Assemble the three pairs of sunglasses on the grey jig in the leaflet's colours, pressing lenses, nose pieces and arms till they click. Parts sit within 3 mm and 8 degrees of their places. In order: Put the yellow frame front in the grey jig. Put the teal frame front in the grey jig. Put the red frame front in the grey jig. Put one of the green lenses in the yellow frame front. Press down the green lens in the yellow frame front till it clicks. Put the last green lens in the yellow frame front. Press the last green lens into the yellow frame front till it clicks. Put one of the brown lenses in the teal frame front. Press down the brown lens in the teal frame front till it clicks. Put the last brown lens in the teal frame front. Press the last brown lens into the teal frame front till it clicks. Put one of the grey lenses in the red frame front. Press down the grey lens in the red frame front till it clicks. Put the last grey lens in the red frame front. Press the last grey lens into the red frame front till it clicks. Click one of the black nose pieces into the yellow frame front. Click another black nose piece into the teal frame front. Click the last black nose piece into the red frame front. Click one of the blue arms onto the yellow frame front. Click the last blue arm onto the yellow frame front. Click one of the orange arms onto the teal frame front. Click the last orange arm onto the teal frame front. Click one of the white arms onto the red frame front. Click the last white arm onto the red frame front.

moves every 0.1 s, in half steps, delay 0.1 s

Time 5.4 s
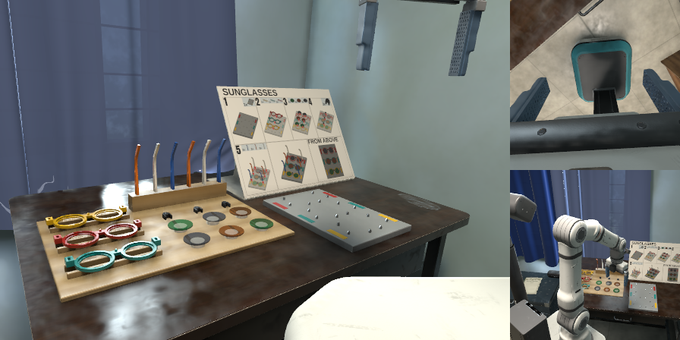C515 R547499362501600500600499508110e559390285

hold
B504500500
B514500500
B525500500
B532500500
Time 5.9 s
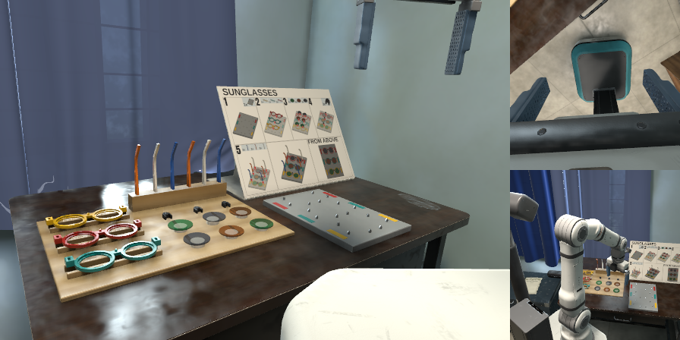C515 R547498366501600500600499508110e559390287

B535500500
B533500500
B525500500
B513500500
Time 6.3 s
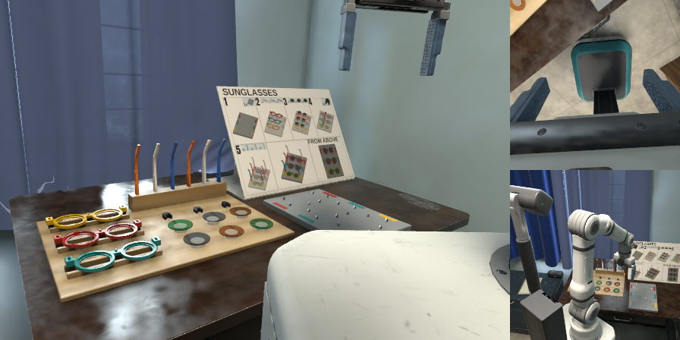C515 R546499381501600499600499508110e558390302

hold
hold
hold
hold
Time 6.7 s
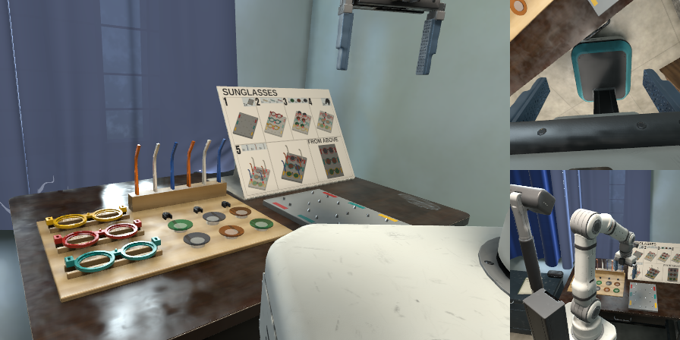C515 R546499383501600500600499508110e558390305

hold
R483508503500500500460
R461518508500504500460
R437526514500512500460
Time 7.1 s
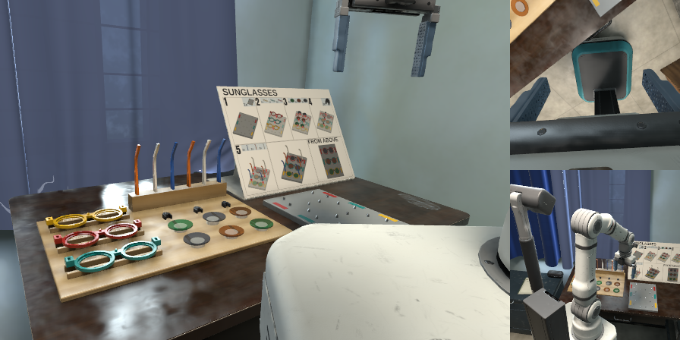C515 R543500383501600499600499507104e557390306

R423534518500518500460
R412540519500522500460
R406540520501522502461
R406540520501522502500
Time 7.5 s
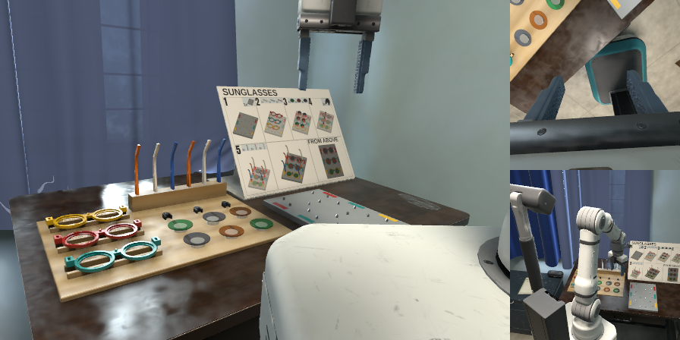C515 R526508387501600499600499493068e552391316

R406542520501522502500
R406542520501522502500
R406542520499524503500
R406542520499524503500
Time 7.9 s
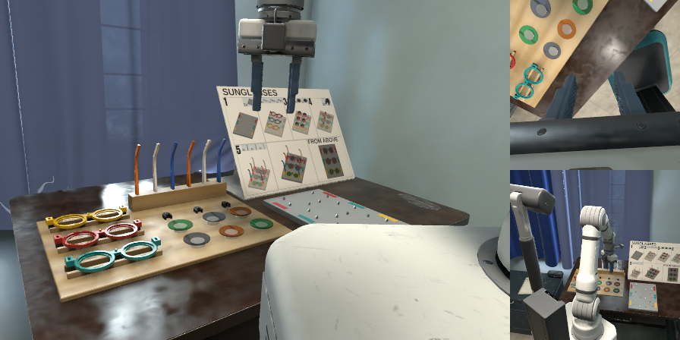C515 R505517391501600500597499477043e541396328

R404542521501522502500
R404540521501522502500
R406540520501524502500
R406542520501524502500
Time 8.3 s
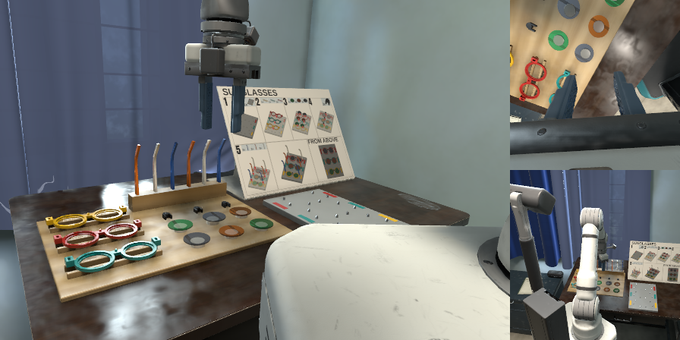C515 R485526395501600499592499460043e528404338

R404542521501522502500
R404542521501522502500
R404540521501522502500
R406540520501522502500
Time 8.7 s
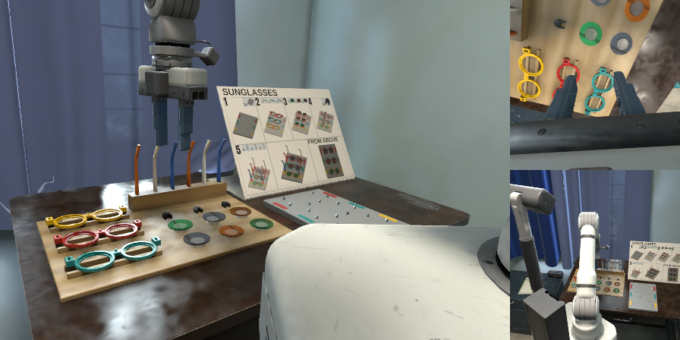C515 R464536399501600500584499445043e514415346

R406542520501524502500
R406542520500524500500
R406542520498522501500
R410548520499522503500
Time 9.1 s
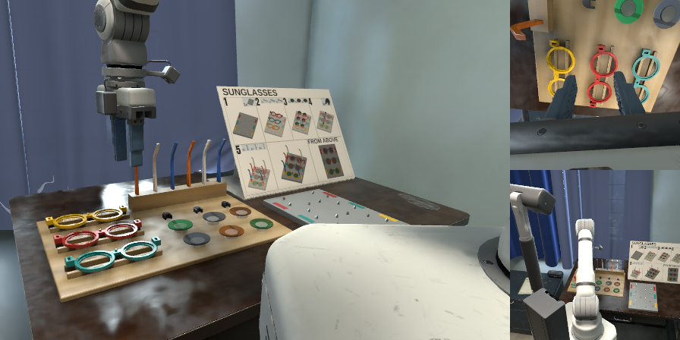C515 R443545403501600500573499431043e500429351

R417556519501522502500
R434566514501520502500
R453574510501518502500
R476564506
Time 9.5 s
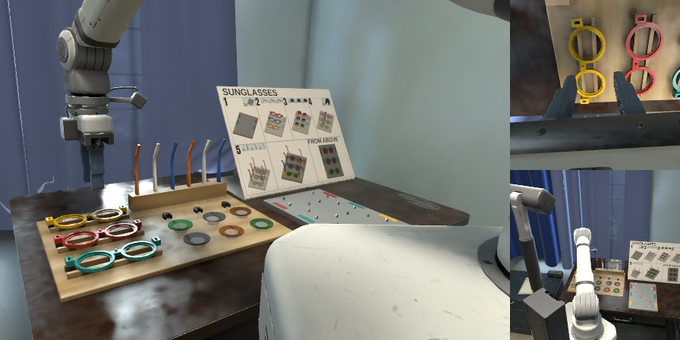C515 R427558407501600499561499421043e489448355

R491546505
R499522503
hold
hold
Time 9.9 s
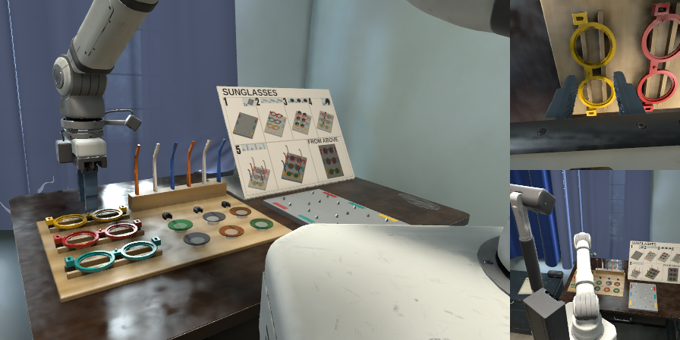C515 R425567407500600500559499419043e486458357

hold
hold
R500514500
R502528499
R502530499
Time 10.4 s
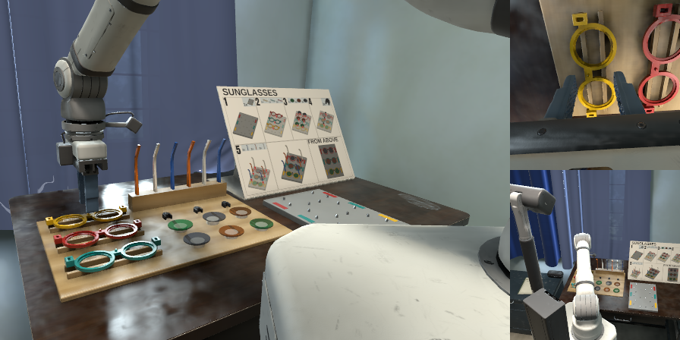C515 R425569407500600500559500419043e486458357

R500524500
R500514500
hold
hold
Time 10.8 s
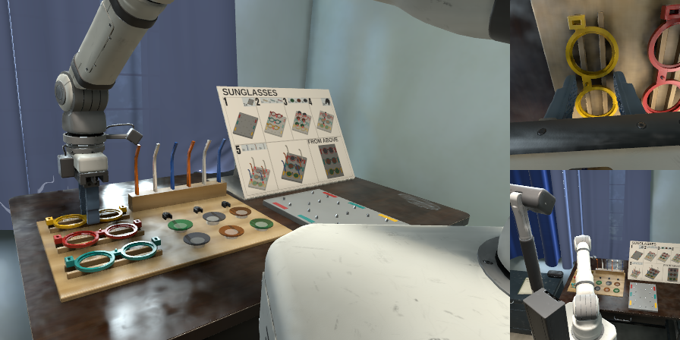C515 R425573407500600500559500419043e485462358

hold
hold
R500500500500502500483
hold
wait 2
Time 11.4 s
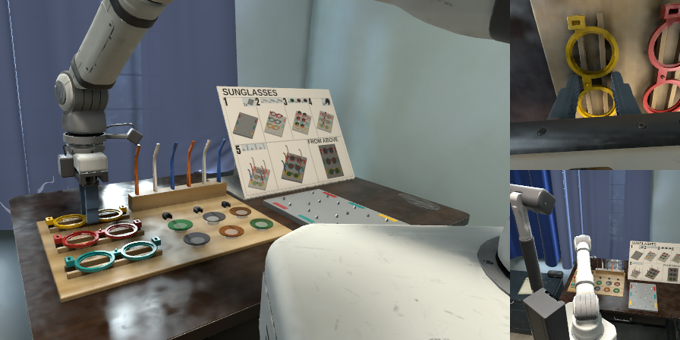C515 R425573407500600500558500419032e485462358

hold
hold
R500492500
R500478500
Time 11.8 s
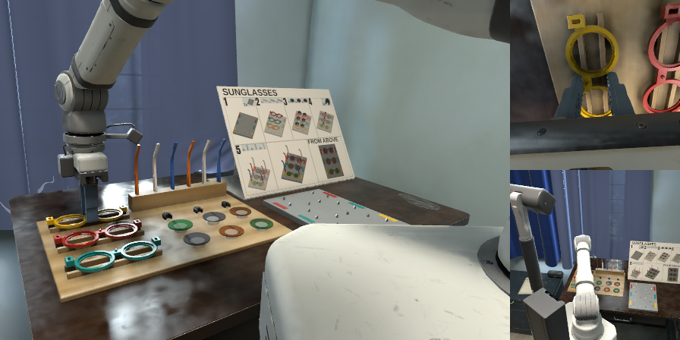C515 R425573407500600500558500419028e485462358

R509470491
R524474473
R547482469
R575492479
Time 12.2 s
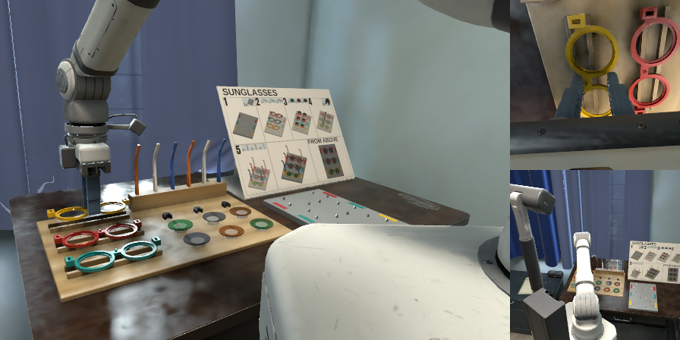C515 R429568404500600500558500419028e486455356

R597498494
R607500502
R608498509
R608498513
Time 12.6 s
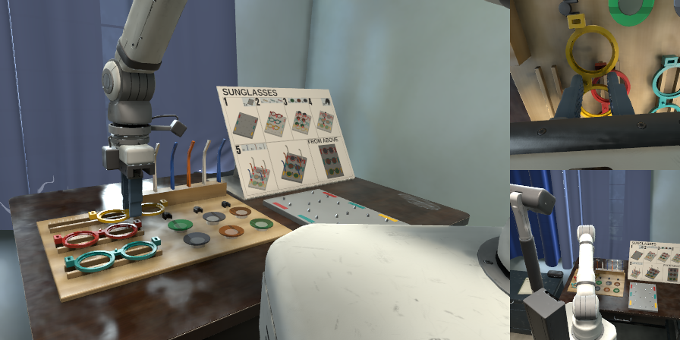C515 R450567403500600500558500419028e495442357

R609500515
R609500515
R608500513
R608500513
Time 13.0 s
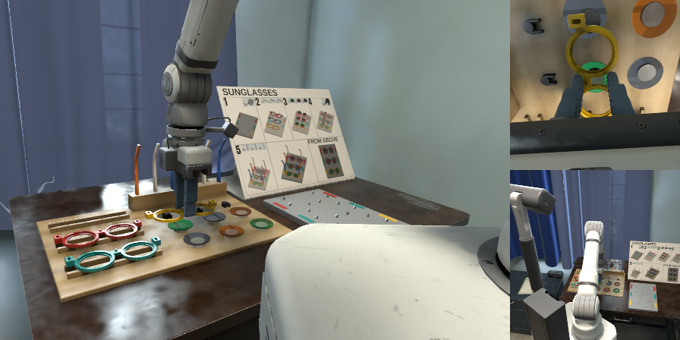C515 R474567406499600499558500419028e507434361

R606500514
R608500513
R608498513
R608498513
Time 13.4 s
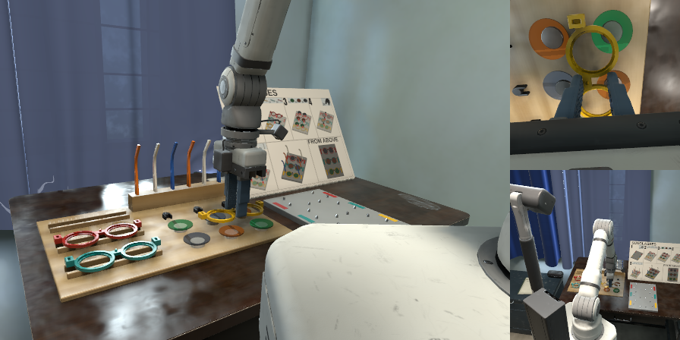C515 R497567409499600499558500419028e519429366

R606500514
R608500513
R608500513
R609498515
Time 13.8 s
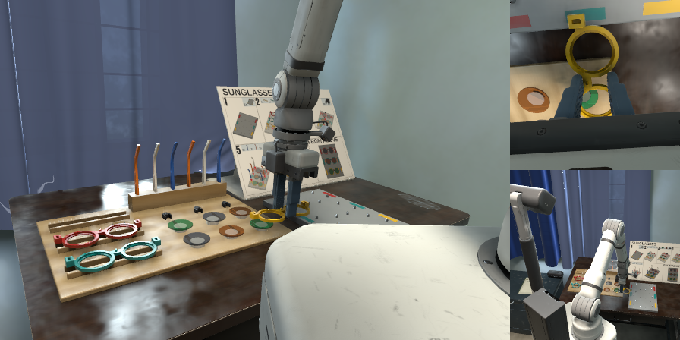C515 R521567412499600499558500419028e533426370

R608498513501500497500
R608500513
R604500513
R601504512
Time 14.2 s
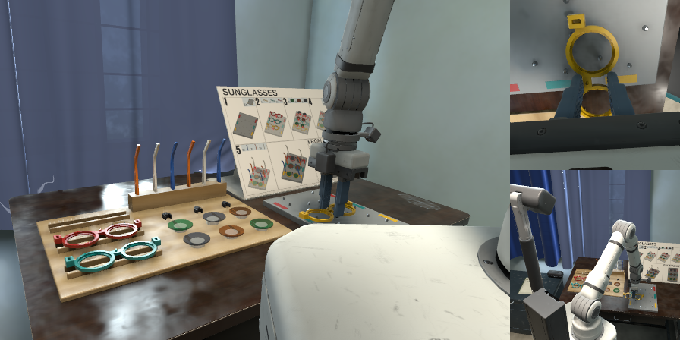C515 R544567415500600499558500419028e548425372

R584508511
R557514507
R531514506
R513508502
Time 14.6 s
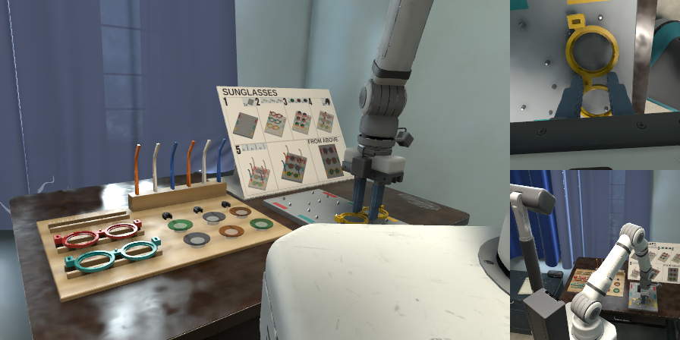C515 R560569417500600499558500419028e559426374

hold
hold
hold
hold
R495506498
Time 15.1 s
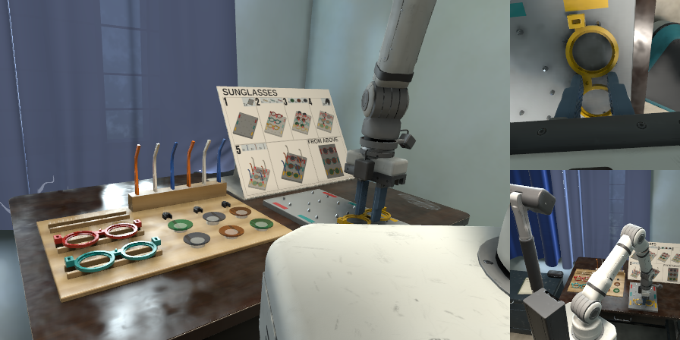C515 R561570418500600499558499419028e560427375

R493512499
R494512501
R498510501
R499510498
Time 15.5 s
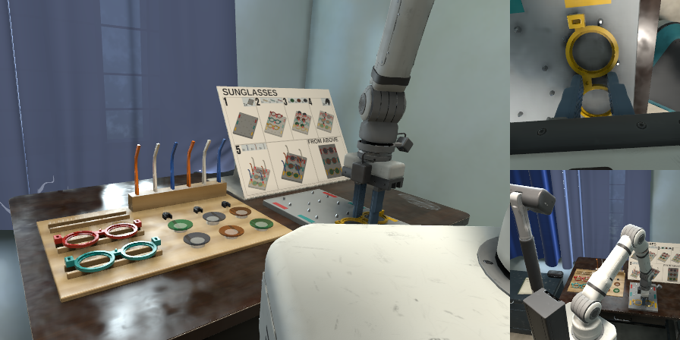C515 R560572418500600499558499419028e559429376

R500510500
R500506500
hold
hold
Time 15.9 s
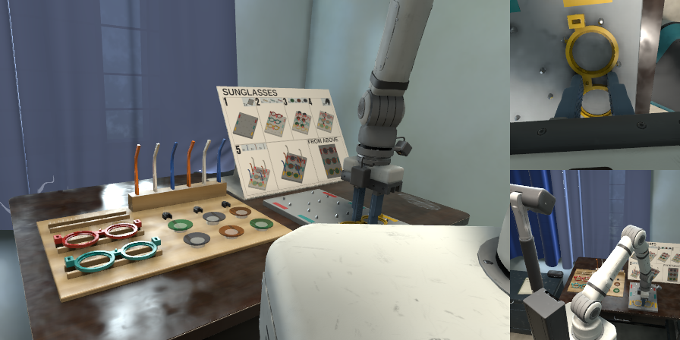C515 R560573418500600499559499419028e559430377

R500500500500500500514
hold
hold
hold
hold
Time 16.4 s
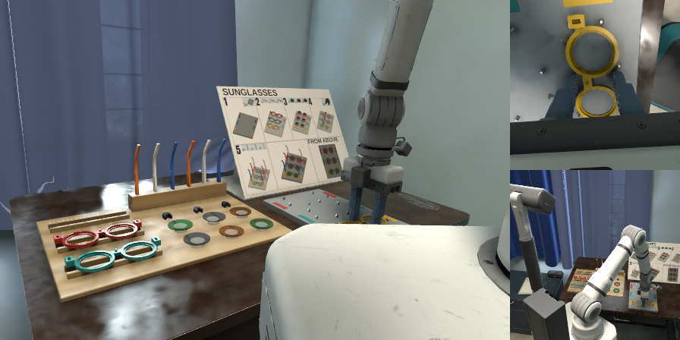C515 R560574418500600499559499419042e559430377

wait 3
R500486500
R496472497
R479470491
R458476482
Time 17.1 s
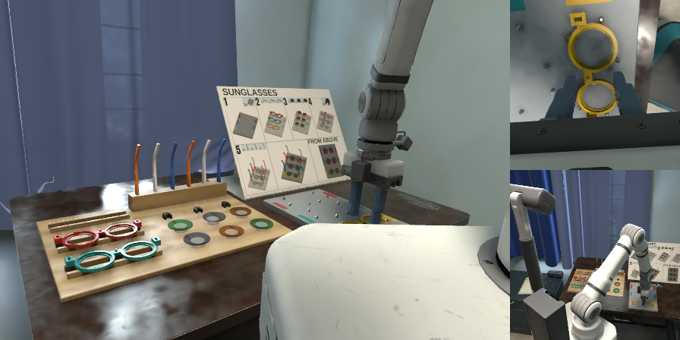C515 R559570417500600499558499419042e559428376

R433486474
R415492467
R408494462
R408496462
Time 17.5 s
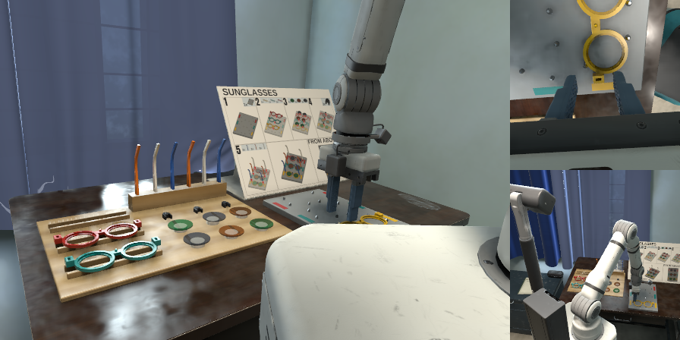C515 R543567411501600499558499419042e550424372

R406496463
R405496461
R406496463
R406498463501500502500
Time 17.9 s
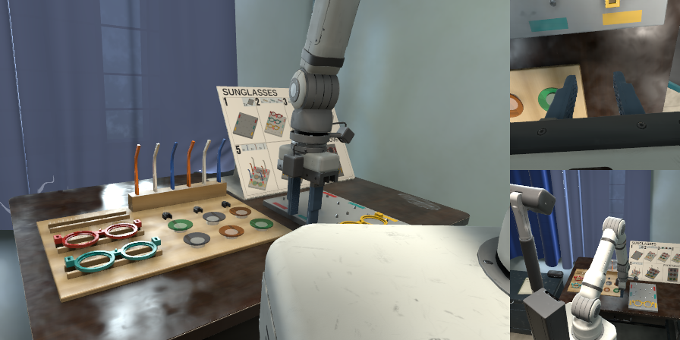C515 R523566403501600500558499419042e537422367

R406498463
R406496463
R406496463
R408496462
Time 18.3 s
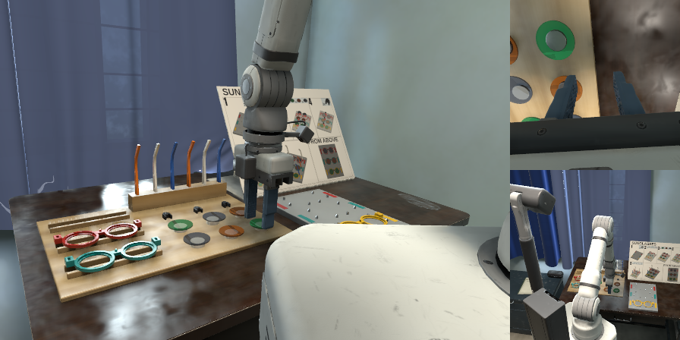C515 R503565395501600500558500419042e524421361

R408496462
R405496461
R405496461
R406496463
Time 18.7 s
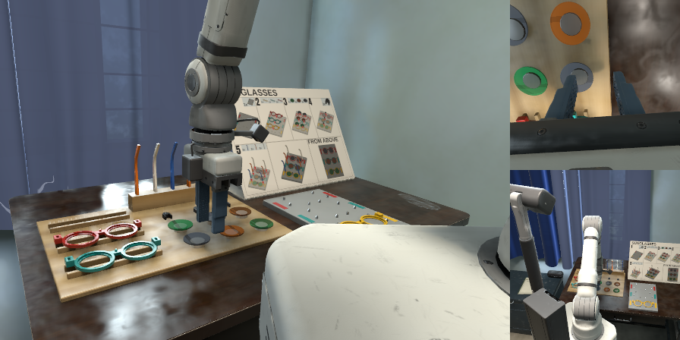C515 R482565386501600500558500419042e511422354

R407496465
R408496462
R413500464
R422506468
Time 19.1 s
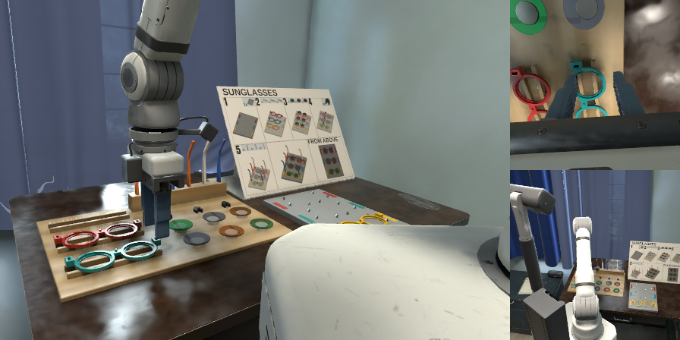C515 R462564378501600500558500419042e501425347

R444512478
R465518487
R484512495
hold
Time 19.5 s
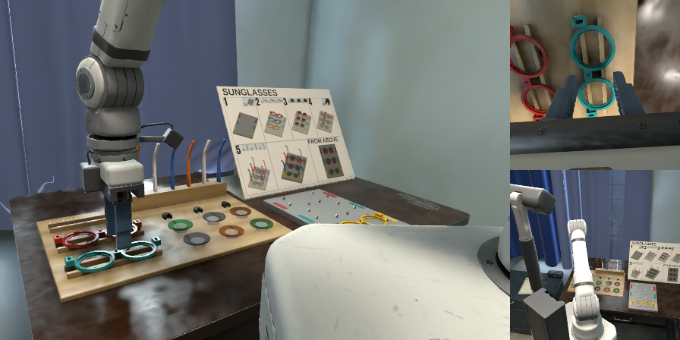C515 R451567374501600500558500419042e493430343

hold
R502500499
R502502499
R502512499
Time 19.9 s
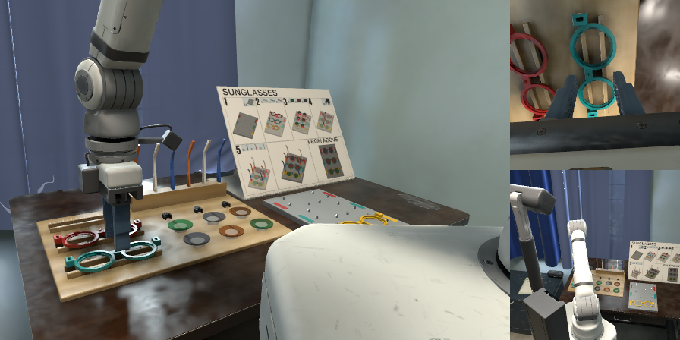C515 R451567374500600500558500419042e493430343

R500522500
R500524500
R502522499
R502512499
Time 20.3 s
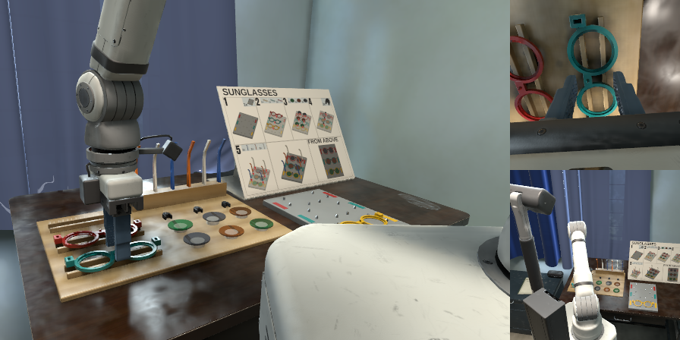C515 R451572373500600500558500419042e491433344

R500504500
hold
hold
R500500500500500500483
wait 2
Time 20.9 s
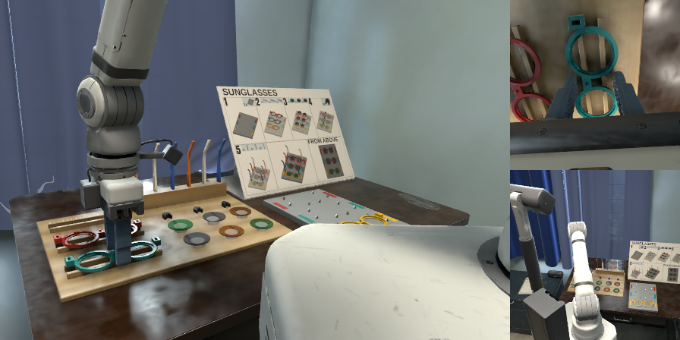C515 R451573373500600500558500419042e491434345

hold
R500496500
R500484500
R504472503
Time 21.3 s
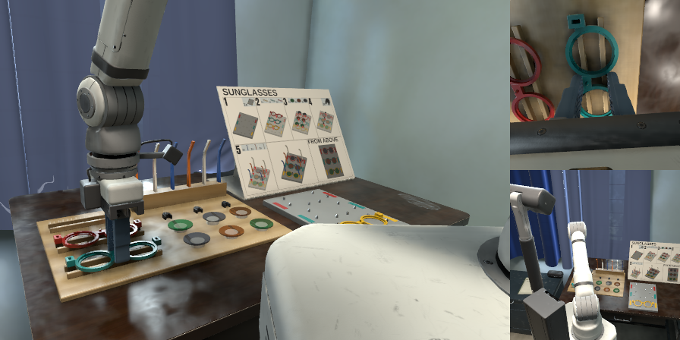C515 R451573373500600500558500419028e491434345

R523472512500500500507
R544478526
R566488544
R582496553
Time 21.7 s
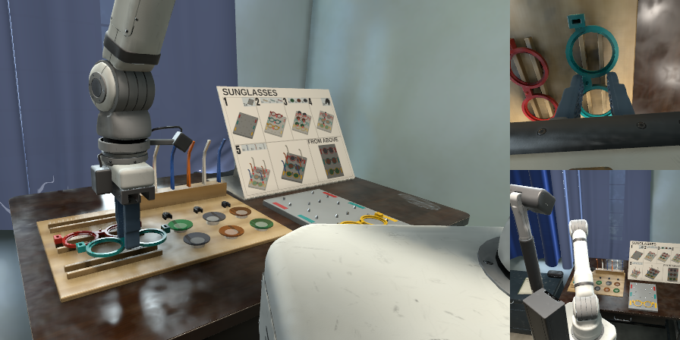C515 R456567376500600500558500419028e496429345

R590498555
R591498557
R591500557
R591500557
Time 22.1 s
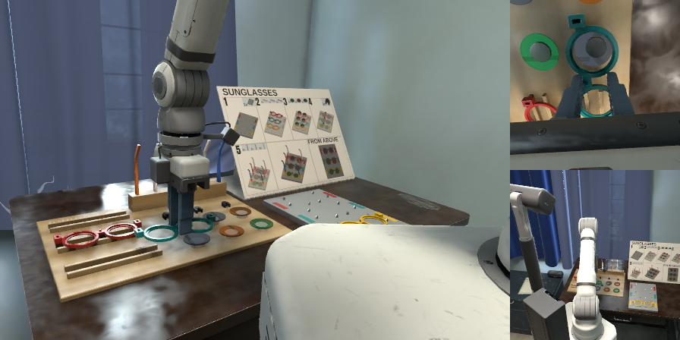C515 R475567388500600500558500419027e506426354

R591500557
R591500557
R591500557
R591500557
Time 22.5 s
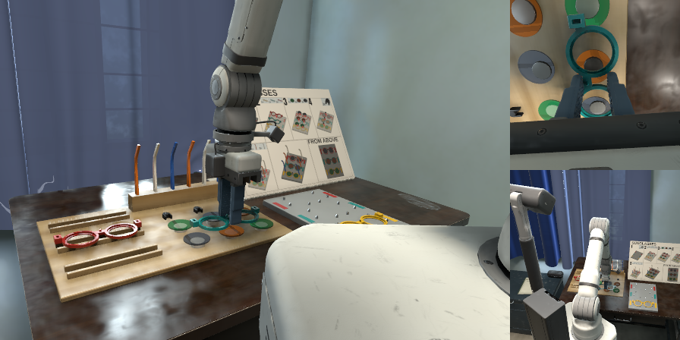C515 R494567401500600500558500419027e518426362

R591498557
R591498557
R591500557
R591500557501500497500
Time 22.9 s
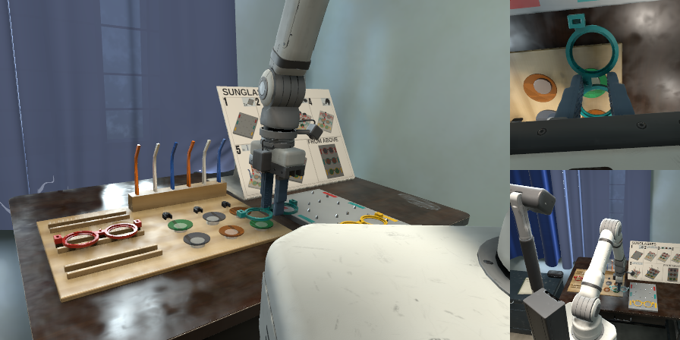C515 R514567414500600500558500419027e531427370

R591500557
R588498556
R585502553
R577508548
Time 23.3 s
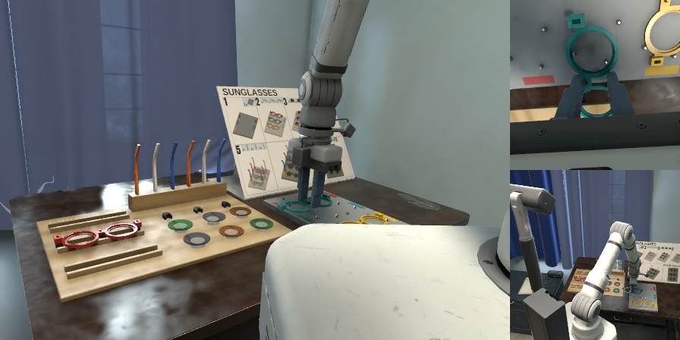C515 R534567426500600500559500419027e544430375

R557516537
R535520522
R515512510
R504504503
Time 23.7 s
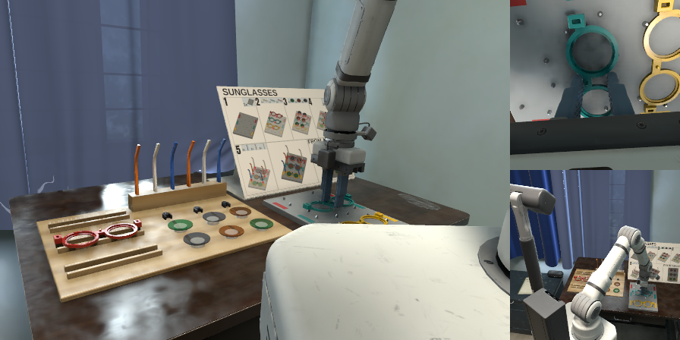C515 R547570434501600500558499419027e551435380

hold
hold
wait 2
R502502499
R502506499
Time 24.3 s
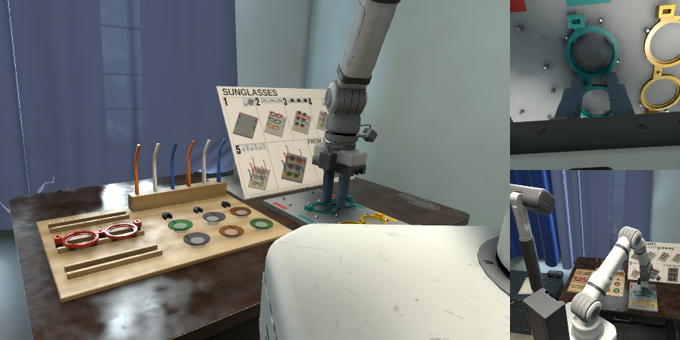C515 R547570435501600500558500419027e552435381

R502510499
R500510500
R500510500
R500510500
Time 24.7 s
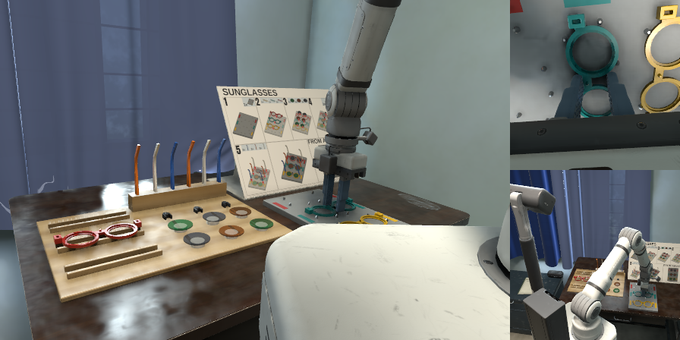C515 R548572435501600500558499419027e552437381

hold
hold
hold
R500500500500500500515
hold
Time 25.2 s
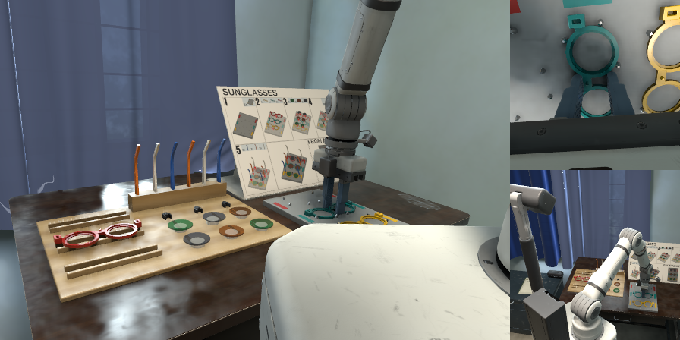C515 R548574435501600500558499419027e552437382

hold
hold
hold
hold
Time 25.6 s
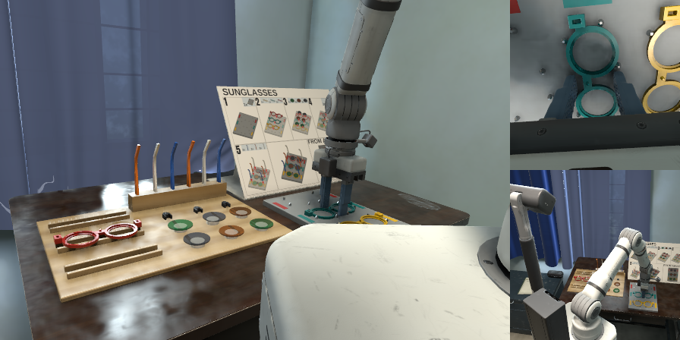C515 R548574435501600500558499419042e552438382

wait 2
R499486498
R496472497
R479470491
R458476482
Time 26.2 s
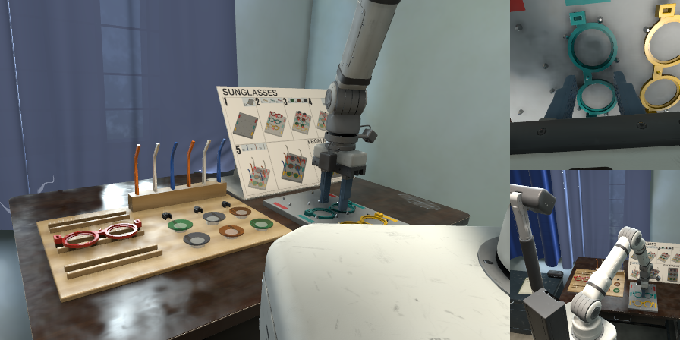C515 R547570434501600500558500419042e551435381

R433486474
R414492465
R408496462
R406498463
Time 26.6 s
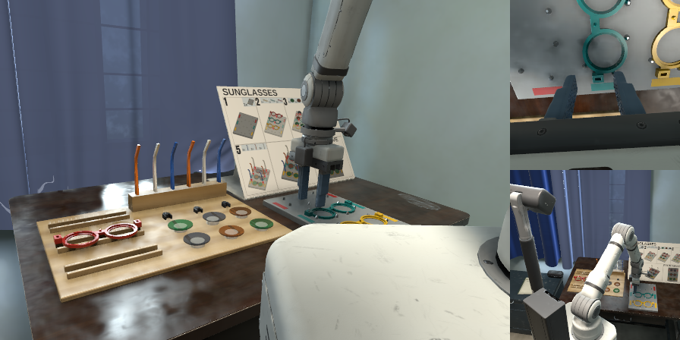C515 R531567428501600500558499419042e543431377

R406496463
R405496461
R405498461
R406498463
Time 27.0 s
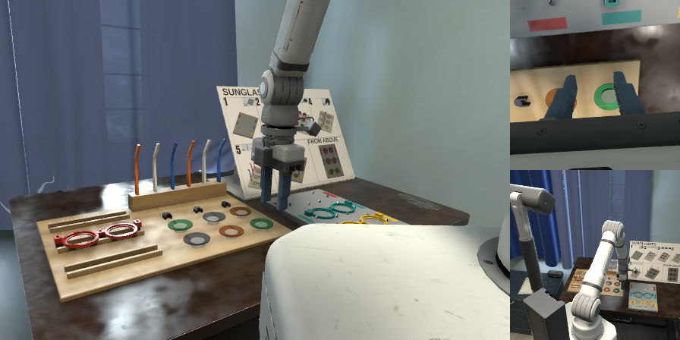C515 R511567420501600500558499419042e531430372

R406498463
R407498460
R407498460
R406498463
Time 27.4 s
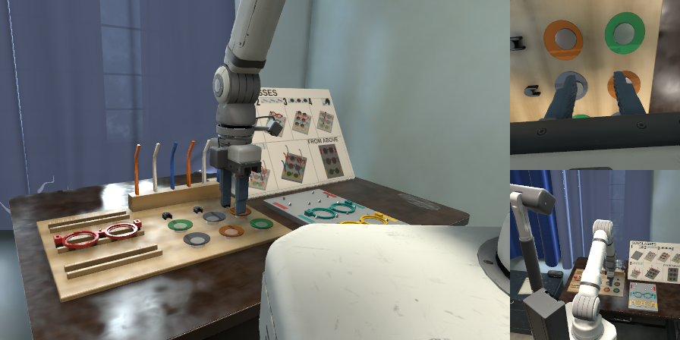C515 R490566411501600500558499419042e518430366

R404496464
R405496461
R405498461
R408498462
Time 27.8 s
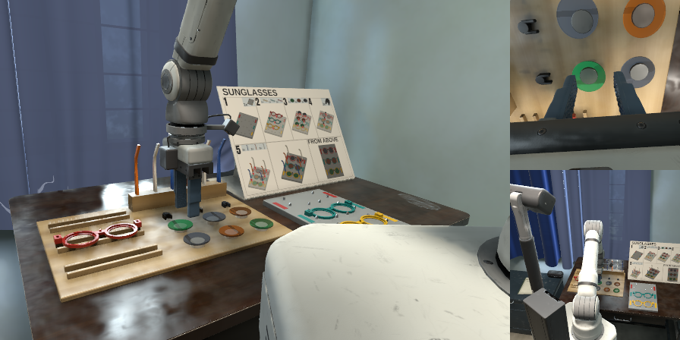C515 R469566403501600500558499419042e507432360

R408498462499500503500
R408498462
R412502465
R421506469
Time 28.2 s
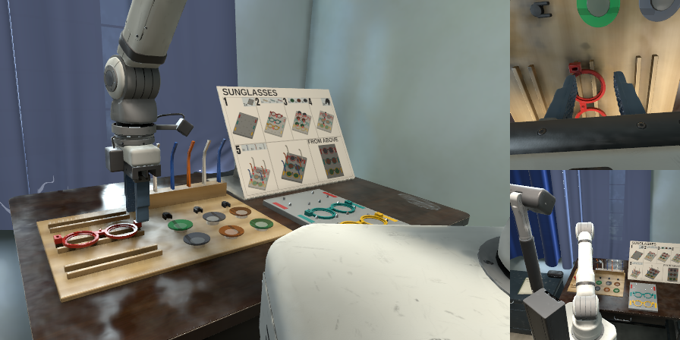C515 R449566395501600500558500419042e496436354

R443514477
R467518486
R485514494
hold
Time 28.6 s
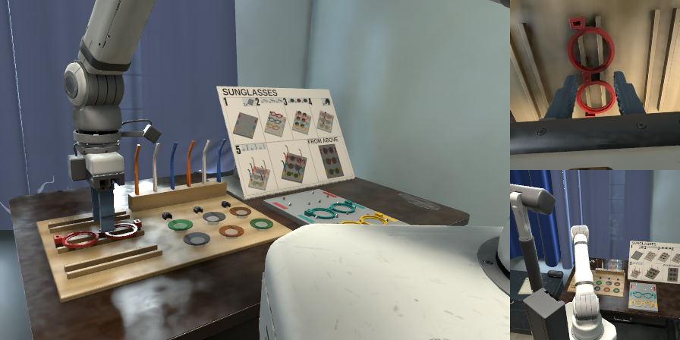C515 R438569390501600500558500419042e489442350

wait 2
R500500500
R500502500
R500514500
R500526500
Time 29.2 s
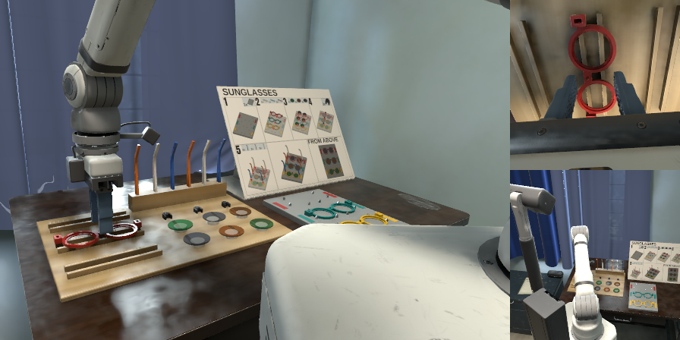C515 R438570390500600500558500419042e489442351

R500522500
hold
hold
hold
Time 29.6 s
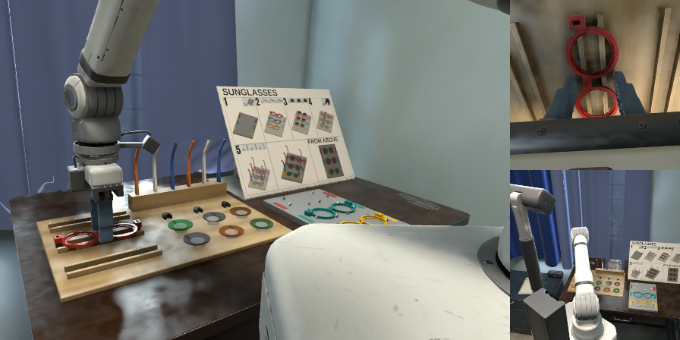C515 R438573390500600500558500419042e488445351

hold
R500500500500500500483
hold
hold
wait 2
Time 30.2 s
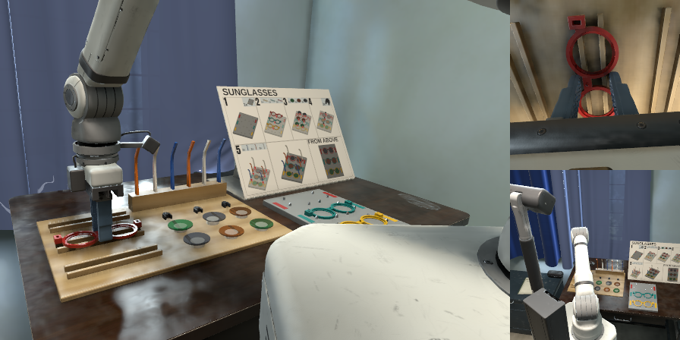C515 R438573390500600500558500419029e488445351

hold
R500492500
R499478498
R512470505
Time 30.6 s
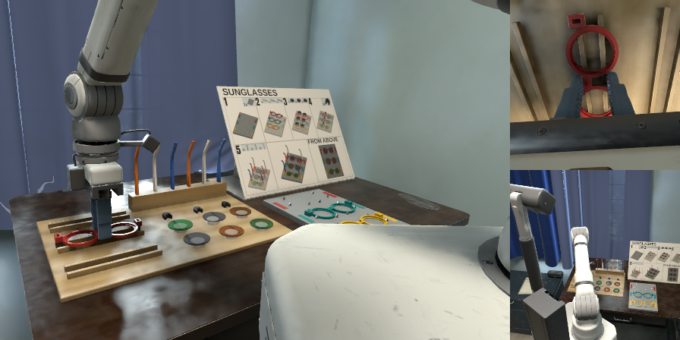C515 R438572390500600500558500419028e488445351

R534472520
R557482537
R575490548
R588498554
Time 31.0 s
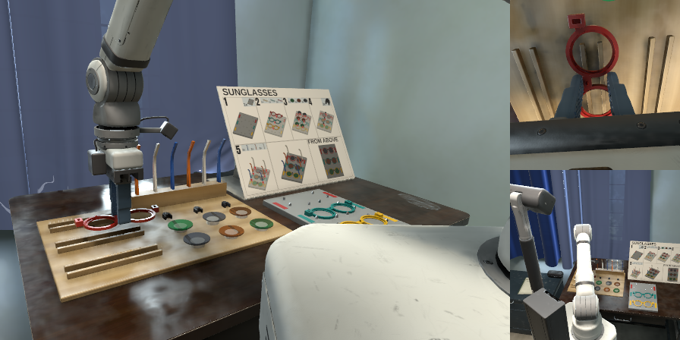C515 R447567396500600500558500419028e493439353

R591500557
R591500557
R591498557
R592498558
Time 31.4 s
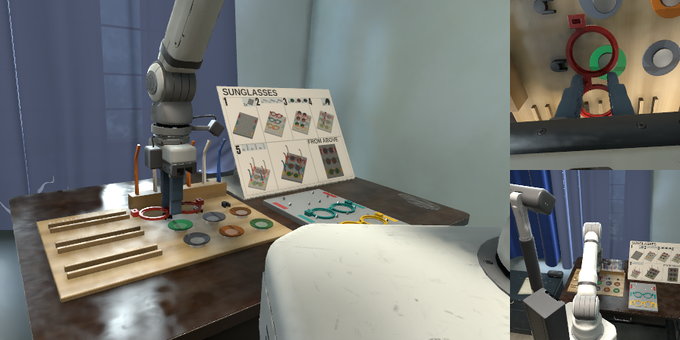C515 R467567408500600500558500419028e503436361

R592500558
R591500557
R591500557
R591498557
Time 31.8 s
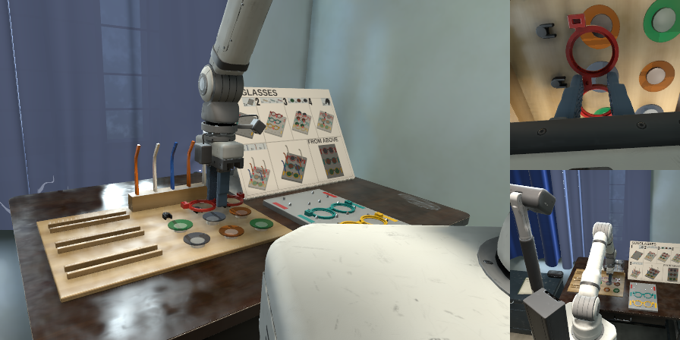C515 R487567421500600500558500419028e515435369

R593498556
R591500557
R591500557
R591500557
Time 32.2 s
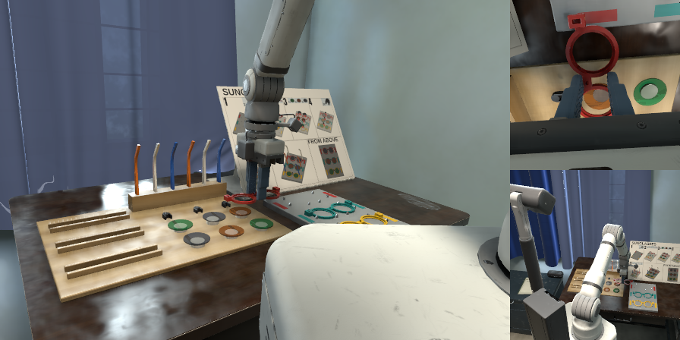C515 R507567434500600500558500419028e527437376

R591498557
R588500556
R585504553
R570512543
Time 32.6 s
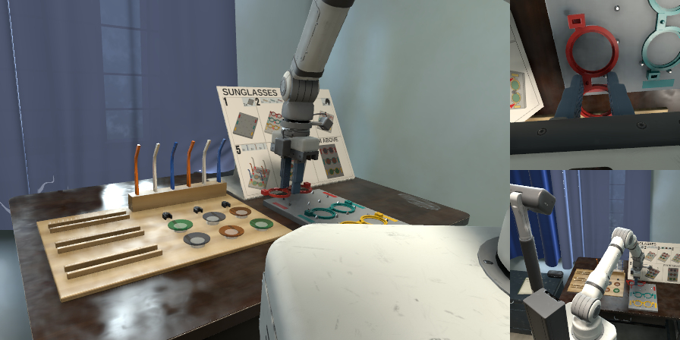C515 R526567446500600499558500419028e539440382

R548518528
R524518514
R509508504
hold
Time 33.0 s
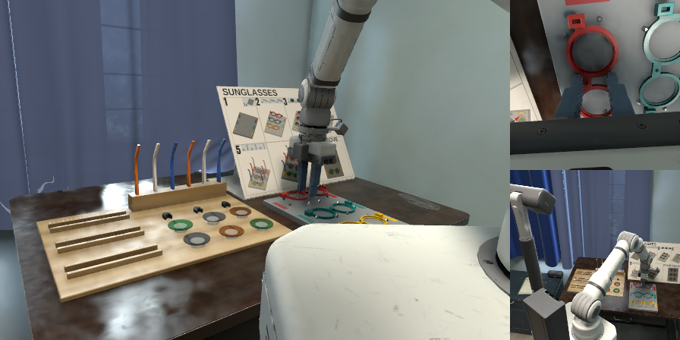C515 R535570452500600499558500419028e545446386

R500498500
hold
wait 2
R498504501
R499510503
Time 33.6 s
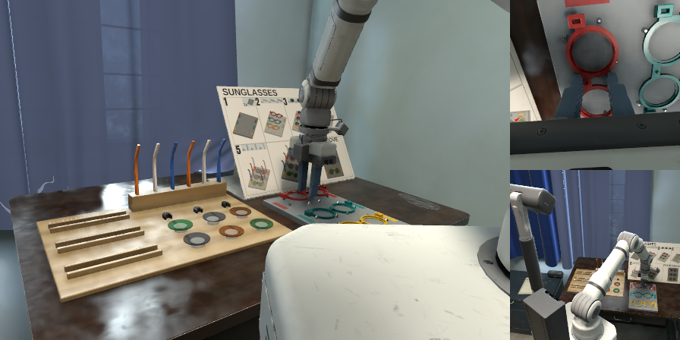C515 R535570452500600500558500419028e545446386

R501512502
R500510500
R500510500
R500510500
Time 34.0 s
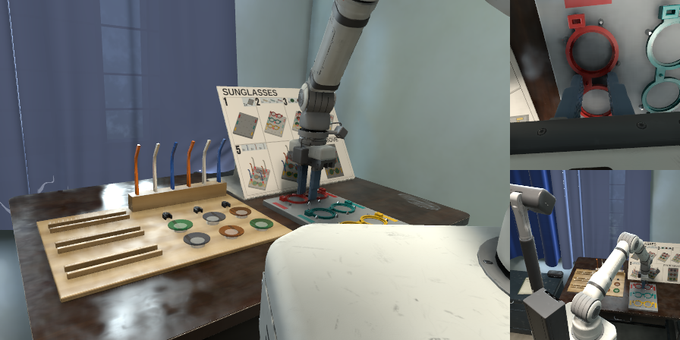C515 R535573452500600500558500419028e545448387

hold
hold
R500500500500500500514
hold
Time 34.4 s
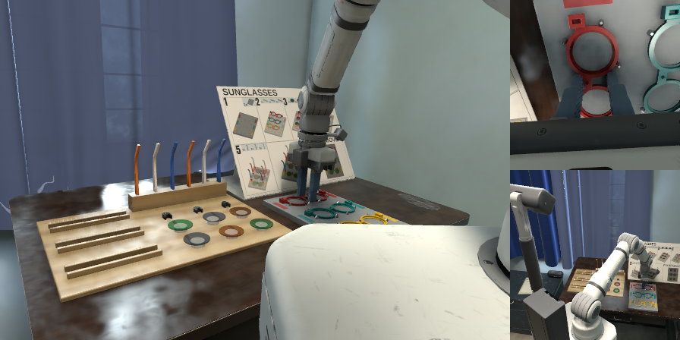C515 R535574452500600500558500419028e545449387

hold
hold
hold
hold
R499486498500500500514
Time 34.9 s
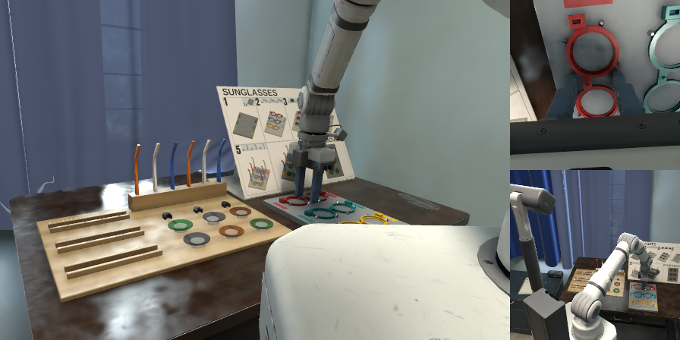C515 R535574452500600500558500419042e545449387

R498472497
R488468482
R475472464
R462480444
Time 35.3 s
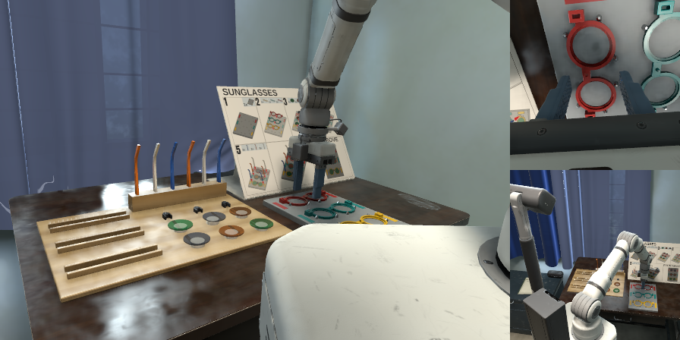C515 R534569451500600500558500419056e544445385

R450488427
R444492421
R444494419
R445494418
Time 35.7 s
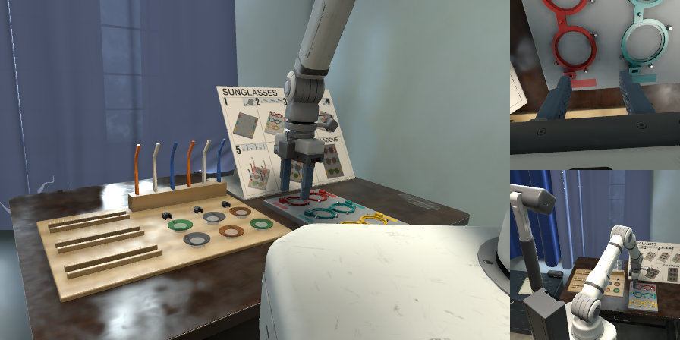C515 R524566436500600500558500419056e538435378

R445494418
R446498425
R453504432
R466512451
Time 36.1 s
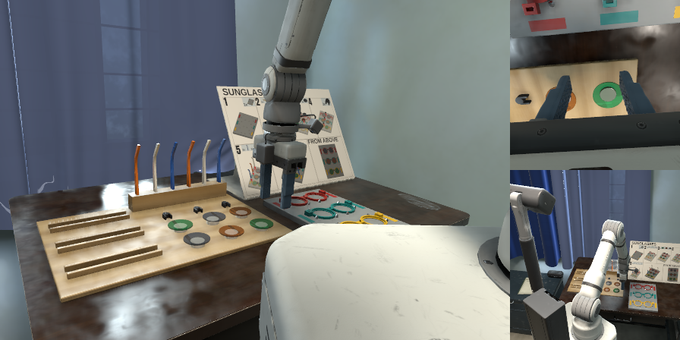C515 R512565419500600500558500419056e530428370

R479516471
R490512487
hold
R502500499
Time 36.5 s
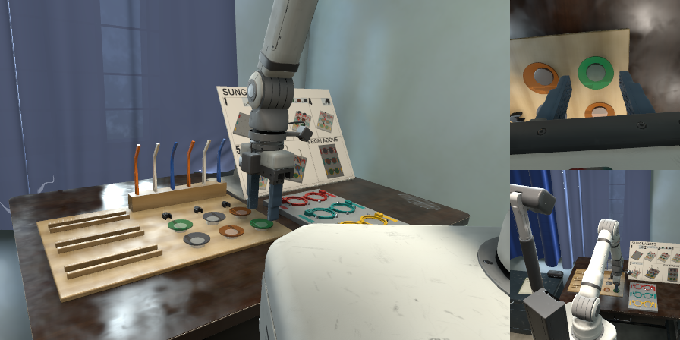C515 R507568411500600500558500419056e526428368

hold
R500500500
hold
hold
R498498501
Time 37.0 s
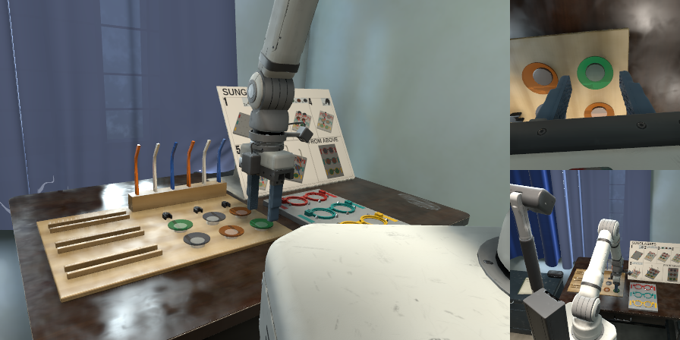C515 R507568411500600500558500419056e526428368

hold
hold
hold
R502512499
R502522499
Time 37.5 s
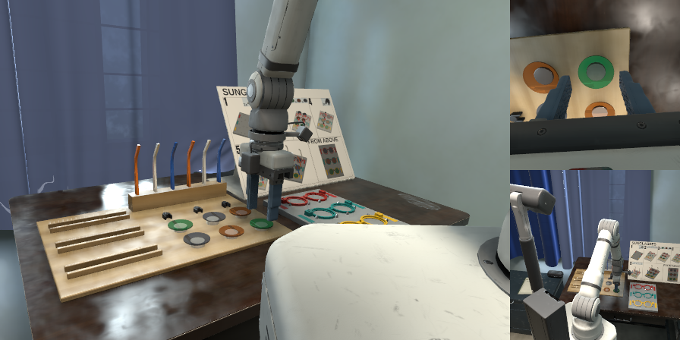C515 R507568411500600500558500419056e526428368

R500526500
R500522500
hold
R502502499
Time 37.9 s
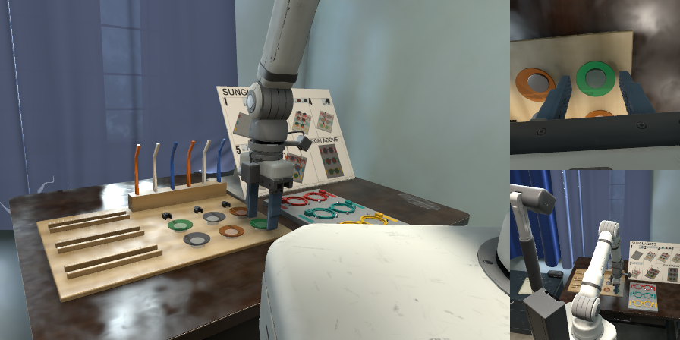C515 R507573411500600500558500419056e525431371

hold
hold
R500500500500500500487
hold
hold
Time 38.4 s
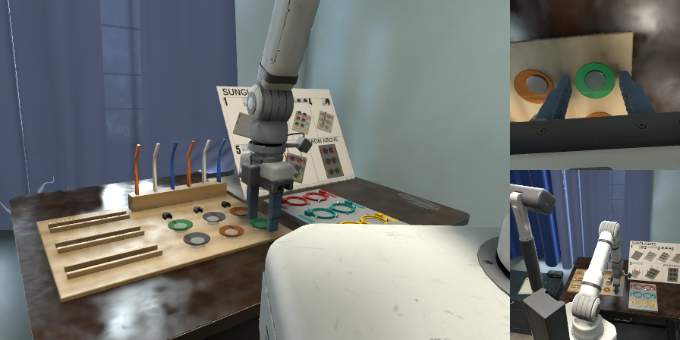C515 R507573411500600500558500419056e525431371

hold
R500496500
R500484500
R503472501
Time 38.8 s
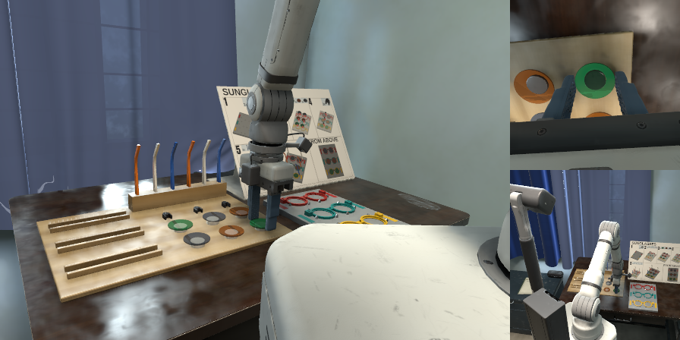C515 R507573411500600500558500419046e525431371

R520470503
R543476508
R570486514
R587494516
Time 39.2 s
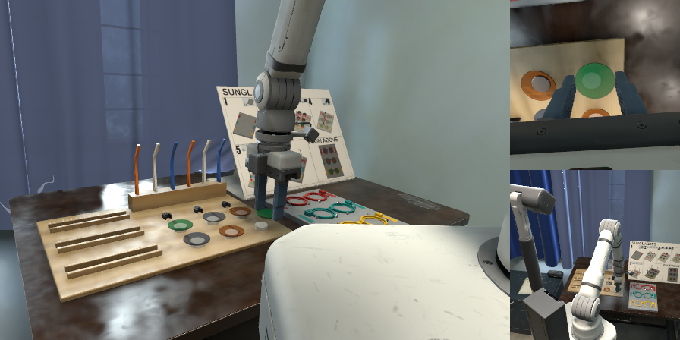C515 R512567412500600500558500419046e529427369

R594498516
R598500519
R598500519
R598500519
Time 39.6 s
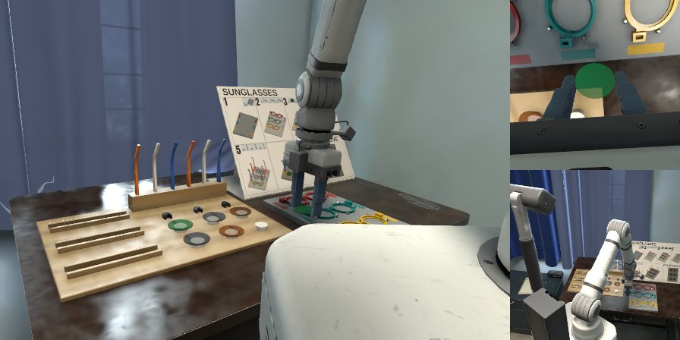C515 R532567416500600500558500419046e542426372

R597498517
R597500517
R591504516501500497500
R579510515
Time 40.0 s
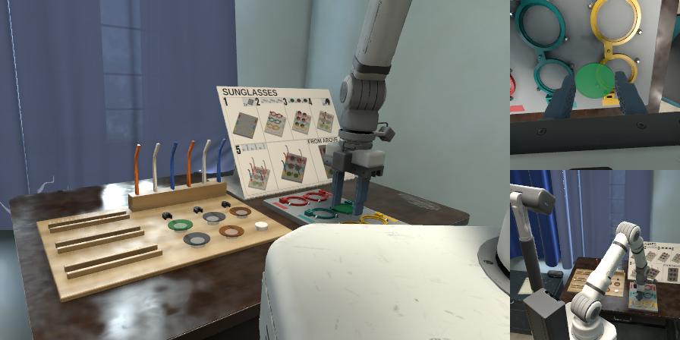C515 R553567420500600500558500419046e555426374

R556516510
R533520507
R515514503
hold
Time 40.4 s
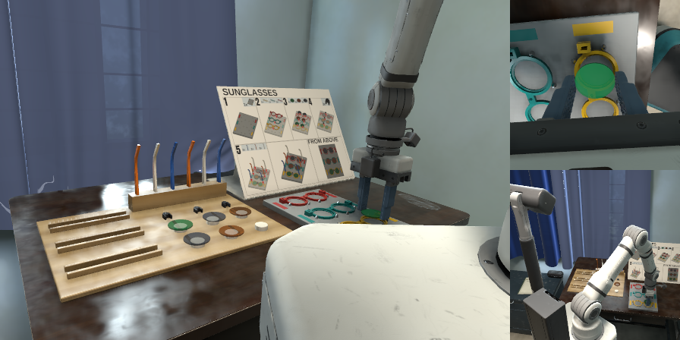C515 R566570422500600500558500419046e563429377

hold
hold
R500504500
R501508502
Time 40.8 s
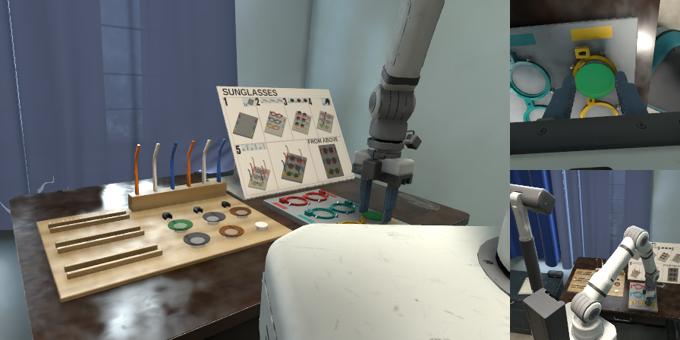C515 R566571422501600500558499419046e563430377

R501508502
R500506500
hold
hold
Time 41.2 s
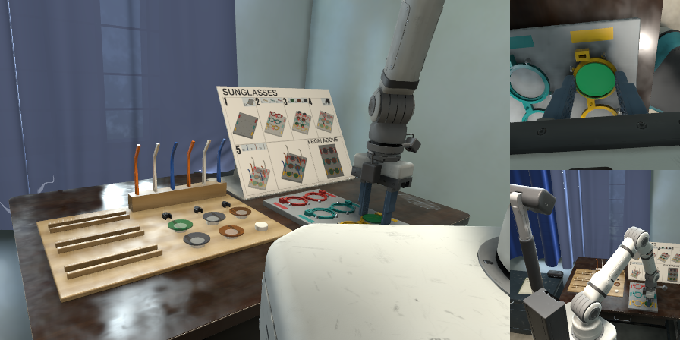C515 R566572423501600500558499419046e563431378

R502500499
hold
hold
hold
R500500500500500500505
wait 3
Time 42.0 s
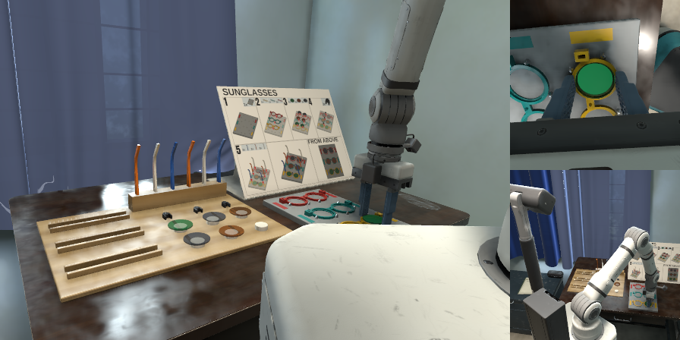C515 R567573423501600500558499419050e564431378

R500498500
R500494500
R499492498
R499494498
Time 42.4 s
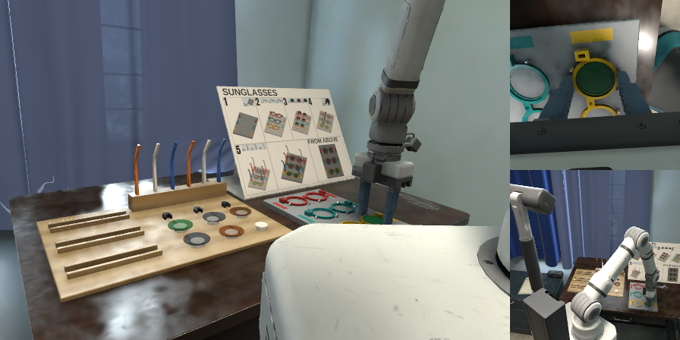C515 R567572423501600500558499419051e564431378

hold
hold
R500500500500500500482
hold
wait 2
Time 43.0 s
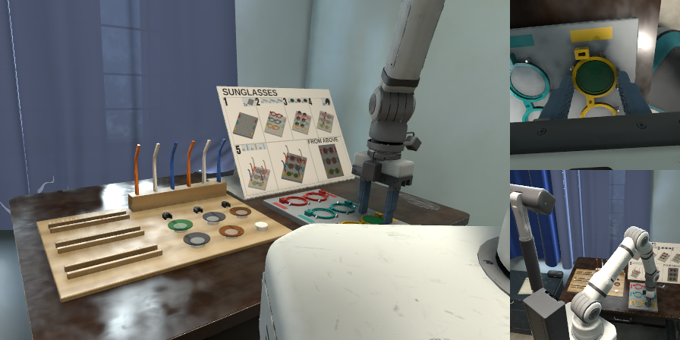C515 R566572422501600500558499419050e563430377

hold
hold
R500500500
R500504500
R500510500
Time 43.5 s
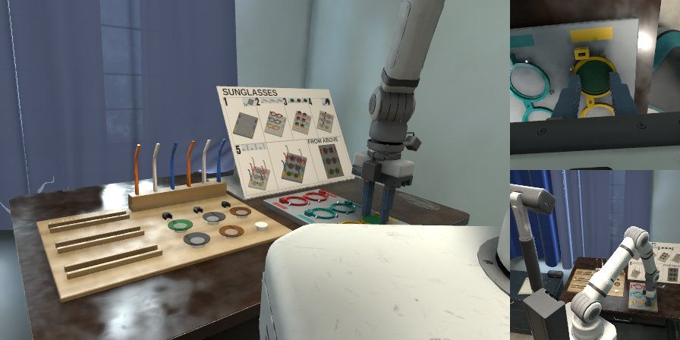C515 R566572422501600500558499419033e563431377

R500514500
R500516500
R500520500
R500524500
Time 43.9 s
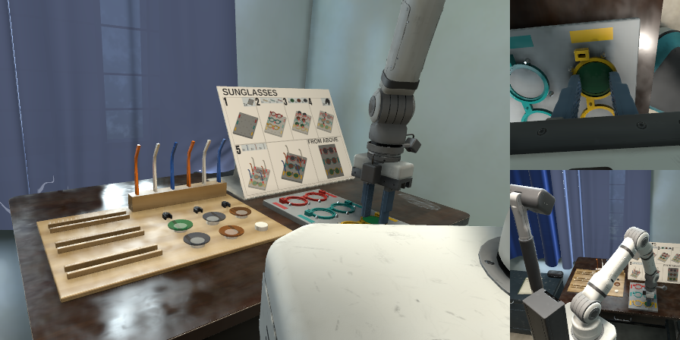C515 R566573423501600500558500419033e564432378

hold
R500522500
R500514500
R500506500
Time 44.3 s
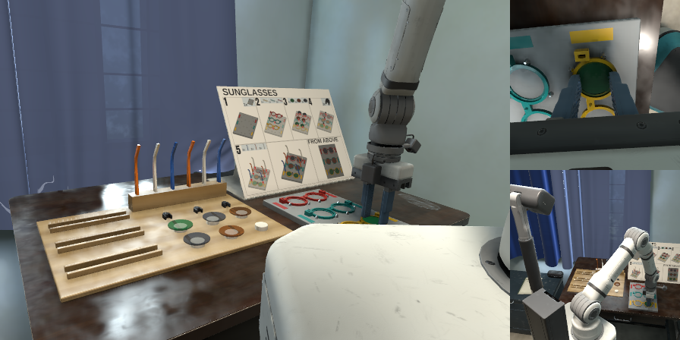C515 R566573423501600500558500419033e564432378

R500500500
R500494500
R500492500
hold
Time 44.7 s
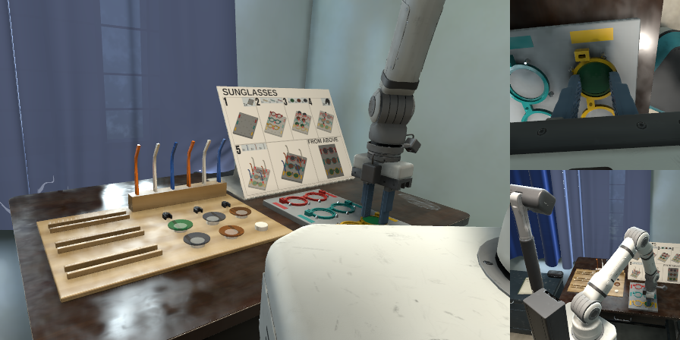C515 R566572423501600500558499419033e564431378

hold
hold
R500486500500500500523
R496474497
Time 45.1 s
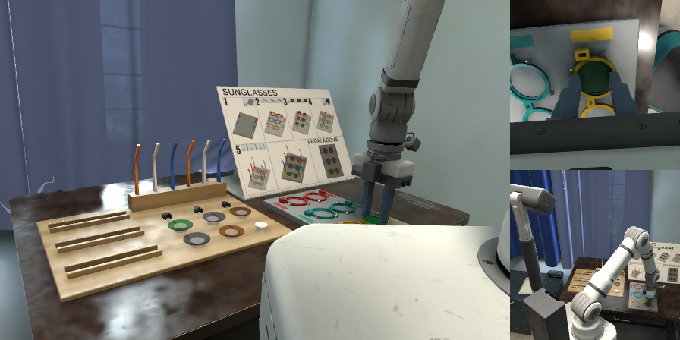C515 R566572423501600500558499419033e563431378

R474478494
R446490489
R421496487
R407496485
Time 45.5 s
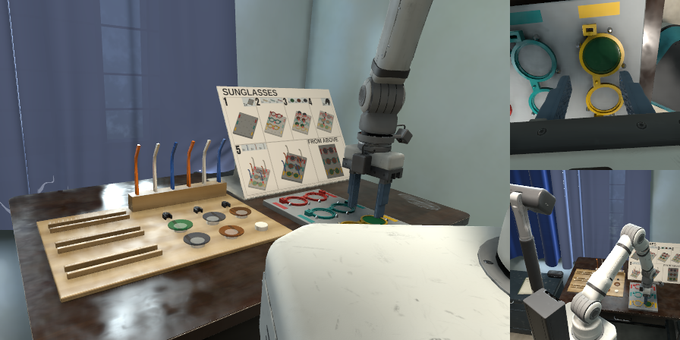C515 R558568421501600500558499419056e560427375

R399496483
R398498481
R398496481
R398496481
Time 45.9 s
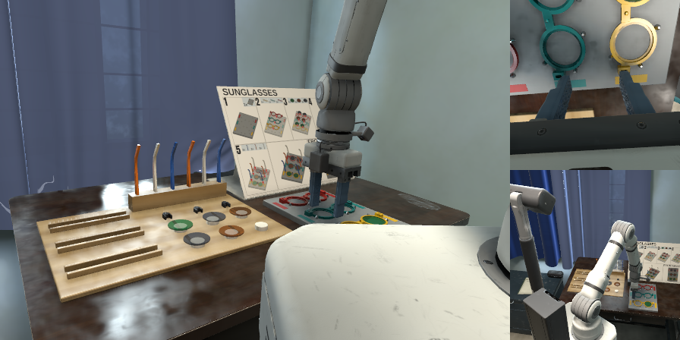C515 R537567417501600500558499419056e546426373

R398496481
R398496481
R398494481
R398496481
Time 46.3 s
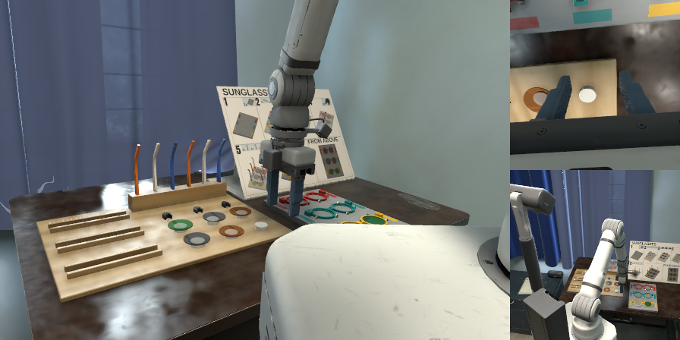C515 R514566413501600500558499419056e532426369

R399496483
R398496481
R398496481
R399496483
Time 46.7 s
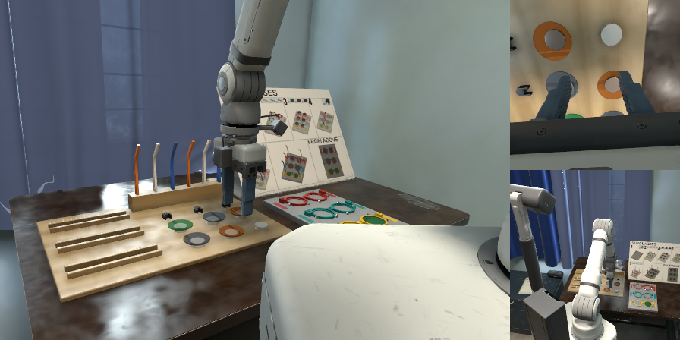C515 R492565409501600500558499419056e519428365

R404498485
R415504483
R439512488
R462518494
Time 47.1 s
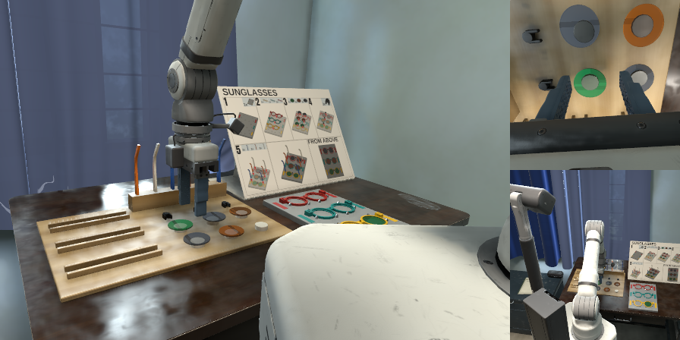C515 R472566405501600500558499419056e508432361

R482514496
R495504498501500502500
R500500500
hold
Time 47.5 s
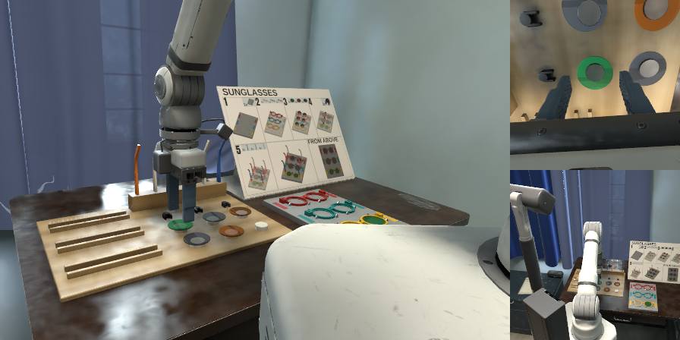C515 R469568405501600500558500419056e505435361

hold
hold
R502500499
R503500501
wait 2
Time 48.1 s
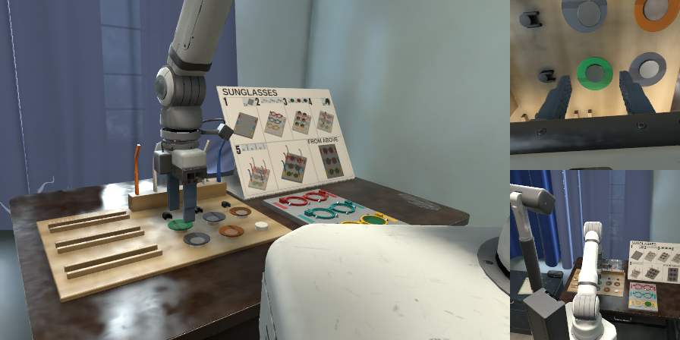C515 R469568405501600500558500419056e505435361

hold
R499510498
R499522498
R500526500
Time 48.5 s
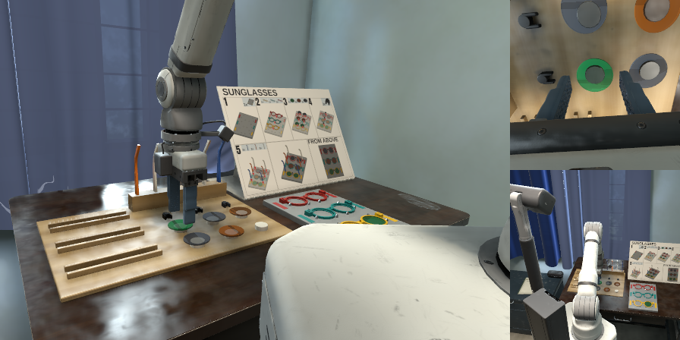C515 R469570405501600500558500419056e505435361

R500520500
R500510500
R500502500
hold
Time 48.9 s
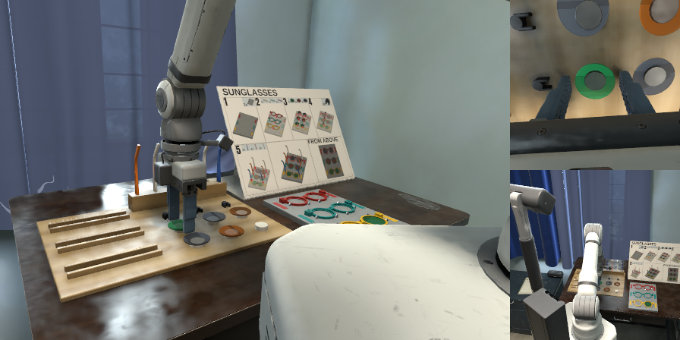C515 R469573405501600500558500419056e504438363

hold
R500500500500500500487
hold
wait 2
R500498500
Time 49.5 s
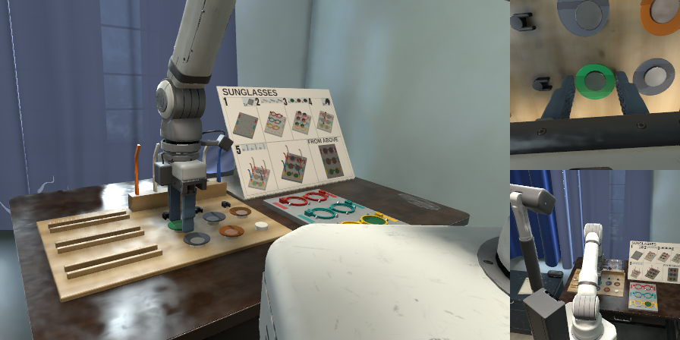C515 R469573405501600500558500419046e504438363

R500484500
R504472500
R523470501
R545476502
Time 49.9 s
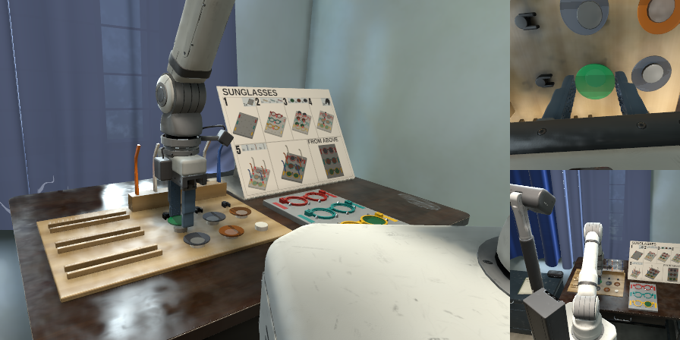C515 R469570405501600500558500419046e505436362

R570486507
R590494509
R599498509
R601498508
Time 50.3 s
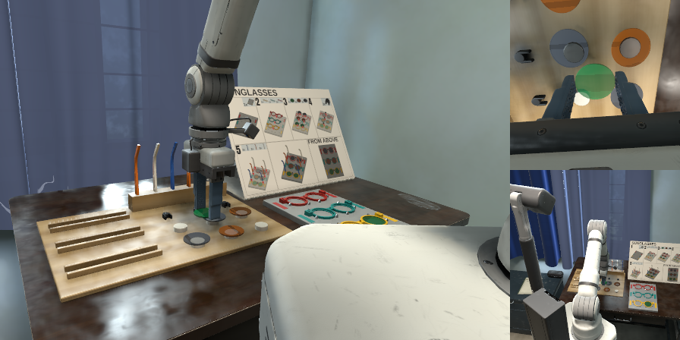C515 R484567406500600500558500419046e513430363

R602500507
R603500509
R602500510
R602500510
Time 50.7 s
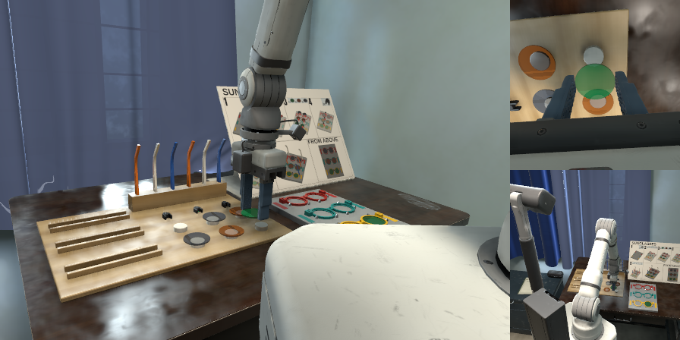C515 R506567408500600500558500419046e526426367

R602500510
R602500510
R601500508
R601500508
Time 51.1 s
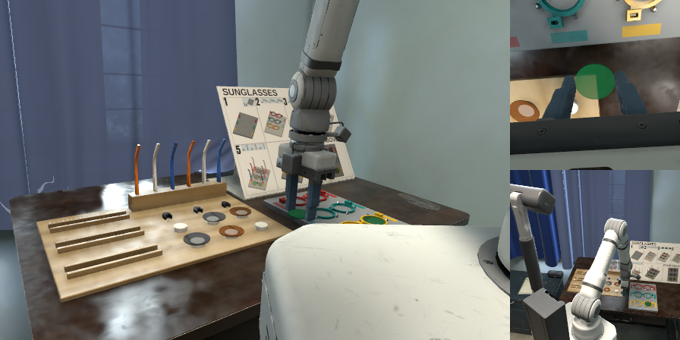C515 R528567411500600500558500419046e539424370

R596504508
R585510508
R560518505
R536522503
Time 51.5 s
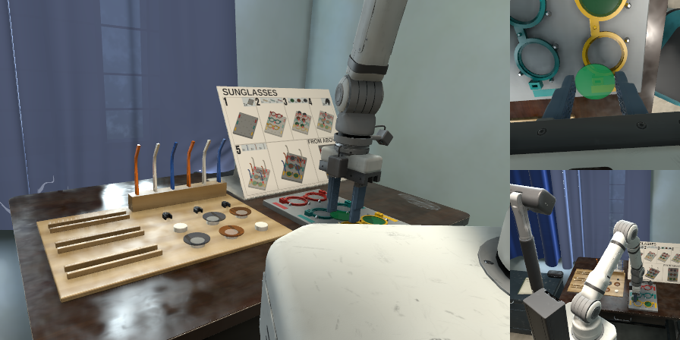C515 R549568412500600500559500419046e552424372

R516514500
hold
hold
hold
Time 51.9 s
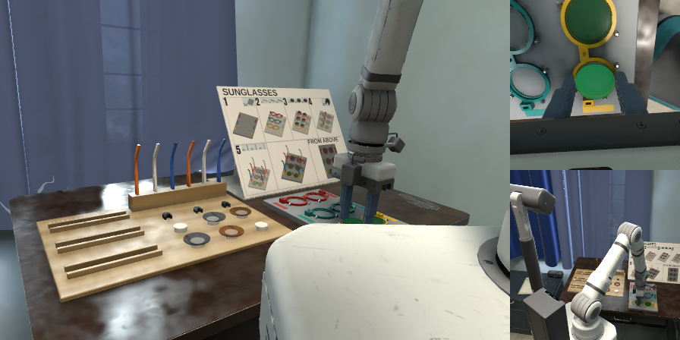C515 R554571413500600500559500419046e555426374

hold
hold
R501504502
R501508502
R501508502
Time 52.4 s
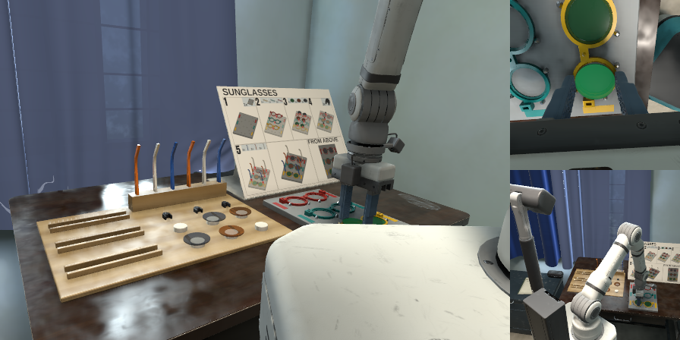C515 R554571413500600500558500419046e555427375

R500506500
hold
hold
R500500500500500500510
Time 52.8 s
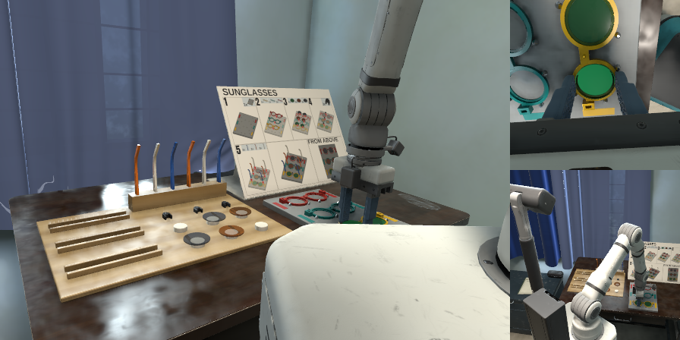C515 R554573413500600500558500419046e555428375

R500500500500500500505
hold
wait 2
R500496500
R500492500
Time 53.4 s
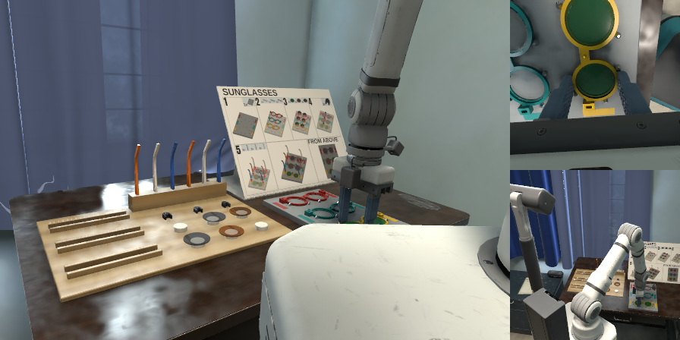C515 R554573413500600500558500419051e555428375

hold
hold
hold
R500500500500500500482
hold
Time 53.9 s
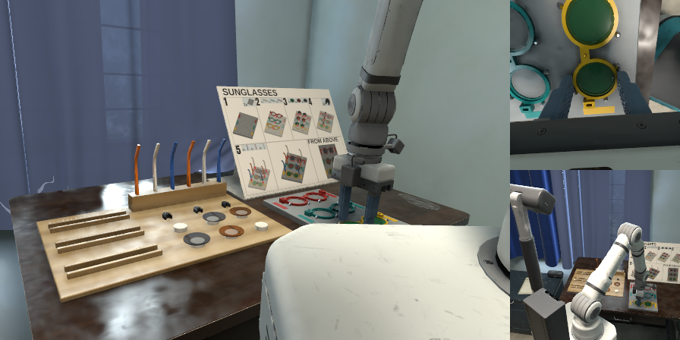C515 R554572413500600500558500419051e555427375

hold
hold
hold
hold
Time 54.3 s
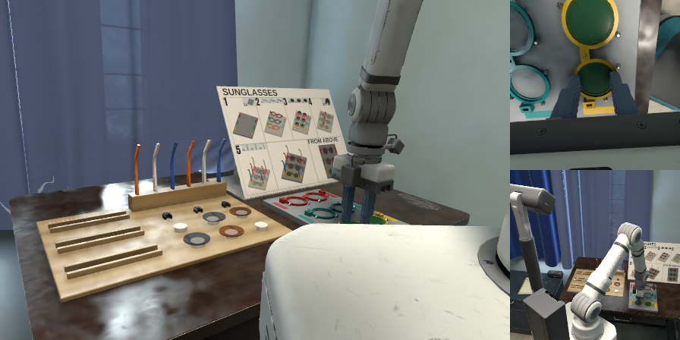C515 R554572413500600500558500419033e555427375

R500502500
R500508500
R500514500
R500516500
R500520500
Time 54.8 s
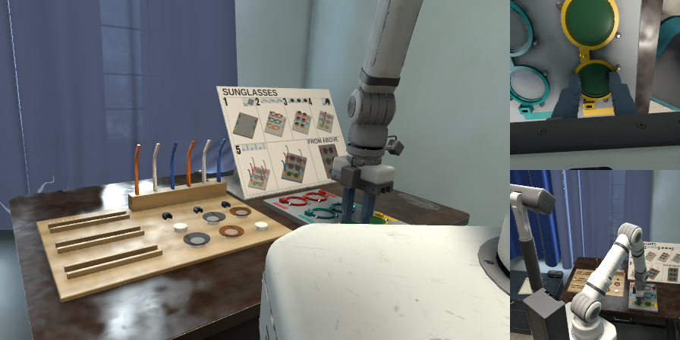C515 R554572413500600500558500419033e555428376

R500524500
R500526500
hold
R500522500
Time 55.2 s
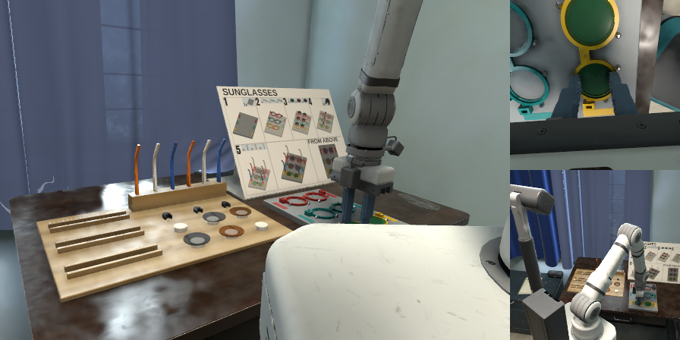C515 R554573413501600500558500419033e555428376

R500514500
R500506500
R500498500
R500496500
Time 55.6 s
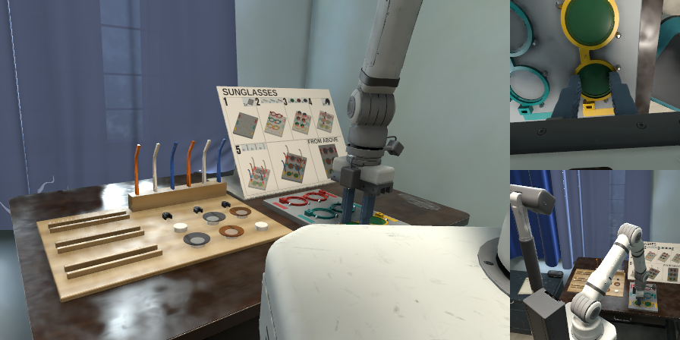C515 R554573413500600500558499419033e555428376

hold
hold
R500498500
hold
R500492500500500500523
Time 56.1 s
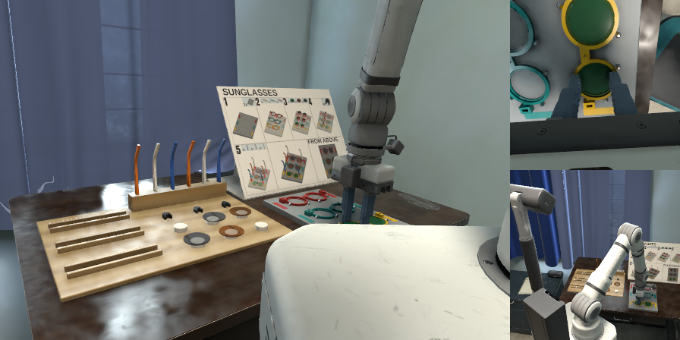C515 R554572413500600500558500419033e555428375

R500478500
R488474502
R466482505
R442492512
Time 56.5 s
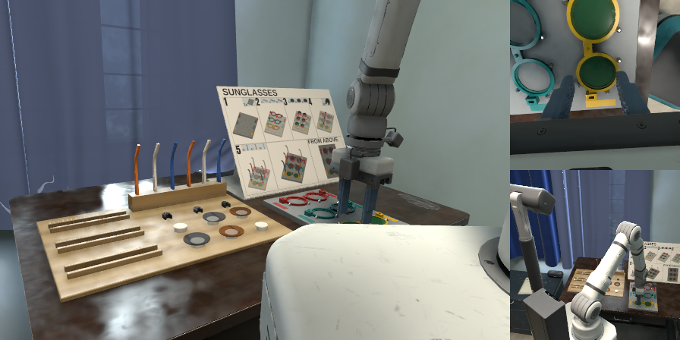C515 R552568414500600500558500419053e555425373

R423496518
R412496519
R409498521
R408498519
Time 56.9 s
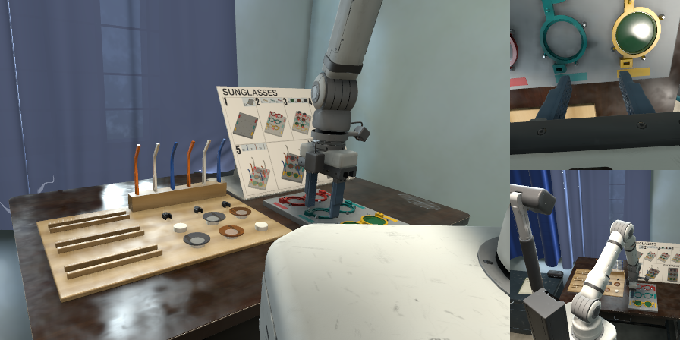C515 R535567417501600500558499419056e545426373

R408498519
R408496519
R406496520
R410500520
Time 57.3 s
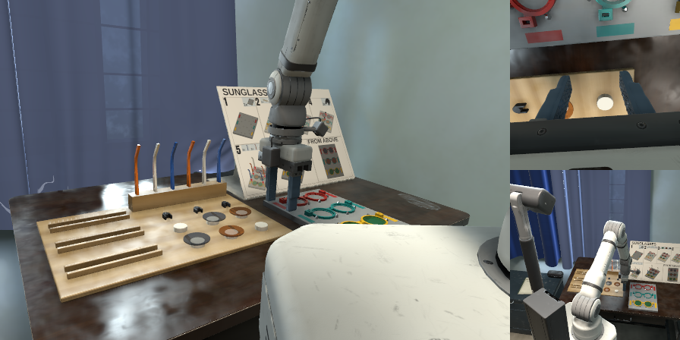C515 R514567422501600500558499419056e533429372

R418506518
R437512514
R457516510
R478516505
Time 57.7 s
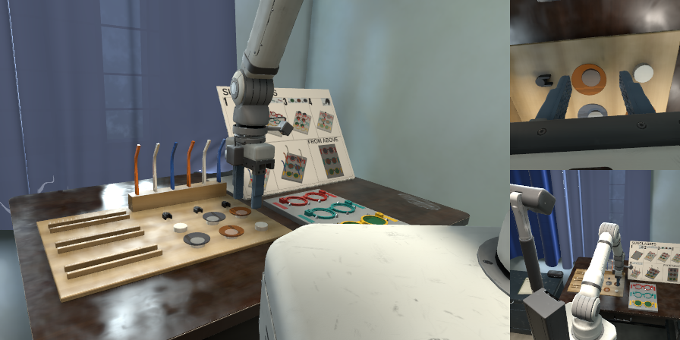C515 R498568425501600500558499419056e523435373

R492508502
hold
hold
hold
R500512500
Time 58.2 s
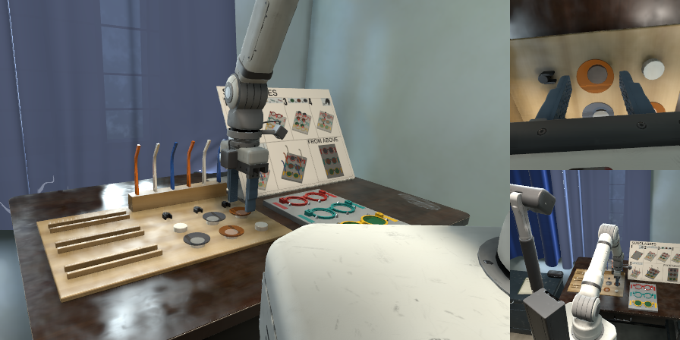C515 R496570426501600500558500419056e521437373

R499524498
R499518498
hold
R502500499
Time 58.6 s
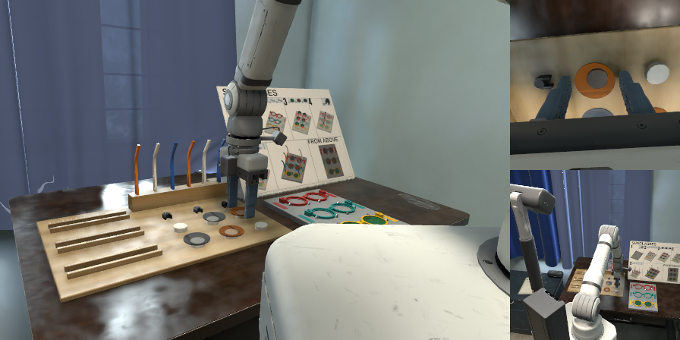C515 R496573425501600500558500419056e521440375

hold
hold
hold
R500498500500500500487
hold
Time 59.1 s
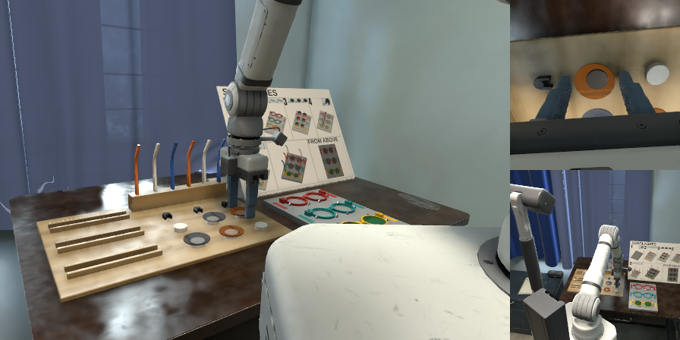C515 R497574425501600500558500419056e521440375

hold
hold
hold
hold
R500492500
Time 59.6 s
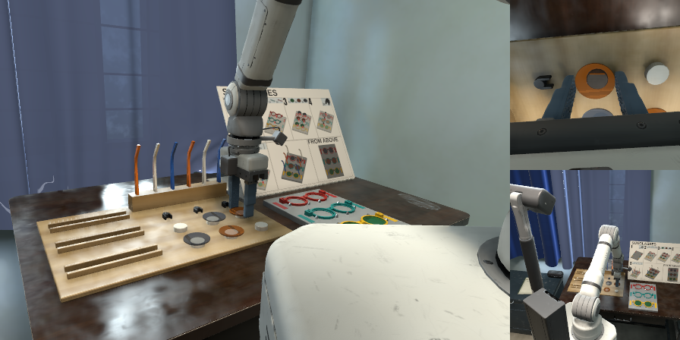C515 R496573425501600500558500419046e521440375

R500478500
R512470500
R531472506
R555480513
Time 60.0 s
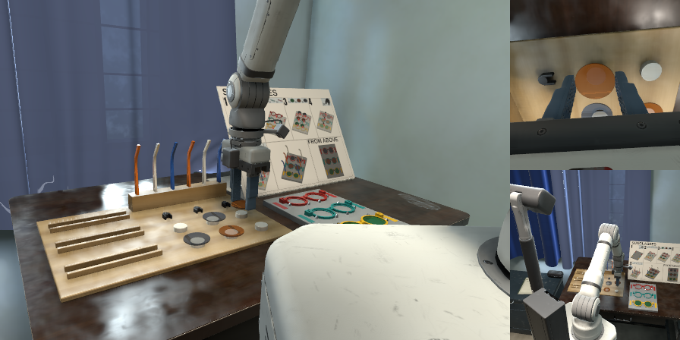C515 R498569426501600500558500419046e522437373

R577490519
R591496523
R595500523
R597500522
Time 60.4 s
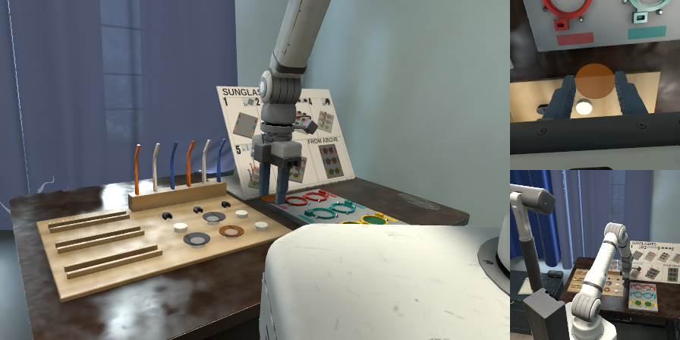C515 R515567430500600500558500419046e531434375

R597498522
R596498524
R596500524
R592504522
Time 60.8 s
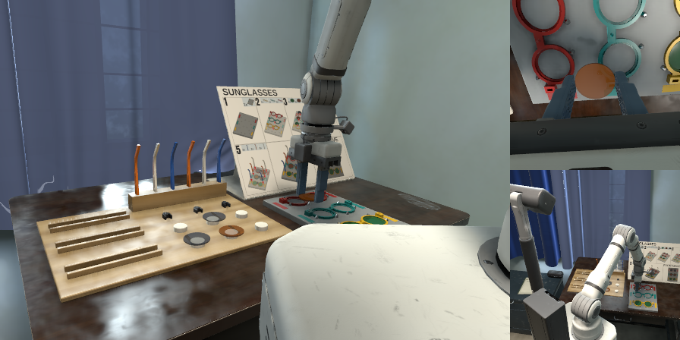C515 R536567435500600500558500419046e544434378

R586506518
R568512515
R543520511
R522518506
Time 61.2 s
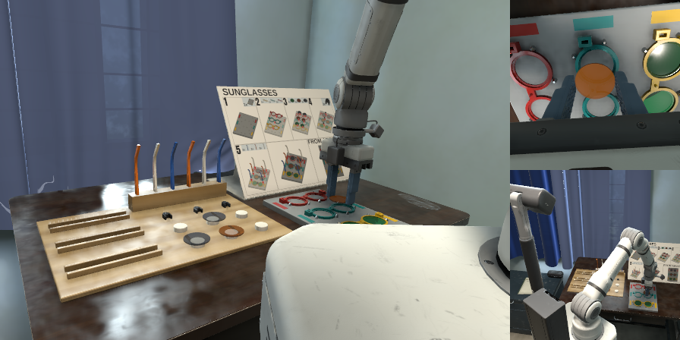C515 R553569439500600500558500419046e555436381

R508510502
hold
hold
R500502500
R500508500
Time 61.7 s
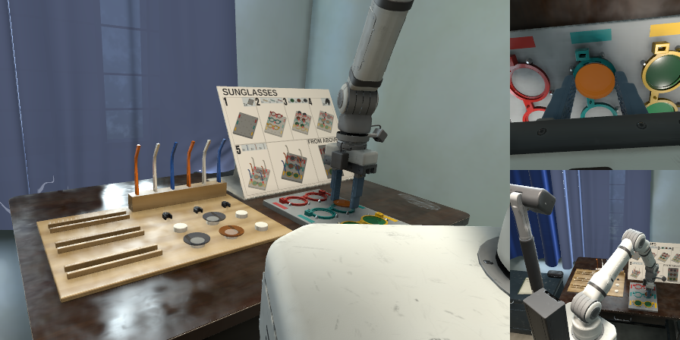C515 R555571440501600500558500419046e556438382

R500510500
R500508500
hold
hold
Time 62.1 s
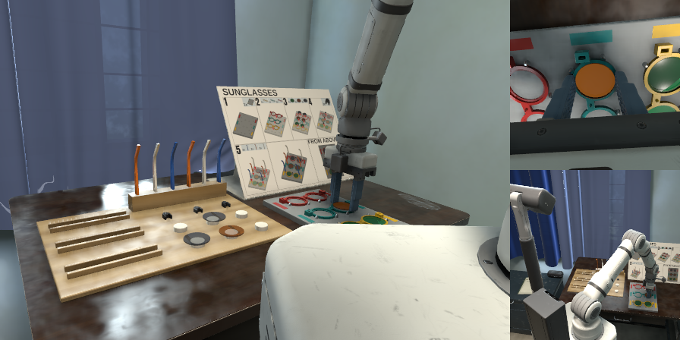C515 R555573440501600500558500419046e556439383

hold
hold
R500500500500500500510
R500500500500500500505
hold
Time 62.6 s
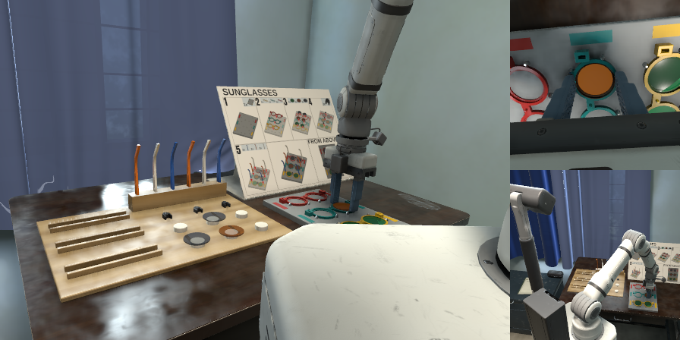C515 R555573440501600500558500419051e556439383

hold
hold
hold
R500498500
R500494500
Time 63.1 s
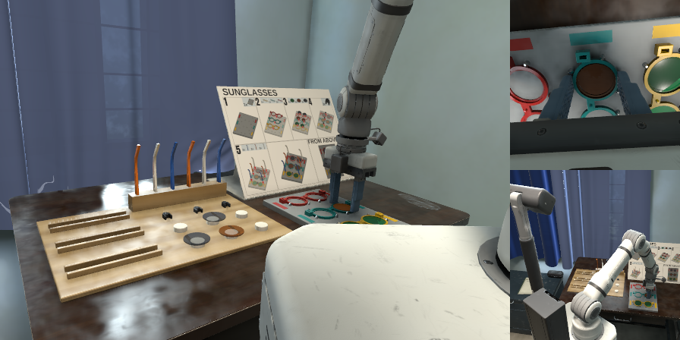C515 R555573440501600500558499419051e556439383

R499492498
hold
R500498500
hold
hold
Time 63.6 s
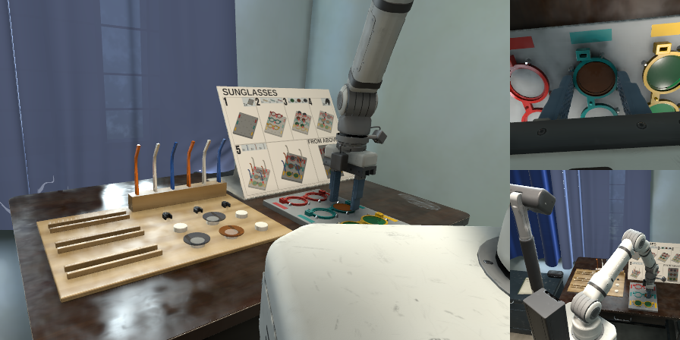C515 R555572440501600500558500419051e556439383

R502500499500500500482
hold
hold
hold
hold
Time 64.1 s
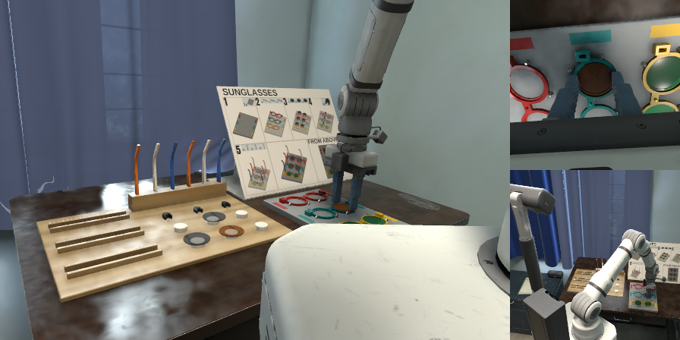C515 R555572440501600500558500419034e556439383

hold
R500502500
R500506500
R500510500
R500514500
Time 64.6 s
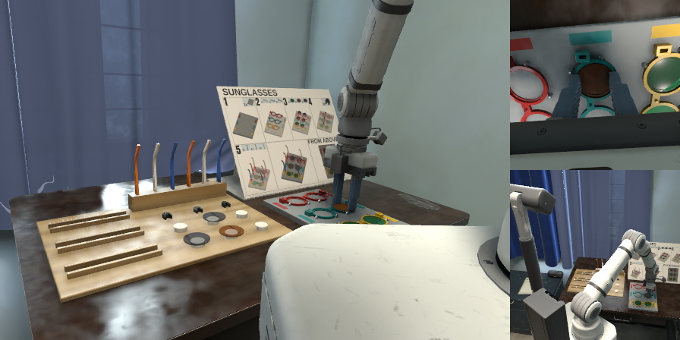C515 R555573440501600500558499419033e556439383

R500518500
R500522500
R500524500
hold
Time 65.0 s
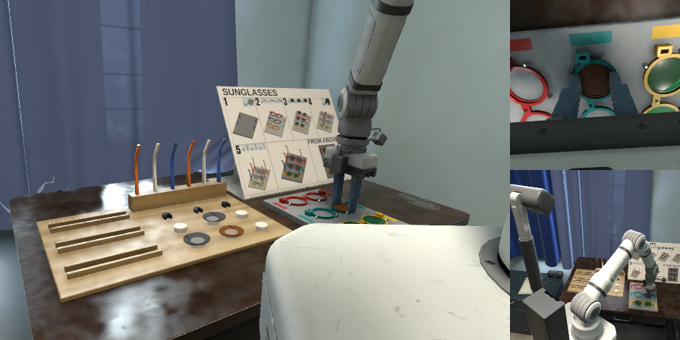C515 R555573440501600500558500419033e556440384

R499518498
R499510498
R499502498
R499496498
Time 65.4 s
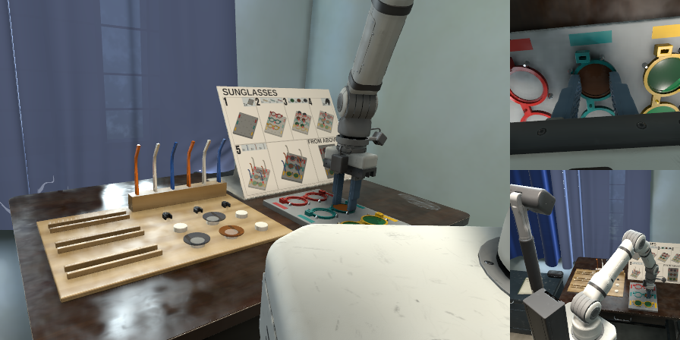C515 R555573440501600500558499419033e556440383

R499492498
hold
hold
hold
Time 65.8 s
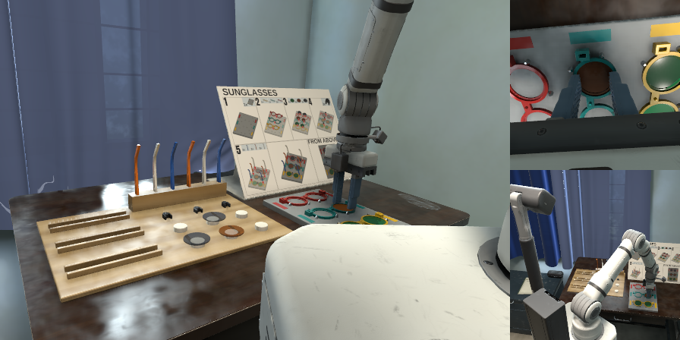C515 R555572440501600500558499419033e556439383

R500486500500500500523
R496472497
R479478487
R458492473
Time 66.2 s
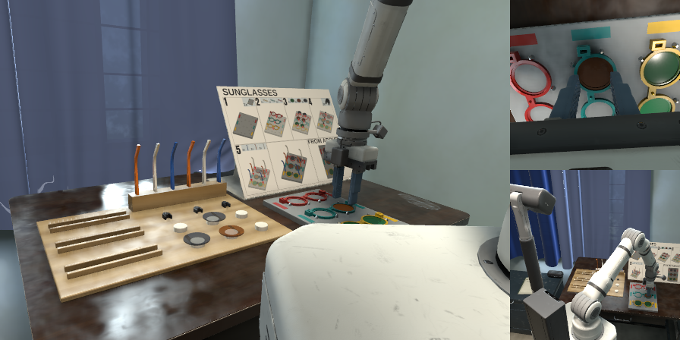C515 R554568439501600500558500419040e556437382

R436498463
R423498452
R418498447
R418498447
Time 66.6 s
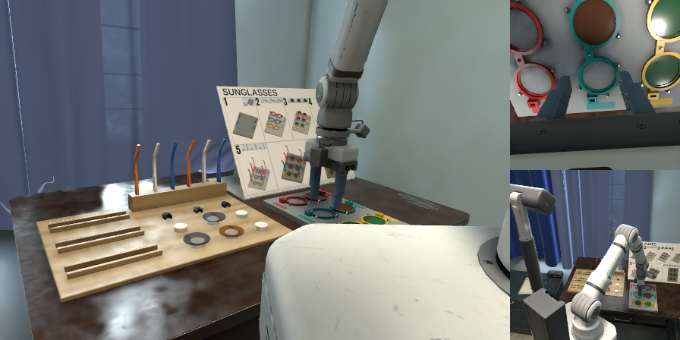C515 R539568430501600500558499419056e548432378

R415498447
R415496447
R415498447
R416498448
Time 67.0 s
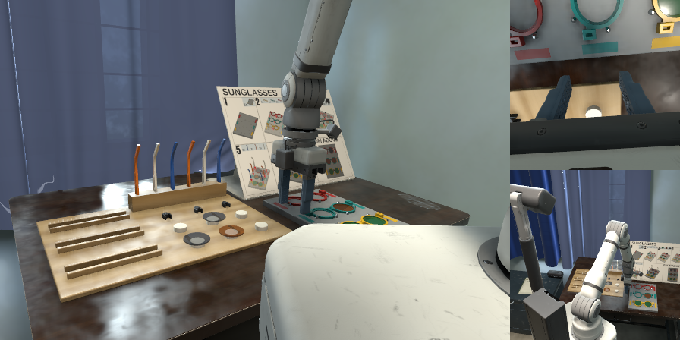C515 R521567418501600500558499419056e537428373

R416498448
R418498447
R422502450
R432506456
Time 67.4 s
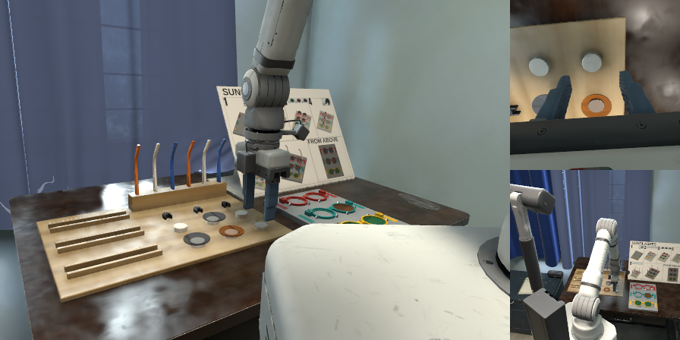C515 R503567407501600500558500419056e525426367

R450514468
R469518481
R486514492
hold
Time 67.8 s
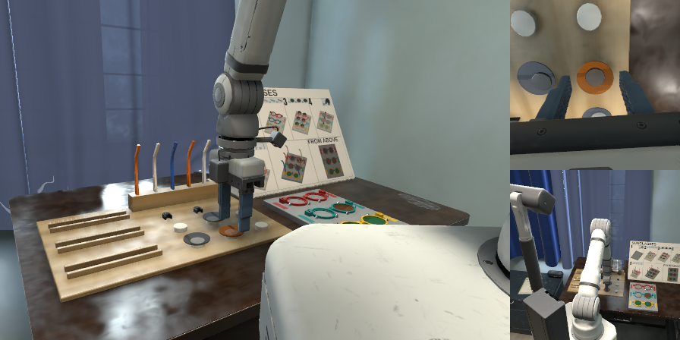C515 R493570401501600500559499419056e517428364

hold
hold
R500512500
R499522498
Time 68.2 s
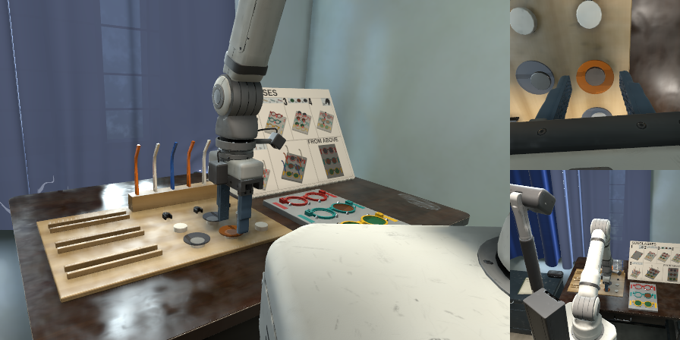C515 R493570401501600500558500419056e516428364

R499516498
R500504500
hold
hold
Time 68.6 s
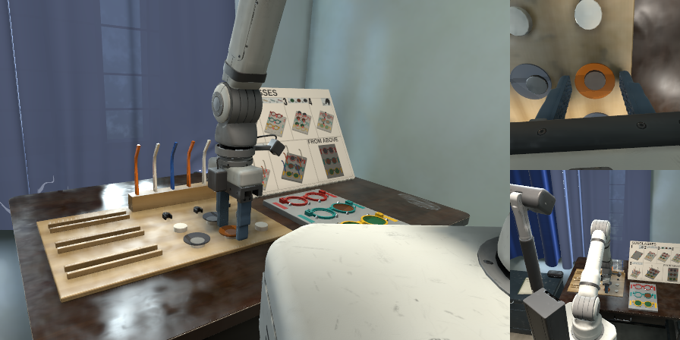C515 R493573401501600500559500419056e515431365

R500500500500500500487
hold
hold
hold
hold
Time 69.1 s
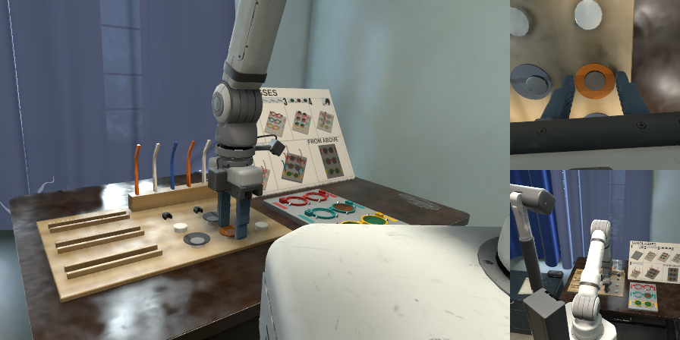C515 R493573401501600500559500419046e515431365

hold
R500498500
R500486500
R505472502
R523470512
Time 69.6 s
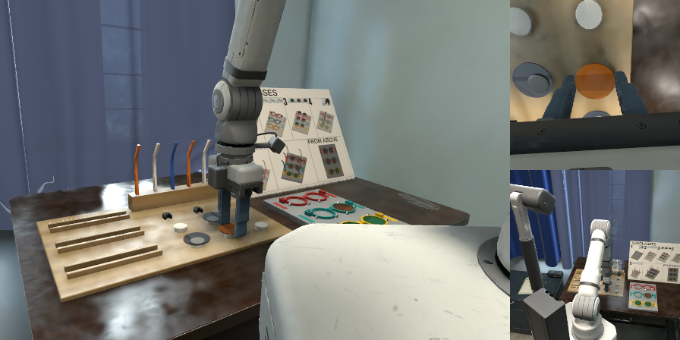C515 R493571401501600500559500419046e516430365

R544476526
R566486541
R586494551
R593498556
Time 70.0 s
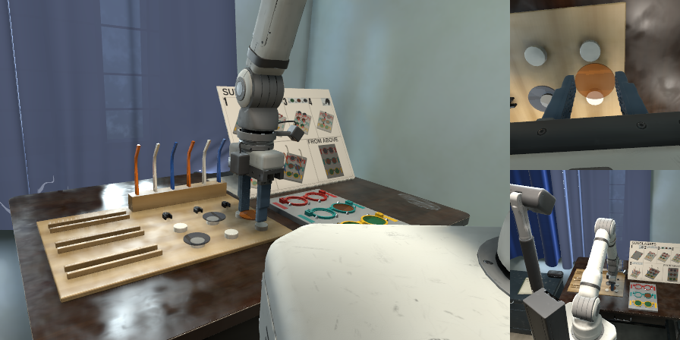C515 R505567408500600500559500419046e523426366

R593500556
R593500556
R593500556
R589502553
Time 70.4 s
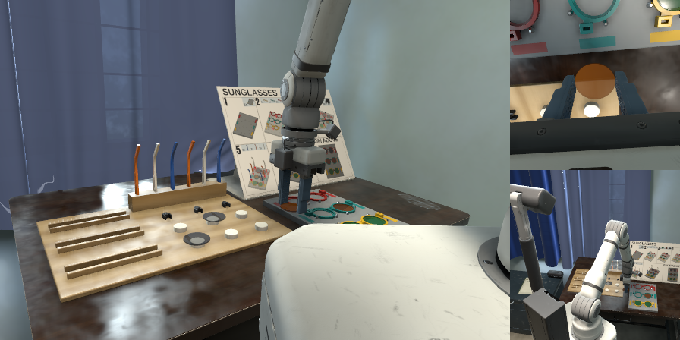C515 R525567420500600500559499419046e536428372

R582508548
R559516536
R535520522
R517514509
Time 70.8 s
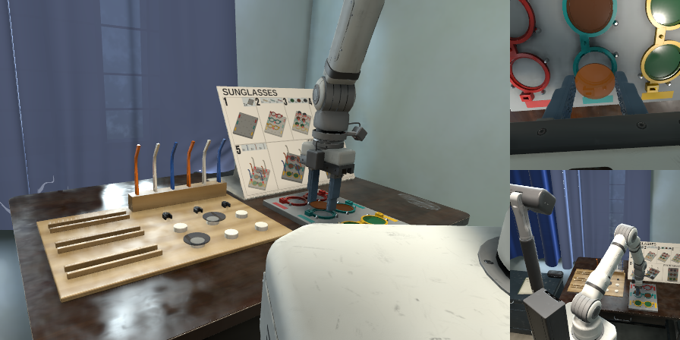C515 R540570429500600499558499419046e547432378

hold
hold
hold
hold
R500504500
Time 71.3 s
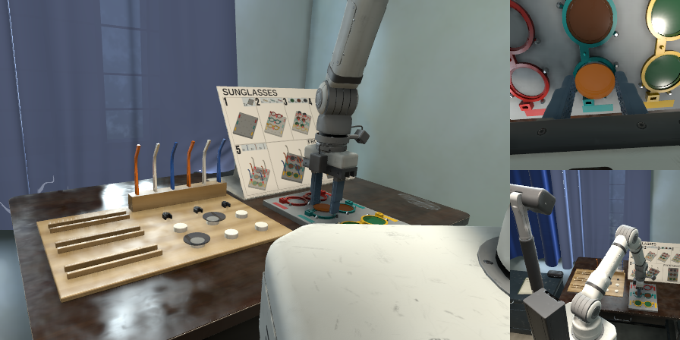C515 R541571430501600500559499419046e548434379

R497510499
R497510499
R500508500
hold
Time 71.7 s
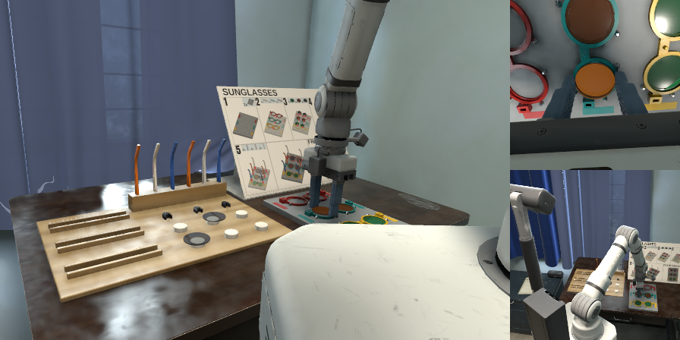C515 R541572430501600500559499419046e548435380

hold
hold
R500500500500500500510
R500500500500500500505
hold
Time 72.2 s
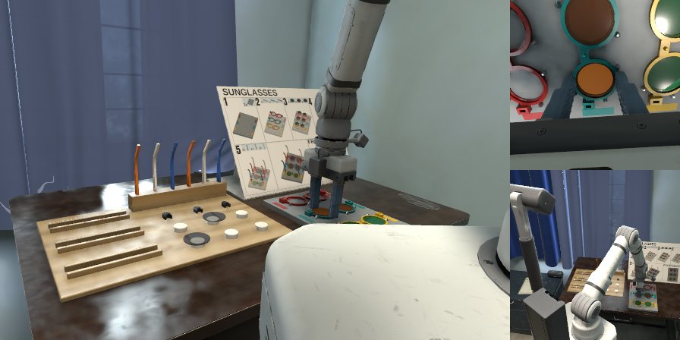C515 R541573430501600500558499419052e548435380

hold
R500498500
R500494500
R500492500
hold
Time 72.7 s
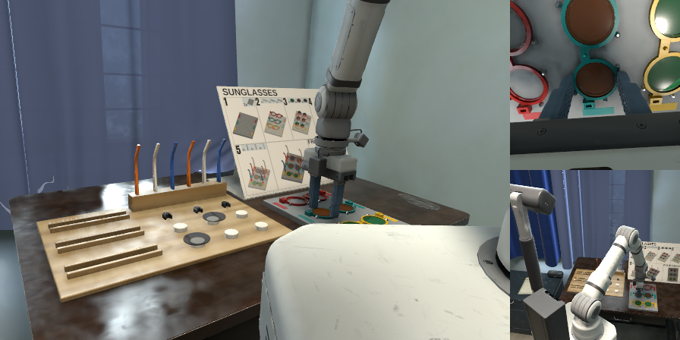C515 R541572430501600500558499419051e548435380

hold
hold
R499500498500500500482
hold
hold
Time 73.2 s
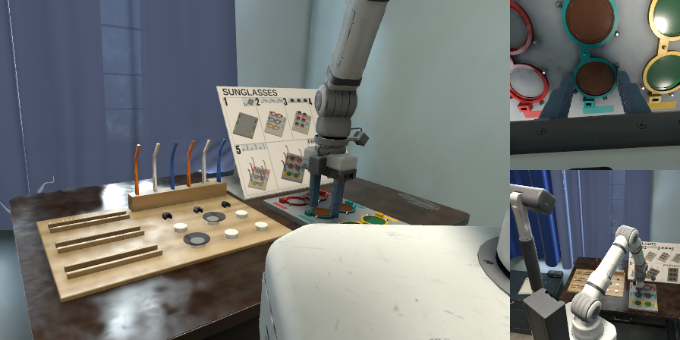C515 R541572430501600500558499419051e548434379

hold
hold
hold
R500502500
R500508500
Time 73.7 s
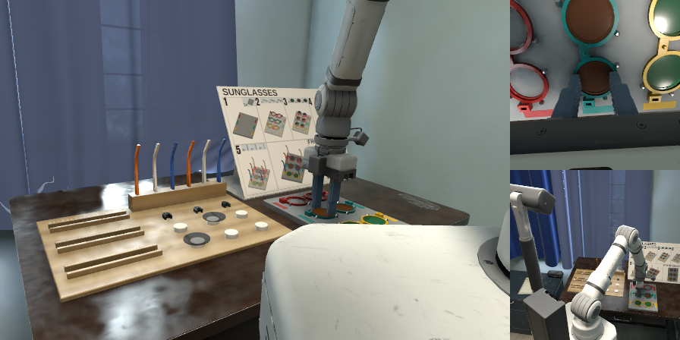C515 R541572430501600500558499419033e548434379

R500512500
R500514500
R500520500
R500524500
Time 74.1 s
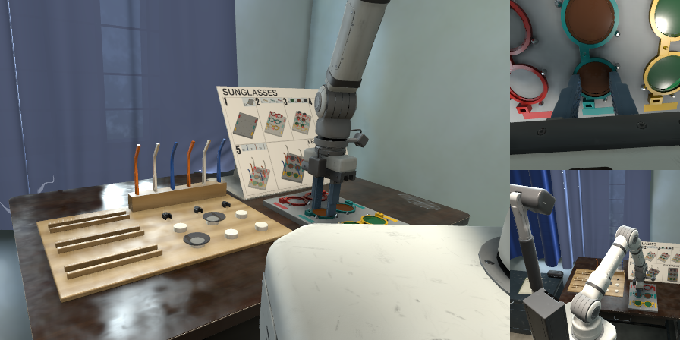C515 R541573430501600500558500419033e548435380

R501524502
hold
R501520502
R500512500
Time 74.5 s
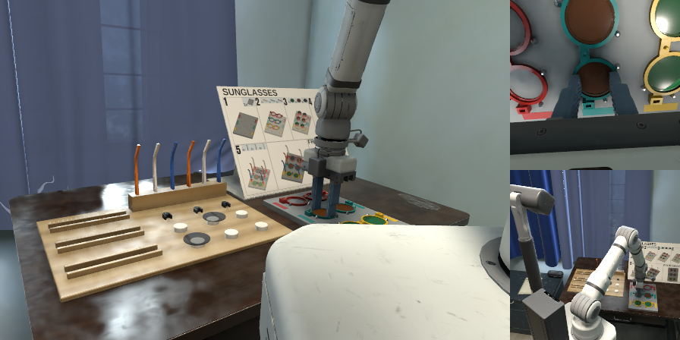C515 R541573430501600500558499419033e547436380

R500504500
R500498500
R500494500
hold
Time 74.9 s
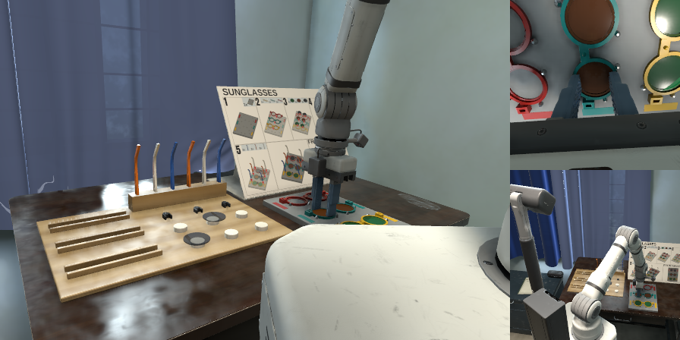C515 R541573430501600500558499419033e548435380

hold
hold
R500484500500500500523
R497472499
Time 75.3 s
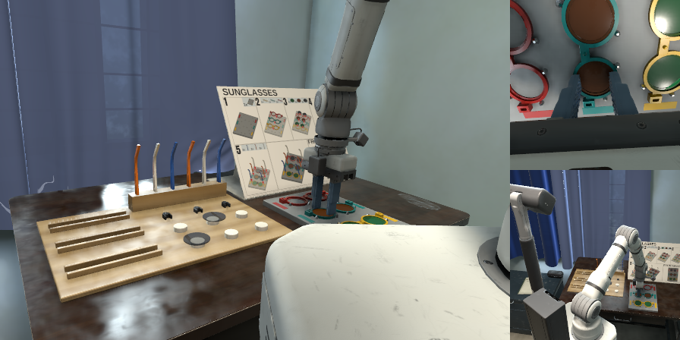C515 R541572430501600500558499419033e548435380

R478478494
R452492488
R429498484
R416498481
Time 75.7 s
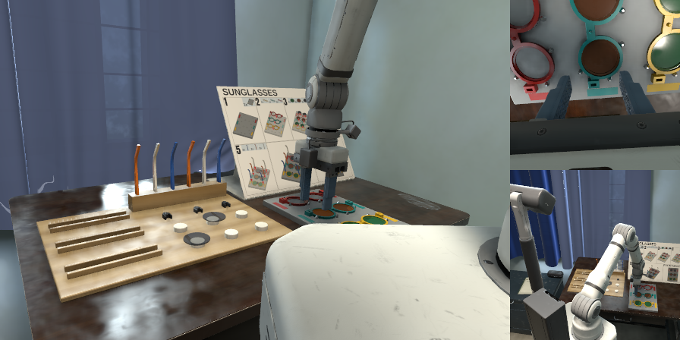C515 R534568428501600500558499419056e545432377

R410496479
R408496478
R406496479
R406496479
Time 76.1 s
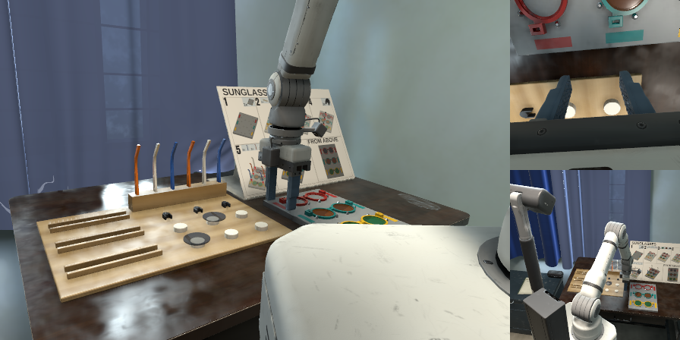C515 R514567424501600500558499419056e533431374

R408498478
R408498478
R413502480
R424506483
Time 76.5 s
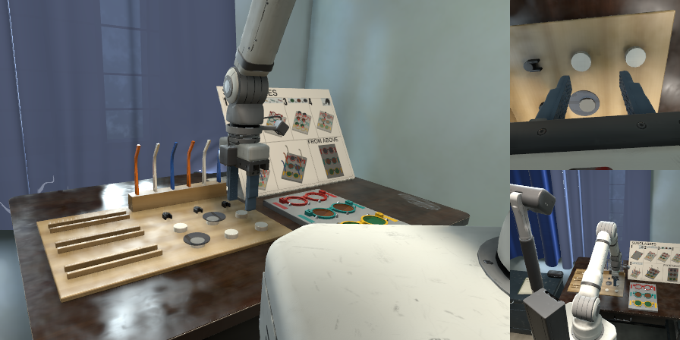C515 R494567419501600500558499419056e521433370

R448512488
R468518492
R486514496
R495504498501500502500
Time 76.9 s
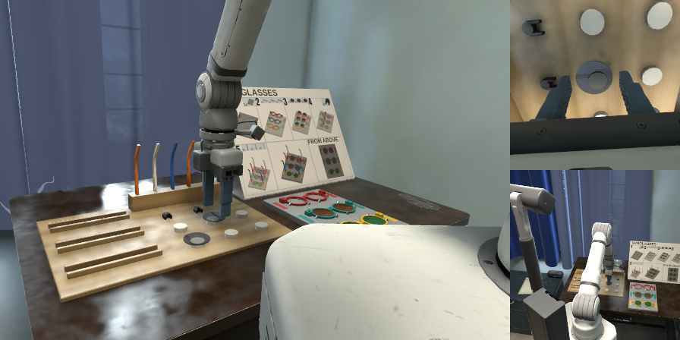C515 R484570417501600500558499419056e514436368

hold
hold
R500512500
R500522500
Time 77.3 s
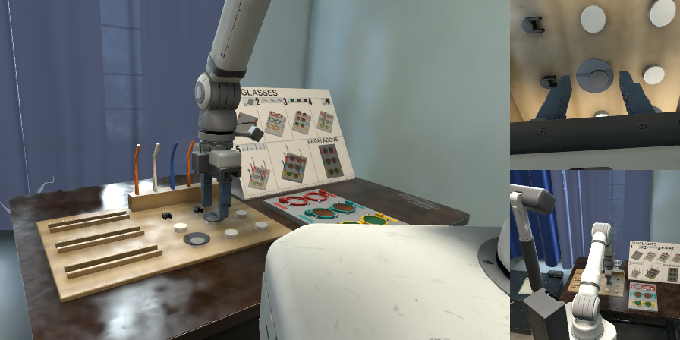C515 R484570417500600500558500419056e513437368

R500518500
hold
hold
R500498500500500500487
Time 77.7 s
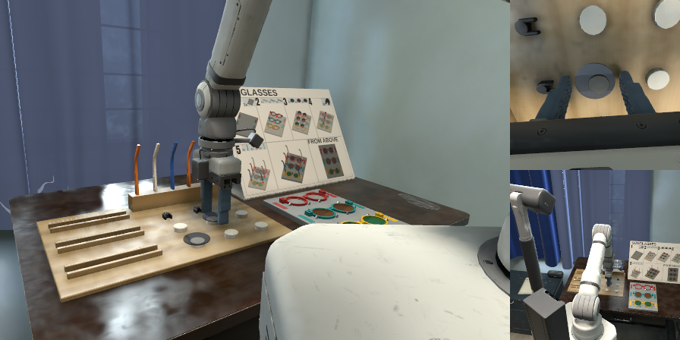C515 R484573416500600500558500419056e513439370

hold
hold
hold
hold
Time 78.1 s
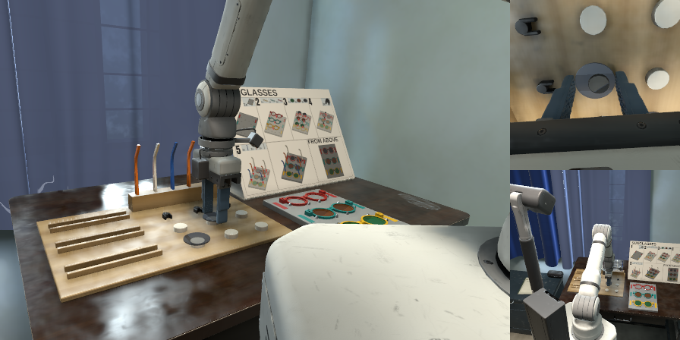C515 R484573417500600500558500419046e513439370

hold
R500498500
R502486499
R504472503
R518470513
R538476522
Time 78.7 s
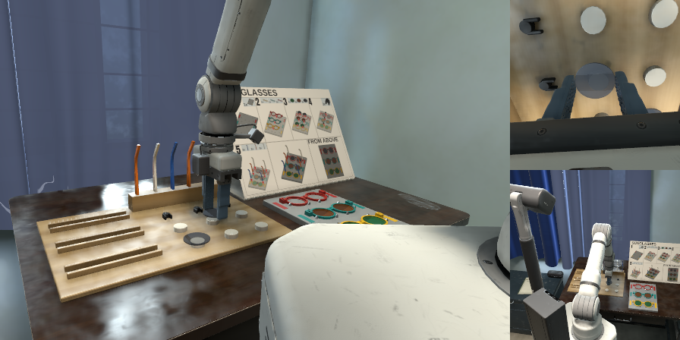C515 R484570417500600500558500419046e514437369

R557486537
R573494549
R581498555
R582498557
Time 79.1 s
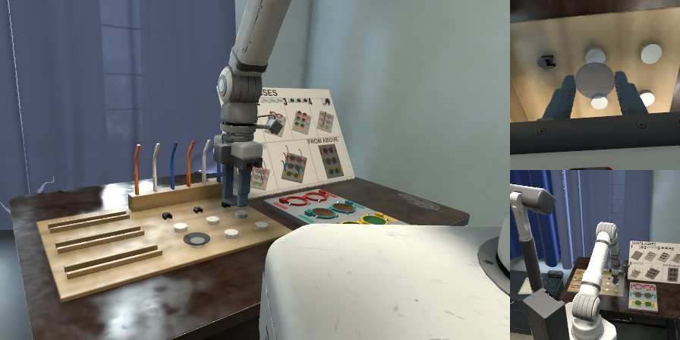C515 R495567425500600500558500419046e521435372

R581500555
R581500555
R581500555
R581498555
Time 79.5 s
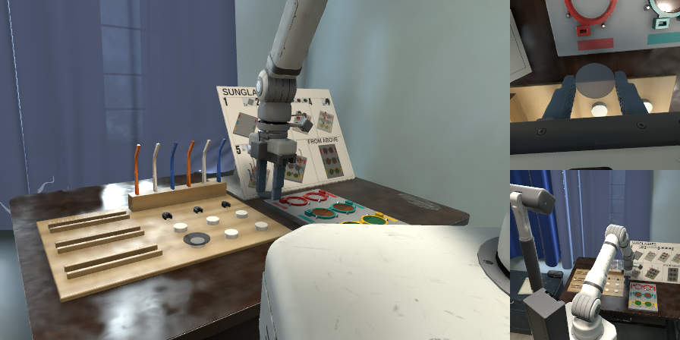C515 R513567437500600500558500419046e532438378

R581498555
R580502554
R576506549
R568510544
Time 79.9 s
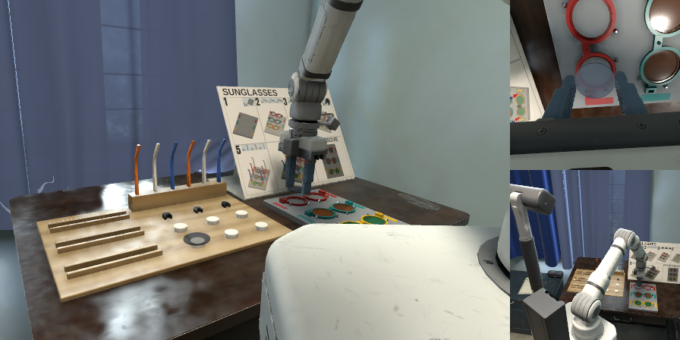C515 R531567449500600500558500419046e543443384

R548516533
R527520519
R511514508
hold
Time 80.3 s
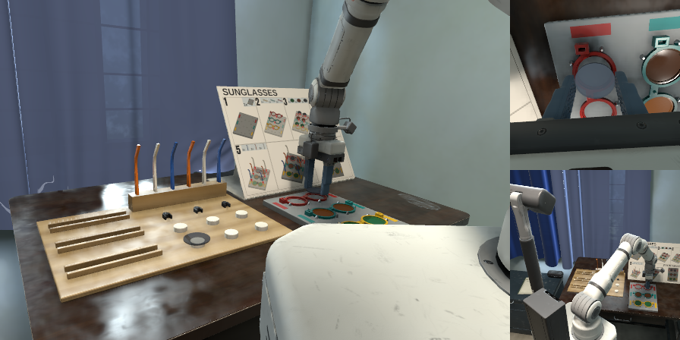C515 R542570457500600500558500419046e549449388

hold
hold
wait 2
R500502500
R500508500
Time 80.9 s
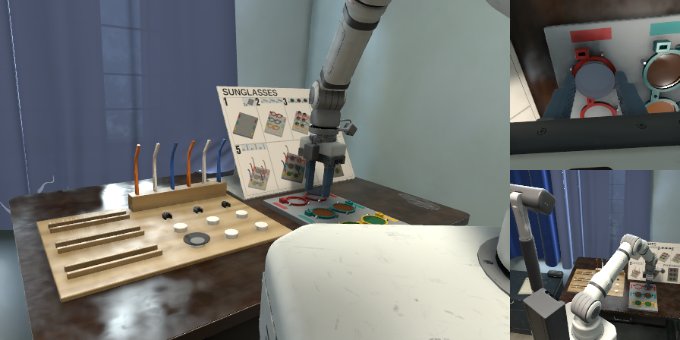C515 R542571457500600500558500419046e549449388

R500510500
R500506500
R500502500
R500502500
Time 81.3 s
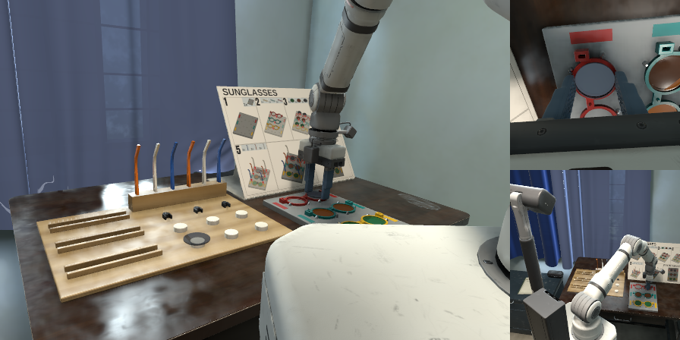C515 R542573457500600500558500419046e549451388

hold
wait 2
R500498500500500500505
hold
hold
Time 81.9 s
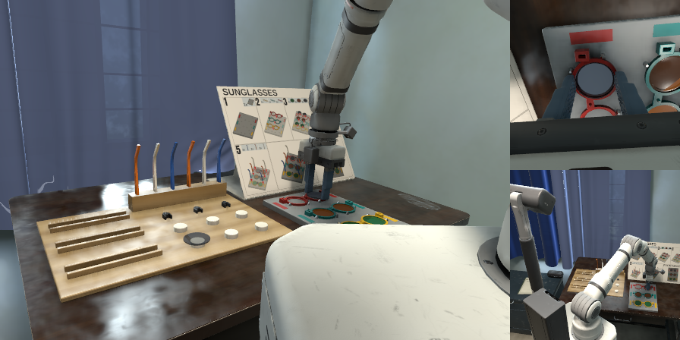C515 R542573457500600500558500419046e549451388

R500500500
hold
R500494500
R500492500
R499494498
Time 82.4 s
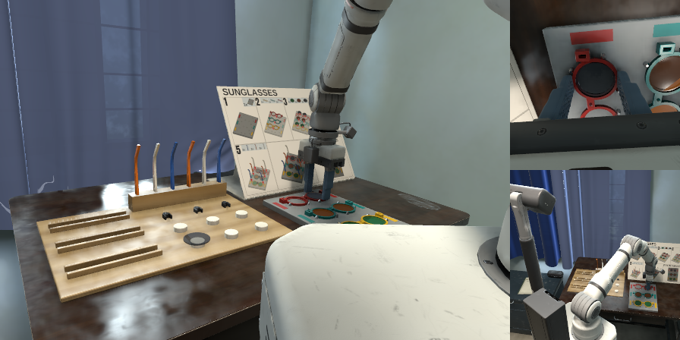C515 R542573457500600500558500419051e549451388

hold
R500498500
hold
R500500500500500500482
R500500500
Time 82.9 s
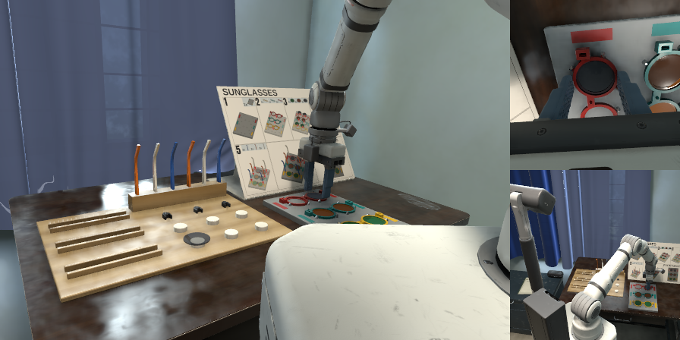C515 R542572457500600500558500419051e549450388

hold
hold
hold
R500504500
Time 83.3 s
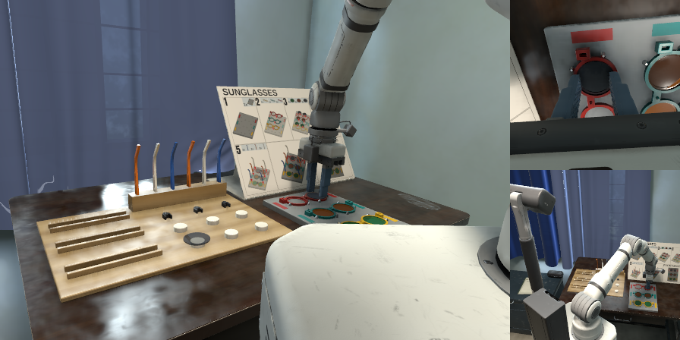C515 R542572457500600500558500419033e549450388

R500510500
R500514500
R500514500
R502520499
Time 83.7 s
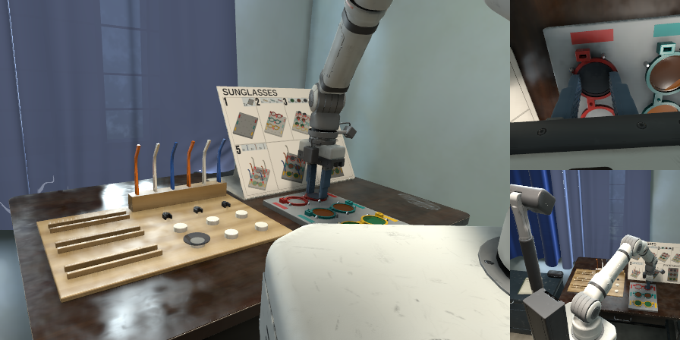C515 R542573457500600500558500419033e549451389

R502522499
hold
R500518500
R500512500
R500504500
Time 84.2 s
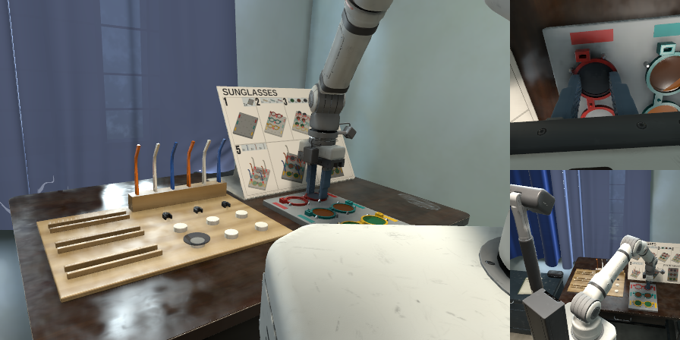C515 R542573457501600500558500419033e549452389

R500496500
R500492500
hold
R501496497
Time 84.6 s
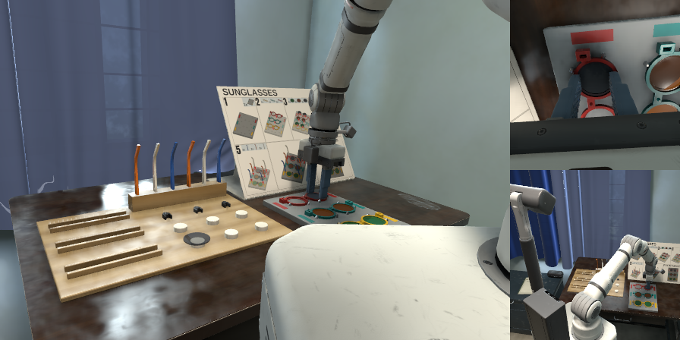C515 R542572457500600500558500419033e549451388

hold
R500498500
R500494500500500500523
R500482500
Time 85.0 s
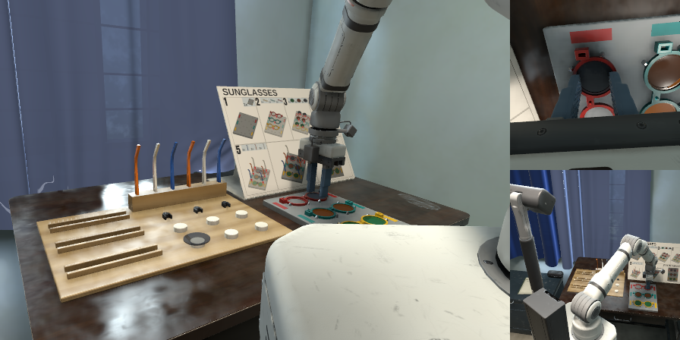C515 R542572457500600500558500419033e549450388

R494474494
R476482474
R457494455
R439498440
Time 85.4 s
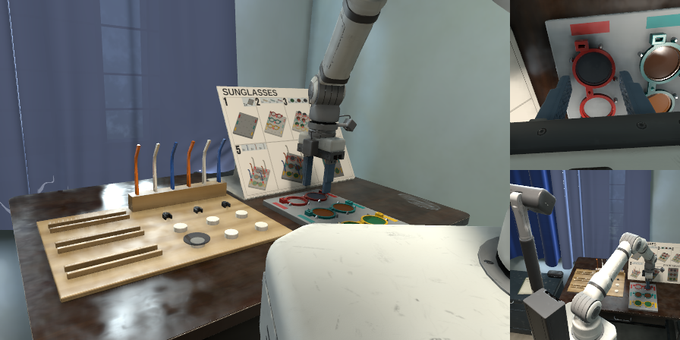C515 R540568455500600500558500419056e548446386

R430498427
R427498422
R425498423
R426498425
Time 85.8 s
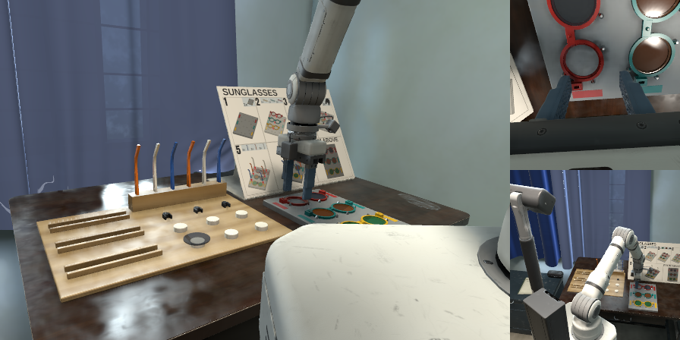C515 R525568440501600500558500419056e539438380

R426498425
R425498423
R425498423
R427498422
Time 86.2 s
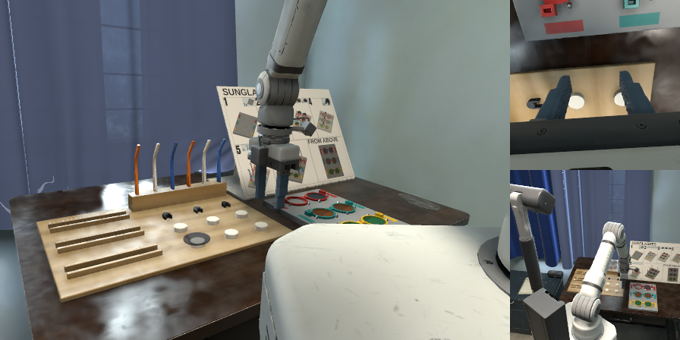C515 R509567423501600500558500419056e529432373

R427498422
R426498425
R426498425
R431502429
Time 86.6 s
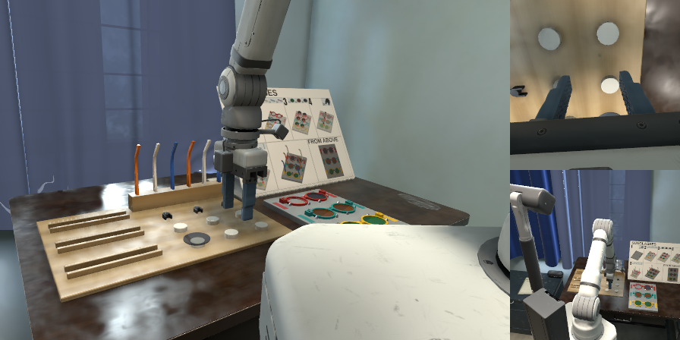C515 R493567406501600500558500419056e518428364

R440508437
R457516455
R474518473
R489512488
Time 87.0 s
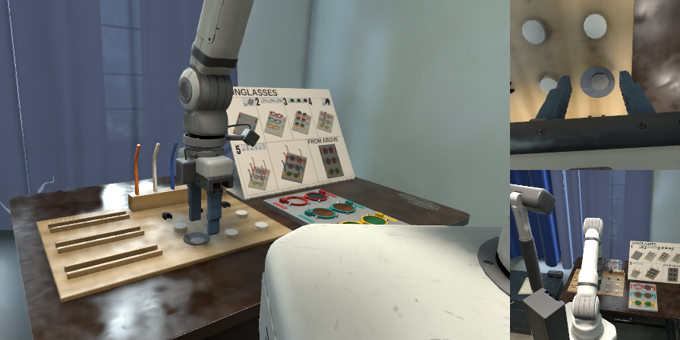C515 R480569393501600500558500419056e509428357

hold
hold
R500512500
R500522500
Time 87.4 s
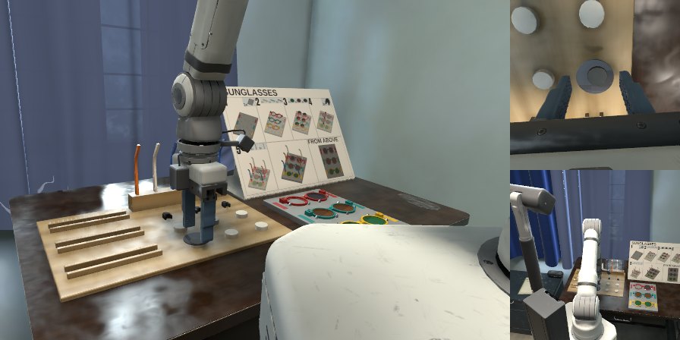C515 R479570391501600500558500419056e507429357

R498516501
R498504501
hold
hold
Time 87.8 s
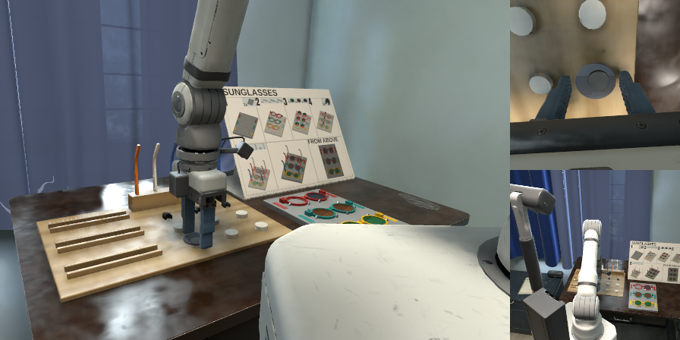C515 R479573391501600500558500419056e506431358

R500500500500500500487
hold
hold
hold
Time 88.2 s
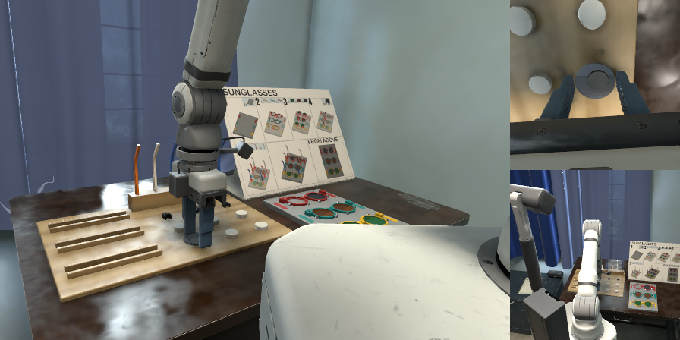C515 R479573391500600500558500419046e506431358

R500498500
R500486500
R504472503
R516470516
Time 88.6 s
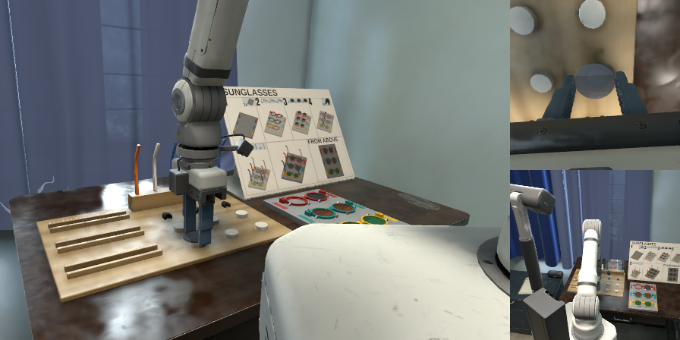C515 R479571391500600500558500419046e506430358

R533476534
R550486557
R562494571
R569498574
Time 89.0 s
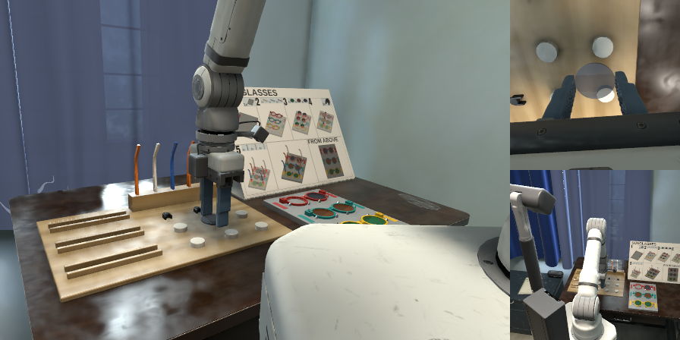C515 R487567401500600500558500419046e513427360

R570500576
R570500576
R571500577
R571498577
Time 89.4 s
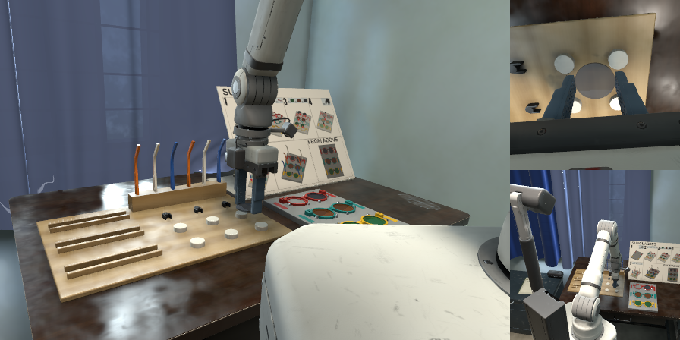C515 R502567417500600500558500419046e523430369

R568498577
R568500577
R568500577
R565502571
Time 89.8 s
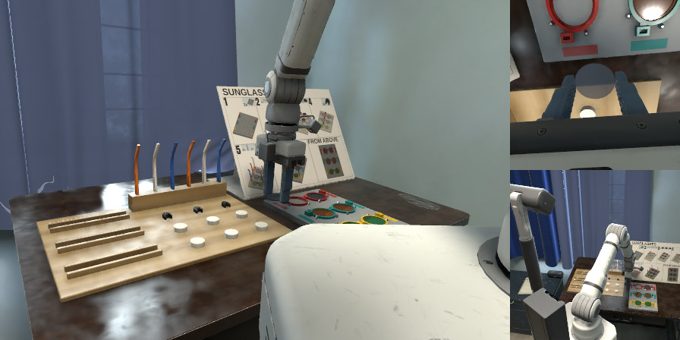C515 R517567435500600500558500419046e533435377

R558506564
R541516546
R525522528
R511514512
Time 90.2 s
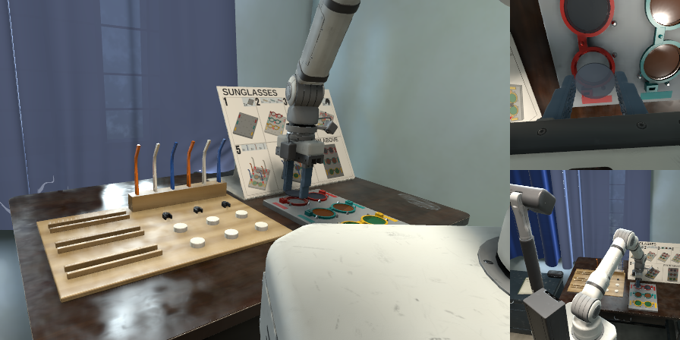C515 R528570447500600499558499419046e540442383

hold
R500498500
hold
hold
hold
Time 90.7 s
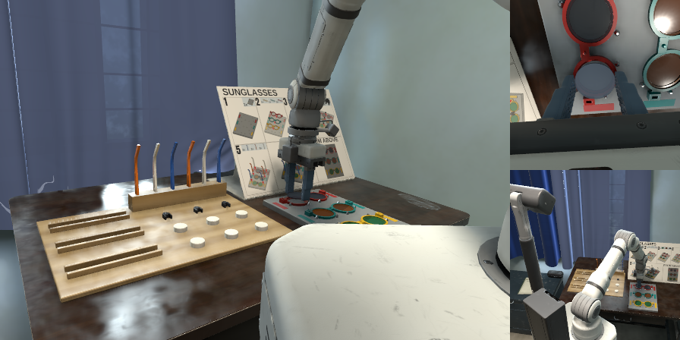C515 R529571448500600500558500419046e541444384

R500504500
R500510500
R500510500
R500508500
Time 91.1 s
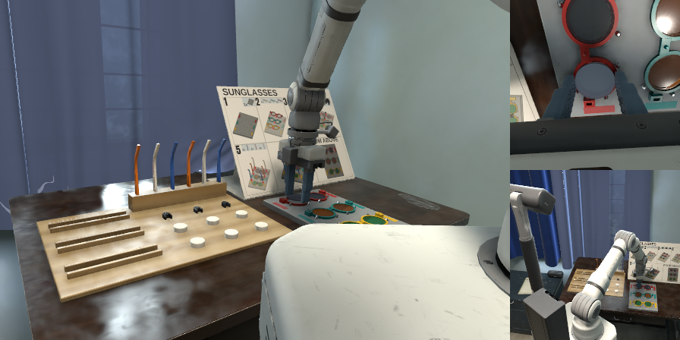C515 R529572448500600500558500419046e541445384

hold
hold
hold
R499500498500500500505
hold
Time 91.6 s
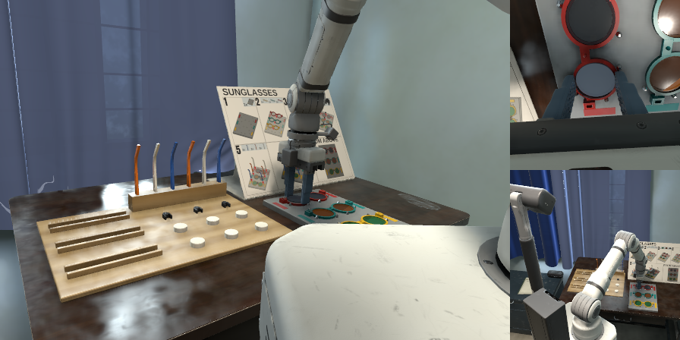C515 R529573448500600500558500419046e541446385

hold
hold
R502496499
R502492499
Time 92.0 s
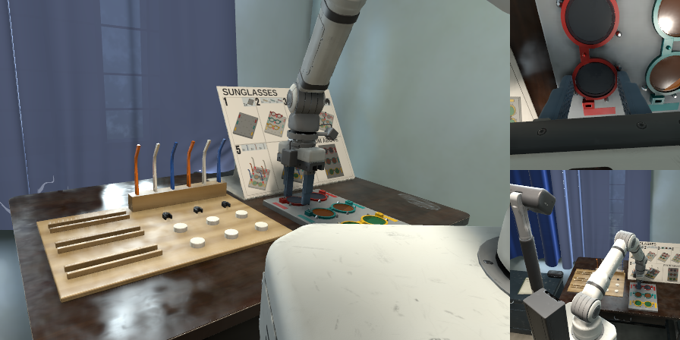C515 R529573448500600500558500419051e541446385

R500492500
hold
hold
hold
R500498500500500500482
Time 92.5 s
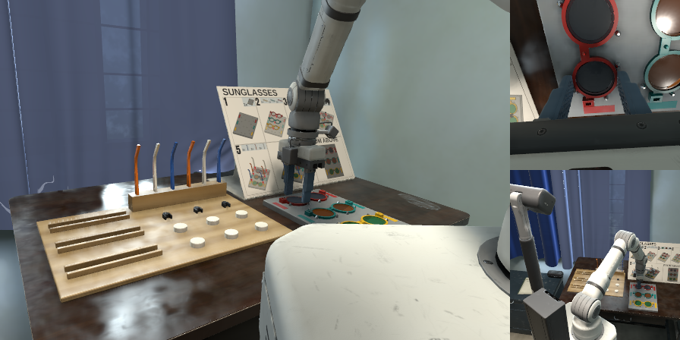C515 R529572448500600500558500419051e541445385

hold
R500500500
hold
hold
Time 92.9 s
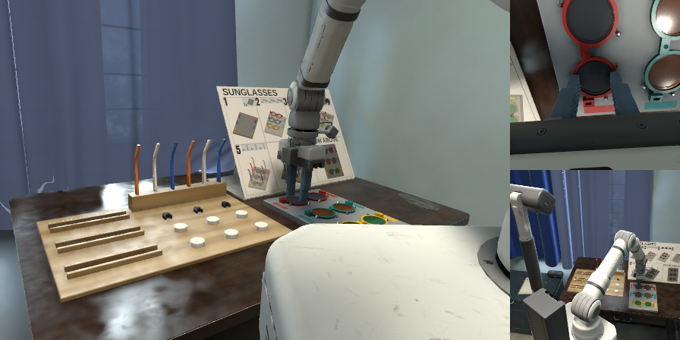C515 R529572448500600500558500419033e541445385

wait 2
R500504500
R500510500
R500512500
R502514499
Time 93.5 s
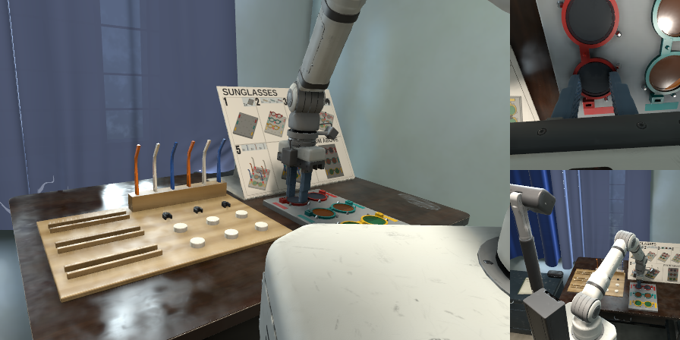C515 R529573448500600500558500419033e541446385

R502520499
R502522499
hold
hold
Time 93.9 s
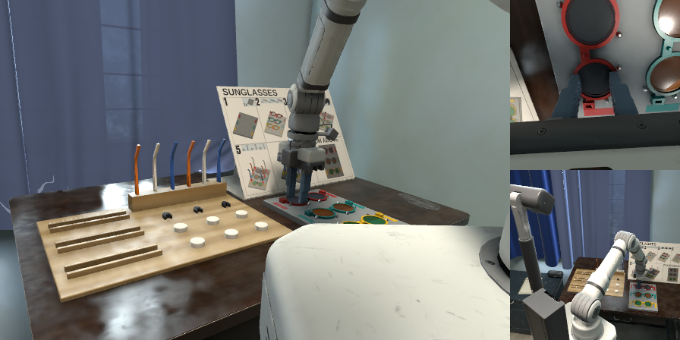C515 R529573448500600500558500419033e541446385

R501514497
R501506497
R501498497
R501492497
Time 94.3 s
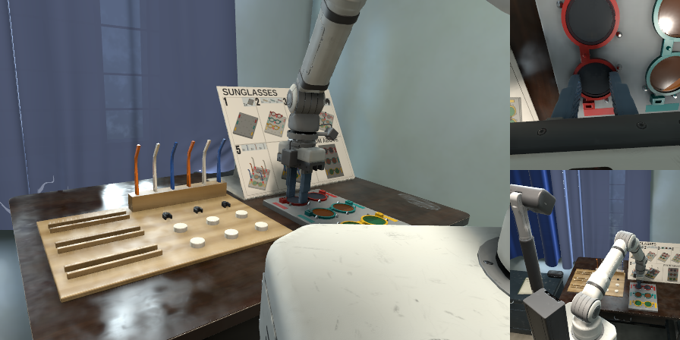C515 R529573448501600500558499419033e541446385

R500492500
hold
hold
hold
R500484500500500500494
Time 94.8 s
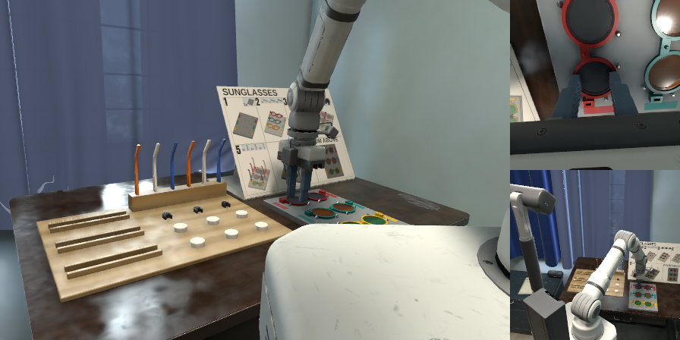C515 R529572448500600500558500419033e541445385

R497472499
R479478496
R460492490500494500500
R453498490500482500500
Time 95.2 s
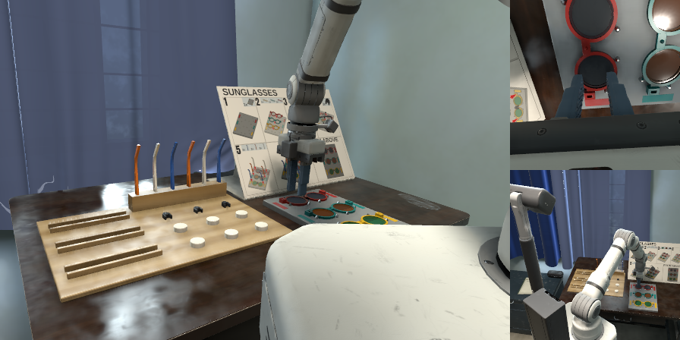C515 R527568447500600500558500419027e540443383

R457498489503468501500
R458498491503450501500
R458498491503434501500
R457500492503428501500
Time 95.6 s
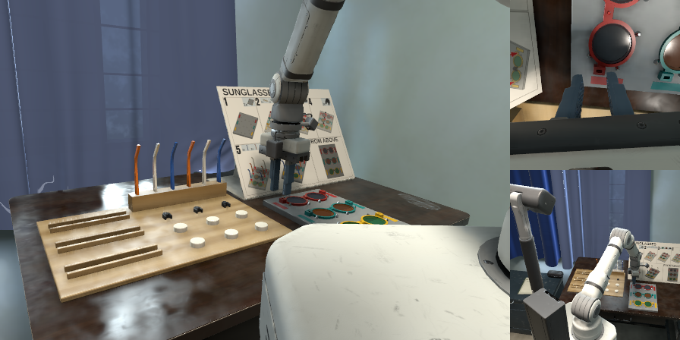C515 R517568445500600501576501435027e535442381

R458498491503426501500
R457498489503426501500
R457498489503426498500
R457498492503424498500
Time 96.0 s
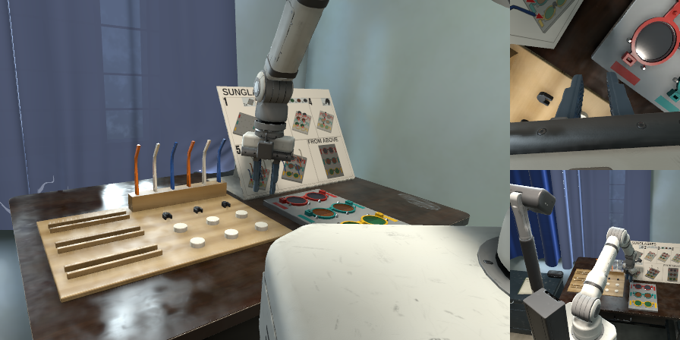C515 R508568443498600503599502486027e530442380

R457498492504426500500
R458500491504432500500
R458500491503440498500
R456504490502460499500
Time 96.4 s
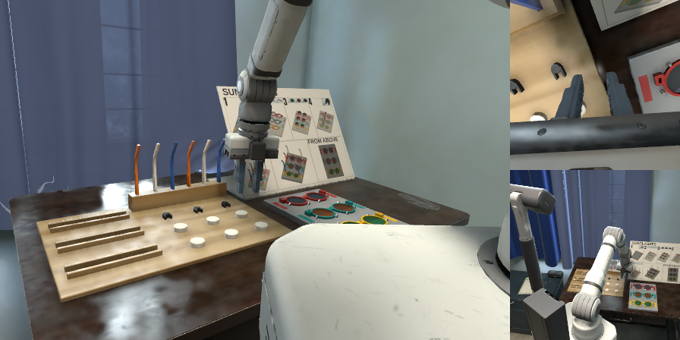C515 R499568441497600504592501540027e525442378

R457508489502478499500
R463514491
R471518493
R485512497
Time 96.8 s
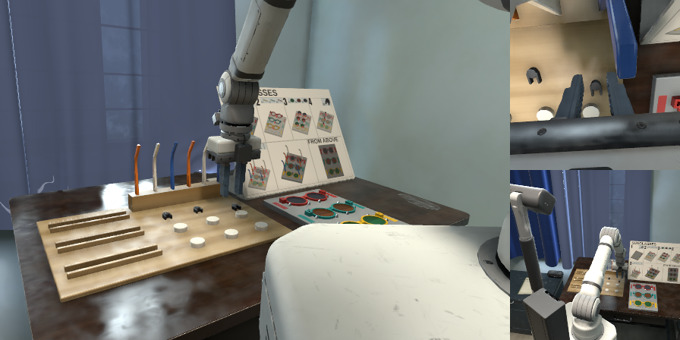C515 R489569439498600505581499558027e520444377

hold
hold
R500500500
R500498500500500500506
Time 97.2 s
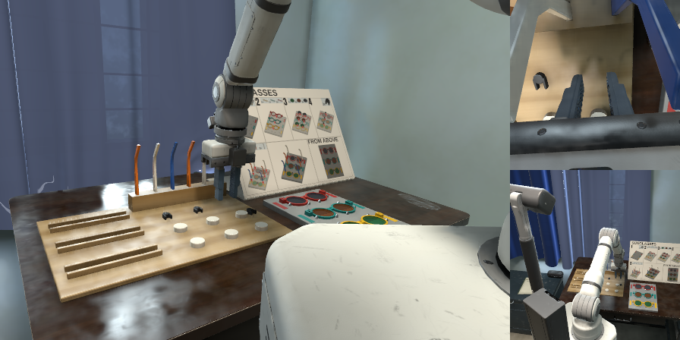C515 R487571439497600505582499558027e518445377

R501486497
R503474496
R514476492
R526488485
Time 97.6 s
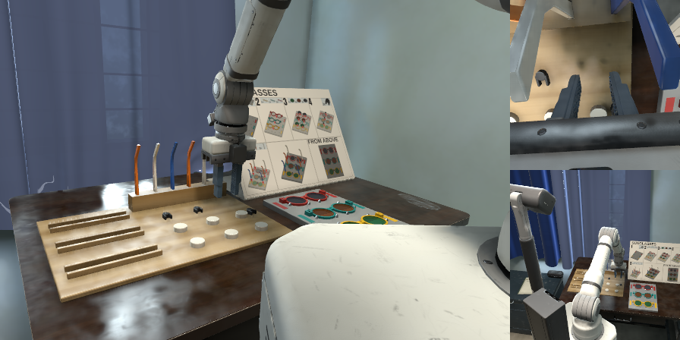C515 R488568438497600505582499558033e519443376

R523498487498512501500
R512498493498524501500
R507500496498530501500
R504500495498534501500
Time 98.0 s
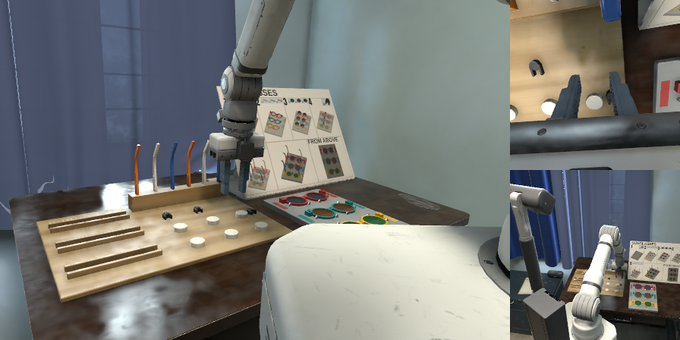C515 R492567436497600505586500550033e521440375

R505500497497536499500
R505498497497536499500
R507498496498536501500
R506500494498536501500
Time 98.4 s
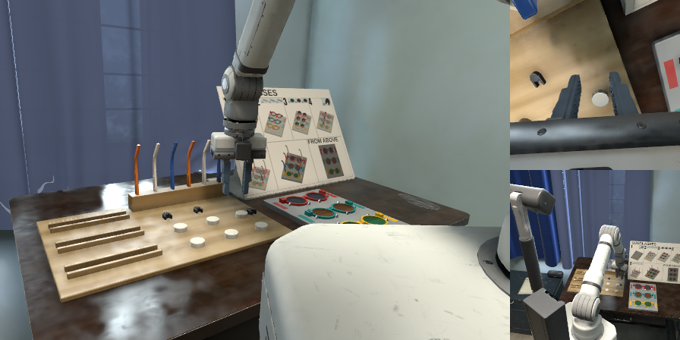C515 R493567436498600504597500526033e521440375

R505500497497536499500
R505500497497536499500
R505498497497536499500
R507498496497536499500
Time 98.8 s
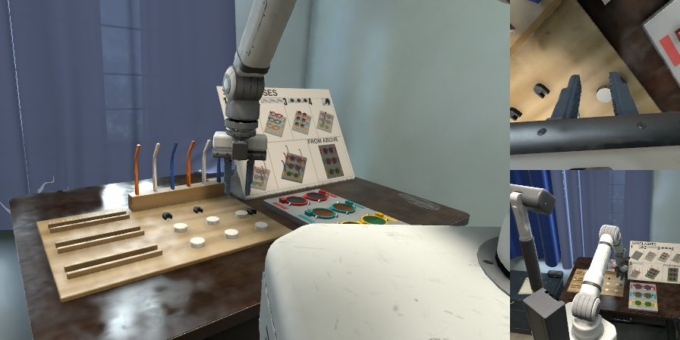C515 R494567435499600503600501498033e522439375

R505500497497536499500
R507500496497534499500
R510500494498524501500
R515502489498512501500
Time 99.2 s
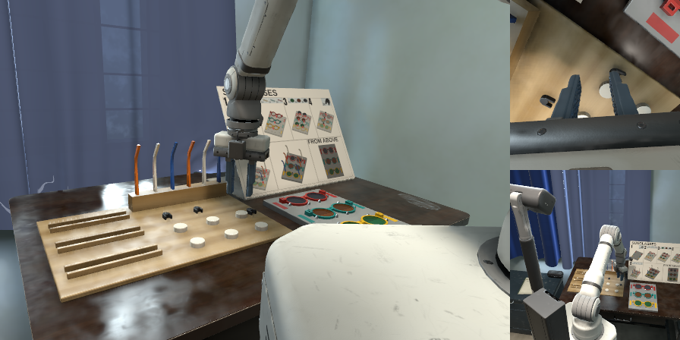C515 R495567434501600501596500471033e522439375

R518510488
R521516488
R514512492500500500500
hold
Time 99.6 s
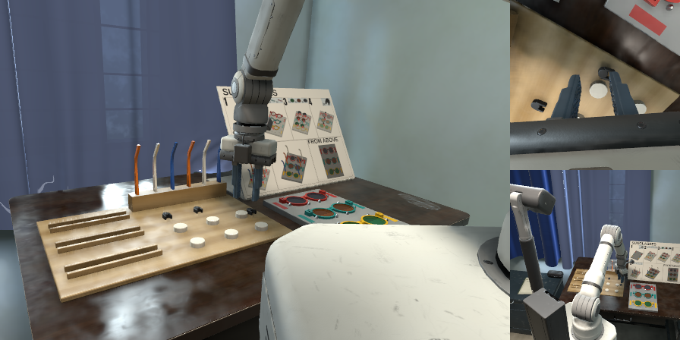C515 R499569432500600500594500466033e524439376

hold
hold
R509510495500496500500
R514522492500494500500
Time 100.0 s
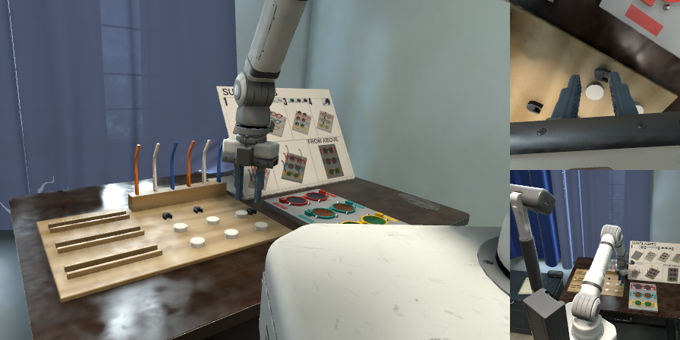C515 R500569431500600500594500466033e524439376

R512528493
R505524497500498500500
R502514499
hold
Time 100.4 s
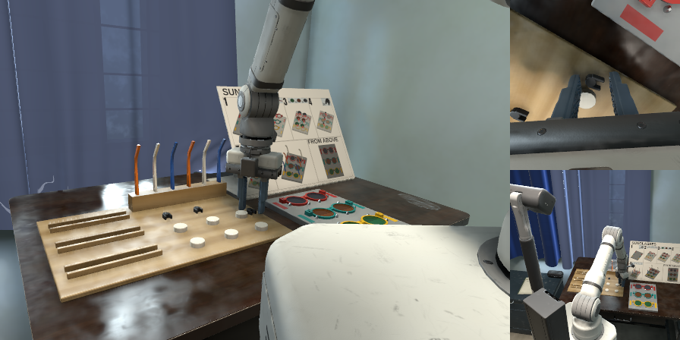C515 R502575430500600500595500469033e524441377

hold
R500500500500500500478
hold
hold
hold
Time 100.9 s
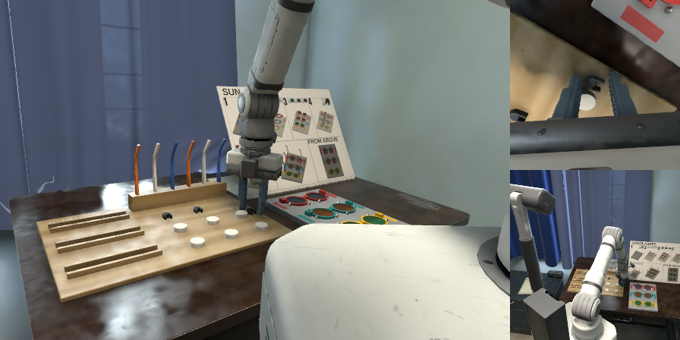C515 R502575430500600500595500469027e524442378

hold
hold
R500496500
R500484500
R503472498
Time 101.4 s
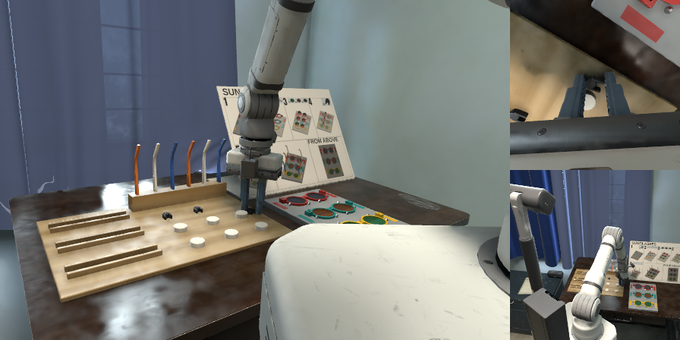C515 R502575430500600500595500469022e524442378

R518466495
R536468491500502500500
R562478488500506500500
R583488484500508500500
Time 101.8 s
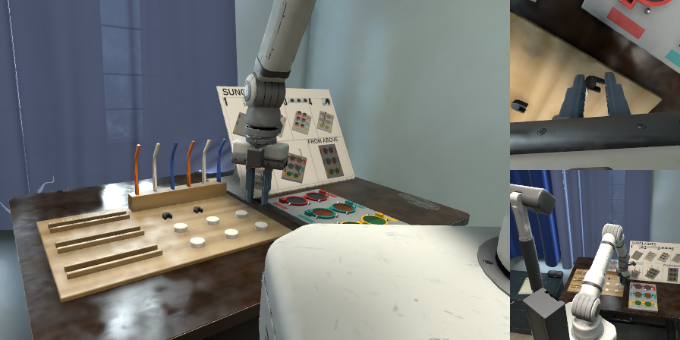C515 R506568429500600500595500469022e528436375

R592494481499508498500
R595496481499508498500
R595500481500510500500
R595498481500510500500
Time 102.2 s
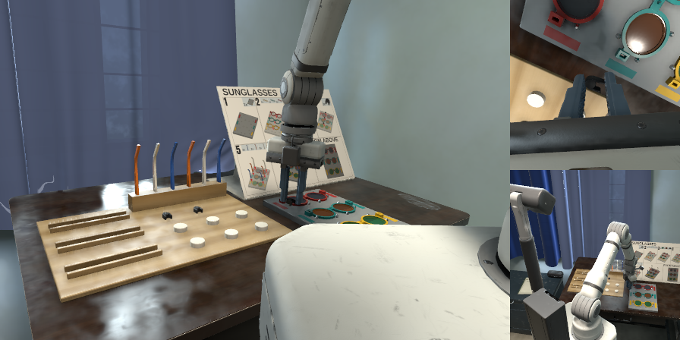C515 R525566426500600500593500463022e539430375

R596498479499508498500
R594498480499508498500
R589502483500508500500
R578506484500506500500
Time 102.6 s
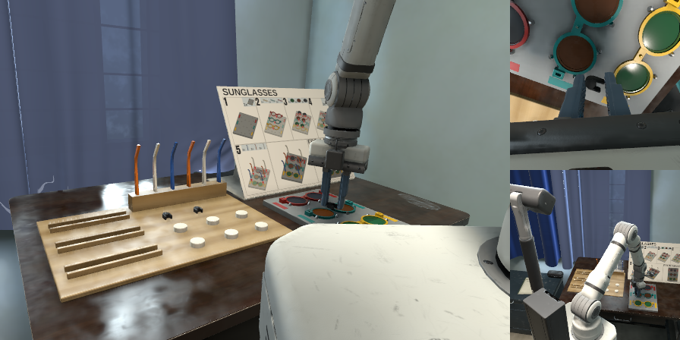C515 R546566422500600500590500456022e551427374

R556512489
R536516494
R517510497
hold
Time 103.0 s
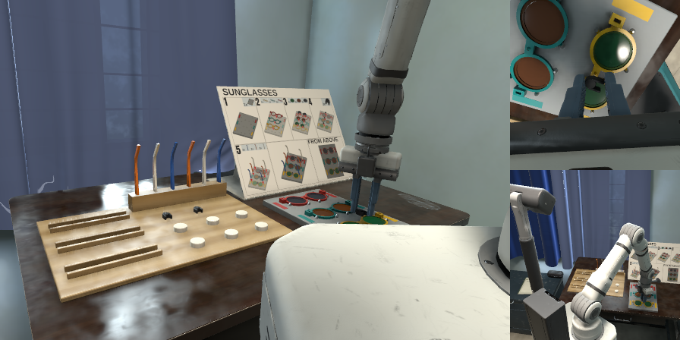C515 R559568419500600500589500454022e559427375

hold
R499500498
hold
R500504500
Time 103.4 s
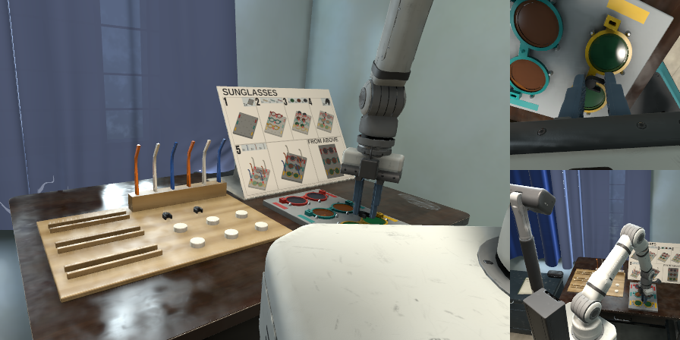C515 R560569419500600500589500454022e559427375

R500508500
R500510500
R500512500
R500514500
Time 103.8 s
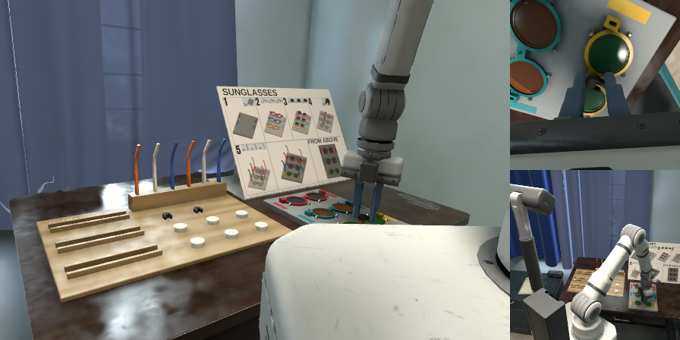C515 R560571419500600499589500454022e559428376

R500514500
R500514500
R500518500
R500518500
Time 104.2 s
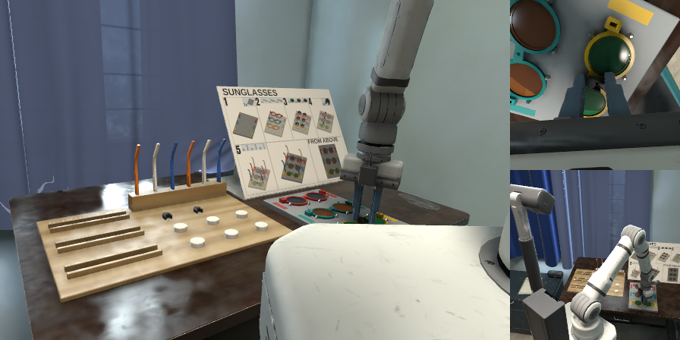C515 R560572419500600500589500454022e560430377

hold
R499508498
R499500498
hold
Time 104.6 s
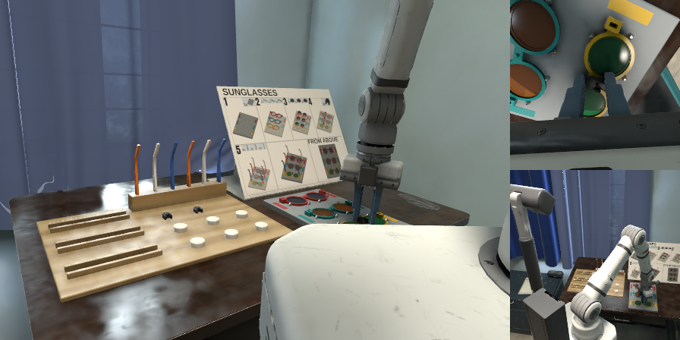C515 R560572419500600500589500454022e560430377

hold
hold
hold
R500500500500502500511
hold
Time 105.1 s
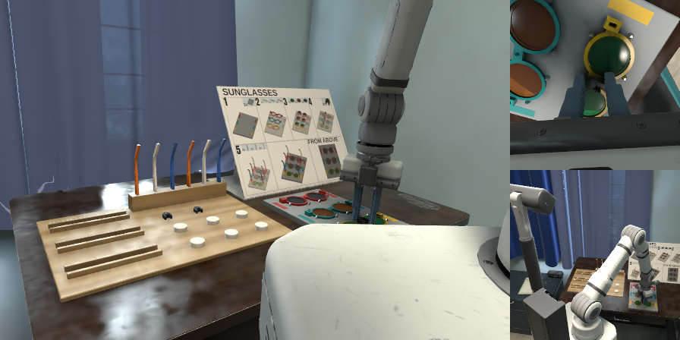C515 R560572419500600500589500454022e559430377

R500498500500500500500
R500498500
hold
hold
R500486500500500500494
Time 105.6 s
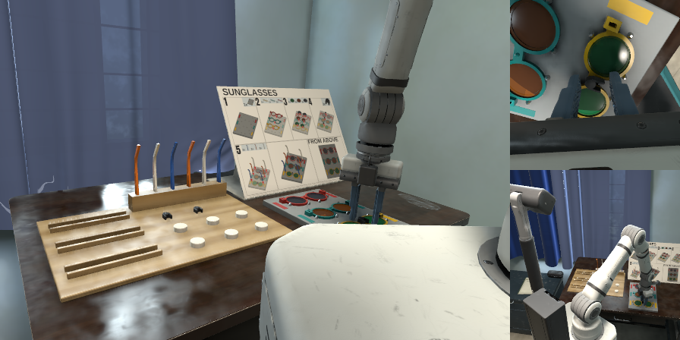C515 R560572419500600500589500454033e559429377

R496474500
R471478502500496500500
R447492507500490500500
R427498509500478500500
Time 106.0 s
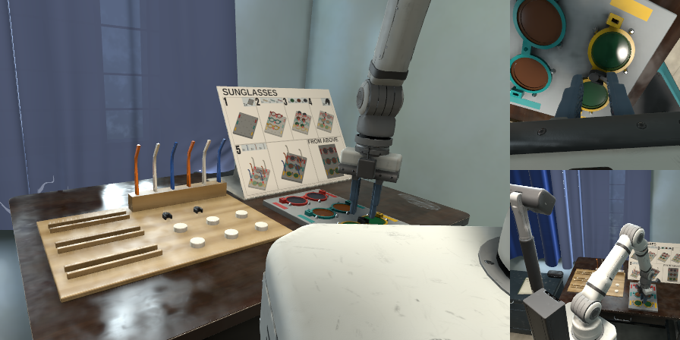C515 R557568419500600500589500455027e558427375

R416498510501470502500
R414498509503466501500
R412500510503464501500
R412498510503464501500
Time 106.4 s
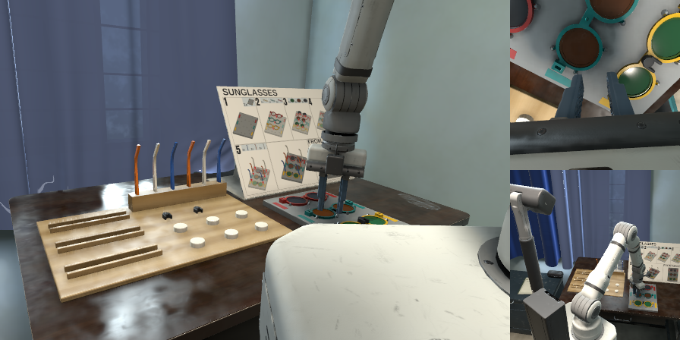C515 R540568421500600500596500474027e547428375

R414498509501464502500
R414498509501464502500
R412498510503464501500
R412498510503464501500
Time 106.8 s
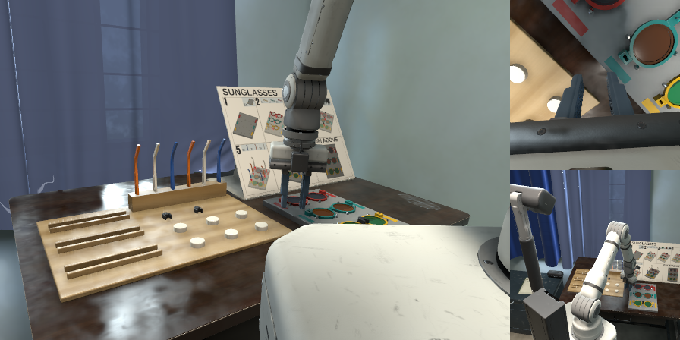C515 R521568423499600501600501501027e536430374

R414498509503466501500
R414498509503466501500
R414498509503464501500
R415498511503464501500
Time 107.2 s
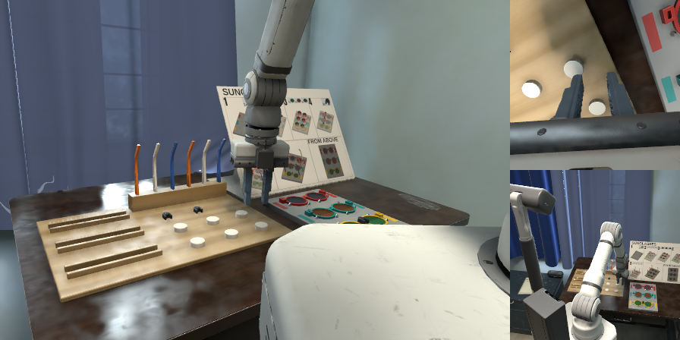C515 R502568425499600503596500528027e525433372

R415498511503466501500
R414502509503468501500
R420506508503472501500
R439514506501484502500
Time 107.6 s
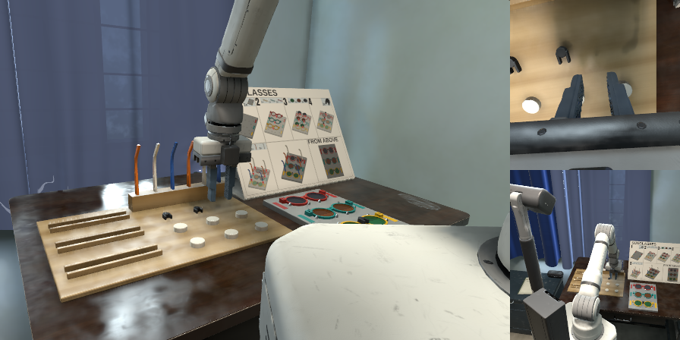C515 R483568427498600504585500552027e515439371

R462520505
R481514504
R496504500
hold
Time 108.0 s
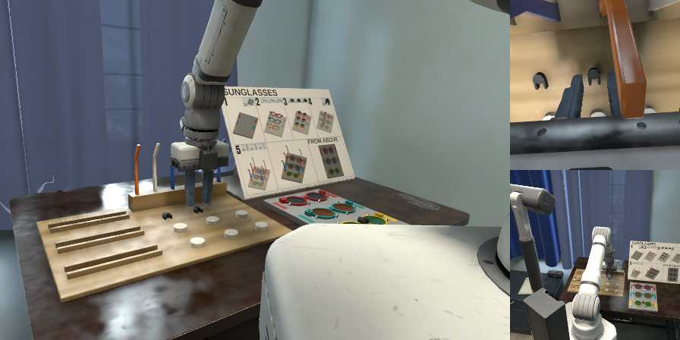C515 R473571429497600504582500558027e510444372

hold
R500514500
R500526500
R500520500
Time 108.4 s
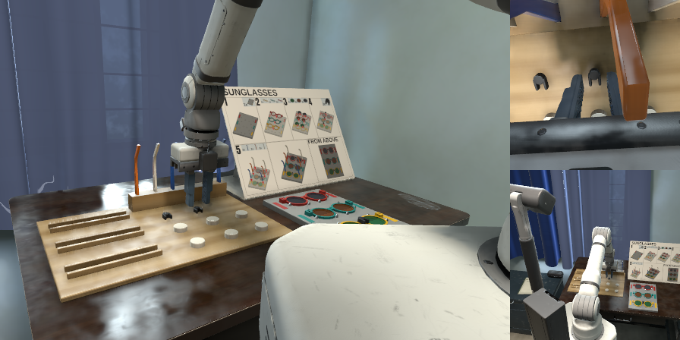C515 R473572428497600505582500558027e510445372

hold
hold
hold
hold
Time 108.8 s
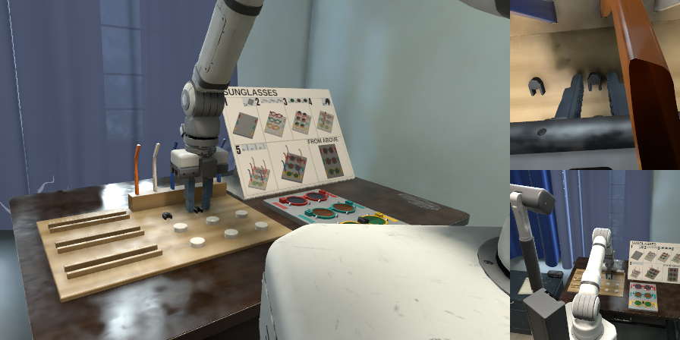C515 R473575429497600505582500558027e510447373

R501500497502500499479
hold
R500498500500500500500
hold
hold
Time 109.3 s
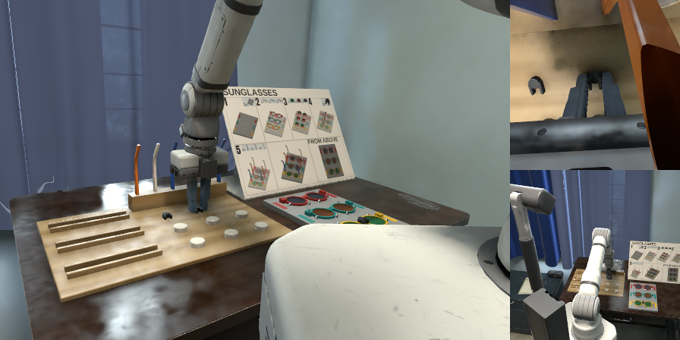C515 R473575428497600505582499558015e509446372

hold
R500492500
R500478500
R511468499
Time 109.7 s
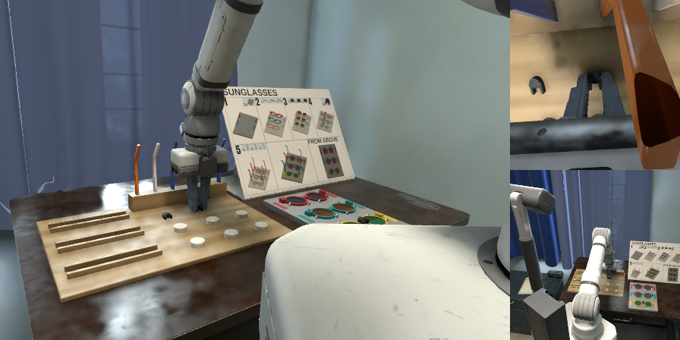C515 R473573429497600505582499558015e510446372

R531466501
R556474506
R580486508
R596492508
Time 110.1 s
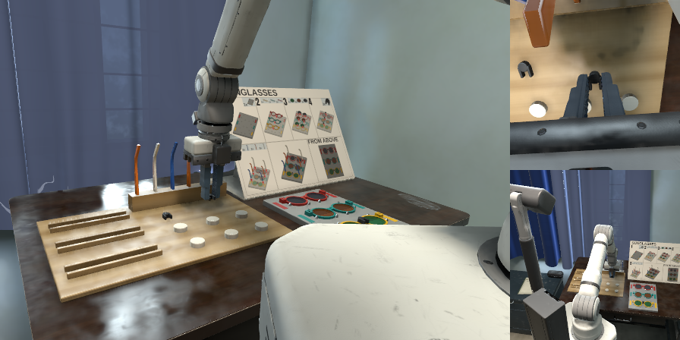C515 R482567429497600505582500558015e514440371

R602496510
R602498510
R603498511
R602498510
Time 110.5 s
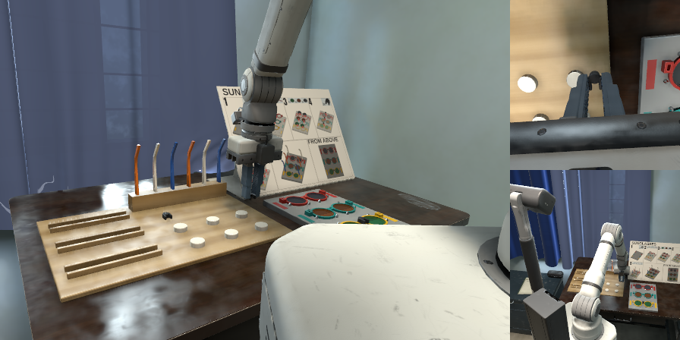C515 R504566432497600505582500558015e526435374

R602498510
R602498510
R603498509
R599500509
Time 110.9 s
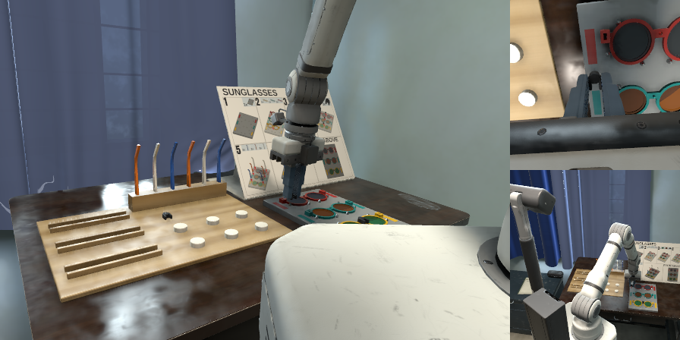C515 R526566434496600505582500558015e539432376

R592504508
R576508508
R551514506
R529514502
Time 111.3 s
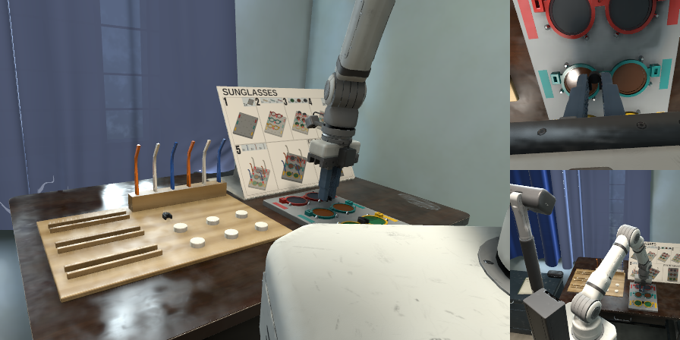C515 R545567436496600505582500558015e551432378

hold
hold
hold
R500500500
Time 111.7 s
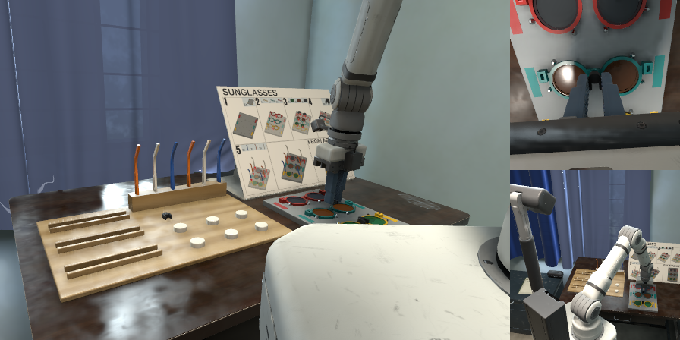C515 R547569436497600505582500558015e553433379

hold
R499504498
R501508497
R501512497
R500514500
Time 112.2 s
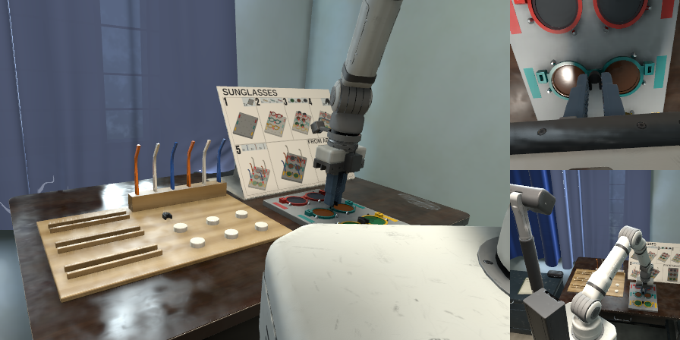C515 R547570436497600505582500558015e553434380

R500514500
R500514500
R500516500
R500520500
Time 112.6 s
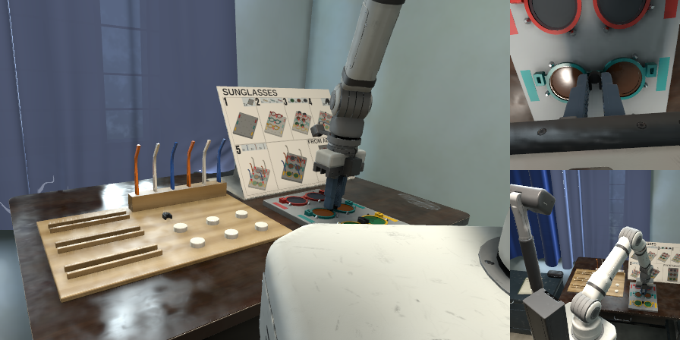C515 R547572436497600505582500558015e553435381

R500520500
R500518500
R500510500
R500504500
R500502500
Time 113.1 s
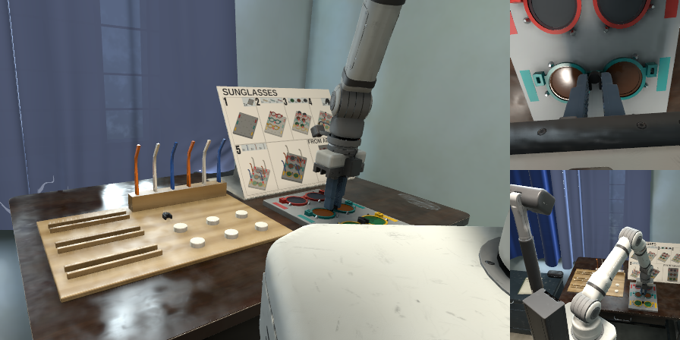C515 R547572436497600505582500558015e553436381

hold
hold
R500502500500500500512
hold
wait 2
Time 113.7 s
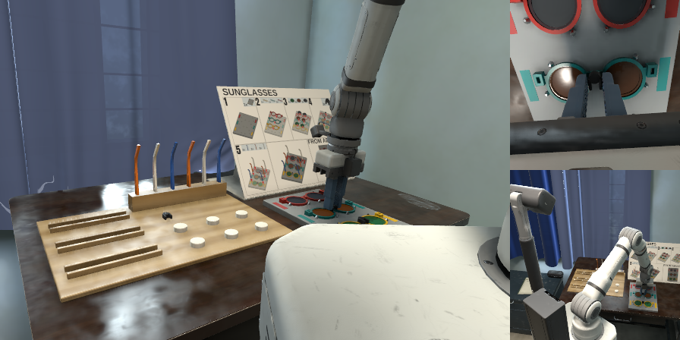C515 R547572436497600505582500558021e553436381

hold
hold
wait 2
R499484498
R496472497
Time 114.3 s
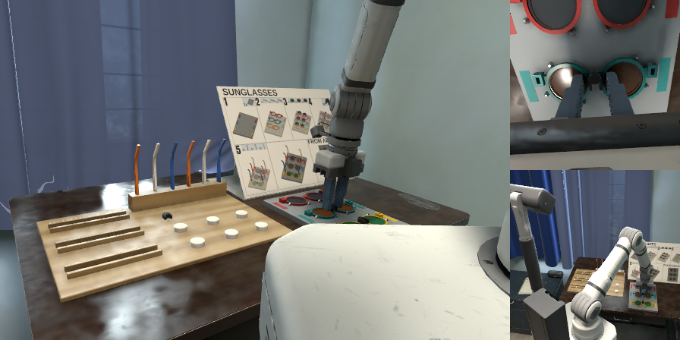C515 R547572436497600505582500558027e553436381

R476476493
R448490488
R421496485
R405498482
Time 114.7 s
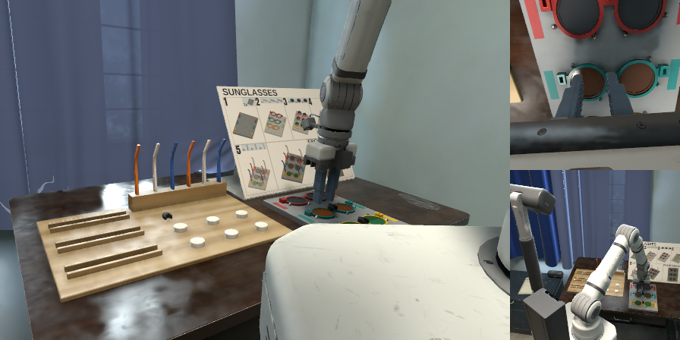C515 R539568434497600505582500558027e549432378

R397498480
R395500481
R395500481
R397500480
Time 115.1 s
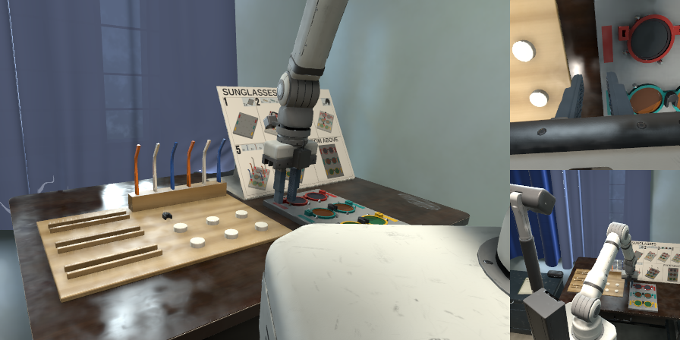C515 R517568430497600505582499558027e536432375

R397498480
R397498480
R395498481
R397500480498498501500
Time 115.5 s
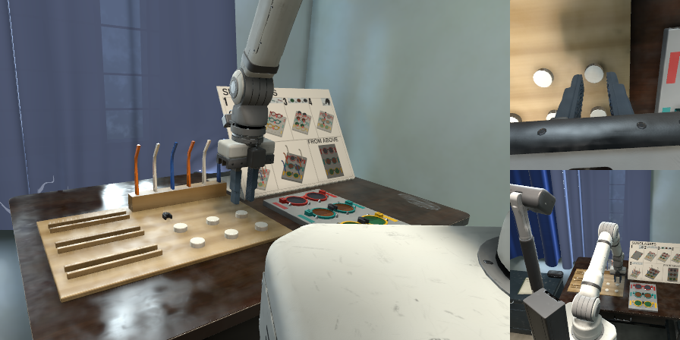C515 R494567425497600505582499558027e523434372

R397500480
R398500481
R402502481
R411506483
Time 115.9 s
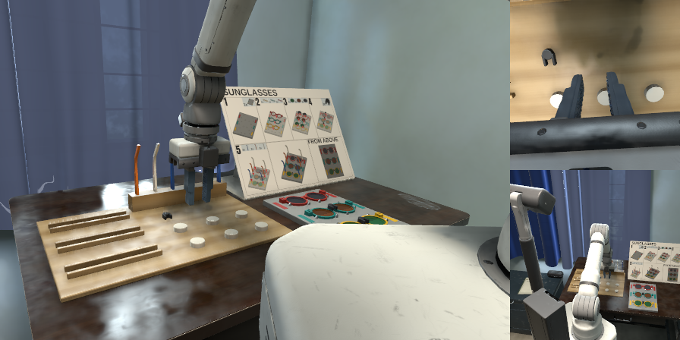C515 R472568421497600504581500558027e510438368

R436514488
R461520492
R482514496
hold
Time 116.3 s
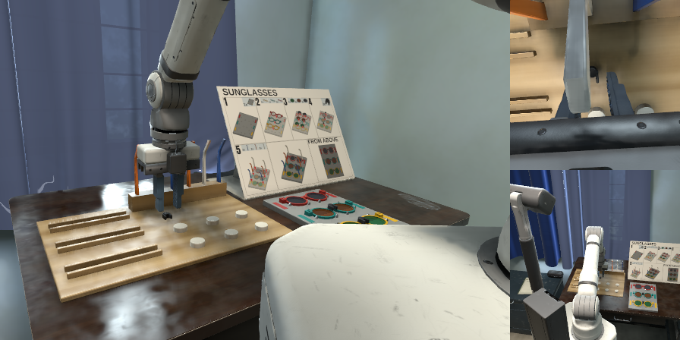C515 R459571418497600504581500558027e502444366

hold
hold
R500514500
R500526500
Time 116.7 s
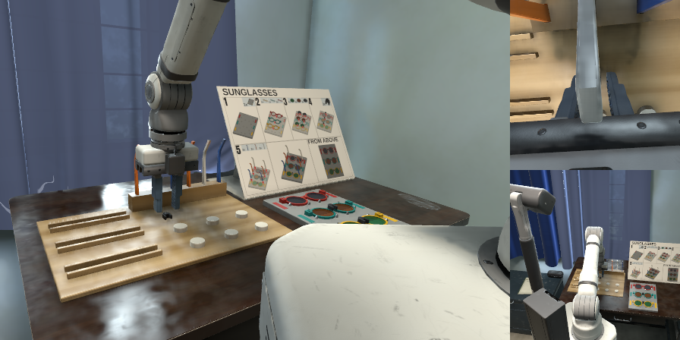C515 R459571418497600504581500558027e502444366

R500520500
hold
hold
hold
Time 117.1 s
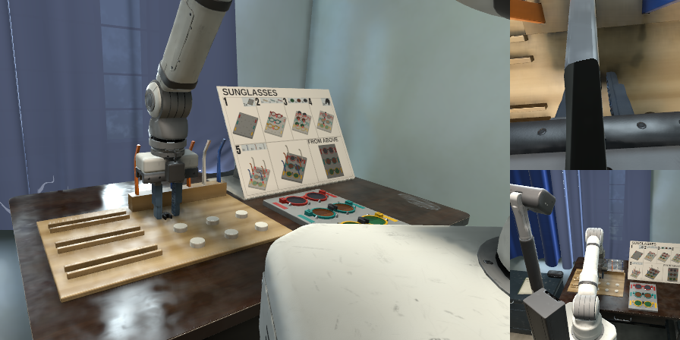C515 R459575418497600504581500558027e501447367

R500500500500500500480
hold
hold
hold
hold
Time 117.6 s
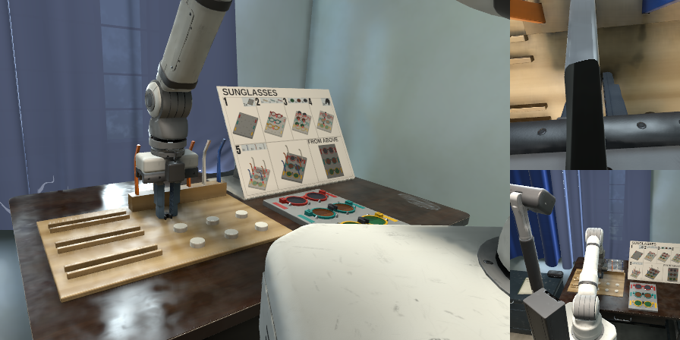C515 R459575418497600504581500558015e501447367

hold
R500498500
R499486498
R503472501
R517466506
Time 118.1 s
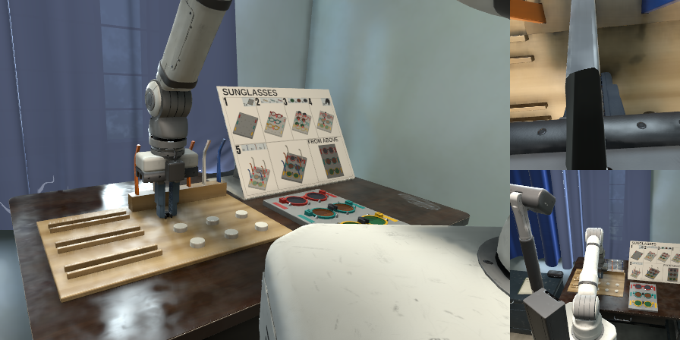C515 R459574418497600504581500558015e501446366

R538468515
R561478528
R580490538
R590496542
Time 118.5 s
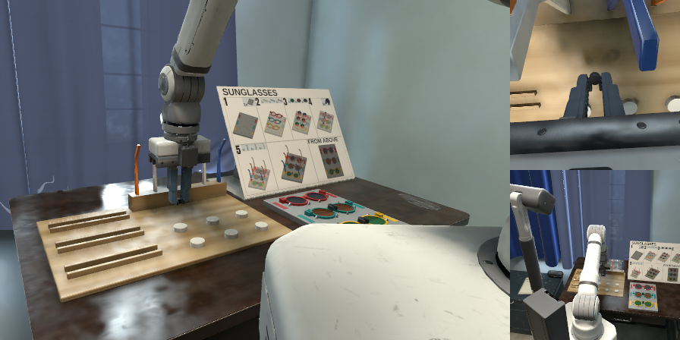C515 R467567422497600504581500558015e507441367

R591498541
R591498541
R592498542
R592498542
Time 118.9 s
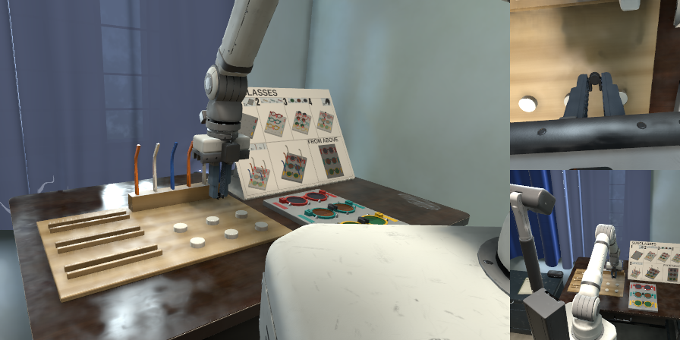C515 R486567431497600504581500558015e518439373

R591496541
R590496542
R591498543
R592500542
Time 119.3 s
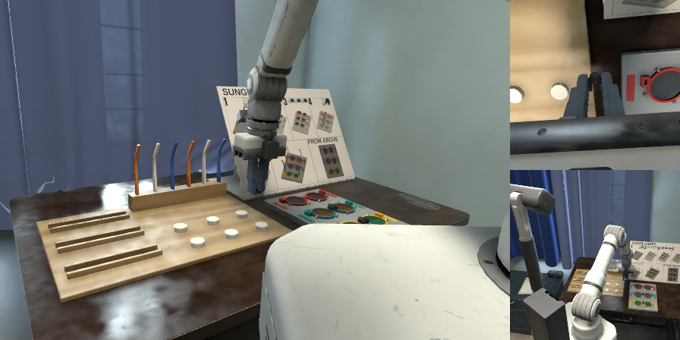C515 R506566440497600504581500558015e530439378

R591498541
R585500537
R577506535
R556512526
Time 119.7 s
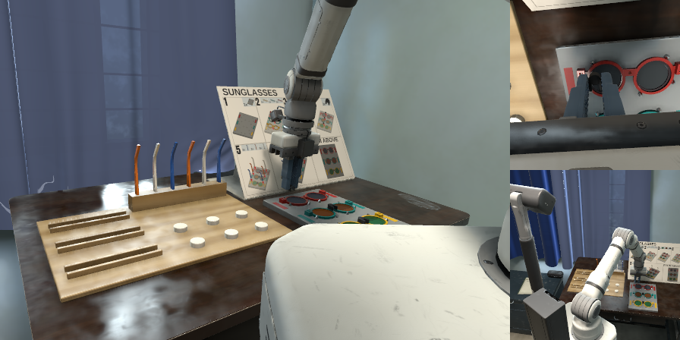C515 R526566449497600504581501558015e541441382

R535514517
R517510506
hold
hold
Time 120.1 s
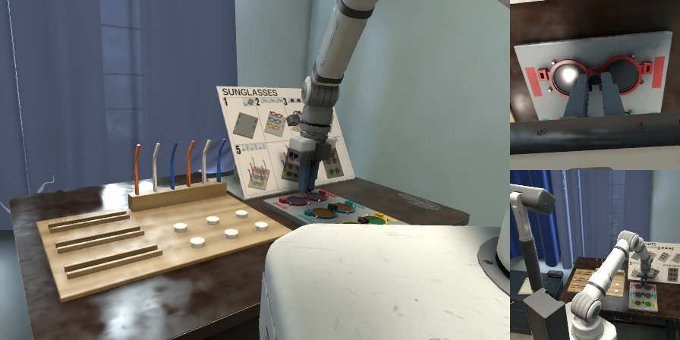C515 R535569454497600504581500558015e546444385

hold
hold
hold
R497506499
R496510500
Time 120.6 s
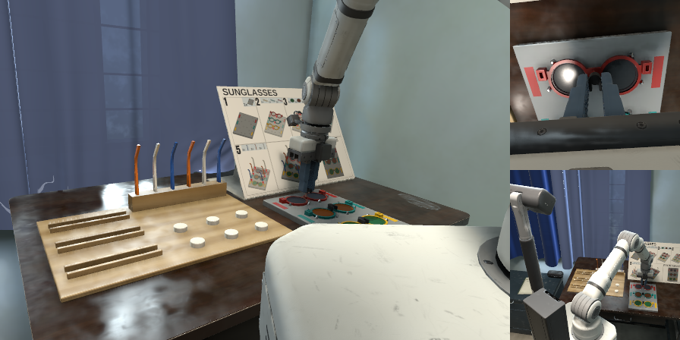C515 R535569453497600504581500558015e546444385

R497514499
R500514500
R500514500
R500514500
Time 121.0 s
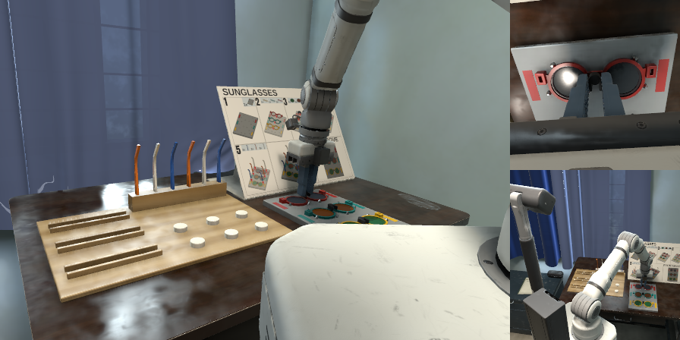C515 R534572453497600504581500558015e546446386

R500516500
R500520500
R500520500
hold
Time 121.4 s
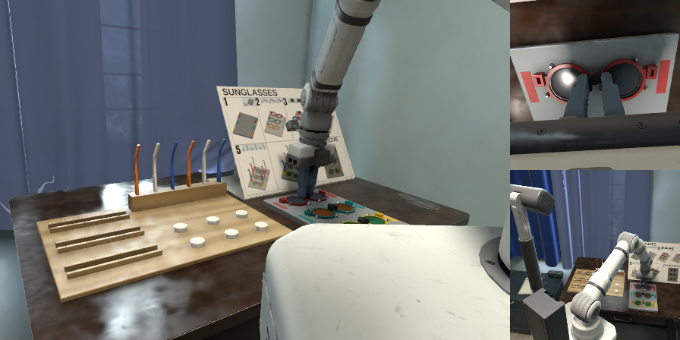C515 R534572453497600504581500558015e546447386

R500512500
R500504500
R500502500
hold
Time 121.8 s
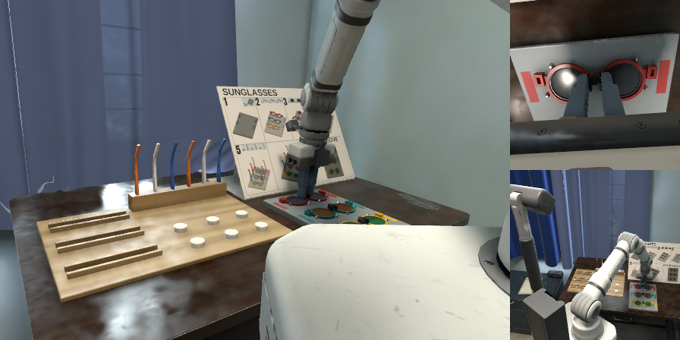C515 R534572453497600504581500558015e546447386

hold
R500502500500500500512
hold
hold
hold
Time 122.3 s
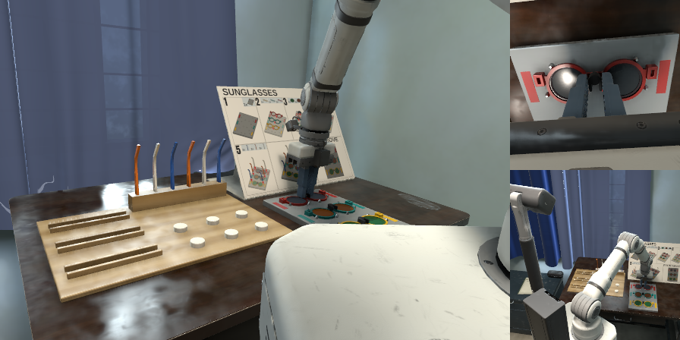C515 R534572453497600504581500558021e546447386

hold
hold
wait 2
R499486498500500500493
R496472497
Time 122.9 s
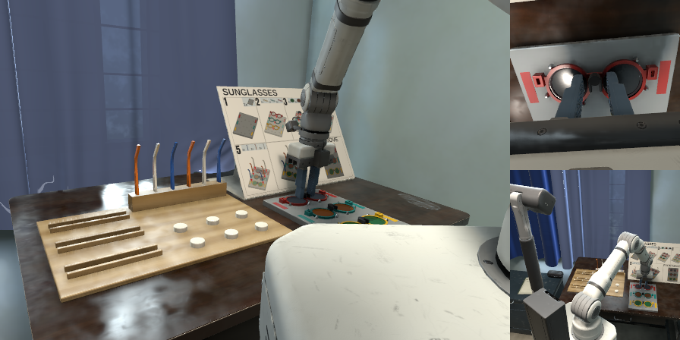C515 R534573453497600504581500558027e546447386

R482470496
R460476495
R436478492499500498500
R421478489498500497500
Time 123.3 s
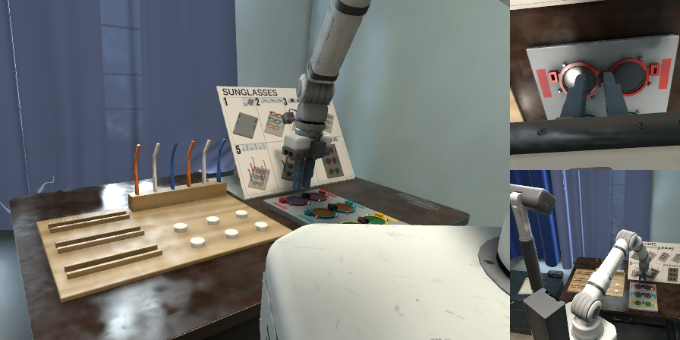C515 R530567453497600504581500558020e543443384

R414478489496500497500
R412478490
R412478490496500497500
R411478488496500497500
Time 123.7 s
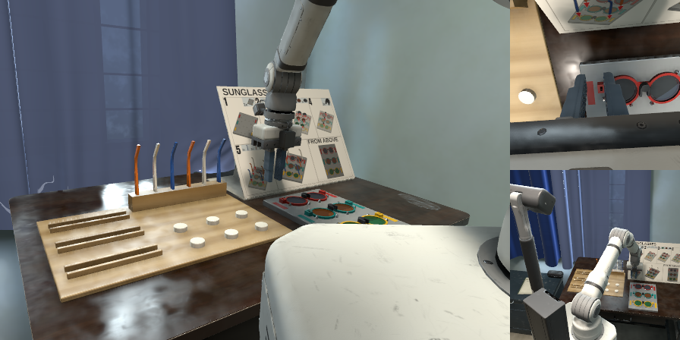C515 R512562451499600502581500558020e533442381

R416480489497500499500
R428482490497500499500
R446486494
R461490496
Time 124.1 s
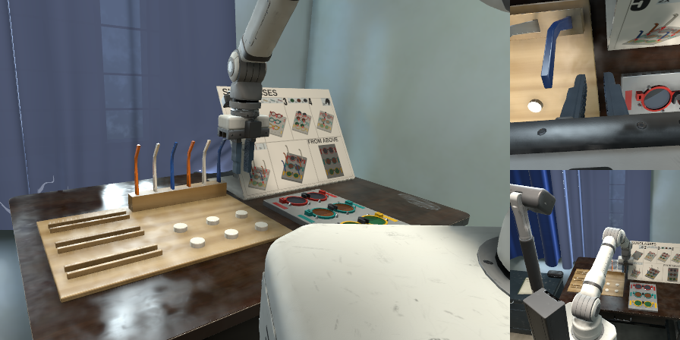C515 R494558448501600500581499558020e523444378

R480494497
hold
hold
hold
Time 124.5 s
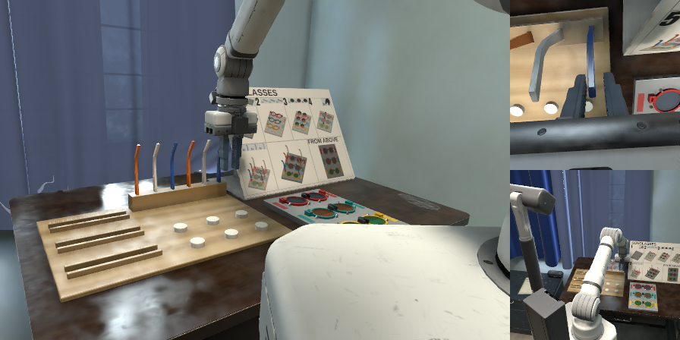C515 R488556448501600500581499558020e521445378

R486500519
R470500540
R466502546
R473500538
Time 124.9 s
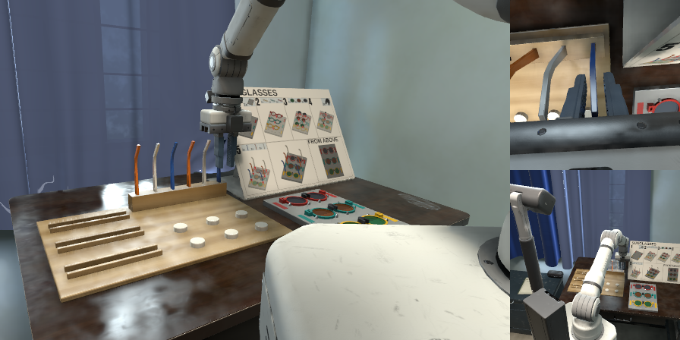C515 R484557453501600500581500558020e519449379

R484498520
hold
hold
hold
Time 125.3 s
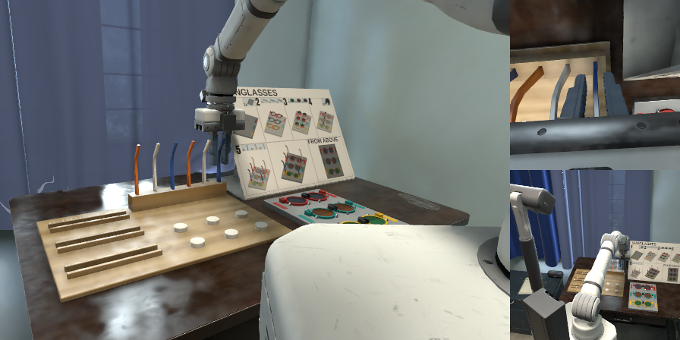C515 R481557457501600500581500558020e518456382

R500500500500500500481
hold
hold
hold
hold
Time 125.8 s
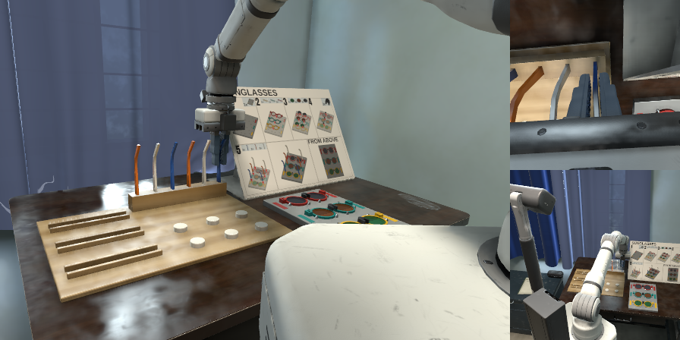C515 R481557457501600500581500558005e518456382

hold
R500496500
R500480500
R500462500
R500450500
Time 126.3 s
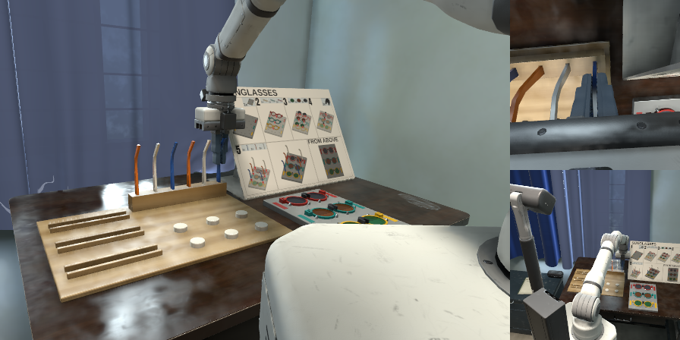C515 R481555457501600500581499558005e518456381

R503446498
R521458493
R542474486
R566490479
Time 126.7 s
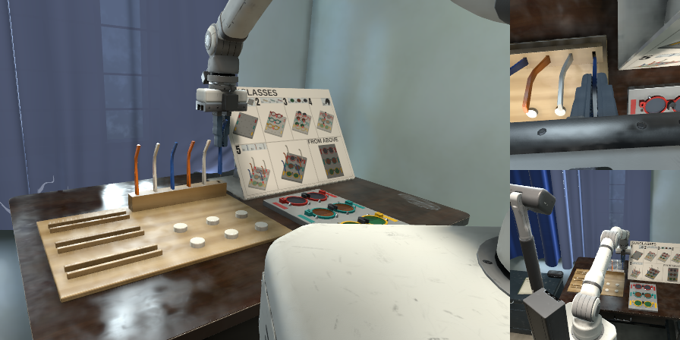C515 R483545457501600500581499558005e520449379

R584500474
R594504471
R595506470
R595506470
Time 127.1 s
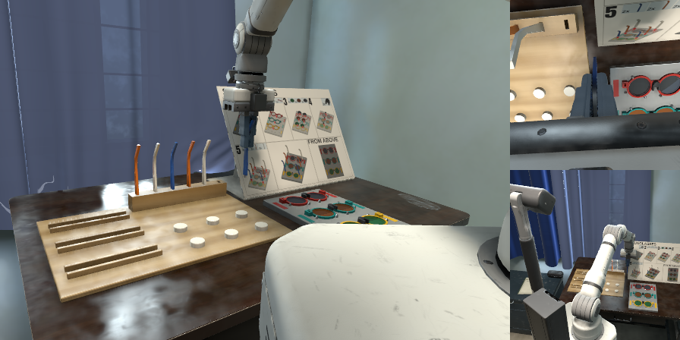C515 R500544451500600500581500558005e528437376

R595506470
R595506470
R595506470
R595506470
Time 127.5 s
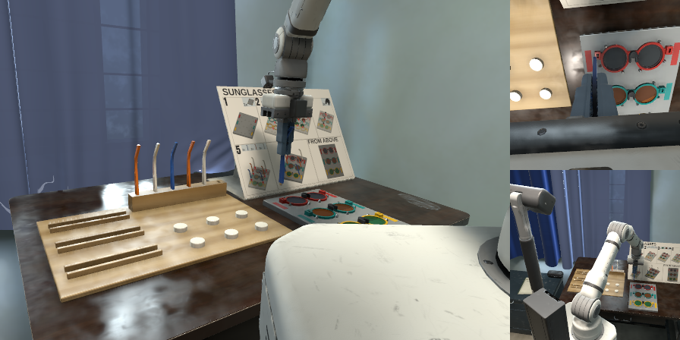C515 R521546445500600500581500558005e539429374

R595506472
R595506472
R595506470
R595506470
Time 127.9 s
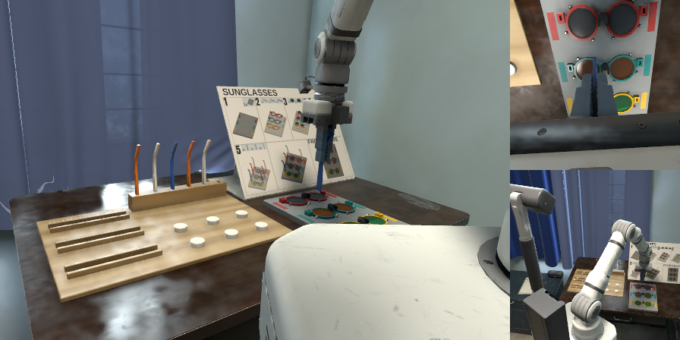C515 R542547439500600500581500558005e550423371

R594508471
R587510472
R579512474
R558516481
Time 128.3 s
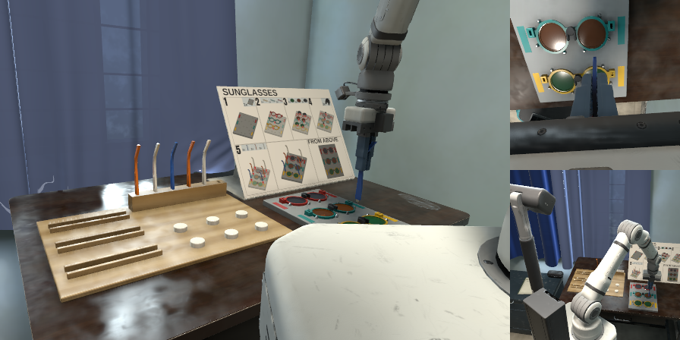C515 R562549432500600500581500558005e561421369

R535518489
R516512496
hold
hold
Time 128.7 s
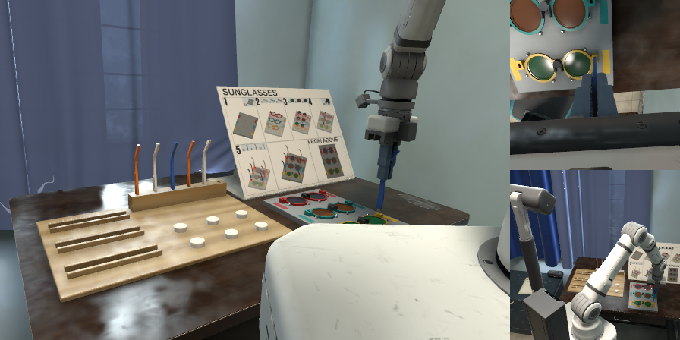C515 R571552430500600499581500558005e566421370

hold
R500504500
R502506499
R502510499
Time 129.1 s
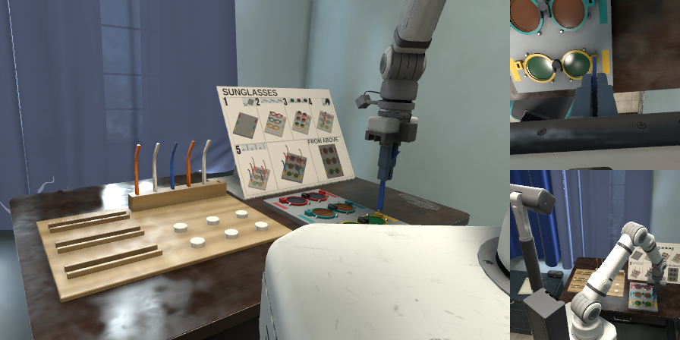C515 R571553430500600499581500558005e566422370

R499512498
R499516498
R500516500
R500520500
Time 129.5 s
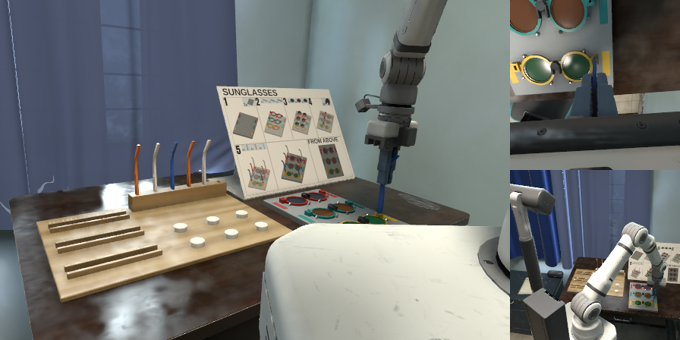C515 R571554430500600500581500558005e566423371

R500524500
hold
hold
R500514500
R500508500
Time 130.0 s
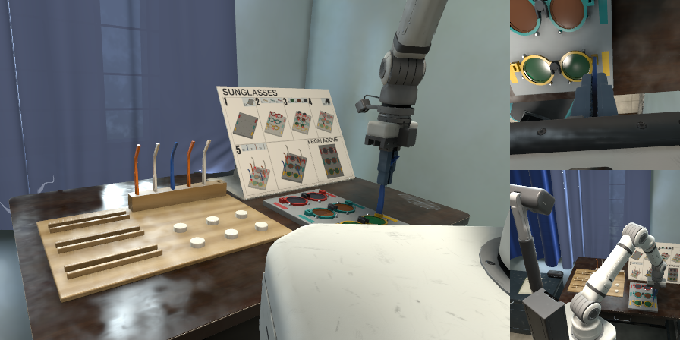C515 R571555430500600499581500558005e566423372

R500506500
hold
hold
R500500500
hold
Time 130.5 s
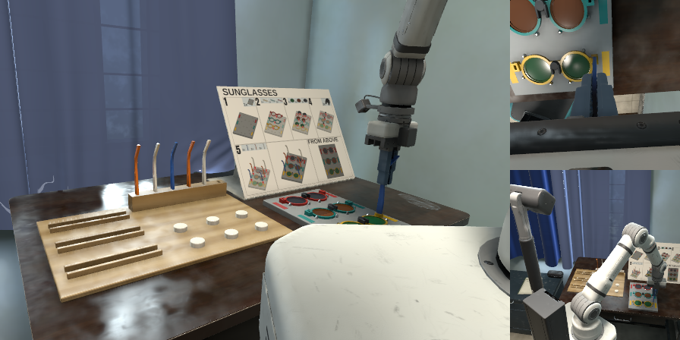C515 R571555430500600499581500558005e566423371

hold
hold
R500500500500500500514
hold
hold
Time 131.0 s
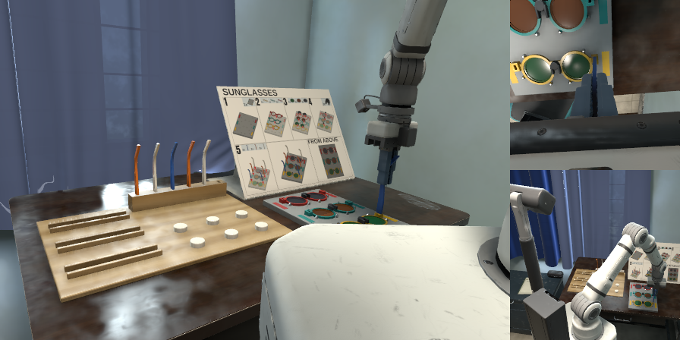C515 R571555430500600499581500558005e566423371

hold
hold
hold
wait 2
R488502516
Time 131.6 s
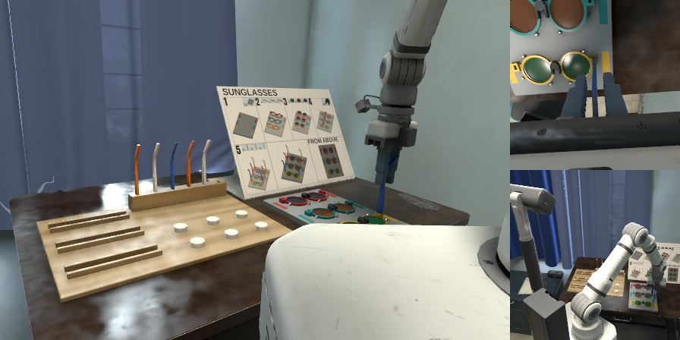C515 R571555430500600499581500558019e566423371

R472506532
R447506532
R425502521
R408498508
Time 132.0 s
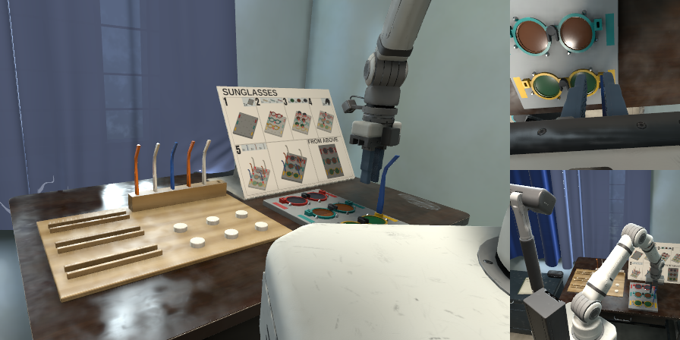C515 R563556435500600499581500558019e562426374

R399500499
R395502497
R394500495
R395500492
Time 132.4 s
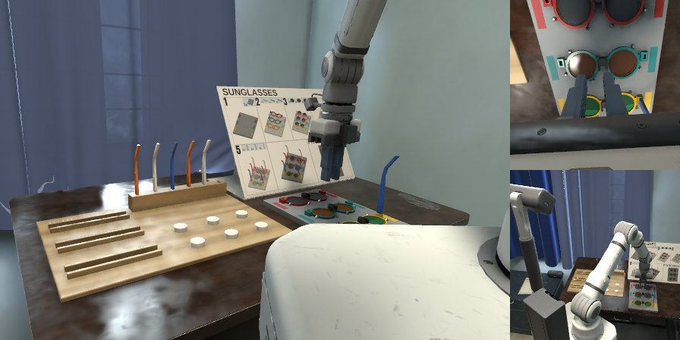C515 R541556435501600499581500558019e550426374

R395500492
R396502494
R396502494
R396500494
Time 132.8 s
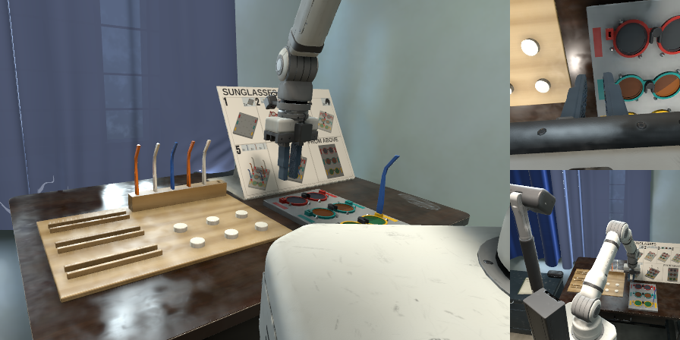C515 R518556434501600500581499558019e537428373

R396500494
R396500494
R396500494
R395500492
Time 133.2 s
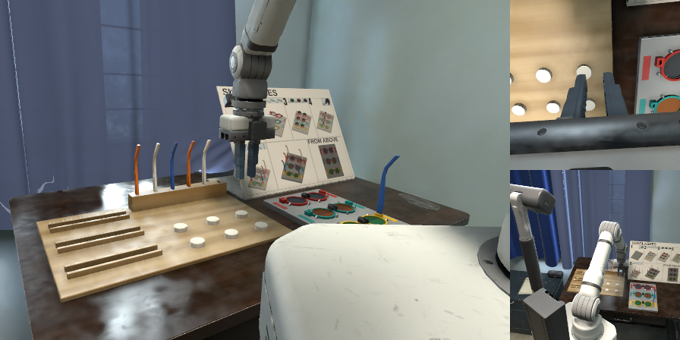C515 R495556432501600500581499558019e525432371

R398500493
R402500493
R410500495
R429500496
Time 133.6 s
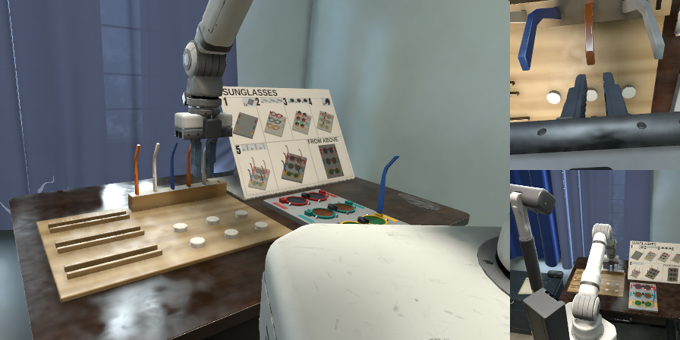C515 R473556431501600500581499558019e513438369

R451500498
R477500499
R493500499
hold
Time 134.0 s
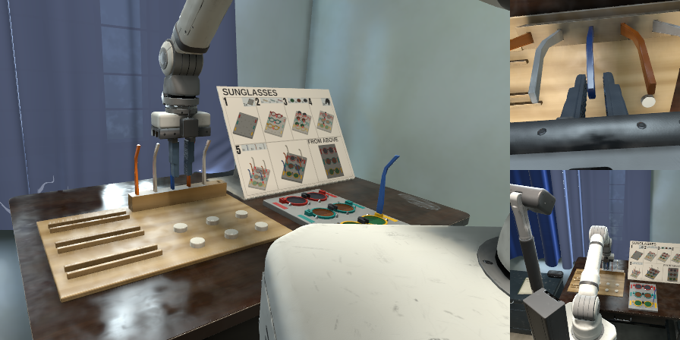C515 R464557430501600500581499558019e507442369

hold
R486500519
R472500541
R468500545
R473500538
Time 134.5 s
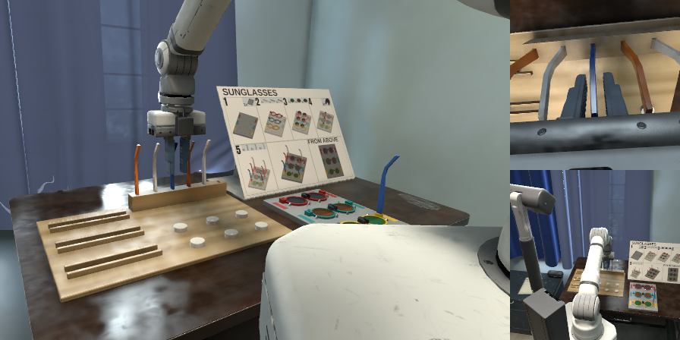C515 R460557436501600500581499558019e506447370

R485498522
R495500507
hold
hold
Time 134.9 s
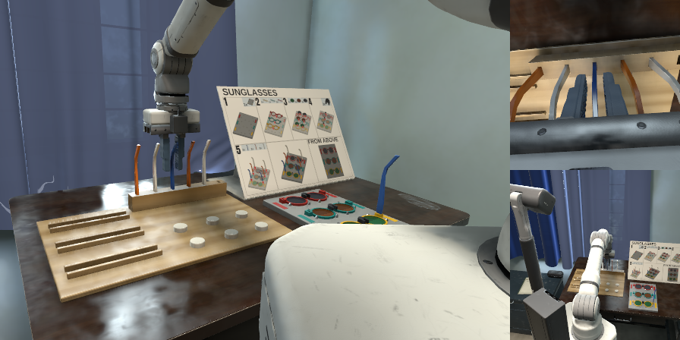C515 R457557440501600500581499558019e505454373

R500500500500500500481
hold
hold
hold
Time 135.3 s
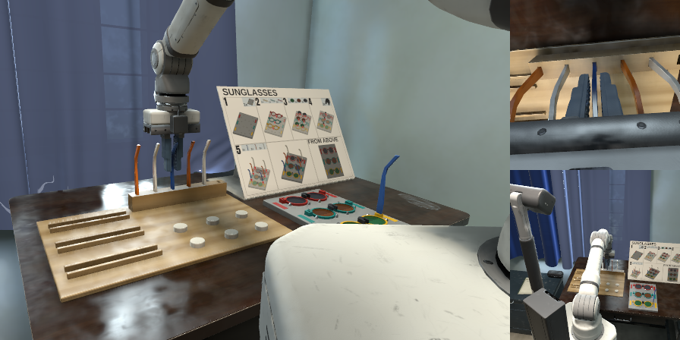C515 R457557440501600500581499558007e505454373

hold
hold
R500496500
R500480500
R500462500
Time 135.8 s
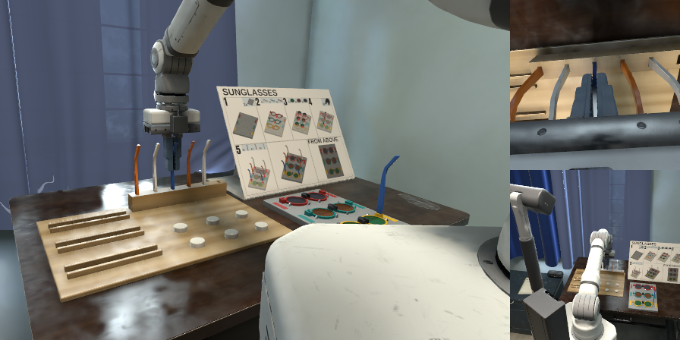C515 R457556440501600500581499558005e505454373

R499450498
R500446496
R511456482
R525470468
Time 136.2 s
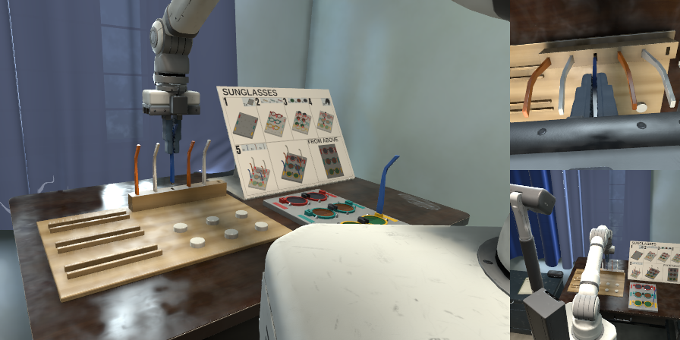C515 R457546439501600500581499558005e506448371

R544484452
R563496444
R581504452
R592506464
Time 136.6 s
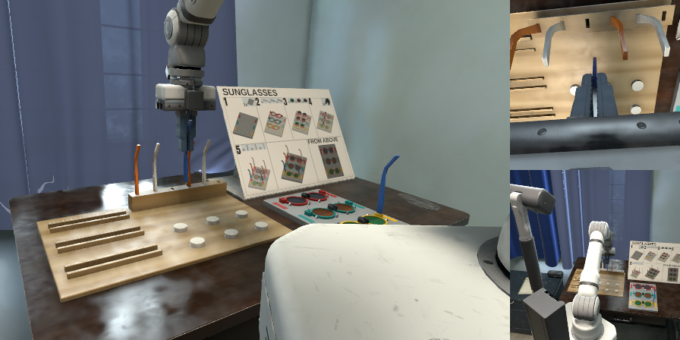C515 R469543429501600500581499558005e511434365

R597508473
R598508475
R599508477
R599508477
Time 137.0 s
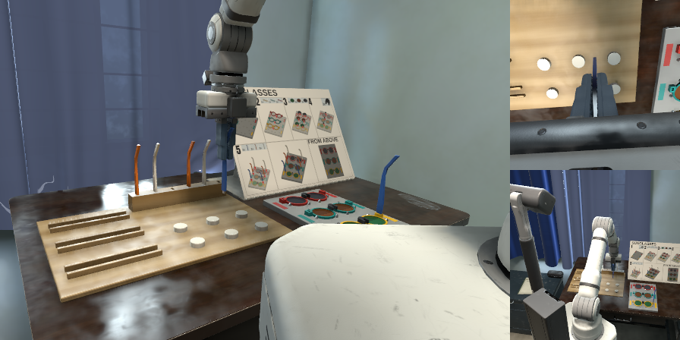C515 R490545423500600500581500558005e522424362

R597508478
R597506478
R599508477
R599508477500498500500
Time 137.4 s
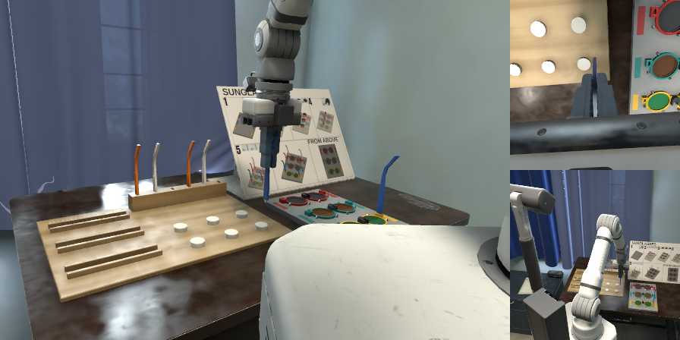C515 R512546418500600500581500558005e532417361

R597508478
R597508478499500498500
R593510478
R583512481
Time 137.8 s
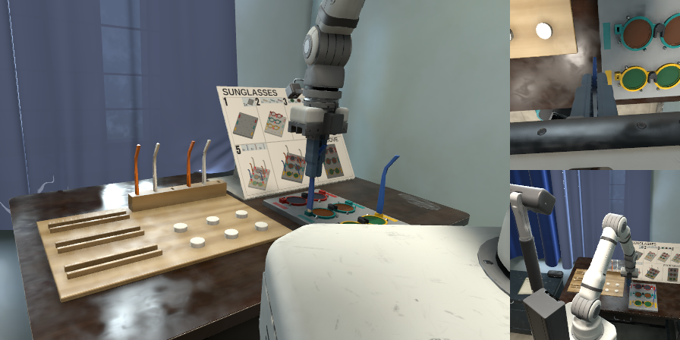C515 R533548413500600499581500559005e544414360

R560516485
R536518491
R516514496
hold
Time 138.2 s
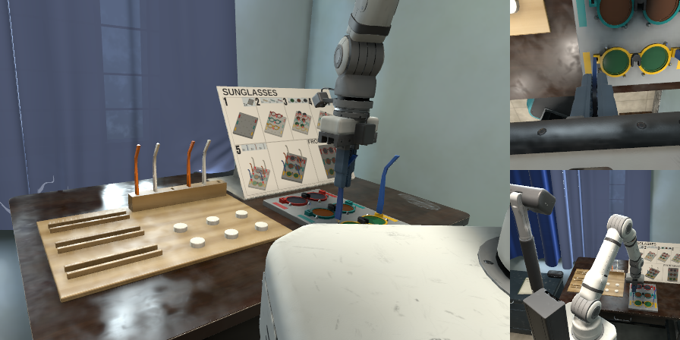C515 R545552411500600499581500559005e550413361

hold
R500498500
hold
R503502501
R503504501
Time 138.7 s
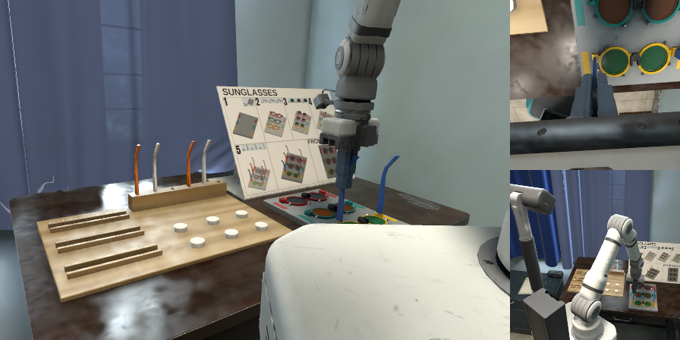C515 R545552411500600499581500559005e551414362

R502508499
R500512500
R500514500
R500516500
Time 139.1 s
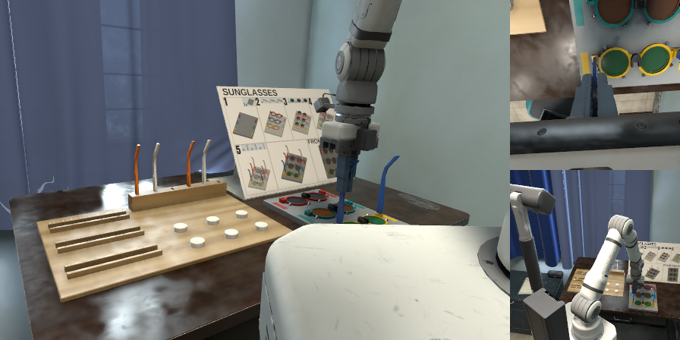C515 R545554411500600499581500559005e551415363

R500518500
R500522500
hold
hold
R500512500
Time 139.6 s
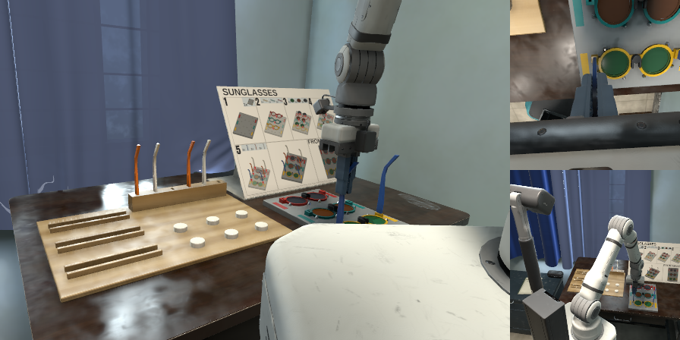C515 R545555411500600499581500559005e551415364

R500506500
R500504500
hold
hold
R500500500
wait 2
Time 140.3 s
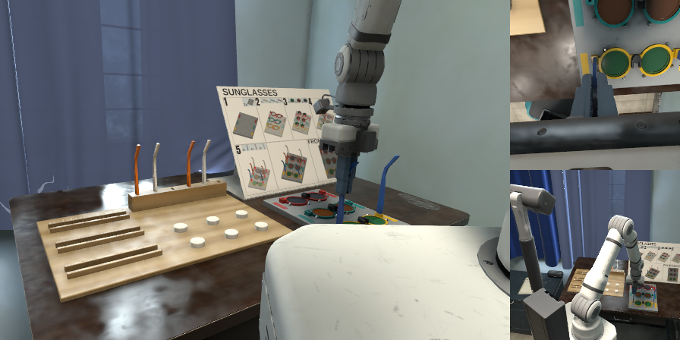C515 R545554411500600499581500559005e551415363

hold
R500500500500500500514
hold
hold
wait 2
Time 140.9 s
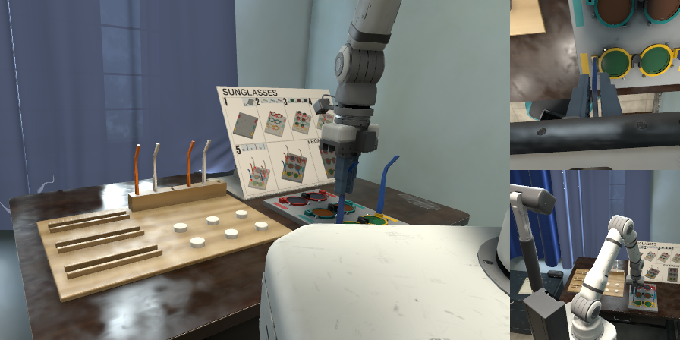C515 R545555411501600499581500559015e551415363

hold
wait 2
R488502516
R473504533
R445504542
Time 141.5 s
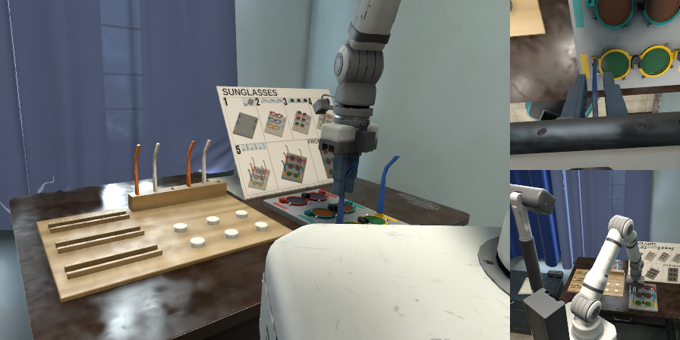C515 R544555412500600499581500559019e550416364

R422502541
R408500536
R398500531
R397502528
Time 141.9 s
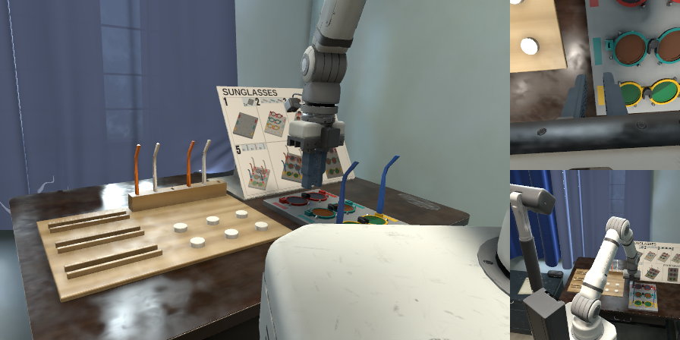C515 R529555421501600499581500559019e541421367

R397502528
R397500530
R397500528501500502500
R397502528
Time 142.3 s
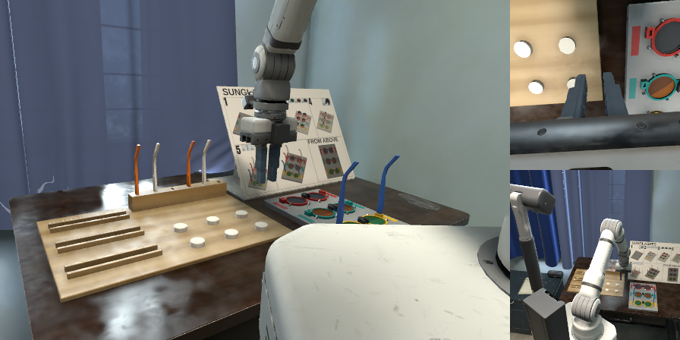C515 R506556427501600499581500559019e529427369

R397502530
R401502528
R411500525
R430500518
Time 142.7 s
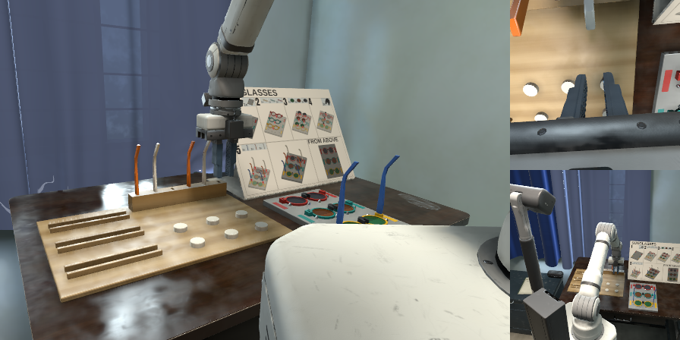C515 R484556433501600499581500559019e517437371

R452500513
R476500506
hold
R500500500
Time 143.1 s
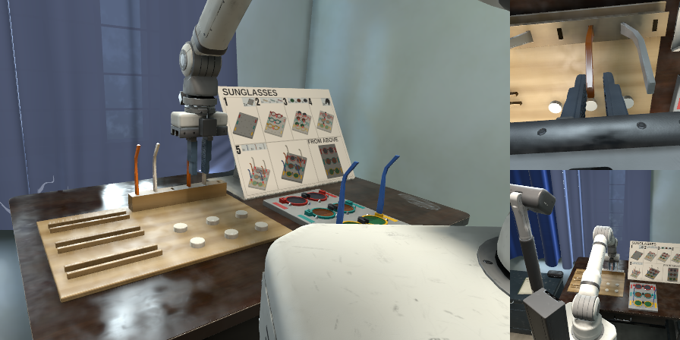C515 R472557436501600500581500559019e512443372

hold
R497500504
R486500519
R473500538
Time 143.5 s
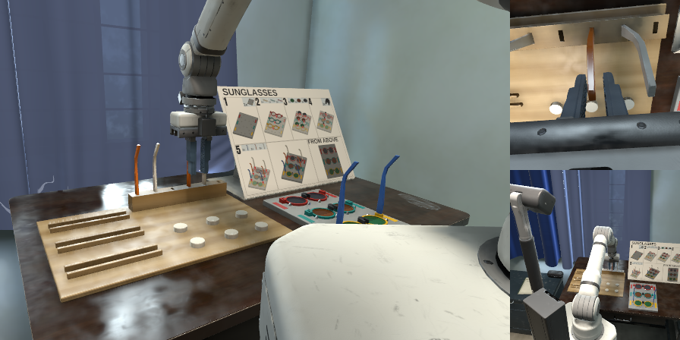C515 R472557437501600500581500559019e512443372

R470500544
R474500540
R485498522
R495500507
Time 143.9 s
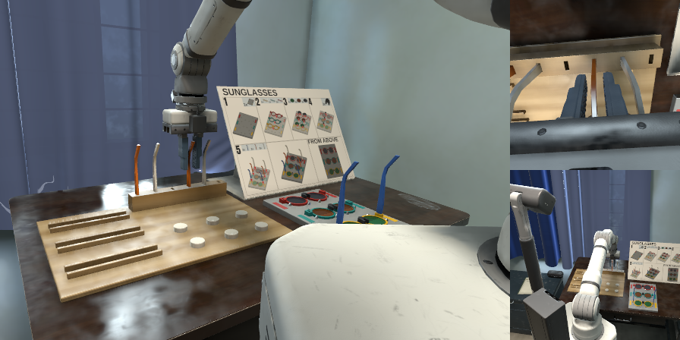C515 R466557446501600500581500559019e509453376

hold
hold
R500500500500500500481
hold
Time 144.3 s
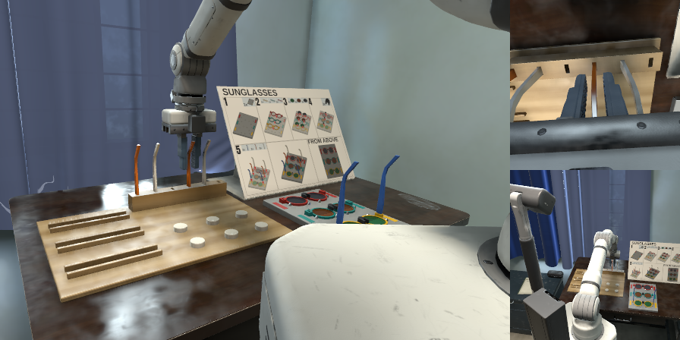C515 R465557446501600500581500559019e509454376

hold
hold
hold
hold
R500488500
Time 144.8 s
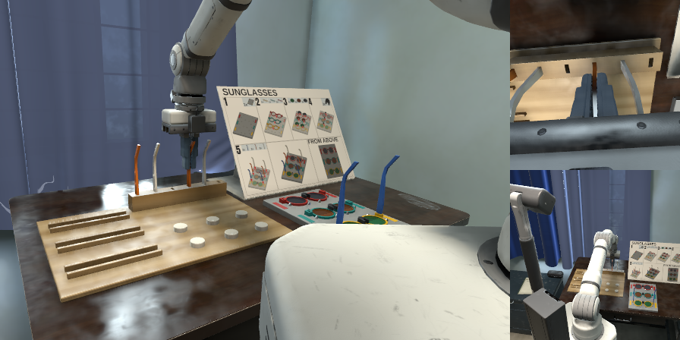C515 R465557446501600500581500559005e509454376

R500472500
R500454500
R500444500
R508448489
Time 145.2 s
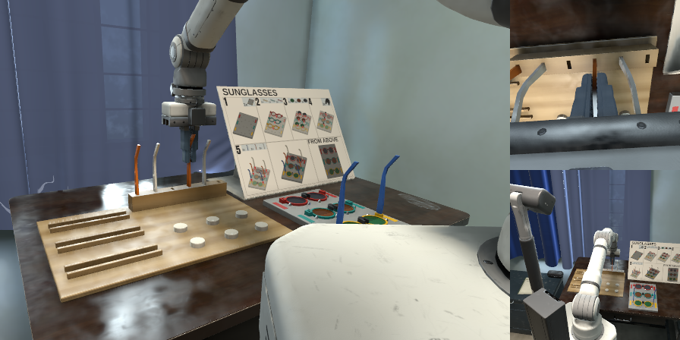C515 R465551446501600500581500559005e510451375

R518462471
R533478456
R549492448
R569500455
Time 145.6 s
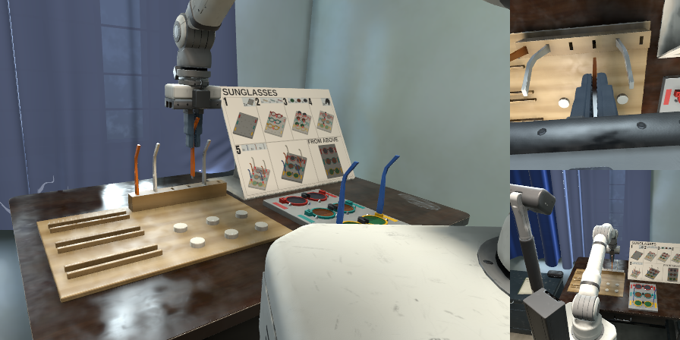C515 R469543441501600500581500559005e513440370

R589504478
R600506499
R606508510
R607508516
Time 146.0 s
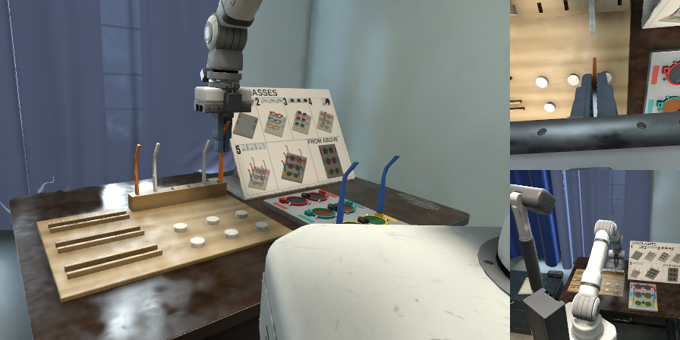C515 R487544435500600500581500559005e522430368

R607508516
R606508518500502500500
R606508518
R608508517
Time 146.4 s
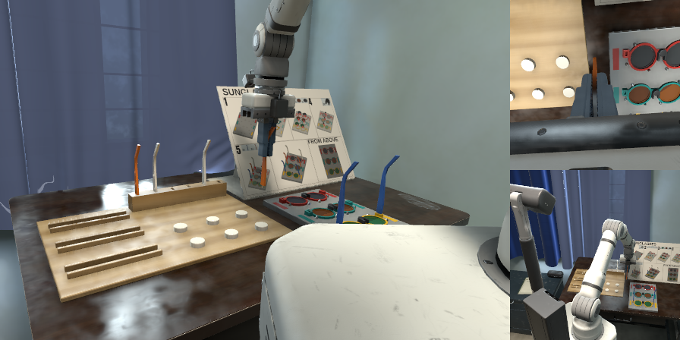C515 R511545439500600499581501558005e534427371

R607506516
R607506516
R606508517
R604510518
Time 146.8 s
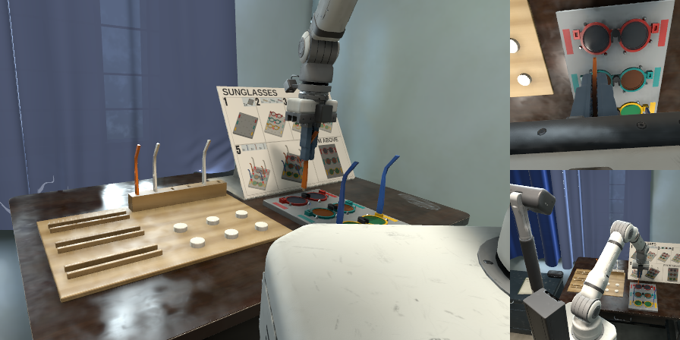C515 R534547443500600499581501558005e546426373

R598512516
R580514512
R556518510501500497500
R531516506
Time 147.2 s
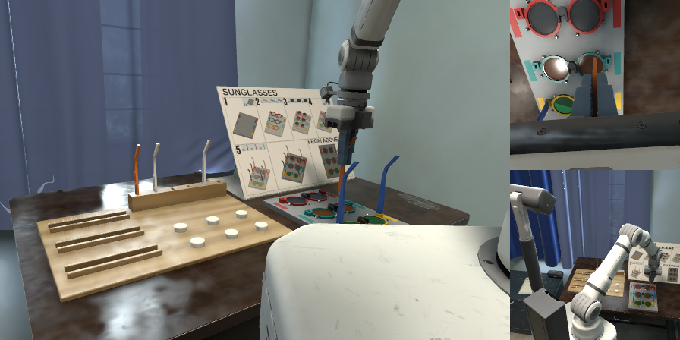C515 R555550446499600499581501558005e557429376

R512508500
hold
hold
hold
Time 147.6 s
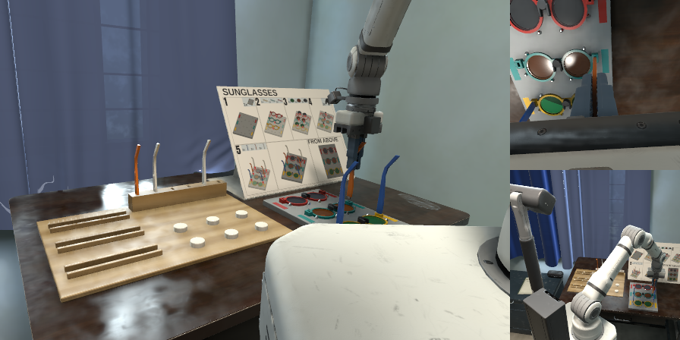C515 R559552447501600499581500558005e559430377

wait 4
R500504500
R500508500
R500512500
R502512499
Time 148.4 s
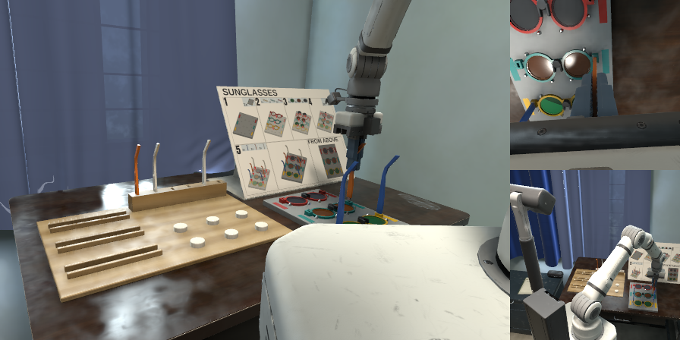C515 R559553447501600499581500558005e559431378

R502514499
R500516500
R500516500
R500522500
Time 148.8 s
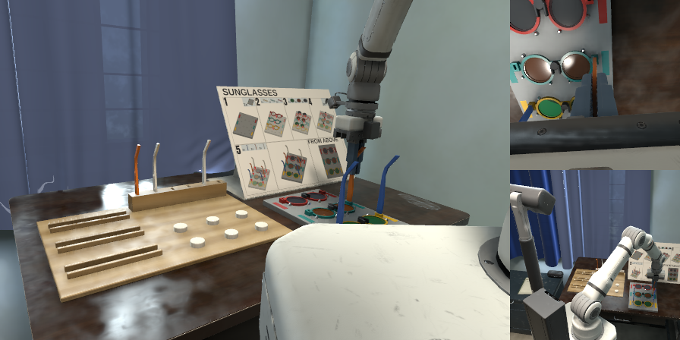C515 R559555447501600499581500558005e559432379

hold
hold
R499512498
R499506498
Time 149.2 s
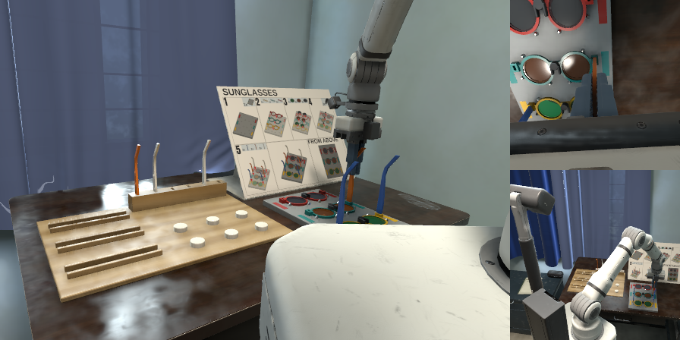C515 R559555447501600499581500558005e559433379

R499504498
hold
hold
R500500500
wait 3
R500500500500500500514
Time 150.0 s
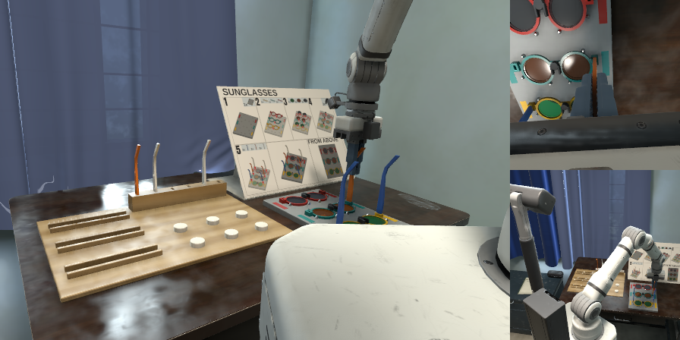C515 R559555447501600499581500558005e559432379

hold
hold
hold
hold
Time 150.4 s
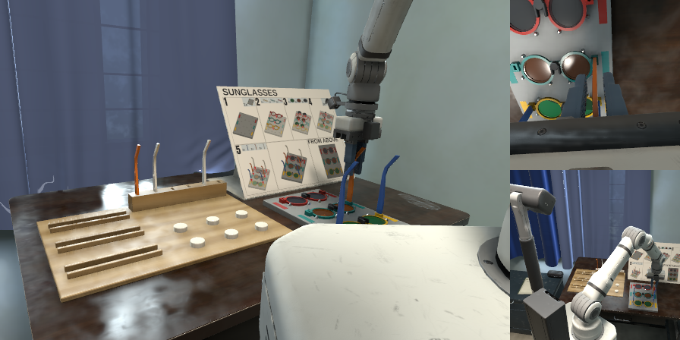C515 R559555447501600499581500558019e559432379

hold
R488502516
R473502529
R452502525
R431502508
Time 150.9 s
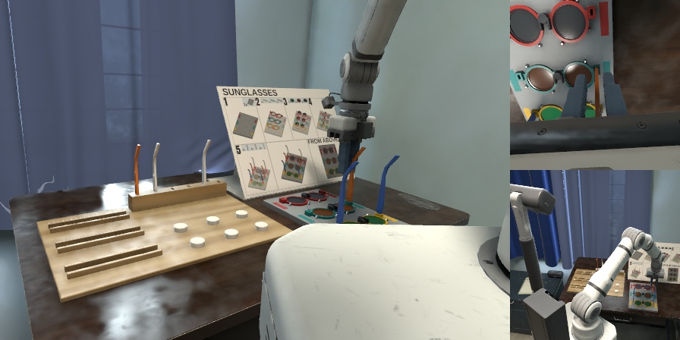C515 R555556451501600499581500558019e557434380

R415500490
R404500476
R400500469
R402500468
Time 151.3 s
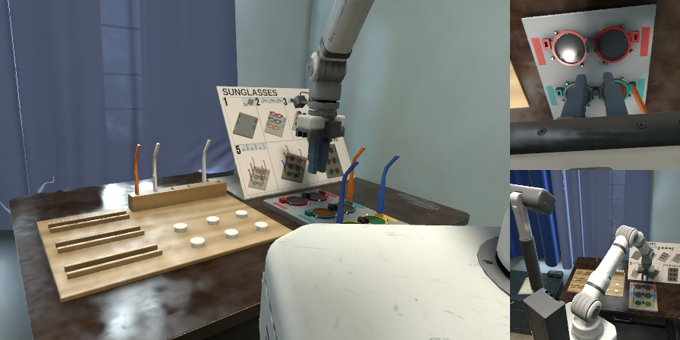C515 R536556448501600499581500558019e548435380

R402500468
R402500468
R402500468
R402500468
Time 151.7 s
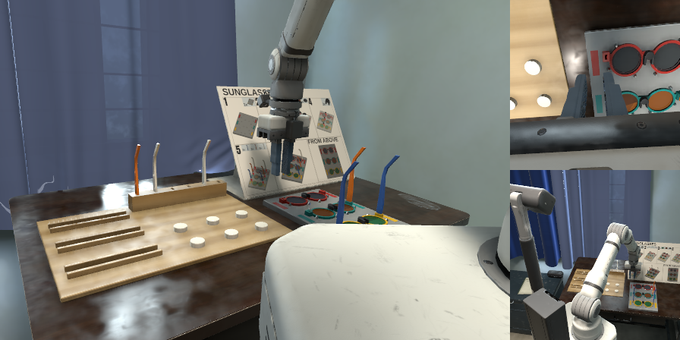C515 R515556441501600499581499558019e536433376

R402500468
R402500468
R402502468
R402502468
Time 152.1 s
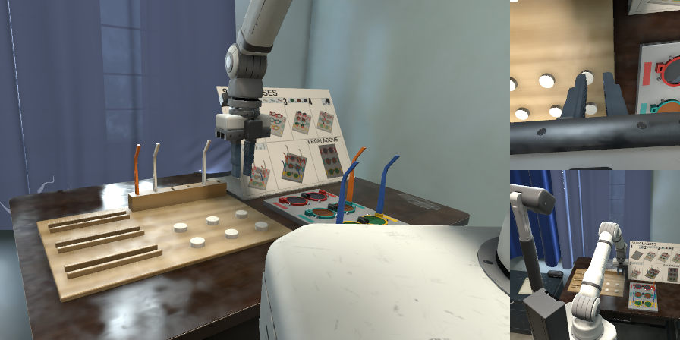C515 R493556434501600500581499558019e524434372

R401500466
R401500466
R402500468
R403500469
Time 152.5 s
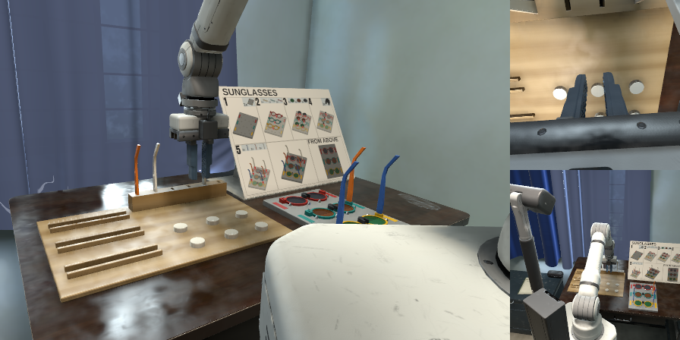C515 R471556426501600500581499558019e512436368

R407500469
R415500472
R435500479
R455500486
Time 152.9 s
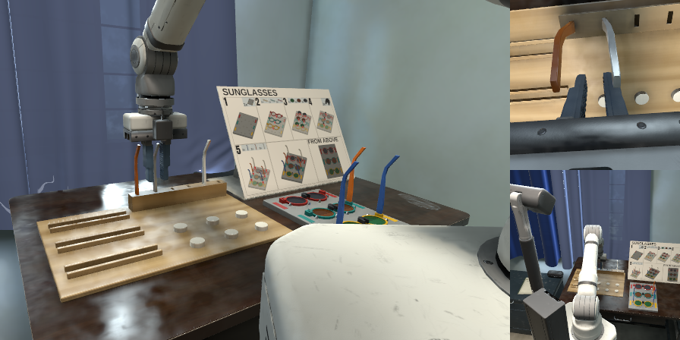C515 R452557420501600500581499558019e502441363

R477500492499498503500
hold
hold
hold
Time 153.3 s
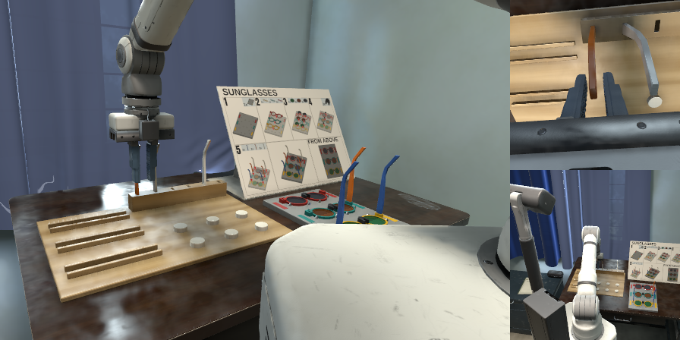C515 R448557418500600499581500559019e499443362

R491500512
R484498525
R478500535
R475500537
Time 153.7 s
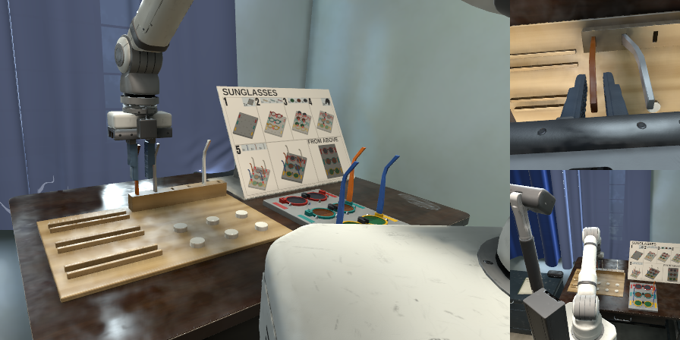C515 R445557422500600499581500559019e498446363

R477500533
R484500525
R493498513
R497498504
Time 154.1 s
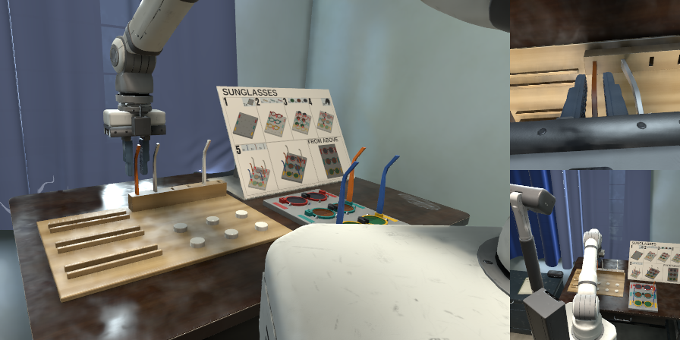C515 R441557428501600499581500559019e496454366

hold
hold
R500500500500500500481
hold
hold
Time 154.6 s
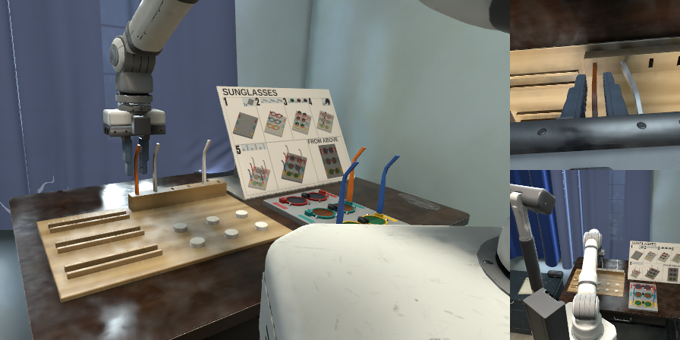C515 R441557429500600499581500559015e496455367

hold
hold
hold
R500496500
R500480500
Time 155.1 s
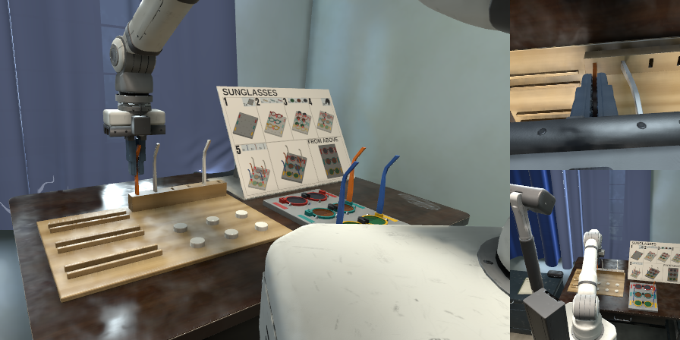C515 R441557429500600499581500559005e496455367

R500464500
R499450498
R503446496
R513454482
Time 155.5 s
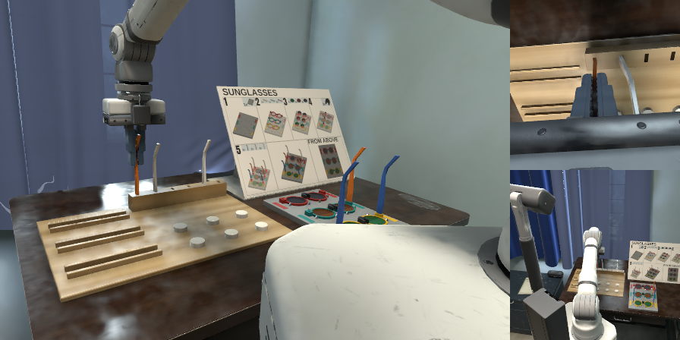C515 R441550429500600499581500559005e497451366

R526470465
R542484452
R555496446
R575502465
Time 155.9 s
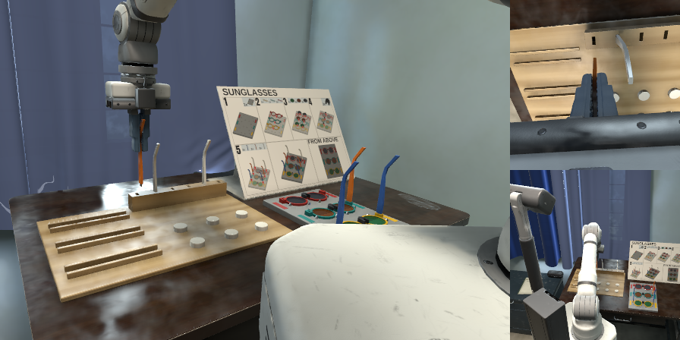C515 R446543422500600500581500559005e501439361

R592506488
R603508504499502498500
R604508510
R605508512
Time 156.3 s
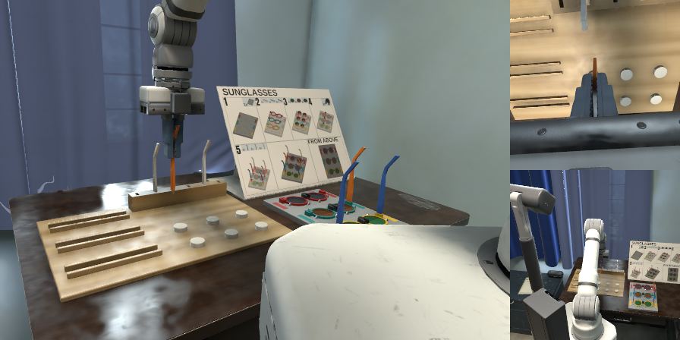C515 R465544418500600499581500558005e510428359

R605508515
R606506517
R606508517
R605508515
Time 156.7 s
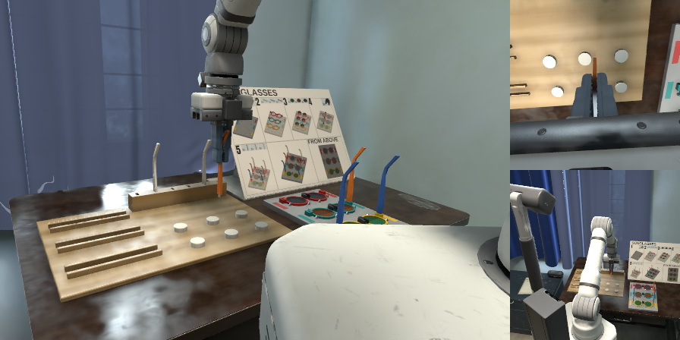C515 R488546421500600499581500558005e522423362

R605508515
R605508515
R605506515
R598508516
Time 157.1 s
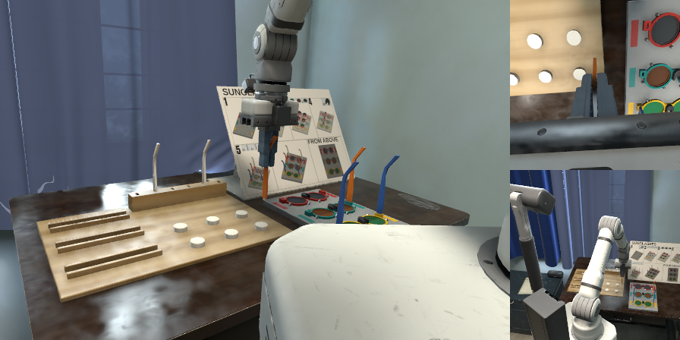C515 R511547425500600499581500558005e533421365

R589512512
R567518509
R541520507
R518514504
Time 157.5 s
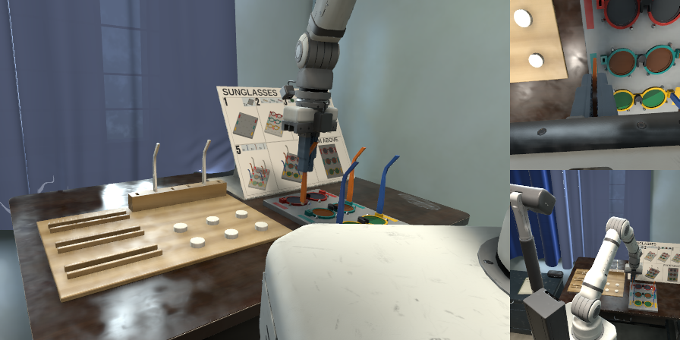C515 R530550428500600499581501558005e543421368

hold
hold
hold
R502502499
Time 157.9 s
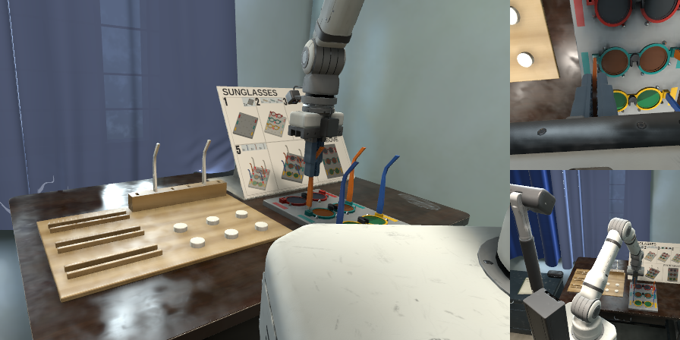C515 R532552428501600499581500558005e544422369

R502506499
R502510499
R500512500
R500514500
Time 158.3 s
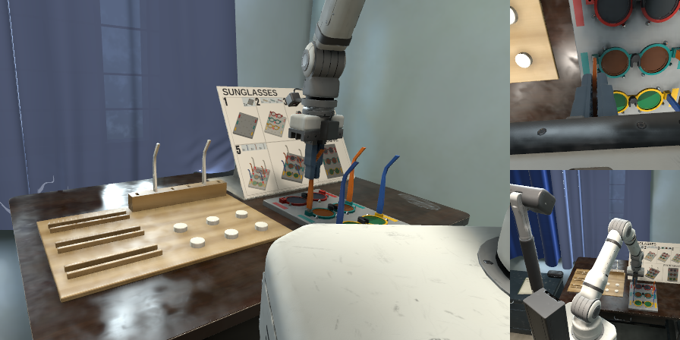C515 R533554428501600499581500558005e544422370

R500516500
R500518500
R500522500
hold
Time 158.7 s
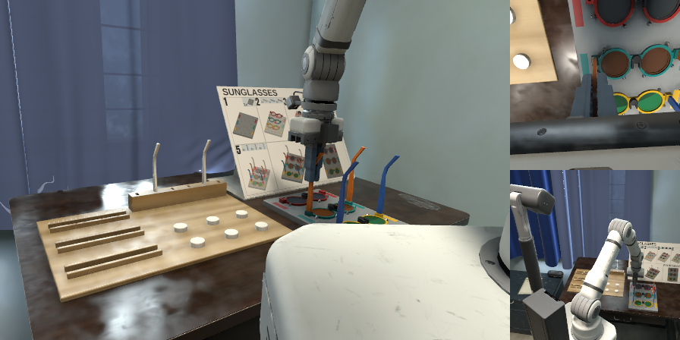C515 R533555428501600499581500558005e544423371

R500520500
R500512500
R500506500
R500504500
hold
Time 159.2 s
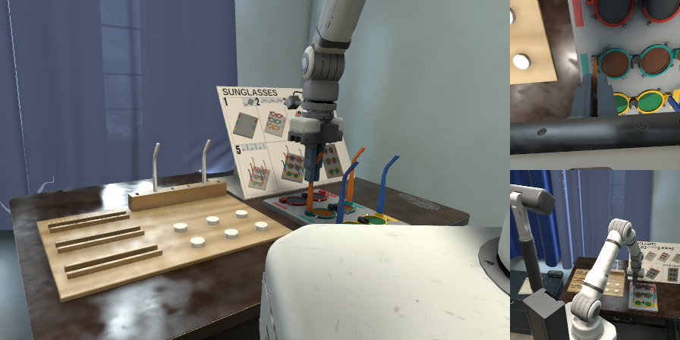C515 R533555428501600499581500558005e544423370

hold
R500500500
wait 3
R500500500500500500514
hold
hold
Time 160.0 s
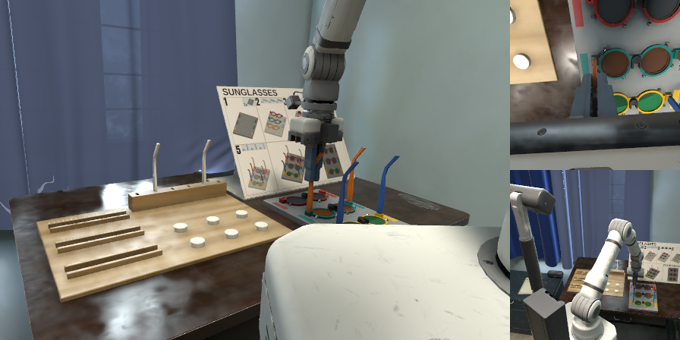C515 R533555428501600499581500558007e544423370

hold
hold
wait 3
R486502517
R470504533
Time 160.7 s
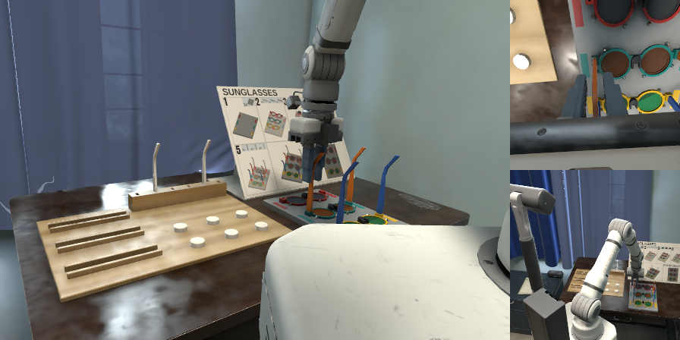C515 R533555428501600499581500558019e544423370

R445504537
R423502534
R404502526
R394502520
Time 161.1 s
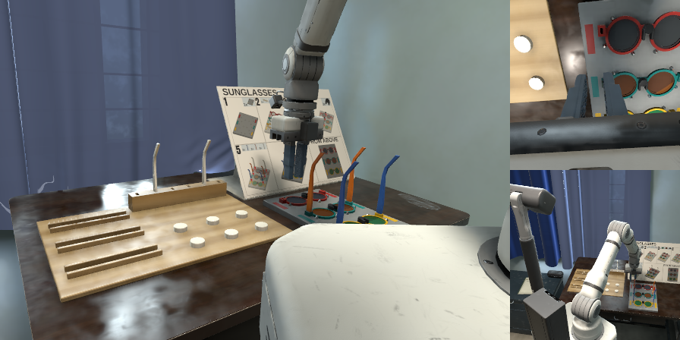C515 R521555435501600499581500558019e538429373

R391502515
R391502515501500502500
R397502516
R405502514
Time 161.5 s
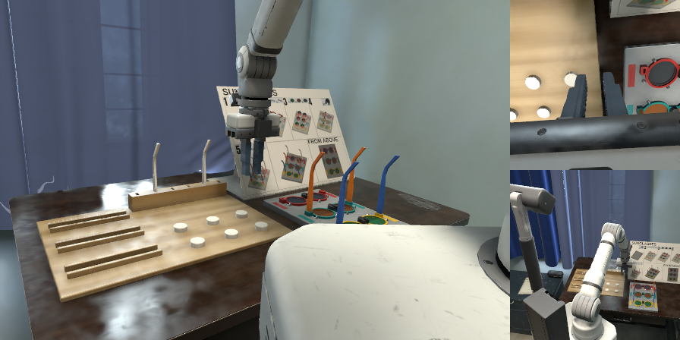C515 R498556439501600499581500558019e525436374

R425502510
R448500506
R475498505
R492500502
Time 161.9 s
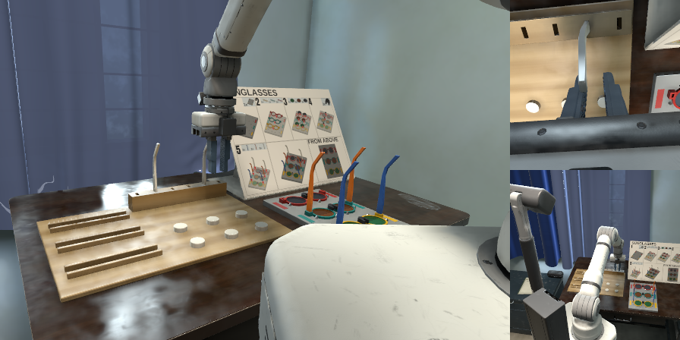C515 R481557442501600499581500558019e517443375

R500500500
hold
hold
hold
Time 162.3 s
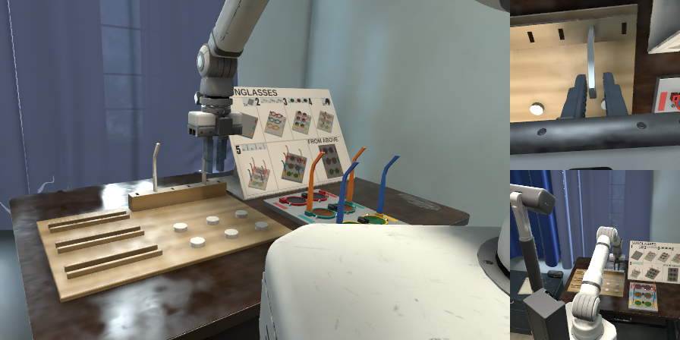C515 R480557442501600499581500558019e516444375

R487498521
R472498541
R468502545
R473500538
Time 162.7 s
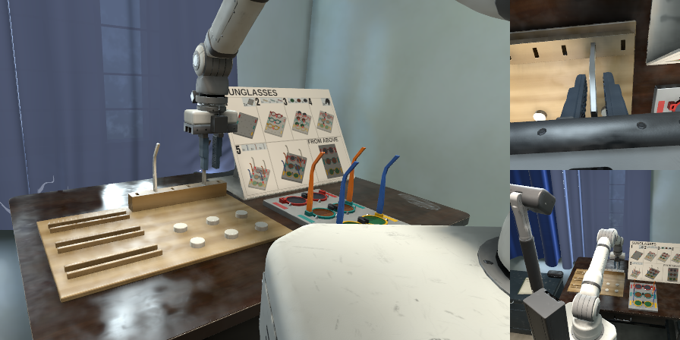C515 R476557447501600499581500558019e515448377

R485498522
R495500507
hold
hold
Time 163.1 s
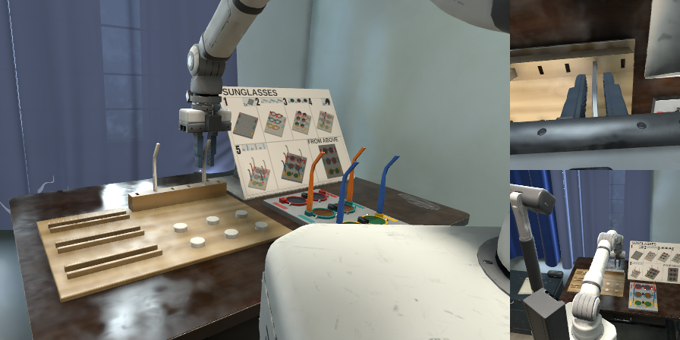C515 R474557451501600499581500558019e513455379

R500498500500498500481
hold
hold
hold
hold
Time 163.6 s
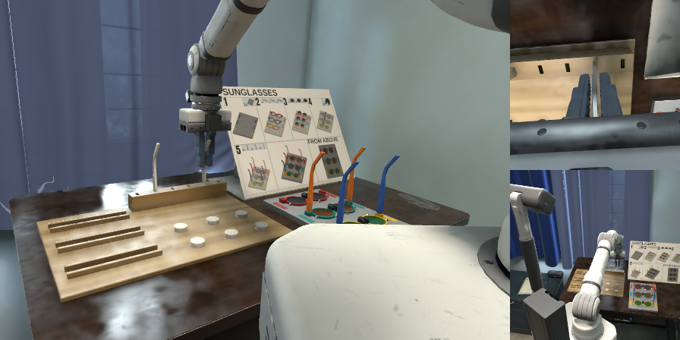C515 R474557451501600499581500559006e513455379

hold
R500496500
R500482500
R500464500
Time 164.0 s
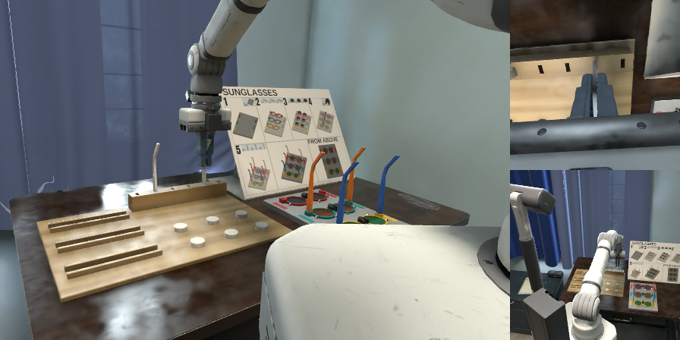C515 R474556451501600499581500559005e513455379

R500450500
R503446501
R522456502
R545474507
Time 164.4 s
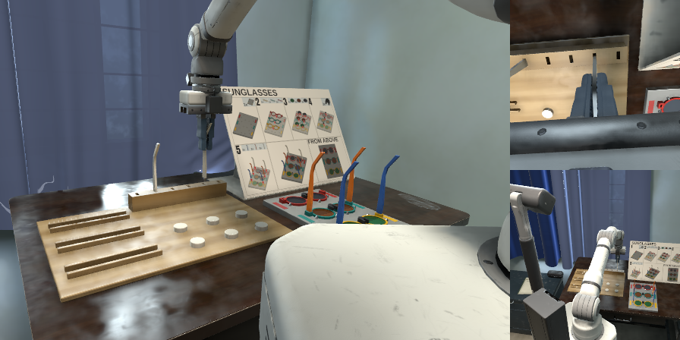C515 R474546452501600499581500559005e514450377

R571492513
R588502515500502500500
R598506516
R601506517
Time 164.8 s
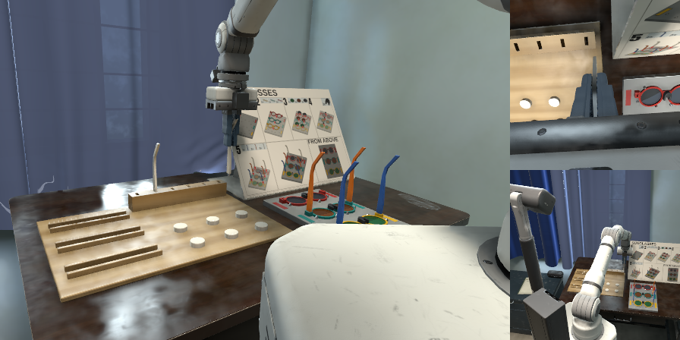C515 R491544455500600499581500558005e522444378

R601508517
R601508517
R601508517
R600508515
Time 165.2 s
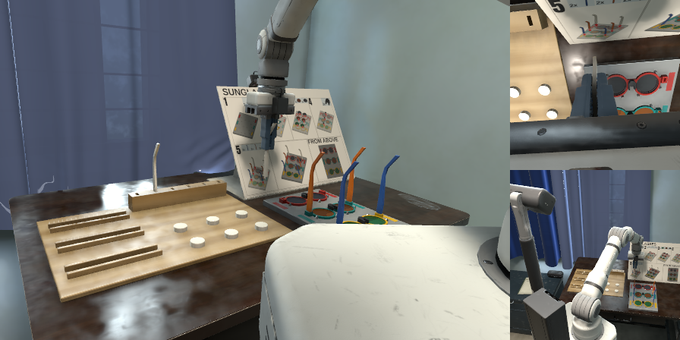C515 R513546459500600499581500558005e533441380

R600508515
R601508517
R596512515499502498500
R584514515
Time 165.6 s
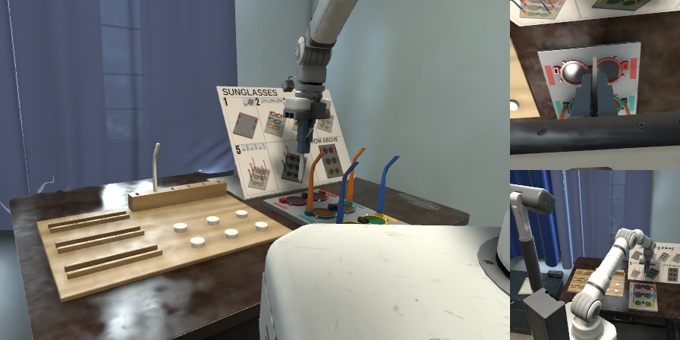C515 R535548462500600499581500558005e545441383

R560516510
R538518506
R518512504
hold
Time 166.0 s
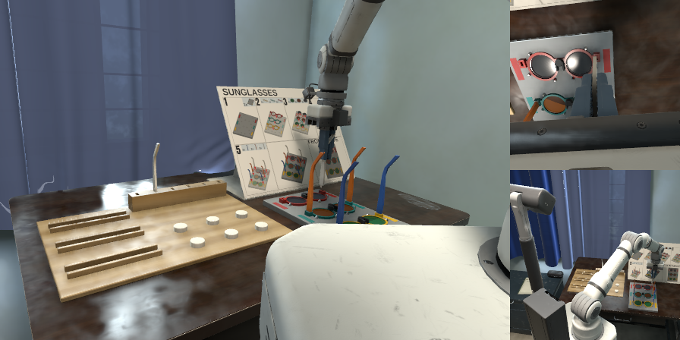C515 R547552464501600498582500557005e552444385

hold
R499500498
hold
R501504497
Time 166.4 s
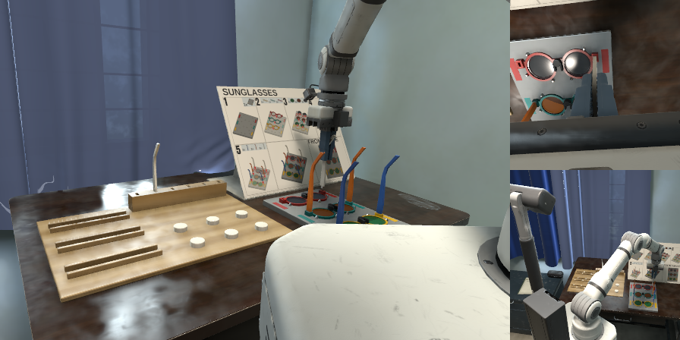C515 R547552464501600499582500557005e552444386

R501508497
R502512499
R500514500
R500514500
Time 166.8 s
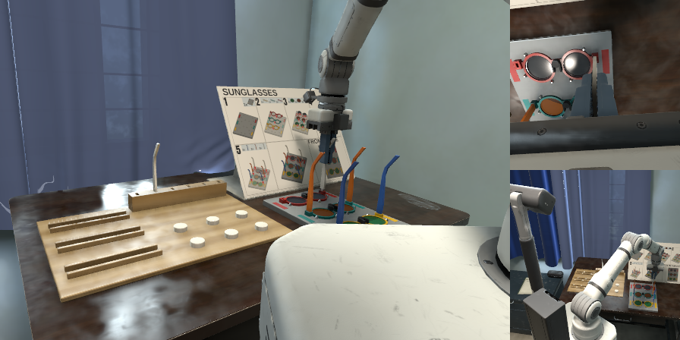C515 R547554464501600499582500557005e552445386

R500516500
R500518500
R500522500
R500522500
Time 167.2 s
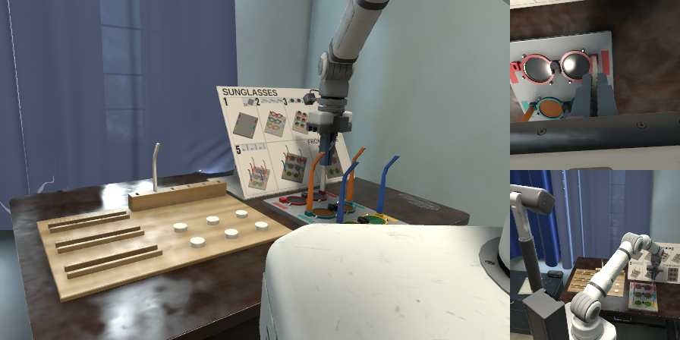C515 R547555464501600499582500557005e552446387

hold
R500514500
R500506500
hold
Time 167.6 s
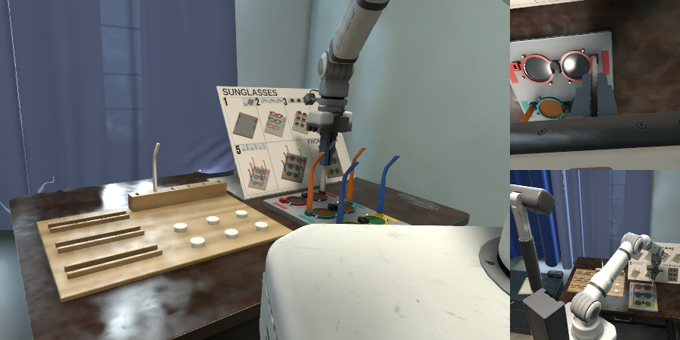C515 R547555464501600498582500557005e552446387

hold
R500500500
hold
hold
hold
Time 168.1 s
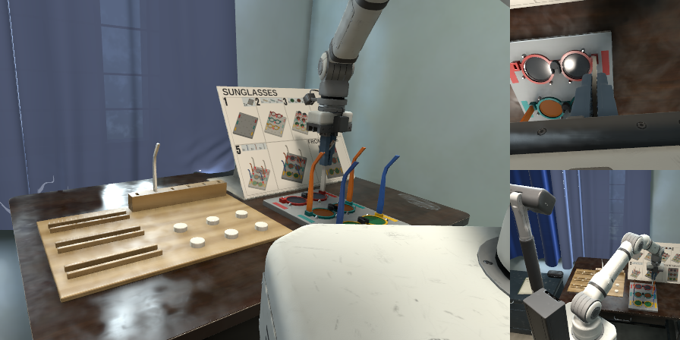C515 R547555464501600498582500557005e552446386

R500500500500500500514
hold
hold
hold
hold
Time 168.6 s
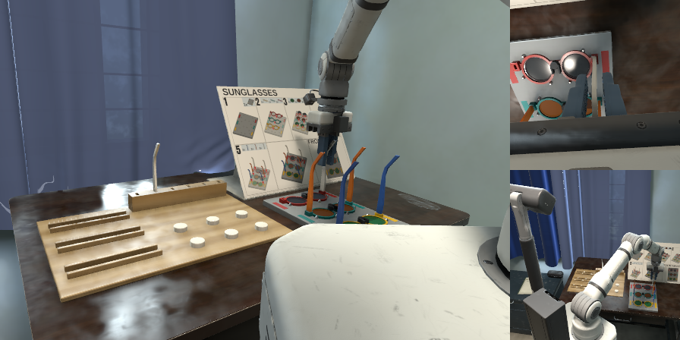C515 R547555464501600498582500557019e552446386

hold
R488502516
R475504530
R466502526
R460496506
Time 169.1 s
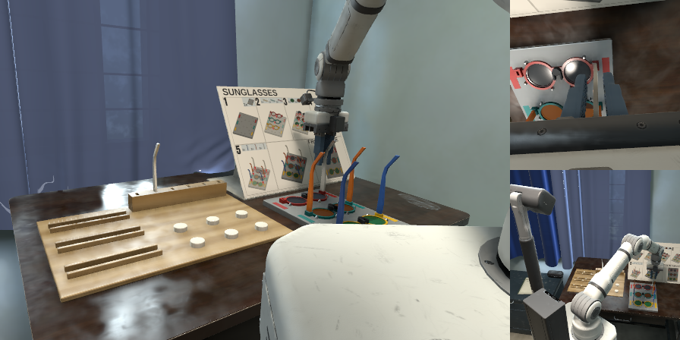C515 R544556468501600498582500557019e551449388

R448494476503500501500
R432498451
R424498437
R419500433
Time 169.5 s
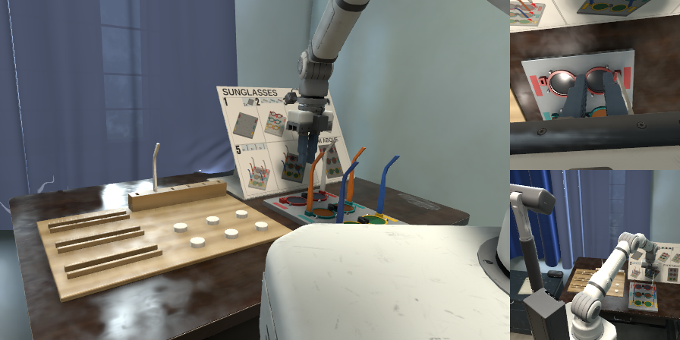C515 R533555463501600499582500557019e545446386

R416500432
R415500433
R413500439500498500500
R409500443
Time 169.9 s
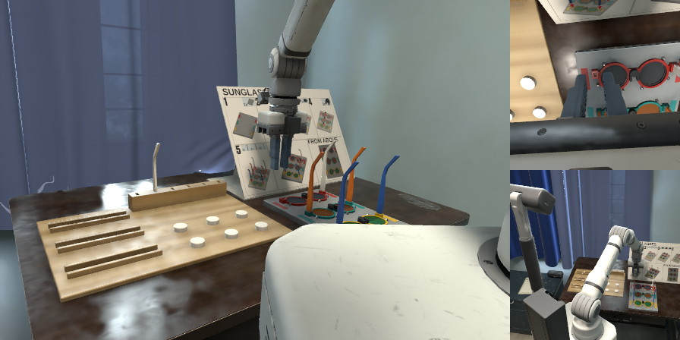C515 R515555449501600500582499557019e535437379

R405500448
R403498453
R401498459
R400500464
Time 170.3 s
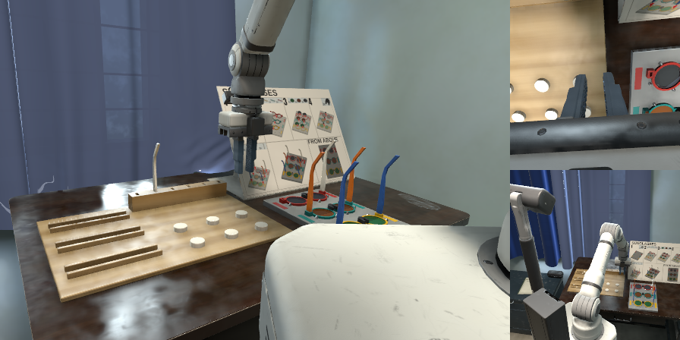C515 R494555437501600500581499558019e523435373

R399500467
R399500467
R403500469
R411504472
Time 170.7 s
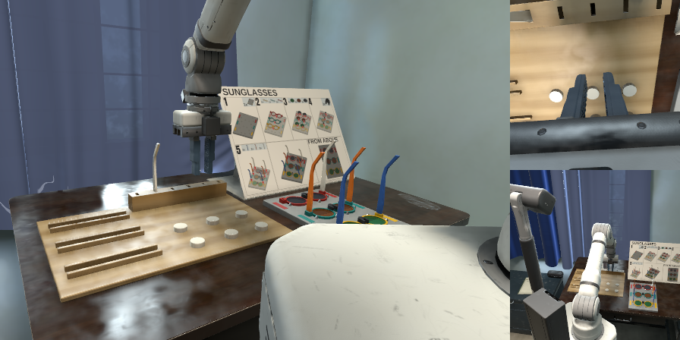C515 R472555429501600500581499558019e512438368

R431506479499498503500
R455508486
R478504494
R492502498500500500500
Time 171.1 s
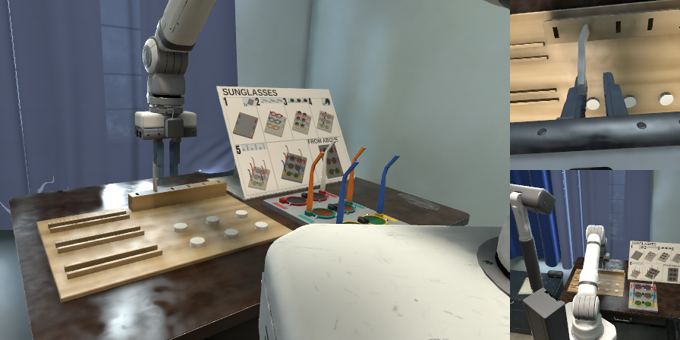C515 R457556425501600500581500559019e504442366

hold
hold
R487498521
R472498541
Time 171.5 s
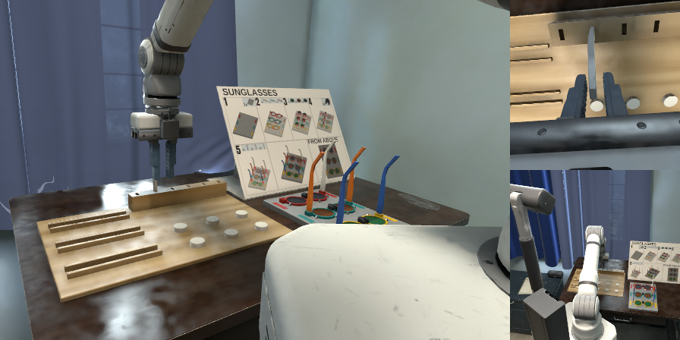C515 R456557424501600500581500559019e503443365

R468500545
R473500538
R485498522
hold
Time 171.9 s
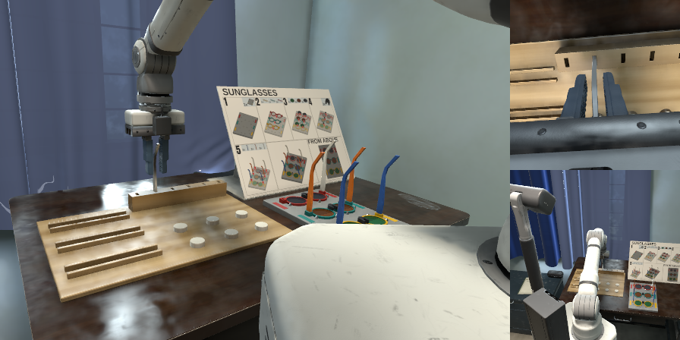C515 R450557433501600499581500559019e501453369

hold
hold
R499500498500500500481
hold
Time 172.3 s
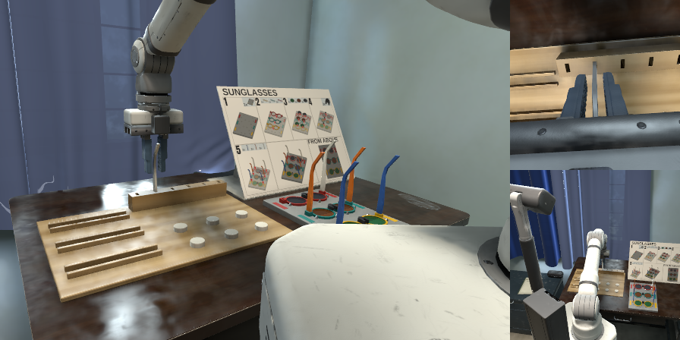C515 R449557434501600500581500559019e500454370

R500500500
hold
hold
hold
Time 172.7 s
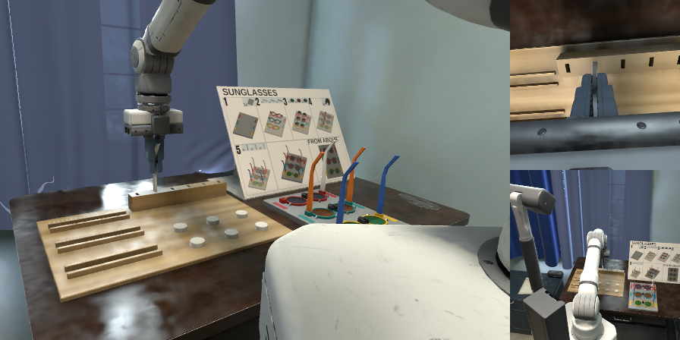C515 R449557434501600500581500559005e500454370

R500496500
R500482500
R500464500
R500448500
R504444500
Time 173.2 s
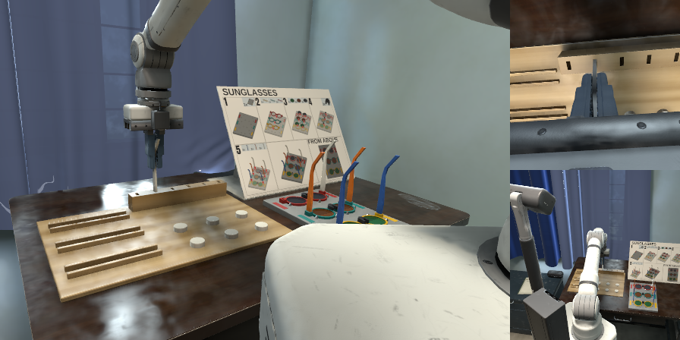C515 R449553434501600500581500559005e501452369

R522458502
R542474506
R568490510
R586502514
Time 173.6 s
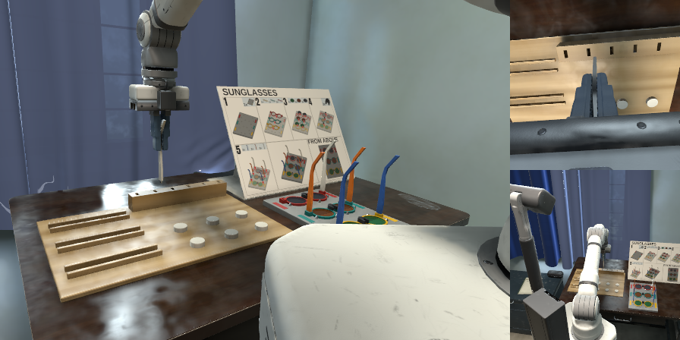C515 R454544435501600500581500559005e504444368

R596506515
R598508516
R597508514500502500500
R597508514
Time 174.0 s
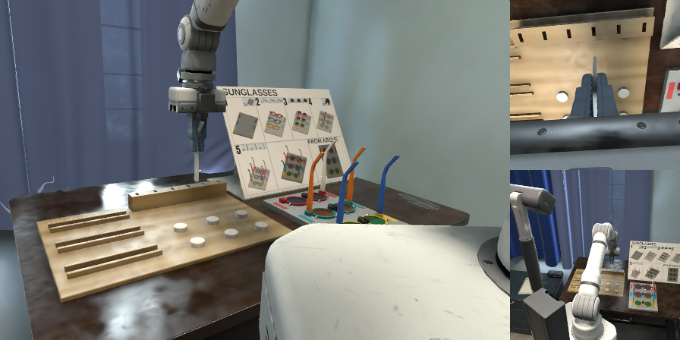C515 R474545438500600500581500559005e515437370

R598508516
R600508515
R599508513
R596508515
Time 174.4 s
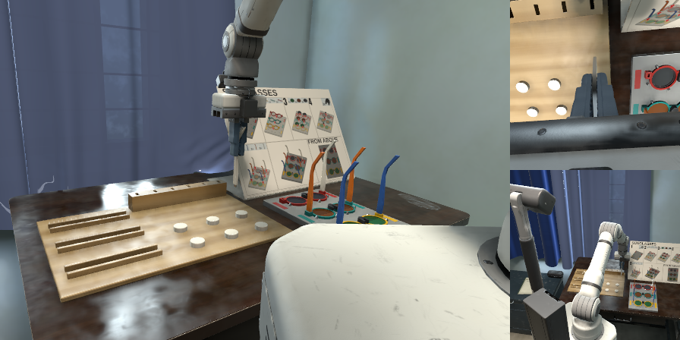C515 R495547442500600499581500558005e526433372

R590510514
R580514512
R559518508
R537518505
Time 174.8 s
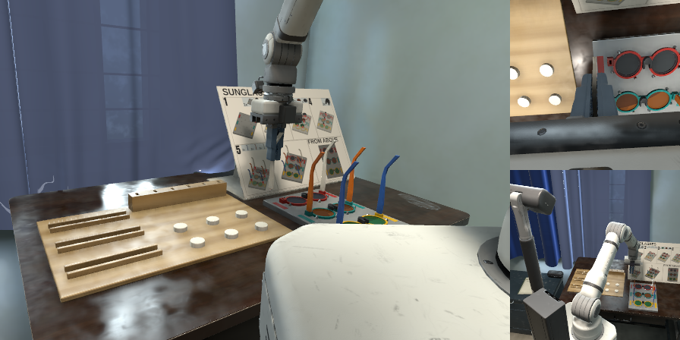C515 R515549445500600499581501558005e536431375

R517512502
hold
hold
hold
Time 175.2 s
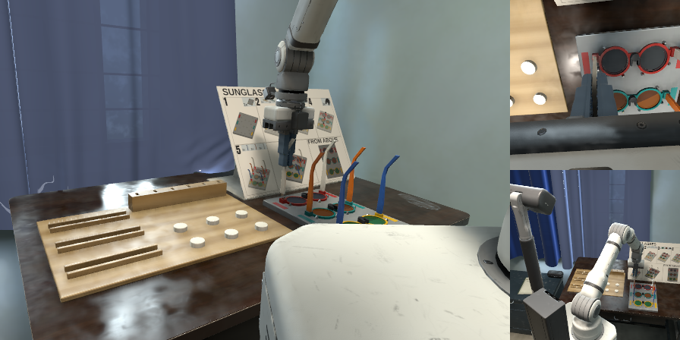C515 R520552445500600499581500558005e538433376

R502504499
R503510498
R503512498
R502512499
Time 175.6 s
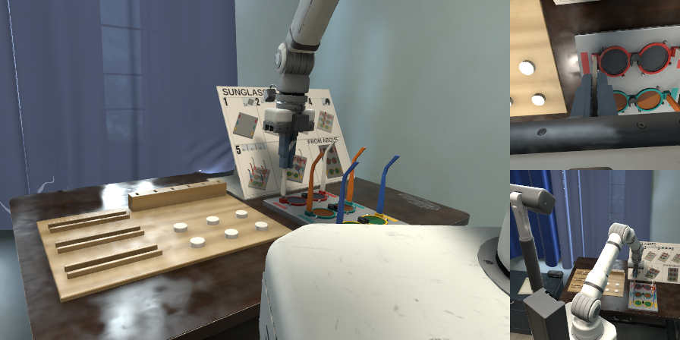C515 R520553445500600499581500558005e538433377

R500514500
R500516500
R500518500
R500522500
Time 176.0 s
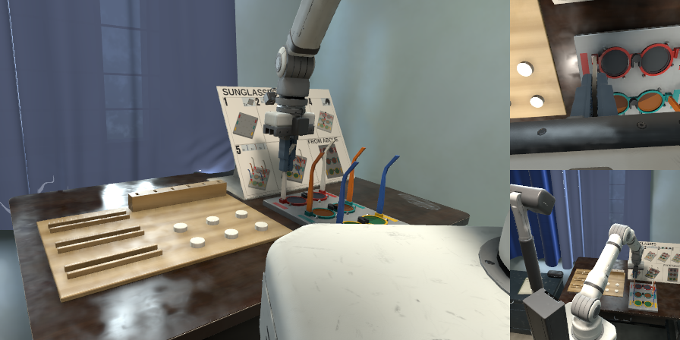C515 R520555445500600499581500558005e538434377

R500522500
R500520500
R500514500
R500506500
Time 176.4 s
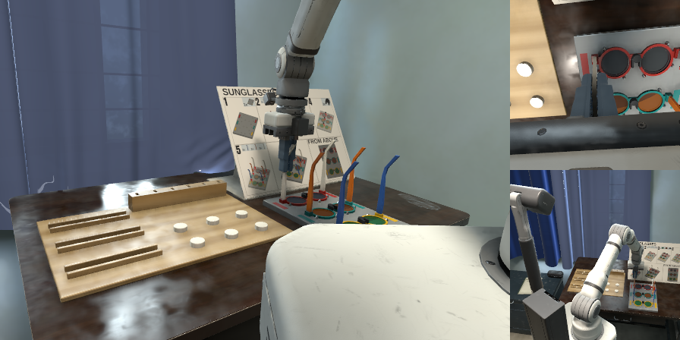C515 R520555445500600499581500558005e538434378

R500504500
hold
hold
R500500500
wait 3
R500500500500500500514
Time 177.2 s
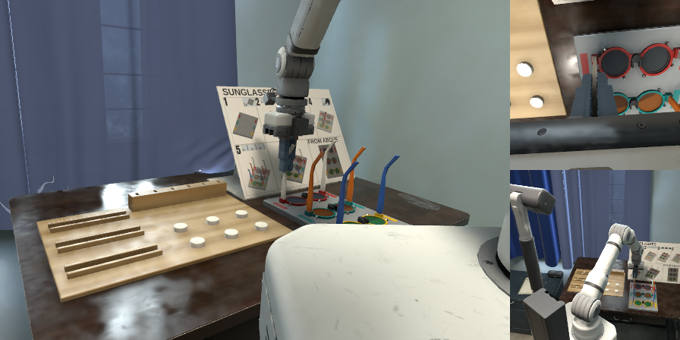C515 R520555445500600499581500558005e538434377

hold
hold
hold
hold
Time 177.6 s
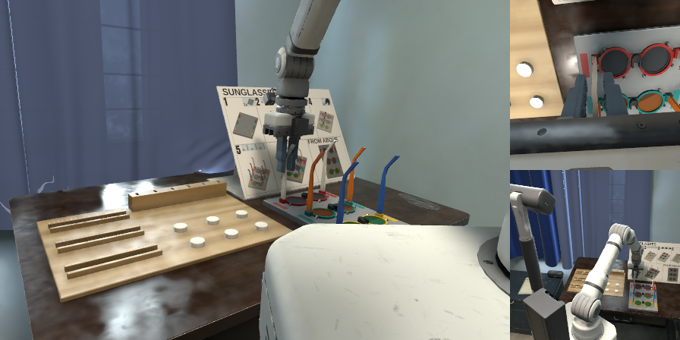C515 R520555445500600499581500558019e538434377

hold
R500480500500500500540
R502458499500500500540
R502430499500500500540
R501412497500500500540
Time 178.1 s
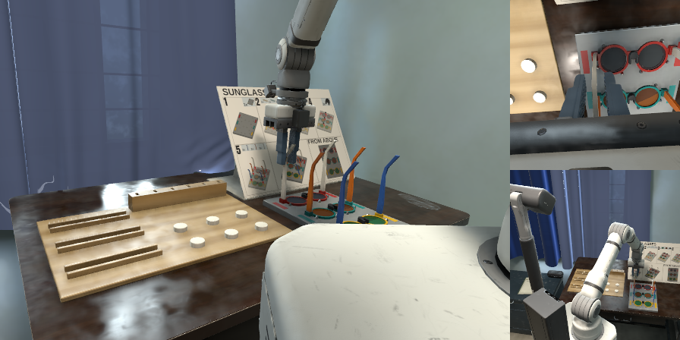C515 R521549445500600499581500558026e538432376

R499398498500500500540
R499394498
R500394500
R501402497
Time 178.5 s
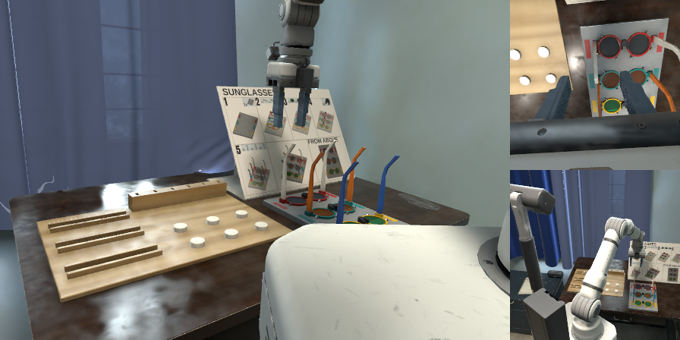C515 R520527445500600500581500558062e540422368

R501420497
R500442500
R501468502
hold
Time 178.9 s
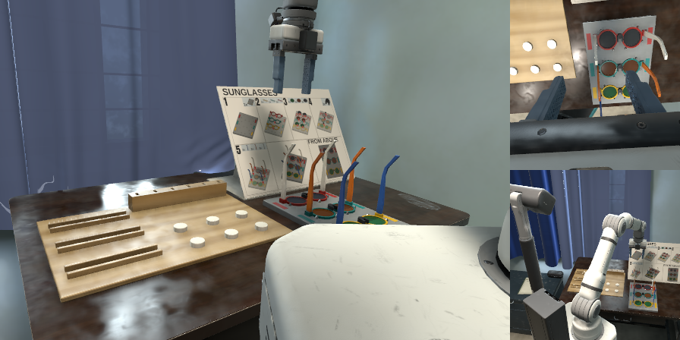C515 R520511445500600500582500558070e542416362

hold
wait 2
R499500498
hold
hold
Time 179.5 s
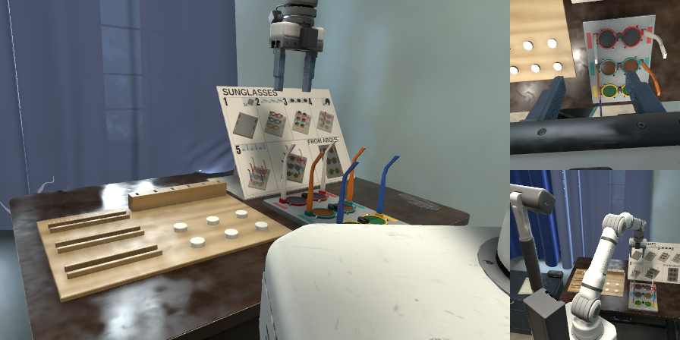C515 R521510445500600499582500558070e542415362

hold
hold
hold
hold
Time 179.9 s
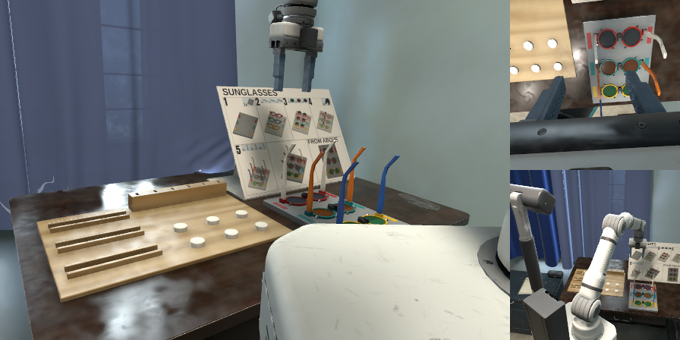C515 R521510445500600499582500558070e542415362

hold
hold
hold
hold
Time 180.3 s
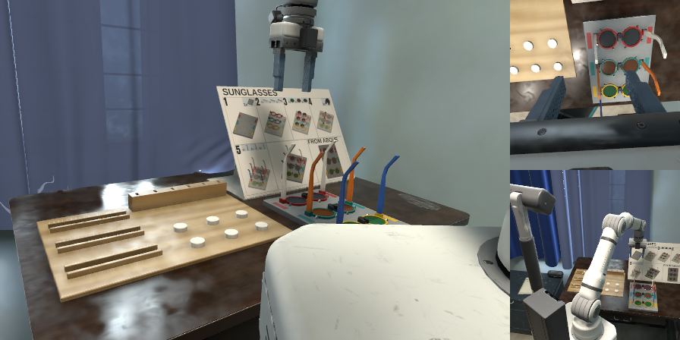C515 R521510445500600499582500558070e542415362

done
